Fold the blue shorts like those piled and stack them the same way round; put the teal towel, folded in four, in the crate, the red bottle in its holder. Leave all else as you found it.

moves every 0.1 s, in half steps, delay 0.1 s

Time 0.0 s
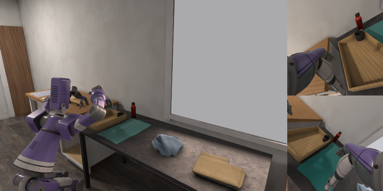C516 R413634626500600500544500590096t515488623i521606624m504606625r487607622e419609534 L340653701500600500456500410096t515512623i521394624m504394625r487393622e259634682

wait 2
B500498500
B500495499
B500493498
B500491498
B499488498
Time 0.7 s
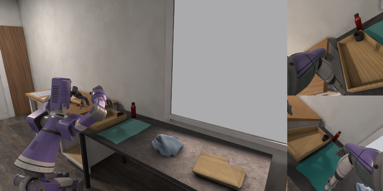C516 R416634624500600500545500589096t515488623i521606624m504606625r487607622e421609532 L343653699500600500455500411096t515512623i521394624m504394625r487393622e262634681

B499486497
B499484496
B499482496
B499480496
B499478495
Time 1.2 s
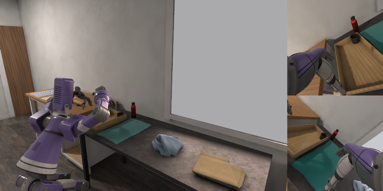C516 R424634619500600500546500589096t515488623i521606624m504606625r487607622e429609527 L352653695500600500454500411096t515512623i521394624m504394625r487393622e271634678

B499476495
B499474495
B499472494
B499470493
B499469493
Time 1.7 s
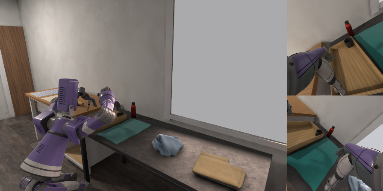C516 R439634608500600500548500588096t515488623i521606624m504606625r487607622e440609517 L369653686500600500452500412096t515512623i521394624m504394625r487393622e286634672

B499468494
B499467493
B498465493
B498463492
B498462492
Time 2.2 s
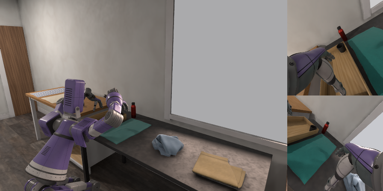C516 R454634597500600500550500587096t515488623i521606624m504606625r487607622e455609505 L386653676500600500450500413096t515512623i521394624m504394625r487393622e304634663

B498461491
B498460492
B499459492
B499459491
B498459491
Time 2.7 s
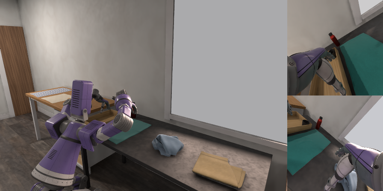C516 R476634581500600500553500585096t515488623i521606624m504606625r487607622e471609490 L411653663500600500447500415096t515512623i521394624m504394625r487393622e326634653

B498458491
B498458491
B498459491
B498458491
B498459491
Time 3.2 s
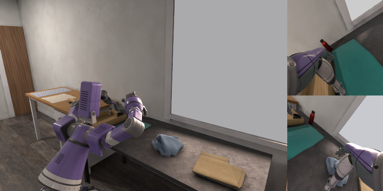C516 R494634566500600500555500583096t515488623i521606624m504606625r487607622e488609474 L431653650500600500445500417096t515512623i521394624m504394625r487393622e348634642

B498459491
B498460492
B498460492
B498460492
B498461491
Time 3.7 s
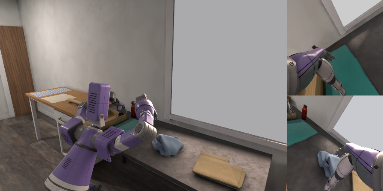C516 R512634550500600500558500582096t515488623i521606624m504606625r487607622e503609458 L452653635500600500442500419096t515512623i521394624m504394625r487393622e369634630

B499462492
B499463492
B499465493
B498467493
B498467493
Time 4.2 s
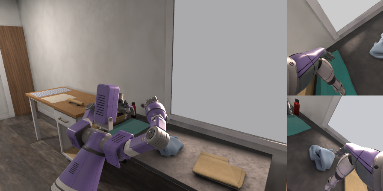C516 R530634533500600500560500580096t515488623i521606624m504606625r487607622e517609443 L472653620500600500439500420096t515512623i521394624m504394625r487393622e388634619

B498469493
B499471494
B499472494
B499474494
B499476495
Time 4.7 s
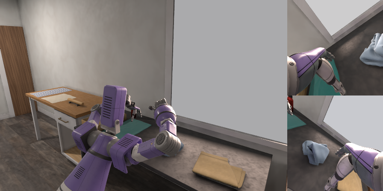C516 R541634522500600500562500578096t515488623i521606624m504606625r487607622e527609431 L485653610500600500438500422096t515512623i521394624m504394625r487393622e402634609

B499478496
B499480496
B499481496
B500484496
B500486497
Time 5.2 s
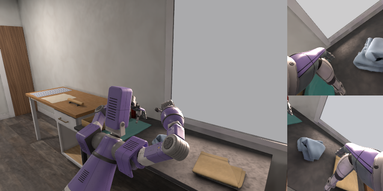C516 R549634513500600500563500577096t515488623i521606624m504606625r487607622e534609423 L495653603500600500437500423096t515512623i521394624m504394625r487393622e412634603

B500488497
B499491498
B499493499
B500496499
hold
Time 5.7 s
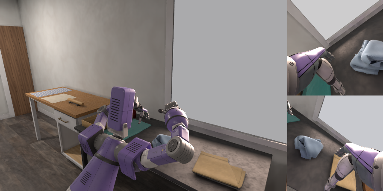C516 R553634509500600500564500577096t515488623i521606624m504606625r487607622e537609419 L499653599500600500436500423096t515512623i521394624m504394625r487393622e416634600

hold
hold
hold
hold
hold
hold
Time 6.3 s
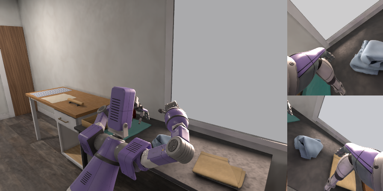C516 R553634510500600500564500577096t515488623i521606624m504606625r487607622e537609419 L499653599500600500436500423096t515512623i521394624m504394625r487393622e416634600

B506500500
B519500500
B535499501
B547498501
B553498501
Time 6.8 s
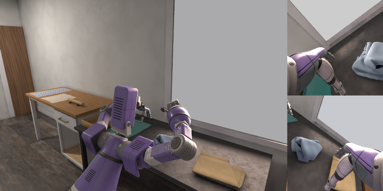C516 R563634522500600500564500577096t515488623i521606624m504606625r487607622e546609428 L509653611500600500436500423096t515512623i521394624m504394625r487393622e424634610

B551499500
B543499500
B528499500
B512500501
hold
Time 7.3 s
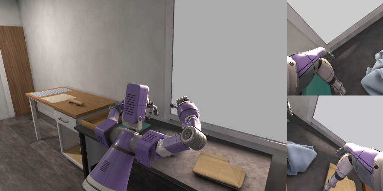C516 R574634534500600500564500577096t515488623i521606624m504606625r487607622e559609443 L520653624500600500436500423096t515512623i521394624m504394625r487393622e437634624

hold
hold
hold
hold
hold
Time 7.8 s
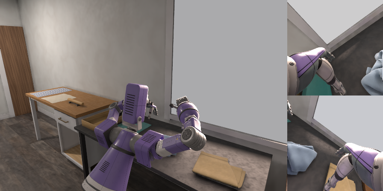C516 R573634534500600500564500577096t515488623i521606624m504606625r487607622e558609443 L519653623500600500436500423096t515512623i521394624m504394625r487393622e436634624

hold
hold
R505500512500496500500t500501500i500499500r500499500
R507502525500490500500t500502501i500498501m500497500r500498500
R512504540500484500500t500506502i500497501m500498500r500498500
R515506550500480500500t500503501i500497501m500498500r500498500
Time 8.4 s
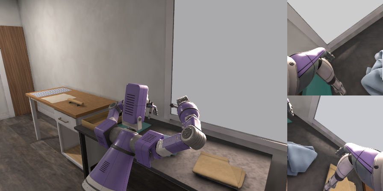C516 R574634537500600500560500580096t515489623i521604625m504605625r487605622e559607446 L519653623500600500436500423096t515512623i521394624m504394625r487393622e436634624

R519510562500476500500m500497500r500497500
R521514570500472500500t500502500i500497500
R521520573503472500500i500499500m500499500r500496500
R520522574503470500500t500511502i500495501m500498500r500495500
R517524571502470499500t500503500i500497500m500495500
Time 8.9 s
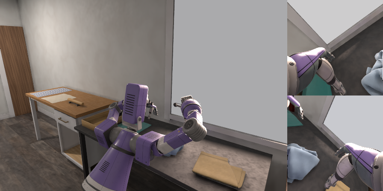C516 R580638556500600500537501593090t515496625i521600626m504602625r488600622e565603460 L519653623500600500436500423096t515512623i521394624m504394625r487393622e436634624

R517526571502470499500t500505501i500497501m500498500r500496500
R516526570503472500500t500513501i500493501m500496500r500497500
R515528568501472502500t500500499i500498499m500496500r500496500
R513532570500470500500t500498499i500500499m500495500r500496500
R513536570502470499500t500495498i500500499m500495500r500495500
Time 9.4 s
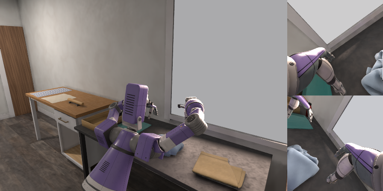C516 R583645573500600499513501599075t515505626i521593626m504596625r488594622e572605478 L519653623500600500436500423096t515512623i521394624m504394625r487393622e436634624

R511542571503470500500t500501499i500497500m500495500r500495500
R510546566503472500500i500493500m500495500r500495500
R509554568500472500500t500505500i500496500m500495500r500496500e524544573
R506554565500472500500t500505500i500497500m500495500r500495500e521550573
R505556560500474500500t500505500i500496500m500495500e520558569
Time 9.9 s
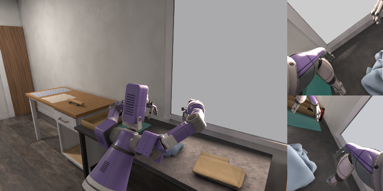C516 R586657591500600499486501599069t515505624i521589626m504588625r488587622e578615498 L519653623500600500436500423096t515512623i521394624m504394625r487393622e436634624

R505546550502478499500t500505500m500495500r500496500e513552557
R503538539502482499500t500504500i500496500
R502526527502488499500t500503500i500499500m500499500
R501512514t500510500i500495500m500497500
R499504506500498500500t500501500i500499500m500499500
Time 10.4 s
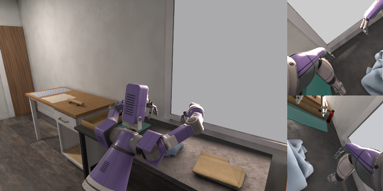C516 R587667602500600500470500595056t515512624i521584626m504583625r488583622e579623509 L519653623500600500436500423096t515512623i521394624m504394625r487393622e436634624

Rt500504500i500498500m500498500
Rt500496500m500501500
Lt500499500r500501500
R499508498 L502502499500504500500i500501500m500501500
R494516499500496500500t500499500m500499500 L504504499500508500500t500498501i500502501m500503500r500503500
R492528499500492500500m500499500 L506508498500514500500i500502501
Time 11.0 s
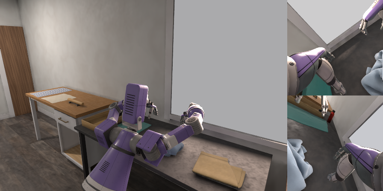C516 R586668602500600500469500595055t515512624i521582626m504582625r488583622e579624509 L519653623500600500435500424096t515511623i521395624m504394625r488394622e436634624

R487536500501492502500t500501500m499500500r500499500 L507512499500520500500t500496501i500504501r500502500
R486544499501490502500i500499500m500499500 L509514498500524500500t500495501r500503500
R483546498500488500500i500500499m500499500r500498500 L510516497500526500500t500490502i500505501m500502500r500505500
R483546498500488500500t500505500i500497500m500498500 L513516497500528500500t500497500i500499499m500505500
R483546496500488500500t500501500i500498500r500498500 L513518497500528500500t500496500m500505500r500505500
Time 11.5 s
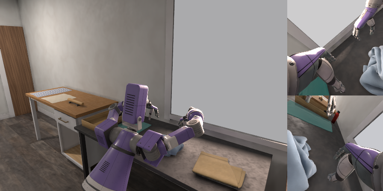C516 R583678602500600500460500592053t515513624i521581625m504581625r488581622e581629509 L522657622500600500421500438087t515503625i521405627m504398625r488400622e435638625

R485544494500488500500t500504500i500498500 L512518495499528498500i500495498m500505500r500504500
R485542494500488500500t500499500 L512518495499528498500t500497500i500498498m500505500r500505500
R485538494500490500500 L512518495500528500500t500497500i500502498m500505500r500505500
R486536493500492500500 L513520497500528500500t500496500m500505500r500505500
R485536491 L513520497500528500500i500507499m500505500r500505500e498510501
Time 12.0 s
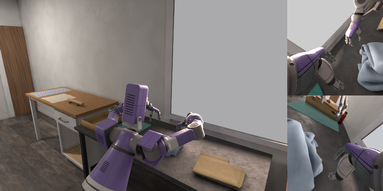C516 R579689601500600500451500587050t515515624i521579625m504580625r488580622e583634509 L525661621500600500408500461078t515499625i521407626m504406625r488407622e435643625

R485534491500496500500 L512520495500528500500t500497500i500504500m500505500r500505500
R484532490 L512520495500528500500t499497500i500505500m500505500r500505500
R485530489500496500500 L512522495499528498500t499494500i500505500m500505500r500505500
R488526489 L510520497499524498500t500496500m500505500r500505500
R490522490501498502500 L509518498500522500500t500495500i500505500m500505500r500505500
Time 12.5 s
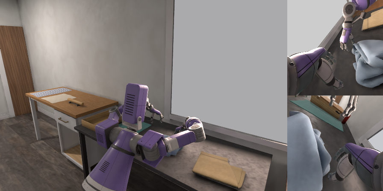C516 R575698598500600500448500586050t515514624i521579625m504580625r488580622e584637507 L528667620500600500401500486064t515493625i521414625m504413625r488415622e435647626

R492514494501498502500 L509514498500516500500i500505500m500505500
R495510494500498500500 L506510498500512500500t500497500m500504500
Lt500497500
R499502498 Lt500499500i500501500
Lt500492499i500505499m500503499
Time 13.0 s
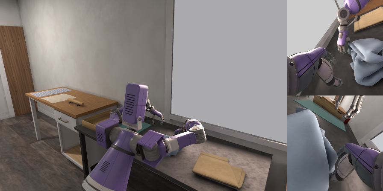C516 R573701597500600500447500585050t515514624i521579625m504580625r488580622e584638506 L530669620500600500400500497054t515489625i520420625m504419625r488419622e437648626

Lt500499500i501500500m499500500
Lt500497500i500501500m500501500
R496504498 Lt500502500i500497500m500499500
R495506497 Lm500499500
R495508494
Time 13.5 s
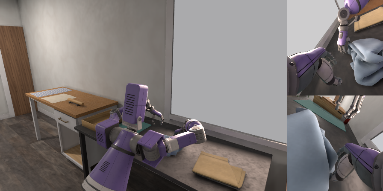C516 R573702596500600500447500585050t515514624i521579625m504580625r488580622e585638505 L530669620500600500400500497051t515486624i521420625m504420625r488419622e437648626

R496510495
R497512497
R499512498
R500512500
R500514500
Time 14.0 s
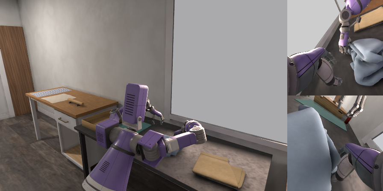C516 R572704596500600500447500585050t515514624i521579625m504580625r488580622e585639505 L530669620500600500400500496052t515487624i521420625m504420625r488419622e437648626

R500500500i500501500
hold
hold
hold
hold
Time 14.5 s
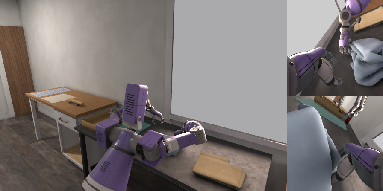C516 R572704596500600500447500585051t515514624i521580625m504580625r488580622e585639505 L530669620500600500400500496052t515487624i521420625m504420625r488419622e437648626

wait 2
R500502500
R500504500t500501500i500499500m500499500r500499500
Rt500507500i500494500m500493500r500493500
Ri500492500r500495500
R500506500t501514498m500497499r500495500
Rt502526494i500487498m500495498r500496500
Rt503533490i500484496m501492497r500495500
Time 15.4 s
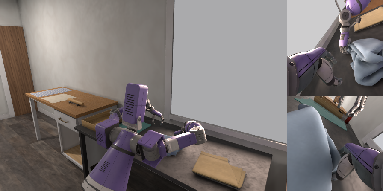C516 R572704596500600500447500585031t515527623i521572625m504573624r488573622e585639505 L530669620500600500400500496052t515487624i521420625m504420625r488419622e437648626

Rt502525492i500484496m501491498r500495500
Rt502515495i500488497m500492499r500494500
Ri499489497m500494499r500494500
R500504500t501510496i499488497m500494500r500494500
R500506500t501512495i499487496m500494499r500495500
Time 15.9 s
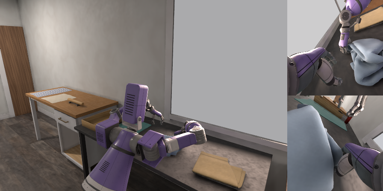C516 R572704596500600500447499585004t517544619i521562623m504563623r488564622e585639505 L529669620500600500400500496052t515487624i521420625m504420625r488419622e437648626

Rt501513495i500487496
Rt501514494i500486496m500494499r500497500
Rt501515494
Ri499486496m500494499r500498500
Rt501516493i499485495m500493498r500498500
Rt501517493i499484495r500497500
hold
Rt502518492i499484494m501493498r500498500
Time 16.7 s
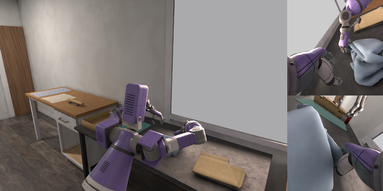C516 R572704596500600501447499585002t517544620i521561625m504559624r488558622e585639505 L529669620500600500400500496052t515487624i521420625m504420625r488419622e437648626

Ri499483494m501493498r500498500
Rt502519491m501492497
hold
R502506499r500499500 L504504499
R502504499i499483493 L507510496i500501500m500501500r500501500
R504500499499502498500t501520490i499482493m500492497 L513520494
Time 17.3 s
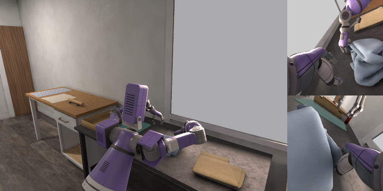C516 R572704596500600501447499585001t517544621i521560625m504559624r488555622e585639505 L530670620500600500400500496052t515487624i521420625m504420625r488419622e437649626

R508494501499504498500r500499500 L518528490t500499500
R514488501497506500500 L522534489
R517484502497506500500m501493497 L524538488
R521482501500512500500t501520490 L525540487
R524482498500520500500i498482493 L527540486
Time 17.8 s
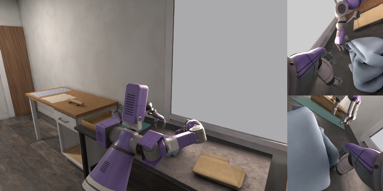C516 R576700596500600499454500589000t517544621i522560625m504556624r488554622e585637505 L537680616500600500400500497050t515486624i521420625m504420625r488420622e441653626

R530482496500524500500 L527542486
R537482495500526500500r500499500 L526544484
R540484495500524500500t502521490m500493497 L523540487
R537486495500522500500 L520536489
R532488495500518500500 L516528492
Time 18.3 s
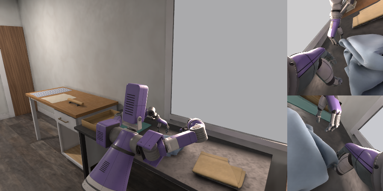C516 R585697595499600499473501596000t517544621i522560625m504557624r488553622e584633501 L542690613500600500400500497050t515486624i521420625m504420625r488420622e446658625

R525492495500512497500t502521490i498481493 L511520494e504502499
R514496499500506497500r500499500 L506510495
R504498499500502500500m501492497 L502504499
Rt502522489i498480492
hold
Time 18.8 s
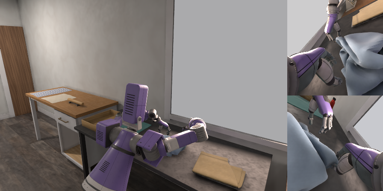C516 R588695594500600499478501598000t517544622i522560626m504556625r488552622e584632500 L544693612500600500400500496050t515486624i521420625m504420625r488420622e447658625

Rm500492496r500499500
Lr500501500
L502506499500508500500
L503516495500520500500t500499500m500501500
L504522492500526500500t500497500i500502500
L504524492500526500500t500499500i500500501
L502524490500524500500i500501500
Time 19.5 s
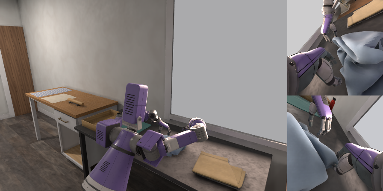C516 R588695594500600499478501598000t516544622i521560626m503556624r488552622e584632500 L544696611500600500401500510048t515484624i521421625m504421625r488420622e448661624

L501524492500518500500
L497524490500510500500
L494522487
L497516490
hold
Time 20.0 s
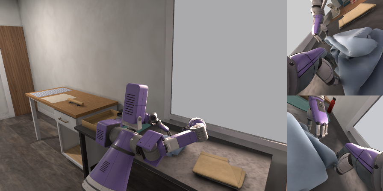C516 R588695594500600499478501598000t516544622i521560626m503556624r488552622e584632500 L544702608500600500402500521048t515485624i521422625m504421625r488420622e448664624

hold
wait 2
L500502500
L500506500
L499508498
L500506500
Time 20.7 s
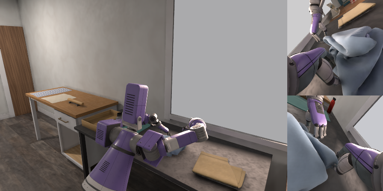C516 R588695594500600499478501598000t516544622i521560626m503556624r488552622e584632500 L544703608500600500402500521048t515485624i521422625m504421625r488420622e448665624

L500506500
L500506500t500496500i500503500m500504500r500504500
L500506500t500495500i500509500m500509500r500509500
L500506500i500505500m500505500r500505500
Lt500495500i500504500m500505500r500505500
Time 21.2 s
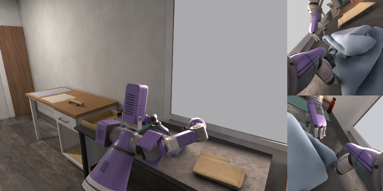C516 R588695594500600499478501598000t516544622i521560626m503556624r488552622e584632500 L544704608500600500402500521040t515483624i521428625m504428625r488427622e448665624

Li500504500m500503500r500504500
L500508500t500495500
Lt500494500
L500506500t500493500
hold
Lt501490498i500504499m500502499r500504500
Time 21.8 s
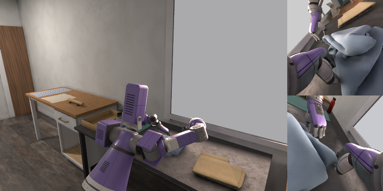C516 R588695594500600499478501598000t516544622i521560626m503556624r488552622e584632500 L544704608500600500402499521035t515481625i521431625m504431625r488431622e448665624

Lt502479495i500510498m500506499r500506500
Lt502474493i500513497m500507498
Lt502475492i500513496m500508498r500504500
Lt502481493i500512496m500508498r500504500
Li500510497m501507499r500504500
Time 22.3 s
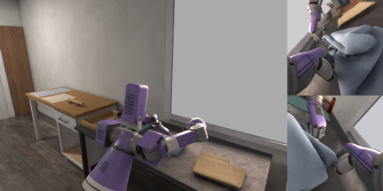C516 R588695594500600499478501598000t516544622i521560626m503556624r488552622e584632500 L544705608500600500402500521000t517456619i521442623m504440623r488438622e448666624

L500504500t501488495i499511497r500504500
L500506500t501489496m500504500r500504500
Lt501490497i499511497r500504500
Lt501487495i500513496m500505499r500504500
Lt502484493i500515495m500506498r500503500
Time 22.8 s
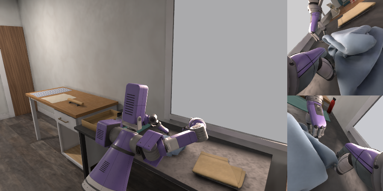C516 R588695594500600499478501598000t516544622i521560626m503556624r488552622e584632500 L544704608500600500402500521000t516456620i521443624m504445623r488444622e448666624

Lt502483492r500503500
Lt502482492i499516494m500505499
L499506498r500502500
Lt502481492i498517494m501503500r500502500
L499508498500502500500t502481491i497518493r500503500
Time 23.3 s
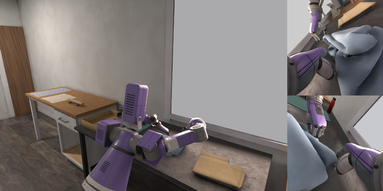C516 R588695594500600499478501598000t516544622i521560626m503556624r488552622e584632500 L544704608501600500402500521000t517455620i523444625m504451622r488448622e448666624

Lm500503499
Lt502480490i498519492r500502500
hold
Lr500501500
Lt503482491i493516493m500502499r500501500
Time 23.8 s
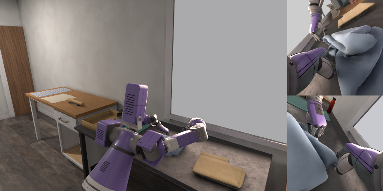C516 R588695594500600499478501598000t516544622i521560626m503556624r488552622e584632500 L544704608501600500402501522000t515452620i528448624m504452622r488451622e448666624

Li492514494m501503499
R501500502 Lt504483492i494515494r500501500
L500508503i498518492m501505498
hold
Lt504482491m500505498r500501500
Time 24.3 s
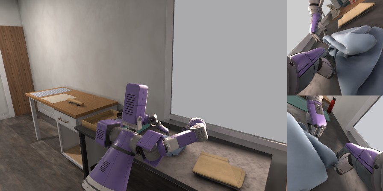C516 R588695594500600499478501598000t516544622i521560626m503556624r488552622e584632500 L544704608501600500402501522000t514451620i525446625m504451623r488452622e448666624

hold
Li494518492
Lm501505498
R501498502 L500504503500498503500
R501496502500502500500 L499498506
R503490503500504500500 L500486513500494503500m500505497
R503486503501504502500 L502474522501492502500t503481490
R503480503501504502500 L502466527501490502500
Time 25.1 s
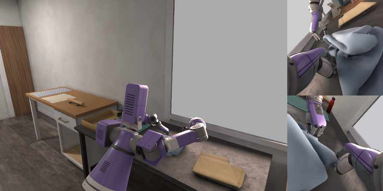C516 R589694595500600500480500598000t516544622i521560626m503556624r488552622e584631500 L544701611499600500402499518000t515451620i528447625m504452623r488453622e448664624

R501476502500508500500 L500462531500486500500
R498472501500508500500 L495460535500484500500
R497472500500508500500 L495460538500484500500
R497472500500508500500 L492462538500482500500
R496470501500510500500 L489464537500482500500
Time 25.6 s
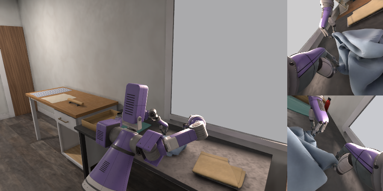C516 R589688595500600500486500599000t516544622i521560626m503556624r488552622e583627499 L543692619499600500400499506000t515450620i528447625m504452623r488453622e447659625

R494466502500510500500 L486462537501484502500
R494466502500508500500 L488462533501484502500
R496466501503508500500 L487458529500484497500
R496462501507510499500 L486456524502484493500e480478504
R493462501507510499500 L487456521502486490500e477478503
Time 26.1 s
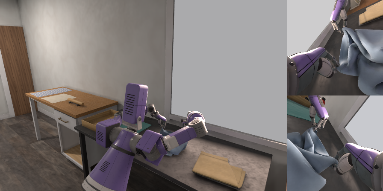C516 R587679595500600501495499600000t516544622i521560626m503556624r488552622e581621497 L540682628500600500400500491000t515450620i528447625m504451623r488453622e444654625

R492458499510510500500 L487454521502486490500
R489458499510510500500 L485452520502486490500
R489458499510510500500 L486452517501486492500
R489460499508510501500 L486454514501488492500
R489462499508508501500 L489460512501490492500
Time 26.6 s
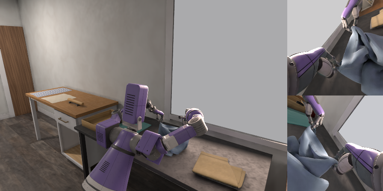C516 R584667596501599511505489599000t516544622i521560626m503556624r488552622e579616493 L536668633510600502403510477000t515450620i528448625m504451623r488453622e439650626

R492470499507506499500 L492468509502490493500i492517493
R494478499506506501500 L492474506501492494500
R497488500 L495486504i494518492m501506497
L498496501i498521491
Lm502509496
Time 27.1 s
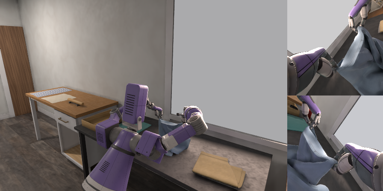C516 R583662596501599515509485598000t516544622i521560626m503556624r488552622e577613490 L535663635514599504405514472000t511450620i520445626m503448624r488453622e437648626

R500498500
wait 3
R500500500
hold
hold
R500490500504500499500 L498490501502500496500
R500478497507502499500 L498476501504498492500
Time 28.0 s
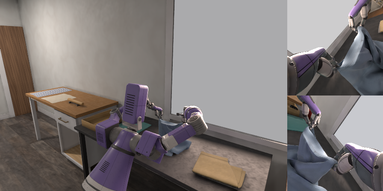C516 R583661596501599516509484598000t516544622i521560626m503556624r488552622e577613490 L535662635514599504405515472000t514451620i525446626m504451624r488453622e436648626

R500462497512504498500 L496462501504496489500
R500452497516504497500 L496450501506496485500
R502442499520506496500 L495438504508496481500e480480498
R503434497522506498500 L497432505508494478500
R504430499523506497500 L497430505508494478500
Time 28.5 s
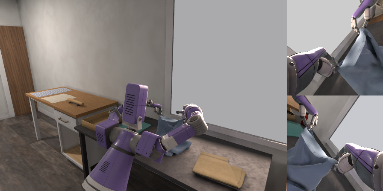C516 R583648596504595530513469594000t516544622i521560626m503556624r488552622e576610484 L535649636528595510410530470000t514451620i525446626m504451624r488453622e433644625

R506432501523506497500 L498432507508494478500
R506434501523506497500 L499432508508494478500
R506434501523506497500 L499432508508494478500
R505432503522506495500 L499430508509494477500
R507432505522506495500 L500430510509494477500
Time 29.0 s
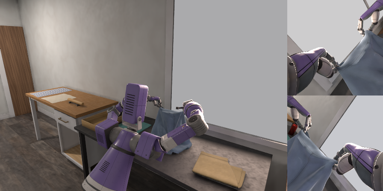C516 R585632597509588547516452586000t516544622i521560626m503556624r488552622e573607479 L535632638544588518418548468000t514451620i525446626m504451624r488453622e431642625

R508432506523506494500 L500434513509494480500
R511432507523506494500 L503434513509494480500e499484498
R512432508523506494500 L504432515509494477500
R513432510525506495500 L506432516511494476500
R515432511523506494500 L507434518511494478500
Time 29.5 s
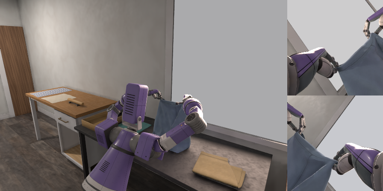C516 R587614600516575564517434573000t516544622i521560626m503556625r488552622e570602477 L537614641560575528431566469000t514451620i525446626m504451624r488453622e432639625

R515434511523506494500e501500507 L508434519511494478500
R516434513523506494500e509510511 L508434519511494478500
R517434514525506495500 L509436521511494478500t504481490m501507497
R518434516523504494500 L509440524509496480500
R518436516521504494500 L511436522509496480500
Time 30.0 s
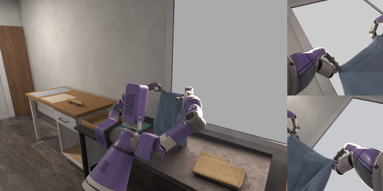C516 R590596604523560577516420557000t516544622i521560626m503556625r488552622e571603481 L540596646571560537447580473000t514451621i526446627m505451624r488453622e437636624

R518436516519504495500 L511436522510496481500m500508496e522480495
R520434515521504494500 L512434521512496483500
R521434516521504494500 L512436524510496484500
R524434519521504494500 L513438525509496482500
R524438519519504495500 L514438527510496481500
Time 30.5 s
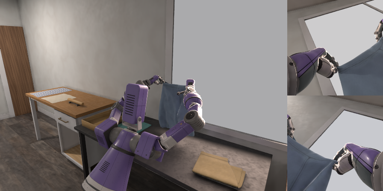C516 R595577610528542586512409541000t516544622i522560626m503556625r488552622e572604489 L544577652579543544462590480000t514451621i526446627m504451624r488453622e444631623

R524440519519504495500 L514440527510496481500
R522444518519504495500 L513446525510496484500
R521452516517504496500 L512454524507496486500
R519462513513504497500 L508464519504498489500
R515474509509504498500 L506474513504498492500
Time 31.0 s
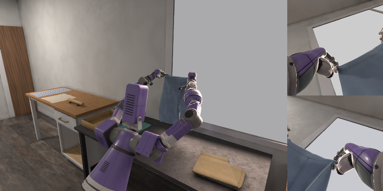C516 R599564615531529590509404528000t516545622i522560626m503556625r488552622e572606500 L548564657582530548474595485000t514451621i526445627m504451624r488453622e453627620

R510484502 L502486509
hold
hold
hold
hold
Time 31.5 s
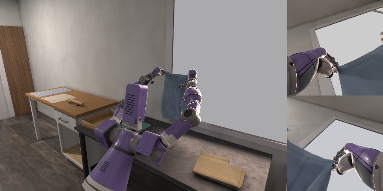C516 R600561616532527591508404525000t516545622i522560626m503556625r488552622e571606501 L549561658583527549477596487000t514451621i526445627m504451624r488453622e454626619

hold
hold
hold
hold
hold
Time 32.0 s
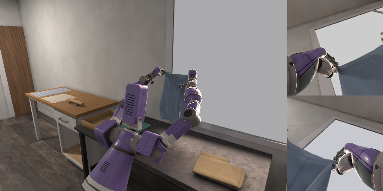C516 R600561616532527591508404525000t516545622i522560626m503556625r488552622e571606501 L549561658583527549477596487000t514451621i526445627m504452624r488453622e454626619

hold
hold
hold
hold
hold
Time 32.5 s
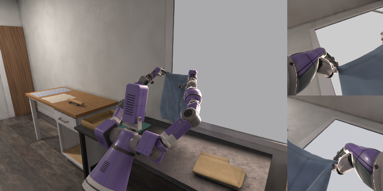C516 R600561616532527591508404525000t516545622i522560626m503556625r488552622e571606501 L549561658583527549477596487000t514451621i526445627m504452624r488453622e454626619

hold
hold
hold
hold
hold
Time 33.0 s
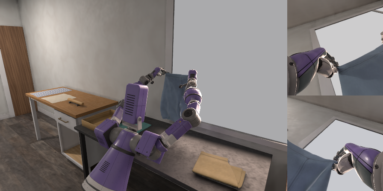C516 R600561616532527591508404525000t516545622i522560626m503556625r488552622e571606501 L549561658583527549477596487000t514451621i526445627m504452624r488453622e454626619

hold
hold
hold
hold
hold
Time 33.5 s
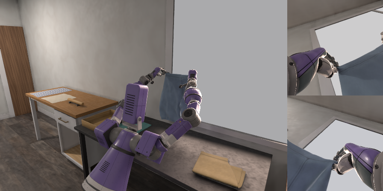C516 R600561616532527591508404525000t516545622i522560626m503556625r488552622e571606501 L549561658583527549477596487000t514451621i526445627m504452624r488453622e454626619

hold
hold
hold
hold
hold
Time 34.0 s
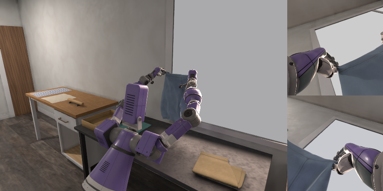C516 R600561616532527591508404525000t516545622i522560626m503556625r488552622e571606501 L549561658583527549477596487000t514451621i526445627m504452624r488453622e454626619

hold
hold
hold
hold
hold
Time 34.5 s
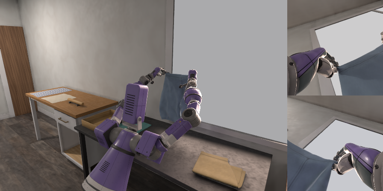C516 R600561616532527591508404525000t516545622i522560626m503556625r488552622e571606501 L549561658583527549477596487000t514451621i526445627m504452624r488453622e454626619

hold
hold
hold
hold
hold
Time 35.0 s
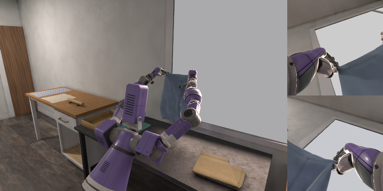C516 R600561616532527591508404525000t516545622i522560626m503556625r488552622e571606501 L549561658583527549477596487000t514451621i526445627m504452624r488453622e454626619

hold
hold
hold
hold
hold
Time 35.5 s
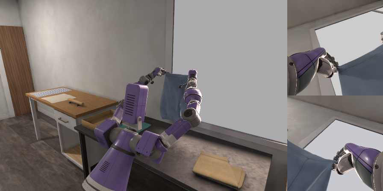C516 R600561616532527591508404525000t516545622i522560626m503556625r488552622e571606501 L549561658583527549477596487000t514451621i526445627m504452624r488453622e454626619

hold
hold
hold
hold
hold
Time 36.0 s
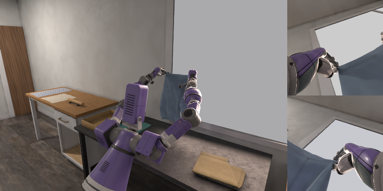C516 R600561616532527591508404525000t516545622i522560626m503556625r488552622e571606501 L549561658583527549477596487000t514451621i526445627m504452624r488453622e454626619

hold
hold
hold
hold
hold
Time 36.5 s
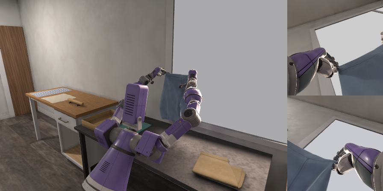C516 R600561616532527591508404525000t516545622i522560626m503556625r488552622e571606501 L549561658583527549477596487000t514451621i526445627m504452624r488453622e454626619

hold
hold
hold
hold
hold
hold
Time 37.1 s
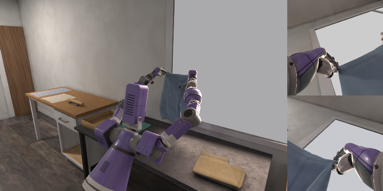C516 R600561616532527591508404525000t516545622i522560626m503556625r488552622e571606501 L549561658583527549477596487000t514451621i526445627m504452624r488453622e454626619

hold
hold
hold
hold
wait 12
R508512506 L499512511
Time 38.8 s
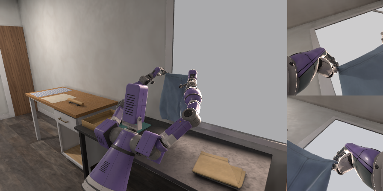C516 R600561616532527591508404525000t516545622i522560626m503556625r488552622e571606501 L549561658583527549477596487000t514451621i526445627m504452624r488453622e454626619

R508522516500500503500 L502522522
R508538529497500503500 L505538532498500501500
R506550536e520540530 L506550536498500504500e489520509
R505562537497502503500e527554532 L505562537498500504500e485528513
R502572537495502504500 L502572534497500505500e480536514
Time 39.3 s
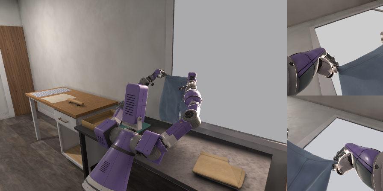C516 R601569623532528591509404527000t516545622i522560626m503556625r488552622e575614507 L550569664582528549475596486000t514451621i526445627m504452624r488453622e452631621

R496574529495500504500 L497578528495500507500
R488574523493500504500 L491578520495500507500
R480574511488500505500 L482576510495500509500
R474578503487500506500 L477578501491500515500
R473578496484500506500 L475578495490500516500
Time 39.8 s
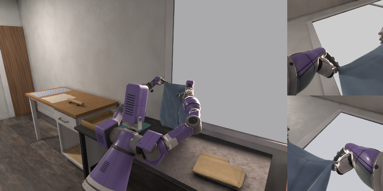C516 R597592628531537587513407535000t516544622i521560626m503556625r488552622e580624508 L547591669580537548468593481000t514451621i526445627m504452624r488453622e445642625

R474576490482500507500 L476578489490500516500
R478572482482498507500 L478574482490502516500
R478568477481498508500 L477568475491504518500e456510503
R475566469479498506500 L476566468490504519500
R469562466479496506500 L472562466490502519500
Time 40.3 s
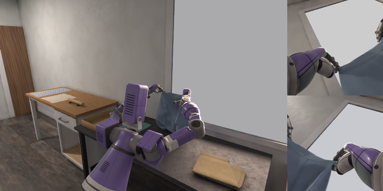C516 R590611623528553580518415549000t516544622i521560626m503556625r488552622e582626500 L540611664574553543454585474000t514451621i526445627m504452624r488453622e433649626

R468560461479496506500 L470562463490502519500
R466560458479498506500e505500462 L466560458490502519500
R462558456479498506500e505504465 L463558455490504519500
R462558456478498508500 L463558455490504519500
R463558455478498508500 L462560454488502520500
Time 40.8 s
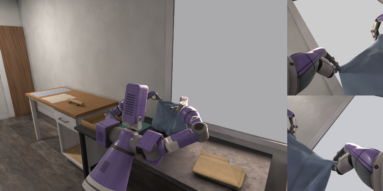C516 R582626613523566571521425563000t516544622i521560626m503556624r488552622e584627490 L532626654566566537442575468000t514451621i526445627m504452624r488453622e421652624

R462558454479496506500 L462558454488502520500
R460558455479496506500 L463560455490504519500
R463560458478498508500 L466560455490504519500
R466560458478496508500 L466560458489504522500e466496489
R466560458477494506500 L466560458489504522500
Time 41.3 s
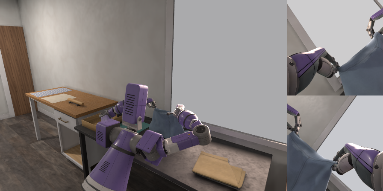C516 R572642601517579558523439576000t516544622i521560626m503556624r488552622e584627483 L522643642554579529430561463000t514451621i526445627m504452624r488453622e411653622

R466560458477494506500m501492497 L466558458489506522500
R464560460475496505500e501506489 L466560458491506523500
R465558461477496506500 L467558460491506523500
R464560460475494507500t503523489 L469560459489506522500
R465560461477494506500 L469560459489504522500
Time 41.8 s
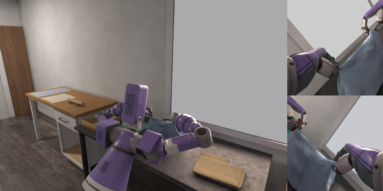C516 R562660588510591540522459589000t516544622i521559626m504556625r488552622e584628479 L512660629537591518417541462000t514451621i526445627m504452624r488453622e404653619

R465562461475494505500 L467564460488504523500
R468562464477494506500i498479491m501491496 L470562463489506522500
R471564464477496506500r500499500 L471564464489506522500
R472568466477496506500e505514509 L472566463492506522500
R472570469478494505500i503479492 L473568468492506522500
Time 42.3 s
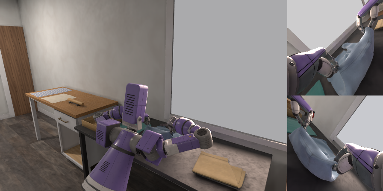C516 R554676579505597522519478596000t515544622i517560626m504555625r488551622e585630479 L504676619521597508410522463000t514451621i526445627m504452624r488453622e400655617

R473570470480494504500 L476570471492504519500t504480490
R474572472481496502500t503524488 L476572471494504518500
R478564477484496503500 L480566475494504515500e495510497
R482558481484496503500 L485558479493504514500i493522490e502506499
R487544485488496502500 L490544485496504511500
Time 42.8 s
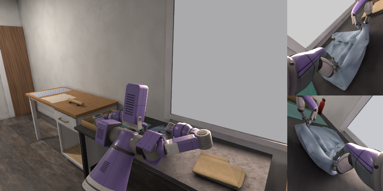C516 R547695570501600504515496599000t518544622i524559626m504555625r488551622e586633483 L497695611504600501406504466000t515450621i526444627m504451624r488453622e399658616

R491532489491498502500 L491530489498502507500
R495516494 L495516494498502504500
hold
hold
R500500500
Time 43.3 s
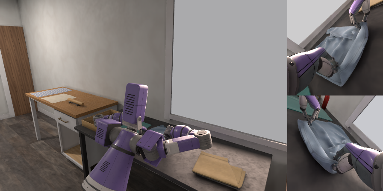C516 R546699569500600500514500599000t518544623i524559626m504555625r488551622e586634485 L496700609500600500405500468000t515450621i526444627m504451624r488453622e399659616

Rt501524488
Rt500514493i496488495m500498498r499505501
Rt498494500i498502498m500509500r500511500
Rt498479502i498512499m500512500r500523501
Rt498477502i499513499m500514500r500518500
Rt499480501i499513500m500511500r500511499
Rt499492500i499505500m500506500
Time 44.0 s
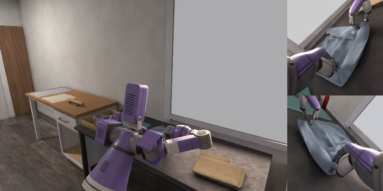C516 R546700569500600500514500599033t515523624i521572625m504570624r487572622e586634485 L496700609500600500405501468000t515450621i526444627m504451624r488453622e399659616

Rt500498501i500501501m500503501
Rt500501501
Rt500501500i500499500
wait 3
R500490500500498500500t500499500i500501500r500501500 L500496500
R502478499t500497500i500503500m500502500r500503500 L500492500
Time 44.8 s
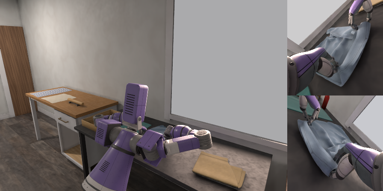C516 R546698569500600500514500599037t515521624i521573625m504573625r488573621e586634485 L496699609500600500405500468000t515450621i526444627m504451624r488453622e399659616

R503464497500496500500e496490485 L503486500
R503456497500494500500t500497500m500503500r500503500 L503482500500498500500
R506452495503492500500t500497500i500503500m500503500r500503500 L504476499
R509454492507490499500 L506472501502500499500
R514460489514486501500t500496500i500504500m500504500r500504500 L507468502502500496500
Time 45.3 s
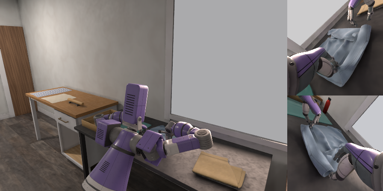C516 R547687568500600504507496600046t514517624i521577625m504577625r487578621e585631478 L497693609501600501406502467000t515450621i526444627m504451624r488453622e401658617

R517466486520484502500t500498500i500502500m500502500r500502500 L506468501502500493500
R521468485523484502500t501496500i500504500m500504500r500504500 L507466499502500493500
R523470484524484504500t501498500i500502500m500502500r500502500 L510464500502500493500
R527472483524482504500t500496500i500504500m500504500r500504500 L511462501504500492500
R533476481523482502500t500498500i500502500m500502500r500502500 L513460500504500492500e505484503
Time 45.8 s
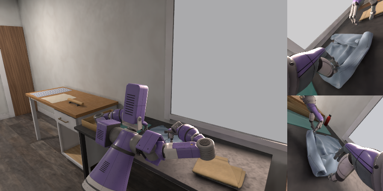C516 R552679565496597522493478597053t515513624i521581625m504581625r487582621e582639460 L500685610508600503406508467000t515450621i526444627m504451624r488453622e401656618

R536478481523484502500t500495500i500504500m500504500r500504500 L513460500502500493500
R540482480523484502500t500498500i500502500m500502500r500502500 L514460499502500493500
R545486479523484502500t500495500i500504500m500504500r500504500 L516458500502500490500
R546488478523484502500t500498500i500502500m500502500r500502500 L516456500502500490500
R543492480520486502500t500496500i500504500m500504500r500504500 L516458500502500493500
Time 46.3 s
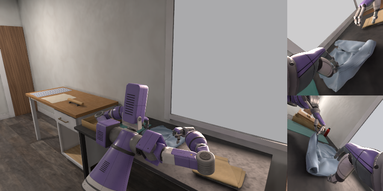C516 R563674560489591541480458588063t515508624i521586625m504586625r487586621e577649446 L504674610515599505407516467000t515450621i526444627m504451624r488453622e404653619

R540496483517488502500t500498500i500502500m500502500r500502500 L514464499503500495500
R533500486514490501500t500497500i500503500m500503500r500503500 L511472501502500496500
R524500488511492501500 L508480501
Ri500501500 L504490499500500497500
R504500499
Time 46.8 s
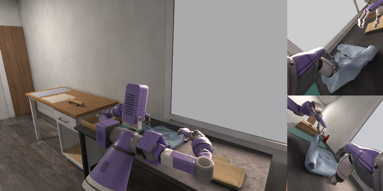C516 R570673557484585550474447581070t515505624i521589625m504589625r487590621e574652442 L507667610519598507408520468000t515450621i526444627m504451624r488453622e408651621

hold
hold
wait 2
L503488500500500497500
L506476501502498496500
L509460498504498492500
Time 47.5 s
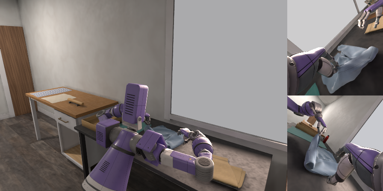C516 R571673557484585550474448581070t515504624i521589625m504589625r487590621e574652442 L507665610520598507408522467000t515450621i526444627m504451624r488453622e408651621

L512446498505498488500
L514436499506498485500e515478503
L517428499504498483500e518474503
L519422498506498482500e519476505
L520420499508496481500e522476505
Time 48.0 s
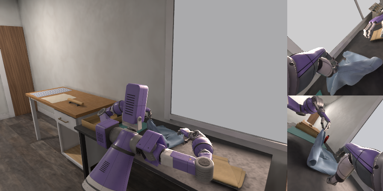C516 R571673557484585550474448581070t515504624i521589625m504589625r487590621e574652442 L512648609533594513412535467000t515450621i526444627m504451624r488453622e412645622

L520424499506496482500e525476505
L518424500506498482500e523476502
L518424500508498481500
L518424500509496480500
L518422500509496480500
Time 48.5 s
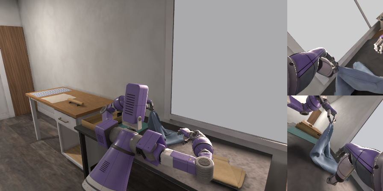C516 R571673557484585550474448581070t515504624i521589625m504589625r487590621e574652442 L517627610548586520421552468000t514450621i526445627m504451624r488453622e419639623

L518424500509498480500
L520424502508498478500
L518426503508496478500
L518426503509496480500e523474497
L520426502509498480500e523476497
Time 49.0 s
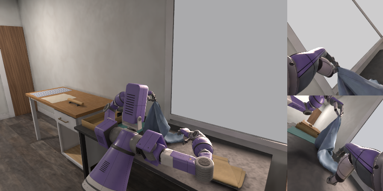C516 R571673557484585550474448581070t515504624i521589625m504589625r487590621e574652442 L522609611560575527431566470000t514450621i526445627m504451624r488453622e426634623

L517432502509498480500e520480496
L514440501506498482500
L511454501504498486500
L508468501505498491500
L504484502503500495500
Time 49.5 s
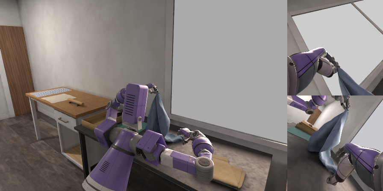C516 R571673557484585550474448581070t515504624i521589625m504589625r487590621e574652442 L527593611570563533443577473000t514450621i526445627m504451624r488453622e431629622

hold
hold
hold
hold
hold
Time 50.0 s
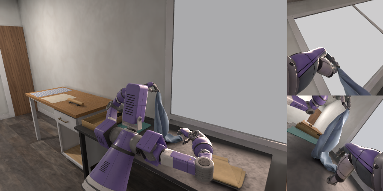C516 R571673557484585550474448581070t515504624i521589625m504589625r487590621e574652442 L527592612571562533443578474000t514450621i526445627m504451624r488453622e431630622

hold
hold
hold
hold
hold
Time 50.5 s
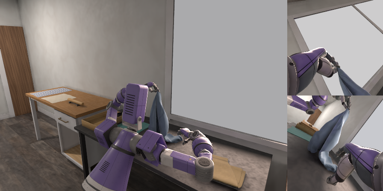C516 R571673557484585550474448581070t515504624i521589625m504589625r487590621e574652442 L527592612571562533443578474000t514450621i526445627m504451624r488453622e431630622

hold
hold
hold
hold
hold
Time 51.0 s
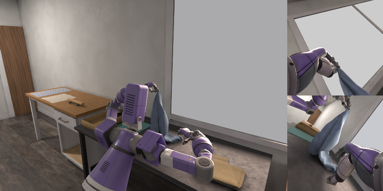C516 R571673557484585550474448581070t515504624i521589625m504589625r487590621e574652442 L527592612571562533443578474000t514450621i526445627m504451624r488453622e431630622

hold
hold
hold
hold
hold
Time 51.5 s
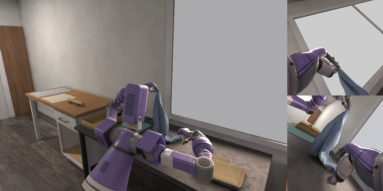C516 R571673557484585550474448581070t515504624i521589625m504589625r487590621e574652442 L527592612571562533443578474000t514450621i526445627m504451624r488453622e431630622

hold
hold
hold
hold
hold
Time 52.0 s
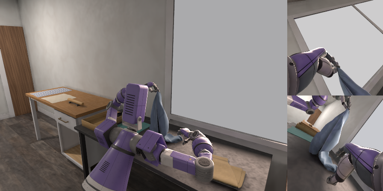C516 R571673557484585550474448581070t515504624i521589625m504589625r487590621e574652442 L527592612571562533443578474000t514450621i526445627m504451624r488453622e431630622

hold
hold
hold
hold
hold
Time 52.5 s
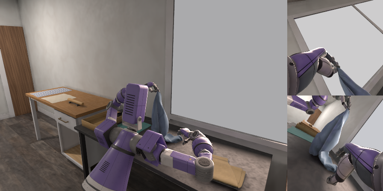C516 R571673557484585550474448581070t515504624i521589625m504589625r487590621e574652442 L527592612571562533443578474000t514450621i526445627m504451624r488453622e431630622

hold
hold
hold
hold
hold
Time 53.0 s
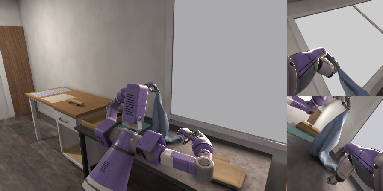C516 R571673557484585550474448581070t515504624i521589625m504589625r487590621e574652442 L527592612571562533443578474000t514450621i526445627m504451624r488453622e431630622

hold
hold
hold
hold
hold
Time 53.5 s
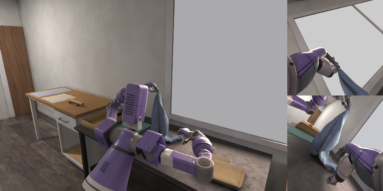C516 R571673557484585550474448581070t515504624i521589625m504589625r487590621e574652442 L527592612571562533443578474000t514450621i526445627m504451624r488453622e431630622

hold
hold
hold
hold
hold
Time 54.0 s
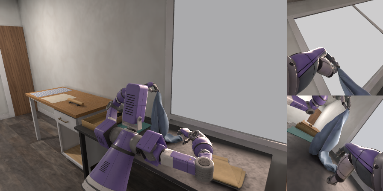C516 R571673557484585550474448581070t515504624i521589625m504589625r487590621e574652442 L527592612571562533443578474000t514450621i526445627m504451624r488453622e431630622

hold
hold
hold
hold
hold
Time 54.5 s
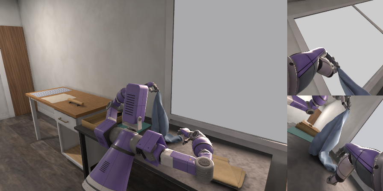C516 R571673557484585550474448581070t515504624i521589625m504589625r487590621e574652442 L527592612571562533443578474000t514450621i526445627m504451624r488453622e431630622

hold
hold
hold
hold
hold
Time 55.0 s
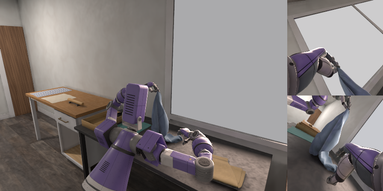C516 R571673557484585550474448581070t515504624i521589625m504589625r487590621e574652442 L527592612571562533443578474000t514450621i526445627m504451624r488453622e431630622

hold
hold
hold
hold
R505500512501496502500
R510502525503494500500
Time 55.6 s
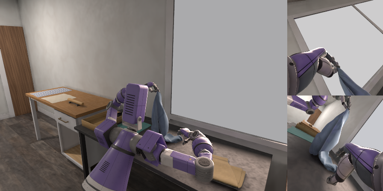C516 R571673558483585550474447581070t515504624i521589625m504589625r487590621e575652443 L527592611571562533443578474000t514450621i526445627m504451624r488453622e431630622

R517504540504490502500
R522504552504486502500
R526504567505482503500
R530504574507480502500e538492590 Le500500500
R533504579508480504500e534510599 Le500500500
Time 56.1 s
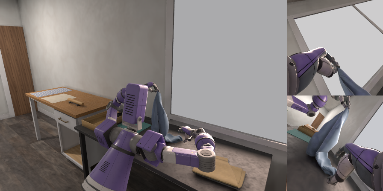C516 R576674570476583551465444575070t515504624i521589625m504589625r487590621e583646460 L527592612571562533443578474000t514450621i526445627m504451624r488453622e431630622

R533506579507480505500e529522605
R532506580508480504500e522526609
R531506578508480504500e513528611
R527506571507482502500e505526607
R524504561504486502500e496522593
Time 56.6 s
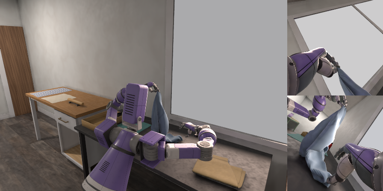C516 R584675593461578550453437562070t515504624i521589625m504589625r487590621e588652489 L527592612571562533443578474000t514450621i526445627m504451624r488453622e431630622

R520502546504490502500
R514502533504492502500
R508502516
hold
hold
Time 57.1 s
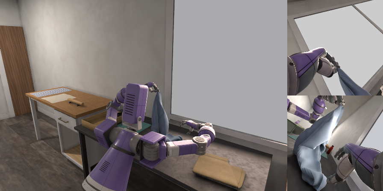C516 R587676600457576549450435557070t515504624i521589625m504589625r487590621e587655502 L527592612571562533443578474000t514450621i526445627m504451624r488453622e431630622

hold
hold
L499488498500504497500
L497474500501510494500
L496458501501516492500
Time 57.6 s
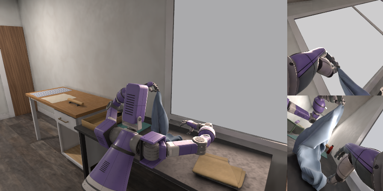C516 R587676600458576549450435558070t515504624i521589625m504589625r487590621e587655501 L527589611574561529444580477000t514450621i526445627m504451624r488453622e431630622

L496446501500522490500
L496432501500528487500
L496424501500530484500
L494422502500532482500e514494499
L496420501500534482500t504480489
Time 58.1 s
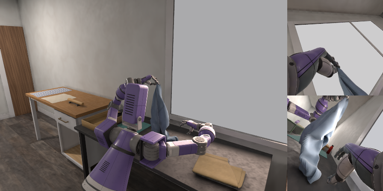C516 R587676600458576549450435558070t515504624i521589625m504589625r487590621e587655501 L527572611585552511449585490000t514451621i526445627m504451624r488453622e433629622

L496420501500534482500
L496422501502532483500
L497422503500532484500
L497420503499532483500
L498430501500528484500
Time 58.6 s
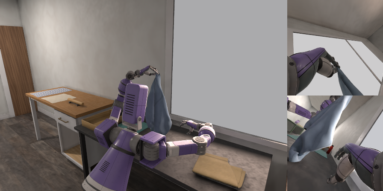C516 R587676600458576549450435558070t515504624i521589625m504589625r487590621e587655501 L526549610591538482463593505000t514451621i525445627m504451624r488453622e446623620

L498440501501524486500
L499452498501518489500
L500468500499512493500
L500484500499506496500
hold
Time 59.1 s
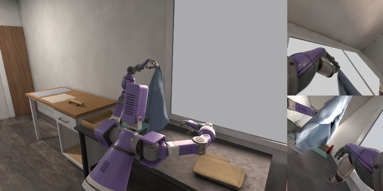C516 R587676600458576549450435558070t515504624i521589625m504589625r487590621e587655501 L526540610590531471470595510000t514451621i525445627m504451624r488453622e454617615

hold
hold
L500498500
hold
hold
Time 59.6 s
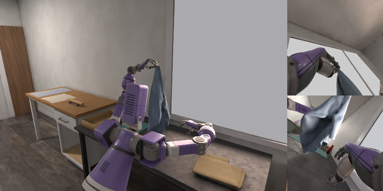C516 R587676600458576549450435558070t515504624i521589625m504589625r487590621e587655501 L526540610590531471470595509000t514451621i525445627m504451624r488453622e454617615

hold
hold
hold
hold
hold
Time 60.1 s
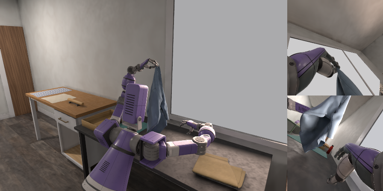C516 R587676600458576549450435558070t515504624i521589625m504589625r487590621e587655501 L526540610590531471470595509000t514451621i525445627m504451624r488453622e454617615

hold
hold
hold
hold
hold
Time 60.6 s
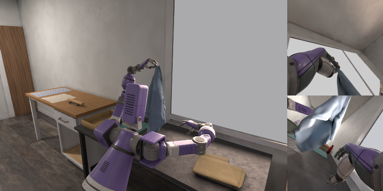C516 R587676600458576549450435558070t515504624i521589625m504589625r487590621e587655501 L526540610590531471470595509000t514451621i525445627m504451624r488453622e454617615

hold
hold
hold
hold
hold
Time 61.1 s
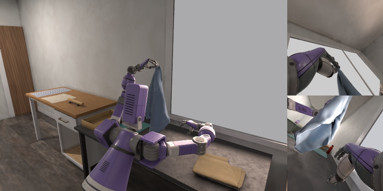C516 R587676600458576549450435558070t515504624i521589625m504589625r487590621e587655501 L526540610590531471470595509000t514451621i525445627m504451624r488453622e454617615

hold
hold
hold
hold
hold
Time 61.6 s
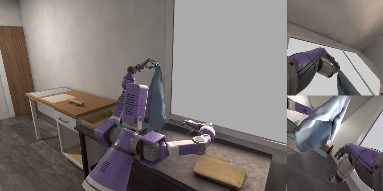C516 R587676600458576549450435558070t515504624i521589625m504589625r487590621e587655501 L526540610590531471470595509000t514451621i525445627m504451624r488453622e454617615

hold
hold
hold
hold
hold
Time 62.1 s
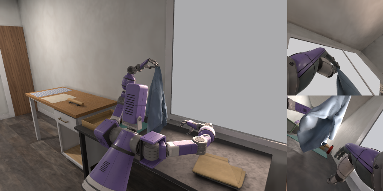C516 R587676600458576549450435558070t515504624i521589625m504589625r487590621e587655501 L526540610590531471470595509000t514451621i525445627m504451624r488453622e454617615

hold
hold
hold
hold
hold
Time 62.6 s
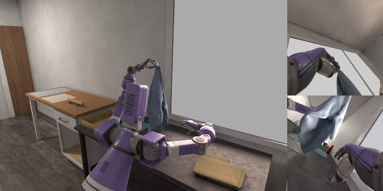C516 R587676600458576549450435558070t515504624i521589625m504589625r487590621e587655501 L526540610590531471470595509000t514451621i525445627m504451624r488453622e454617615

hold
hold
hold
hold
hold
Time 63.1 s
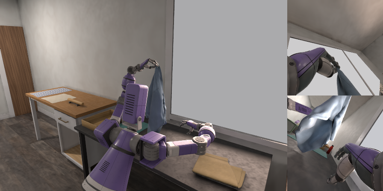C516 R587676600458576549450435558070t515504624i521589625m504589625r487590621e587655501 L526540610590531471470595509000t514451621i525445627m504451624r488453622e454617615

hold
hold
hold
hold
hold
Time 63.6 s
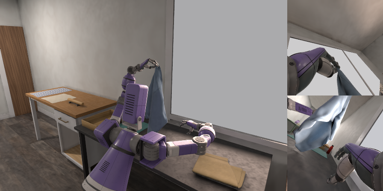C516 R587676600458576549450435558070t515504624i521589625m504589625r487590621e587655501 L526540610590531471470595509000t514451621i525445627m504451624r488453622e454617615

hold
hold
hold
hold
hold
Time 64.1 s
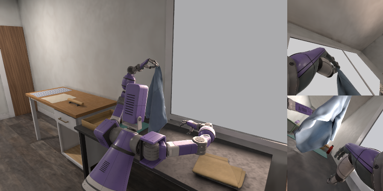C516 R587676600458576549450435558070t515504624i521589625m504589625r487590621e587655501 L526540610590531471470595509000t514451621i525445627m504451624r488453622e454617615

hold
hold
hold
hold
hold
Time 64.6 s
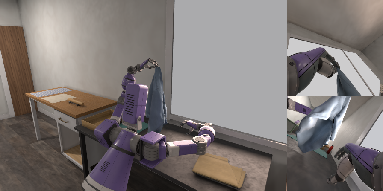C516 R587676600458576549450435558070t515504624i521589625m504589625r487590621e587655501 L526540610590531471470595509000t514451621i525445627m504451624r488453622e454617615

hold
hold
hold
hold
hold
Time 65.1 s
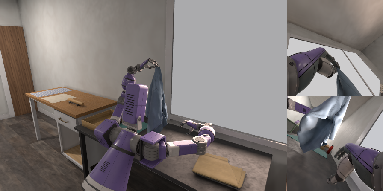C516 R587676600458576549450435558070t515504624i521589625m504589625r487590621e587655501 L526540610590531471470595509000t514451621i525445627m504451624r488453622e454617615

hold
hold
hold
hold
hold
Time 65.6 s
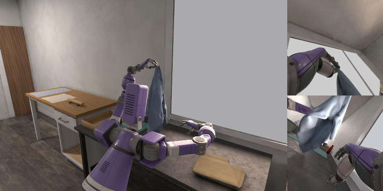C516 R587676600458576549450435558070t515504624i521589625m504589625r487590621e587655501 L526540610590531471470595509000t514451621i525445627m504451624r488453622e454617615

hold
hold
hold
hold
hold
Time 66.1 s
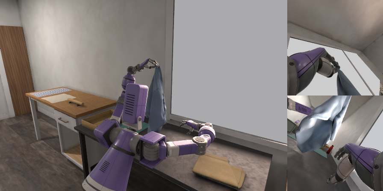C516 R587676600458576549450435558070t515504624i521589625m504589625r487590621e587655501 L526540610590531471470595509000t514451621i525445627m504451624r488453622e454617615

hold
hold
hold
hold
hold
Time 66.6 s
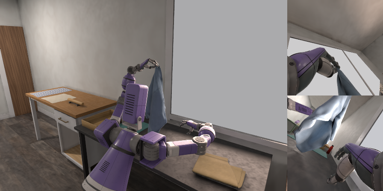C516 R587676600458576549450435558070t515504624i521589625m504589625r487590621e587655501 L526540610590531471470595509000t514451621i525445627m504451624r488453622e454617615

hold
R497494497497502503500
R495488497495506507500
R492480494492510509500
R490476490492512512500
R485468489489514515500
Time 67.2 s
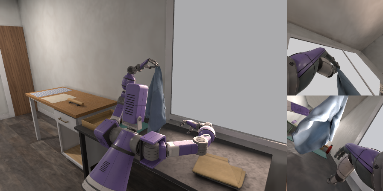C516 R586673599456576548456436563070t515504624i521589625m504589625r487590621e588653497 L526540610590531471470595509000t514451621i525445627m504451624r488453622e454617615

R484464487487516519500
R484462487485518520500
R484464487485518520500e501488463
R484464487487518519500e501492466
R484464487487518519500e500486469
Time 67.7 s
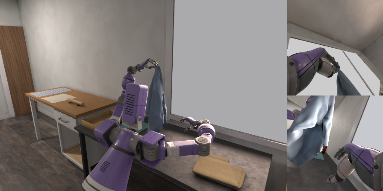C516 R581664596451574545478439576070t515504624i521589625m504589625r487590621e588649487 L526540610590531471470595509000t514451621i525445627m504451624r488453622e454617615

R484462487487518519500e498480466
R484464487485518520500e498484473
R484462487485518520500e498484476
R486462486485518520500
R484462487487518519500
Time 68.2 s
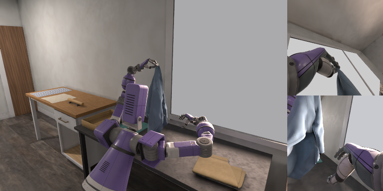C516 R577653592445571544504449586070t515504624i521589625m504589625r487590621e587644480 L526540610590531471470595509000t514451621i525445627m504451624r488453622e454617615

R484464487487516519500
R483464486487516519500
R483464486485518520500
R484464487484518518500
R484462487484518518500
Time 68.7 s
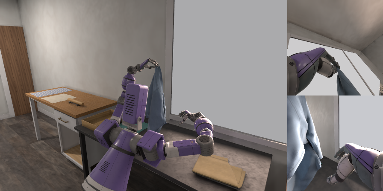C516 R572643589441567544525463589070t515504624i521589625m504589625r487590621e585635474 L526540610590531471470595509000t514451621i525445627m504451624r488453622e454617615

R484464487487518519500
R484464487487518519500
R486464486485518520500
R483464486484518518500
R483466486486518517500
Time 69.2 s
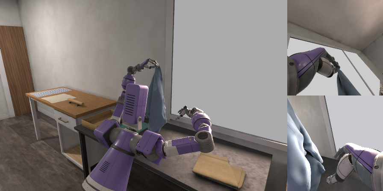C516 R569635585437563546543479588070t515504624i521589625m504589625r487590621e582627469 L526540610590531471470595509000t514451621i525445627m504451624r488453622e454617615

R484462487487518519500
R485468489487516519500
R487472490489512515500
R489478493490510510500
R493484495494508508500
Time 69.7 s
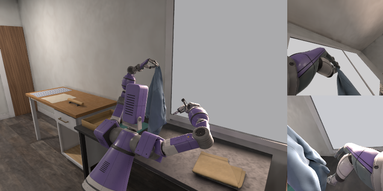C516 R564625582435558548558498581070t515504624i521589625m504589625r487590621e578620467 L526540610590531471470595509000t514451621i525445627m504451624r488453622e454617615

hold
R499498498
hold
hold
hold
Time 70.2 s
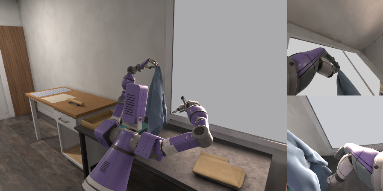C516 R564624582434558548559500580070t515504624i521589625m504589625r487590621e578619467 L526540610590531471470595509000t514451621i525445627m504451624r488453622e454617615

hold
hold
hold
hold
hold
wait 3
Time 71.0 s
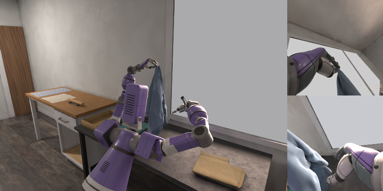C516 R564625582434558548559500580070t515504624i521589625m504589625r487590621e578619467 L526540610590531471470595509000t514451621i525445627m504451624r488453622e454617615

hold
hold
hold
hold
hold
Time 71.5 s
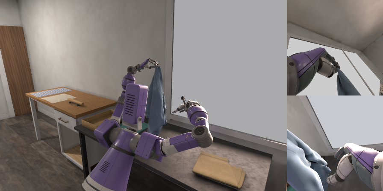C516 R564625582434558548559500580070t515504624i521589625m504589625r487590621e578619467 L526540610590531471470595509000t514451621i525445627m504451624r488453622e454617615

hold
hold
hold
hold
hold
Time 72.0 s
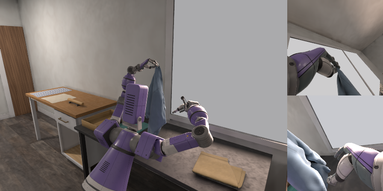C516 R564625582434558548559500580070t515504624i521589625m504589625r487590621e578619467 L526540610590531471470595509000t514451621i525445627m504451624r488453622e454617615

hold
hold
hold
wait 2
R502500499503502503500 L499496498
R503500497505504506500 L497492500
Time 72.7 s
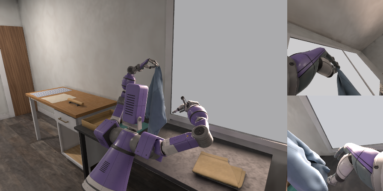C516 R564624582434557549560500580070t515504624i521589625m504589625r487590621e578619466 L526540610590531471470595509000t514451621i525445627m504451624r488453622e454617615

R506502495510506510500 L500488500500502497500
R508504494514508514500 L500484500499502496500
R508504494517512517500 L500480500498500494500
R508504494518512519500 L497478500498500494500
R509504492519514520500 L497478500498500494500
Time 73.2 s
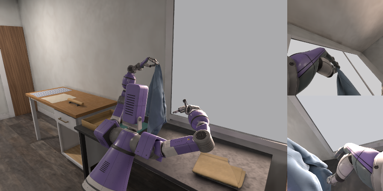C516 R566625581432539562567498574070t515504624i521589625m504589625r487590621e579625461 L525535610591527470474596509000t514451621i525445627m504451624r488453622e456614613

R511506494519514520500 L499478498498500494500
R508504494521512519500 L500478500498500494500
R506504495519512520500 L500478500498500494500
R507504496519514520500 L500480500498500494500
R504506499519512520500m500499500r500499500 L499482498498500494500
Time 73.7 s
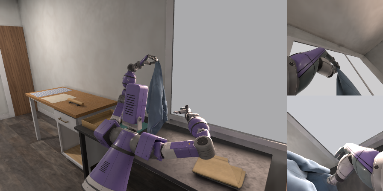C516 R569625580436514576576499565070t515504624i521589625m504589625r487590621e578629455 L526529610593522469479598507000t514451621i525445627m504451624r488453622e457611610

R500506500521508519500 L500482500499500496500
R504504499520506518500t500501500i500499500 L500482500499500496500
R510502497521506516500r500499500 L497482500499500496500
R512508498522504518500t500502500i500498500m500499500r500499500 L500482500499498496500
R510510500524504519500t500504500i500498500 L502482499499500496500
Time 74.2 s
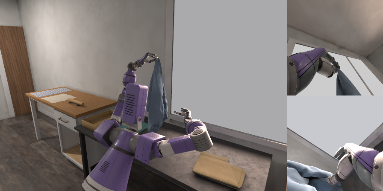C516 R570625580439488579579500561068t515506624i521588625m504588625r487588621e573618456 L526525610593518469483598506000t514451621i525445627m504451624r488453622e458608608

R508510501525504518500t500501500i500499500r500499500 L500482500497500497500
R505510503525502518500t500503500i500498500m500499500r500498500 L498484501497500497500
R505510503526502520500t500501500 L498484501499500496500
R505510503526502520500t500503500i500498500r500498500 L500484500499500496500
R505510503525502518500t500501500r500499500 L500484497499500496500
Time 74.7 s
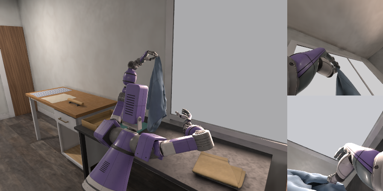C516 R572627581445463575581499559063t515508624i521586625m504587625r487587621e578623462 L526521610594515469486599505000t514451621i525445627m504451624r488453622e459604605

R505510503522502518500t500502500i500498500m500499500r500499500 L499484498499498496500
R505510503521502516500t500501500i500499500r500499500 L500486500497500497500
R503506503516502513500t500500501m500497500 L500490500
R501504502512502508500t500499500 L500494500499500498500
R498502501507500505500 L499494498
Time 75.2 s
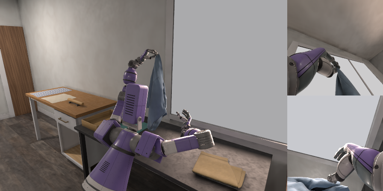C516 R573628581452444568582500557060t515509625i521584625m504585626r487585621e582626470 L526518610594512469488599504000t514451621i525445627m504451624r488453622e459602602

hold
R500500500
L500500500
hold
hold
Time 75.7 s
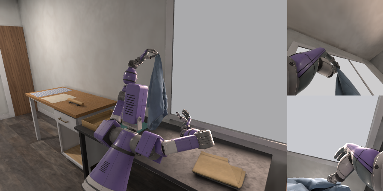C516 R573628581452444567582500558061t515509624i521584625m504584626r487585621e582626471 L526518610594512469488599504000t514451621i525445627m504451624r488453622e459602602

R500500500
hold
Rt500501500
hold
hold
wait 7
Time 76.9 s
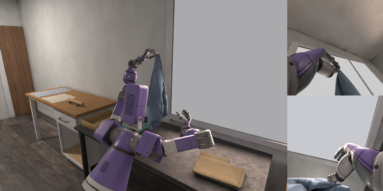C516 R573628581452444567582500558060t515509624i521584625m504584626r487585621e582626471 L526518610594512469488599504000t514451621i525445627m504451624r488453622e459602602

hold
hold
hold
hold
hold
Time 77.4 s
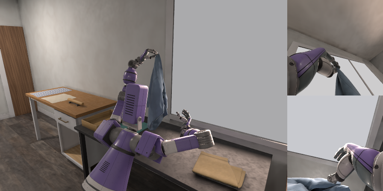C516 R573628581452444567582500558060t515509624i521584625m504584626r487585621e582626471 L526518610594512469488599504000t514451621i525445627m504451624r488453622e459602602

hold
hold
hold
hold
hold
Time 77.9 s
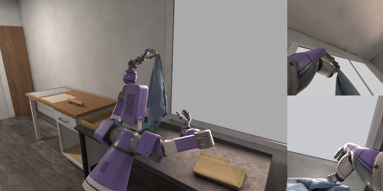C516 R573628581452444567582500558060t515509624i521584625m504584626r487585621e582626471 L526518610594512469488599504000t514451621i525445627m504451624r488453622e459602602

hold
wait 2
R493504504501498502500r500499500
R485510507505494503500t500501500i500499500r500498500
R476516512509490508500t500506500i500497500m500498500
R469516515513486510500t500502500i500498500r500498500
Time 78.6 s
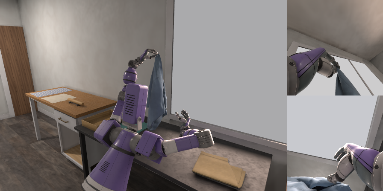C516 R570630583452439562579501562056t515512624i521583625m504583626r487584621e583627475 L526518610594512469488599504000t514451621i525445627m504451624r488453622e459602602

R461514519515484511500t500505500i500497500
R458512521516482513500t499500500m500498500r500498500
R458506524513482513500t500503500i500498500
R461500525512486511500t500499500m500498500r500498500
R462488526510488510500
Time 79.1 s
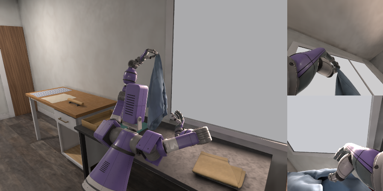C516 R559631588451427547569500573052t515514624i521580625m504581626r488581621e585630490 L526518610594512469488599504000t514451621i525445627m504451624r488453622e459602602

R465480524508490506500t501500500
R469472523505490506500t500501500m500499500r500499500
R474470519505492506500t500501500e500504518
R479474515504494505500i500499500e503512510
R488482510503496503500e502510506
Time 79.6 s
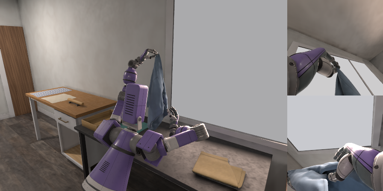C516 R552624593451422540563500577051t515514624i521580625m504580626r488580621e584630498 L525517610594512469488599504000t514451621i525445627m504451624r488453622e459602603

R494490505e501506502
Re500502500
hold
hold
hold
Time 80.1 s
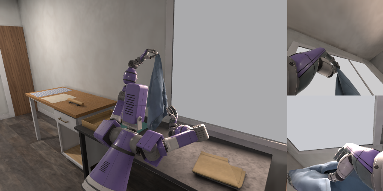C516 R551623593451422539563500578050t515514624i521579625m504580626r488580621e584631498 L526518610594512469488599504000t514451621i525445627m504451624r488453622e459602603

hold
hold
hold
hold
hold
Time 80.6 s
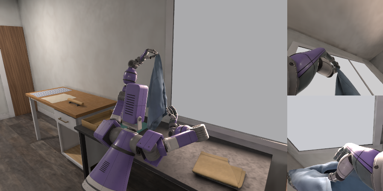C516 R551623593451422539563500578050t515514624i521579625m504580626r488580621e584631498 L526518610594512469488599504000t514451621i525445627m504451624r488453622e459602603

hold
hold
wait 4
R494500505501500502500m500499500
R490500510503500503500r500499500e503516513
R483500517504500505500t500505500i500497500m500498500e505526519
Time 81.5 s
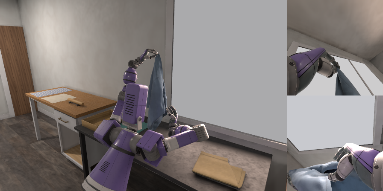C516 R550623594452421538563500578050t515514624i521579625m504579626r488580621e584632500 L525517610594512469488599504000t514451621i525445627m504451624r488453622e459602603

R480500519505500506500t500502500i500498500r500498500e503534529
R474500522506500508500t500504500i500498500m500498500e499534540
R475498523506500508500t499500500e498532535
R475492520505500506500t500499500e494522536
R478490518504502507500e493510532
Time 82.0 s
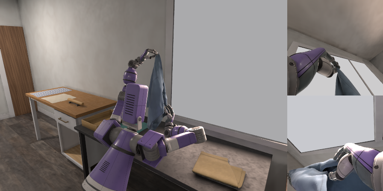C516 R545623599457417534563500578044t515518624i521577625m504577626r488578621e584640508 L525517610594512469488599504000t514451621i525445627m504451624r488453622e459602603

R479482515502502506500e492506528
R480474514503502503500e495512519
R485468510503504503500e497504513
R488468507503502503500e496496511
R490472503
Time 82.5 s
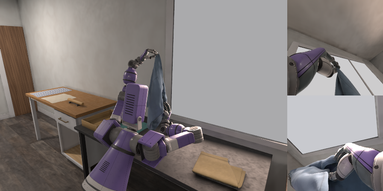C516 R540616603461414533564500576046t515516624i521577625m504577626r488578621e582641514 L526518610594512469488599504000t514451621i525445627m504451624r488453622e459602603

R494482502501502502500
R498492501
R500496500
hold
hold
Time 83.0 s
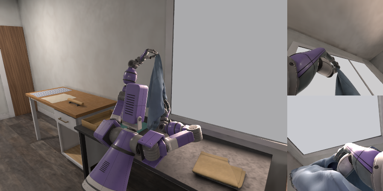C516 R539613603462413533565500576046t515516624i521577625m504577626r488578621e582640514 L526518610594512469488599504000t514451621i525445627m504451624r488453622e459602603

hold
hold
hold
hold
hold
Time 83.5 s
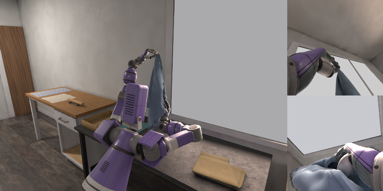C516 R539613603462413533565500576046t515516624i521577625m504577626r488578621e582640514 L526518610594512469488599504000t514451621i525445627m504451624r488453622e459602603

hold
hold
hold
hold
hold
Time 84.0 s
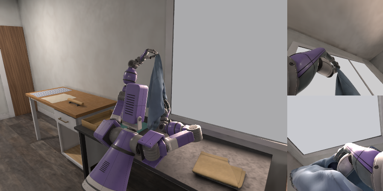C516 R539613603462413533565500576046t515516624i521577625m504577626r488578621e582640514 L526518610594512469488599504000t514451621i525445627m504451624r488453622e459602603

hold
hold
hold
hold
hold
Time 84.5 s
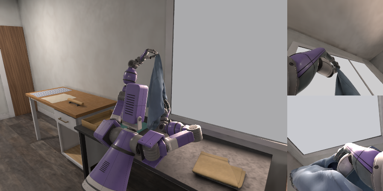C516 R539613603462413533565500576046t515516624i521577625m504577626r488578621e582640514 L526518610594512469488599504000t514451621i525445627m504451624r488453622e459602603

hold
hold
R500496500
R498492501t500501500m500499500r500498500
R497486500500502500500m500500499r500499500
R496482501499504498500m500499500r500498500
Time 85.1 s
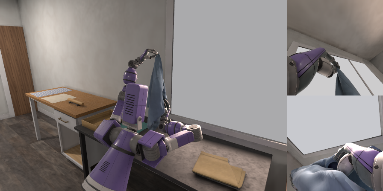C516 R539612603462413533566500576045t515517624i521577625m504576625r488577621e582639514 L526518610594512469488599504000t514451621i525445627m504451624r488453622e459602603

R496476501499504498500t500505500i500497500m500498500r500494500
R494474502499504498500t500509499i500495500m500497500
R496476501499504498500t501512498i500493499m500496499r500495500
R496480501t500507498m500496499r500496500e498496501
R498484501499502498500t500502500i500497500m500497500r500496500e500504500
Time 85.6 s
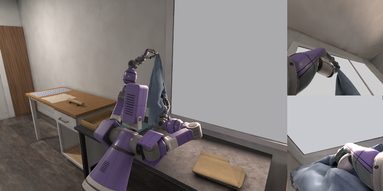C516 R538606604462414535568500573029t516527623i521570625m504572625r488570621e581636515 L525517610594512469488599504000t514451621i525445627m504451624r488453622e459602603

R498490501t500498501i500500501
R500494500t500497501r500498500
Rm500499500r500497500
Ri500499500m500498500
Rt500502500i500498499
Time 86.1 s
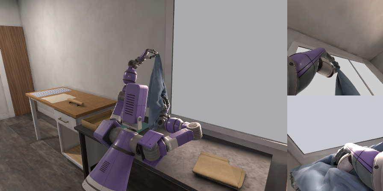C516 R538604604462415536568500573030t515525624i521570625m504570625r488566621e581636514 L525518610594512469488599504000t514451621i525445627m504451624r488453622e459602603

Rt501512497i500493498m500496499
Rt502523494i500487497m500493498
Rt503527490i500485495m500491497r500499500
Rt502520492i500488496m500492498r500498500
Ri500492498m500494499r500496500
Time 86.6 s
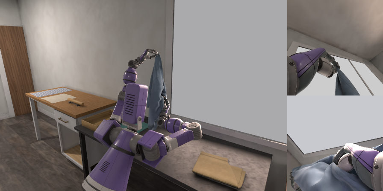C516 R538604604462415536568500573000t516547618i521558622m504560622r488564621e581636514 L526518610594512469488599504000t514451621i525445627m504451624r488453622e459602603

Rt501509497i499491498m500496500r500496500
Rt502509497i499490497m500497500r500496500
Rt502508498i499490497m500496500r500496500
Rt502509497i500488496m500495499r500496500
Rr500496500
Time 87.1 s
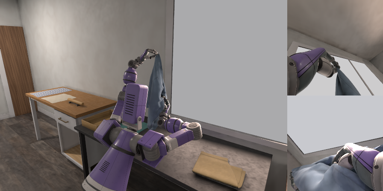C516 R538604604462415536568500573000t515551617i521557624m504555623r488558621e581636514 L526518610594512469488599504000t514451621i525445627m504451624r488453622e459602603

Rt503510496i499486495m501495499r500496500
Rt503511495
Ri499486495m501495499r500498500
Rt503512494i500484494m500495498r500498500
Rm500494498r500498500
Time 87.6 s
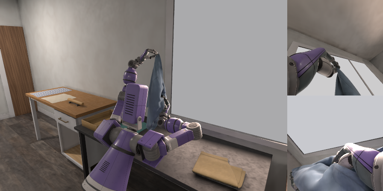C516 R538604604462415536568500573000t516551618i522555625m504553623r488553622e581636514 L526518610594512469488599504000t514451621i525445627m504451624r488453622e459602603

Rt503513494r500498500
Ri497485494
Rt503514493m500494497r500499500
Ri497484493r500499500
Rt503515492r500499500
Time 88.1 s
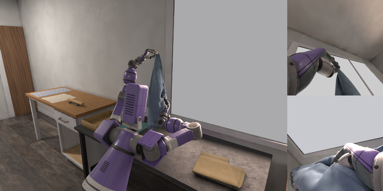C516 R538604604462415536568500573000t515551619i520556625m504552624r488551622e581636514 L526518610594512469488599504000t514451621i525445627m504451624r488453622e459602603

Rr500499500
hold
hold
hold
hold
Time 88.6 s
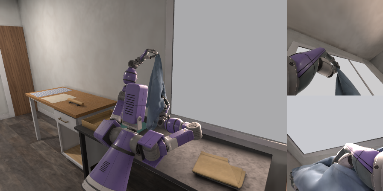C516 R538604604462415536568500573000t514551619i519556625m504552624r488550621e581636514 L526518610594512469488599504000t514451621i525445627m504451624r488453622e459602603

hold
hold
hold
hold
hold
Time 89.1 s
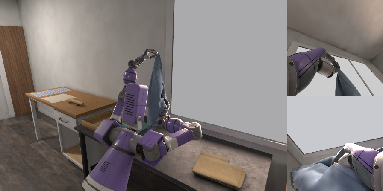C516 R538604604462415536568500573000t514551619i519556625m504552624r488550621e581636514 L526518610594512469488599504000t514451621i525445627m504451624r488453622e459602603

hold
hold
R507498496499502498500
R515498493496504495500 L500502500500498500500
R523496487491506492500 L498504501501496502500
R530494483488508489500 L497508503501494502500
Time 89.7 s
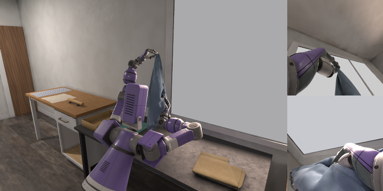C516 R541604603460417540570500571000t514551619i519556625m504552624r488550621e582635510 L525518610595513470488599504000t514451621i525445627m504451624r488453622e459603604

R536490478487510487500 L497508503501494502500
R541490477486510486500 L497510505501494502500
R544486474485512484500 L495512507500492503500e481516518
R544486474483512486500 L494516508500492503500
R541484474483510488500 L492518509500492503500
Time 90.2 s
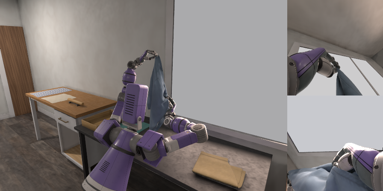C516 R551601597455429554577500564000t514551619i519556625m504552624r488550621e585630493 L524521612596515477486599504000t514451621i525445627m504451624r488453622e456607608

R539484475484510490500 L493520511500490503500
R539482475485512489500t501488506i502498501m500501502r500498500 L495520512501490504500
R523488484491508492500t501491506i502496501m500498502r500496500 L496512508
Rt500493505i501494500r500497500
Rt501500500i500493497m501498499r500502500
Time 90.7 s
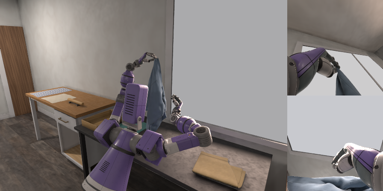C516 R558599593454438564581500558000t515543624i521554627m503551626r488547622e584627481 L523525614597517483483598503000t514451621i525445627m504451624r488453622e453611612

R500500500t501513495i499489496m501495498
Rt501511496i499491497m501497498
Rt501505499i499495499m500498500
Rt501502500m500499500
Rt500501500i500497499 L500500500
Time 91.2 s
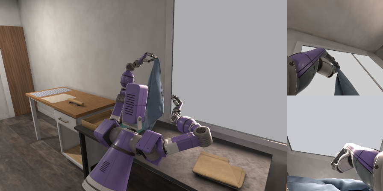C516 R558599593454438564581500558000t515543624i521552626m504550626r488551622e584628481 L523525614597517482483598503000t514451621i525445627m504451624r488453622e453610611

Rt500501499
Rm500500499
hold
Rt500503499m500499500
Rt501504499i499496499m500499500
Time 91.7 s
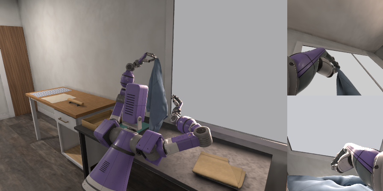C516 R558599593454438564581500558000t515542624i522552626m504550625r488551622e584628481 L524525614597517482483598503000t514451621i525445627m504451624r488453622e453611611

hold
Ri500497499
Rt500503499i500497499
Rt500502499i500498499
hold
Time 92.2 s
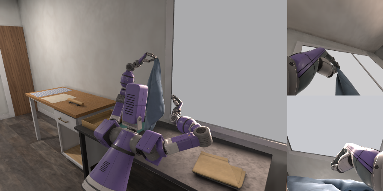C516 R558599593454438564581500558000t514542624i522551626m504550625r488551622e584628481 L524525614597517482483598503000t514451621i525445627m504451624r488453622e453611612

hold
hold
hold
hold
hold
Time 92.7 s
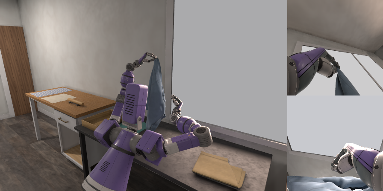C516 R558599593454438564581500558000t514541624i521549625m504550625r488551622e584628481 L524525614597517482483598503000t514451621i525445627m504451624r488453622e453611612

Ri500501500
hold
hold
hold
hold
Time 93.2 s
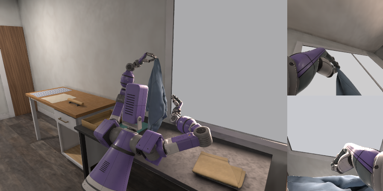C516 R558599593454438564581500558000t514541624i521550625m504550625r488551622e584628481 L524525614597517482483598503000t514451621i525445627m504451624r488453622e453611612

hold
hold
Rt500503499i501501500
hold
hold
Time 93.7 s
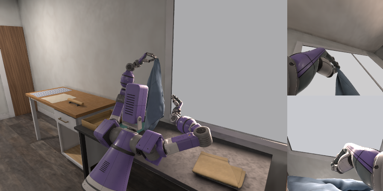C516 R558599593454438564581500558000t514541624i522549625m504550625r488551622e584628481 L524525614597517482483598503000t514451621i525445627m504451624r488453622e453611612

Ri500502500
hold
hold
hold
Rt500502499
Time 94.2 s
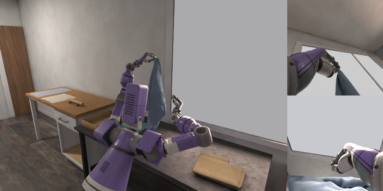C516 R558599593454438564581500558000t514541624i522550625m504550625r488551622e584628481 L524525614597517482483598503000t514451621i525445627m504451624r488453622e453611612

hold
Rt500503499
hold
Rt500504499i500501500
hold
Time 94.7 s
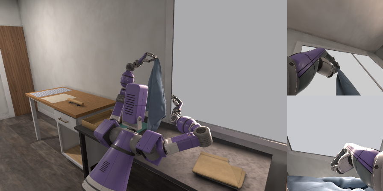C516 R558599593454438564581500558000t514541624i522550625m504550625r488551622e584628481 L524525614597517482483598503000t514451621i525445627m504451624r488453622e453611612

hold
Rt500503499
Ri501502500
hold
hold
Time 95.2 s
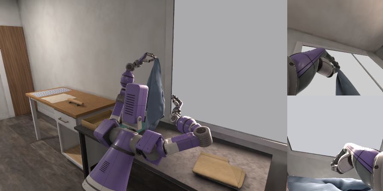C516 R558599593454438564581500558000t514541624i522550625m504550625r488551622e584628481 L524525614597517482483598503000t514451621i525445627m504451624r488453622e453611612

hold
hold
hold
hold
hold
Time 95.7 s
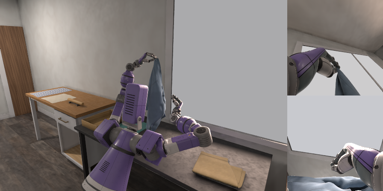C516 R558599593454438564581500558000t514541624i522549625m504550625r488551622e584628481 L524525614597517482483598503000t514451621i525445627m504451624r488453622e453611612

hold
hold
hold
hold
hold
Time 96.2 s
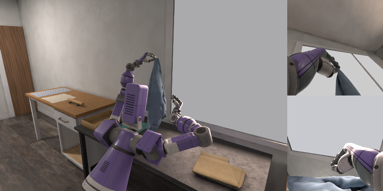C516 R558599593454438564581500558000t514541624i522549625m504550625r488551622e584628481 L524525614597517482483598503000t514451621i525445627m504451624r488453622e453611612

hold
hold
hold
hold
hold
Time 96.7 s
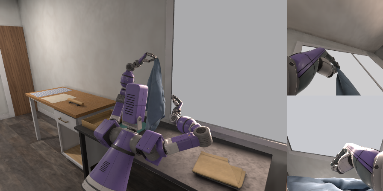C516 R558599593454438564581500558000t514541624i522549625m504550625r488551622e584628481 L524525614597517482483598503000t514451621i525445627m504451624r488453622e453611612

hold
hold
Ri500501500
hold
hold
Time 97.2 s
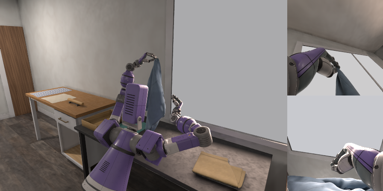C516 R558599593454438564581500558000t514541624i522549625m504550625r488551622e584628481 L524525614597517482483598503000t514451621i525445627m504451624r488453622e453611612

hold
hold
hold
hold
hold
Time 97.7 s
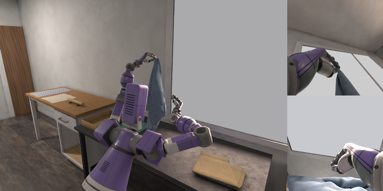C516 R558599593454438564581500558000t514541624i522549625m504550625r488551622e584628481 L524525614597517482483598503000t514451621i525445627m504451624r488453622e453611612

hold
hold
Ri500502500
hold
hold
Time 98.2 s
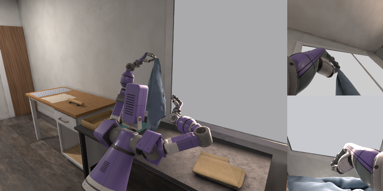C516 R558599593454438564581500558000t514541624i522549625m504550625r488551622e584628481 L524525614597517482483598503000t514451621i525445627m504451624r488453622e453611612

hold
hold
hold
hold
hold
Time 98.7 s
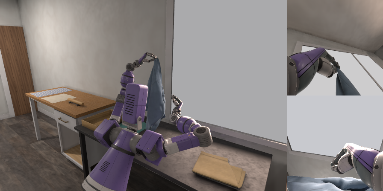C516 R558599593454438564581500558000t514541624i522549625m504550625r488551622e584628481 L524525614597517482483598503000t514451621i525445627m504451624r488453622e453611612

hold
hold
hold
hold
hold
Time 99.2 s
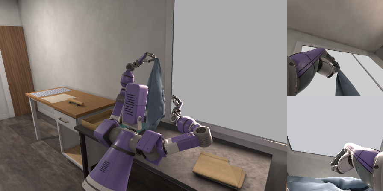C516 R558599593454438564581500558000t514541624i522549625m504550625r488551622e584628481 L524525614597517482483598503000t514451621i525445627m504451624r488453622e453611612

hold
R502498499
R502496496502502496500
R504490492502504490500
R507486489503506487500
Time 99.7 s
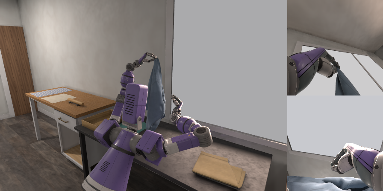C516 R559598593454439564582498558000t514541624i522549625m504550625r488551622e584627480 L524525614597517482483598503000t514451621i525445627m504451624r488453622e453611612

R509482485506508485500e494486484
R509480480508510481500e494486479
R511474476508512478500e492488478
R513472471507514474500t500503498e491490474
R515468467509514470500e490490469
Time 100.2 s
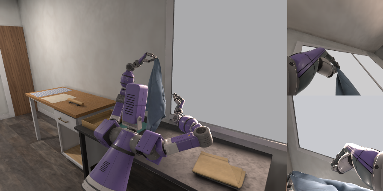C516 R561593588450443565585481550000t514541624i522549625m504550625r488551622e582625475 L524525614597517482483598503000t514451621i525445627m504451624r488453622e453611612

R514468463511516466500e489490468
R515468459512520464500e489494465
R517466455512522461500e488496460
R518466452512524461500e487496459
R517468448513526459500e484496456
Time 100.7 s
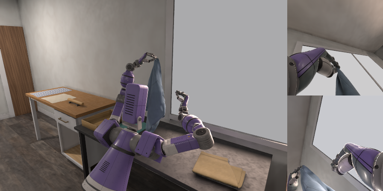C516 R566584576444455570579446529000t514540623i522549625m504549625r488551622e579623465 L524525614597517482483598503000t514451621i525445627m504451624r488453622e453610612

R517472445513528456500t500504499e483500454
R518476444512528454500e484508456
R521478441512530454500e485514453
R523484440512532454500e483516451
R523490440512536451500e483520454
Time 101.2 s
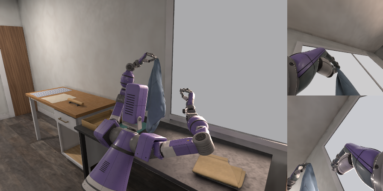C516 R571578561449469581554416502000t514541623i522549625m504550625r488551622e575625452 L524525614597517482483598503000t514451621i525445627m504451624r488453622e453610612

R523496443510536453500e485524460
R525502446510536453500e488532460
R528508449510536453500e492540465
R529516456509538454500e494544471
R529520463507538455500e495544475
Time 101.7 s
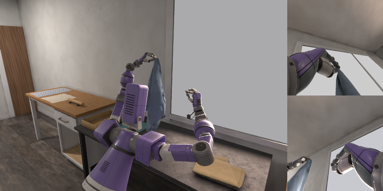C516 R579580548468479593512402482000t514541623i522549625m504550625r488551622e572634442 L524525614597517482483598503000t514451621i525445627m504451624r488453622e453611612

R529526469507538455500e496544480
R531532477504536455500
R530536489503536456500e506544498
R531538500503534456500e509544505
R526536510502532455500e513544513
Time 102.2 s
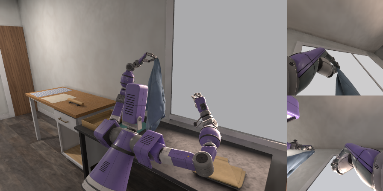C516 R587588543491482598470407481000t514541623i522549625m504550625r488551622e573646441 L524525614597517482483598503000t514451621i525445627m504451624r488453622e453610612

R521536519499530452500e518540522 Le502500499
R509528521501526448500
R498522520502522439500
R496520517497516440500
R497520515493512444500
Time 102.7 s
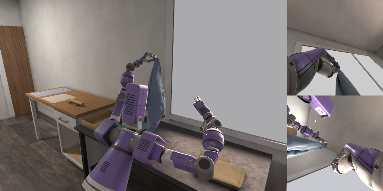C516 R591595548506480598427432491000t514541623i522549625m504550625r488551622e578655448 L524525614597517482483598503000t514451621i525445627m504451624r488453622e453611611

R503522516491512448500e519518539
R514526520488514450500e518514537
R525530524484518456500e517512540
R533530527483522457500e516506539
R539536538482520456500e517502546
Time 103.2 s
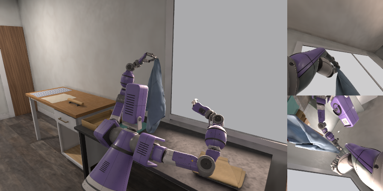C516 R594602553511487598404471507000t514541623i522549625m504550625r488551622e583659458 L524525614597517482483598503000t514451621i525445627m504451624r488453622e453611611

R514546561490502454500e521502563
R469548572505474459500e518502563
R434538565520458474500e513498551
R430524547528456487500e509496539
R435516535535458495500e508496538
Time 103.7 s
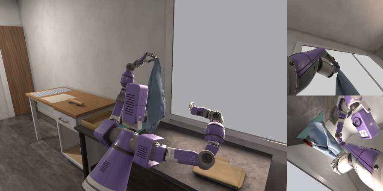C516 R586613570488477597401505489000t514541623i522549625m504550625r488551622e587658472 L524525614597517482483598503000t514451621i525445627m504451624r488453622e453611611

R446510529537464498500e506500539
R456506526538470502500e505496537
R465502521538476505500e504494533
R474498519538482508500e503494532
R483496517536488512500e502494527
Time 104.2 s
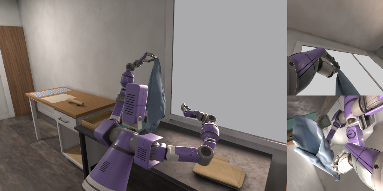C516 R575613575467449580406510468000t514541623i522549625m504550625r488551622e588657482 L524526615597517482483598503000t514451621i525445627m504451624r488453622e453611612

R488496517534494513500e502494527
R496496517531498513500e500496526
R501498514528502516500e502492524
R506498513525504515500e501492520
R507500512523506512500e500494518
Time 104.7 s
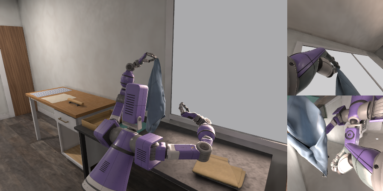C516 R574611578474423559406507468000t514541623i522549625m504550625r488551622e588656488 L524526615597517482483598503000t514451621i525445627m504451624r488453622e453611611

R507500512520508512500e500496518
R509500511517508512500e500492516
R510500510515508511500e500492513
R510500510512510508500e499498508
R508502506509508508500e500498510
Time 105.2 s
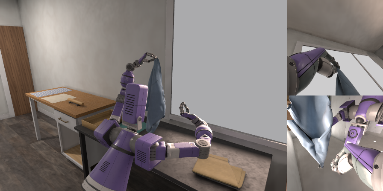C516 R576610581486413548403502475000t514541623i522549625m504550625r488551622e588654492 L524525614597517482483598503000t514451621i525445627m504451624r488453622e453611611

R507502505507506505500e499496506
R505500503505504503500e499500506
R504500502
R501502502501502502500
R500500500
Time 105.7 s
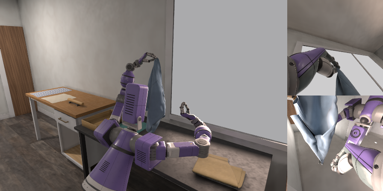C516 R578611582490411544402500479000t514541623i522549625m504550625r488551622e588654493 L524525614597517482483598503000t514451621i525445627m504451624r488453622e453611612

hold
hold
hold
R497508503i501503501
R492518506t500502499i501506501m500501499r500501500
R486528509t500496500i501507501m500505500r500505500
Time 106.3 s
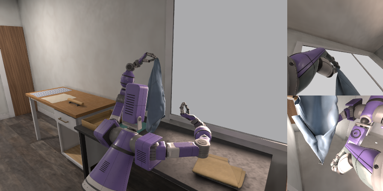C516 R577613582490411544402500479000t514541623i522552626m504550625r488551622e588655493 L524525614597517482483598503000t514451621i525445627m504451624r488453622e453611612

R482536512i501508501r500504500e499508508
R476542517t500490501i500511500m500510501r500508500
R472544520t500496501i500508501m500504501r500503500
R468544521t500493501i499506498m500507500r500507500
R467540522t501498500m500502500r500503500
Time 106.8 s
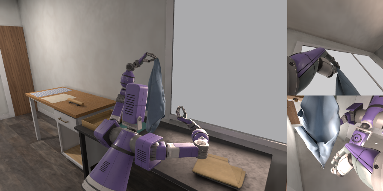C516 R571623587491411544402500479011t514533624i522560627m504559626r488559622e587659497 L524525614597517482483598503000t514451621i525445627m504451624r488453622e453611611

R464532522t501493500i499507499m500507500r500508500
R464530522t501498500i500503500m500502500r500502500
R459526523500498500500t500494500i500506500m500507500r500507500
R459522523t500498500i500502500m500503500r500503500e495506522
R455520524t501493500i499507500m500508500r500508500
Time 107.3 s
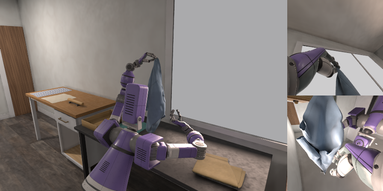C516 R561631593490411544402500478025t514527624i521567625m504567625r488567622e586663502 L524525614597517482483598503000t514451621i525445627m504451624r488453622e453611611

R452518524t501498500i500502500m500502500r500502500
R452514521t500493500i500506500m500507500r500507500
R458510519t500498500i500502500m500502500r500502500
R467508514t500495500i500505500m500505500r500505500
R476504509
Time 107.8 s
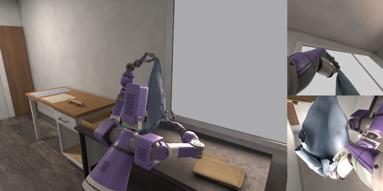C516 R549634598490411544402500478039t515520624i521574626m504574625r488574622e584666507 L524525614597517482483598503000t514451621i525445627m504451624r488453622e453611611

R488502505
hold
R500500500
hold
hold
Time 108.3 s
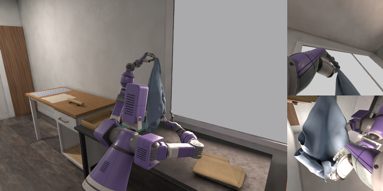C516 R548634599490411544402500478042t515519624i521575626m504575625r488576622e584666508 L524525614597517482483598503000t514451621i525445627m504451624r488453622e453611611

hold
hold
hold
hold
hold
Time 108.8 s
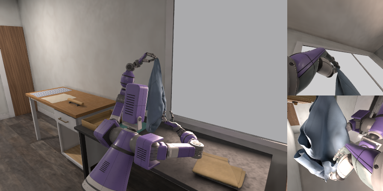C516 R548634598490411544402500478042t515519624i521575626m504575625r488576622e584666508 L524525614597517482483598503000t514451621i525445627m504451624r488453622e453611611

hold
hold
hold
hold
hold
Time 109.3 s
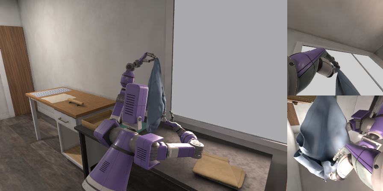C516 R548634598490411544402500478042t515519624i521575626m504575625r488576622e584666508 L524525614597517482483598503000t514451621i525445627m504451624r488453622e453611611

hold
hold
hold
hold
hold
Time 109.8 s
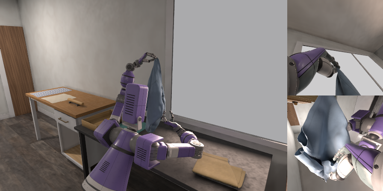C516 R548634598490411544402500478042t515519624i521575626m504575625r488576622e584666508 L524525614597517482483598503000t514451621i525445627m504451624r488453622e453611611

hold
hold
hold
hold
hold
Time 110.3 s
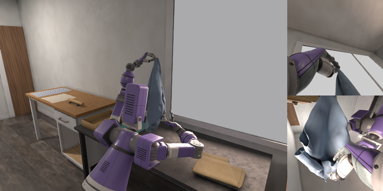C516 R548634598490411544402500478042t515519624i521575626m504575625r488576622e584666508 L524525614597517482483598503000t514451621i525445627m504451624r488453622e453611611

hold
R494500502500502500500
R487500506501506502500t500501500i500499500m500499500r500499500e500496503
R478498508503508500500e498500507
R472496510506510501500r500497500e496506508
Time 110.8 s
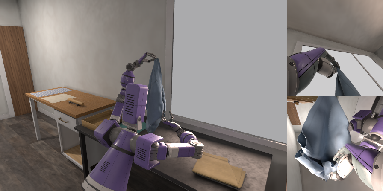C516 R545634600492410543402500483040t515519624i521575626m504574625r488575622e584666509 L524525614597517482483598503000t514451621i525445627m504451624r488453622e453611611

R469494510506512501500t500505500i500497500m500498500r500494500
R466492512506514501500t500501500i500498500r500499500
R469488513506514501500t500503500i500497500r500495500
R472486513507514499500t500499500i500499500r500501500
R476484515507514499500r500501500
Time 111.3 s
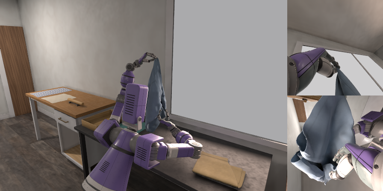C516 R537631603498408538400501495035t515522624i521572626m504573625r488570622e582669512 L524525614597517482483598503000t514451621i525445627m504451624r488453622e453611611

R479484515506514501500i500499500r500502500
R483480514506512501500t500500501i500501500m500499500r500501500
R485474513506510501500t500499500i500499500r500499500
R488472510506508501500t500501500i500501500r500500499e496490514
R491474508504506499500i500499500r500500499
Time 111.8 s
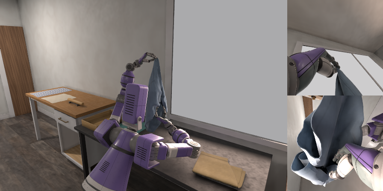C516 R533626606502406534400500504036t515521624i521571626m504572625r488571622e580670516 L524525614597517482483598503000t514451621i525445627m504451624r488453622e453611611

R494478505503504500500i499500500r500501500
R497486505501504502500i499500500
R500492503i500501500
Ri501500500
hold
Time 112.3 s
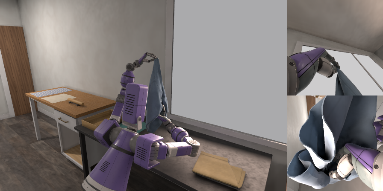C516 R533622607503405532400499507035t515522624i521572626m504572625r487573622e580669517 L524525614597517482483598503000t514451621i525445627m504451624r488453622e453611612

hold
hold
hold
hold
hold
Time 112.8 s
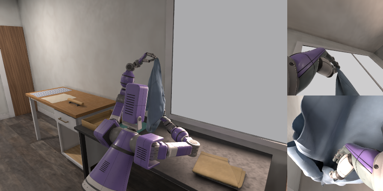C516 R533622607503405532400499507035t515522624i521571626m504572625r487573622e580669517 L524525614597517482483598503000t514451621i525445627m504451624r488453622e453611612

hold
hold
hold
hold
hold
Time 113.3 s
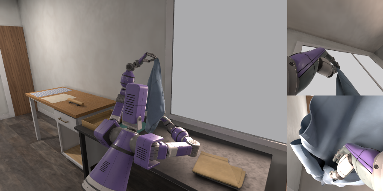C516 R533622607503405532400500507035t515522624i521571626m504572625r487573622e580669517 L524525614597517482483598503000t514451621i525445627m504451624r488453622e453611612

hold
hold
hold
hold
hold
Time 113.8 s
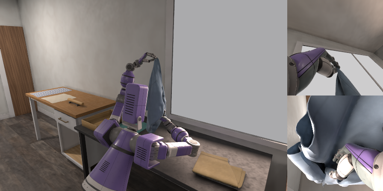C516 R533622607503405532400499507035t515522624i521571626m504572625r487573622e580669517 L524525614597517482483598503000t514451621i525445627m504451624r488453622e453611612

hold
hold
hold
hold
hold
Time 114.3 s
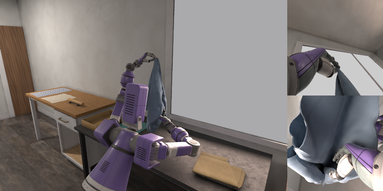C516 R533622607503405532400499507035t515522624i521571626m504572625r487573622e580669517 L524525614597517482483598503000t514451621i525445627m504451624r488453622e453611612

hold
hold
hold
hold
hold
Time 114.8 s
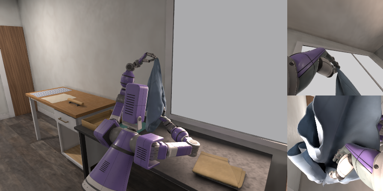C516 R533622607503405532400499507035t515522624i521571626m504572625r487573622e580669517 L524525614597517482483598503000t514451621i525445627m504451624r488453622e453611612

hold
hold
hold
hold
hold
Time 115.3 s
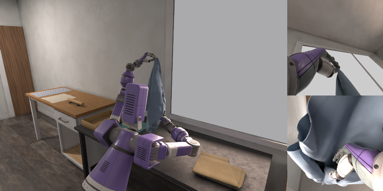C516 R533622607503405532400499507035t515522624i521571626m504572625r487573622e580669517 L524525614597517482483598503000t514451621i525445627m504451624r488453622e453611612

hold
hold
hold
hold
hold
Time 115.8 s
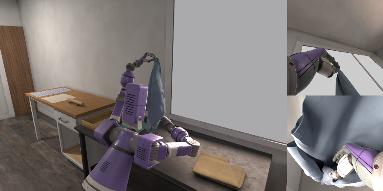C516 R533622607503405532400499507035t515522624i521571626m504572625r487573622e580669517 L524525614597517482483598503000t514451621i525445627m504451624r488453622e453611612

hold
hold
hold
hold
hold
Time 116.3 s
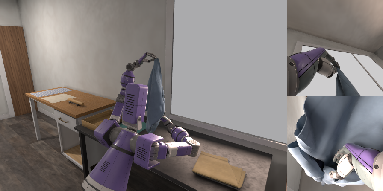C516 R533622607503405532400499507035t515522624i521571626m504572625r487573622e580669517 L524525614597517482483598503000t514451621i525445627m504451624r488453622e453611612

hold
hold
hold
R502498499t500498500i500503500m500502500r500502500
R504498499502500499500t500497500m500503500
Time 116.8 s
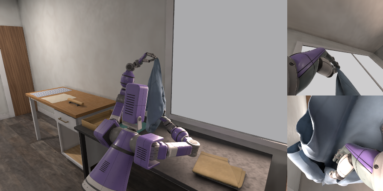C516 R533622607503405532400499507035t515522624i521572626m504572625r487573622e580669517 L524525614597517482483598503000t514451621i525445627m504451624r488453622e453611612

R507496499t500495500i500505500m500505500r500505500
R507496499t500498500i500502500m500502500r500502500
R506496498t500494500i500506500m500506500r500506500
R506496498
hold
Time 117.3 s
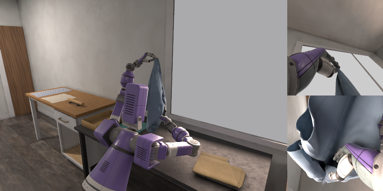C516 R535621606502405531400500507051t515514624i521580626m504580625r487580622e580668517 L524525614597517482483598503000t514451621i525445627m504451624r488453622e453611612

hold
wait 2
R500498503
R500494503
R500488503
R501484504500498500500
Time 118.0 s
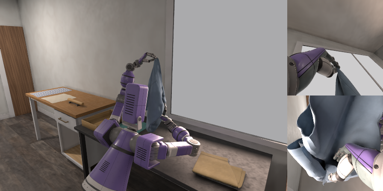C516 R535619607502405531400500507052t515513624i521580626m504581625r487581622e580667517 L524525614597517482483598503000t514451621i525445627m504451624r488453622e453611612

R501480507
R501478507
R501476507
R501478507
R501480507
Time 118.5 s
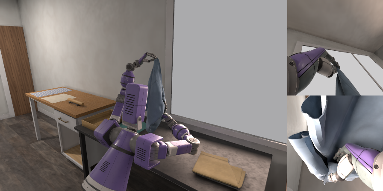C516 R535614609502405531400500506052t515513624i521580626m504581625r487581622e580665519 L524525614597517482483598503000t514451621i525445627m504451624r488453622e453611612

R499484506
R501486504e501486504
R500490503
hold
hold
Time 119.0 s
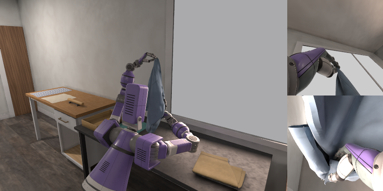C516 R535611610502405531400500506052t515513624i521580626m504581625r487581622e580662520 L524525614597517482483598503000t514451621i525445627m504451624r488453622e453611611

hold
hold
hold
hold
hold
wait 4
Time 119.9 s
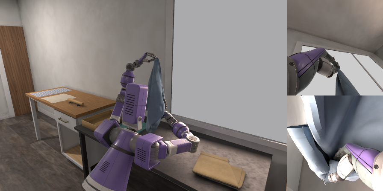C516 R535611610502405531400500506052t515513624i521580626m504581625r487581622e580662520 L524525614597517482483598503000t514451621i525445627m504451624r488453622e453611611

Rt500507500i500494500m500494500r500494500
Rt500513500i500489500m500489500r500489500
Ri500488500m500488500r500488500
Rt500504499i499498499m500499499r500494500
Rt501513497i499493498m500496499r500495500
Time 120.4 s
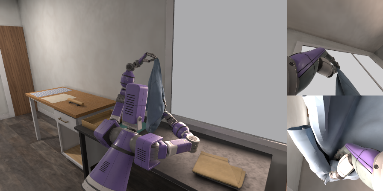C516 R535611610502405531400500506030t515525624i521569625m504570625r487569622e580662520 L524525614597517482483598503000t514451621i525445627m504451624r488453622e453611611

Rt500502500i500497500m500497500r500498500
Rt501506499i500494500m500496500r500496500
Rt501514496i500490498m500494499r500496500
Rt503526490i499483495m500491497r500495500
Rm500491497r500496500
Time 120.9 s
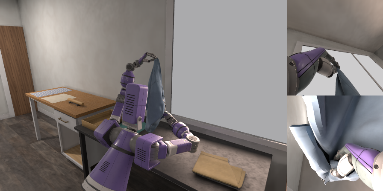C516 R535611610502405531400500506004t516542620i521558623m504563624r487564622e580662520 L524525614597517482483598503000t514451621i525445627m504451624r488453622e453611611

Rt502515494i500490497m500493498r500496500
Ri500489496m500494499r500496500
Rt502514494i500488496r500496500
Rt502515493i499486495m501494498r500496500
Rt502516493i499485495m501493498
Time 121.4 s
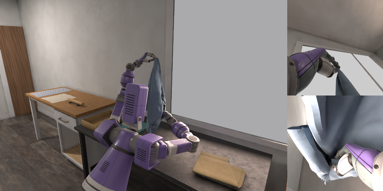C516 R535611610502405531400500506000t517544620i521559624m504559624r487558622e580662520 L524525614597517482483598503000t514451621i525445627m504451624r488453622e453611611

Rt502517493r500498500
Ri499484494m500493498r500498500
Rt502518492i499483494r500498500
Rt502519491m500492497r500498500
Ri498482493r500498500
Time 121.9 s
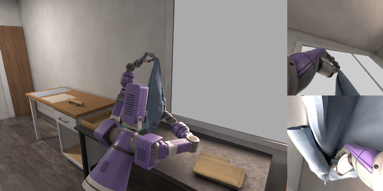C516 R535611610502405531400500506000t517543621i522558625m504558624r487555622e580662520 L524525614597517482483598503000t514451621i525445627m504451624r488453622e453611611

Rm501492497r500498500
Rt502520491i498482493
Rm500492497
Rt502521490i500481492r500499500
Rm500491496
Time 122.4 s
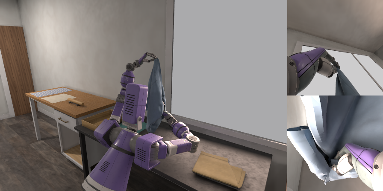C516 R535611610502405531400500506000t516543621i521559626m504557625r487553622e580662520 L524525614597517482483598503000t514451621i525445627m504451624r488453622e453611611

Ri499480492r500498500
Rt502522490
hold
hold
hold
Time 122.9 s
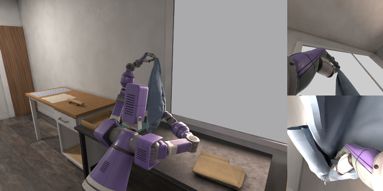C516 R535611610502405531400500506000t516543622i520559626m504556625r487551622e580662520 L524525614597517482483598503000t514451621i525445627m504451624r488453622e453611611

Ri499479491m501491496
Rt502522489
hold
Ri504479492
hold
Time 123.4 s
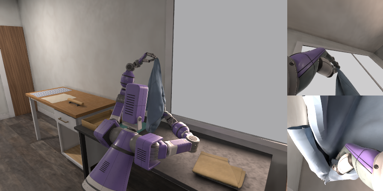C516 R535611610502405531400500506000t515543622i516559626m504556625r487551622e580662520 L524525614597517482483598503000t514451621i525445627m504451624r488453622e453611611

R503500497498498501500
R505500496497494505500t503523489 L498500501
R508498494495488512500m500491496r500499500 L498502501500498500500
R511498494493484516500 L498504501
R515498493490482519500m500490496 L498504501500498500500
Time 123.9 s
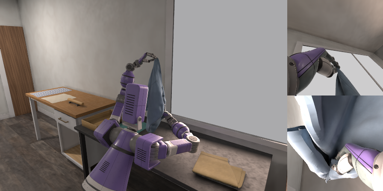C516 R536611609505406535400494500000t516543622i518559626m505556625r487551622e580663519 L523526615597517483483598503000t514451621i525445627m504451624r488453622e453611612

R516498492489478522500 L500506503500498500500
R517496489488476523500i502478491 L500506503500496500500
R518494488488478523500 L498508504
R521494488488478523500r500499499e506500485 L497508505498498501500
R522494489489478522500 L498510507500498503500
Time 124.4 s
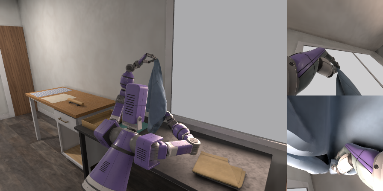C516 R541610607516413547405474483000t516543622i520559626m504555626r487550622e581665516 L523528616597518485483598503000t514451621i525445627m504451624r488453622e451613614

R522492489489476522500t502524488 L499510506501498502500
R522492489488476523500 L499512506500498500500
R524492488488478523500 L499512506500498500500
R524492488489478524500 L499512508500496500500
R525492487489478524500 L499512508501496502500
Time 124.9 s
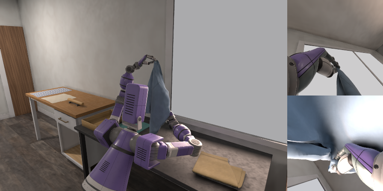C516 R548609605521423560418452468000t516543622i520559626m504555626r487550621e582666512 L523531617597518488482598502000t514451621i525445627m504451624r488453622e450616616

R527492488488478523500 L499512506500494503500
R528490487488476523500e509492477 L501514507500492503500
R530490486488476523500 L499514508500490503500
R531488485489478522500 L499516511500490503500
R533488483488478523500 L502516512500488503500
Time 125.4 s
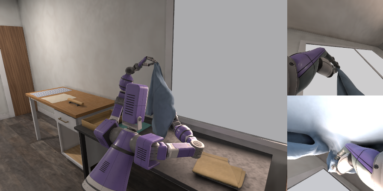C516 R555607602522435573438433459000t516543622i520559626m504555626r487550621e585665506 L523535620598520494480598501000t514451621i525445627m504451624r488453622e447619617

R534490485488476523500 L503518513500488503500
R536488484489478524500 L502518512500488503500
R539486484489478524500 L503520516500488503500
R537484485488476523500 L504522517500488503500
R537484485488476523500e506482467 L504522517500488503500e478512505
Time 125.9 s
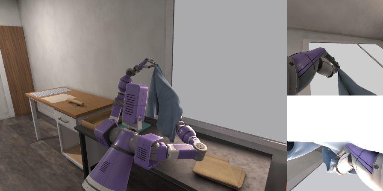C516 R564604598518448583463418456000t516542622i520558626m504555626r487550621e586664498 L524540624597523505477597498000t514451621i525445627m504451624r488453622e443622619

R540484485488478523500 L505524519500488503500
R538482487488478523500 L504524520500490503500
R538482490488478523500 L505526522500490503500
R539480491488478523500 L508526522500488503500
R538480492488478523500 L508528522500488503500
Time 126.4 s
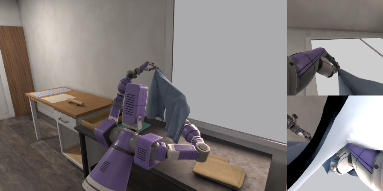C516 R575600596508462592493408462000t516542622i520558626m504555626r487551622e588660491 L525548631595525516475597495000t514451621i526445627m504451624r488453622e439625621

R539478494487480521500 L508528522500488503500
R539476497483480517500 L507530525500488503500
R537470501477486506500 L510532528498486504500
R538462505470492498500 L513534531499484506500
R540454508467494494500e500450484 L516538536498484507500
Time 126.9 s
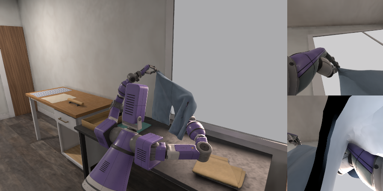C516 R585593596497480598507402480000t515542623i520558626m504555626r487551622e588654486 L528556638592529528473596492000t514451621i526445627m504451624r488453622e438629622

R541450513465492492500e498438494 L520542540498484507500
R541450515468494493500e494422502 L523542541497486505500
R541448518472496494500e484394500 L522540539498488504500
R539448520472496494500e473378502 L522540539498488504500
R538448518474496493500e465384514 L520540540498488504500
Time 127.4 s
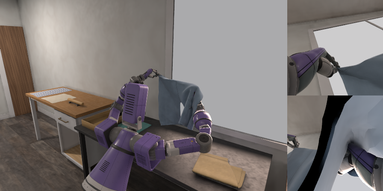C516 R594583600491504599502400504000t515542623i520558626m504555626r487550622e585631486 L533566648587533537470594487000t514450621i526445627m504451624r488453622e439633623

R534452516476498493500e463402525 L518534534498488504500
R526462512479498494500e468430527 L514528527498492504500
R515476506486500496500 L508516516500494503500
L504508507
R502498499497500500500
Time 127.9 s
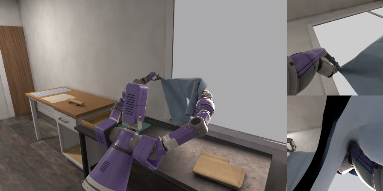C516 R600574603489521597497402521000t515542623i520558626m504555626r487551622e579616491 L537574655582536544468593483000t514450621i526445627m504451624r488453622e440635624

hold
hold
R500500500
L498498501
hold
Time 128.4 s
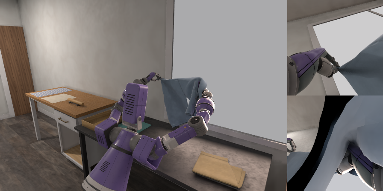C516 R600574603489521597497402521000t515542623i520558626m504555626r487551622e579615491 L537574655582536544468593483000t514450621i526445627m504451624r488453622e440635624

hold
hold
hold
hold
hold
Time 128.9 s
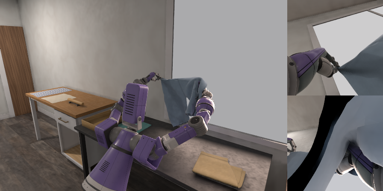C516 R600574603489521597497402521000t515542623i520558626m504555626r487551622e579615491 L537573655582536544468593483000t514450621i526445627m504451624r488453622e440635624

hold
hold
hold
hold
hold
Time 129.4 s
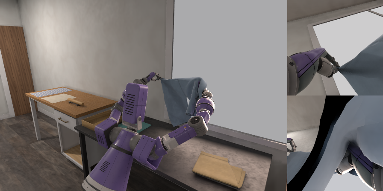C516 R600574603489521597497402521000t515542623i520558626m504555626r487551622e579615491 L537573655582536544468593483000t514450621i526445627m504451624r488453622e440635624

hold
hold
hold
hold
hold
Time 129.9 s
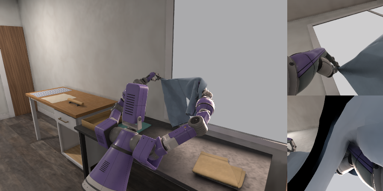C516 R600574603489521597497402521000t515542623i520558626m504555626r487551622e579615491 L537573655582536544468593483000t514450621i526445627m504451624r488453622e440635624

hold
hold
hold
hold
hold
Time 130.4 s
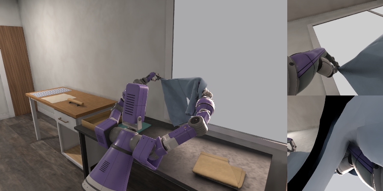C516 R600574603489521597497402521000t515542623i520558626m504555626r487551622e579615491 L537573655582536544468593483000t514450621i526445627m504451624r488453622e440635624

hold
hold
hold
hold
hold
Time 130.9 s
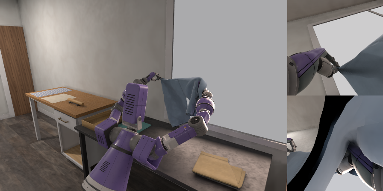C516 R600574603489521597497402521000t515542623i520558626m504555626r487551622e579615491 L537573655582536544468593483000t514450621i526445627m504451624r488453622e440635624

hold
hold
hold
hold
hold
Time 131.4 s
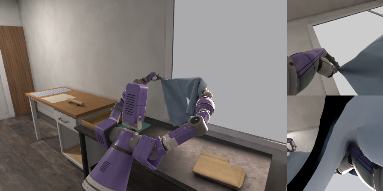C516 R600574603489521597497402521000t515542623i520558626m504555626r487551622e579615491 L537573655582536544468593483000t514450621i526445627m504451624r488453622e440635624

hold
hold
hold
hold
hold
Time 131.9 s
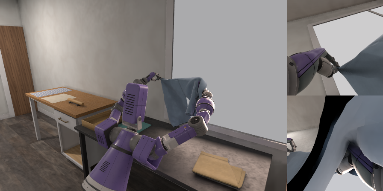C516 R600574603489521597497402521000t515542623i520558626m504555626r487551622e579615491 L537573655582536544468593483000t514450621i526445627m504451624r488453622e440635624

hold
hold
hold
hold
hold
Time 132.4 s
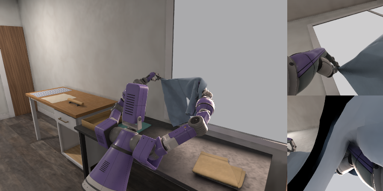C516 R600574603489521597497402521000t515542623i520558626m504555626r487551622e579615491 L537573655582536544468593483000t514450621i526445627m504451624r488453622e440635624

hold
hold
hold
hold
hold
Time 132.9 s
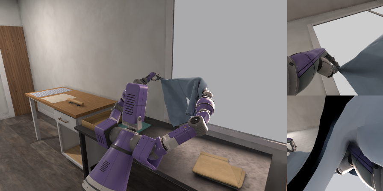C516 R600574603489521597497402521000t515542623i520558626m504555626r487551622e579615491 L537573655582536544468593483000t514450621i526445627m504451624r488453622e440635624

hold
hold
hold
hold
L498502501
R500500500
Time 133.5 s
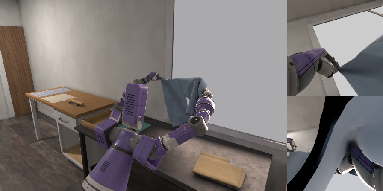C516 R600574603489521597497402521000t515542623i520558626m504555626r487551622e579615491 L537573655582536544468593483000t514450621i526445627m504451624r488453622e440635624

R500500500498500501500e500494497 Le493496501
Re501492494 Le490492500
R500500497e502490493 Le490492500
Re505492493 Le492494499
Re505490493 Le490492500
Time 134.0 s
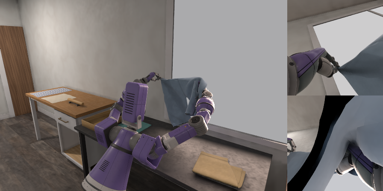C516 R600574603489521597497402521000t515542623i520558626m504555626r487551622e579614490 L537574655582536544468593483000t514450621i526445627m504451624r488453622e439634624

Re504488492 L500502500e489492499
Re504486492 Le487490500
R500502500e505484491 Le486488499
Re506484492 Le486488499
Re504484492 L500502500e486488499
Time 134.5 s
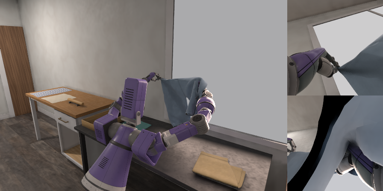C516 R600574604489521597497402521000t515542623i520558626m504555626r487551622e581610488 L537574655582536544468593483000t514450621i526445627m504451624r488453622e436631623

Re504486492 Le487488497
Re505484493 Le487488497
Re504480492 Le486484496
Re504482492 Le486484496
Re502480493 Le486484496
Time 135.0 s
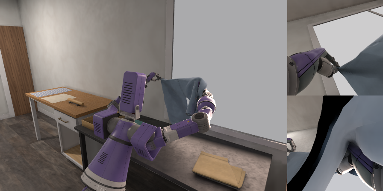C516 R600574604489521597497402521000t515542623i520558626m504555626r487551622e582606487 L537574655582536544468593483000t514450621i526445627m504451624r488453622e432627623

R500502500e502482493 Le488486495
Re501480494 Le488486495
Re501480494 Le489486493
Re501480494 Le489484493
Re499478496 Le488484492
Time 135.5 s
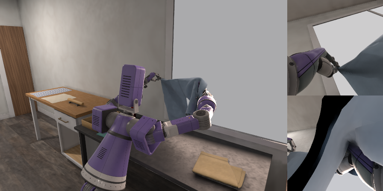C516 R600574604489521597497402521000t515542623i520558626m504555626r487551622e583602485 L537574655582536544468593483000t514450621i526445627m504451624r488453622e429623621

Re499478496 Le490484490
Re497474497 Le490482490
Re497474497 Le491484489
Re496474498 Le493484488
Re494472499 Le491482486
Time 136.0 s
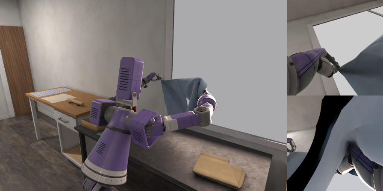C516 R600574604489521597498402521000t515542623i520558626m504555626r487551622e582596485 L537574655582536544468593483000t514450621i526445627m504451624r488453622e427619618

R500498497e494474499 L498500501e491482486
Re494478499 Le495486488
Re494482499 L500498500e497488490
R500498500 Le496490493
L497494500
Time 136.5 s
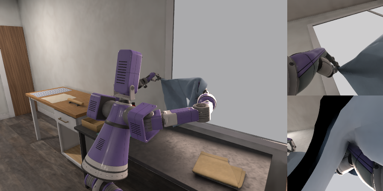C516 R600574603489521597498402521000t515542623i520558626m504555626r487551622e580591485 L537574655582536544468593483000t514450621i526445627m504451624r488453622e426616615

R499496498e497490500 Le497494497
hold
hold
L500502500
hold
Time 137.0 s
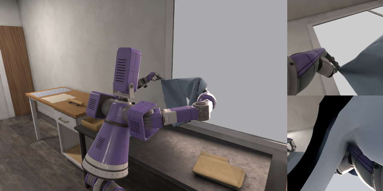C516 R600574603489522597498402521000t515542623i520558626m504555626r487551622e580590485 L537574655582536544468593483000t514450621i526445627m504451624r488453622e426615615

hold
hold
hold
hold
hold
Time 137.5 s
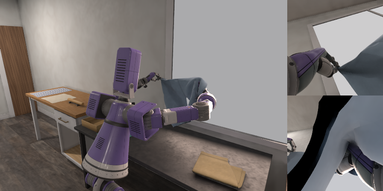C516 R600574603489521597498402521000t515542623i520558626m504555626r487551622e580590485 L537574655582536544468593483000t514450621i526445627m504451624r488453622e426615615

hold
hold
hold
hold
hold
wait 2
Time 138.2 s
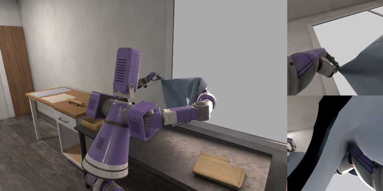C516 R600574603489521597497402521000t515542623i520558626m504555626r487551622e580590485 L537574655582536544468593483000t514450621i526445627m504451624r488453622e426615615

hold
R497498497496498498500 L497500497
R495498494490494498500 L495500494498500501500
R492498491486490496500 L491502489498500504500
R488498489479486494500 L487502485498502504500
R484500487475484492500 L486502483498502504500
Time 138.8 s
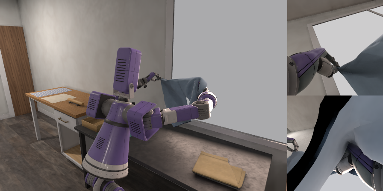C516 R598574602483531594492405530000t516542623i520558626m504555626r487551622e579584484 L535574653582538543466592482000t514450621i526445627m504451624r488453622e423614615

R485500484472482492500 L486502480497502505500
R485500484471480490500 L486504480498500507500
R485498484471480490500t503526487 L486504480498500507500
R486500486471482490500 L486506483497502505500
R484500487470480491500 L486504480497502505500
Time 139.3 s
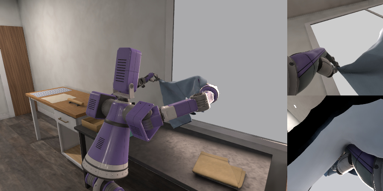C516 R595575598474552581479415548000t516542623i520557626m504555626r487551622e576573487 L532575649580543542462590481000t514450621i526445627m504451624r488453622e418613615

R484500487471480493500 L488504482497502505500
R484500487471480490500e486480537 L488502482498502507500
R485500489471482490500e489490540 L486504483496500508500
R485502489471482490500 L486502483497500505500
R480502482467484488500 L489506483497502505500
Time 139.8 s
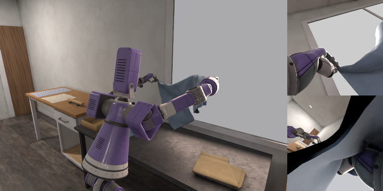C516 R591577596469572562464430562000t516542623i520557626m504555626r487551622e573569495 L528577644578549539456587478000t514450621i526445627m504451624r488453622e414610615

R500498500501500502500 L500498503500500500500
R506496501508500506500
hold
R497498500
hold
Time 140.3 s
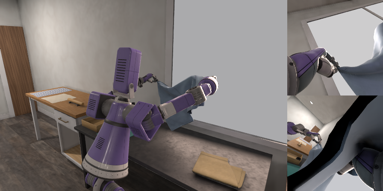C516 R590578596470573561464432563000t516541623i520557626m504555626r487551622e573569495 L528577644578549539456587478000t514450621i526445627m504451624r488453622e414610615

hold
R500498497
L502500499
hold
hold
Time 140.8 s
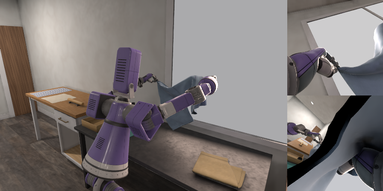C516 R590579597470573561464432564000t516541623i520557626m504555626r487551622e573569495 L528577644578549539456587478000t514450621i526445627m504451624r488453622e414610615

hold
hold
hold
hold
hold
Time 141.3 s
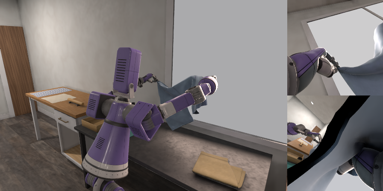C516 R590579597470573561464432564000t516541623i520557626m504555626r487551622e573569495 L528577644578549539456587478000t514450621i526445627m504451624r488453622e414610615

hold
hold
hold
hold
hold
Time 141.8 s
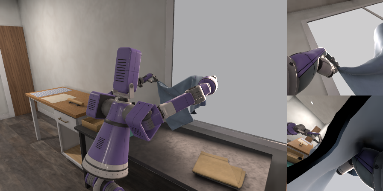C516 R590579597470573561464432564000t516541623i520557626m504555626r487551622e573569495 L528577644578549539456587478000t514450621i526445627m504451624r488453622e414610615

hold
hold
hold
hold
hold
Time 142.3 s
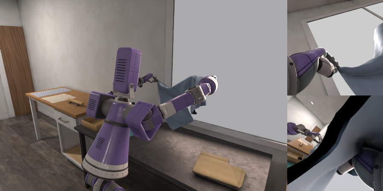C516 R590579597470573561464432564000t516541623i520557626m504555626r487551622e573569495 L528577644578549539456587478000t514450621i526445627m504451624r488453622e414610615

hold
hold
hold
hold
hold
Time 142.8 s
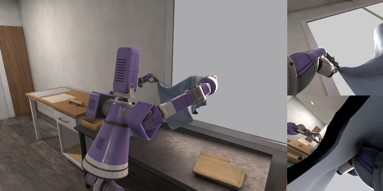C516 R590579597470573561464432564000t516541623i520557626m504555626r487551622e573569495 L528577644578549539456587478000t514450621i526445627m504451624r488453622e414610615

hold
hold
hold
hold
hold
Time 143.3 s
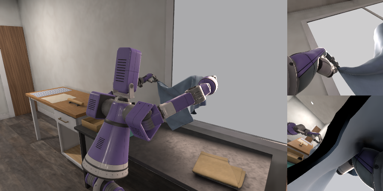C516 R590579597470573561464432564000t516541623i520557626m504555626r487551622e573569495 L528577644578549539456587478000t514450621i526445627m504451624r488453622e414610615

hold
hold
hold
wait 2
R499498496502500499500
R498498494506504498500 L500502500
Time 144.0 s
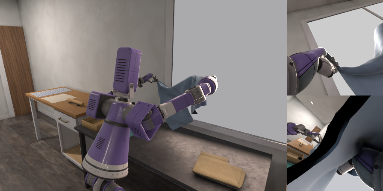C516 R590579596470573562464431563000t516541623i520557626m504555626r487551622e573569495 L528577644578549539456587478000t514450621i526445627m504451624r488453622e414610615

R498498491512508495500 L502504499
R495500491516512492500 L502506496
R494502489520516489500 L502506496
R491502486524518488500 L499506496500502500500
R491504486524518488500 L499506496
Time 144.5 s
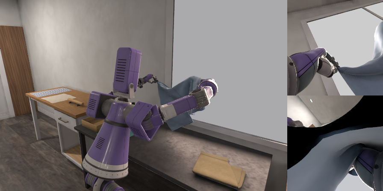C516 R589579594485562577465424555000t516542623i520557626m504555626r487551622e576571481 L529578643578549539456587478000t514450621i526445627m504451624r488453622e414611614

R490506488521520488500 L499508496498500501500
R490504488515522490500 L497506497500500503500
R490502488505522493500 L495504494498500504500
R490500490497522497500 L494502492498500504500
R490500490495522497500 L491502492498500504500
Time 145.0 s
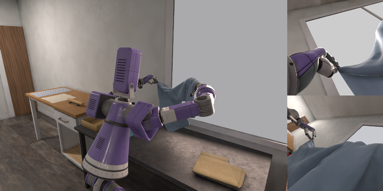C516 R587579592506556582471422556000t516542623i520557626m504555626r487551622e577576469 L528580641577552538454586477000t514450621i526445627m504451624r488453622e413611614

R490502490495524497500 L491502492498500504500
R491502492496524498500 L492500491497500505500
R489502493490524498500 L492500491
R489500496483524496500 L494502492498500504500
R487498497481526495500 L492502494498500504500
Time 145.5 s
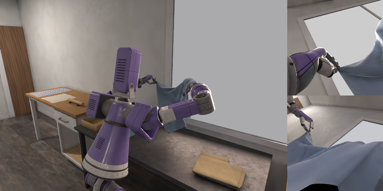C516 R585580590525563574482428567000t516541623i520557626m504555626r487551622e574567464 L526580639575555537450583476000t514450621i526445627m504451624r488453622e411609614

R493498495482524497500e461422509 L493500495498500504500
R496496495482522497500e472448510 L496502495
R495498497479522497500e480464514 L498502494500500503500
R492502499475526495500e482468520 L496500493498500504500
R489502499473526496500e482468525 L495500494
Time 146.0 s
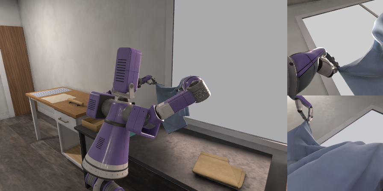C516 R585581588542573554496443582000t515541623i520557626m504555626r487551622e567554467 L525581637573558536448581475000t514450621i526445627m504451624r488453622e410608614

R489500499475526497500e481468531 L493500495498500504500
R492498499475524497500e478466533 L493500495498500504500
R493500498473524502500e478468539 L495500494
R493500498470522504500e480474539 L495504494498500504500
R493498498469518507500e484480544 L492502494
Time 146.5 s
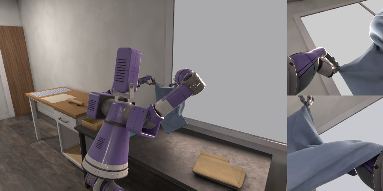C516 R583581587550583524514465593000t515541623i520557626m504555625r487551622e562546476 L523582636571561535445579473000t514450621i526445627m504451624r488453622e409607614

R494500499469518507500e488488546 L494500492500500503500
R496500498469518507500m500491495e491492549 L494500492497500503500
R495500497468518508500e491496552 L494500492497500503500
R493498498471518508500e489498553 L492500494498500504500
R494502499472516507500e492506553 L494502492
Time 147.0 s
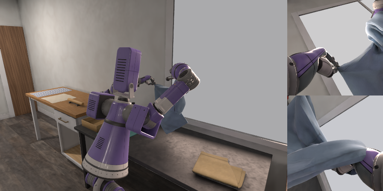C516 R581582585546589495529490595000t515541623i520557626m504554625r487551622e559545489 L522582634570563534443578472000t514450621i526445627m504451624r488453622e408606614

R496500498475514505500e495508548 L495500494500500503500
R497500497481512505500 L496502495
R499498498487510503500e497506528 L495500497
R499500498491506502500
hold
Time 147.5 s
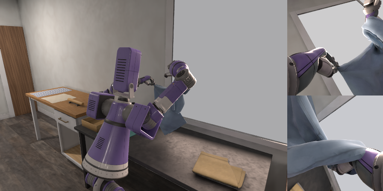C516 R580582584542588477537506593000t515541623i520557626m504554625r487551622e558546498 L521582633569564534443577472000t514450621i526445627m504451624r488453622e407605613

hold
hold
hold
R500500500
hold
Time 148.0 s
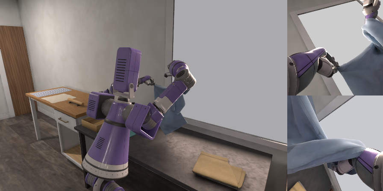C516 R580582584542588477537506593000t515541623i520557626m504554625r487551622e558546499 L521582633569564534442577472000t514450621i526445627m504451624r488453622e407605613

hold
hold
hold
hold
hold
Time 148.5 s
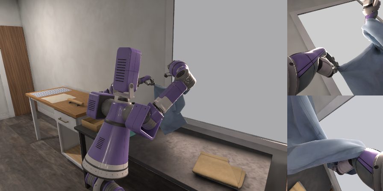C516 R580582584542588477537506593000t515541623i520557626m504554625r487551622e558546499 L521582633569564534442577472000t514450621i526445627m504451624r488453622e407605613

hold
hold
hold
hold
hold
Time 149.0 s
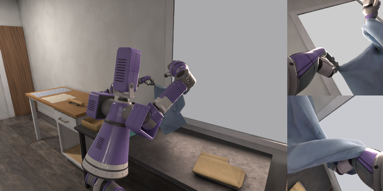C516 R580582584542588477537506593000t515541623i520557626m504554625r487551622e558546499 L521582633569564534442577472000t514450621i526445627m504451624r488453622e407605613

hold
hold
hold
hold
hold
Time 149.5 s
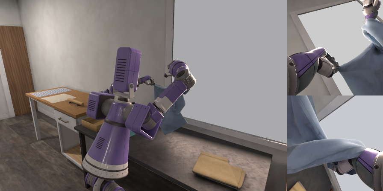C516 R580582584542588477537506593000t515541623i520557626m504554625r487551622e558546499 L521582633569564534442577472000t514450621i526445627m504451624r488453622e407605613

hold
hold
hold
hold
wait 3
R496500495498500504500 L496500495498500501500
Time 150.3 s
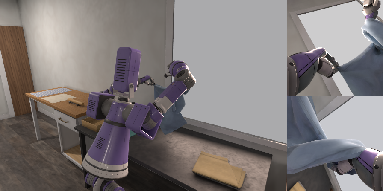C516 R580582584542588477537506593000t515541623i520557626m504554625r487551622e558546499 L521582633569564534442577472000t514450621i526445627m504451624r488453622e407605613

R494502492495502507500e507510502 L492502491498502504500
R491502486492504512500e511516507 L489502483498502507500
R488504482489504515500 L485504479496502508500
R484506477486504517500 L481504474495502509500
R480508475484504521500 L480504470496502511500
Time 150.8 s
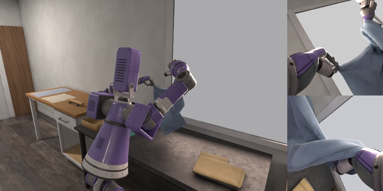C516 R578583581533589470538516591000t515541623i520557626m504554625r487551622e560548500 L518583629566568531438573471000t514450621i526445627m504451624r488453622e404603613

R477506475482504522500 L480506470495502512500
R478508474482504522500 L480506470495504512500
R480508475482504522500 L477506469495504512500
R480508475482504522500 L479506468495502512500
R477508475484504521500 L480506470495502512500
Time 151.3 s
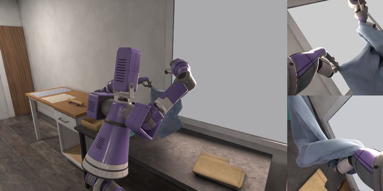C516 R570585573513588454535540585000t516541623i520557626m504554625r487551622e560550502 L512586620558577526430564469000t514450621i526445627m504451624r488453622e402600612

R480508475484506521500 L480506470495504512500
R481508474482506522500e499504506 L480506470495504509500
R480510475482504522500e497500505 L480504470495502509500
R481508477485504520500e498500504 L483504473496502511500
R484506480487504516500 L485504476496502511500e492486499
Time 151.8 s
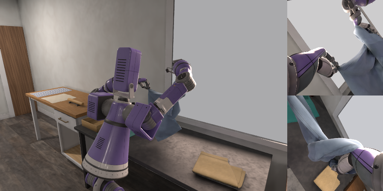C516 R565588566496581442529557577000t516541623i520557626m504554625r487551622e560551503 L507587613552582522424557468000t514450621i526445627m504451624r488453622e400598612

R487506485490504513500 L488504482496502508500
R491504489492502509500 L490502488497502505500
hold
L499500498
hold
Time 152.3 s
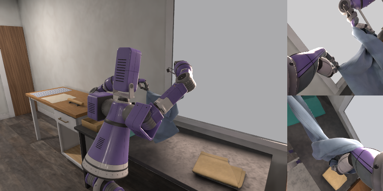C516 R562588563489576436526564572000t516541623i520557626m504554625r487551622e561552504 L505588609548586519421552468000t514450621i526445627m504451624r488453622e399596611

hold
hold
hold
hold
hold
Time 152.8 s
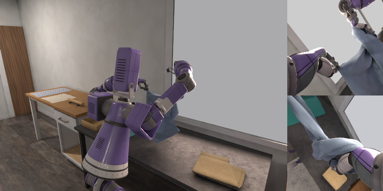C516 R562588563489576436526564572000t516541623i520557626m504554625r487551622e561552504 L505588609548586519421552468000t514450621i526445627m504451624r488453622e399596611

hold
hold
hold
hold
hold
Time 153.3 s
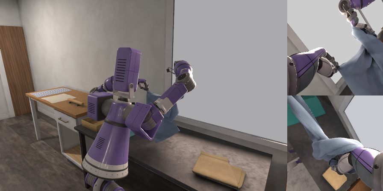C516 R562588563489576436526564572000t516541623i520557626m504554625r487551622e561552504 L505588609548586519421552468000t514450621i526445627m504451624r488453622e399596611

hold
hold
hold
hold
hold
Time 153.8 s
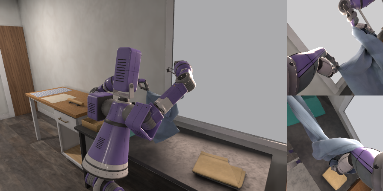C516 R562588563489576436526564572000t516541623i520557626m504554625r487551622e561552504 L505588609548586519421552468000t514450621i526445627m504451624r488453622e399596611

hold
hold
hold
R500498500506498501500 L501498502
R501496502512496498500 L503498503502500499500
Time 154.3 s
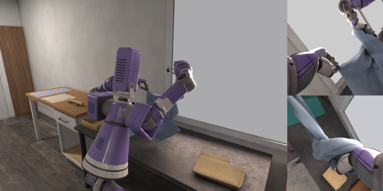C516 R562588563489577437525563573000t516541623i520557626m504554625r487551622e561552503 L505588609548586519421552468000t514450621i526445627m504451624r488453622e399596611

R504496505517492496500 L504498505502498496500
R504496507525490495500 L504498507502498496500
R504494507531488493500 L506498511502498496500
R505492506533486493500 L507496512502498496500
R506492508535484495500 L509496511502498496500
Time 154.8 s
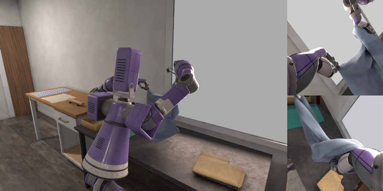C516 R563588566499590456520544588000t516541623i520557626m504554625r487551622e565553494 L507588611551584521423555468000t514450621i526445627m504451624r488453622e399597611

R508492509536484494500 L510496512503498495500
R506494511535484492500 L510498515503498495500
R506494508535484492500e526532456 L509498514502496496500
R506494508536484494500e524534454 L510496512501496494500
R509494508536486494500 L510496512502498493500
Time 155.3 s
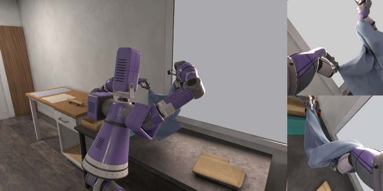C516 R566587569510599487507512599000t516541623i520557626m504554625r487550621e571559482 L510587615554581524426559467000t514450621i526445627m504451624r488453622e401598612

R509496508534484491500 L510496512503498495500
R509496508532482489500r500499500 L509496514503498495500
R509496508529482484500 L511498514503500495500
R510496510525484480500 L511496514503500495500
R509496511525482477500 L511496514502500496500
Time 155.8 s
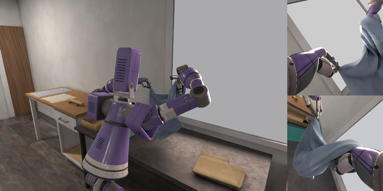C516 R568586572520597514493488599000t516541623i520557626m504554625r487550622e574566472 L512586618557578527429563468000t514450621i526445627m504451624r488453622e402600613

R509496511525482477500 L510496515502500493500
R510498510527482476500 L511496517502500493500
R512498511527482476500 L513496515503500495500
R512498511524482475500e504522473 L513496515503500495500
R510498510524482475500e501518473 L511496514502500493500
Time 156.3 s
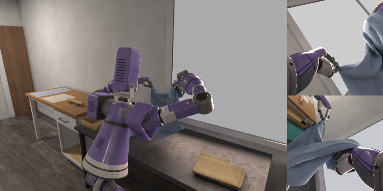C516 R572585576536584540472469591000t516542623i520557626m504554625r487550622e576573466 L516585623561574528433567469000t514450621i526445627m504451624r488453622e404601613

R508498509521482475500e503522482 L510496512502498493500
R509500511520484474500i500479491e504524486 L510498512503500495500
R509500511514486470500 L511496514502500496500
R509502511511488466500 L510498515502500496500
R509498511509488464500 L510494512503500495500
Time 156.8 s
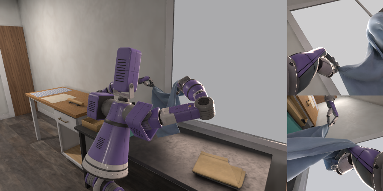C516 R575584580550563560449466579000t516542623i516557626m504553624r487550622e577578462 L519584627565570530436571471000t514450621i526445627m504451624r488453622e406603614

R508500509508488465500 L507496512502500496500
R508500509508488465500 L509498511502500496500
R509500511508488465500 L509498511503500495500
R509500511508488465500 L510496512503500495500
R509502511509488464500 L510496512501500494500
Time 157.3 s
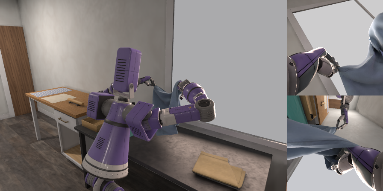C516 R578583584560540570431481570000t516542623i516557626m504553624r487550622e577580462 L522583630568566532439575473000t514450621i526445627m504451624r488453622e408604614

R508502509509488464500 L509498511501500494500
R508502509507490468500 L508498509
R507500505505494481500 L505496506
R501498502502498493500 L501498502502500499500
hold
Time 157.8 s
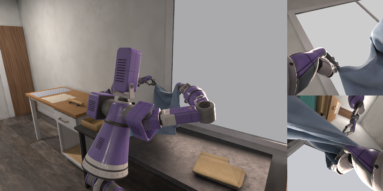C516 R579583586562522576423493564000t516542623i516557626m504553624r487550622e578582462 L523582632569565532441576473000t514450621i526445627m504451624r488453622e409605614

hold
hold
L500500500
hold
R501500502500498497500 L501500502
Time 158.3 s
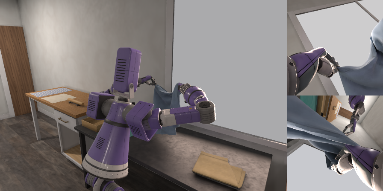C516 R579582586562521576424493564000t516542623i516557626m504553624r487550622e578582462 L523582632570564532442577473000t514450621i526445627m504451624r488453622e409606614

R505500503503496485500 L504498505500500497500
R509500508504494471500 L508498509502500496500
R512502511504494463500 L510496512502500496500
R510500512504494463500 L510496512502498496500e504498502
R510500512504494463500 L510496512502500496500e506500501
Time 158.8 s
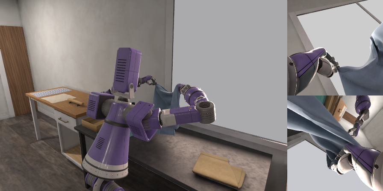C516 R581582588561506579421509561000t516542623i516557626m504553624r487550622e578582463 L525582634571562533443578474000t514450621i526445627m504451624r488453622e411606615

R511500514502496462500 L510496515502500496500e508504501
R513500515504496461500 L511496517502500496500e511506501
R514502514504496461500 L511498514502500496500e510506502
R513498513504496461500 L510496512503500495500e510504502
R512500511502496462500 L510496512502500496500
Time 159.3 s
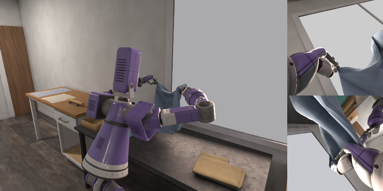C516 R584581592556482581426534558000t516542623i516557626m504553624r487550622e579583465 L528581638573559534446581476000t514450621i526445627m504451624r488453622e413607615

R510498512504496463500 L509494511502500496500
R510498510504496463500 L508496509502500496500
R509502508502496462500 L506500508502500496500
R509500505502498462500 L505498506502500496500
R505502503502498462500 L503498503502500496500
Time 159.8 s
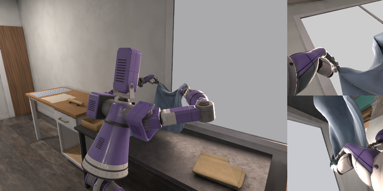C516 R587581595541460582442558557000t517542623i516557626m504553624r487550622e579583467 L531580641576555535449583477000t514450621i526445627m504451624r488453622e415608615

R503500500502498462500
R504502499501498463500 L499500498500500497500
R504502499500498462500
R504500499500498462500
R503500500500498462500
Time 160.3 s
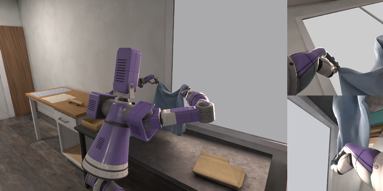C516 R587580595525449582462573557000t517542623i516557626m504553624r487550622e579584467 L531580641577554535451584478000t514450621i526445627m504451624r488453622e415609615

R503500500500498462500
R503500500500500462500
R504500499500500462500
R504500499500500462500
R503498500500498462500
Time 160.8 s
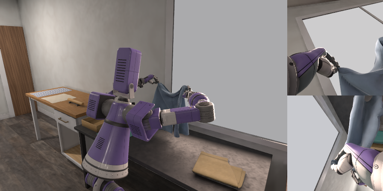C516 R587581595503444583493582556000t517542623i516557626m504553624r487550622e579584467 L531580641577554535451584478000t514450621i526445627m504451624r488453622e415609615

R503498500500498462500
R503498500500500462500
R503500500498500463500
R503498500498500466500
R503498500500498472500
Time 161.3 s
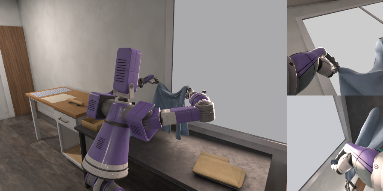C516 R587580595484447583518581555000t518542623i516557626m504552624r487550622e579583468 L531580641577554535451584478000t514450621i526445627m504451624r488453622e415609615

R502498499501498479500
R502500499499500486500
R500498500499500493500
hold
R500500500
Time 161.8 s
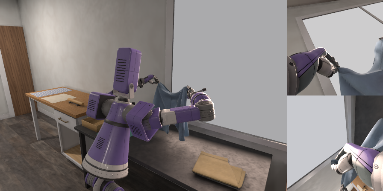C516 R587580595475450583530578556000t518542623i516557626m504552624r487550622e579583468 L531580641577554535451584478000t514450621i526445627m504451624r488453622e415609615

hold
hold
hold
hold
hold
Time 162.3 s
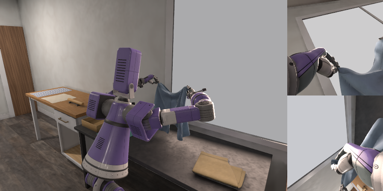C516 R587580595476450583529578556000t518542623i516557626m504552624r487550622e579583468 L531580641577554535451584478000t514450621i526445627m504451624r488453622e415609615

hold
hold
hold
hold
hold
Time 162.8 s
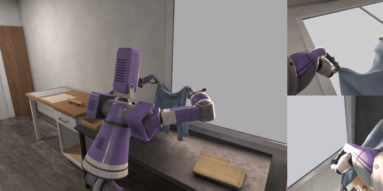C516 R587580595476450583529578556000t518542623i516557626m504552624r487550622e579583468 L531580641577554535451584478000t514450621i526445627m504451624r488453622e415609615

hold
hold
hold
hold
hold
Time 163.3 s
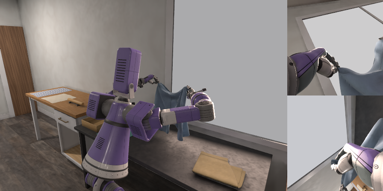C516 R587580595476450583529578556000t518542623i516557626m504552624r487550622e579583468 L531580641577554535451584478000t514450621i526445627m504451624r488453622e415609615

hold
hold
hold
hold
R500498500501500494500
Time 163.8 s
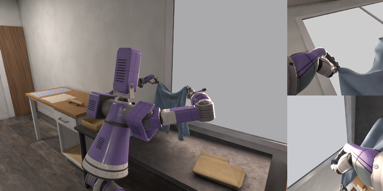C516 R587580595476450583529578556000t518542623i516557626m504552624r487550622e579583468 L531580641577554535451584478000t514450621i526445627m504451624r488453622e415609615

R503498500500500490500 L500498503
R506498501500500484500 L501498504502498499500
R507496502499500480500 L501498504
R508496504500500474500 L502498506500498497500
R508494504499498470500 L502498506
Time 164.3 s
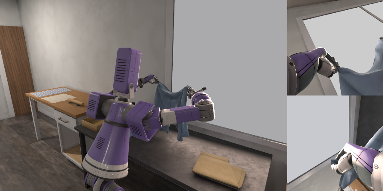C516 R588580595469454583539573555000t518542623i516557626m504552624r487550622e579582469 L531579642577553536452585478000t514450621i526445627m504451624r488453622e416610615

R510498502499498470500 L504500507500500497500
R511496504500500469500 L504498507
R509496505499500470500 L504498507503498497500
R509494505499498470500 L504496507502498496500
R509494505499498470500 L503498510
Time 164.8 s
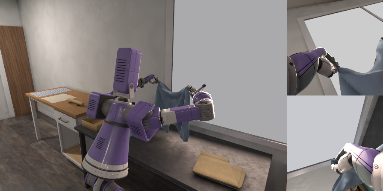C516 R590579596455466583559558556000t518542623i516557626m504552624r487550622e579582470 L532579644578551537454586478000t514450621i526445627m504451624r488453622e417611615

R512496505500500469500 L503496510500500497500
R511494507500500469500 L505496509503498497500
R511494507499498470500 L505498509503498497500
R511494507497498468500 L505498509500500497500
R511496507499500470500 L505498512500500497500
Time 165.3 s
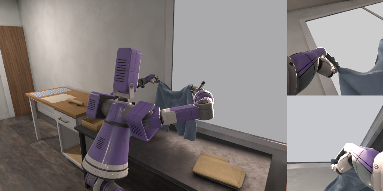C516 R593579598447481582573540556000t518542623i516558626m504552623r487550622e579583473 L533578647579548538456588479000t514450621i526445627m504451624r488453622e419612615

R511494507500500469500 L505498512502498496500
R511496507499500470500 L505498512
R514494507499498470500 L506498511500498497500
R512494508500498469500 L506496511500500497500
R510496510500502469500 L505498512502500496500
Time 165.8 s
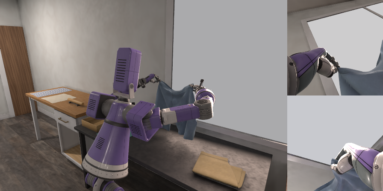C516 R596578600443497582580518557000t519543623i516558626m504552623r487550622e580584477 L535578650579546540459589479000t514450621i526445627m504451624r488453622e421613615

R509494508500506469500 L506498513502498496500
R509494508500508469500 L506500513502498496500
R512494508502508470500 L506498513502498496500
R513494510502508470500 L507498515502498496500
R512496511502508470500 L509496514502498496500
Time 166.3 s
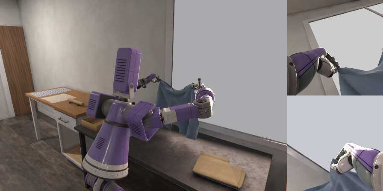C516 R599578603449512585585494552000t519543623i516558626m504551623r487549622e579582479 L537577654580543541462591480000t514450621i526445627m504451624r488453622e424614615

R510496510502508470500 L508498516502498496500
R512496511500508472500 L508498516503500495500
R512496511499508470500 L508498516
R511494514500508469500 L508498516502498496500
R513494513502508470500 L510498518502498496500
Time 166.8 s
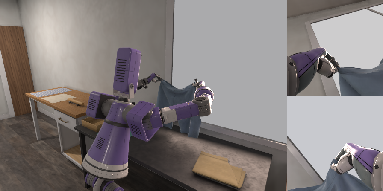C516 R602577606459523588584473546000t519543623i516558626m504551623r487549622e579580482 L539577658581539543465592482000t514450621i526445627m504451624r488453622e428615615

R513498513502508470500 L510500518502498496500
R513498513502508470500 L510498518503498495500
R514496514502508470500 L510498518
R514496514502508470500 L510498518502498496500
R514496514502508470500 L511496520502498496500
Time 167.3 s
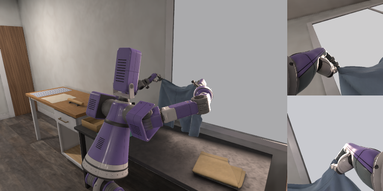C516 R607576610475532591575448539000t519543622i516558626m504551623r487549622e578580486 L542576663582535545469594483000t514450621i526445627m504451624r488453622e432616615

R513498513501508473500 L510500518502500496500
R511498514501506476500e494492515 L508498516502500496500
R508496509500504482500 L506500513
R505496506500504487500 L505498509502498499500
R504498502
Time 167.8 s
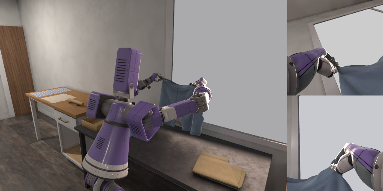C516 R610576613485535592566434536000t519543622i516558626m504551623r487549622e577578490 L544576667583532546472595484000t514450621i526445627m504451624r488453622e436615615

hold
hold
hold
hold
hold
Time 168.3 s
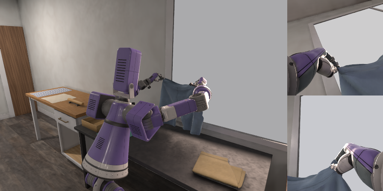C516 R610576613486535593566433535000t519543622i516558626m504551623r487549622e577578490 L544576667583532546472595485000t514450621i526445627m504451624r488453622e436615615

hold
hold
hold
hold
hold
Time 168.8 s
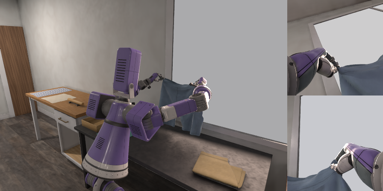C516 R610576613486535593566433535000t519543622i516558626m504551623r487549622e577578490 L544576667583532546472595485000t514450621i526445627m504451624r488453622e436615615

hold
hold
hold
hold
hold
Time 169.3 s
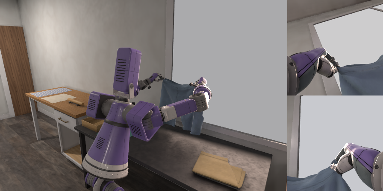C516 R610576613486535593566433535000t520543622i516558626m504551623r487549622e577578490 L544576667583532546472595485000t514450621i526445627m504451624r488453622e436615615

hold
hold
hold
hold
hold
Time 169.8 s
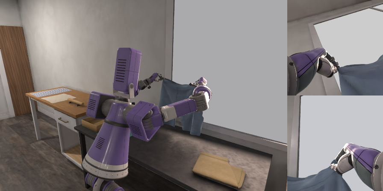C516 R610576613486535593566433535000t520543622i516558626m504551623r487549622e577578490 L544576667583532546472595485000t514450621i526445627m504451624r488453622e436615615

hold
hold
hold
hold
hold
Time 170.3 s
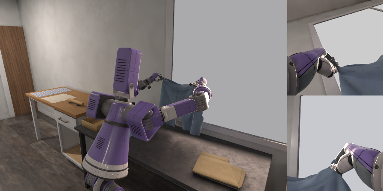C516 R610576613486535593566433535000t520543622i516558626m504551623r487549622e577578490 L544576667583532546472595485000t514450621i526445627m504451624r488453622e436615615

hold
hold
hold
hold
hold
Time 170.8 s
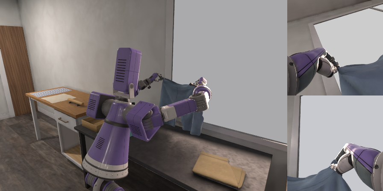C516 R610576613486535593566433535000t520543622i516558626m504551623r487549622e577578490 L544576667583532546472595485000t514450621i526445627m504451624r488453622e436615615

hold
hold
hold
hold
hold
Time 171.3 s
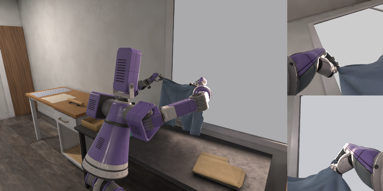C516 R610576613486535593566433535000t520543622i516558626m504551623r487549622e577578490 L544576667583532546472595485000t514450621i526445627m504451624r488453622e436615615

hold
hold
hold
hold
hold
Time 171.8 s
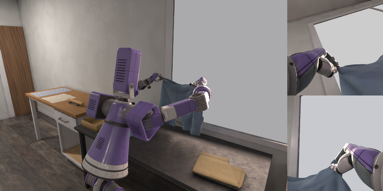C516 R610576613486535593566433535000t520543622i516558626m504551623r487549622e577578490 L544576667583532546472595485000t514450621i526445627m504451624r488453622e436615615

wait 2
R501502502499500496500 L501502502
R503504503500498490500 L501504504
R507508505499498486500e505530506 L504508507
R512510505499500480500 L505510509498500501500
R509512508498498476500e500522513 L508512509
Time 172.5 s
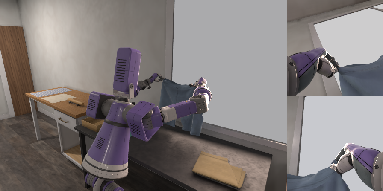C516 R611577614489537592560428536000t520543622i516558626m504550623r487549622e578583492 L545577669583532546472595484000t514450621i526445627m504451624r488453622e436615614

R510516510497498474500e497506515 L507514512498500501500
R510514510497498471500e495494519 L507514512498498501500
R510514510497498468500t499524488 L506514513498498501500
R510514510497498468500 L507514515
R510514510497496471500 L507514515498500501500
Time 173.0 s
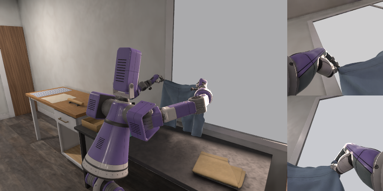C516 R614582617498541591537415539000t520543622i516558626m504550623r487549622e577583497 L547582672582534546471594483000t514450621i526445627m504451624r488453622e439615614

R509514508497498474500 L507512512
R508512506497498477500 L506510511500498503500
R507510505498500481500 L504510507500498503500
R505506503500500487500 L501504504
L500502503
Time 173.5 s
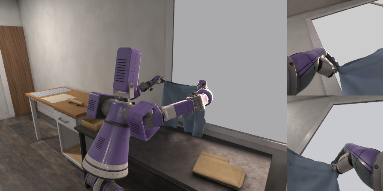C516 R617585619504542590520411541000t520544622i516558626m504549622r487549622e576583502 L548585675581536547469593482000t514450621i526445627m504451624r488453622e440614614

hold
R502498499
hold
hold
hold
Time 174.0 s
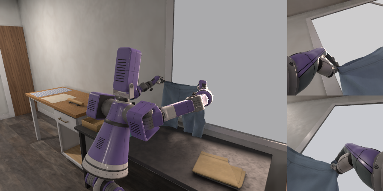C516 R617585619504542590519411541000t520544622i516558626m504549622r487549622e576584502 L548585675581536547469593482000t514450621i526445627m504451624r488453622e441614614

hold
hold
hold
hold
hold
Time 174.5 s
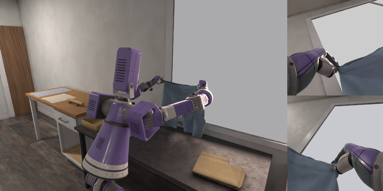C516 R617585619504542590519411541000t520543622i516558626m504549622r487549622e576584502 L548585675581536547469593482000t514450621i526445627m504451624r488453622e441614614

hold
hold
hold
hold
hold
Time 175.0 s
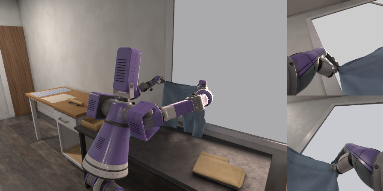C516 R617585619505542590519411541000t520543622i516558626m504549622r487549622e576584502 L548585675581536547469593482000t514450621i526445627m504451624r488453622e441614614

hold
hold
hold
hold
L499500498
R498506494497500500500 L495506497498500501500
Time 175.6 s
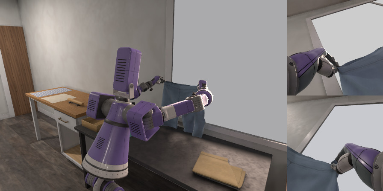C516 R617585619505542590519411541000t520543622i516558626m504549622r487549622e576584502 L548585675581536547469593482000t514450621i526445627m504451624r488453622e440614614

R493514488494500499500 L490516490497500503500
R486524480491500502500 L482526481497502505500
R478532474490502503500 L478534474496502508500
R472540466490502503500 L472540469495502509500
R467544460490500503500 L467544463495504509500
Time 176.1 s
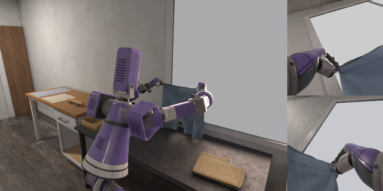C516 R612594612505550587522415548000t520543622i516558626m504549622r487549622e579586492 L543594668579543544463591479000t514450621i526445627m504451624r488453622e433619614

R466544458488500502500 L464542460493504511500
R464544457488500502500 L464542460493504511500
R462548456488498502500 L466544458495504512500
R463548458488498502500e504572448 L467546460495504512500
R464548460488498502500e498570453 L467548460493504511500
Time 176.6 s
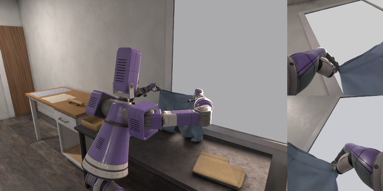C516 R603606601503558581523421556000t520543622i516558626m504549622r487549622e581600478 L534606657576552539454585476000t514450621i526445627m504451624r488453622e420623612

R467548460488498502500e494552455 L467548463493504511500
R466548458488498502500e493538457 L465550461495504512500
R465546461488498502500 L467548463496504511500
R467550463487498503500 L468550461496504511500e454500488
R468552461487498503500 L470550463493504511500
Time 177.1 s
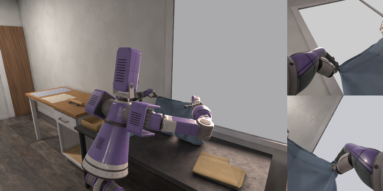C516 R594619591501567574523427565000t520543623i516558626m504549622r487549622e579610467 L525619647571561534445579474000t514450621i526445627m504451624r488453622e408626609

R467552460488498502500 L467552463493504511500
R467550463488498502500 L468552464495504512500
R467552463488498502500 L468552464496504511500
R467552463487498503500 L470552463495504512500
R468552461486498501500 L468552461493504511500
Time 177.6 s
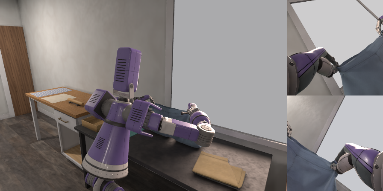C516 R586632581499574567524435572000t520543623i516558626m504549622r487549622e577614458 L517633637566569529437572472000t514450621i526445627m504451624r488453622e398626605

R468552461486498501500 L467552463493502511500
R468552461488498502500 L467552463496502511500
R467552460488498502500 L467552463496504511500
R467552463487498503500 L470548463495504512500
R468552461486496501500 L470550463495504512500
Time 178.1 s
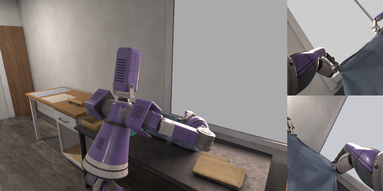C516 R578646571497581559523444579000t520543623i516558626m504549622r487549622e574615450 L509646627560576524429565471000t514450621i526445627m504451624r488453622e389626600

R468550461486496501500 L470550463496506514500
R468550461486496501500 L468550461496506514500
R467552463486496501500 L467550463496506514500
R465552461486494501500 L468552464494504515500
R467552460484494503500 L468552461494504515500
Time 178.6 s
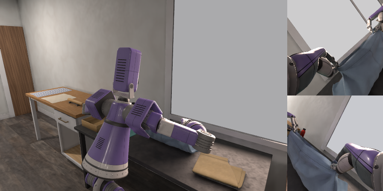C516 R570658562494587549521453586000t520543623i516558626m504549622r487549622e571614444 L501658618552583519422555472000t514450621i526445627m504451624r488453622e383624597

R468552461484496503500 L468550461496506514500
R468552461486496501500 L467550463496506514500
R468552461486494501500 L468550464496506514500
R468550461484494503500 L470550463496506514500
R467552460483496501500 L468552461496506514500
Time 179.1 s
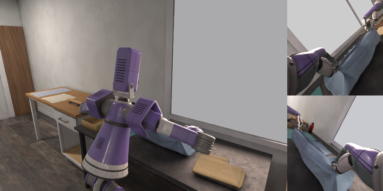C516 R561673551490593536517466592000t520543622i516558626m504549622r487549622e570613440 L492673606542590513414544475000t514450621i526445627m504451624r488453622e379622594

R467550460484496500500 L467550463494504515500
R467550460486496501500 L465550461494504515500
R464550460486494501500 L467550460496506514500
R464550460486494501500 L467548460496506514500e495494497
R466548458486496501500 L465548461496506514500
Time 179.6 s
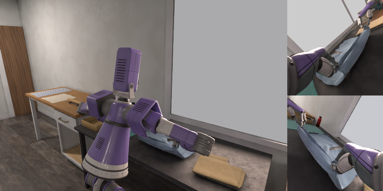C516 R553684541489596525514476596000t520544622i516558626m504549622r487549622e568614438 L485684597532594508409533477000t514450621i526445627m504451624r488453622e376622592

R464548457486496501500 L464548460496504517500
R464546457486496499500 L464546460496504517500
R464544457489494499500 L466544458497506515500
R467542460490496498500 L468540461499506514500
R471536464490496498500 L472534466497504513500
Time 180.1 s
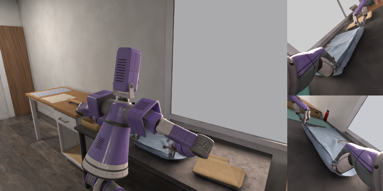C516 R543697529489598514510487599000t520544622i516558626m504549622r487549622e566616436 L475697585519598504404519481000t514450621i526445627m504451624r488453622e375623590

R477528472492498499500 L477526475498502510500
R485518481494498499500 L483518483498502507500
R493510488 L490510490
R498504494 L495506497500502503500
hold
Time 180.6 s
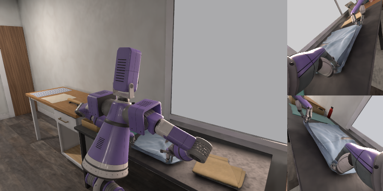C516 R540700526489599511508490599000t520544622i516558626m504549622r487549622e564619434 L472700582515599502403516482000t514450621i526445627m504451624r488453622e375624589

hold
hold
R500502497 L497502500
R497502497 L496504498500500503500
R493504495499502498500 L495504497
R491504492499504498500 L495506494500500503500
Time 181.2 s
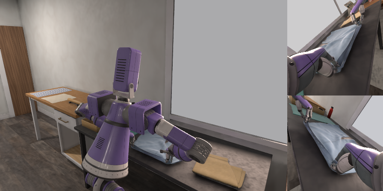C516 R540700526490599511509490599000t520544622i516558626m504549622r487549622e563620433 L472700581514599502403515482000t514450621i526445627m504451624r488453622e375624589

R490504490497504500500e475522479 L492508491499500506500
R491504489497504500500e475522482 L491508489499500506500
R490506490499504498500e475520482 L492508491499500506500
R491504492499504498500e479516487 L492506494
R495502494499504498500e481514490 L495504494500500503500
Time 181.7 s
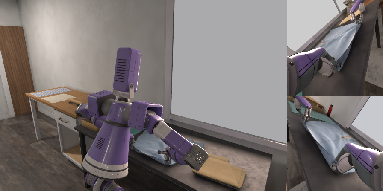C516 R537701523491599510513492599000t520544622i516558626m504550622r487550622e557625428 L470702579511599502402511482000t514450621i526445627m504451624r488453622e375624589

R496504495i504479492m500497499 L496504495500500503500
Rt497514493i504485494m500502500r500505501 L499502498
Rt495494500i503502498m500513502r500510500
Rt492480502i500512499m500518502r499523501
Rt493477502i500514499r500517500
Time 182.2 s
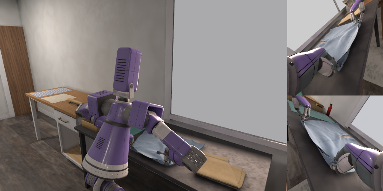C516 R537702523491599509513492599007t518538623i521561625m504560624r487560622e555627427 L469702578510600502402510482000t514450621i526445627m504451624r488453622e375625589

Rt496479502i500513501m500511501r501511499
Rt499492500i500505500r501503499
Rt500499500i501500500
Ri500499500
Rt500502500i500499500
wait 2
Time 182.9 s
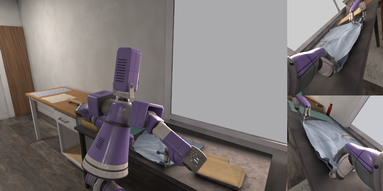C516 R537702523491599509513492599034t515522624i521572625m504571625r487571622e555627427 L470702578510600502402510482000t514450621i526445627m504451624r488453622e375625589

R503488500t500499500i500501500m500501500r500501500
R506474501497500500500t500498500i500502500m500503500r500503500e507484499
R510460502
R512450505497502500500t500497500i500503500m500503500r500503500
R519442510i500502500
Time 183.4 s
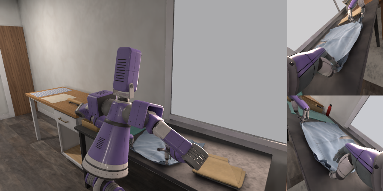C516 R539692523491599508514494599040t515520624i521574625m504575625r487575622e558621428 L470702578510600502402510482000t514450621i526445627m504451624r488453622e375625589

R523436515500504500500t500498500i500502500r500502500
R526438522m500501500
R530440527501504502500t500498500i500502500m500501500r500502500
R534440532503504500500i500501500m500501500
R536442535502506499500t500498500i500502500m500502500r500502500
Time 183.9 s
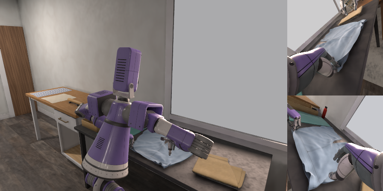C516 R546678529491599509517493598044t515518624i521576625m504576625r487577622e564611431 L470702578510600502402510482000t514450621i526445627m504451624r488453622e375625589

R540446542502506499500i500501500r500501500
R544450547t500498500i500502500m500502500r500502500
R547452552503504500500i500501500r500501500
R547456554503504500500i500501500m500501500r500501500
R544464554502504499500i500501500r500501500
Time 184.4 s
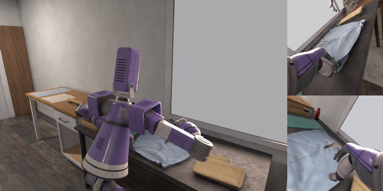C516 R559663543492599511522491597048t514515624i521578625m504579625r487579622e566621438 L470702578510600502402510482000t514450621i526445627m504451624r488453622e375625589

R542470551502504499500t501499500m500501500
R535480539
R526486528502502499500
R513494515t500499500
hold
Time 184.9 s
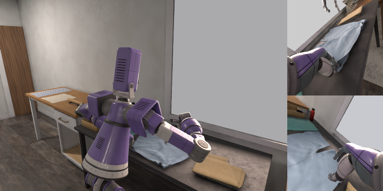C516 R566660551493599511523491597050t515515624i521579625m504579625r487580622e568629449 L470702578510600502402510482000t514450621i526445627m504451624r488453622e375625589

hold
hold
R500498500
R497498503503502503500
R489496506505504509500
R480492511507504515500e501500502
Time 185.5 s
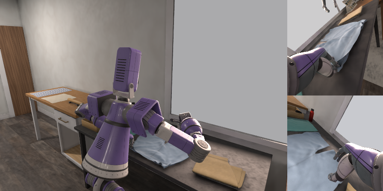C516 R564659552490599513525490596050t515514624i521579625m504579625r487580622e568629449 L470702578510600502402510482000t514450621i526445627m504451624r488453622e375625589

R474486516509506524500e503498503
R468482521511510530500e503496503
R461478525514512535500e503496503
R455472527516514544500e504496502
R450464528516516554500e504496502
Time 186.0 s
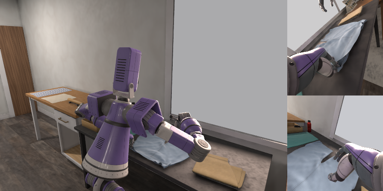C516 R553653559460588527539489592050t515514624i521579625m504579625r487580622e569628450 L469702578510600502402510482000t514450621i526445627m504451624r488453622e375625589

R449454529517518561500e504494502
R450448531515518565500e504494502
R450440531514520574500e504494505
R456432528512520584500e504494505
R462426526510520590500e505492503
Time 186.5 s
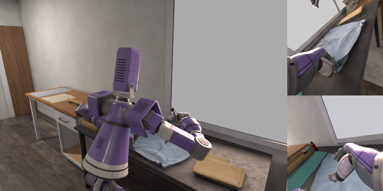C516 R540637566425548544554508584050t515514624i521579625m504579625r487580622e570627451 L470702578510600502402510482000t514450621i526445627m504451624r488453622e375625589

R472418523507522597500e505492503
R484414521504522606500e504492505
R498416520500518611500e504492505
R512420518499518615500e505490506
R530426517496516622500e505490503
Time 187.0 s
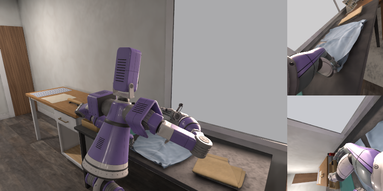C516 R538610573431461561532560574050t515514624i521579625m504579625r487580622e571624452 L470702578510600502402510482000t514450621i526445627m504451624r488453622e375625589

R544436513495514623500e505490503
R559448511495514626500e505490503
R567468509494512629500e505492503
R575484506497512629500e505490503
R579498502500512632500e505490503
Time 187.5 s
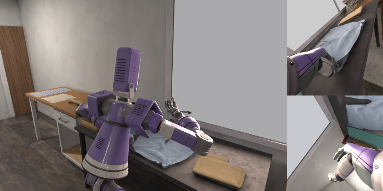C516 R558599576513428568462559571050t515514624i521579625m504579625r487580622e573622453 L469702578510600502402510482000t514450621i526445627m504451624r488453622e375625589

R580510499503512632500e505490506
R573516497508512633500e506490511
R563520498516514637500e509490521
R550526498519518637500e510492528
R536536496520520631500e511492530
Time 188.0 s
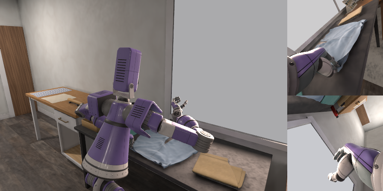C516 R578606575582487556443482580050t515514624i521579625m504579625r487580622e575620457 L470702578510600502402510482000t514450621i526445627m504451624r488453622e375625589

R525548493520522626500e511490530
R519560492514526615500e510492531
R515562493504528600500e508494529
R512562495497526585500e506496526
R505560493494522575500e505496522
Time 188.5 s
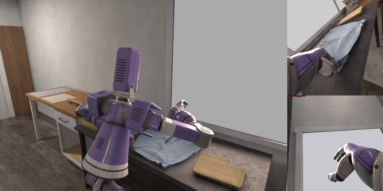C516 R582625573571560537501447585050t515514624i521579625m504579625r487580622e577618464 L470702578510600502402510482000t514450621i526445627m504451624r488453622e375625589

R496552493492520566500e505496519
R488546492490520560500e504496520
R482538491489518556500e504496520
R480534491489516550500e503496516
R476528489489514543500e503498516
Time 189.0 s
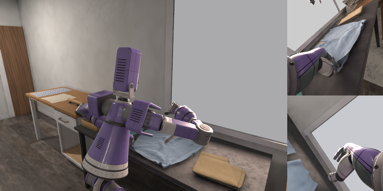C516 R577637570539589522536463586050t515514624i521579625m504579625r487580622e578617469 L469702578510600502402510482000t514450621i526445627m504451624r488453622e375625589

R476520489489514537500e503494513
R476520489489512534500
R477514491491510530500
R481510492492506525500
R484506493492506519500
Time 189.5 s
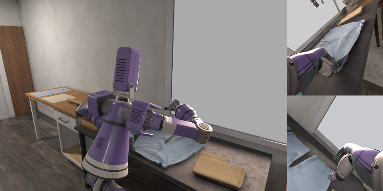C516 R570641567511599511553485584050t515514624i521579625m504579625r487580622e578616472 L469702578510600502402510482000t514450621i526445627m504451624r488453622e375625589

R488504495494504515500
R492502496496502508500
R496502498498502504500
R497500500
hold
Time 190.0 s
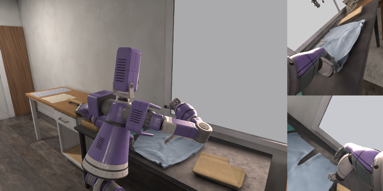C516 R568642566506599508555490583050t515514624i521579625m504579625r487580622e578616473 L470702578510600502402510482000t514450621i526445627m504451624r488453622e375625589

R500500500
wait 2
B500500501
L502500499 B500500502
L504500499500502500500 B500500504
L504500499 B500499505
L506500501500502500500 B500499507
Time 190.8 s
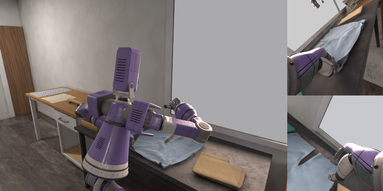C516 R567642567506599508555490583050t515514624i521579625m504579625r487580622e579616474 L469702578510600502402510482000t514450621i526445627m504451624r488453622e374625588

L507500499500504500500 B500499508
L509500498 B501499509
L509502498500504500500 B501499511
L512502498500506500500 B500499512
L513500500500506500500 B500499513
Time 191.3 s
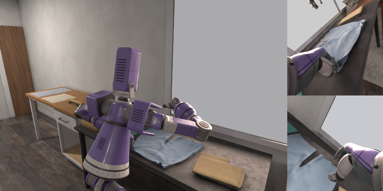C516 R565642571505600508552490585050t515514624i521579625m504579625r487580622e580616478 L470702578510600502402510482000t514450621i526445627m504451624r488453622e373627585

L513498500500506500500 B500499514
L514500499500506500500 B501499516
L516500497500506500500 B501498517
L517500499500506500500 B501498518
L516500497498508501500 B500498519
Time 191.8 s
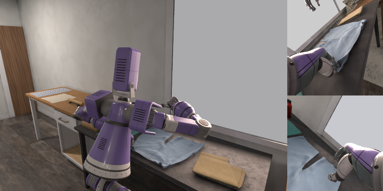C516 R561642577505600509546490588050t515514624i521579625m504579625r487580622e582616486 L470702578510600502402510482000t514450621i526445627m504451624r488453622e372629582

L517500499500508500500 B500499519
L519500498500508500500 B501498520
L520500496500508500500 B501498521
L522500498500510500500 B501498522
L520500496500510500500 B501498523
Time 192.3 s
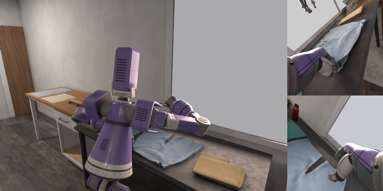C516 R556642584504600509540490591050t515514624i521579625m504579625r487580622e583616495 L470702578510600502402510482000t514450621i526445627m504451624r488453622e370632577

L520500496500510500500 B501498524
L522500498500508500500 B500498524
L523500497500510500500 B500498525
L523500497500510500500 B501498524
L524500498500510500500 B501498525
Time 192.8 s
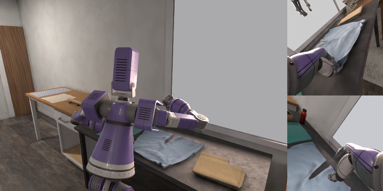C516 R549642593503599510530490595050t515514624i521579625m504579625r487580622e584616506 L470702578510600502402510482000t514450621i526445627m504451624r488453622e369636572

L523500499500510500500 B501498525
L523500497500510500500 B501497526
L523500497500510500500 B501497526
L525500495500510500500 B501498526
L524500498500510500500 B501498525
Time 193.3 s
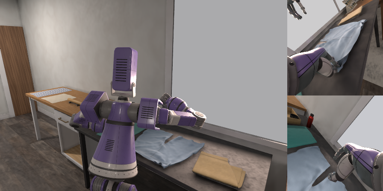C516 R542642600502600510522490597050t515514624i521579625m504579625r487580622e584616517 L470702578510600502402510482000t514450621i526445627m504451624r488453622e369638567

L523500497500510500500 B501498525
L522500498500510500500 B501498525
L523500497500510500500 B501498525
L522500498500510500500 B500497525
L522500498500510500500 B500497524
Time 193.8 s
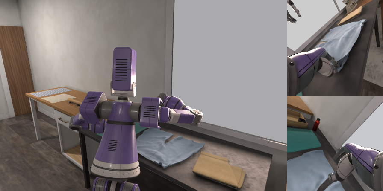C516 R532642607501600510512490599050t515514624i521579625m504579625r487580622e583616528 L470702578510600502402510482000t514450621i526445627m504451624r488453622e369641562

L522500498500510500500e519502520 B501498523
L520500496500508500500e519502520 B501498523
L522500498500508500500 B501498522
L519500498500508500500 B501498521
L520500496500508500500 B501498521
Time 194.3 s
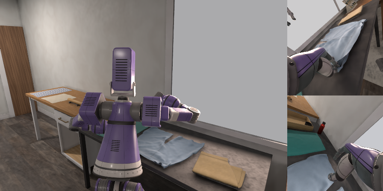C516 R525642612501599510505490599050t515514624i521579625m504579625r487580622e581616538 L470702578509600502402510482000t514450621i526445627m504451624r488453622e370642559

L517500499500508500500 B500498520
L517500499500508500500 B500499519
L516500497500508500500 B501499517
L514500499500506500500 B501499516
L514500499500506500500 B501498515
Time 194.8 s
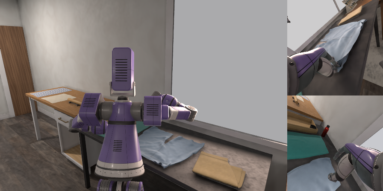C516 R518642616500599510498490599050t515514624i521579625m504579625r487580622e579616546 L469702578510600502402510482000t514450621i526445627m504451624r488453622e370643556

L513500497500506500500 B500498515
L512500498500506500500 B500499514
L512500498 B500499512
L509500498500504500500 B500499510
L507500499500504500500 B500499509
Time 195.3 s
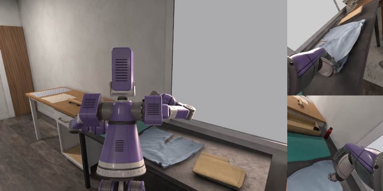C516 R513642619500599510494490599050t515514624i521579625m504579625r487580622e578616552 L469702578510600502402510482000t514450621i526445627m504451624r488453622e371643554

L507500499 B501499508
L506500501500502500500 B501500507
L506500501 B500500505
L503500500500502500500 B500500503
B500499502
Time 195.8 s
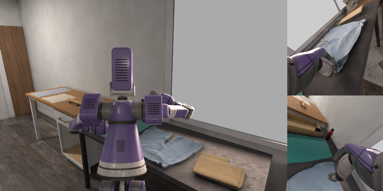C516 R510642620499599510491490599050t515514624i521579625m504579625r487580622e577616554 L469702578510600502402510482000t514450621i526445627m504451624r488453622e371644553

hold
hold
hold
hold
R505504512i500501500 L500498500
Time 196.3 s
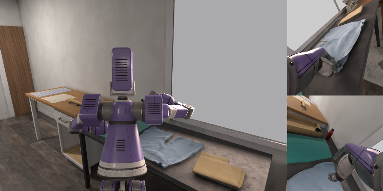C516 R510642620499599510491490599050t515514624i521579625m504579625r487580622e577616555 L469702578510600502402510482000t514450621i526445627m504451624r488453622e371644553

R510510525t500499500i500502500m500501500r500502500
R516520541497498500500
R520526553t500498500i500502500m500502500r500502500
R524534563497500500500
R526540569497500500500t500497500i500502500m500502500r500502500
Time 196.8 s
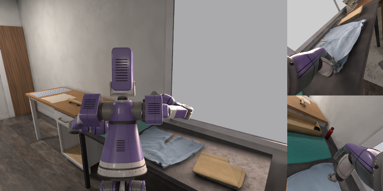C516 R515649633499600507490493599054t515512624i521581625m504581625r487582622e574619556 L470702578510600502402510482000t514450621i526445627m504451624r488453622e371643553

R523546569497498500500m500502500
R522550568i500502500m500502500r500502500
R521552563500498500500t500498500i500502500m500502500r500502500
R518554560499498498500m500502500
R513558557497500500500
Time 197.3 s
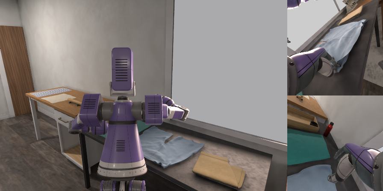C516 R521662650500600504489496599060t515510624i521584625m504584625r487585622e568623562 L470702578509600502402510482000t514450621i526445627m504451624r488453622e371643553

R512562555497500500500t500499500i500501500r500501500e465512526
R511566551497500500500e465512526
R509568549499500498500
R506568542499500498500
R502558534499500498500
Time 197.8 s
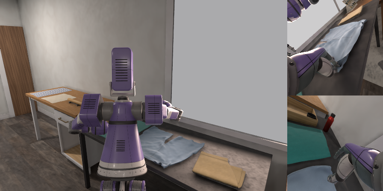C516 R523679663500600501488499599061t515509624i521585625m504585625r487585622e558627569 L470702578510600502402510482000t514450621i526445627m504451624r488453622e371644553

R500548526
R501534517500500500500
R499518508
R500506503
hold
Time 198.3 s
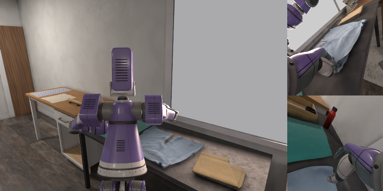C516 R523686666500600500488500599061t515509624i521585625m504585625r487585622e552629572 L470702578510600502402510482000t514450621i526445627m504451624r488453622e371644553

hold
R500506503500498500500
R501512504500496500500i500499500r500499500
R501518507500490500500
R501524507500488500500t500501500
R499530508500484500500i500499500m500499500r500499500
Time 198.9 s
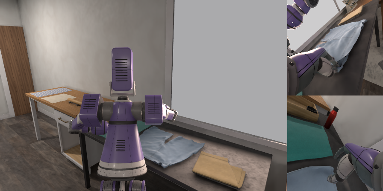C516 R523689667500600500483500599060t515509624i521584625m504585625r487585622e549630572 L470702578510600502402510482000t514450621i526445627m504451624r488453622e371644553

R499534508500484500500t500502500i500498500m500498500r500498500
R502536506500484500500t500505500i500497500
R500538503500486500500t500502500i500499500
R501536502500490500500
R501528502t500499500
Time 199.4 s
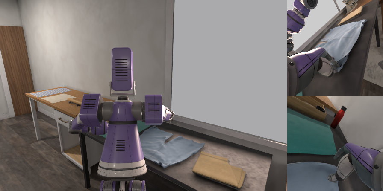C516 R523699668500600500470500595055t515512624i521582625m504583625r487583622e542632575 L470702578510600502402510482000t514450621i526445627m504451624r488453622e371644553

R500522500
R499516498
R499508498
hold
hold
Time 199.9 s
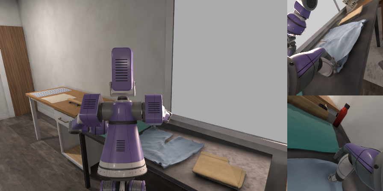C516 R523702668500600500470500595056t515512624i521582625m504583625r487583622e540633575 L470702578510600502402510482000t514450621i526445627m504451624r488453622e371644553

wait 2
R501502502
hold
R500504500
R500506500
R500508500
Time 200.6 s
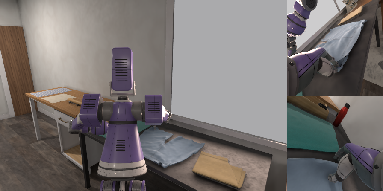C516 R523703668500600500470500595056t515512624i521582625m504583625r487583622e539633575 L470702578510600502402510482000t514450621i526445627m504451624r488453622e371644553

R498506501
R500506500t500503500i500497500m500497500r500497500
Rt500509500i500492500m500491500r500492500
Rt500503500i500498500m500499500r500494500
Rt501514499i500494499m500497499r500495500
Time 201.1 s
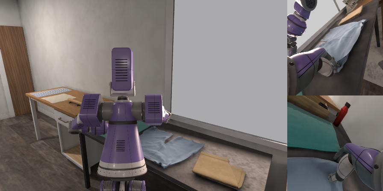C516 R523704668500600500470500595048t515515624i521577625m504578625r487576622e538633576 L470702578510600502402510482000t514450621i526445627m504451624r488453622e371644553

Rt500503500i500497500m500496500r500497500
Rt500504500i500495500m500495500r500496500
Rt500503500i500496500m500495500
Rt500504500i500497500m500497500r500498500
hold
Rt501511498i500495499m500497499r500495500
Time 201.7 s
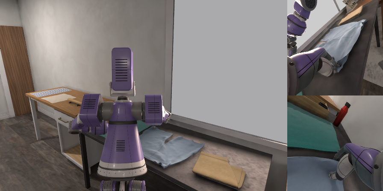C516 R523704668500600500470500595038t515519624i521571625m504572625r487572622e538633576 L470702578510600502402510482000t514450621i526445627m504451624r488453622e371644553

Rt500502500i500500501m500499500r500499500
Rt500504500i500499500m500499500r500497500
R498506501t500508499i500497500m500497500r500496500
Rt500511498i500493498m500496499r500495500
Rt500508498i500496499r500496500
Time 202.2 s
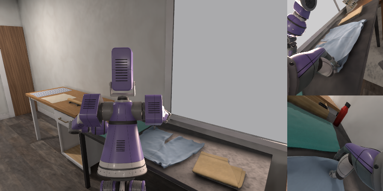C516 R523704668500600500470500595026t516526624i521566625m504568625r487566622e538633576 L470702578510600502402510482000t514450621i526445627m504451624r488453622e371644553

Rt500504500m500498500r500497500
Rt500504499i500499500
R502506499t501513497i499494499m500496499
Rt502524492i499487497m501492498r500498500
Rt502525491i499487496m501492498
Rt501520492i500489496m500493498r500497500
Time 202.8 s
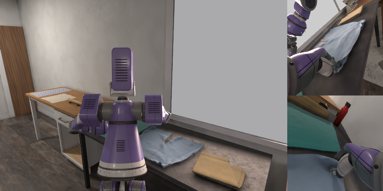C516 R523704668500600500470500595002t518542620i520557623m504560623r487562622e538634576 L470702578510600502402510482000t514450621i526445627m504451624r488453622e371644553

Ri500489497m500495499r500496500
R500504500t501516493m500496499r500496500
R501506502i499487496m500496499r500496500
Rt501517493i499486495m500495499r500497500
R502506499t501518493m500495499r500497500
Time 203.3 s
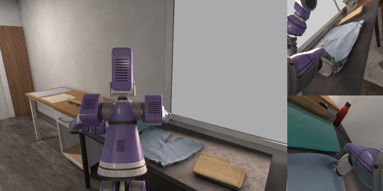C516 R523704668500600500470500595000t518542620i521557624m504556623r487557622e537633576 L470702578510600502402510482000t514450621i526445627m504451624r488453622e371644553

Rt501519492i500485494m500495499r500497500
Rm500494498
Rt501520491i499484494r500498500
Rm501494498
Ri498483494r500499500
Rt500521490m501493497r500498500
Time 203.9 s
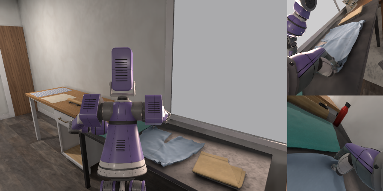C516 R523704668500600500470500595000t518543621i522557625m505554624r487553622e538634576 L470702578510600502402510482000t514450621i526445627m504451624r488453622e371644553

Ri498482493m500493497
Rt500522490
Rr500499500
Ri499482492
R503506497i499481492m501493497r500499500
R503496497t501523489 L500494500
R502484496499502498500 L502486499
R502464493500504500500m500492496r500499500 L503474497500500503500
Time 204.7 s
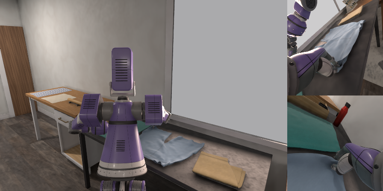C516 R523703668500600500470500595000t518543622i523557626m504554624r487550622e540634575 L470701578510600502402510481000t514450621i526445627m504451624r488453622e371643553

R504446489500504500500 L505468496498502504500
R509434485502504499500 L508460494498502504500
R513426484502504499500 L511456491495502504500
R516424482501504502500 L514456489495502507500
R521420478503504503500 L518454488494504508500
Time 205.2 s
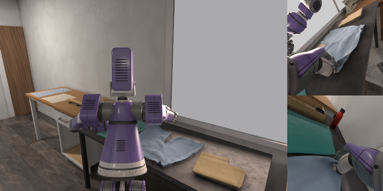C516 R526686664501600501474499596000t518543622i523557626m504554624r487550622e554630570 L472690576506600500402505483000t514450621i526445627m504451624r488453622e373641557

R527422473501504502500 L522456482492504506500
R531424472501506502500e552468472 L525458480492504506500
R533430471503504500500 L528460477495504507500
R534434469503504500500 L529462479495502507500
R536444468501504502500 L528468477492502506500
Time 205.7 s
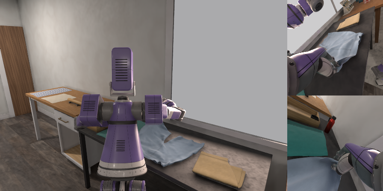C516 R533668658500600504477496597000t518543622i523557626m504554624r487550622e567623562 L477680571500600495401499486000t514450621i526445627m504451624r488453622e381639565

R539448465503504503500 L529470476492504506500
R542454463503504503500 L532474473494506508500
R544460462503506500500 L534476472494506508500
R547460459503506500500 L536476471492506506500
R550462457503504500500 L537478470492504506500
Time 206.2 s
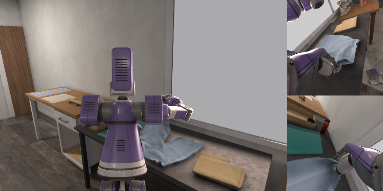C516 R543656648500600507482493598000t518543622i523557626m504554624r487550622e578618552 L486673565493599489401492490000t514450621i526445627m504451624r488453622e393639573

R554464453501504502500 L540480467492504506500
R557468450503506500500 L543482464492506506500
R561472448504506502500 L545484463492506506500
R561476448i497481492 L545484463492506506500
R560478451501504502500 L543488464492504506500
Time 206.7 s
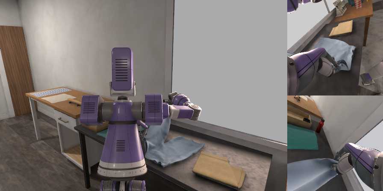C516 R559647634499599510487490599000t518543622i522557626m504554624r487550622e588610535 L498668554486597481401485496000t514450621i526445627m504451624r488453622e410638577

R553484457503504500500 L539492468494504505500
R540492467t502523489i500480492 L528496477
R528494477501502502500 L520496484497502503500
R515496487
Ri492485493m501491496r500499500
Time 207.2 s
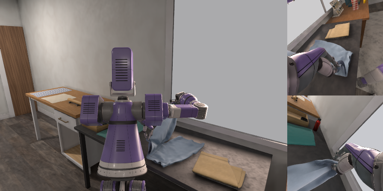C516 R568645626499599512489488599000t517544622i529552625m504554625r487550622e592604525 L504666549482596478402482499000t514450621i526445627m504451624r488453622e420638578

Rt502523489i491487494
L499500498
R501500502i495483493
Rt505523489i497482492r500499500
Rm501489495
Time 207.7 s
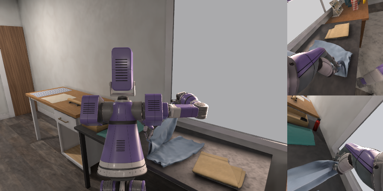C516 R569645626499599512489488599000t512544622i520554626m503555626r487549622e592604525 L504666549482596478402482498000t514450621i526445627m504451624r488453622e420638578

Rt507524488i500481491
hold
Rr500499500
hold
hold
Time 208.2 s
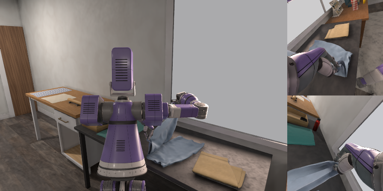C516 R569645626499599512489488599000t511544622i519554626m502555626r487547622e592604525 L504666549483596478402482499000t514450621i526445627m504451624r488453622e420638578

hold
hold
hold
hold
hold
R502500499 L502502499
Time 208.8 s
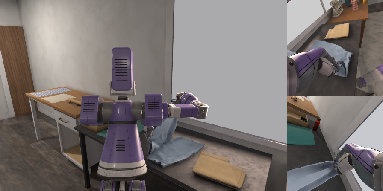C516 R569645626499599512489488599000t511544622i519554626m502555626r487547622e592604525 L504666549483596478402482499000t514450621i526445627m504451624r488453622e420638578

R506504495500502500500 L506504495
R514508489 L511506488500502500500
R525514480502504499500 L519510482498504501500
R534520472502506499500 L527516476e527504496
R540526467502508499500 L531520472497504500500e532506492
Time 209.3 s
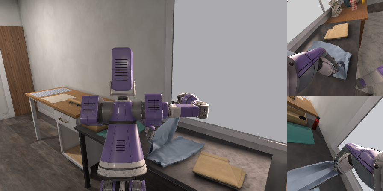C516 R574648622500599512493488599000t511544622i519554626m502555626r487547622e593601520 L509669545482596478402481500000t514450621i526445627m504451624r488453622e424639577

R543530464500510500500 L534522469497504500500e534508491
R545532463501510502500 L536524468497504500500e536504494
R545534463501508502500 L536524468497504500500e536502494
R546534465502508499500 L534524469497506500500
R545534466502510499500 L531524472
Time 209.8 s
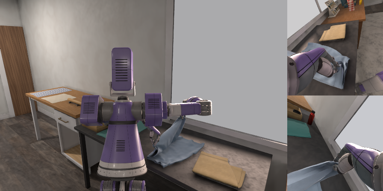C516 R585656613500599513500487599000t511544622i519554626m502555626r487547622e593593511 L517674538480595477402481505000t514450621i526445627m504451624r488453622e434640575

R542536466502510499500 L528524472497504500500
R542538466502510499500 L528524472497504500500
R540538467500508500500 L528524474497504500500
R540540467500508500500 L527526476497504500500
R540542467500510500500 L525526477499504498500e521522475
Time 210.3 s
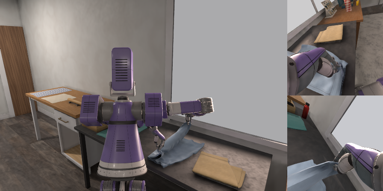C516 R596666604502599514508486599000t511544622i519554626m502555626r487547622e593589507 L525681532479595475402481508000t514450621i526445627m504451624r488453622e441643571

R539542468500510500500 L524526475500504497500e518524472
R537542470498508501500 L522526477500504497500e517528468
R539544468497508500500 L523526478500504497500e515534462
R537546470497508500500 L520528481e513538456
R537544472500510500500 L519526482502502499500e511532457
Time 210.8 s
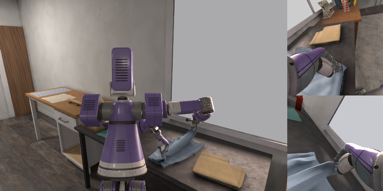C516 R606678596502599513516487598000t511544622i519554626m502555626r487547622e593590507 L531687526480595476402482511000t514450621i526445627m504451624r488453622e446650562

R537548472499510498500 L518528480503504497500e511524466
R535550474497508500500 L518530480e509524467
R532550476497506500500 L517530483500502497500e508526462
R529550476500506500500 L516528485500502497500e506522467
R528546480 L511526485e504516473
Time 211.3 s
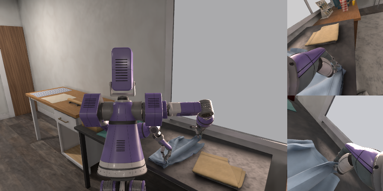C516 R614691589503599511523488597000t511544622i519554626m502555626r487547622e593596508 L535695522481596477402484513000t514450621i526445627m504451625r488453622e449656553

R523542484 L508526488503500497500e503516475
R517534486 L506520492e501514476
R512524493 L505514493e501512479
R507510496 L502508496
hold
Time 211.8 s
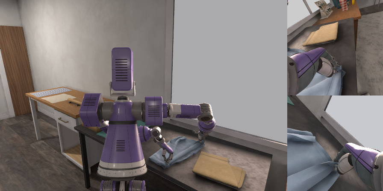C516 R618699586503599512523488596000t511544622i519554626m502555626r487547622e593601509 L537699520483596479402485513000t514450621i526445627m504451625r488453622e449659548

hold
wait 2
R502500499500496500500
R500500500503492500500
R497500500504488499500
R496500501506482501500
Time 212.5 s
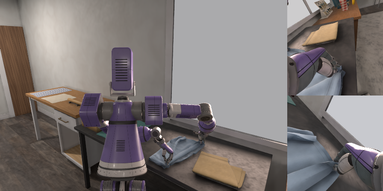C516 R618699586503599513520487597000t511544622i519554626m502555626r487547622e593601510 L537699520483596479402485513000t514450621i526445627m504451625r488453622e449659548

R494500499508478501500 L500504500
R493502498508476501500
R493500498510474500500
R493502498508472501500
R493502498508474501500 L500502500
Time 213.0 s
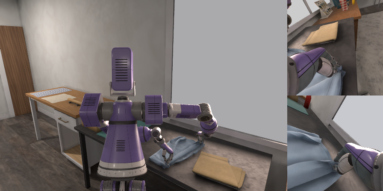C516 R616699586498598522496478598000t511544622i519554626m502555626r487547622e593603512 L537699520483596479402485513000t514450621i526445627m504451625r488453622e449659548

R493502498508476501500
R496502498508476501500 L500502500
R496502501507480499500 L500502500
R497500500506484501500
R497500500506488501500 L500502500
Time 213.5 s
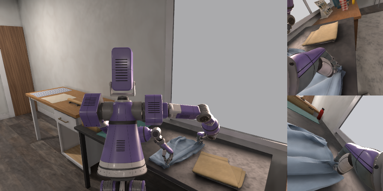C516 R615699586493596527478472593000t511544622i519555626m502555626r487547622e593606516 L537700521482596479402485513000t514450621i526445627m504451625r488453622e449659548

hold
hold
hold
Rt507520491i501484493m503490496r500502500 L500502500t504485492i494519492m500505497r499498500
Rt506505497i502496497m502500498r499511501 Lt502501499i495507496m500494500r499490501
Rt504487502i502510499m501510499r499522502 Lt501519503i496492499m500486502r500485500
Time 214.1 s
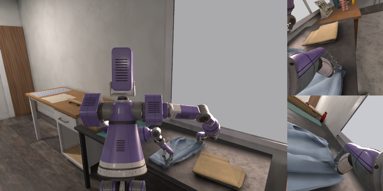C516 R615699586493596529475471592000t512544622i521555626m503556626r487550622e593606517 L537700521482596479402485513000t514450620i525445627m504451624r487450622e449659548

Rt503480502i500513499m501513499r500519500 Lt502523504i497487499m500484501r500484500
Rt503478503i499515500m501513500r501513499 Lt502529505i498485499m500484502r501489499
Rt501488501i500509501m501507500 Li497488499m500484500r500491500
Rt500496501i500503501m500502500 Lt500506501i497492499m501488500
Rt500501500m500499500 Lt499500500i498496499m501490500
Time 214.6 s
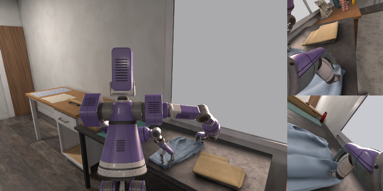C516 R615699586493596529475470592033t515523624i521571625m504570625r487570622e593606517 L537700521482596479402485513035t516478625i520427625m504429625r487431622e449659548

Li499500499
Rt500501500i500499500 Lt500493499i500501500m500499500r500501500
Lt501487497i501506500m500503500
Lt502479495i500511499m500506500
Lt502476492i500514498m500507499
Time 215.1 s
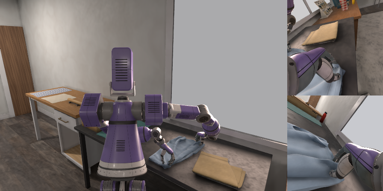C516 R615699586493596529475470592030t515524625i521569626m504569625r487570622e593606517 L537700521483596479402485513015t516461621i521431624m504432624r487431622e449659548

Lt501486495i500510498r500501500
Lt500498500i500504499m500502500r500503500
Lt499506503i500499500r500504500
Lt499508504i500498501m500500501
Lt499508503i500497501r500503500
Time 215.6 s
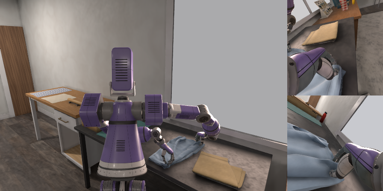C516 R615699586493596529475470592030t515524625i521569626m504569625r487570622e593606517 L537700521482596479402485513009t516459622i521435624m504434624r487435622e449659548

Lt499506502
Lt500504502i500498501m500500501
Lt500504501i500498501
R506500495 L500496500t500503501i500498501
R517498486 L502486499r500501500
R526496478 L502476499t500502500
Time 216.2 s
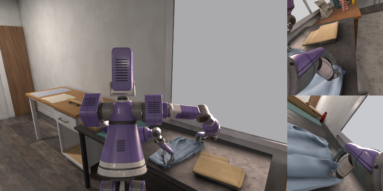C516 R616699585493596529475471592030t515524625i521569626m504569625r487570622e593606517 L537699521482596479402485513017t515465624i521433625m504434625r487437622e450659548

R532492476497504500500 L504466499t500505501i500499500m500499500r500497500
R528486480496510501500t500499500i500501500m500501500r500501500 L504460502t500509501i500498500m500497500r500493500
R517478486494520499500 L503456503498502501500t500510501i500497500m500496500r500492500
R507468489492526499500t500498500i500502500m500502500r500501500 L501456504
R502458493492528499500 L501460504t500505500i500497500m501497500r500497500
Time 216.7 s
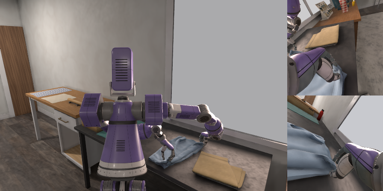C516 R622695580496597525487475596032t515523625i521570626m504570625r487571622e593602510 L538689521482596478402485514030t515475625i521430625m504430625r487430622e452657550

R501452494492528499500t500498500i500502500m500502500r500501500 L501466507498500501500m501497500r500498500
R498450494494524499500 L498474507i500498500e506486516
R498456494494518499500r500501500 L498482507t500501500m500498500r500498500e502486519
R497466497497514500500 L498490507t500501500i500499500r500499500
R499478498497510500500 L498494504
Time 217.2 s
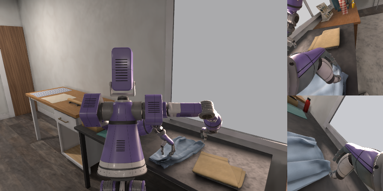C516 R622683578501598520507480598036t515522625i521572626m504572625r487572622e592592499 L538682523481596478402484514036t515478625i521427625m504426625r487427622e453654553

hold
Li499500500
Lm500501500
hold
Li500501500
L500502500t500502500i500499500m500500499r500499500
L499506498
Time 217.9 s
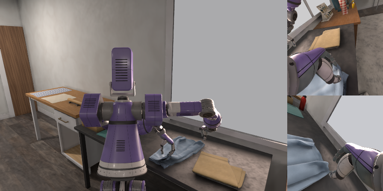C516 R622682578502598519509481598036t515522625i521572626m504572625r487572622e592590499 L537682523481596478402484514036t515478625i521427625m504427625r487427622e453654553

L496512498t500505500i500495500m500496500r500496500
L493516498i500495500m500495500
L492520496t500504500i500494500m500494500r500495500
L491522495t500505500i500493500m500493500r500495500
L489526493i500494500m500494500r500495500
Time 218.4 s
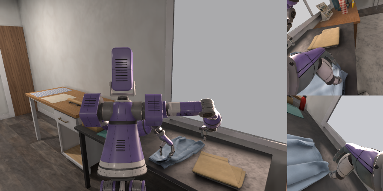C516 R622682578502598519509481598036t515522625i521572626m504572625r487572622e592590499 L536686522481596478402484514048t515484625i521421625m504421625r487422622e451656553

L488526495t500507500i500491499m501492500r500493500
L489526496t500505500i500494499r500496500
L489526496t500508500i500491499m501491500r500493500
L489526496t500505500i500494500m500495500r500496500
L491522495t500507500i500492500m500492500r500493500
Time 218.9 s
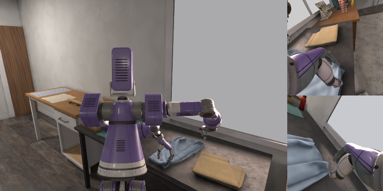C516 R622682578502598519509481598036t515522625i521572626m504572625r487572622e592590499 L533693521481596478402484514070t515494625i521408625m504408625r487412622e447658551

L493518495r500495500
L496514498t500505500i499495500m500494500r500495500
L497508500m500497500
Li499499500m500499500
Li500502500m500501500
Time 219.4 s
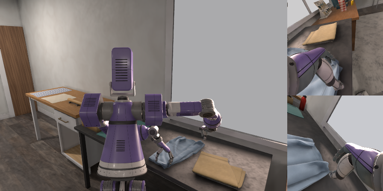C516 R622682578502598519509481598036t515522625i521572626m504572625r487572622e592590499 L531696520481596478402484514082t514500625i521403625m504403625r487406622e445660551

L500500500m500502500
Li500503501m500503500
Li499503501
Lt505497500i501500500m500502500
Lt531482500i501491497m500493500r500496499
Lt553454488i503469487m500474498r499483497
Lt552430469i504460479m500458491r497469492
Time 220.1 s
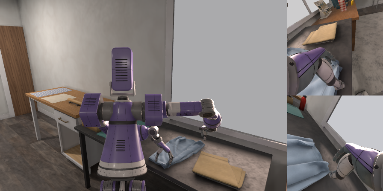C516 R622682578502598519509481598036t515522625i521572626m504572625r487572622e592590499 L531696520481596478402484514076t533491626i522400624m504401625r487404622e445660551

Lt521420454i504466478m501454480r496462483
Lt490436459i503481483m501468480r497470483
Lt480463475i502491491r498480485
Lt486486491i501495495m500494493r499490490
Lt493496499
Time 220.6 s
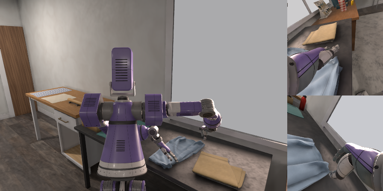C516 R622682578502598519509481598036t515522625i521572626m504572625r487572622e592590499 L531696520481596478402484514030t560398574i527358598m505349604r483358601e445660551

Lr500498497
Lr500497497
Lm500499500
Lt501500500
R497498503500498500500t500498500i500502500m500502500r500502500 L498498501r499498497
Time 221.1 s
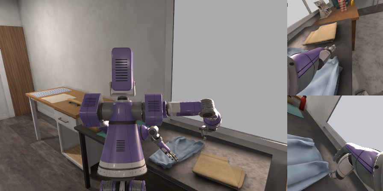C516 R622682578502598519509481598036t515522625i521572626m504572625r487572622e592590499 L531696520481596478402484514030t556396574i527356597m505346601r483355597e445660551

R495498504499494498500t499500500i500500499m499500500r500500499 L497492505502500499500r500499499
R491496505496488495500t500495500i500505500m500505500r500505500 L496486511503502497500r500501500
R488496507492484494500t500499500i500501500m500501500r500501500 L496480517505504496500t498500500
R483496511491482492500t500495500i500505500m500505500r500506500 L493476524506506495500r500501501
R480496514490478490500t500498500r500503500 L491476530505506493500
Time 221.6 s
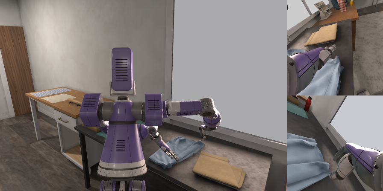C516 R620681579504599515499485599042t515519625i521575625m504576625r487575622e592588501 L531693523483597480402486516030t556396574i527356597m505346602r483356597e444658553

R480496514490476490500t500494500i500505500m500505500r500505500 L489480534505506493500
R479498512490476490500t500496500i500504500m500505500r500504500 L491484536508506494500
R479500512490476490500t500495500i500504500r500504500 L492490538509506492500
R479502512490476490500m500503500r500503500 L492498540506508492500t500499500
R479504512490474490500t500495500i500504500m500503500r500504500 L491500546506508492500
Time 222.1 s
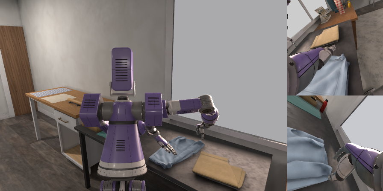C516 R614681582510599508476495597054t515512625i521581625m504582625r487582622e592586507 L528689533489599488403491521030t555396574i527356597m505346602r483355597e439656559

R480506514490476490500t500495500m500504500 L492502550509508492500e477482529
R480508514490476490500t500495500i500505500m500504500r500505500 L493504552509508492500e477478532
R479510512490476490500t500495500m500504500r500503500 L494508556508508491500t501501500e476482527
R479512512490476490500t500495500i500505500m500505500r500505500 L494512556508508491500e476482525
R482512510491480492500t500494500i500505500 L493512552508506494500t500501500e480476529
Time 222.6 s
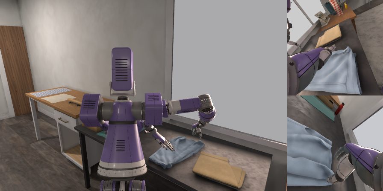C516 R609683585518598501455507589067t514506625i521587625m504588625r487588622e593588512 L527690547496600496404497528030t555396574i527356597m505346602r483355597e433652566

R486510509494484492500i500505500m500505500r500506500 L497512544506504495500e485476525
R489508506495488494500t501492500i500509500m500509500r500510500 L498510533503502495500
R493504504t501490499i500511500m500511500r500510500 L500506518502502496500t499499500
Rr500508500 L498504507
R500500500500498500500
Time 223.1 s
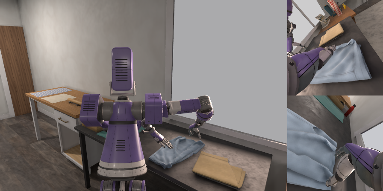C516 R606685587524597499446514583091t515494624i521601625m504600626r487600622e593589513 L526693556500600500405500531030t555396574i527356597m505346602r483355597e430648569

L500500500t501500500
R501500502500500500500 Lt501500500
hold
hold
R499502498 L499502498t501501500
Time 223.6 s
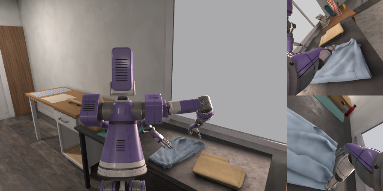C516 R606685587524597499446514583095t515492624i521602625m504602625r487602622e593590514 L526693556500600500405500531030t556396574i527356597m504346602r483355597e430648569

R499506498 L498506494
R500510497 L495510491t499500500
R502514496 L494516487t499500500
R505516493 L494520484
R505518491 L496522483
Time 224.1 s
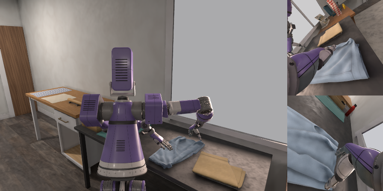C516 R607688586524597499446514583095t515492624i521602625m504602625r487602622e593591514 L525696553500600500405500531030t555396574i527356597m505346602r483355597e429650568

R507520489 L498522481
R507522489 L499522480500502500500
R510522490 L502520483
R510520490 L504520483
R511522488 L507522484
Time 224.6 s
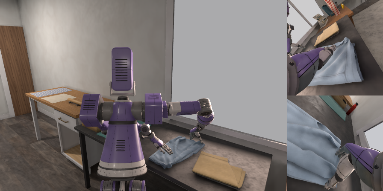C516 R609693583524597499446514583095t515492624i521602625m504602625r487602622e593595514 L525702548500600500405500532030t555396574i527356597m505346602r483355597e429653565

R511524485 L509522485
R514522483 L510520484
R519516485 L512514483
R520510484 L514508483e513516479
R522504482 L514504483e514520473
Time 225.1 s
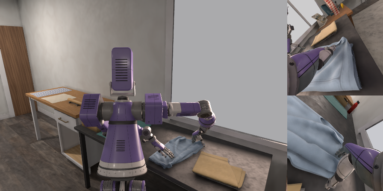C516 R613698579524597499446514583095t515492624i521602625m504602625r487602622e593597514 L528706544500600500405500532030t555396574i527356597m504346602r483355597e432656561

R522500479 L514502483e513514479
R523498481 L516500482
R523498481 L514498483
R520496484 L511496485
R516488485 L510490487
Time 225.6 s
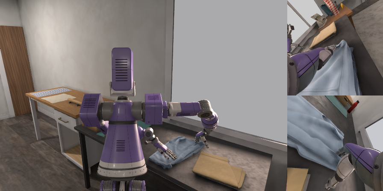C516 R619698574524597499446514583095t515492624i521602625m504602625r487602622e593596513 L532706539500600500405500531030t555396574i527356597m504346602r483355597e436658557

R514478489 L508484488
R514474489 L510482490
R515478487 L511484488
R519482485 L514486486
R520486484 L517490483
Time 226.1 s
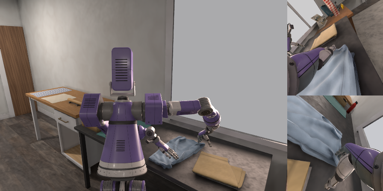C516 R623692571524597499446514583095t515492624i521602625m504602625r487602622e593592512 L535702537500600500405500532030t555396574i527356597m504346602r483355597e439658556

R522490482 L516496482
R522496482 L516500482
R520502481 L514502483
R522506479 L514504483e515508480
R522508482 L513506481e514512473
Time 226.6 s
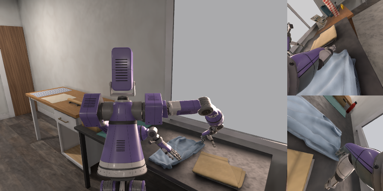C516 R629692566524597499446514583095t515492624i521602625m504602625r487602622e593592511 L539702531500600500405500532030t555396574i527356597m505346602r483355597e444658553

R522510482 L513506481e513512471
R520510484 L511508485e511510478
R517512486 L511508485
R512512490 L508508488
R509510492 L506506492
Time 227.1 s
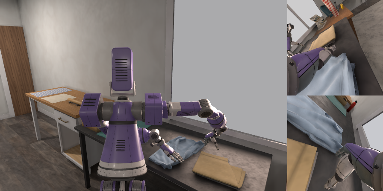C516 R633694562523597499446514583095t515492624i521602625m504602625r487602622e593596512 L542704528500600500405500532030t555396574i527356597m505346602r483355597e447661548

hold
R502502499
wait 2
R500498500 L500498500
R495490497499502498500 L498490501
R491480492500504497500 L495480504
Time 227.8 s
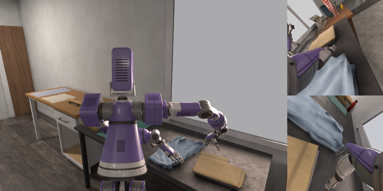C516 R634695562524597499446514583095t515492624i521602625m504602625r487602622e593596512 L542704527500600500405500532030t555396574i527356597m505346602r483355597e447661548

R481468487499504496500 L489468509
R475458482498506494500 L485458513
R465454477498506494500 L481454515
R459460472498508494500 L478456518501498502500
R455472470495506497500 L474464522500494503500
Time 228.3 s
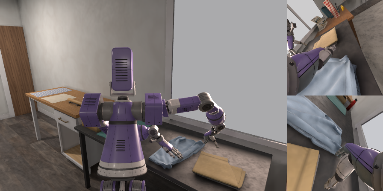C516 R628685557529596496451518585095t515492624i521602625m504602625r487602622e591578507 L539694530500600500405500531030t555396574i527356597m505346602r483355597e444659552

R451480468493504501500 L469468525498492501500
R445486468494502505500 L467474529498490501500e471488531
R441488469494502505500 L464478532498490501500e467480542
R438488468492502506500 L461480535498490504500e465480539
R436490467491502505500 L460482536497490503500e462480536
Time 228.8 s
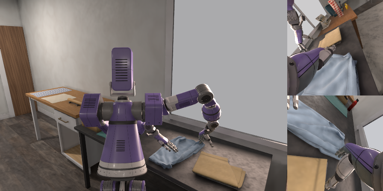C516 R614680548527596490454522586095t515492624i521602625m504602625r487602622e587566503 L530687538499600499403499524030t555396574i527356597m505346602r483355597e436656560

R435492465491504505500 L461484537497490503500e461476537
R435494465494504505500 L460488536497490503500e459480531
R438496465494502505500 L461488535500490503500e461488519
R438498465494502505500 L464490535500490503500
R438500463493502504500 L465492534498492501500
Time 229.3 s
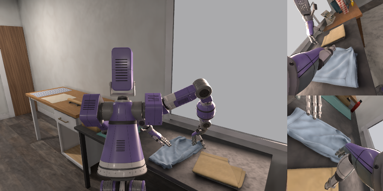C516 R595679538523596482455526585095t515492624i521602625m504602625r487602622e583559500 L518682548497600497401498514030t555396574i527356597m505346602r483355597e425652567

R437504461 L467494532498496501500
R437512458497500503500 L469494531
R438522455 L471494531
R444532460 L474496529
R455536467 L478498523
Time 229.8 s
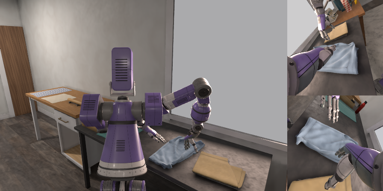C516 R580682528522596480456528585095t515492624i521602625m504602625r487602622e582561491 L511681555497600497401497512030t555396574i527356597m505346602r483355597e416650569

R474540478500500500500 L484500518
R490540485 L489500512
R502536490 L494500508
R503528495
R502516496 L498500501
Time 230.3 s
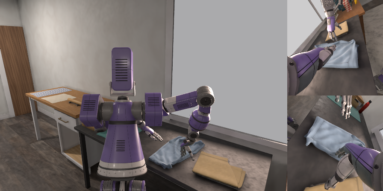C516 R576692523522596480456528585095t515492624i521602625m504602625r487602622e585571487 L507681559497600496401497512030t555396574i527356597m505346602r483355597e413649570

R502506499
hold
R500500500
hold
R500500500
R505500503
R512500508
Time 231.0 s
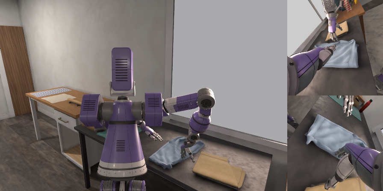C516 R576693523522596480456528585095t515492624i521602625m504602625r487602622e585571487 L507681559497600496401497512030t555396574i527356597m505346602r483355597e413649570

R519500513
R525500518
R532502523
R536502525
R537500526
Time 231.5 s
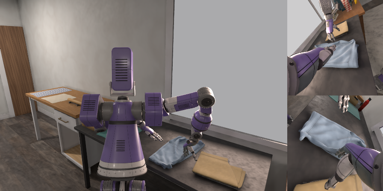C516 R584693528521596480455528585095t515492624i521602625m504602625r487602622e587571492 L507681559497600497401497512030t555396574i527356597m505346602r483355597e413649570

R538500528
R537500526504500499500
R536500525506500498500
R537500526506500495500
R537502526505500496500
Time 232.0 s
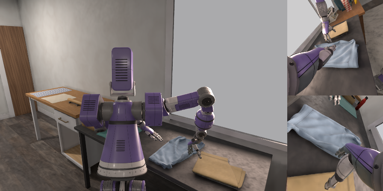C516 R594693536523596483456526586095t515492624i521602625m504602625r487602622e588572497 L507681559497600497401497512030t555396574i527356597m505346602r483355597e413649570

R537502526507500496500
R536502525507500496500
R537500526506500495500
R537500526505498496500
R536500528505498496500
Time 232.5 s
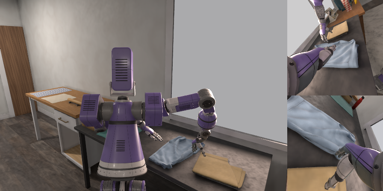C516 R604694543526596488456522587095t515492624i521602625m504602625r487602622e590576499 L507681559497600496401497512030t555396574i527356597m505346602r483355597e413649570

R534502529505498496500
R534500529503498497500
R534500529503498497500
R534500529503496497500
R535500530503496497500
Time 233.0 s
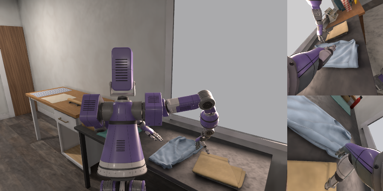C516 R613694551528596492454521586095t515492624i521602625m504602625r487602622e591579503 L507681559497600497401497512030t555396574i527356597m505346602r483355597e413649570

R533500530
R534500532503498497500
R534502529503496497500
R534502529
R534500529
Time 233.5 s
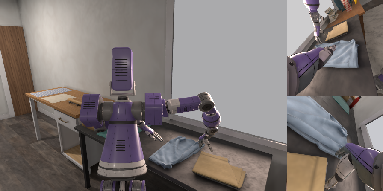C516 R621694558530595494453520586095t515492624i521602625m504602625r487602622e592584508 L507681559497600497401497512030t555396574i527356597m505346602r483355597e413649570

R535500530502500499500
R537502529
R536502528
R533502525
R528500521
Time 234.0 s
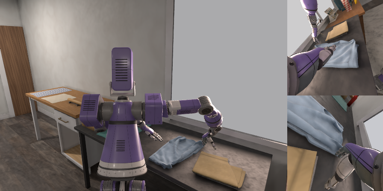C516 R630694565530595495453520586095t515492624i521602625m504602625r487602622e593592512 L507681559497600497401497512030t555396574i527356597m505346602r483355597e413649570

R521500516
R515500511
R508502506
hold
hold
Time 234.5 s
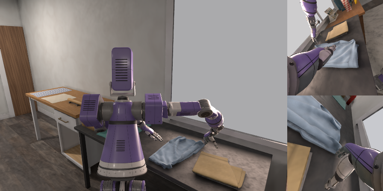C516 R634695568530595495453519586095t515492624i521602625m504602625r487602622e593596513 L507681559497600496401497512030t555396574i527356597m505346602r483355597e413649570

hold
R497490503500498503500t500500501i500499500
R495478504498494504500t500502501i500498500m500498500r500498500
R491464508499492506500
R485460510499490508500t500504500i500497500m500498500
R479464512498488510500t500504501r500498500
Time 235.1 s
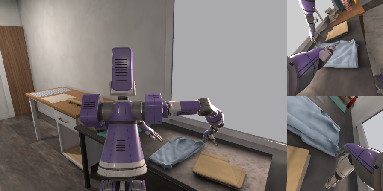C516 R631687570526597496446518582090t516495625i521599625m504600625r487600622e593592513 L507681559497600496401497512030t555396574i527356597m505346602r483355597e413649570

R473474517496488511500t500510501i500494501m500497500r500496500
R463486525498492507500t500501500i500499500m501500500
R453498531t500507501i500496501m500498500r500496500
R448504535t499497499i500500499m500498500r500499500
R445506537t499500500i499500500m500499500r500497500e500502500
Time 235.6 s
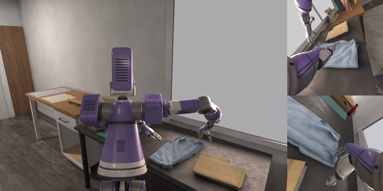C516 R620685577522597496442517579081t515500625i521595626m504597625r487596622e593590513 L507681559497600496401497512030t555396574i527356597m505346602r483355597e413649570

R449508532t500509500i500495500m500497500e500506497
R455510527t500501499i500497500m500495500
R468518518t500500499r500499500
R478528511t500501500i500499500
R487538506t500498500i500501500
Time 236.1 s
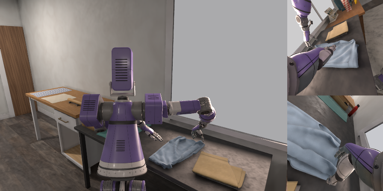C516 R610690582522597496442517579073t515503625i521591626m504592625r487593622e593593514 L507681559497600497401497512030t555396574i527356597m505346602r483355597e413649570

R490546503
R496540501
R497528500
R499514498
hold
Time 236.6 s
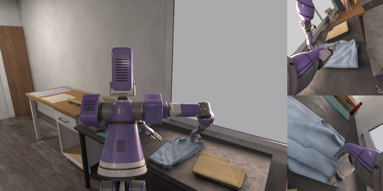C516 R609698582522598496442516579076t515501625i521592626m504592625r487593622e593600515 L507681559497600496401497512030t555396574i527356597m505346602r483355597e413649570

hold
hold
R504500499t500503500i500497500m500497500r500497500
R507502496t500505500i500498500m500498500r500494500
R509502495t500500499i500500499m500498500r500499500
R509502495t500503500i500497500m500495500r500496500
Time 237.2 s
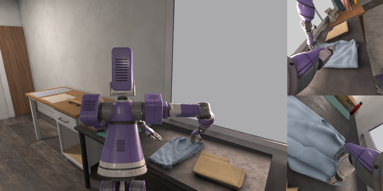C516 R610698582522598496442516579071t515505625i521590626m504590625r487589622e593601515 L507681559497600496401497512030t555396574i527356597m505346602r483355597e413649570

R509500495t500503500i500496500r500496500
R509502495t500505500i500494500m500495500
R511502494t500504500m500495500r500495500
R508502494t500504500i500496500m500495500r500495500
R508500494t500504500i500495500m500495500r500495500
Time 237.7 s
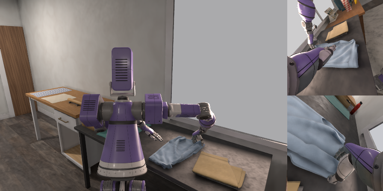C516 R613699580522598496442516580059t515509625i521584625m504583625r487583622e593601514 L507681559497600496401497512030t555396574i527356597m505346602r483355597e413649570

R511502494t500504500i500495500m500495500r500495500
R511502494t500504500i500495500m500496500r500496500
R509502495t500504500i500495500m500495500r500495500
R509500495t500504500i500495500
R507500496t500504500i500495500m500495500r500495500
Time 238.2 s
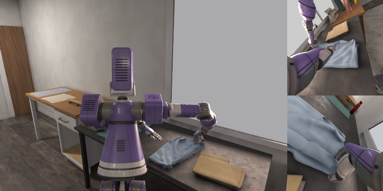C516 R615699579522598496442516579045t515516624i521576625m504575625r487576622e593601514 L507681559497600496401497512030t555396574i527356597m505346602r483355597e413649570

R505496496t500504500i500495500
R502492499t500504500i500495500m500495500r500495500
R501488502t500505500i500496500
R500486503500500503500t500505500i500495500m500495500r500495500
R500486503t500505500i500496500
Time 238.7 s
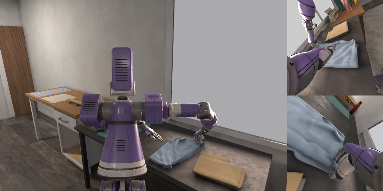C516 R616697579521598496441516579033t515521625i521570625m504569625r487570622e593600514 L507681559497600496401497512030t555396574i527356597m505346602r483355597e413649570

R501488502500500500500t500505500i500495500m500495500r500495500
R501488502t500505500
R500488500t500505500
R500492500t500506498i500496499m500498499r500494500
Rt500502500i500499500m499500500r500500499
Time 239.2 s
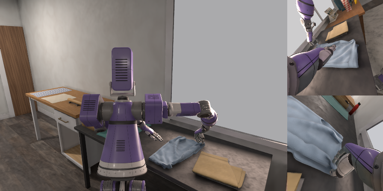C516 R616694579521598496442516579019t515530624i521563625m504564625r487563622e593597514 L507681559497600496401497512030t555396574i527356597m505346602r483355597e413649570

Rr500501500
Rt500500501i500499501m500498501r500497500
Rt500504500i500495500m500495500
Rt500505500i500494500m501494500r500495500
Rt500505500i500494500m500494500r500494500
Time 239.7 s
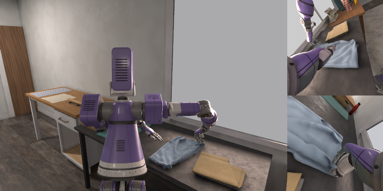C516 R616694579521598496441516579013t515532624i521560626m504560625r487560622e593597514 L507681559497600496401497512030t555396574i527356597m505346602r483355597e413649570

Rt500505500i500494500m500495500r500495500
Rt500505500i500494500m500494500r500494500
Rt500505500i500493500m500494500r500494500
Rt500505500i500494499m500494500r500494500
Rt500505500i500494499m500494500r500494500
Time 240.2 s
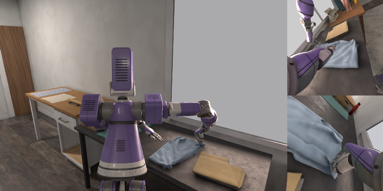C516 R616694579521598496441516579000t515539625i521551626m504550626r487550622e593597514 L507681559497600496401497512030t555396574i527356597m505346602r483355597e413649570

Rt500506500
Rt500507500
Rt500508499i500497499m500498499
Rt501511496i499494498m500496498
Rt502523491i498487494m501493496
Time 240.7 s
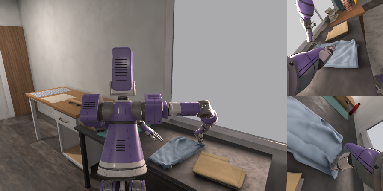C516 R616694579521598496441516579000t515541626i522550625m504548626r487547622e593597514 L507681559497600496401497512030t555396574i527356597m505346602r483355597e413649570

Rt504533485i497481491m501490495
Rt505535483i498479490m501490494
hold
hold
hold
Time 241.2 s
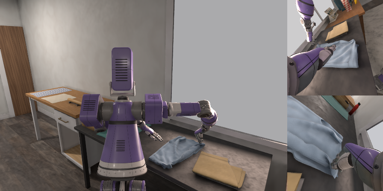C516 R616694579521598496441516579000t516545625i522551626m507546625r487547622e593597514 L507681559497600496401497512030t555396574i527356597m505346602r483355597e413649570

Rt503532484m498492495
hold
hold
hold
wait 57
R497490497 L510506502
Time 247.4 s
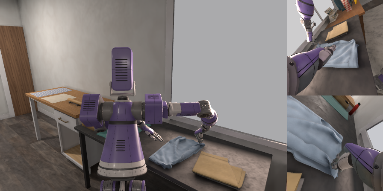C516 R616694579521598496441516579000t515546625i522551626m506546625r487547622e593597514 L507681559497600496401497512030t555396574i527356597m505346602r483355597e413649570

R492480491t503527487i497481491m499493495r500501500 L519512505
R489466483t502510495i499495498m499501499r500506500 L530518509
R484458477t501500499i499499499m499504500r500505500 L537522514
R477462472t501490501i499505500m501510501r500509500 L538526518
R471474467497500500500t500496500i499499499m500504500r500502500 L536528522
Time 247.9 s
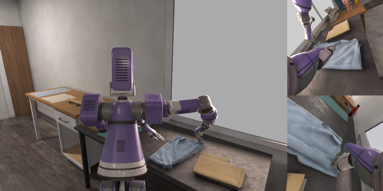C516 R613686575522598496442516580000t515545624i522553626m504549625r487552622e592584512 L514685561496600496401497512030t555396574i527356597m505346602r483355597e420650569

R461486462493502498500t500492500i500507500m500508500r500506500 L532526526
R451496460490504498500t500498500i500501500m500502500r500501500 L528524528
R442500457489504499500t500492500i500507499m500507500r500507500 L525520531500498500500
R436500460489504499500t501497500i500502499m500503500r500502500 L524518529
R434500461489504499500t501492500i500507500m500508500r500507500 L523518528
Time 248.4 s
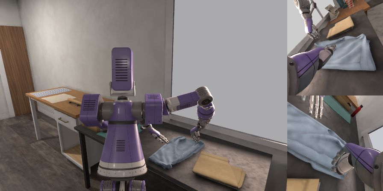C516 R599684563523596487444524580009t515535624i521559625m504559625r487560622e589571512 L523692569496600496401497511030t555396574i527356597m505346602r483355597e428649569

R437502464489504499500t500497500i500502500m500502500r500502500 L520518525e519486510
R444502466489504499500t500493500i500507500m500507500r500507500 L518518522e514478517
R453502468489504499500t500498500i500502500m500502500r500502500 L512522518e511478517
R467510475492502499500t500493500i500508500m500507500r500507500 L510526512e511490507
R478522482t500497500i500503500m500502500r500503500 L509530508
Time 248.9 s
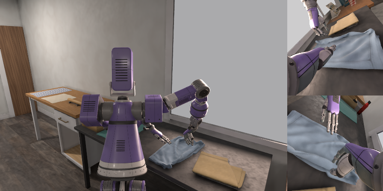C516 R586684555524595478447532579021t515529624i521565625m504565625r487565622e585564518 L526697574496600496401497511030t555396574i527356597m505346602r483355597e432645572

R487540487497500500500t500492500i500507500m500507500r500508500 L508530504
R494550489t500498500i500502500m500502500r500502500 L507530502
R498546494t500493500i500507500m500507500r500507500 L504524502
R497532497t500489500i500510500m500511500r500510500 L502516499
R500518497t500484500i500515500m500516500r500515500 L500508497
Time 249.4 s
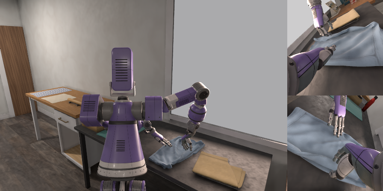C516 R584695552525594477448533578036t515521624i521573625m504573625r487573622e588572521 L528704575496600496401497511030t555396574i527356597m504346602r483355597e434647570

Rt500482500i500517500m500517500r500517500
R500500500t500482500i500518500m500517500r500517500
Rt501485500i500516500m500517500r500514499
Rt500489500r500511499
Ri500505500
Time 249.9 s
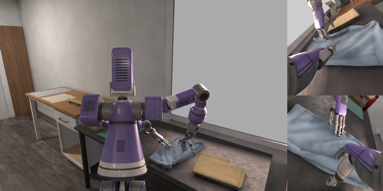C516 R584696552525594477448533578089t515495624i521600625m504599625r487598622e589573521 L528705575496600496401497511030t555396574i527356597m505346602r483355597e434647569

hold
Rt500499500 L501504502
L501506502
L500508500
L500508500
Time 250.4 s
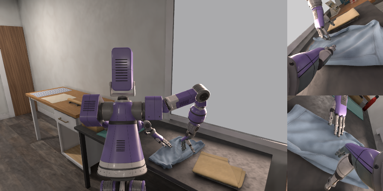C516 R584696552525594477448533578096t515491624i522602625m504603625r487603621e589573521 L528705575496600496401497511030t555396574i527356597m505346602r483355597e434648569

L500508500500502500500
L500506500
L500506500
L500506500
L500504500
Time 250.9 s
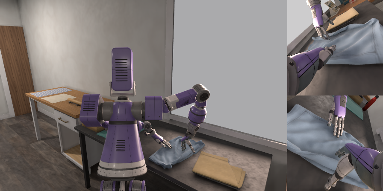C516 R584696552525594477448533578096t515491624i522602625m504603625r487603621e589573521 L528707575496600496401497512030t555396574i527356597m505346602r483355597e435648569

hold
hold
R503500497
R508500494
R512500490
R517500486
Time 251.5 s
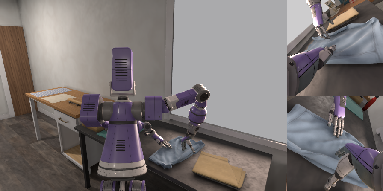C516 R585696551525594477448533578096t515491624i522602625m504603625r487603621e589573520 L528708575496600496401497512030t555396574i527356597m505346602r483355597e435648569

R520500484
R522500482
R523500481
R523500481
R525500480502502499500
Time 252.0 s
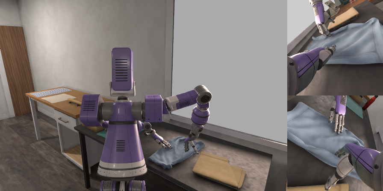C516 R591696546525594477448533578096t515491624i522602625m504603625r487603621e590574513 L528708575496600496401497512030t555396574i527356597m505346602r483355597e435648569

R523500481
R523500481
R523500481
R522496482
R523492481
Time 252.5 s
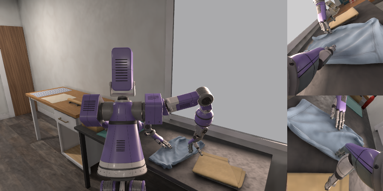C516 R596696542525594477448533579096t515491624i522602625m504603625r487603621e590575507 L528708575496600496401497512030t555396574i527356597m505346602r483355597e435648569

R522490479
R523492481
R522496482
R519502485
R514502489
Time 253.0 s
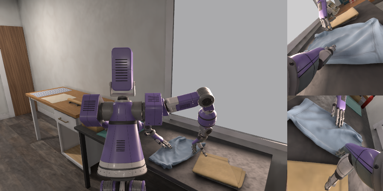C516 R603694537525594477448533579096t515491624i522602625m504603625r487603621e590575502 L528708575496600496401497512030t555396574i527356597m505346602r483355597e435648569

R509502492
hold
hold
hold
hold
hold
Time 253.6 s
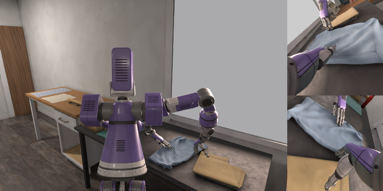C516 R604694536525594477448533579096t515491624i522602625m504603625r487603621e590575501 L528708575496600496401497512030t555396574i527356597m505346602r483355597e435648569

hold
R500498500 L500498500
R500488500 L497488500499500498500
R500474500 L494474502
R498460501e488468492 L490458500
R495452504t500502500i499499500m500498500r500499500e485462491 L487450497
R493456511503500500500t500504501i499500500e485468489 L481448495502496499500
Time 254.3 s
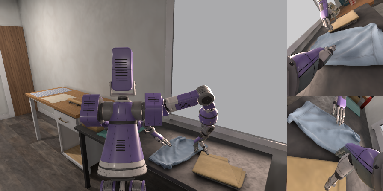C516 R603685536525594478448533579095t515492624i521601626m504602625r487602621e587569500 L526698575497600496401498512030t555396574i527356597m505346602r483355597e431646571

R492466519507500502500t500510502i500497501m500496500r500497500e490480488 L478454492500492500500
R490476539510500502500t500502500i500498500m500499500e496494493 L474464488500488500500
R490478560513502503500t500506501i500495501m500497500r500496500 L472468482500488500500
R488484577513502503500t500496499i500502499m500497500 L467474475500486503500
R487486588515502503500t500500499i500503498m500495500r500496500 L466476474500486503500
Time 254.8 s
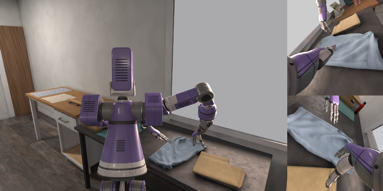C516 R600679551523596487448524582084t515498626i521595627m504597625r487598621e586567500 L518689570498600496400498500030t555396574i527356597m505346602r483355597e422646573

R487490591515502503500t500498499 L466480474500486500500
R487494588514502501500t500501499i500501498m500496500r500496500 L468482474500486500500
R484496585514502501500t500503499i500497498 L470482476500486503500
R484500578515502503500t500503500i500502499 L472484479500486503500
R484504575515502503500t500515501i500499501m500494500r500497500 L475484479500486500500
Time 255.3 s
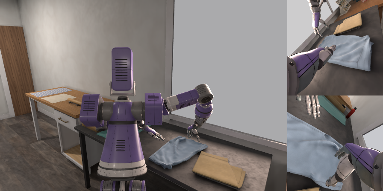C516 R597678572521598498450513585079t515500624i521594626m504593625r487594621e589572508 L511685565497600496401497488030t555396574i527356597m505346602r483355597e415648571

R485508570514502501500t500504500i500498499m500496500r500496500 L475486479500488500500
R485510570514502501500t500503499i500494499 L476488481500488500500
R483512571515500503500t500499499i500503499m500499500r500497500 L478490482500486503500
R484514565514502501500t501514500i500497501m500494500r500497500 L480490482500488503500
R484516557513502500500t500502500i500495500m500497500 L483492486501490502500e490502498
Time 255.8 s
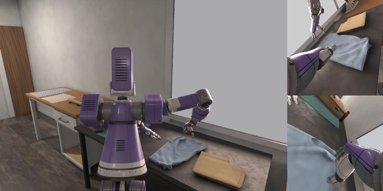C516 R592681590519598510451501587068t515508624i521594626m504588625r487589621e592581514 L505681560498600496403497476030t555396574i527356597m505346602r483355597e411650568

R489512543510500502500i500495499 L485496489500492500500e492500499
R491508530507500502500 L491498492500494500500
R496504517t500501500i500501500
Rt500499500i500497500
hold
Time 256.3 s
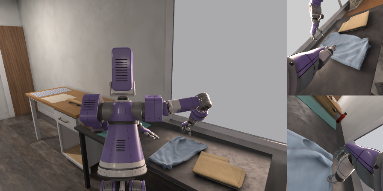C516 R590683597518597514451496587063t515509624i521588625m504586625r487587621e592586517 L503681558498600496404497472030t555396574i527356597m505346602r483355597e409650568

hold
R494502505r500499500
R489506512t500501500i500499500r500498500
R484512521502500499500m500499500
R480518526t500502500i500498500m500498500r500497500
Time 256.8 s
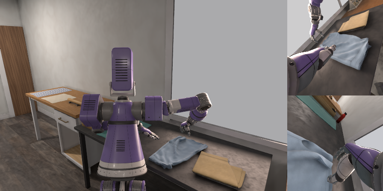C516 R588685601519597515451496587062t515509624i521585625m504585625r487586621e592587520 L503681558498600496404497472030t555396574i527356597m505346602r483355597e409650568

R479526528t500505500i500497500
R480530526t500502500m500498500
R484536521t500504500i500498500
R487538516t500500501m501500500r500499500
R492540509t500499500m500499500
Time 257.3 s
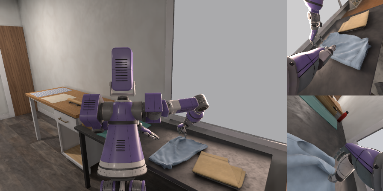C516 R583694606519597515451496587056t515512625i520582625m504584625r487584621e591593528 L503681558498600496404497472030t555396574i527356597m505346602r483355597e409650568

R495538507
R497532503
R498522501
R500510500
R500504500
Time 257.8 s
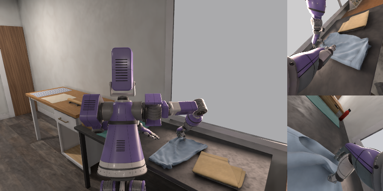C516 R583700607519597515451496587057t515511624i520582625m504583625r487583621e591600529 L503681558498600496404497472030t555396574i527356597m505346602r483355597e409650568

hold
hold
Rt500503500i501497500m500497500r500497500
Rt500505500i501495500m500495500r500495500
Rt500505500i500495500
Rt500505500i500495500m500495500r500495500
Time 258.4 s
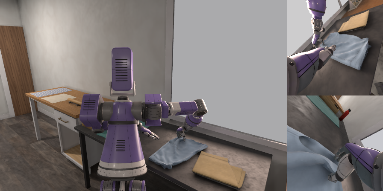C516 R583700607519597515451496587049t515515624i521578625m504579625r487579621e591600529 L503681558498600496404497472030t555396574i527356597m505346602r483355597e409650568

Rt500504500i500495500m500495500r500495500
Rt500504500i500496500m500495500r500495500
Rt500504500i500496500m500495500r500495500
Rt500504500i500496500m500495500r500495500
Rt500504500i500496500m500495500r500496500
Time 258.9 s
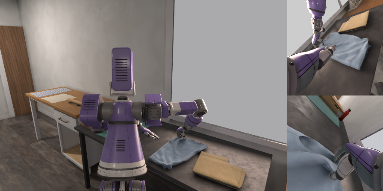C516 R583700607519597515451496587036t515520624i521572625m504571625r487572621e591600529 L503681558498600496404497472030t555396574i527356597m505346602r483355597e409650568

Rt500504500i500496500m500495500r500496500
Rt500504500i500496500m500495500r500496500
Rt500504500i500496500m500495500r500496500
Rt500504500i500496500m500495500r500496500
Rt500504500i500496500m500495500r500496500
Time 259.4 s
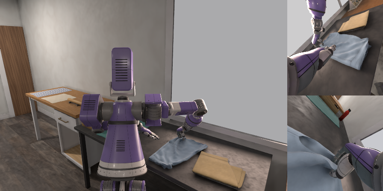C516 R583700607519597515451496587022t515526624i521565625m504563625r487565621e591600529 L503681558498600496404497472030t555396574i527356597m505346602r483355597e409650568

Rt500505500i500496500m500495500r500496500
Rt500505500i500496500m500495500r500496500
Rt500505500i500496500m500495500r500496500
Rt499505500i500496500m500495500r500496500
Rt499505500i500496500m500495500r500496500
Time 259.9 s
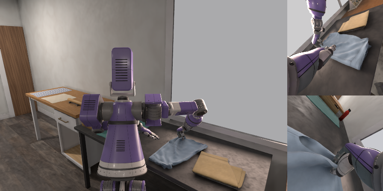C516 R583700607519597515451496587009t515534624i521559625m504555625r487559621e591600529 L503681558498600496404497472030t555396574i527356597m505346602r483355597e409650568

Rt500505500i500495500m500495500r500496500
Rt500505500i500495500m500495500r500496500
Rt500505500i500495500m500494500r500495500
Rt500506500i500495500m500495500r500495500
Rt500507499i500494499r500495500
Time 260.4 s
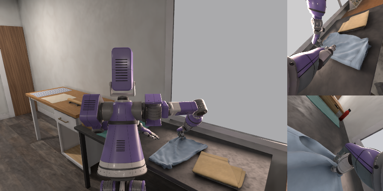C516 R583700607519597515451496587000t515536626i521554626m504550627r487552621e591600529 L503681558498600496404497472030t555396574i527356597m505346602r483355597e409650568

Rt500506499i500493498r500495500
Rt500511497i499494498m501495498r500496500
Rt502523491i498488495m501492495
Rt504534485i498483492m501489494
Rt504536483i498480491m501488493
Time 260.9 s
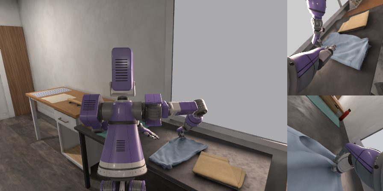C516 R583700607519597515451496587000t515539625i519553626m502548626r487547622e591600529 L503681558498600496404497472030t555396574i527356597m505346602r483355597e409650568

hold
hold
hold
hold
R497500503
R494500505
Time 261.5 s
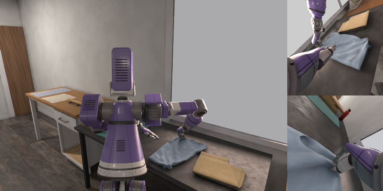C516 R583700607519597515451496587000t517539625i522552626m506549626r487547622e591600530 L503681558498600496404497472030t555396574i527356597m505346602r483355597e409650568

R492498509
R489498512
R486500514
R484500515
R486500517
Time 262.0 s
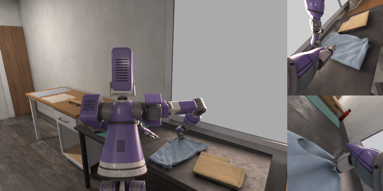C516 R579700611519597515451496587000t517539625i522552626m506549627r487547621e590599534 L503681558498600496404497472030t555396574i527356597m505346602r483355597e409650568

R487500513
R489500512
R494498508
hold
R498500501
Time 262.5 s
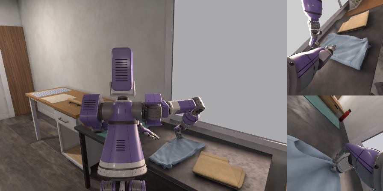C516 R577700613519597515451496587000t517539625i522552626m506549627r487547621e589599537 L503681558498600496404497472030t555396574i527356597m505346602r483355597e409650568

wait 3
Ri497481491
Rt501523489i498491495m498496496r499506501
Rt499500497i499507499m499512499r500513501
Rt499484499i499517500m498518499r499523501
Rt499480500i500519500m500523501r500518500
Rt499481501m500514500r501509499
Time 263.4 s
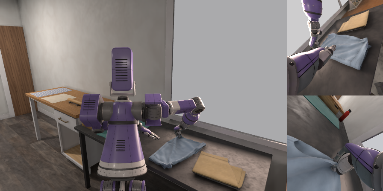C516 R577700613519597515451496587015t516533624i521563626m504562625r487564623e589599537 L503681558498600496404497472030t555396574i527356597m505346602r483355597e409650568

Rt500492500r501506499
Rt500499500i500501500m500501499
Rr500503500
hold
hold
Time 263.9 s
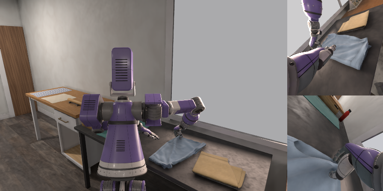C516 R577700613519597515451496587036t515521624i521572626m504573625r488573622e589599537 L503681558498600496404497472030t555396574i527356597m505346602r483355597e409650568

hold
R495500504i500501500r500501500
R492500509t500498500i500502500m500502500r500502500
R487498513
R483498517498500501500t500497500i500502500m500502500r500502500
R477498522
R473496524t500498500i500502500m500502500r500502500
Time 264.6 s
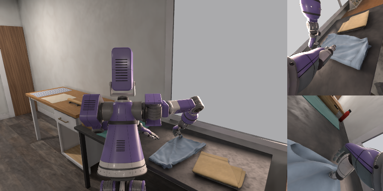C516 R573700616518597514451496587041t515519624i521575626m504575625r487575622e587598542 L503681558498600496404497472030t555396574i527356597m505346602r483355597e409650568

R475494523
R478490518
R486482509
R491474502
R494470499
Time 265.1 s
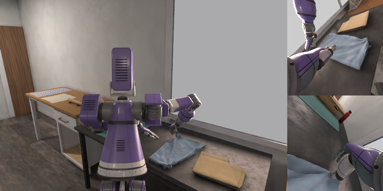C516 R569696620518597514451496587044t515518624i521576626m504576625r487577622e584593546 L503681558498600496404497472030t555396574i527356597m505346602r483355597e409650568

R495470497
R497474497
R497480497
hold
hold
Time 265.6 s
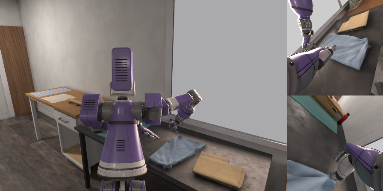C516 R568690619518597515451496587044t515518624i521576626m504576625r487577622e584587546 L503681558498600496404497472030t555396574i527356597m505346602r483355597e409650568

hold
hold
R504490492501502502500
R506478482501504502500
R510466468500508503500 L499500498
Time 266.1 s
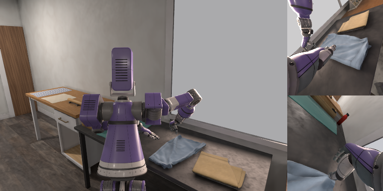C516 R569687617518597515453495588044t515518624i521576626m504576625r487577622e585585543 L503681558498600496404497472030t555396574i527356597m505346602r483355597e409650568

R511458457500512503500e503450466
R515456446501514504500e506448454
R516460438499516506500e509454441
R518474431499516506500e510468437
R518486428499514506500e509478438
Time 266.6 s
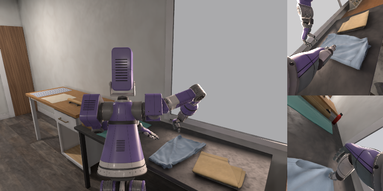C516 R573678601515598513465492593044t515518624i521576626m504576625r487577622e587575530 L503681558498600496404497472030t555396574i527356597m505346602r483355597e409650568

R517492426498514504500e508484437
R516496425498514504500e507488432
R516494422498514504500e503486431
R515496420498514504500e498486432
R514496416499514506500e494486430
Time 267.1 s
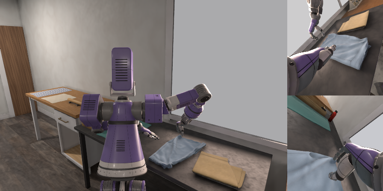C516 R576676583513599511476492597044t515518624i521576626m504576625r487577622e589571511 L503681558498600496404497472030t555396574i527356597m505346602r483355597e409651568

R514498416499514506500e493488428
R514498413499514506500e489490424
R513500412498514504500e484492420
R511502419498512504500e481496423
R510500427498510504500
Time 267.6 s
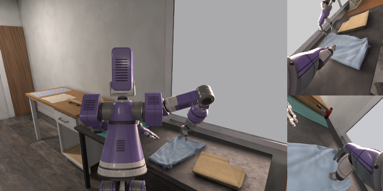C516 R580676559509599510490490599044t515518624i521576626m504576625r487577622e586569491 L503681558498600496404497472030t555396574i527356597m505346602r483355597e409651568

R506500444498508504500
R505502459498506504500
R503502479
R502500493
hold
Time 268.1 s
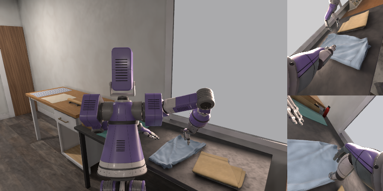C516 R581676552507599509493491599044t515518624i521576626m504576625r487577622e582570480 L503681558498600496404497472030t555396574i527356597m505346602r483355597e409650568

hold
Lt503502501i499502502m500501500
Lt519518511i498510510m500507506r500502502
Lt522547530i496518517m500519515r502511510
Lt501575545i496527521m499533520r503521517
Lt457591541i496527517m499537516r504526517
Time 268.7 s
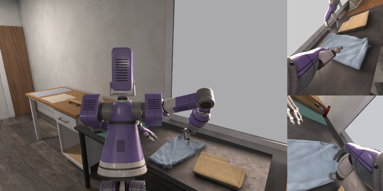C516 R581676552507599509493491599044t515518624i521576626m504576625r487577622e582570480 L503681558498600496404497472061t573452611i523378616m504372620r485370611e409650568

Lt445573523m500525509r503524513
Lt454543505i499511505m500515503r502518508
Lt477520497
Lt489508497
hold
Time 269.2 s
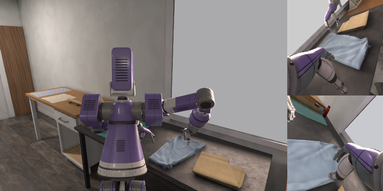C516 R581676552507599509493491599044t515518624i521576626m504576625r487577622e582570480 L503681558498600496404497472096t516511623i521394624m504394625r487392621e409650568

Lr500501500
R500500503 L498500501t499501500 B500500499
R498500507 L497500503 B499499497
R495500509500498500500 L494500505500498500500 B499499496
R493500511 L494500505 B499499495
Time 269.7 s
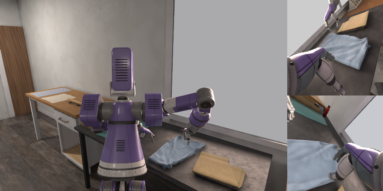C516 R581676552507599509493491599044t515518624i521576626m504576625r487577622e583570481 L503681558498600496404497472096t515513623i521394624m504394625r487393621e409650568

R493500514502498499500 L492500506500496500500 B498499493
R490500516500496500500 L489500509500496500500 B498498492
R490500519500496500500 L489500509500496500500 B498498491
R488500523500496500500 L488500510500496500500 B498498489
R486500527500494500500 L485500513500496500500 B497498488
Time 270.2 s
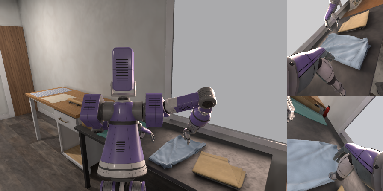C516 R581676552508599509494491599044t515518624i521576626m504576625r487577622e585569482 L503681558498600496404497472096t515513623i521394624m504394625r487393621e409650568

R483500527500494500500 L483500514500496500500 B497497487
R483500527500494500500 L483500514500494500500 B496497486
R483500530500494500500 L481500515500494500500 B496497484
R482500535500494500500 L480500516500494500500 B496497483
R479500538500494500500 L478500518500492500500 B496497482
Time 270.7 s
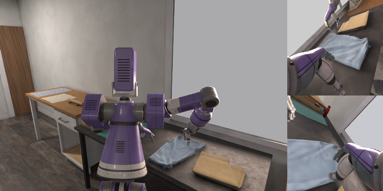C516 R581676552507599509493491599044t515518624i521576626m504576625r487577622e589569483 L503681558498600496404497472096t515513623i521394624m504394625r487393621e409649569

R478500539500492500500 L477500519500492500500 B495496481
R478500539502492499500 L476500517500492500500 B495496480
R478500539502492499500 L476500517500492500500 B495496480
R476500543500492500500 L475500520501492502500 B495496479
R474498547500492500500 L472500523500492500500 B495496478
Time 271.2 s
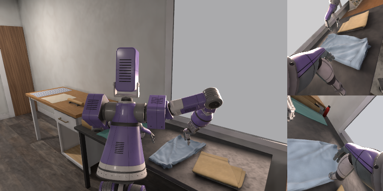C516 R581676552508599509494491599044t515518624i521576626m504576625r487577622e593570481 L503681558498600497404497472096t515513623i521394624m504394625r487393621e409648570

R476500546500492500500 L472500523500492500500 B495496478
R474500547500490500500e510506546 L472500523498490501500 B494495477
R472500548500490500500e510506546 L472500523500490500500 B494495476
R471500550501490502500e508510545 L471500524500490500500 B494495475
R472500548501492502500 L469502523500490500500 B494495476
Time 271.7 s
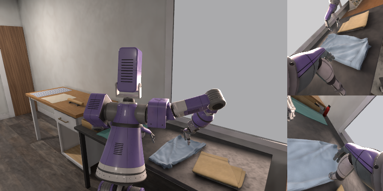C516 R581676552508599509494492599044t515518624i521576626m504576625r487577622e596572480 L503681558498600496404497472096t515513623i521394624m504394625r487393621e409646571

R472498551500490500500 L469500525500490500500 B494495475
R472498551502490499500 L471498524500490500500 B494495475
R471500553502490499500 L469500525500490500500 B494495474
R472500551500490500500 L469502525500490500500 B494495475
R471498553501490502500 L469500525501490502500 B494495475
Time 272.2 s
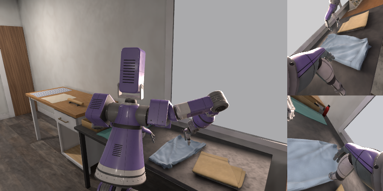C516 R582676552508599509494492599044t515518624i521576626m504576625r487577622e599573478 L503681558498600496404497472096t515513623i521394624m504394625r487393621e409643571

R471498553501490502500 L468500524500490500500e465480498 B493495474
R471500553500490500500 L469500523500490500500 B493495474
R469500551500490500500 L469500525500490500500 B494495474
R471500550503490500500 L471500524500492500500 B494496476
R474500550503490500500 L471500524500492500500 B494496476
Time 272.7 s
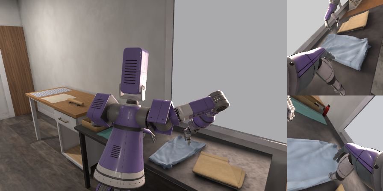C516 R582676551508599509494491599044t515518624i521576626m504576625r487577622e599574477 L504681558498600497404497473096t515513623i521394624m504394625r487393621e409639573

R472500548500490500500 L469500523500490500500 B494495476
R473498546500490500500 L471500521500490500500 B495495476
R474500547500492500500 L473500524500490500500 B494495477
R476500546500492500500 L473500524498492501500 B494496477
R474500544500492500500 L472500520498492501500 B495496478
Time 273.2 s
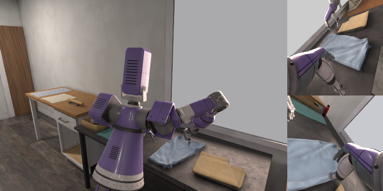C516 R582676551508599509495492600044t515518624i521576626m504576625r487577622e597574477 L504681558497600496404496473096t515513623i521394624m504394625r487393621e408635573

R475500542501492502500 L474500519500492500500 B495496479
R477500542501492502500 L478502521500492500500 B495496480
R480500539500492500500 L478500521500492500500 B495496481
R479498535502492499500 L477500516500492500500 B496496482
R479500535502492499500 L478500518500494500500 B496497483
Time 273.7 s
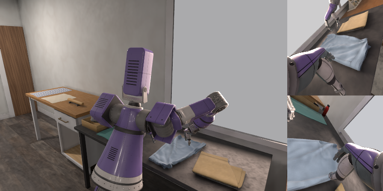C516 R582676551508599509494491599044t515518624i521576626m504576625r487577622e596574476 L504681557498600496404497473096t515513623i521394624m504394625r487393621e409630573

R483500532500494500500 L481500515500494500500 B496497484
R484500531500496500500 L481500515500494500500 B496497485
R484500528500496500500 L483500514500494500500 B497497486
R486500524500494500500 L486500511500496500500 B497498488
R488500523 L487500513500496500500 B497498489
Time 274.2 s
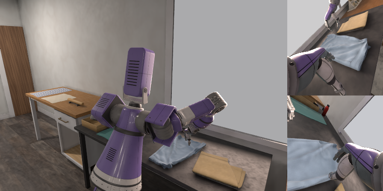C516 R582676551508599509495491599044t515518624i521576626m504576625r487577622e594574475 L504681557498600496404497473096t515513623i521394624m504394625r487393621e409627573

R489500522500496500500 L488500510500496500500 B498498490
R491500518e501510507 L489500509 B498498491
R493500514500496500500 L492500506500498500500 B498498492
R496500511 L494500505500498500500 B498499494
R495498509 L494500505500498500500 B499499495
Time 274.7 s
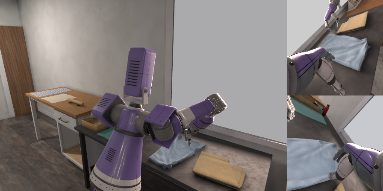C516 R582676550508599509495491600044t515518624i521576626m504576625r487577622e593575473 L504681557498600496403497474096t515513623i521394624m504394625r487393621e409624573

R495500507e503508497 L497500505500498500500
R498500504 B500500498
R501502502 L500500500
R498500501500498500500
hold
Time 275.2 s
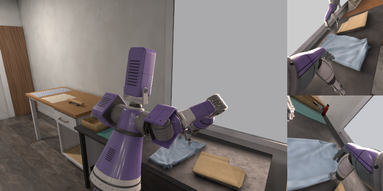C516 R582676551508599509495491600044t515518624i521576626m504576625r487577622e593576472 L504681558498600496404497474096t515513623i521394624m504394625r487393621e409623573

hold
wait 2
R505498496
R517494489500502497500
R529490479501502494500
R540486467502504493500
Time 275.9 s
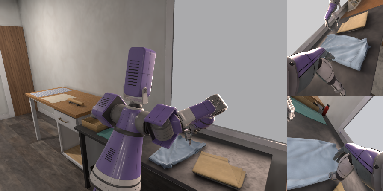C516 R585674548510599509495491600044t515518624i521576626m504576625r487577622e594575469 L504681558498600496404497474096t515513623i521394624m504394625r487393621e409623573

R551484455502504490500
R561480445501506489500
R562480436502506490500
R560480428502506490500
R553482420504506489500
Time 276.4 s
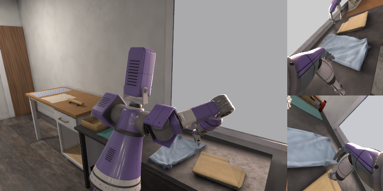C516 R599670535518598511499489599044t515518624i521576626m504576625r487577622e596573451 L504681558498600496404497474096t515513623i521394624m504394625r487393621e409623573

R545482416505508491500
R532488417508508494500
R519494422509506495500
R503500431512504498500
R486504442516502500500
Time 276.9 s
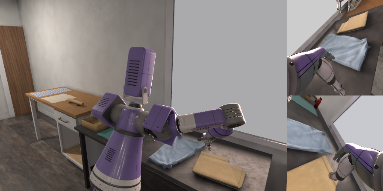C516 R608666513525595518504481598044t515518624i521576626m504576625r487577622e593578423 L504681558498600496404497474096t515513623i521394624m504394625r487393621e409623573

R474508456518506500500
R477510469517516502500e466582417
R489514478515528506500e470590434
R496522485510536510500e470590454
R489532496506538513500e474598475
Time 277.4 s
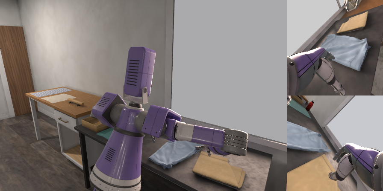C516 R604670505526593527523467592044t515518624i521576626m504576625r487577622e585600403 L504681557498600496404497474096t515513623i521394624m504394625r487393621e409623573

R474534509501534517500e483594496
R456532526499526521500e490592513
R438536535496518524500e494590528
R431528541494510521500e499582540
R421518549492502519500e502572553
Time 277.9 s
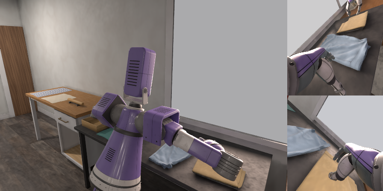C516 R594678510516597521546474585044t515518624i521576626m504576625r487577622e583623407 L504681558497600496404497474096t515513623i521394624m504394625r487393621e409623573

R413512551490494519500e505564560
R411504549489488515500e508552566
R413500543488484510500e509544568
R417494537488482507500e510534569
R426492530487482506500e510524566
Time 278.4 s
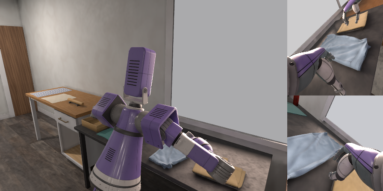C516 R568680523501599510540490591044t515518624i521576626m504576625r487577622e585637424 L504681557497600496404496474096t515513623i521394624m504394625r487393621e409623573

R435490525488482505500e510516562
R444490517490482500500e508510553
R455492511492484499500e506506545
R465492508493488498500e504502536
R475494505494492499500e503500526
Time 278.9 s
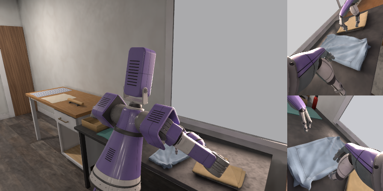C516 R555678526500600502527498596044t515518624i521576626m504576625r487577622e586640437 L504681558497600496404497474096t515513623i521394624m504394625r487393621e409623573

R484496503497494500500e503500516
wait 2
R500500500
hold
Lt500498501i500501501m500501500r500501500
R497502500 L502502496t500496501i500502501
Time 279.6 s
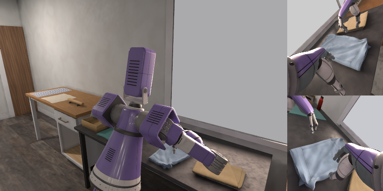C516 R552677527500600500523500597044t515518624i521576626m504576625r487577622e587640440 L504681558498600496404497474096t515511623i521395624m504394625r487394621e409623573

R492504499501500502500 L506502492499498498500t500499500i500501500r500502500
R483506498 L510504487499494498500t500497501i500503501m500504500r500504500
R476510496503502503500t500499500i500501500r500501500 L513506481499492496500t500496501i500504501m500502500r500502500
R471514496504502505500 L517510476499490496500t500494501i500506501m500505500r500505500
R468516495504502505500 L517512473499490496500t500494500i500506500m500505500r500505500
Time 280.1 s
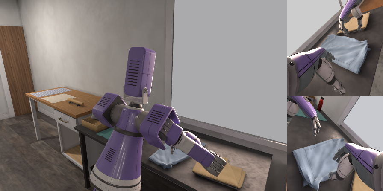C516 R547679526498600502524499597044t515517624i521577626m504576625r487577622e584643439 L507682554500600495405499469092t515506625i521400626m504397625r487398621e412628572

R469518497504502505500 L517514473498490494500t500496500m500505500r500505500
R471520496504502505500m500501500 L515516475498490494500t500496500i500503500m500506500r500506500
R472520494504502505500 L512518477498490494500t500495500i500505500m500505500r500506500
R475522495504500505500 L511518478499490496500t500494500i500506500m500506500r500507500
R478524495504500505500 L510518481499490496500i500509500m500505500r500506500
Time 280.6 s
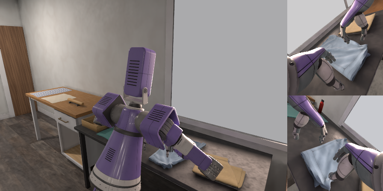C516 R539684525494600505526496597045t515517624i521577626m504577625r487577622e580648438 L511686547506600493408503460076t515498625i521408626m504406625r488407621e416637569

R481524492503502503500 L507518484499490496500t500496500i500504500m500506500r500506500
R481526492504502502500 L504522483501492494500t500496500i500505500m500505500r500505500
R482526494504500499500 L503524485503496495500t500496500i500504500m500505500r500505500
R484528493505500496500 L503524487505500496500t500496500i500504500m500505500r500505500
R484532493505500496500 L503528487505500496500t500496500i500505500m500505500r500505500
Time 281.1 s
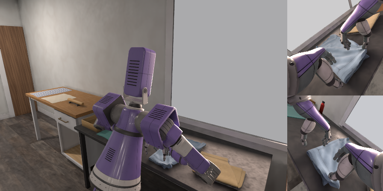C516 R535691524493599509526493596045t515517624i521577626m504577625r487577622e576652434 L513692543510599495411507455062t515493625i521416626m504414625r488416621e416643565

R486532493506500495500 L501528486506500495500t500496500i500504500m500505500r500504500
R488534495505500496500e487508487 L500530487506500495500t500496500i500505500m500505500r500504500
R489532493505500496500e490506490 L498530491505500496500t500496500m500505500
R493530495505500496500 L499528493505500496500t500496500r500503500
R495524494 L498522494t500496500i500501500
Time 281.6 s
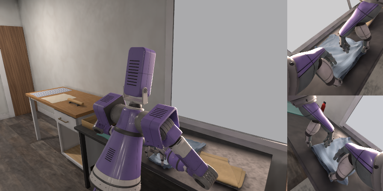C516 R532700522497599514526488596045t515517624i521577626m504577625r487577622e572654431 L513700540514599500411513456049t515486625i521422626m504422625r488422621e415648560

R496516495502500499500 L498514494t500496500i500504500m500501500r500506500
R499510498502500499500 L499508498502502499500t500499500i500501500r500500501
L500504500t500499500r500499500
L498502501500500500500
L500500500i500499500
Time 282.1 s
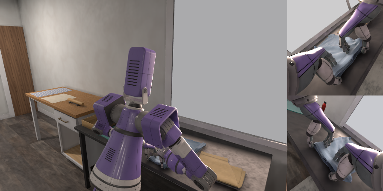C516 R531702522498599514526487596045t515517624i521577626m504577625r487577622e571655430 L513702540515599501411513456046t515484625i521423626m504423625r488422621e415648559

hold
R500500500498500501500 L501500502498500501500
R500502500495500504500 L501504502495500504500
R501504502494500505500 L501506502494500505500
R501504502492500506500 L501504502494500505500e509494511
L500502500495498504500e508494509
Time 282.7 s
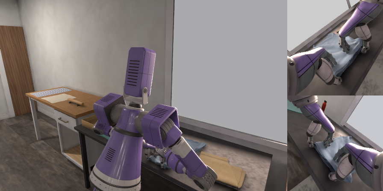C516 R531702522495599511526490596045t515517624i521577626m504577625r487577622e572655431 L513703540512599498411510456046t515484625i521423626m504423625r488422621e416648561

R500502500 Le504498505
hold
hold
hold
hold
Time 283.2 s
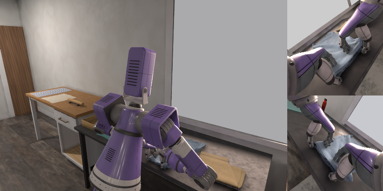C516 R531703522494599510526492596045t515517624i521577626m504577625r487577622e572655431 L513703540511599496411508455046t515484625i521423626m504423625r488422621e416647561

R500502500 L500502500
R500504500 L500504500
R498506501
R498506501t500502500i500498500m500499500r500498500 L500504500t500498500i500502500m500502500r500501500
Rt500505500i500494500m500495500r500495500 Lt500495500i500505500m500505500r500505500
Rr500495500 Lt500495500i500505500
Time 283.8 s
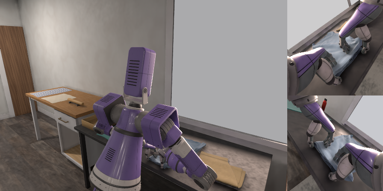C516 R531703522494599510526492596043t515518624i521576626m504576625r487576622e572655431 L513703540511599496411508455043t515482625i521425626m504424625r488424621e416648561

Rt500505500i500494500r500495500 Lt500495500i500506500m500505500r500505500
Rt500504500i500495499m500496500r500495500 Lt500495500i500506500m500505500r500505500
Rt500504500m500496500 L499504498m500505500
R500506497i500496500m500496501 Lt500492498i500506498m500503499r500506500
Rt501507498i499495499m500499500r500496500 L499504498498500501500t501480495i500512497m500506499r500506500
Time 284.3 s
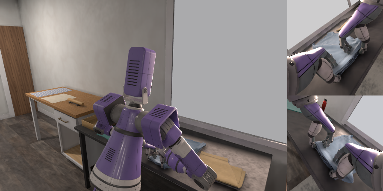C516 R531703522494599510526492596031t515524624i521570625m504571625r487569622e572655431 L513703540511599496411509455030t515475624i521431626m504429625r488431622e417648561

Rt502519495i499488498m500495499r500496500 Lt502477493i499514496m500507498
Rt502524492i499485496m500493498r500496500 L498506501t501485496i500510498r500503500
Rt501517495i500488497 Lt500496499i500505499r500504500
Rt500505499i500494499r500496500 L497504500t499504501i500502500m500502500r500504500
R500506497t499499501 L497504500t499503501r500504500
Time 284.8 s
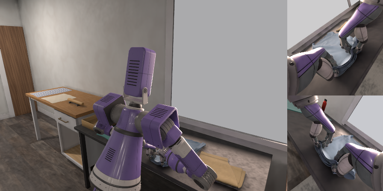C516 R531703522494599510526492596006t517543620i521561624m504567624r487564622e572655431 L513703540511599496411508455008t516461621i521440624m504435624r488437622e417648561

Rt500509497i499490497m500493499r500496500 Lt500493498i500507499m500505500
Rt501515493i499487495m500491498 L497506500t502481493i499513496m500508498
Rt501515493r500496499 Lt502481492m500508498r500503500
R500508497t501515493i500486495m500493498 Lt502482492i499514495m500508498r500504500
Rm500494498r500496500 Lt502482492m500507498
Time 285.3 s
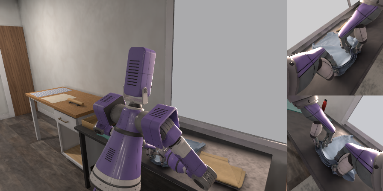C516 R531703522494599510526491596001t517545620i520560624m504562623r487561622e572655431 L513703540512599496411509455002t516458621i520441624m504440623r488439622e417648561

R500506497t502515493i500485495m500494499r500497500 Lt502481491i500515494m500506498r500504499
Rt501516493r500497500 Li500516494m500506498r500504499
Ri499484495m500494499r500497499 Lt502480491m500507498r500504499
Rt501517492i499484494r500497499 Lr500504499
Rt501518492i499483494m501493498r500497500 Li498517493r500504499
Rr500497500 Lt502479490m501507498
hold
Rt502519491i499482493m500493498r500497499 Lr500503500
Li500518493
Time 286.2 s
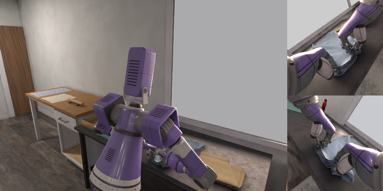C516 R531703522494599510526491596000t516544621i519559625m504559624r487556622e572655431 L513703540512599496411509455000t516457622i520442625m504443624r487445622e417648561

R502504499 L497504503
R504500499t502520490i501481493m500493497 L500498503
R506492501496500501500r501498500 L502490506498500504500t502478489i499518493m500507497r501502499
R507484505495500504500m500493497 L504482507
R506476508495500504500m501493497r500498500 L506476511497500503500i499519493
R508472509497502503500t501520490m501493497 L508472509495500504500m500507497r500501500
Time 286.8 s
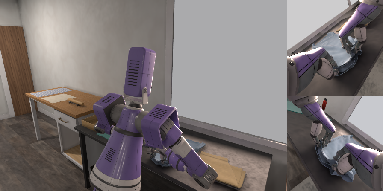C516 R532700523492599508526495596000t517545621i524558626m504558624r488554622e573654433 L514700541510599494411506455000t516458622i520442625m504444624r488447621e418647563

R510468512497500503500 L509470511495500504500t503477489
R510470512495500504500i496481492 L510470512495500504500i499519492r500502500
R510472512t501521490m500493497 L510472512t502476489m501507497
R510472512497500503500r500499500 L510472512497502503500
R510472512 L510474515t503476488i500520492
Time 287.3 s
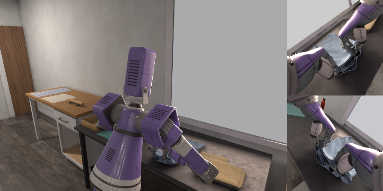C516 R534692526490599505527498596000t515545621i520559626m504558624r487553622e576652438 L517692544507599491410502455000t516458622i519442626m504444624r488449621e421644567

R514472514i500480492m501492497 L511472517500500503500t503476488
R514474514497500500500 L513474515
R515474516 L513474515t502475488r500501500
R514476517498500501500t502521489 L514476517498500501500m500507497
R514476517r500499500 L514474517
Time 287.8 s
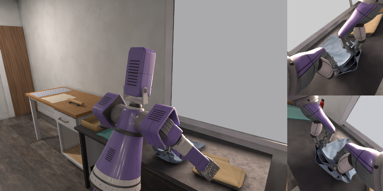C516 R538685530489599503527500596000t517545621i522559626m505557625r487552622e579650443 L520685548505599490410500455000t517458623i522443626m504445624r488450621e425642570

R514478517498500501500i497480491e514486520 L514476517498500501500i498521491
R513480515 L513480515t502474487m500508496
R510486512 L510486512
R508490506 L505492509
R505496503 L502494506r500501500
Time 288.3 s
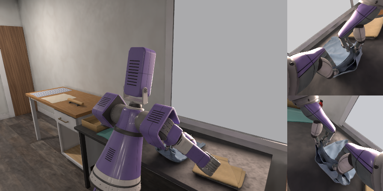C516 R541680534488599503526500596000t515545621i516559626m504557625r487551622e581647447 L523680552505599489410500456000t516457623i516443626m503446624r488450621e428640572

Ri504479492 Le502492506
R500500500
L500502500
Rt501522489
hold
Rm500493497
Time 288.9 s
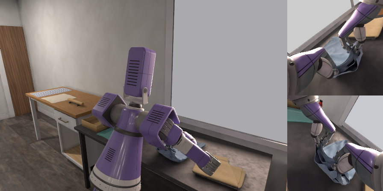C516 R541680534489599503527500596000t518545622i524558626m505556625r487551622e581647447 L523680552505599490410500455000t516457623i516443626m503446624r488451621e428639573

R500500500 L500498500
R503494503 L503494503
R506488508 L506486508
R511478514 L511478514
R515470519502500499500 L517472517502500499500
R517464524503500497500 L521466522502500496500
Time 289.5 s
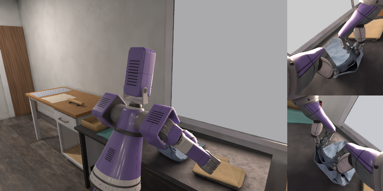C516 R543676537489599503527500596000t519545622i524558626m505556625r487551622e583646450 L525676554505599490410500455000t516457623i516443626m503446624r488451621e430638575

R520460528503500497500 L523462528502500496500
R524460529503500497500 L525460531503500497500
R525464531503500497500 L526464528503500497500
R527466532504500499500 L527466530503500497500
R527466532506500498500 L527466532503500497500
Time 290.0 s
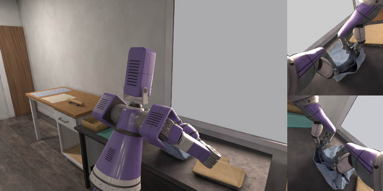C516 R550665545491599506527496596000t519545622i524558626m505556625r487551622e585642456 L533666563508599493410504456000t516457623i516443626m503446624r488451621e435634578

R528468534505500496500 L529468536505500496500
R528472534506500495500e511480522 L528472534506500495500
R529474536506500495500 L529474536508500494500
R532474536506500495500 L530474537508498494500
R529476536506500495500 L529476536505498493500e518486509
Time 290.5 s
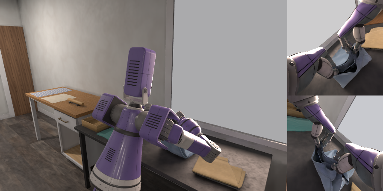C516 R557659554495599511526491596000t519545622i524558626m505556625r487551622e587638462 L540659572512599498411510456000t516457623i516443626m503446624r488451621e441632580

R525482531506500495500 L525482531503500495500e515486506
R519488523505500496500 L520488525505500496500
R514490517503500497500m500492496 L514490517
R508496509 L506496508502500499500
L503498503
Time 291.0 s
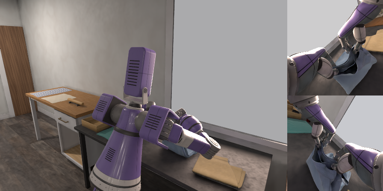C516 R562655560497599514526487596000t519545622i524558626m504556625r487551622e587636465 L544656577515599500411513456000t516457623i516443626m503446624r488451621e443630581

hold
hold
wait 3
B509500500
B524500500
B539500500
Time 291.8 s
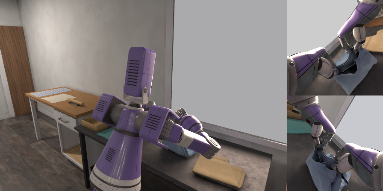C516 R564655562498599515526486596000t519545622i524558626m504556625r487551622e590636468 L546655579515599501411514456000t516457623i516443626m503446624r488451621e446630584

B547500500
B546500500
B534500500
B518500500
hold
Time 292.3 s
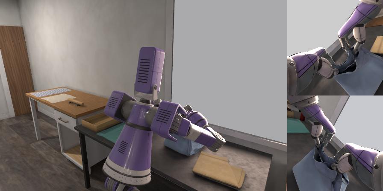C516 R578656579497599514526487596000t519545622i524558626m504556625r487551622e603636483 L560656596515599500411513456000t516457623i516443626m503446624r488451621e459630599

hold
hold
hold
hold
hold
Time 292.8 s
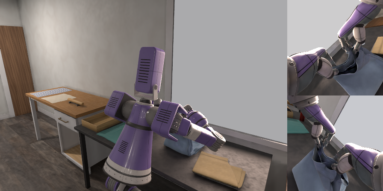C516 R577656577497599514526487596000t519545622i524558626m504556625r487551622e602636482 L559656595515599500411514456000t516457623i516443626m503446624r488451621e458630599

hold
hold
hold
hold
hold
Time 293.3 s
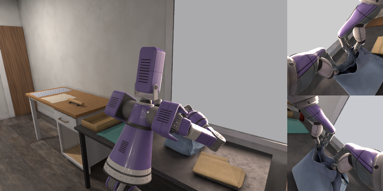C516 R577656578497599514526487596000t519545622i524558626m504556625r487551622e602636482 L559656595515599500411514456000t516457623i516443626m503446624r488451621e458630599

R504502505 L504502505
R509506511502500499500 L509506511502500499500
R515510519503500497500 L515510519503500497500
R519514526503500497500 L519514526503500497500
R523518531505500496500 L523518531503500497500
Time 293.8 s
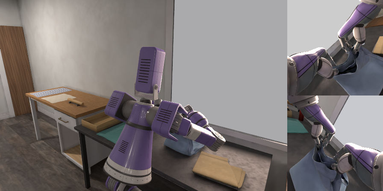C516 R579657580498599515526485596000t519545622i524558626m504556625r487551622e602636484 L562657598516599501411515456000t516457623i516443626m503446624r488451621e460631598

R527522532505500496500 L525522534506500498500
R527526532505500496500 L525524531506500498500
R527528532505500496500 L525526531505500496500
R525530531505500496500 L525530531505500496500
R526532528505500496500 L524532529505500496500
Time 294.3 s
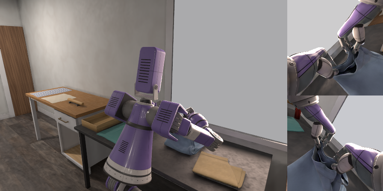C516 R587664590502598519525481595000t519545622i524558626m504556625r487551622e600638486 L569664607518598505412519457000t516457623i516443626m503446624r488451621e464633597

R523534528505500496500i496479491 L524534529505500496500
R523536528 L523534528
R523536528503500497500i494480492r500499500 L523536528503498497500
R522536526505500496500t499523489i491483493 L522536526505498496500
R522536526505500496500 L522538526505500496500
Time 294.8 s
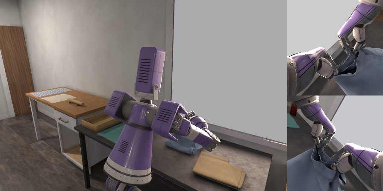C516 R592673597504598522524478594000t518545622i525557626m504555624r487551622e597641490 L575673614520598508412522457000t516457623i516443626m503446624r488451621e469637595

R523534525t501523488i496480491 L523536528505500496500
R522534526503500497500r500499500 L523536528
R522536526505502496500 L522536526503500497500
R519534523i490482493 L517532524503500497500
R518528519503500497500t499524488 L516528520503500497500
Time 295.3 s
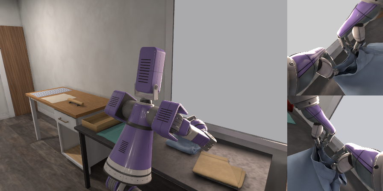C516 R598682604506597524524475594000t520545622i529555626m504555624r487550622e593643495 L581682621523597511413525458000t516457623i516443626m503446624r488451621e475639593

R513522515i493481492m500493497 L513522515
R509516511i500477490 L508514509502500499500
Ri499476490m501492497 L504506505
Rr500499500 L501502502502500499500
hold
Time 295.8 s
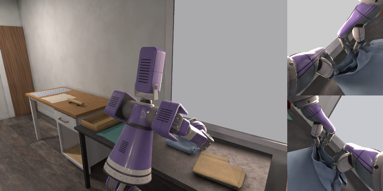C516 R600687607507596525524474593000t520546622i525558627m504553624r487550622e591643497 L583687624524596512413526459000t516457623i516443626m503446624r488451621e478640592

Rt499524488
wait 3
R504504502 L501504502e503494503
R507508505 L504508505498500501500
R508514506500500503500 L505514509
R509520508498500504500 L508520509497498503500
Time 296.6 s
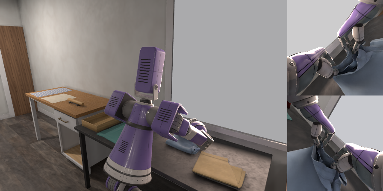C516 R602688608506597525524474593000t521546622i527558627m505553624r487549622e591643498 L584688625523597511413526459000t516457623i516443626m503446624r488451621e479639592

R512524511497500503500 L509524511497498503500
R513528513497500503500 L510526512495500504500
R512530511497500503500 L509530514495500504500
R509528511497500503500 L510528512497500503500
R509528511497500503500 L508528509497500503500
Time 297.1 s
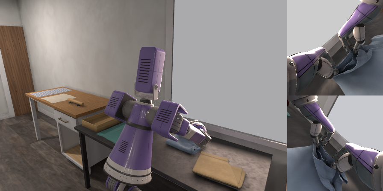C516 R604695610504597523525477594000t521546622i527558627m505553624r487549622e588642504 L586695628521598508412522457000t516457623i516443626m503446624r488451621e486638590

R508524509497500503500 L506524508
R507520505 L504518507498500501500
R503514503498500501500 L504512505
L503506503
hold
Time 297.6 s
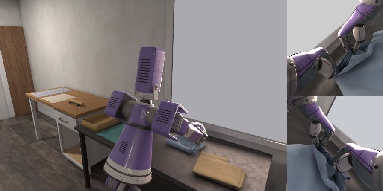C516 R606700612502598521525479595000t521546622i527558627m505553624r487549622e586641508 L587700630519598506412520457000t516457623i516443626m503446624r488451621e490638588

hold
hold
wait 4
R503500503t498520490i493479491m500495497r500501500 L501500502t502478490i504520492m501506497r500499500
R504500505502500499500t496508496i494486494m500498499r500504500 L504500505t501490496i504512496m501502499r500495500
R504500505t495492501i495498498m500506501r500511500 L505498506502500499500t498505501i502500499m501495501r500493500
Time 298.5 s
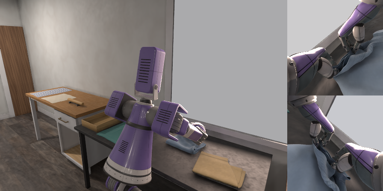C516 R606700612503598521525479595000t519545622i524559627m504553624r487551621e586640508 L587700630520598507412520457000t520458623i524443626m504447624r488448621e491638588

R504500505502500499500t496491502m500504501r500508500 L504498505t495507501i497499499m500495501r500492500
R504498505502500499500t495484502i497503498m500510501r501508500 L503500503502500499500t495513502i498494499m500489502r500492500
R504498505502500499500t497490502i499501499m500505501r500503500 L504500505t496508501i499497499m500497501r500496500
R504500505502500499500t497486500i499508499m500507500r500507500 L504500505502500499500t497512500i499493499m500494500r500492500
R504500505502500499500t498492500i500504500m500501500r500504500 L504498505t498507500i500498500m500499500r500496500
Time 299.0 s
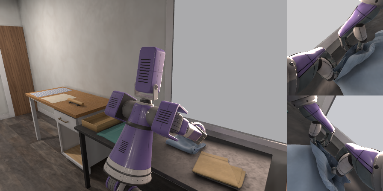C516 R607700614504597522525478594020t514528625i520563625m504563625r487562621e585640509 L589699631521598508412522457019t514471624i520437624m504437625r488437621e492638588

R504498505t499488499i500508500m500506500r500508500 L504498505502500499500t499512500i501493501m500493500r500492500
R503498503500500497500t500490499m500506500r500506500 L504498505t499510499m500494500r500494500
Rm500505500r500505500 L503500503502500499500t500508499
R500500500502500499500t501495500 Li500498500
R501500502t501499500m500499499r500499500 Lt500501500
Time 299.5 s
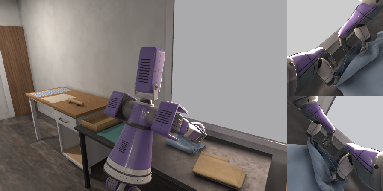C516 R607699614505597523524477594036t514518623i520569625m504569625r487569622e585640510 L589699632521597509413523457036t514482624i521431626m504431625r488430621e493637588

Rt501510499i500497499m500497499r500495500 Lt500499500
Rt502520497i500492498m500495498 Lt500498501
Rt502527494i500487497m500493498r500496500 Lt500497501
Lt500497501
Rt501508498i500495499m500496500r500497500 Lt500497500
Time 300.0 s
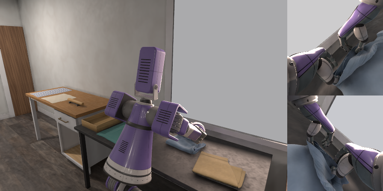C516 R608699614505597523524476594004t516542619i521559623m504562623r487564622e585640510 L589699632521597509412523457033t515479624i521431625m504431625r488430621e493637588

Rt500499501i500499500r500497500
R501498502502500499500t500494503i500502501m500502501r500500501 L503496503502500499500t499498500
R505494506503500497500t499488504i500506502m500506502r500505500 L505494506505500496500t499499500i500499500m500499500r500499500
R507492512506500495500t499483504i500511502m500510502r500509500 L509492511508500494500
R510490515509500492500t499489502i500507501m500505501r500505500 L511492514509500492500t500501500i500498500m500498500r500498500
R514492517511500491500t499491501i500506500m500505500r500505500 L514492517509500492500
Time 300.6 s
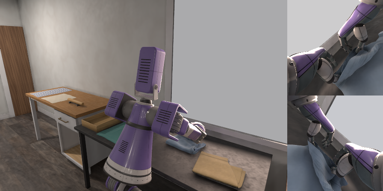C516 R609698617508596527523472593027t515527624i521569625m504569625r487569622e584639511 L591698634525596513413528459032t515476624i521430625m504430625r488429621e494637587

R518496519511500491500i500503500 L516494520511500491500t500502500
R517498524511500491500 L519500523512500490500t500501500
R516502526511500491500 L521500522512502490500
R515502521512500493500 L519500520512502490500
R515498516511500491500 L512498518511498491500
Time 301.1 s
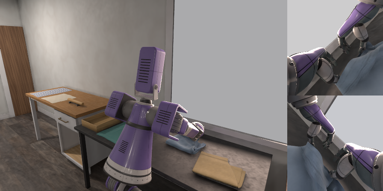C516 R613697622515592536521462590034t515523624i521571625m504571625r487572622e579636518 L595697639532592522416538463034t515478624i521429625m504428625r488428621e501635584

R513490510509500492500 L507492515509498492500
R508482506508500494500 L503484510508500494500
R507478502506500495500 L501478507506500495500
R504476499505502496500e515518475 L500474503505500496500e473508512
R503474497505500496500e517524470 L500476500503500497500e470516511
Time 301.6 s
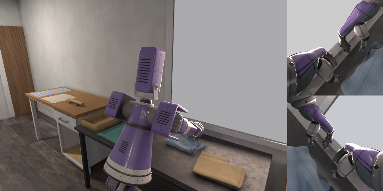C516 R616693625520588543518454587034t515522624i521571625m504571625r487572622e580636517 L597693643538588529418546465034t515478624i521429625m504428625r488428621e501635584

R506486495e512524477 L495486504
R504482502503500497500e504504492 L501480504503500497500
Re500502497
hold
hold
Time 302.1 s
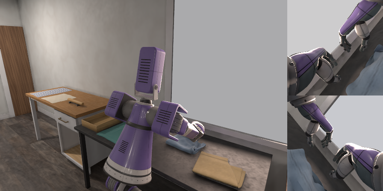C516 R617690624522587544518452586034t515522624i521571625m504571625r487572622e581639514 L597690643539587530419548466034t515478624i521429626m504428625r488428621e498638585

R496490493498500501500t500499500m500501500r500501500 L494492492497500500500r500499500
R492478484t500498500i500502500m500502500r500502500 L487482485496500501500t500502500i500498500m500498500r500498500
R484468471497500503500r500502500 L478470477497500503500
R480460460495502504500t500497500i500503500m500503500r500503500 L470460470495500504500t500502500i500498500r500498500
R475458448494502505500 L461460459494498505500t500503500i500498500m500498500r500498500
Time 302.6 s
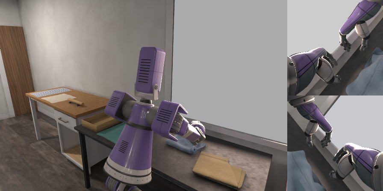C516 R614684619520589542519455587038t515521624i521573625m504573625r487574622e585645505 L593684638537589528418545465038t515479624i521427626m504427625r488426621e488643586

R472462438492504506500t500497500i500502500m500503500r500503500 L457462450491498505500t500502500i500498500
R471468430492504509500t500497500i500503500m500503500r500503500 L452468444489496506500t500504500i500497500m500497500r500497500
R472472428490506510500 L450472443488494507500t500502500i500498500r500498500
R472478425489506512500t501497500i500503500m500503500r500503500 L449476438489494509500t500504500i500496500m500496500r500496500
R471480420489506512500e519506438 L448480437488494510500t500502500i500498500m500498500r500498500
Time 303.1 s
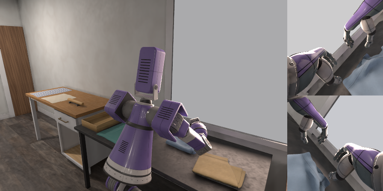C516 R606675600515593534527463589046t515517624i521577625m504578625r487578622e589651488 L580676624531593521418537457045t515483624i521423626m504423625r488423621e473650584

R470486419489506512500t500496500i500504500m500503500r500503500 L448486437486494509500t500504500i500496500m500496500r500496500
R467490419488506510500i500502500 L447490435486494509500t500502500i500498500m500498500r500498500
R466498424487506513500t500496500i500504500m500504500r500504500 L448496434486494509500t500504500i500496500m500496500r500496500
R466504424487506513500t500498500i500502500m500502500r500502500 L450502435485494510500t500502500i500498500m500498500r500498500
R463510424486506514500t500496500i500504500m500504500r500504500 L450512435483494511500t500504500i500496500m500496500r500496500e468506493
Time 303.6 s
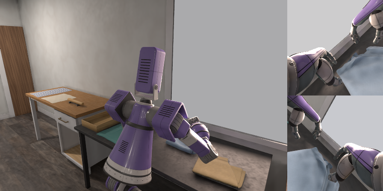C516 R599673581509596526534473590054t515512624i521581625m504582625r487582622e591653472 L567673609524596514419528449053t515487624i521419626m504419625r488418621e462654581

R463514427486506514500t500498500i500502500m500502500r500502500 L451516437485494513500t501502500i500498500m500498500r500498500
R465518435487506513500t500496500i500503500m500503500r500503500 L456518443486496511500t501504500i500497500m500497500r500496500
R469522443488504510500t500498500 L462520451488496510500t500502500r500498500
R476518458491504508500t500498500i500502500m500502500r500502500 L471518462489496506500t500503500i500498500m500498500r500498500
R484512471494502505500 L480514472493498504500
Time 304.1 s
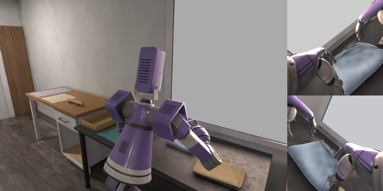C516 R590677563500599515541486590062t515508624i521585625m504585625r487585622e590654461 L555677594515599503420514442061t515491625i521415626m504415625r488414621e455656578

R493506485t500499500 L490508485t500501500
R498504494498500501500
hold
hold
R496504501502502499500t500501500m500499500 L500504500502500499500
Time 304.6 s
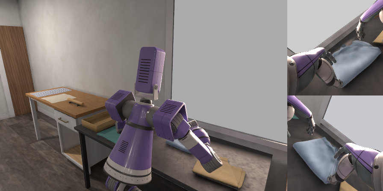C516 R589678560499599513542488590063t515508624i521586625m504586625r487586622e590654460 L553678591514599501420512441063t515493625i521414626m503414625r488414621e454657578

R493510501505502496500t500503500i500498500m500498500r500498500 L500510497506498498500t500498500i500502500m501502500r500502500
R490516500509502492500t500505500i500497500m500499500 L499518496511498494500t500496500m501501500
R489522499512502490500t500502500m500498500 L499522493512498490500t500489500i499506500m500503500r500505500
R485528497515504487500t500503500i500498500r500496500 L496526493514498489500t500497500i500504500m500504500
R483532498517504486500t501512499i500493500m500496500r500494500 L498530491517498489500t500495500i500503500m500503500r500505500
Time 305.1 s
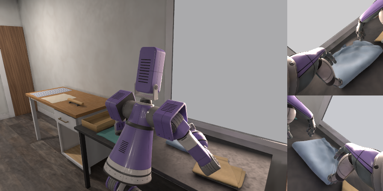C516 R586683560506597522543477587057t515511624i521583625m504584625r487584622e585658455 L553683590520597510422522442052t515485625i521419626m504417625r488418621e450660573

R486532499517504486500t500504500i500495500m500496500r500496500e466520471 L499532493518498488500t501486498i500509499m500507499
R490534498516504485500t500503500i500495500m500495500r500496500 L499534496518498488500t500497500i500504500m500504500r500504500
R493534498511502488500t500499500i500499500m500499500 L499534496514498489500t500496500i500504500m500503500
R496534498508502494500t500506500i500497500m500499500r500497500 L500532497508498494500t500497500i500503500m500503500
R500536500t500501500i500499500m500498500 L500534500t500496500i500503500
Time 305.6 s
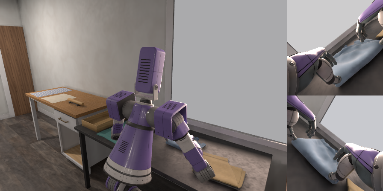C516 R584691560517593533542463583045t515518624i521577625m504580625r487578622e576662449 L553691589529593523426537444039t515479624i521425625m504423625r488423621e445664564

R503538500t500502500i500498500m500498500r500498500 L500536503502500499500t500501500i500501500m500502500r500501500
R503532503t500507499i500494500m500496500 L500534503t500505500i500498500
R501532502t500499500i500499500 L501532502r500501500e501502494
R504526505i500501500m500498500 L504526505t500503500i500498500
R508520506 L506520508
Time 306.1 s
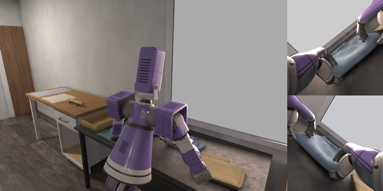C516 R585700561517593534542462582040t515520624i521574625m504575625r487576622e573664449 L553700590529593524426538444041t515481624i521425625m504425625r488424621e445665562

R508512509 L508512509
R508508509 L508508509
hold
L503504503m500499500
hold
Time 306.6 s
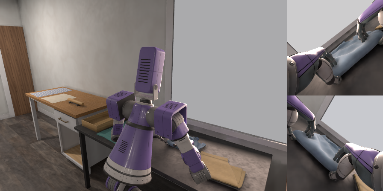C516 R586701562517593534542462582041t515519624i521575625m504575625r487576622e573664451 L555701592529593524426538444041t515481624i521425625m504425625r488424621e447665562

Rt499498500 Lt499501500
L500504500498500501500
R503504503494500505500t499498501 L500506503494500505500
R505506503489498512500 L502506506488500510500t500502500
R507506505486498514500 L504508507482500512500t500503501
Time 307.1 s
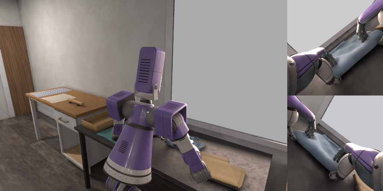C516 R586702563512595529544469584041t515519625i521575625m504575625r487576622e575664452 L555702592525595518424531442041t515481624i521425625m504424625r488424621e448664564

R507508505484500515500 L502508506482500512500
R505510503483500514500t499497500 L501508504482500512500
R505510503485498513500 L503510503483500514500
R504508502489498509500 L503510503m500500501
Lt500499499
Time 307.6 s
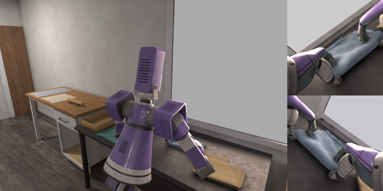C516 R587703563502598518545483587041t515519624i521575625m504575625r487576622e581661458 L556702593518598507422518439043t515483625i521425625m504424624r488424621e452662570

L497510500497500503500
Lt500499500
Rt499496500m500501500 L499512498
Lm499500501
Rm500501501
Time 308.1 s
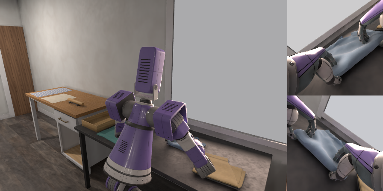C516 R587703563502598518545483588042t515518624i521575625m504575625r487576622e581661458 L555703593517598506422517439043t515482625i521424625m504424625r488424621e452662570

hold
Rm500501501
L500504500
Rt500502500i500497500m500497500r500496500 Lt500496500i500503500m500504500r500503500
Rt500504500i500495500m500495500r500495500 Lt500495500i500505500m501506500r500505500
Rt500505500m500495500r500495500 Li500505500
R502506499i500496500 Lt500499500i500502500m500501500r500505500
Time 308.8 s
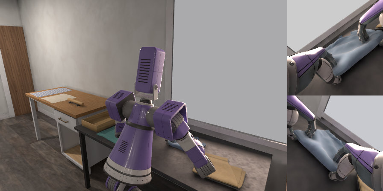C516 R587703563502598518545483588036t515520624i521571625m504572626r487572622e581661458 L555703593517598506422517439035t515478625i521428625m504428626r488428621e453662570

Rt500501500i501500500m500499500r500497500 Lt501487498i500507499m500504499r500506500
Rt501511498i500494499m500495499r500495500 L499506498t502476493i500512497m500507497
Rt502522494i500488497m500492498r500495500 Lt502474492i500514497m500509498r500504500
Rt502526492i499485496m500490497r500496500 Lt501484495r500504500
R500506497t501516495m500492498r500496500 L499504498t500496499i500504499m500503500r500505500
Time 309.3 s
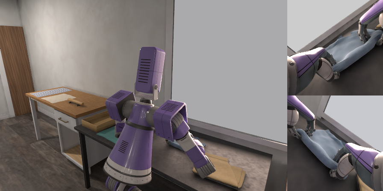C516 R587703563502598518545483588012t517538620i521563624m504566624r487566622e581661458 L555703593517598506422517439010t517460620i521436624m504434624r488433622e453662570

R499508498t500503499i500495499m500496499r500496500 Lt499502501i500502500m500502500r500505500
Rt499498501i500497500m500498500r500496500 Lt499504502i500501501
R500506497t499496502i500498501r500496499 Lt499504502i500500501m500501501
Rt500500501i500497500m500498500 Lt499499500i500502500m500502500r500504499
Rt501512496i500491497m500494499r500496499 L499506498t500488496i499507498m500505499
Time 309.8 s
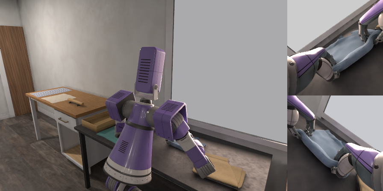C516 R587703564502598518545483588013t516535622i521561625m504564624r487563622e581661458 L555703593517598506422517439015t516467623i521437625m504435625r487436622e453662570

Rt502522491i499486495m500491498r500496500 Lt501479492i499512496m500507498
Rt502521491i499486495m500491498 Lt502477490i499514495m500508497r500503500
Rt502519492i499486495r500497500 Lt502479491i500514495m501508498r500504500
R500508497498502501500t502520492i500486495m501492498r500497499 L497506500
Rt502520491i500485495m501492497r500496499 Lt502480491m501508497
Rt502521491m501491497 Li499515495m500509497r500504499
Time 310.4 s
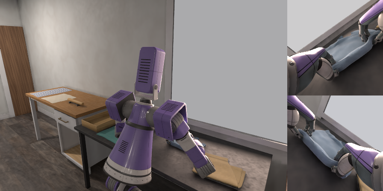C516 R587703564502598519546482587006t517539622i522559624m504561624r487560622e581661458 L555702593517598506422517439006t517459621i521439624m504438624r487439623e453662570

Ri499484495m500491497r501495500 Lt501479491
Rt502522490m500491497
Ri498484494m500491497 L497506500i499516494m500509497r501504499
Rt502523490i498483494m500490497r501493497 Lt502478490m501510497
Rr501493497 Lr501505499
Rt502524489i500483493
Rt502525489i500483493m501490496 Lm500510496
R502506496 L497506500r501507497
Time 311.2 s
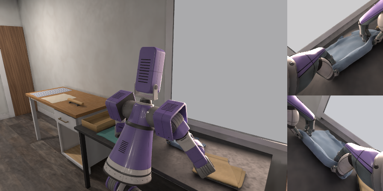C516 R587703564502598519545482587005t517538623i520558625m504559625r488556622e581661458 L556702593517598506422517440006t517460622i521439625m504439625r487440623e453662570

R502498496i499483493 L497498500i500517494
R502486499 L498486501
R503468500500502500500t502526488 L500468503500500500500r500505498
R504454502502502499500i500482493 L501454504502500499500t501477489
R507442505 L504442507503500497500
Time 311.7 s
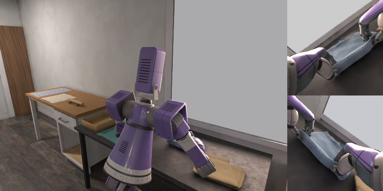C516 R588695564503598519546482587004t517539623i520559626m504557625r488553621e582660458 L556695593518598506422518440004t518459622i522440625m504441625r487443621e453661572

R508434506502500499500 L508434509503500497500m501508497
R509432511503500497500i499481492m500491496 L509434511503500497500
R510436512503500497500 L510436512t501477489
R513432515503500497500 L511432514503500497500i498517493m500509496
R513436515503500497500 L513434515503500497500
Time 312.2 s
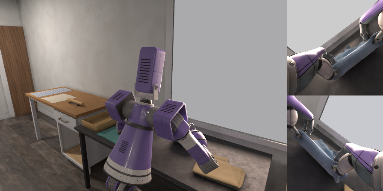C516 R590679567505598521546479586003t517539623i521559626m503556625r488553621e587657463 L558679596520598509423521440004t518459622i522440625m505441625r487443621e457658577

R515434519503500497500e526478528 L515434519503500497500e526478528
R515434519503500497500 L515434519503500497500e527476530
R517434517502500496500 L515434519503500497500e529476526
R515434519 L515434519503500497500e529478523
R515434519503500497500 L515436519503500497500e531476521
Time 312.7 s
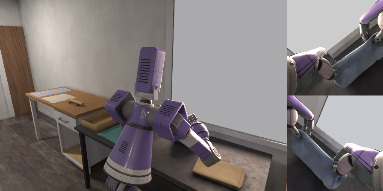C516 R595660572507597524545476586003t517539623i521559626m503556625r488553621e593651471 L562660601522597512423525441004t518459622i521439625m504441625r487444621e464652584

R515438519 L516438520503500497500t501477489e531474521
R518436519503500497500 L516436520503500497500
R518436519503500497500 L516434520503500497500
R516436520503500497500 L516436520503500497500
R518436522503500497500 L518436522
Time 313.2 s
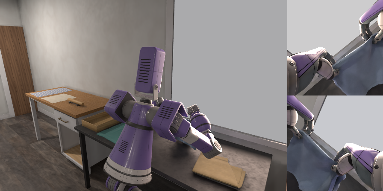C516 R599643578509596526544472585003t517539623i521559626m503556625r488553621e597644480 L567643607524596514424528442004t518459622i521439625m504441625r487444621e472645589

R519436523503500497500 L519436523503498497500
R518438522 L518438522503500497500
R516444520503500497500 L516444520503500497500
R514452517 L512452518
R510464512 L510464512502500499500
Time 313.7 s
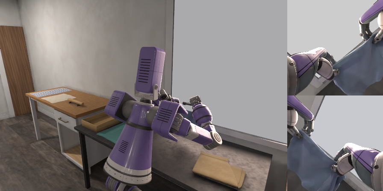C516 R603630583511595528544470585003t517539623i521559626m503556625r488553621e600636489 L571630612525595516424530442004t518459622i521439625m504441625r487444621e480636593

R509474508 L508474509
R505488503 L504488505502500499500
R501496502502500499500
hold
hold
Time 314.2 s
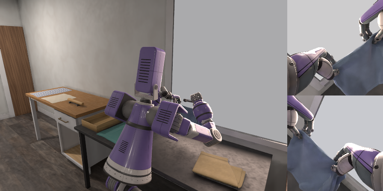C516 R604627584511595529544469585003t517539623i521559626m503556625r488553621e600635491 L572627613526595516424531442004t518459622i521439625m504441625r487444621e482634594

hold
hold
hold
hold
hold
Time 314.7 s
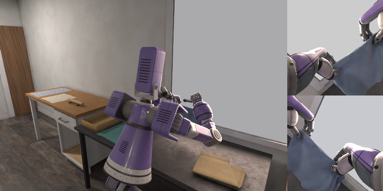C516 R604627584511595529544469585003t517539623i521559626m503556625r488553621e600635491 L572627613526595517424531442004t518459622i521439625m504441625r487444621e482634594

hold
hold
hold
hold
hold
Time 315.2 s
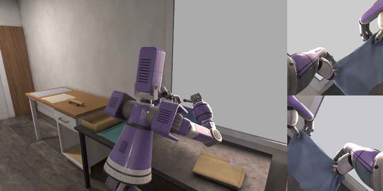C516 R604627584511595529544469585003t517539623i521559626m503556625r488553621e600635491 L572627613526595517424531442004t518459622i521439625m504441625r487444621e482634594

hold
hold
hold
hold
hold
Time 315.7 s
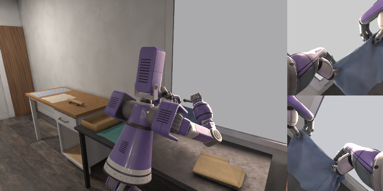C516 R604627584511595529544469584003t517539623i521559626m503556625r488553621e600635491 L572627613526595517424531442004t518459622i521439625m504441625r487444621e482634594

hold
hold
hold
hold
hold
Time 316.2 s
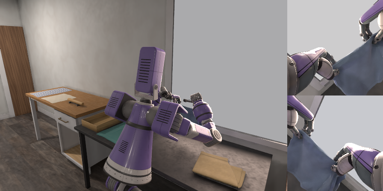C516 R604627584511595529544469585003t517539623i521559626m503556625r488553621e600635491 L572627613526595517424531442004t518459622i521439625m504441625r487444621e482634594

hold
hold
hold
hold
hold
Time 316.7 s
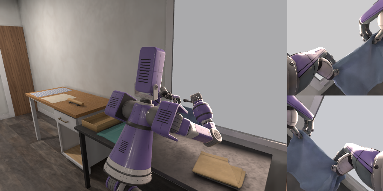C516 R604627584511595529544469585003t517539623i521559626m503556625r488553621e600635491 L572627613526595517424531442004t518459622i521439625m504441625r487444621e482634594

hold
hold
hold
hold
hold
hold
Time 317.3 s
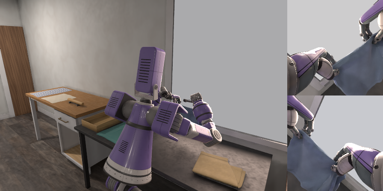C516 R604627584511595529544469585003t517539623i521559626m503556625r488553621e600635491 L572627613526595517424531442004t518459622i521439625m504441625r487444621e482634594

B499499500
B499496501
B498492502
B498489502
B497486503
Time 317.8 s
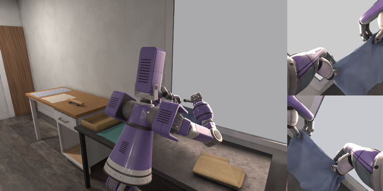C516 R606627582511595529543469585003t517539623i521559626m503556625r488553621e602635489 L573627611526595517425531442004t518459622i521439625m504441625r487444621e483635591

B496482504
B495479504
B494476505
B494473505
B494471506
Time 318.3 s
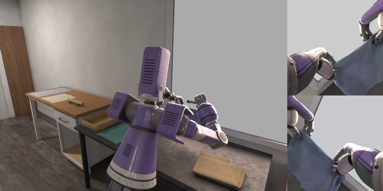C516 R610627576510595529542469585003t517539623i521559626m503556625r488553621e609635481 L578627604526595517425531441004t518459622i521439625m504441625r487444621e488635582

B493469507
B492466507
Rt501526488 B492465507
B492463508
B492462508
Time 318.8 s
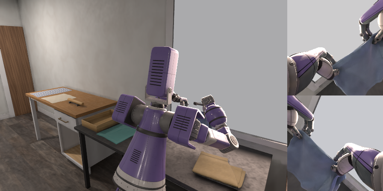C516 R620627563510595529540469586003t517539623i521559626m503556625r488553621e620635470 L586627591525595518427531439004t518459622i521439625m504441625r487444621e497635567

Ri499480492 B491461508
B491460508
Rm501491496 B491459509
B491459509
B491460508
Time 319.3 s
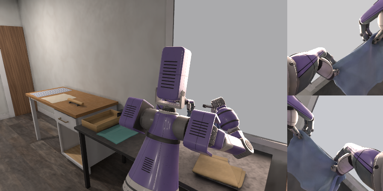C516 R631627550509595530537469588003t517539623i520559626m503556625r488553621e634635457 L597627576525595519429531437004t518459622i521439625m504441625r487444621e508635550

B491461508
B492462508
B492463508
B492464507
B492466507
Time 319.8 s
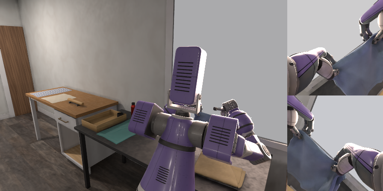C516 R642627537508595530535469589003t517539623i520559626m503556625r488553621e647635445 L607627563524595519431531435004t518459622i521439625m504441625r487444621e519635534

B492466507
B493468507
B494472506
B495474505
B495477505
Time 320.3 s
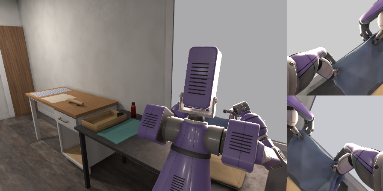C516 R651627528507595530532469589003t517539623i520559626m503556625r488553620e658635435 L615627553524595520432531433004t518459622i521439625m504441625r487444621e527635522

B495480504
B496483503
B497487503
B498491502
B498494501
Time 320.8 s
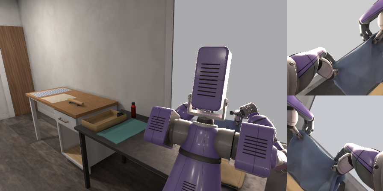C516 R655627523507595530531469590003t517539623i520559626m503556625r488552620e664635431 L619627548523595520433531432004t518459622i521439625m504441625r487444621e532635516

hold
hold
R500498500
hold
hold
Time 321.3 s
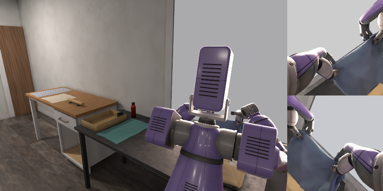C516 R655627523507595530531469590003t517539623i520559626m503556625r488552620e664635430 L619627547524595520433531432004t518459622i521439625m504441625r487444621e532634515

hold
hold
hold
hold
hold
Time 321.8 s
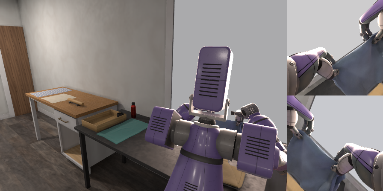C516 R655627523507595530531469590003t517539623i520559626m503556625r488552620e665635430 L619627547524595520433531432004t518459622i521439625m504441625r487444621e532635515

hold
hold
hold
hold
hold
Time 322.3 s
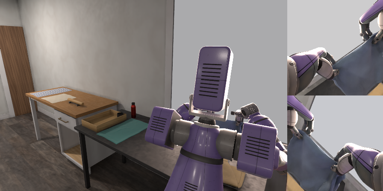C516 R655627523507595530531469590003t517539623i520559626m503556625r488552620e665635430 L619627547524595520433531432004t518459622i521439625m504441625r487444621e532635515

hold
hold
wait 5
R500506500 L500506500
R499514498502500499500 L499514498502500499500
R499524498503500497500 L499524498503500497500
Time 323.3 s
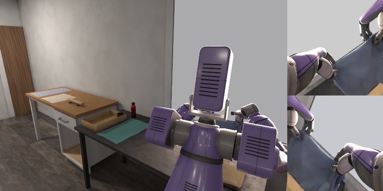C516 R655628523507595531531469590003t517539623i520559626m503556625r488552620e664636429 L619628547524595520433531432004t518459622i521439625m504441625r487444621e532635515

R499530498503500497500 L497530497503500497500
R499538498505500496500 L496538495506500498500
R499540498506500498500 L495542494506500498500
R497544497506502498500 L494544492505500496500
R496542495505502496500 L492542491505500496500
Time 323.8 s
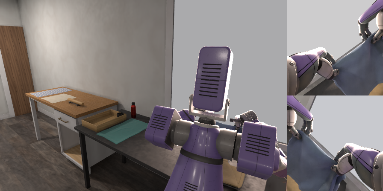C516 R655639522510593535531464588003t517539623i520559626m503556625r488552620e663642423 L618639546527593525434536434004t518459622i521439625m504441625r487444621e527642511

R492542491503500497500 L490542488
R490540485503500497500 L489542483503500497500
R488542479503500497500 L488542479503500497500
R487540475503500497500 L485538476504500499500
R484532474503500497500 L485532476504500499500
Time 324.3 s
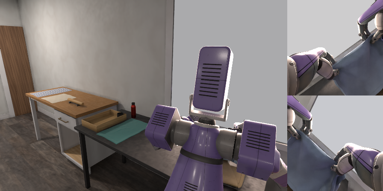C516 R653649518512592538530461587003t517540623i520559626m503556625r488552620e660649415 L616649541528592527435539435003t518459622i521439625m504441625r487444621e520649505

R484532474503500497500t501526488 L484532474
R484528471 L483528473502500499500
R482528468502500499500m501491496 L480526470503500497500
R480520470 L480522470
R483518473502500499500 L483518470
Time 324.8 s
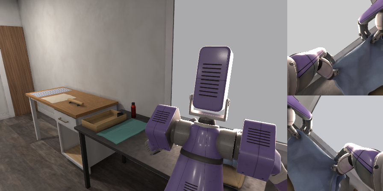C516 R648656511513591540529458586003t518540623i520559626m503556625r488552620e658654406 L611656534530591530435542436003t518459622i521439625m504441625r487444621e513654499

R487512477 L487512477
R492508484i500479491 L491508486502500499500e485502494
L495504494
R499502498500500500500t501527487
Ri494481492m501490495
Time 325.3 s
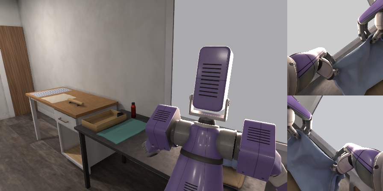C516 R646658507513591540529458586003t520539623i527557626m503556625r488552620e657655402 L609658530530590530435543437003t518459622i521439625m504441625r487444621e509655497

hold
hold
Ri495479492
Ri496479491
hold
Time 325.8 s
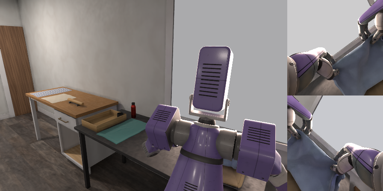C516 R646658507513591540529458586001t519540623i517558626m504554625r488552620e657655402 L609658531530590530435543437003t518459622i521439625m504441625r487444621e509655497

Rm501491496
L499500498
hold
L500500500
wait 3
R496502493502500499500 L495502494
R491506486 L491506486
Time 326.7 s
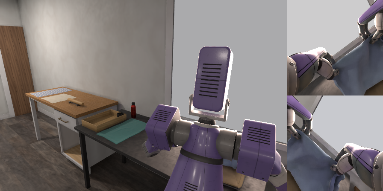C516 R646658507513590541529457586001t519540623i517558626m504554625r488552620e657655401 L609658530530590530435543437003t518459622i521439625m504441625r487444621e509656497

R488510479e499502477 L486512480
R483514473502500499500e496504470 L483516473503500500500
R479520468e491508461 L479522468504500499500
R477524462503500497500e486512457 L478526464
R477526462e486510455 L477528462502500499500
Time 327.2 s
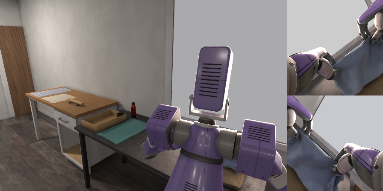C516 R642662501514590542528456585001t519540623i517558626m504554625r488552620e655657393 L605662524531590532436544437003t518459622i521439625m504441625r487444621e503658491

R478528464503500497500e484510456 L478528464502500499500i499518493
R481528467e482508456 L478528467503500497500
R479534465502500499500e480508454 L479532465
R481532467503502497500e479506455 L481532467503500497500t501477489
R481536467 L481536467
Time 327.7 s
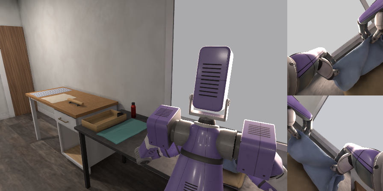C516 R636671490516588545528453584001t519540623i517558626m504554625r488552620e650659381 L599671514532588534437547438003t518459622i522439625m504441625r487444621e495661482

R480536470503500497500 L480536470504498499500
R480536470 L480538470
R482538468504500499500 L482538468503500497500
R482536468 L481538467
R482536468503500497500 L480536470503500497500e473498468
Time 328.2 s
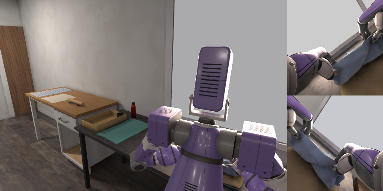C516 R631679483517587547527450582001t519540623i517558626m504554625r488552620e644659369 L594679506533587536438549439003t518459622i522439625m504441625r487444621e487662471

R482538471 L482538471504500499500
R484536474502500499500 L485536476
R489530480 L489530480
R491524486 L491524486
R494520489 L494518489
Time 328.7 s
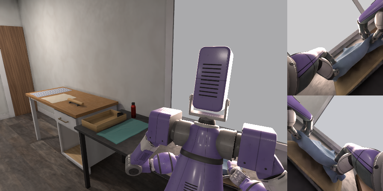C516 R627689477518586548526449582001t519540623i517558626m504554625r488552620e637659362 L590689500534586538438551440003t518459622i522439625m504441625r487444621e483662464

L496510495
hold
R500500500
L500500500
hold
R500504497 L499502498
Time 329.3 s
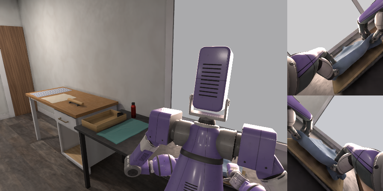C516 R627690476518586548526449582001t519540623i517558626m504554625r488552620e637659361 L590690499534586538438551440003t518459622i522439625m504441625r487444621e482662463

R500508497i502479491 L497506497
R499510496500502500500 L497508497
R497508497e499500498 L497508497
R499504498
L500502500
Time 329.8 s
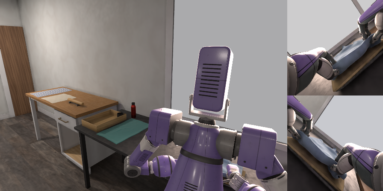C516 R626692475518586548527449581001t519540623i516558626m504554625r488552620e636659361 L589692498534586538438551440003t518459622i522439625m504441625r487444621e482662462

hold
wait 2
R500500497 L499500498499500498500t501479491i498517494
R499500496498500501500t499520491i504483493m500494497r499501500 L497498497t500481492i498515495m500508497
R499498496497500503500t497505498i504494497m500501499r499506501 L496498495498500501500t499487495i499512496m500505498r501500500
R499498496t496496501i503499499m500504500r499507501 L496498495t498499499i500505498m500501499r500496500
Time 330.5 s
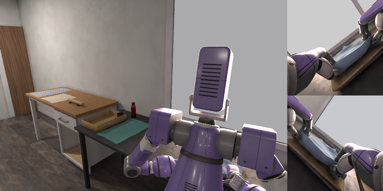C516 R626692475517586547527450582003t520539623i520559626m504556625r488553620e637659360 L589692498534586537438550440004t517459623i520439626m504441625r487444621e481661462

R496498495498500501500t495489501i502506499m500509500r500510501 L498498494498500501500t498510502i501497500m500495500r500492501
R496498495496500501500t495494501i501502500m500504500r500504501 L498498494496500501500t498508502i500499500m500498500r500495500
R496498495t497490500i501507500m500508500r500507500 L496498495t498513501i500493500m500492500r500491500
R497498497498500501500t499496500i500503500m500502500r500503500 L497498497498500501500t499507501i500498500m500498500r500498500
R498500494498500501500t500493500i500507500m500507500r500508500 L497500497498500501500t499511500i500493500m500493500r500493500
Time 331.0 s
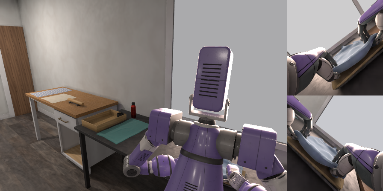C516 R625691473516588545528452583023t514527624i521565625m504565625r487565621e637659360 L588691497533588535437548439024t515474625i521434625m504434625r488434621e481661462

R499498496497500503500t501496500i500505500r500507500 L497498497t500505500
L499498498498500501500t500502500
Ri500502500
hold
hold
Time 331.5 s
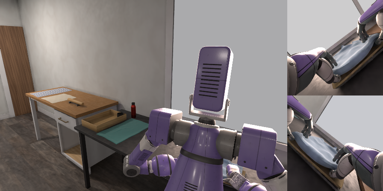C516 R625691473516588544528453584032t515524624i521570625m504570625r487571621e638658360 L588691496533588534437547438032t515477625i521430626m504430625r488429621e481661463

R496500495t500499500m500501500 L498500494498500501500m500499500r500499500
R494498492498500501500t500498500i500502500m500502500r500501500 L495498491496500501500t500501500i500499500
R491496489495500504500 L493496488494500502500m500498500r500498500
R491492489493500504500t500498500i500502500m500502500r500502500 L494494489494500505500m500499500r500499500
R498488494493500504500 L498490494494500505500t501502500i500498500m500498500r500498500
R500484500492500506500i500501500 L500484500491500505500r500499500
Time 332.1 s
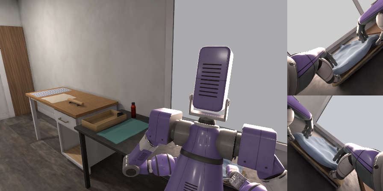C516 R623690470514591540529458586036t515521624i521572625m504572625r487573621e639657360 L587690494530591530436542436035t515478625i521428626m504428625r488428621e480660463

R502478506492500506500r500501500 L502478506489500506500r500499500
R505476509491500505500t500499500m500501500 L505474509489500506500r500499500
R506476511491500505500 L506476511492500506500e517500533
R506478511491498505500i500501500r500501500 L506478511492500506500i500499500m500499500
R507480512491500505500 L507480512491500505500
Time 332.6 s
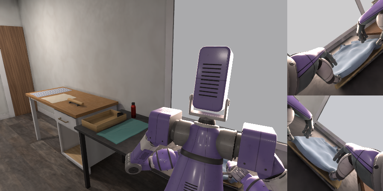C516 R624684472509594533531466589038t515521624i521573625m504573625r487574621e644658366 L588684495525594522434533433038t515479625i521427626m504427626r487426621e484661470

R509482514491500505500t500499500 L509482514493500504500t500501500
R510480515494500505500 L510482515494500505500
R511482517494500505500 L510484515494500505500
R511486517494500505500 L511486517494500502500
R510490515494500502500m500501500 L510488515494500502500r500499500
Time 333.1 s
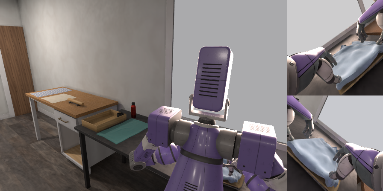C516 R627680476505596527532473591039t514520624i521574625m504574625r487574621e648659374 L590680498522596517433527431039t515480625i521426626m504426626r487426621e490661476

R506492511496500501500 L507492512
R504494507 L505494509497500503500
R504496505498500501500
R501498502
hold
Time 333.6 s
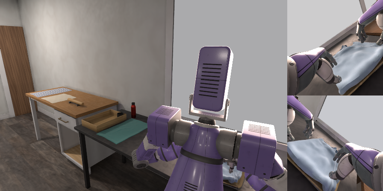C516 R628678478504597524533476591040t514520624i521574625m504574625r487574621e649659378 L591678501520597514432524431039t515480625i521426626m504426626r487425621e492661479

hold
R506496508500502500500t501499500i500501500m500501500r500501500 L502496509498498501500t500501500i500499500m500499500r500499500
R513492515498504501500t501497500i500503500m500502500r500503500 L505492522498496501500t500502500
R523488528497506503500e512500537 L509486536496494501500t500503500i500497500m500497500r500498500
R531484534494510505500m500502500 L511482548494492502500t500502500i500499500m500499500r500499500
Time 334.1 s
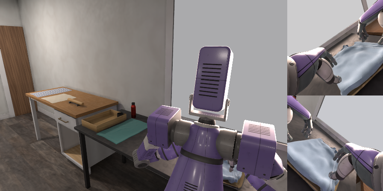C516 R631676482503597522536478591044t515517624i521577625m503576625r487577621e650659382 L592676506519597512434522428043t515482625i521424626m504424626r487424621e495661481

R538478544494512505500t500497500i500503500m501503500r500503500 L514478558493488504500t500504500i500496500m500496500r500496500
R542476548494512505500i500502500 L516476564493486504500t500501500i500499500m500499500r500499500
R543474550492514506500t500495500i500504500m500504500r500505500 L517474569491488505500t500505500i500495500m500495500r500495500
R543474550492514506500t500498500i500502500m500502500r500502500 L517474569491488505500t500501500i500499500m500499500r500499500
R540476545494512505500t500495500i500504500m500504500r500504500 L515476563493488504500t500505500i500495500m500495500r500495500
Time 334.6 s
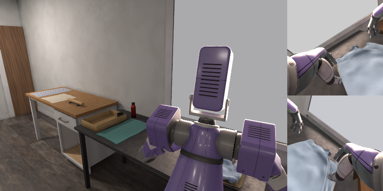C516 R641671493500599516547486587052t515513624i521580625m504580625r487581621e652659399 L596671521514599507441514420051t515486625i521420626m504420626r487420621e506659491

R535478539495512504500t500498500i500502500m500502500r500501500 L513478554494488502500t500501500i500499500m500499500r500499500e535484533
R526484528497508503500t500496500i500503500m500503500r500503500 L509484539497492503500t500505500i500496500m501496500r500496500
R518490522497506503500t500498500i500502500m500502500 L506488526498494501500r500497500
R509494511 L503494513
R503498503
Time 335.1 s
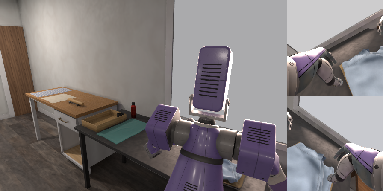C516 R647667500498599513553490584059t515510624i521584626m504584625r487584621e653657409 L598667531512599504447510416059t515491625i521416626m504416626r487415621e513656497

L500500500500500500500
hold
hold
B500501500
B500502500
B500504500
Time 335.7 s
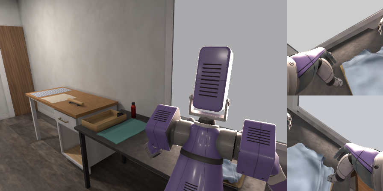C516 R647667500498599513553490584059t515510624i521584626m504584625r487584621e653657409 L598667531512599504447510416060t515491625i521416626m504416626r487415621e512656497

B500505500
B501507499
B501508499
B501510499
B500512500
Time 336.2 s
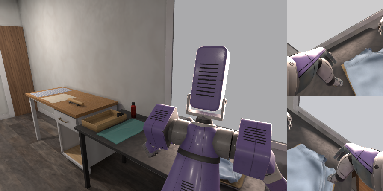C516 R644667502498599513553490584059t515510624i521584626m504584625r487584621e650657411 L594667534512599504447510416060t515491625i521416626m504416626r487415621e510656499

B500513499
B501514499
B501515499
R501500502 B501517499
B501519499
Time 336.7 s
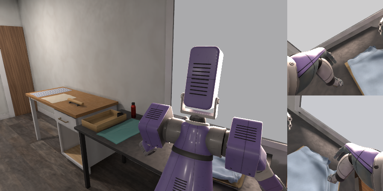C516 R637667507498599513553490584059t515510624i521584626m504584625r487584621e643657415 L588667538512599504447510416060t515491625i521416626m504416626r487415621e503656504

B501520499
B501521498
B501522498
B502524498
B502525499
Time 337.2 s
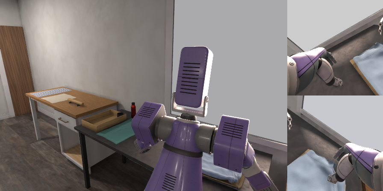C516 R628667513499599513554490584059t515510624i521584626m504584625r487584621e634657421 L579667545512599504446510416060t515491625i521416626m504416626r487415621e495656511

B501526499
B501528498
B502530498
B502531498
B502531498
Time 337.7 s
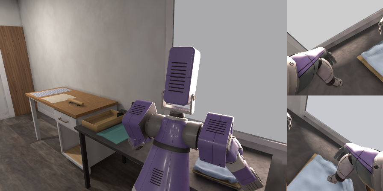C516 R617667521499599513554490583059t515510624i521584626m504584625r487584621e622657430 L569667553512599504446510417060t515491625i521416626m504416626r487415621e483656520

B502531498
B502532498
B501534497
B502536497
B502536498
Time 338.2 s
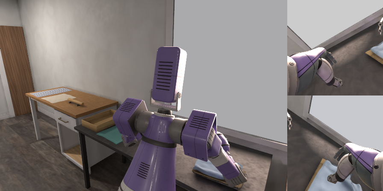C516 R602667531499599513555490583059t515510624i521584626m504584625r487584621e608657439 L554667564513599504445510417060t515491625i521416626m504416626r487415621e470656531

B502537498
B502537497
L500500500 B502538497
B502538498
B502540498
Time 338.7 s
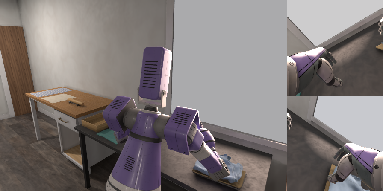C516 R587667543499599513556490582059t515510624i521584626m504584625r487584621e591657450 L539667575513599504444510418060t515491625i521416626m504416626r487415621e454656543

B503540497
B503540497
B502541497
B502542497
B502542497
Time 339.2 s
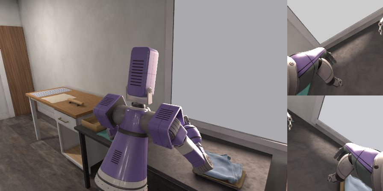C516 R571667555499599513557490582059t515510624i521584626m504584625r487584621e574657462 L523667588513599504443510418060t515491625i521416626m504416626r487415621e438656557

B502541498
B502542498
B503543497
B503542497
B503542497
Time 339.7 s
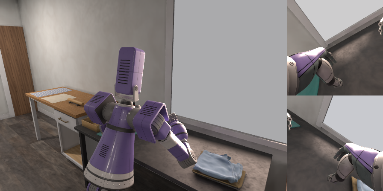C516 R554667568499599513558490581059t515510624i521584626m504584625r487584621e557657475 L507667602513599504442510419060t515491625i521416626m504416626r487415621e422656571

B502542497
B502543497
B502543497
B503543497
B503542497
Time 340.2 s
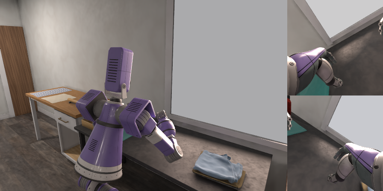C516 R537667581499599513558490580059t515510624i521584626m504584625r487584621e539657488 L491667615513599503442510420060t515491625i521416626m504416626r487415621e405656585

B502542497
B502542497
B502541498
B502540498
B502540497
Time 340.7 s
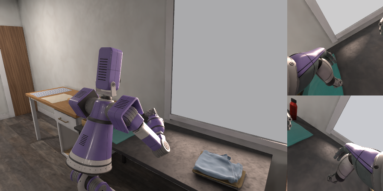C516 R521667594499599513559490580059t515510624i521584626m504584625r487584621e522657501 L475667628513599503441510420060t515491625i521416626m504416626r487415621e389656599

B503540497
B503539497
B502539498
B502538498
B502536498
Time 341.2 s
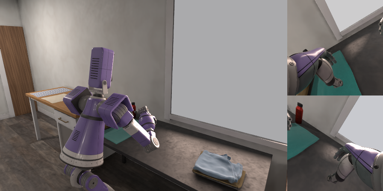C516 R508667605500599513560490579059t515510624i521584626m504584625r487584621e506657513 L461667640513599503440510421060t515491625i521416626m504416626r487415621e374656613

B502536497
B502535497
B502534498
B502533498
B502533498
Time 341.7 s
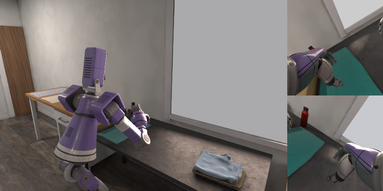C516 R494667616500599513561490579059t515510624i521584626m504584625r487584621e492657525 L448667651513599503439510421060t515491625i521416626m504416626r487415621e361656625

B502532498
B501530498
B501529498
B502528498
B502527498
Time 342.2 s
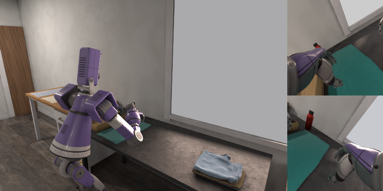C516 R482667626500599513561490578059t515510624i521584626m504584625r487584621e480657534 L436667662513599503439510422060t515491625i521416626m504416626r487415621e349656636

B501526498
B501524498
B501523499
B501522499
B501520499
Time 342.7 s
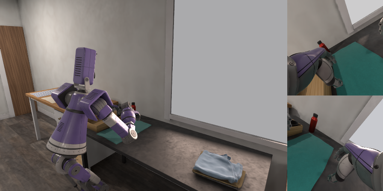C516 R474667633500599513562490578059t515510624i521584626m504584625r487584621e470657542 L428667669513599503438510422060t515491625i521416626m504416626r487415621e340656644

B502519498
B501518499
B501516499
B501514499
B501513499
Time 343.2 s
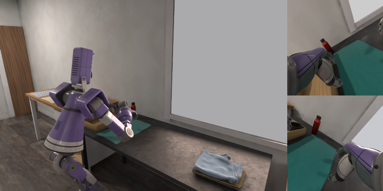C516 R467667639500599513562490578059t515510624i521584626m504584625r487584621e463657548 L422667676513599503438510422060t515491625i521416626m504416626r487415621e334656651

B500512499
B500511499
B501509499
B501507500
B500505500
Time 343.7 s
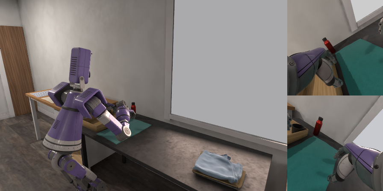C516 R464667642500599513562490578059t515510624i521584626m504584625r487584621e459657551 L418667679513599503438510422060t515491625i521416626m504416626r487415621e330656654

B500504500
B500503500
hold
hold
hold
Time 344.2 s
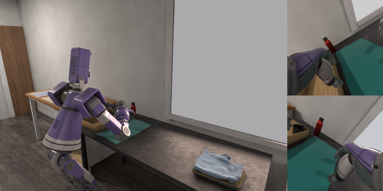C516 R463667643500599513562490578059t515510624i521584626m504584625r487584621e458657552 L418667679513599503438510422060t515491625i521416626m504416626r487415621e329656655

hold
hold
R505506503 L505506503i500499500
R511512507 L512512505t500499500i500500499r500501500
R518520509498500501500 L519520508498502501500t500497500i500502500m500502500
R522528511497502503500t500502500r500499500 L524528511497502503500t500499500i500501500m500501500
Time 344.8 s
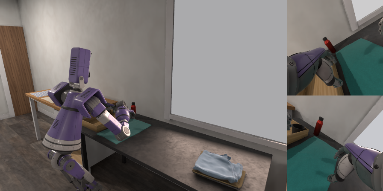C516 R464669644500599513562490578059t515510624i521584626m504584625r487584621e458657552 L419668680513599503438510422059t515491625i521416625m504416626r487415621e331657655

R524534514497502503500t500501500i500499500m500499500 L529536513497502503500t500498499i500502500m500502499r500501500
R525540515497502503500t500502500i500498500m500498500r500498500 L530540514497500503500t500493499i500505499m500503499r500501500
R524542514t500505500m500499500 L529542513497500503500t500500499i500501500m500501500
R523542512498502501500t500502500i500498500m500498500 L526542512498502501500t500499500i500501500r500502500
R519546510497502503500t500504500i500498500r500499500 L522546511498502501500t500502500i500498500
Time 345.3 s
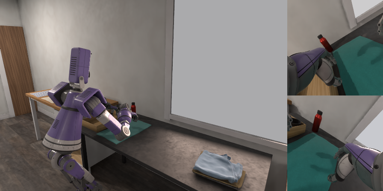C516 R471680647498600509564494577054t515513624i521582626m504583625r487583621e457658553 L427680684510600499436506423053t515487624i521419625m504419625r487417622e336658654

R515546509497502503500t500499500m500498500r500499500 L515546509497502503500i500500501m500501500
R509548505 L511548507i500500501r500501500
R507546502498500501500t500499500r500498500 L509548505498500501500t500499500i500501500m499500500r500501500
R506550501m500499500r500499500 L508550504m500501500
R505550503r500499500 L508548504r500501500
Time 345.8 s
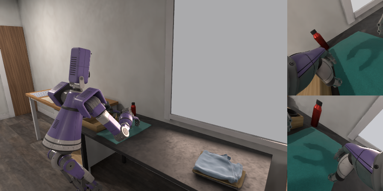C516 R474691649496600507564497577053t515513624i521581626m504581625r487581621e455660552 L430691685508600497436503424053t515487624i521420626m504419625r487419622e338660651

R504548502t500505500i500497500m500499500r500499500 L505546503500500500500i500501500m500501500r500501500
R504540502500500500500t500501500i499500500 L503542500
R500532500498500501500i500499500 L500532500498500501500
R500522500 L500522500
R500512500
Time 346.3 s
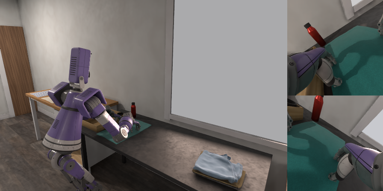C516 R474702649495600506564498577050t515515624i521579626m504580625r487580621e453661552 L431702686507600496436502424051t515486624i521421625m504420625r487420622e339661649

L500504500
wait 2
R500500500
R500504500 L500502500
R500506500 L500504500
R500506500 L502506499
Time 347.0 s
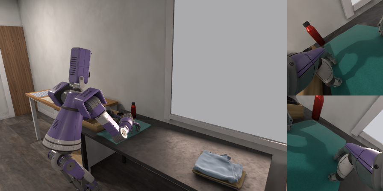C516 R474703649495600507564498577050t515514624i521579626m504580625r487580621e452662552 L431703686507600496436502424051t515486624i521421625m504420625r487420622e339661648

R500506500t500505500i500495500m500494500r500494500 L502506499t500495500i500505500m500506500r500506500
R500508500t500510500m500490500r500490500 L500506500t500489500m500511500r500511500
Ri500495500m500495500r500495500 Li500505500m500507500r500505500
Rt500504500i500494500m500495500r500495500 L500506500t500496500i500505500m500505500r500505500
Rt500504500i500495500m500496500 Lt500497500i500505500m500503500
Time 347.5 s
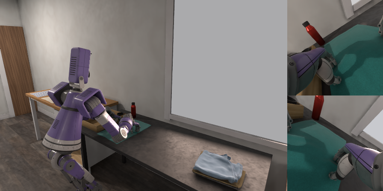C516 R474703649495600507564498577038t515521625i521574626m504573625r487573621e452662552 L431703686507600496435502424036t515478624i521426625m504428625r487428622e339662648

Rt500505499i500496499m500498500r500495500 Lt500496499r500505500
Rt501518496i499491498m500495499r500495500 Lt502483496i500509498m500506499r500505500
Rt502529491i499485496m500492498 Lt503472492i499514496m500509498r500505500
Rt503528491i499485496m500491498r500497500 Lt503473491i499515495m500509497r500504500
Rt502519492i500488496m500492498r500496500 Lt502481493i500512496m500508498r500504500
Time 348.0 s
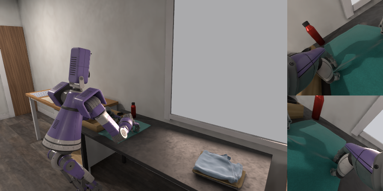C516 R475704650495600507564498577007t516541620i520561623m504565623r487567621e452662552 L431704686507600497435502424007t517459620i520439623m504435624r488434622e339662648

R499504498t501512495i500490497m500494499r500495500 L497504500t501487495i500511497m500507498r500504500
R499506498t501513495i500489497m500494499r500495500 L497506500r500504500
Ri500488497 Lt501486495i499512497m500506499r500504500
Rm500494499r500496500 Lm501507499r500504500
R499508498t501511496m500495499 Lt501489496i500511497m501506499
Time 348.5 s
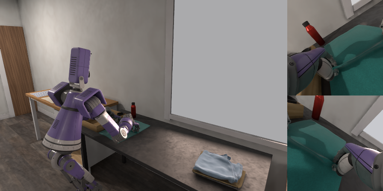C516 R475704649496600507564497577001t517544620i521560624m504560623r487560621e452662552 L431703686508600497435502424002t517456620i520440624m504440624r488441622e339662648

Rt500507498i499491498m500496500r500497500 Lt500492497i500510497r500503500
R499508498t501515494i499486496m500494499r500497500 Lt501485493i500514495m500508497r500503500
Rt501517492i499485494m500493498 Lt501482492i499515495
R499508498t502519492i499484494m500493498r500498500 Lm500508497
Rt502519491r500498500 Li499516494m500508497
Rm500493498 Lt501481491r500501500
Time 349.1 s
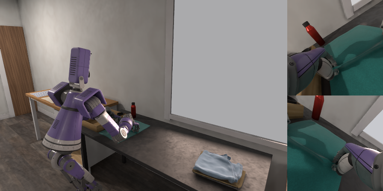C516 R474704650496600507564497577000t516544621i520560625m504558624r487556622e452662553 L431703686508600497435503424001t517457621i521440625m504442624r488445622e339662648

R500508497t502520490i500482493m501492497r500498500 Lm500509497
Li499517494r500501500
Ri499482493r500498500 Lr500501500
R499508498m500492497 Lt501480491
L497508500t502479490i500517493m501509496r500502500
Li500518493
hold
R500502497 L497502500
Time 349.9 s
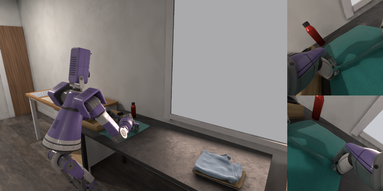C516 R474704650496600507564497577000t517544621i521559625m504557624r487554622e452662553 L432703686508600497435503424000t517457621i521441625m503443625r487447622e339662648

R500494497 L497494500
R502480499500502500500 L497482503500500500500
R503462500t502521490 L500464503502500499500r500501500
R503448503502500499500 L500450503t501478490
R504442502502500499500i499481493r500499500 L503442503502498499500
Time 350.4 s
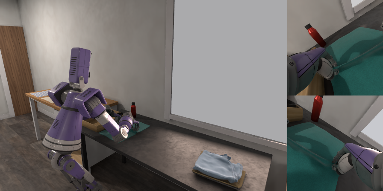C516 R475696650496600508565497576000t516544621i521560625m504557625r487553622e454661553 L431696686508600497435503424000t517457622i521441625m503444624r487448622e339661650

R504440502502500499500m500492497 L504440505502498499500
R505438503503500497500 L505440506503500497500t501478489i499519492m501509496
R508436506503500497500t502522489m501491496r500499500 L506438508503500497500r500501500
R509436508503500497500i499480492 L509438508505500496500
R512438508505500496500 L512438511505500496500
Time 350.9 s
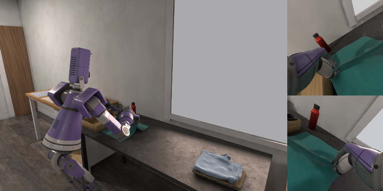C516 R477678651498599511564493576000t517543622i521559626m504556625r487552622e457657556 L433678688511599501436508423000t517456622i519440625m503444625r487449622e342657653

R515438511505500496500 L513438513505500496500
R517440514505500496500t502523489 L516436513505500496500
R517442517505500496500 L517442514505500496500e522474523
R517444517505500496500r500499500 L518446516505500496500
R520446518505500496500m500491496 L519446520505500496500
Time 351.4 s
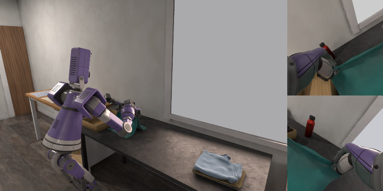C516 R481662656502599515564487576000t517544622i521559626m505556625r487552622e461652562 L438663692515599505436513424000t517456622i519440625m503444625r487449622e347652659

R521452519505500496500e518474522 L519450520505500496500
R525452524505500496500 L522452523505500496500
R526454528505500496500 L526454528505500496500
R528454531505500496500 L529454533505500496500
R531456534506500495500 L532456536505500496500
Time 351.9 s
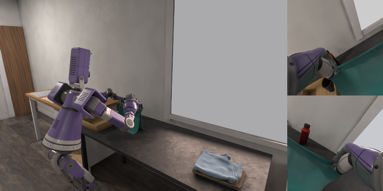C516 R487651662505598519564482575000t517544622i521559626m504556625r487551622e465645569 L444651699518598509437518425000t517456622i519440625m503444625r487449622e355645663

R535460536506500495500 L532460536505500496500
R533462537505500496500 L533462537506500495500m501509496
R531468534505500496500 L531470534
R527476530 L527476530505500496500
R521484522503500497500 L519482520
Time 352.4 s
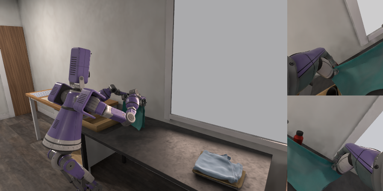C516 R496642672508597523563478574000t517544622i521560626m504556625r487551622e467638577 L453642709521597512437523426000t517456622i519440625m503444625r487449622e363637665

R510490512 L510490512
R504494505 L504494507
L501500502
L500500500502500499500
hold
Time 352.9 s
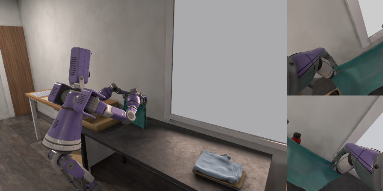C516 R497641673509597523563477574000t517544622i521560626m504556625r487551622e467637579 L454641710521597513437524426000t517456622i519440625m503444625r487449622e364635665

hold
hold
hold
hold
hold
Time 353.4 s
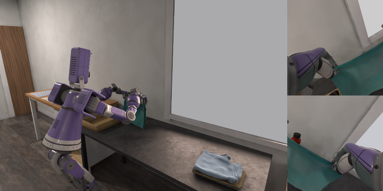C516 R497641673509597523563477574000t517544622i521560626m504556625r487551622e467637579 L454641710521597513437524426000t517456622i519440625m503444625r487449622e364635665

hold
hold
hold
hold
hold
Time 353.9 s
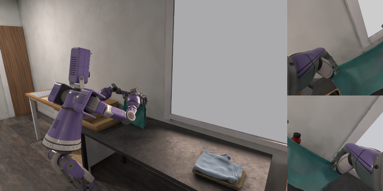C516 R497641673509597523563477574000t517544622i521560626m504556625r487551622e467637579 L454641710521597513437524426000t517456622i519440625m503444625r487449622e364635665

hold
hold
hold
hold
hold
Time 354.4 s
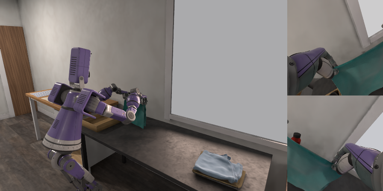C516 R497641673509597523563477574000t517544622i521560626m504556625r487551622e467637579 L454641710521597513437524426000t517456622i519440625m503444625r487449622e364635665

hold
hold
hold
hold
hold
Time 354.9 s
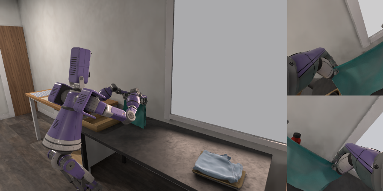C516 R497641673509597523563477574000t517544622i521560626m504556625r487551622e467637579 L454641710521597513437524426000t517456622i519440625m503444625r487449622e364635665

hold
hold
hold
hold
hold
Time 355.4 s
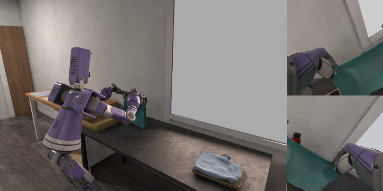C516 R497641673509597523563477574000t517544622i521560626m504556625r487551622e467637579 L454641710521597513437524426000t517456622i519440625m503444625r487449622e364635665

hold
hold
hold
hold
hold
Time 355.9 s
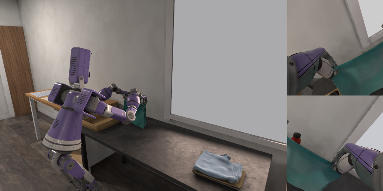C516 R497641673509597523563477574000t517544622i521560626m504556625r487551622e467637579 L454641710521597513437524426000t517456622i519440625m503444625r487449622e364635665

hold
hold
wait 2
R497506497500500497500 L496506495
R494514492502500496500 L492514491502500499500
R490524485503500497500 L489522486503498497500
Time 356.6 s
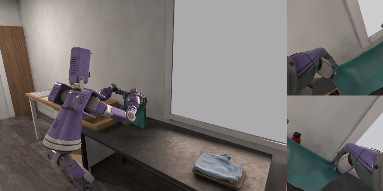C516 R496643672510597524562475574000t517544622i521560626m504556625r487551622e467638578 L453643709522597514438525426000t517456622i519440625m503444625r487449622e363637665

R485528479505500496500 L485528481505498496500
R478532474505500496500 L480532472503500495500
R473532470505500496500 L475534469
R473530468503500497500 L471530467503500497500
R472530466503500497500t502523489 L471528464505500496500
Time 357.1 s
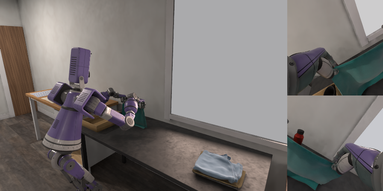C516 R491650665513595528562470573000t517544622i521560626m504556625r487551622e464647568 L447650702525595517439529427000t517456622i519440625m503444625r487449622e355646661

R471528464503500497500 L471528464
R471528464503500497500 L471528464503500497500
R471528464503500497500e492522452 L471530464503500497500e460526486
R471528464503500497500i499479491 L469528466503500497500
R471528464503500497500 L471528464503500497500
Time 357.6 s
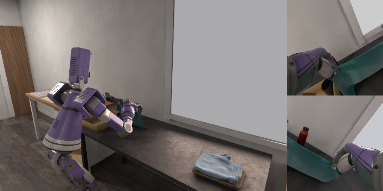C516 R483657656516594531561466572000t517544622i522560626m504557625r487551622e461654556 L440657692528594520440534428000t517456622i519440625m503444625r487449622e344654657

R471528464503500497500 L471528464
R471528464503500497500r500499500 L472528466503500497500
R471530464 L471530467
R472532466502500496500i494481492 L469532466503500497500
R472532466 L472532466
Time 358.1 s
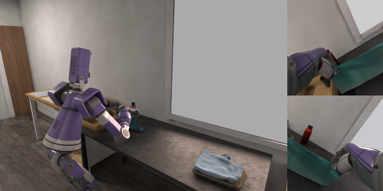C516 R476665647518592534560463571000t516545622i524559626m504557625r487550622e456659544 L432665683530593523440537429000t517456622i519440625m503444625r487449622e334661650

R472532466503500497500 L473532468503500497500
R475532466i499479492m501490496 L472532469
R475534466502500499500 L472534469503500497500e458512475
R476534468503500497500i500479491 L472534469e460510476
R473538468503500497500t504524488i499479491m500490495 L472536469504498499500e459510472
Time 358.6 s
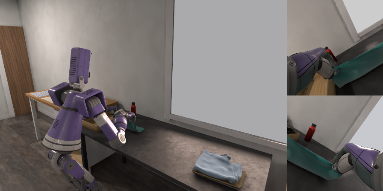C516 R468674638520591536559460570000t515544622i521559626m505556626r487550622e449663531 L425674674532591525441540430000t517456622i519440625m503444625r487449622e323664643

R476536468502500496500 L473536470504498499500
R475536466 L473536470503500497500
R475538469503500497500e474500456 L472538469
R476538471503500497500 L475538469503500497500
R475538469503500497500 L475538469505500496500
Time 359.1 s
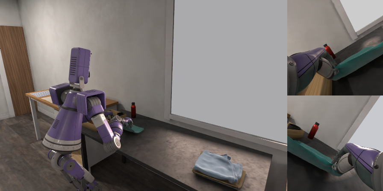C516 R462683630522590538558456569000t515544622i521558626m504556626r487550622e442663520 L418683666534590528442543431000t517456622i519440625m503444625r487449622e313666634

R475538469503500497500 L474536472
R475538469503500497500 L474538472503500497500
R477538469503500497500 L476540471503500497500
R476540468503500497500 L475540469503500497500
R475540469503500497500 L473538470503498497500e469496466
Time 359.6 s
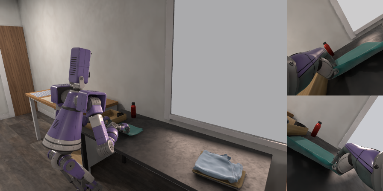C516 R455694621524588541557453568000t515544622i521558626m504556626r487550622e432663510 L411694658537588531443547433000t517456622i519440625m503444625r487449622e305667624

R476536471503502497500 L473536470503498497500
R477532472503502497500 L476532473503500497500
R480530475r500499500e468494477 L480530475
R485522481502500499500 L485522481502500499500
R491514486 L490514488
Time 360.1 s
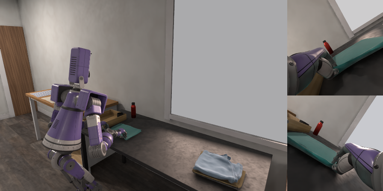C516 R450701615526586543556450566000t515544622i521558626m504556626r487550622e422662503 L406701652538587533444550433000t517456622i519440625m503444625r487449622e299666616

R496508493 L493508495
hold
hold
R499500498t503521490i499481492m501491496r500501500 L497500500t501481491i501518493m501508496r500499500
R497498497497500500500t502510496i499488495m501495497r500504500 L496498498t500492497i501511497m501503498r500496500
R497496497t500495501i499498498m500502499r500507500 L496498498498500501500t498505502i501503500m501498500r500492500
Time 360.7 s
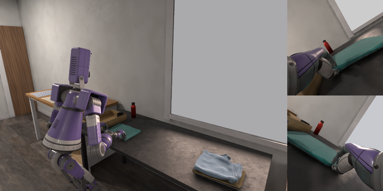C516 R449702614526587543556451566000t516544622i523558626m504556626r487551622e421662502 L405702651538587533444550433000t518456622i521440626m504444625r487448622e298665615

R497496497498500501500t499492502i498500499r500507500 L497498497t497510503i501500500m500496500r500492500
R497498497t499486502i499504499m500507499r501507499 L497498497498500501500t497514502i500497499m500493500r500492500
R497498497498500501500i499503500m500504500r500505500 L496498495498500501500t497509501i500499499m500497500r500497500
R497498497497500503500t500491500i500507500m500507500r500508500 L497496497497500503500t499508500i500494500m500494500r500494500
R496498495t500498500i500503500m500502500r500505500 L497496497t500502500i500497500m500498500r500497500
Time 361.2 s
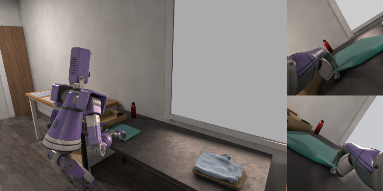C516 R448701613525588541557453567017t515530624i521562625m504562625r487561622e422661502 L404701650537588531444547432017t514470624i521438625m504437625r487438622e297665615

R496498495t500495500i500506500m500506500r500508500 L497498497498500501500t501505500i500493500m500494500r500493500
R497498497498500501500r500505500 L496500495i500496500
R499498498 Lt500503500
hold
hold
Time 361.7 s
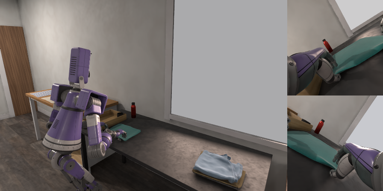C516 R448701613524588540557454568028t514525624i521568625m504568625r487569622e422661501 L404701649536588530443547432028t515475624i521432625m504431625r487431622e297665615

hold
R497496497498500501500i500501500m500501500 L500494497498500501500t500501500i500499500
R496492495497498503500t501498500i500502500m500502500r500502500 L498490494495500504500t500502500i500498500m500498500r500498500
R495486494495498507500 L496486493494500505500
R495482497494500508500i500502500m500502500r500503500 L496482495492500506500t500502500i500498500m500498500r500498500
R497476500494500508500t500499500 L500476500492500506500i500498500
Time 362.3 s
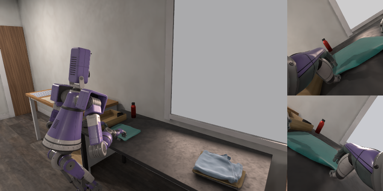C516 R446698611520591537559459570032t515523624i521570625m504570625r487571622e425659501 L403698648533591526442541430032t515476624i521430625m504429625r487429622e297665617

R503472503491500508500t500498500i500502500m500502500r500502500 L504472505492500509500t500502500i500498500m500498500r500498500
R508472506491500508500 L506472508492500509500
R510472512491500508500t500497500i500503500m500502500r500502500 L509470511489500509500t500503500i500498500m500498500r500498500
R511472514491500508500 L510472512491500508500
R511472514491500508500t500497500i500503500m500503500r500502500 L511474514491500508500t500503500i500497500m500498500r500498500e529504536
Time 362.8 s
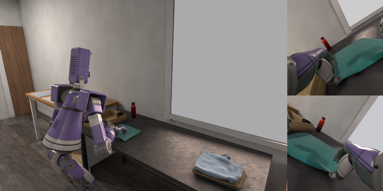C516 R448691613514594530561468572037t515521624i521573625m504573625r487574622e433660506 L405691650526595519439532427037t515479624i521427625m504427625r487427622e302666623

R511476514491500508500 L513476513491502508500m500498500r500498500
R513476515491500508500t500498500i500502500m500503500r500502500 L513476515491502508500t500502500i500498500m500497500r500498500
R513478515491500508500 L514478517491500508500r500498500
R511482514492500506500t500499500i500501500r500502500 L513482515492498506500t500502500i500499500
R510488512494500505500t500499500 L510486512494500505500i500499500
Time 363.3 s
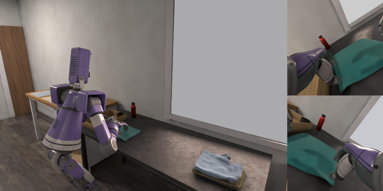C516 R451686617508597522563478575043t515518624i521576625m504576625r487576622e440662514 L408685653520597511437522425042t515482624i521425625m504424625r487424622e310667630

R508492509 L506492508
R504494505498500501500 L504496505498500501500
hold
hold
hold
R504498505499496498500 L502498499501504502500r500499500
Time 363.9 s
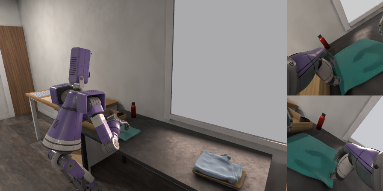C516 R452684618506598520563480575043t515518624i521576625m504576625r487577622e442662517 L409684654519598510437519425044t514483624i521424625m504424625r487424622e312667632

R507496512499490498500t500499500i500501500m500501500r500501500 L503496497501510502500i500499500m500499500
R512492521499482496500e537484511 L507496496503518503500
R516490526496476493500t500498500i500502500m500501500r500501500 L510496497505524503500t501502500i500498500m500498500r500499500
R518490532496472493500 L511494494504528505500m500499500
R519488539496468493500t500498500m500501500r500501500 L512494493504532505500m500499500r500498500
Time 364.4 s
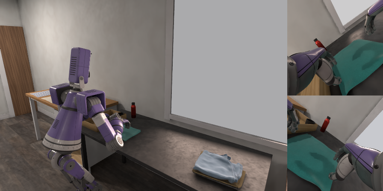C516 R455682623508598519548479585046t515516624i521578625m504577625r487578622e451658521 L411683653517598510424519438046t515484624i521422625m504422625r487422622e312664637

R516488541497466490500i500501500 L514494491504532505500t500501500i500499500m500499500
R516490541497466490500i500501500m500502500r500502500 L515496490504534505500t500501500i500499500r500498500
R513494541496468493500i500501500 L515496490505534506500m500499500
R514494543496466493500t500498500i500502500m500502500r500502500 L515498490505534506500t500502500i500498500m500498500r500499500
R511494542497466490500 L518498490504534505500m500499500
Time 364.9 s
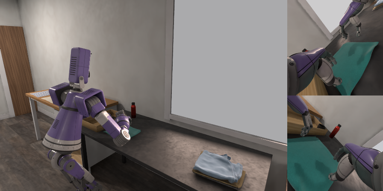C516 R459680634510598518518480596049t515515624i521579625m504579625r487580622e462653529 L414682651515598509408517464049t515485624i521421625m504421625r487420622e313660646

R511496542497466490500m500501500 L518498490505534503500t500502500m500498500r500499500
R510498544498466491500i500501500r500501500 L517498489505534503500i500499500m500499500
R509500542496466493500t500499500i500501500m500501500r500502500 L517500489504534505500i500499500m500498500r500498500
R506500545495466491500 L518502488505534506500t500501500m500499500
R503502544497468490500t500498500i500502500m500502500 L518502488505532506500t500502500i500498500m500499500r500498500
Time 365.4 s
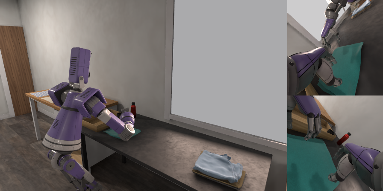C516 R461680647514597518483484597053t514513624i521581625m504581625r487582622e468648541 L419682647513599510401513498053t515487624i521419625m504419625r487418622e317655654

R501504546498466491500 L520502486504532505500
R498508548496466493500m500502500r500501500 L520504486504534505500m500499500
R497510549497468490500 L520504486504534505500t500501500r500499500
R494510549497466490500t501498500i500501500r500502500 L520506486505534506500t500501500i500499500m500498500r500498500
R492512550495466491500 L521508485505532506500t500501500
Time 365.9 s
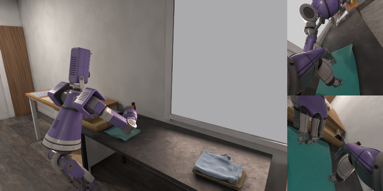C516 R461682660516597520453490588057t515511624i521583625m504583625r487584622e470644555 L425684644511599511405507529057t515489624i521417625m504417625r487416622e324651660

R491512552496468493500i500502500m500501500 L523508484504532505500t500502500i500498500
R490514547498470491500t500499500 L521508485504530505500
R489512540498474491500r500501500 L518508488504528505500m500499500
R491510530498480494500 L514506491503520503500
R494508521499486496500 L508504494501514502500
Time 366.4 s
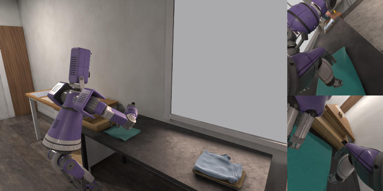C516 R458685670517596521434495575059t515510624i521584625m504584625r487585622e468642570 L429685641510599511413503549060t515491624i521416625m504416625r487416622e333649663

R498504510 L505502496
R500500503
R500500500500500500500
R500500500
hold
R501504502 L500504500
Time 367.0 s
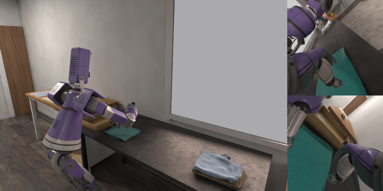C516 R458686671518596521432496573059t515510624i521584625m504584625r487585622e467641572 L430686640510599511415503552060t515491624i521416625m504416625r487416622e334649663

R501508502 L500508497
R498516501 L502516496
R498520501498500501500 L503520495
R500526503498498501500 L503526495500502503500
R500526503 L505526496
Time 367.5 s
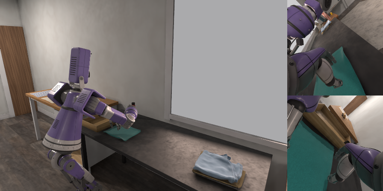C516 R458690672517596521432496573059t515510624i521584625m504584625r487585622e466642573 L430690639509599511415502552060t515491624i521416625m504416625r487416622e334651661

R500530503 L506528495
R501530502498500501500 L505528493
R500530503 L504530492498502501500
R500528503498498501500 L503530495
R500526503 L503526495
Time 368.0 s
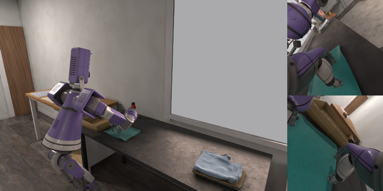C516 R458699673516597520431496572059t515510624i521584625m504584625r487585622e463645575 L431699638508599510416501554060t515491624i521416625m504416625r487416622e336653659

R500522503 L503522495
R500516503499500498500 L502516496498500501500
R500512500 L502512499
hold
hold
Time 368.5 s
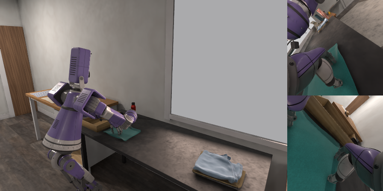C516 R458702673516597519431497572059t515510624i521584625m504584625r487585622e462645576 L432702637507599510416501554060t515491624i521416625m504416625r487416622e336654658

R500500500 L499500498
hold
L500502500
R501504502
R501508502 L500506500
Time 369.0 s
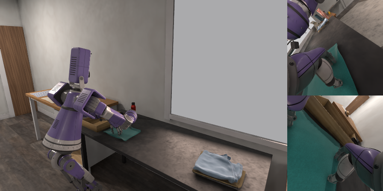C516 R458702673516597519431497572059t515510624i521584625m504584625r487585622e462645576 L432702637507599510416501554060t515491624i521416625m504416625r487416622e336654658

R501508502 L500508500
R501508502t500503500i500497500m500498500r500497500 L501506502t500497500i500503500m500503500r500503500
R501508502t500506500i500495500m500495500r500495500 L501506502t500495500i500505500m500505500r500505500
R501508502498500501500i500495500 Li500505500m500505500
Ri500495500m500495500r500495500 L500506500t500495500i500505500m500505500r500505500
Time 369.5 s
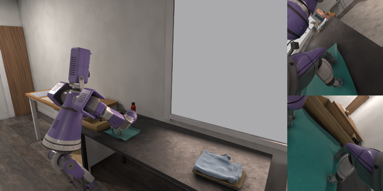C516 R458703673516597519431497572054t515512624i521581625m504580625r487580622e461645577 L432703637508599510416501554054t515488624i521419625m504420625r487420622e337655657

Rt500505500i500495500m500495500r500495500 L498506501t500495500i500505500m500505500r500504500
Ri500495500 L498508501i500505500
Lt501495500
R502508499t501505500 Lt501499500i500501500m500501500r500502500
Rt501505500i500497500 L498506501t501488499i500507499m500504499r500505500
Rt501506500m500499500r500497500 Lt502476496i500513498m501507498
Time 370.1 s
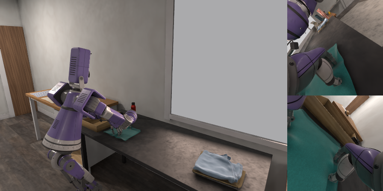C516 R458703673516597519431497572049t514513624i521578625m504575625r487576622e461645577 L432703637508599510416502554048t514486624i521422625m504423625r487424622e336655657

Rt502518498i500490499m500495499r500495500 Lt503470493i500517497m501510498
Rt503528494i500484497m501492498 Lt502481495i500512498m501508499r500505500
Rt503530493i500483497m501490498r500496500 L498506501t501489497i500510498m500508499r500507500
Rt502524492i500485496m500490498r500494500 L498506501t501490497i500511498m500508499r500507500
R500506500t501515495i500487497m500491499r500493500 Lt501491498r500506500
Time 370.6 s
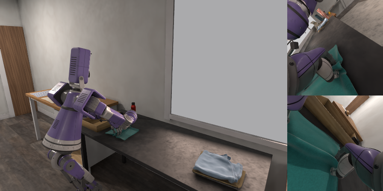C516 R458703673516597519431497572010t517540620i521564623m504566623r487569622e461646577 L432703637508599510416502553011t516461620i521436624m504435624r487434622e336655657

Rt500509497i500489498r500493500 L497508500t501494499i500508499m500505500r500504500
R500508500500500500500t500505499i500492499m500495500r500495500 Lt500498500i500506499r500504500
Rt499502500i500494499m500496500r500495500 L497508500t500501501i500504500m500503500r500504500
Rt499504500i500493499m500495500r500496500 Lt500499500i500506499m500504499
Rt500514495i499487497m500492498r500496500 Lt501489496i499511497m500506498r500503499
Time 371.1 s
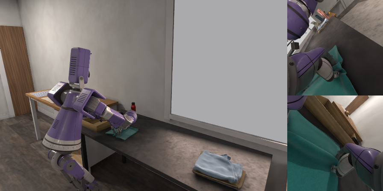C516 R458703674516597520431497572009t517539621i521562624m504562624r487561622e461646577 L432703637508599510416502553011t516463622i521437625m504437625r487439622e337655657

Rt501519492i499485495m500491497 Lt502480492i499516495m500509497
Rt501519492i499484495m500491497r500497500 Lt502480492
R504510499t501520492m501491497 Lt503480491m500508497r500502500
Ri500484494r500498500 L497508503t503479491i500516494m501509497r500503500
R504508499t502521491i500483494m501490496r500498500
Rr500497500 L498508501i500517494r501503499
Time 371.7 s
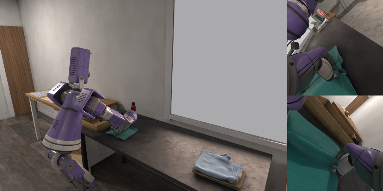C516 R458703674515597519431497572005t517540622i521561625m504559625r487556622e461646577 L432703637508599509416502554007t516461621i521439625m504439625r487442622e337655657

Rt501521491i499482494 Lt503479491m500510497r501503499
Rt501522490i499482493m500489495
Rm500489496 Lt503478490m500510496
Ri499482493r500499500 Li499518494r500503500
Lt503477490
Rt502523490 L496508501
R503502497i500481493r500499499 L496502501m500510496r500503499
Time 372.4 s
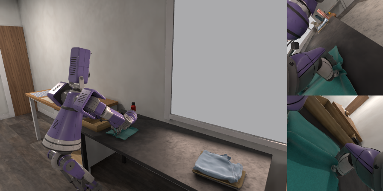C516 R458703673515597519431497572005t517539622i519560625m503558626r487554622e461646577 L433703637508599510416502554006t516461622i522440625m504440625r487443623e337655657

R502494499500500497500 L496494501501500502500t503476490i498518493m500511496
R502482499503500497500t502524489m501489495r500498500 L497482500502500499500r500503499
R502468499505502496500i500480492 L497468500503500497500i499519493r500503499
R500458497506502495500t502525489 L497456500505500496500t504475489m501511496r500503499
R499454498506500495500m502489495 L497452500505500496500i500520492r501503499
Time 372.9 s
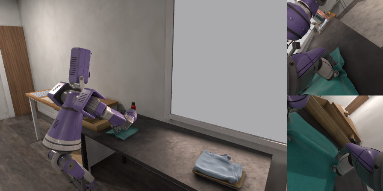C516 R458696673519596522431497572004t517539622i520560626m503557625r487552622e464645574 L432696637510599512416502554006t516462623i521440626m503442626r487445622e336653659

R499452498506500495500 L497452500505500496500t503474488m501511495r501503499
R499452498508500494500r500499500 L496452498504498499500i498520492m501511495r501503500
R499452496508500494500t502525488 L494452499503498497500
R499452496508500494500 L494450499505500496500
R497452497508500494500i500480492 L494452499505500496500r500503499
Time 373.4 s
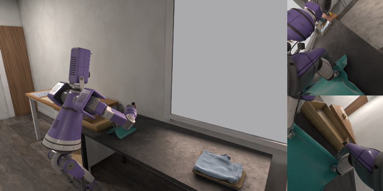C516 R458682672524593529431496572004t517539623i520560626m504557626r487551622e467642570 L431682637513598517415502553005t514462623i518440626m503443626r488446623e335650662

R496452495508500494500 L493452498505500496500t505473488
R498452494508500494500 L493452498505500496500
R498454494508500494500m500489495 L493452498505500496500m501511495
R499460496506500495500 L493458498503500497500i502521492
R499464496505500496500t502526488 L494462499503500497500
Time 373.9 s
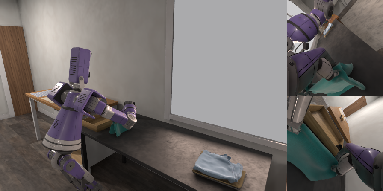C516 R457670671529589535431495572004t517539623i519560626m504556626r487551622e470640567 L429670637516597520415503553005t515462623i521440626m503443626r487447623e336647665

R500472497505500496500i501479492m501489495 L494472499r500503499
R499480498r501499500 L496480498502500499500t504472487
R500492500i499479492 L497490500m502511495r500503499
Rt500528487m500489495r500498499
R500500500 L500498500
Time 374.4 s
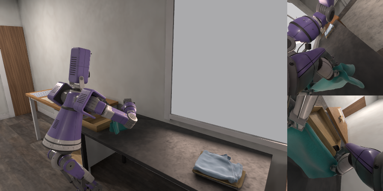C516 R457666671531588536431495572003t518539623i522559626m503554625r487549622e471639566 L428666637517596521415503553004t515462623i524442626m504444626r487447623e336645666

Ri497479491 Lr501503499
Rr500499500 Li496519492m500511495
Rm502490495
Rt502528487 Lt504471487i497520492
hold
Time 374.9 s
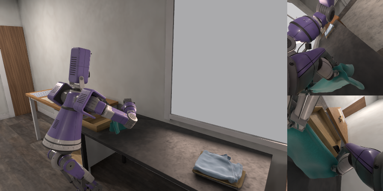C516 R457666671530588536430495572002t517539623i516558626m504552625r487548621e471639566 L428666637517596521416503553004t514462623i522442626m503444626r487448623e337645666

Lm501511494
Lt504470486m501512494r500504499
hold
hold
hold
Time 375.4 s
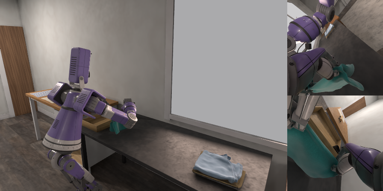C516 R457666671530588536430495572002t517539624i516558626m504552625r487548621e471639566 L428666637517596521415503553003t514462624i525444626m503444626r487448623e337645666

hold
hold
hold
hold
hold
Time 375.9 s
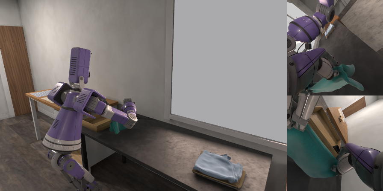C516 R457666671530588536430495572002t517539624i516558626m504552625r487548621e471639566 L428666637517596521415503553003t514462624i525444626m503444626r486448623e337645666

hold
hold
hold
hold
hold
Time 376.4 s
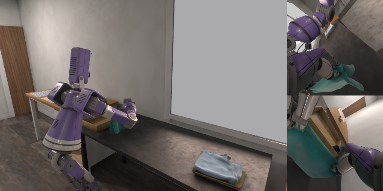C516 R457666671530588536430495572002t517539624i516558626m504552625r487548621e471639566 L429666637517596521415503553003t514462624i525444626m503444626r486448623e337645666

hold
R498498504 L496498501
R492496506502500499500 L491496505
R488492510 L486492509502500499500
R483490514503500500500 L482490510
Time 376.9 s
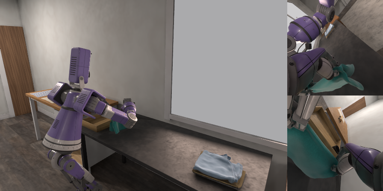C516 R455665672531588537430495572002t517539624i516558626m504552625r487548621e471639568 L427665638517596522415503553003t514462624i525444626m503444626r486448623e335644667

R478488518503502500500 L479486512
R476486517503502497500 L476484515
R474484519 L476484517502500499500
R475484520502500499500 L474484516
R478486518503500500500 L477486516
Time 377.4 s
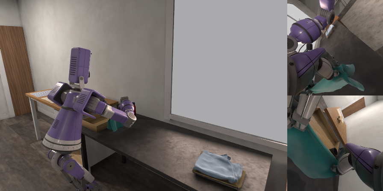C516 R448661677532587538431494572002t517539624i516558626m504552625r487548621e469639573 L420661643518596522416503554003t514462624i525444626m503444626r486448623e328641669

R481486515 L480486514502500499500
R485492510502500499500 L486490509
R489494509 L489494506
hold
hold
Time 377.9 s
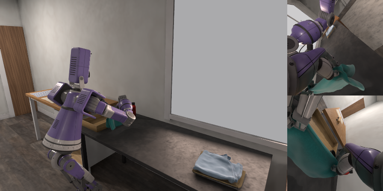C516 R445659679532586539431493572002t517539624i516558626m504552625r487548621e467638576 L418659645519596523416503554003t514462624i525444626m503444626r486448623e324639670

hold
hold
hold
hold
B500501500
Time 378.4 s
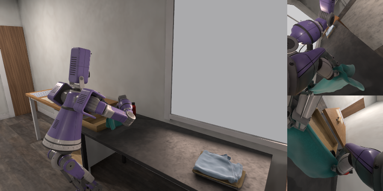C516 R445659679532586539431493572002t517539624i516558626m504552625r487548621e467638576 L418659645518596523416503554003t514462624i525444626m503444626r486448623e324639670

B500505500
B500512500
L496500501499500498500 B500518499
B500523499
B501527499
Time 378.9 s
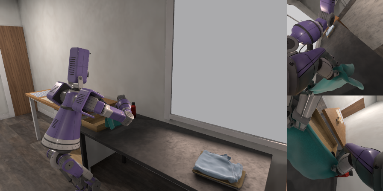C516 R440659683532586539431493572002t517539624i516558626m504552625r487548621e462638580 L412659649519596523416504554003t514462624i525444626m503444626r486448623e318639674

L502498499 B501530500
B500533499
B500535499
B500537499
B501537499
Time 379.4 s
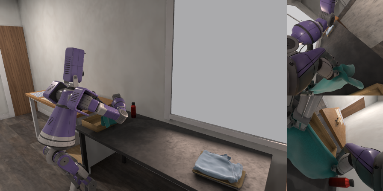C516 R425659695532586539431493572002t517539624i516558626m504552625r487548621e448638591 L397659661519596523416504554003t514462624i525444626m503444626r486448623e305639686

B501536499
B500534499
L500500497 B500532500
B500528500
B500524499
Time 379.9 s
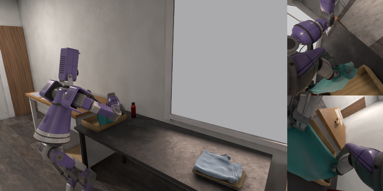C516 R413659705532586539431493572002t517539624i516558626m504552625r487548621e435638602 L385659671519596522416504554003t514462624i525444626m503444626r486448623e292639697

B500519499
B501514500
R502500499 B500508500
hold
hold
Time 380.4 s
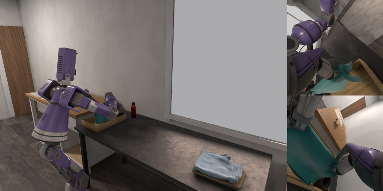C516 R409659709533586539431493572002t517539624i516558626m504552625r487548621e430638606 L381659675519596522416504554003t514462624i525444626m503444626r486448623e287639701

hold
hold
hold
hold
hold
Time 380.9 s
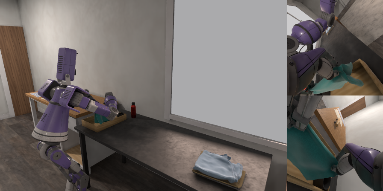C516 R409659709533586539431493572002t517539624i516558626m504552625r487548621e430638606 L381659675519596522416504554003t514462624i525444626m503444626r486448623e287639701

R500500500 L500500500
hold
hold
hold
hold
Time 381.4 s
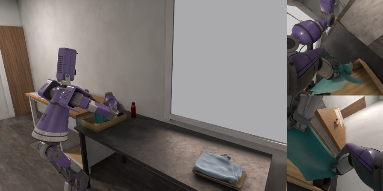C516 R409659709533586539431493572002t517539624i516558626m504552625r487548621e430638606 L381659675519596522416504554003t514462624i525444626m503444626r486448623e287639701

hold
hold
hold
hold
hold
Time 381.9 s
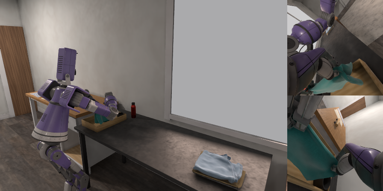C516 R409659709532586539431493572002t517539624i516558626m504552625r487548621e430638606 L381659675519596522416504554003t514462624i525444626m503444626r487448623e287639701

hold
hold
hold
hold
hold
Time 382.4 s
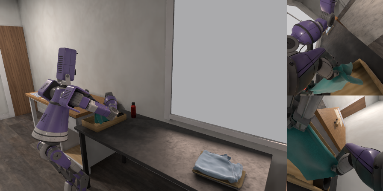C516 R409659709532586539431493572002t517539624i516558626m504552625r487548621e430638606 L381659675519596522416504554003t514462624i525444626m503444626r487448623e287639701

hold
hold
hold
hold
hold
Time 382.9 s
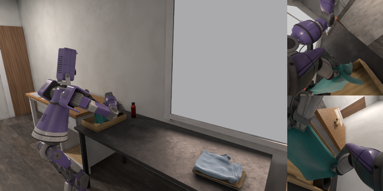C516 R409659709532586539431493572002t517539624i516558626m504552625r487548621e430638606 L381659675519596522416504554003t514462624i525444626m503444626r487448623e287639701

hold
hold
hold
hold
hold
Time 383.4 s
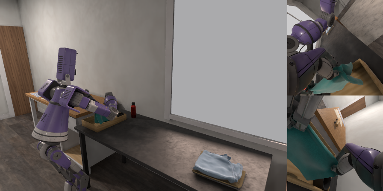C516 R409659709532586539431493572002t517539624i516558626m504552625r487548621e430638606 L381659675519596522416504554003t514462624i525444626m503444626r487448623e287639701

hold
hold
hold
hold
hold
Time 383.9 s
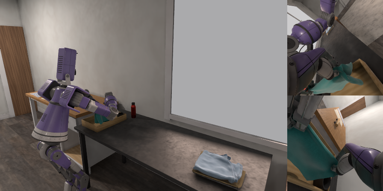C516 R409659709532586539431493572002t517539624i516558626m504552625r487548621e430638606 L381659675519596522416504554003t514462624i525444626m503444626r487448623e287639701

hold
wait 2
R506504495 L506504495
R511508491 L512508490
R518514488498500501500 L516514485
R520520486497498503500 L517518483
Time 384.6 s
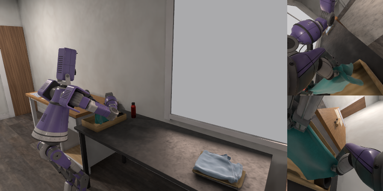C516 R411660707532586539431493572002t517539624i516558626m504552625r487548621e431639604 L383661673519596522416504554003t514462624i525444626m503444626r487449623e290640700

R518526488 L517524486500498500500
R514530491498500501500 L514528489
R506532498497500503500 L503532497
R494534505 L493534504
R485534513497500503500 L483534511
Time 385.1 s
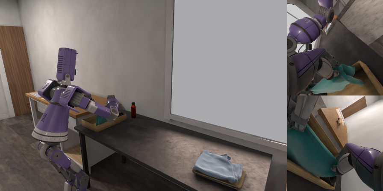C516 R413668706530588537431494572002t517539624i516558626m504552625r487548621e430641602 L385668672519596522416504554003t514462624i525444626m503444626r487449623e290644697

R480530516 L479530515
R478520521498500501500 L477522519
R477512522498500501500 L475512520
R473506524 L472506523
R469506525498500501500 L469506525
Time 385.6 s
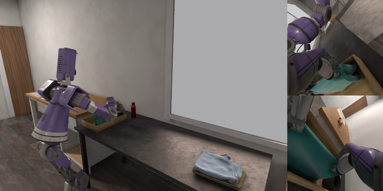C516 R406674711529589535431494572002t517539624i516558626m504552625r487548621e426643607 L378674678519596522416504554003t514462624i525444626m503444626r487449623e280642697

R468504527498500501500 L468504527
R468504527 L468504527
R470506527498500501500 L469506525
R473510524497500503500 L472510523
R472514523 L472514523
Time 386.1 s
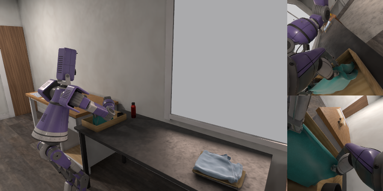C516 R399675717527590533431495572002t517539624i516558626m504552625r487548621e420643615 L371675684519596522416504554003t514462624i525444626m503444626r487449623e270637697

R474518522498500501500 L472518523
R475520523497500503500 L474520522498500501500
R477520522 L475522520
R477522522500500503500 L475524520
R477524519498500504500 L475524520498498501500
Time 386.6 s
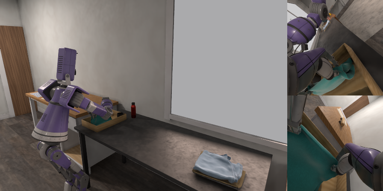C516 R391681724525592531431495572002t517539624i516558626m504552625r487548621e414643621 L363681690518596522416504554003t514462624i525444626m503444626r487449623e263633696

R478526518497500503500 L477526519
R478526518 L478526518498500501500
R478528518498500501500 L480528516498500501500
R481530518497500503500 L480530516
R484528515497500503500 L483528514498500501500
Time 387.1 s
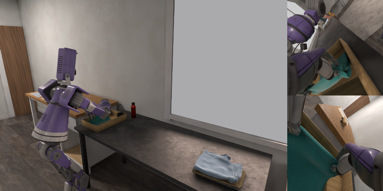C516 R386688728523593528431495572002t517539624i516558626m504552625r487548621e407644626 L358688694517596520415504553003t514462624i525444626m503444626r487449623e258631694

R486524511 L486524511
R491518508498500501500 L491518508500500503500
R494514505 L492514506500500503500
L497506503
R498502501
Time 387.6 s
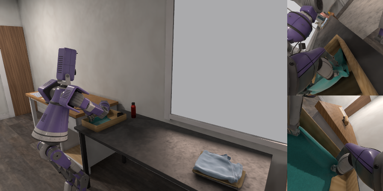C516 R384692730523594527431496572002t517539624i516558626m504552625r487548621e404644628 L356692696516597519415503553003t514462624i525444626m503444626r487449623e258631694

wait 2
L500502500
R497504503 L497504503
R497508505500502503500e498492507 L495508504498500501500
R495510507e499490508 L495508507
R498510507498500501500e498490510 L497510505497500500500
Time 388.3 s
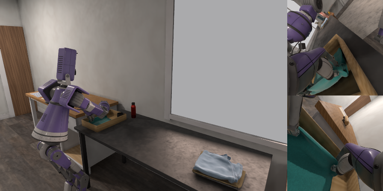C516 R383693730522594527431495573002t517538624i516558626m504552625r487548621e403642630 L355693696515597519415503553003t514462624i525444626m503444626r487449623e258631694

R497510505e496494511 L497510505
R497508505498500501500e496492508 L495510504498500501500
R497510505e496492508 L495510504
R498510504498500501500e496494508 L497512503498500501500
R497512503e495494507 L497512503
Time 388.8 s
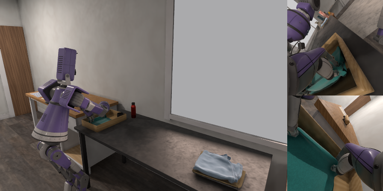C516 R382696732521594525431496572002t517539624i516558626m504552625r487548621e402641632 L354696698514597517415503553003t514462624i525444626m503444626r487449623e258632694

R497512503498500501500e495494507 L497512503498500501500
R500512503497502503500e495494507 L497512503498500501500
R500514503e495496507 L497514503498500501500
R500514503498500501500e495496507 L497514503498500501500
R502498499500500500500e500502497 L500498500500500500500
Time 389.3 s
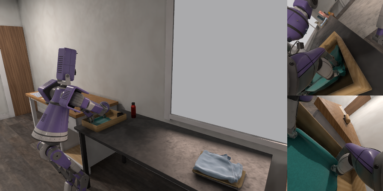C516 R381698732520595524432496573002t517539624i516558626m504552625r487548621e401639634 L354698698514598516415503553003t514462624i525444626m503444626r487449623e258633693

Re503504495
hold
hold
hold
hold
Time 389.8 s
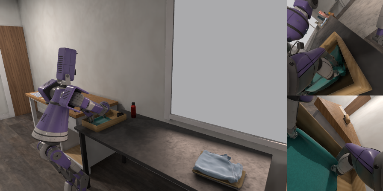C516 R381698732520595524432496573002t517539624i516558626m504552625r487548621e402639633 L354698698514598516415503553003t514462624i525444626m503444626r487449623e258633694

Rt502527487i503480492m501492496 Lt504471487m502511495
R503500500t500518493i503485495m500497498r500504500 L500500500t503481493i495511495m502507497r501499499
Rt499503499i504495498m500504500r500507500e510492502 L500500500500500503500t501496499i496502499m501499499r501493500
R504498499t498497500i504499499m500506500r500510500 L500498500t501501500i497499499m501498499r501494499
Rt497493500i503504499m500509500 Lt502506501i499494500m500494499r501493498
Rt497496500i502501499m500505500r500505500e507490502 L502498499t502502500i499497499m500498499r500496499
R500498500t497491500i502506499m500508500r500508500 L502498499t502506500i499492500m500493499r500493500
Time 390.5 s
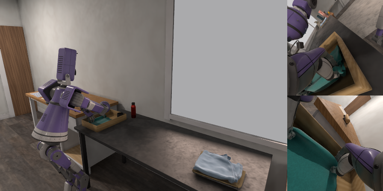C516 R382697732520595524432496573014t515533624i521561625m504561625r487559621e404638633 L354697698513598516415502553013t515468625i521440625m504439625r488440621e258633694

R503498500i501504500m500503500r500506500 Lt502503500i499496500m500498500r500497500
R502500499498498501500t499491500i501508500m500505500r500508500e507490502 L503498500t501508499i500493500m500494500r500493500
R502498499t501497500i499504500e508486504 Lt500505499i500497500
Ri499502500 Lt499502500
Rt501501500
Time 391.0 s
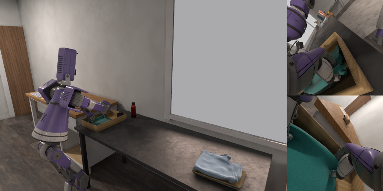C516 R382697732519595524431496572027t515525624i521568625m504567625r487568621e405635634 L354697698513598516415502553027t515475624i520433625m504433625r488432621e259633694

Rt501504500m500499500r500496500
R500500500t501508499i500498500m500498500r500495500
Rt501511498i500495499m500497499
R500496500m500497499 L499496498
R498490501502500499500t500504499r500498500e508490501 L497490500i501499500r500499500
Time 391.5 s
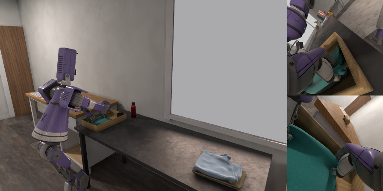C516 R382697732519595524431496572015t516535622i521564624m504564624r487563621e405635634 L354697698513598516415503553026t515474625i520433625m504433625r488432621e259632694

R498484501t500499500i499500500m500500501r500500501e513488500 L498484501
R497480500502500499500t499493502i500503501m500503501r500504500e513490500 L498480501502498499500t500501500i500499500m500499500
R497476500503500497500t499490502i500504501m500504501r500506500 L500476500
R497470500i500504501m500504500r500506500 L500470500502500499500i500499500m500498500r500499500
R499470498505500496500t500494500m500503500 L500470500502500499500t500501500
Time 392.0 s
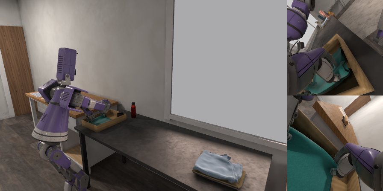C516 R382691732521594526431496572026t515527624i521568625m504567625r487568622e409632634 L354691698513598517415503553028t515475625i521432625m504432625r488431622e257630695

R502470499506500495500t500497500r500502500 L502470499503500497500t500502500i500498500r500498500
R502470499506500495500i500501500m500502500 L503470497503500497500i500499500r500499500
R503470497506500495500t500498500i500502500m500502500r500502500 L502470496503500497500t500502500i500498500m500499500r500498500
R503472495505500496500 L503472495r500499500
R505474493505500496500t500498500i500503500m500502500r500502500 L506474495502500499500t500502500i500498500m500498500r500498500
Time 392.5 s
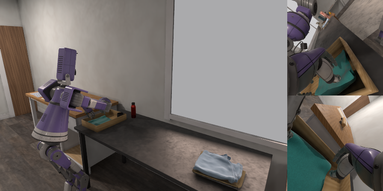C516 R382683731525592531431495572032t515523624i521570625m504571625r487571622e414630632 L354683697515597519415503553032t515477625i521429625m504430625r488429622e256626695

R508474494505500496500i500502500r500502500 L508474494502500499500
R509474492505500496500t500498500i500502500m500502500r500502500 L509474492502500499500t500502500i500498500m500497500r500498500
R512476490 L514474491502500499500
R515478487503500497500t501497500i500502500m500502500r500502500 L517476489t500502500i500498500m500498500r500498500
R517480489503500497500 L517480489502500499500
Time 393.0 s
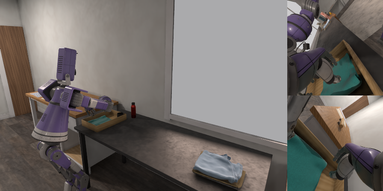C516 R385676729528590534431494572037t515521624i521573625m504573625r487573622e419629629 L357676695516597521415503553037t515479625i521427625m504427625r488426622e257626696

R515482490503500497500 L515482490m500499500
R511488491t500499500 L511488491
R508492494502500499500 L508492494
hold
L502498499
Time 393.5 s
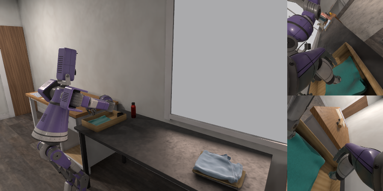C516 R388673727529589536431494572040t515519624i521574625m504574625r487574622e422628626 L360673693517596521415503553039t514480625i521426625m504426625r488425622e259628697

hold
hold
R510496497503500497500t500499500i500502500m500502500r500502500 L495496504499496498500t501501500i500499500m500499500r500499500
R522492489505500493500t500497500i500503500m500503500r500503500 L488492510499492498500t501502500i500498500m500498500r500498500
R536488484510498490500t500496500i500504500m500504500r500504500e528492474 L480486516497488497500
R548486479511498485500t500497500i500502500m500502500 L474482522496482495500t500503500i500498500m500498500r500498500
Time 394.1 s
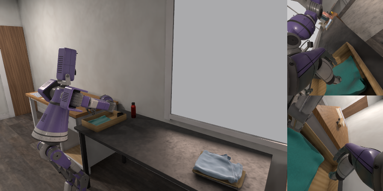C516 R394671725534585541430494571046t515516624i521577625m504577625r487578622e425628623 L357671696517596521412505547042t515481624i521424625m504424625r488424622e256625697

R558482476514496483500t500494500i500506500m500506500r500506500 L468478527496478495500i500498500r500498500
R562484472518496480500t500498500i500502500m500502500r500502500 L463478528496476495500t500503500i500498500m500498500r500498500
R564488471519496479500t500493500i500507500m500507500r500507500 L460480530495474494500t500503500i500498500m500498500r500498500
R560494472519496479500t500498500i500501500m500502500r500502500 L460484530493472495500i500498500r500498500
R555498473518496480500t500493500i500507500m500507500r500507500 L459488529495474497500t500503500i500497500m500498500r500497500
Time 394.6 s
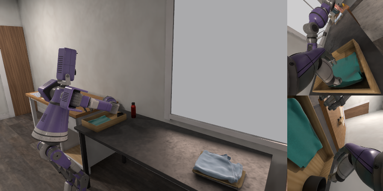C516 R410667719546570555426496568058t515510624i521583626m504583625r487584622e434628610 L347666703517596520404511524049t515485624i521421625m504421625r488421622e245611693

R556502470516498482500t500498500i500502500m500501500r500501500 L455490527495474497500m500498500
R554502471516498482500t500493500i500507500m500506500r500506500 L451492522495472494500t500502500i500497500m501497500r500497500
R554506471516498482500t500498500i500502500m500502500r500502500 L447492518495472494500t500502500
R550508472516496482500t500493500i500507500m500507500r500507500 L443494513496474495500t500502500i500498500m500497500r500498500
R548510473514496483500t500498500i500502500m500502500r500502500 L442494509495474497500t500502500i500498500r500498500
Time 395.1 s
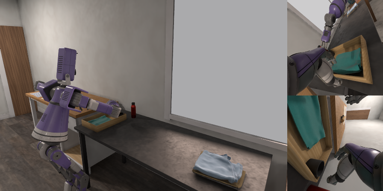C516 R425668711554553565424498565072t515503624i521591626m504590625r487591622e438631596 L333664708516597520401516500055t515488625i521418625m504418625r487417622e238589687

R542512476513498484500t500493500i500506500m500507500r500507500 L445496506495476497500t500502500m500498500r500498500
R535510479513498487500t500498500i500502500m500502500r500502500 L451498504495480497500t500502500i500498500r500498500
R526510484510498490500t500493500i500507500m500507500r500507500 L463500502496484495500m500499500
R517508489506500492500t500494500i500506500m500507500r500506500 L474500500497488497500
R511506494m500506500 L486500501
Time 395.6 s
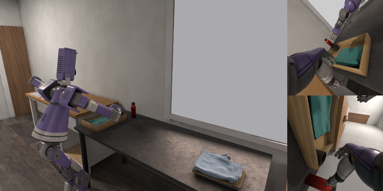C516 R432670707558542570423500564087t515496624i521599626m504598626r487598622e438636588 L324663709517597520403520485059t515490625i521416625m504416625r487415622e233580678

R503502497502500499500 L494500499
hold
hold
B501500500
B510499500
B525499499
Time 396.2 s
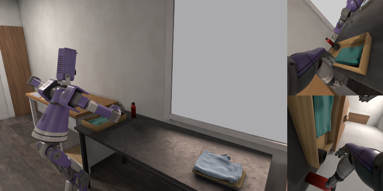C516 R433669707558541570423500564092t515494624i521600626m504600626r487600622e439636588 L323663709516597520403520484059t515490625i521416625m504416625r487415622e234580679

B539498499
B547497499
B544497499
B532498499
B516499500
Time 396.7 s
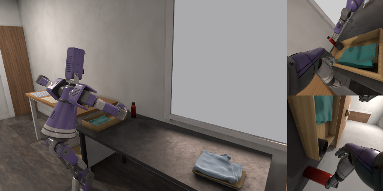C516 R447671723558541570423500564092t515494624i521600626m504600626r487600622e453636603 L338663725516597519403519484059t515490625i521416625m504416625r487415622e248580695

hold
hold
hold
hold
L503502503
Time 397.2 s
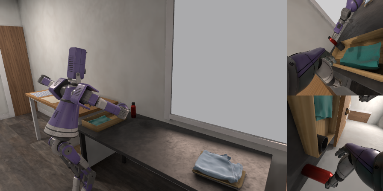C516 R448670723558541570423500564092t515494624i521600626m504600626r487600622e453636603 L338663725516597519403519484059t515490625i521416625m504416625r487415622e249580695

hold
hold
hold
hold
R505502506
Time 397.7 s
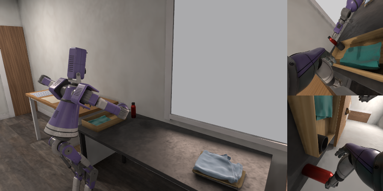C516 R448670724558541570423500564092t515494624i521600626m504600626r487600622e453636603 L339663725516597519403519484059t515490625i521416625m504416625r487415622e249580695

R510502512
R516504520
R520506525
R524508532
R528510537t500501500r501500500
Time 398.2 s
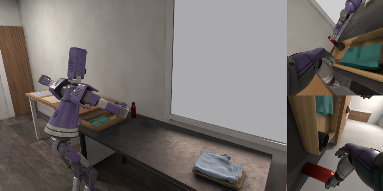C516 R452671728558541570423500564092t515494624i521600626m504600626r487600622e453634609 L339663725516597519403519484059t515490625i521416625m504416625r487415622e249580695

R528512537i500499500m500499500
R528512537500498500500t500502500i500498500m500498500r500498500
R529512538t500505501m500499500
R529514536t500502500m500498500r500499500
R529516536t500503501m500499500r500498500
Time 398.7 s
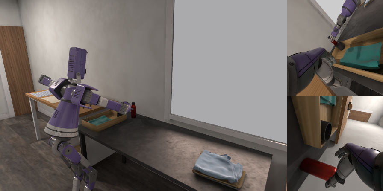C516 R460675739558541571423500563086t515498625i521598626m504599626r487599622e452630620 L339663725516597519403519484059t515490625i521416625m504416625r487415622e249580695

R528516534t500510501i500496501m500497500r500497500
R525516531t500501500i500497500m500497500
R522516526t500506500i500497500m500498500r500497500
R516512520t500496499i500502499m500499500r500499500
R511508514t500500499i500501500m500499500r500499500
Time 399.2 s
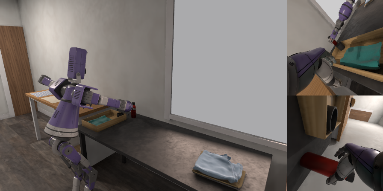C516 R466679747558541571423500563077t515503625i521595626m504596625r487595622e447627632 L339663725516597519403519484059t515490625i521416625m504416625r487415622e249580695

Rt500509501i500494501m500495500
Rt500501500i500499500m500499500
R500502500t500496500i500500499
Rt500492499
hold
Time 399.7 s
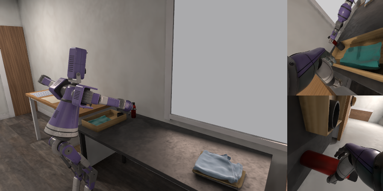C516 R467679748558541571423500563077t515502625i521594626m504594625r487595622e446626634 L339663725516597519403519484059t515490625i521416625m504416625r487415622e249580695

R500500500t500500499i500498500m500497500r500498500
Rt500507500i500492500m500492500r500493500
Rt500511500i500487500m500488500r500489500
Rt500512500i500488500m500488500r500489500
Rt500511500i500488500m500488500r500489500
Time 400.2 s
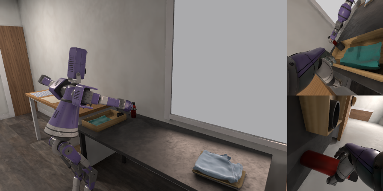C516 R467679748558541571423500563062t515507625i521584625m504585626r487586622e446626634 L339663725516597519403519484059t515490625i521416625m504416625r487415622e249580695

Rt500497500i500495500m500495500r500490500
Rt500499500i500499500m500500499r500494500
Rt501513499i500496500m500499499r500496500
Rt501527496i500488498m500494498r500496499
Rt502534493i500483497m500491498r500494499
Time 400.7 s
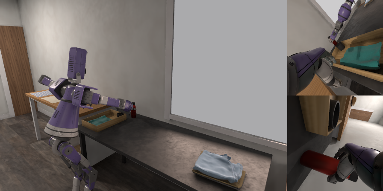C516 R467679748558541571423500563054t515510624i521579625m504579625r487577622e446626634 L339663725516597519403519484059t515490625i521416625m504416625r487415622e249580695

Rt502531494
Rt502533493i499480496m501489498
hold
Ri499481496
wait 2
R500492500
R500480500
R500466500
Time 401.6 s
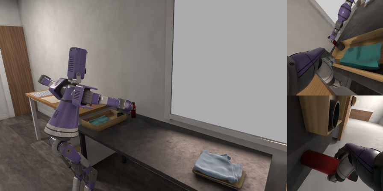C516 R467677748558541571423500563051t517511625i521578625m504577625r487576622e447625633 L339663725516597519403519484059t515490625i521416625m504416625r487415622e249580695

R499458498
R499448498
R496444498t499534492m500491498r501494499
R492440496
R486438493
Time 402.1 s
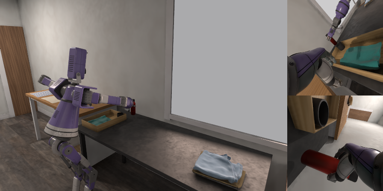C516 R466666748558541571423500563051t517511625i521578625m504577625r487576622e452617630 L339663725516597519403519484059t515490625i521416625m504416625r487415622e249580695

R480438491
R476446489t498533493
R470462488
R466474487t498531493i500482497
R455486483500500500500
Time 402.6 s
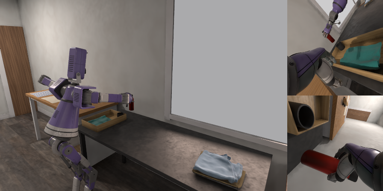C516 R460653745558541571423500563051t516511625i521578625m504577625r488576622e456611625 L339663725516597519403519484059t515490625i521416625m504416625r487415622e249580695

R449490479t498530494i500484497m501492498r500495499
R444492479
R441492479t498529494
R441494479
R441498479
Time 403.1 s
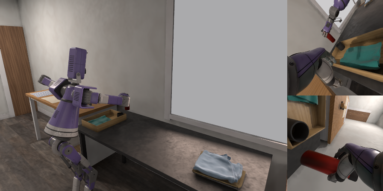C516 R446650739558541570423500564051t515511624i521577625m504577625r487576622e457617620 L339663725516597519403519484059t515490625i521416625m504416625r487415622e249580695

R444506479
R449512479t500531494
R454516481
R460518483
R470516488
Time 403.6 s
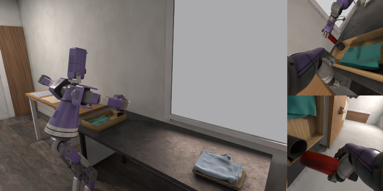C516 R433653734558541570423500564051t515511624i521577625m504577625r487576622e455625618 L339663725516597519403519484059t515490625i521416625m504416625r487415622e249580695

R481512492
R489506496
hold
hold
R500500500
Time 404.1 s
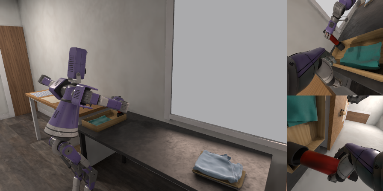C516 R429655732558541571423500564051t515511624i521577625m504577625r487576622e454627618 L339663725516597519403519484059t515490625i521416625m504416625r487415622e249580695

hold
R499504498
R499510498
R499512498
R500512500
R502510499
R500510497
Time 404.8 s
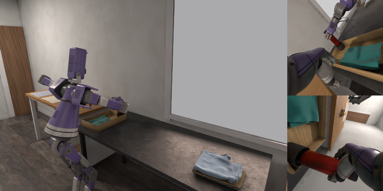C516 R429658732558541570423500564051t515511624i521577625m504577625r487576622e453629617 L339663725516597519403519484059t515490625i521416625m504416625r487415622e249580695

R499510498
R500512500
R500512500
R500512500
R500510500
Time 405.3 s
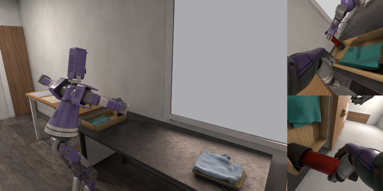C516 R429661732558541571423500563051t515511624i521577625m504577625r487576622e452631617 L339663725516597519403519484059t515490625i521416625m504416625r487415622e249580695

R500510500
R500510500
R499512498
R499512498
R500510500t501531494i499484497m500491498r501494499
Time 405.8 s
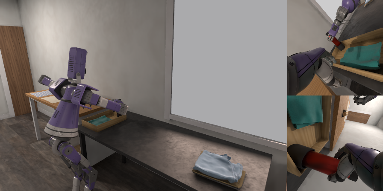C516 R429665732558541570423500564051t515511624i521577625m504577625r487576622e451633617 L339663725516597519403519484059t515490625i521416625m504416625r487415622e249580695

R500510500
R500512500
R500512500
R500510500
R497510500
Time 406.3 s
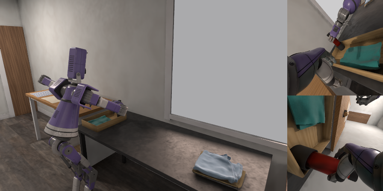C516 R429667732558541570423500564051t516511624i521577625m504577625r488576622e450635616 L339663725516597519403519484059t515490625i521416625m504416625r487415622e249580695

R497512500
R500512500
R500510500
R500510500
R500510500
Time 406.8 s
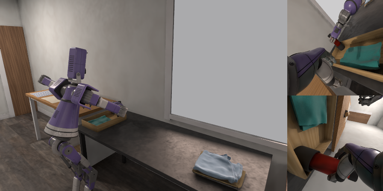C516 R429670732558541571423500563051t516511624i521577625m504577625r488576622e449637616 L339663725516597519403519484059t515490625i521416625m504416625r487415622e249580695

R502512499
R500512500
R500510500
R500510500
R500512500
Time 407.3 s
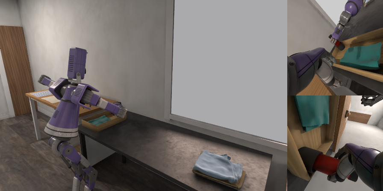C516 R429673732558541571423500564051t516511624i521577625m504577625r488576622e448639616 L339663725516597519403519484059t515490625i521416625m504416625r487415622e249580695

R500512500
R499510498
R499510498
R500512500
R500512500
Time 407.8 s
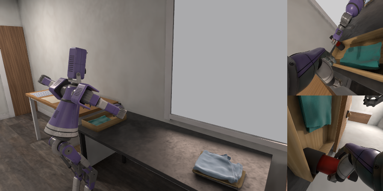C516 R429676732558541571423500564051t516511624i521577625m504577625r488576622e447641615 L339663725516597519403519484059t515490625i521416625m504416625r487415622e249580695

R500510500
R500500500
hold
hold
hold
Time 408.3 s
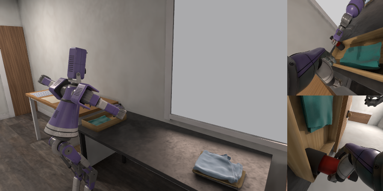C516 R429677732558541571423500564051t515511624i521577625m504577625r488576622e447641616 L339663725516597519403519484059t515490625i521416625m504416625r487415622e249580695

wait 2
Rt500529494i500485497m500492498r500495499
R499500498t500514499i500493499m500496499r500498500
Rt500499500i499500500m501500500r501500500
Ri500501500m500501500r500501500
Rt500499500i500502500m500502500r500502500
Rt500499500i500502500m500502500r500503500
Rt500497500i500503500m500503500r500504500
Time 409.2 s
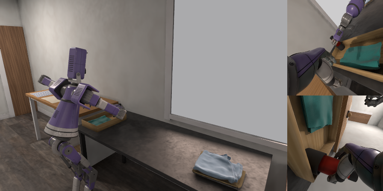C516 R429677732558541571423500564057t515508624i521580625m504579625r488578622e446641615 L339663725516597519403519484059t515490625i521416625m504416625r487415622e249580695

Rt500494500i500509500m500509500r500511500
Rt500490500i500513500m500514500r500515500
Rt500491500i500513500m500514500r500515499
hold
Ri500504500
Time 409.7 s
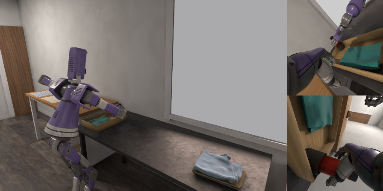C516 R429677732558541571423500564084t515497624i521596625m504596625r488597621e446641615 L339663725516597519403519484059t515490625i521416625m504416625r487415622e249580695

hold
hold
R495496494
R487492485m500501500
R480488475
R475484466i500501500
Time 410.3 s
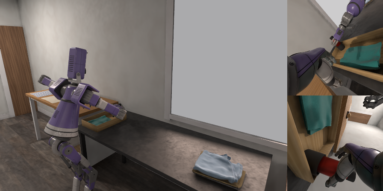C516 R426675728558541571423500563085t515497624i521597625m504597625r488597621e447642613 L339663725516597519403519484059t515490625i521416625m504416625r487415622e249580695

R470480460
R467476457
R469474456500502503500
R473474455498506510500
R482474453497508515500
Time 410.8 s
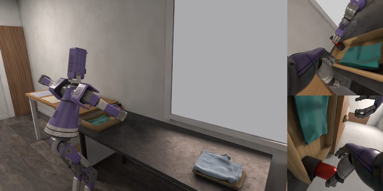C516 R418669716558544569424497565086t515497624i521598625m504597625r488597621e449642606 L339663725516597519403519484059t515490625i521416625m504416625r487415622e249580695

R489474449500508518500
R497476443498508520500
R503474441498508520500
R508478447497506518500
R512480451498506517500e517476455
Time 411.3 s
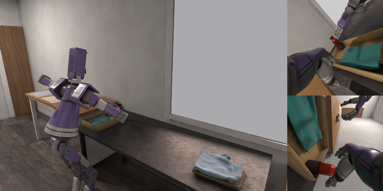C516 R418663702553555564430486570086t515497624i521598625m504597625r488597621e452640594 L339663725516597519403519484059t515490625i521416625m504416625r487415622e249580695

R511484463499506511500
R508488472499504508500
R504494486
hold
hold
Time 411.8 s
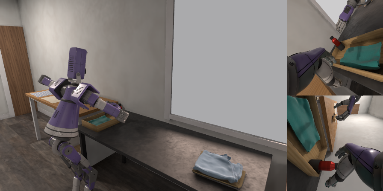C516 R420661696552558563433482572086t515497624i521598625m504597625r488597621e454637588 L339663725516597519403519484059t515490625i521416625m504416625r487415622e249580695

R491502508498500501500t500499500m500501500r500501500
R481504515495498504500t500498500i500501500m500502500r500502500
R472508526492496506500
R467510532489494509500t500498500i500502500m500502500r500502500
R460516536486494511500
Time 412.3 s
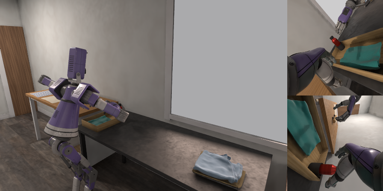C516 R414663701548564561432483571089t515494624i521599625m504599625r488599621e453638596 L339663725516597519403519484059t515490625i521416625m504416625r487415622e249580695

R456520538485494513500t500498500i500502500m500502500r500502500
R457524536483492514500r500502500
R460524533483492514500t500498500i500502500m500503500r500503500
R463528530485492513500
R469532528485492513500t500498500i500502500m500503500r500502500
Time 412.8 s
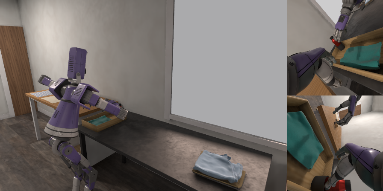C516 R403670710536577553429486569096t515492624i521602625m504602625r488602621e450639611 L339663725516597519403519484059t515490625i521416625m504416625r487415622e249580695

R475532523483492514500
R478534518483494514500t500498499i500501499m500502500r500502500
R485536513486494514500e498488523
R489540509486494514500t500499500i500504499m500502500r500502500e501488520
R494542505485492513500e500492516
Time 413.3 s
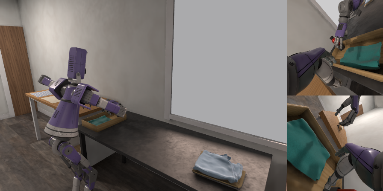C516 R397681714521588542426487566096t515489623i521602626m504605625r488605621e448637619 L339663725516597519403519484059t515490625i521416625m504416625r487415622e249580695

R496550501485492513500t500499500r500502500e496496514
R498552501486494511500i500503499m500501500
R497554503486494511500
R495550504491496508500t500499500
R497542503
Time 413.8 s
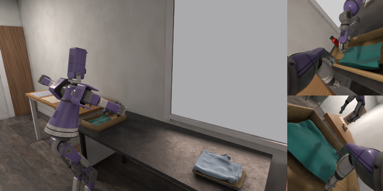C516 R396693715512594533424487564096t515488623i521605624m504606625r488607621e447637622 L339663725516597519403519484059t515490625i521416625m504416625r487415622e249580695

R496534501498500501500
R497522503
hold
hold
hold
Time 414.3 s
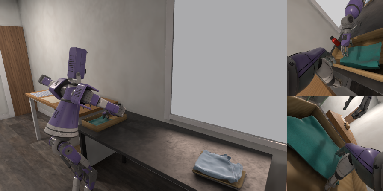C516 R395698715511594532424487564096t515488623i521605624m504606625r488607621e445639623 L339663725516597519403519484059t515490625i521416625m504416625r487415622e249580695

hold
R500500500
R497500503
R492500506
R491500508
R491500508
R491500508
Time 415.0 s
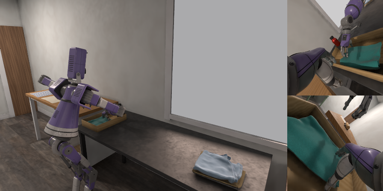C516 R393698716511594532424487564096t515488623i521605624m504606625r488607621e444639624 L339663725516597519403519484059t515490625i521416625m504416625r487415622e249580695

R491500508
R492500506
R491500508500498500500
R491500508
R491498508
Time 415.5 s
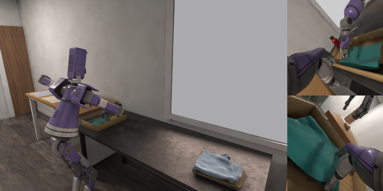C516 R391698718511594532424487563096t515488623i521605624m504606625r488607621e442640627 L339663725516597519403519484059t515490625i521416625m504416625r487415622e249580695

R492498506
R492500506
R491500508
R491500508
hold
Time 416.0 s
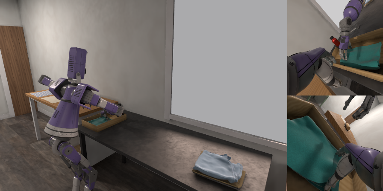C516 R389698720511594532424487563096t515488623i521605624m504606625r488607621e440640629 L339663725516597519403519484059t515490625i521416625m504416625r487415622e249580695

hold
hold
R503494497
R508488494
R512480490
R517474486r500499500
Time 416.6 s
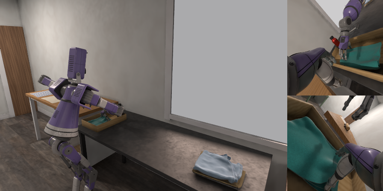C516 R390696719511594532424487563096t515488623i521605624m504606625r488607621e442639627 L339663725516597519403519484059t515490625i521416625m504416625r487415622e249580695

R514462486
R514454486501502502500t500501500i500499500m500499500
R511452488
R511450488498500501500t500502501r500499500
R510450487t500501500
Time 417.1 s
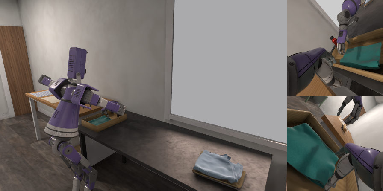C516 R393685716511594533424486564096t515488623i521601626m504605625r488606621e447634624 L339663725516597519403519484059t515490625i521416625m504416625r487415622e249580695

R511452485500500500500t500501501i500503499m500499500r500499500
R514460483505504496500
R518466480508506494500t500501501i500503499m500498500r500499500
R518470478511508491500
R518470475512508490500t500501500i500502499m500498500r500498500
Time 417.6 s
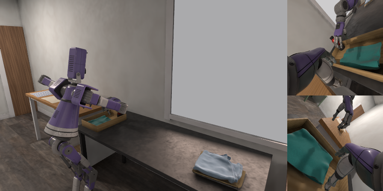C516 R397673711516592537426486566096t515490624i521601626m504604625r488604621e452631618 L339663725516597519403519484059t515490625i521416625m504416625r487415622e249580695

R521470472514510489500r500499500
R523472471514510489500t500502500i500501499m500498500r500498500e514500460
R523476468514510489500t500505501r500499500e513500459
R526476466514510489500t500502501r500499500
R529476466514510489500t500503501i500505499r500499500
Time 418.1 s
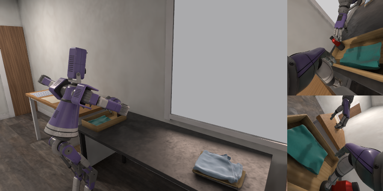C516 R403666704527585545430485570091t515493624i520597627m504602625r488602621e455632607 L339663725516597519403519484059t515490625i521416625m504416625r487415622e249580695

R530480465514510489500t500506502i500502500m500498501
R532482461515510487500t500499499i501502499m500499500r500499500
R534484459515510487500t500502500m500498500r500499500
R532488461512510490500t500496499i500503499
R527492467511508491500t500499500r500499500
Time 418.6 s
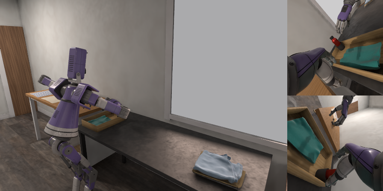C516 R413661693541574553436482574087t515496625i521596627m504599625r488601621e457632592 L339663725516597519403519484059t515490625i521416625m504416625r487415622e249580695

R522494474509506492500t500505501i500503499m500498500
R516496482506504495500t500499500i500504499m501500500
R508498491t500499500i500505499
Rt500504500i500502499m500498500
Rt500513502i500496501m500496500
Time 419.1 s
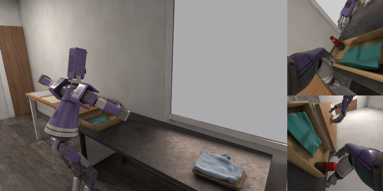C516 R417660689545570556437480575090t515495625i521600626m505599625r488600621e457632586 L339663725516597519403519484059t515490625i521416625m504416625r487415622e249580695

Rt500521502i500491502m500494500
Rt500493498i500506498m500502500 B499500500
Ri500506498 B493500500
B482500500
B468500500
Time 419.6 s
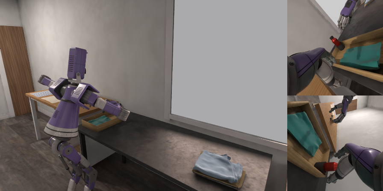C516 R416660688545570555437481576084t515498625i520596627m504598625r488600621e455632583 L338663725516597519403519484059t515490625i521416625m504416625r487415622e247580693

Rt500498500m500501500 B455500500
B445500500
B439500500
B436500500
B436500500
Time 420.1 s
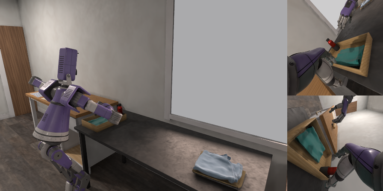C516 R399660667545570556437480575088t515494624i520595627m504599625r488600621e437632561 L321663704516597519403519484059t515490625i521416625m504416625r487415622e229580671

B438500500
B443500500
B454500500
B465500500
B478500500
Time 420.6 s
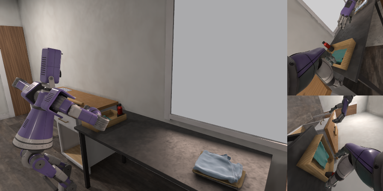C516 R380659644545570556437480575088t515494624i520595627m504599625r488600621e419632540 L302663680516597520403520484059t515490625i521416625m504416625r487415622e211580649

B490500500
hold
hold
hold
hold
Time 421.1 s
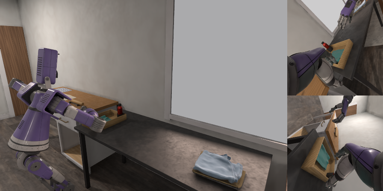C516 R378660642545570555437481576088t515494625i520595627m504599625r488600621e418632538 L300663678516597519403519484059t515490625i521416625m504416625r487415622e210580647

hold
hold
hold
hold
hold
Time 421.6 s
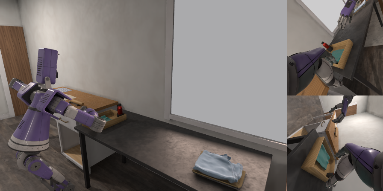C516 R378660642545570556437480575088t515494625i520595627m504599625r488600621e418632538 L300663678516597519403519484059t515490625i521416625m504416625r487415622e210580647

hold
hold
hold
hold
hold
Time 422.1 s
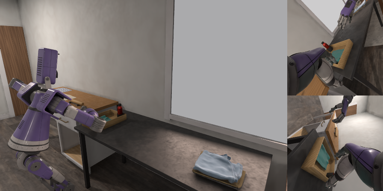C516 R378660642545570556437480575088t515494625i520595627m504599625r488600621e418632538 L300663678516597519403519484059t515490625i521416625m504416625r487415622e210580647

hold
hold
hold
hold
hold
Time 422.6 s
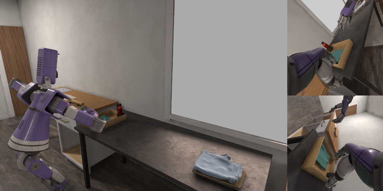C516 R378660642545570556437480575088t515494625i520595627m504599625r488600621e418632538 L300663678516597519403519484059t515490625i521416625m504416625r487415622e210580647

done
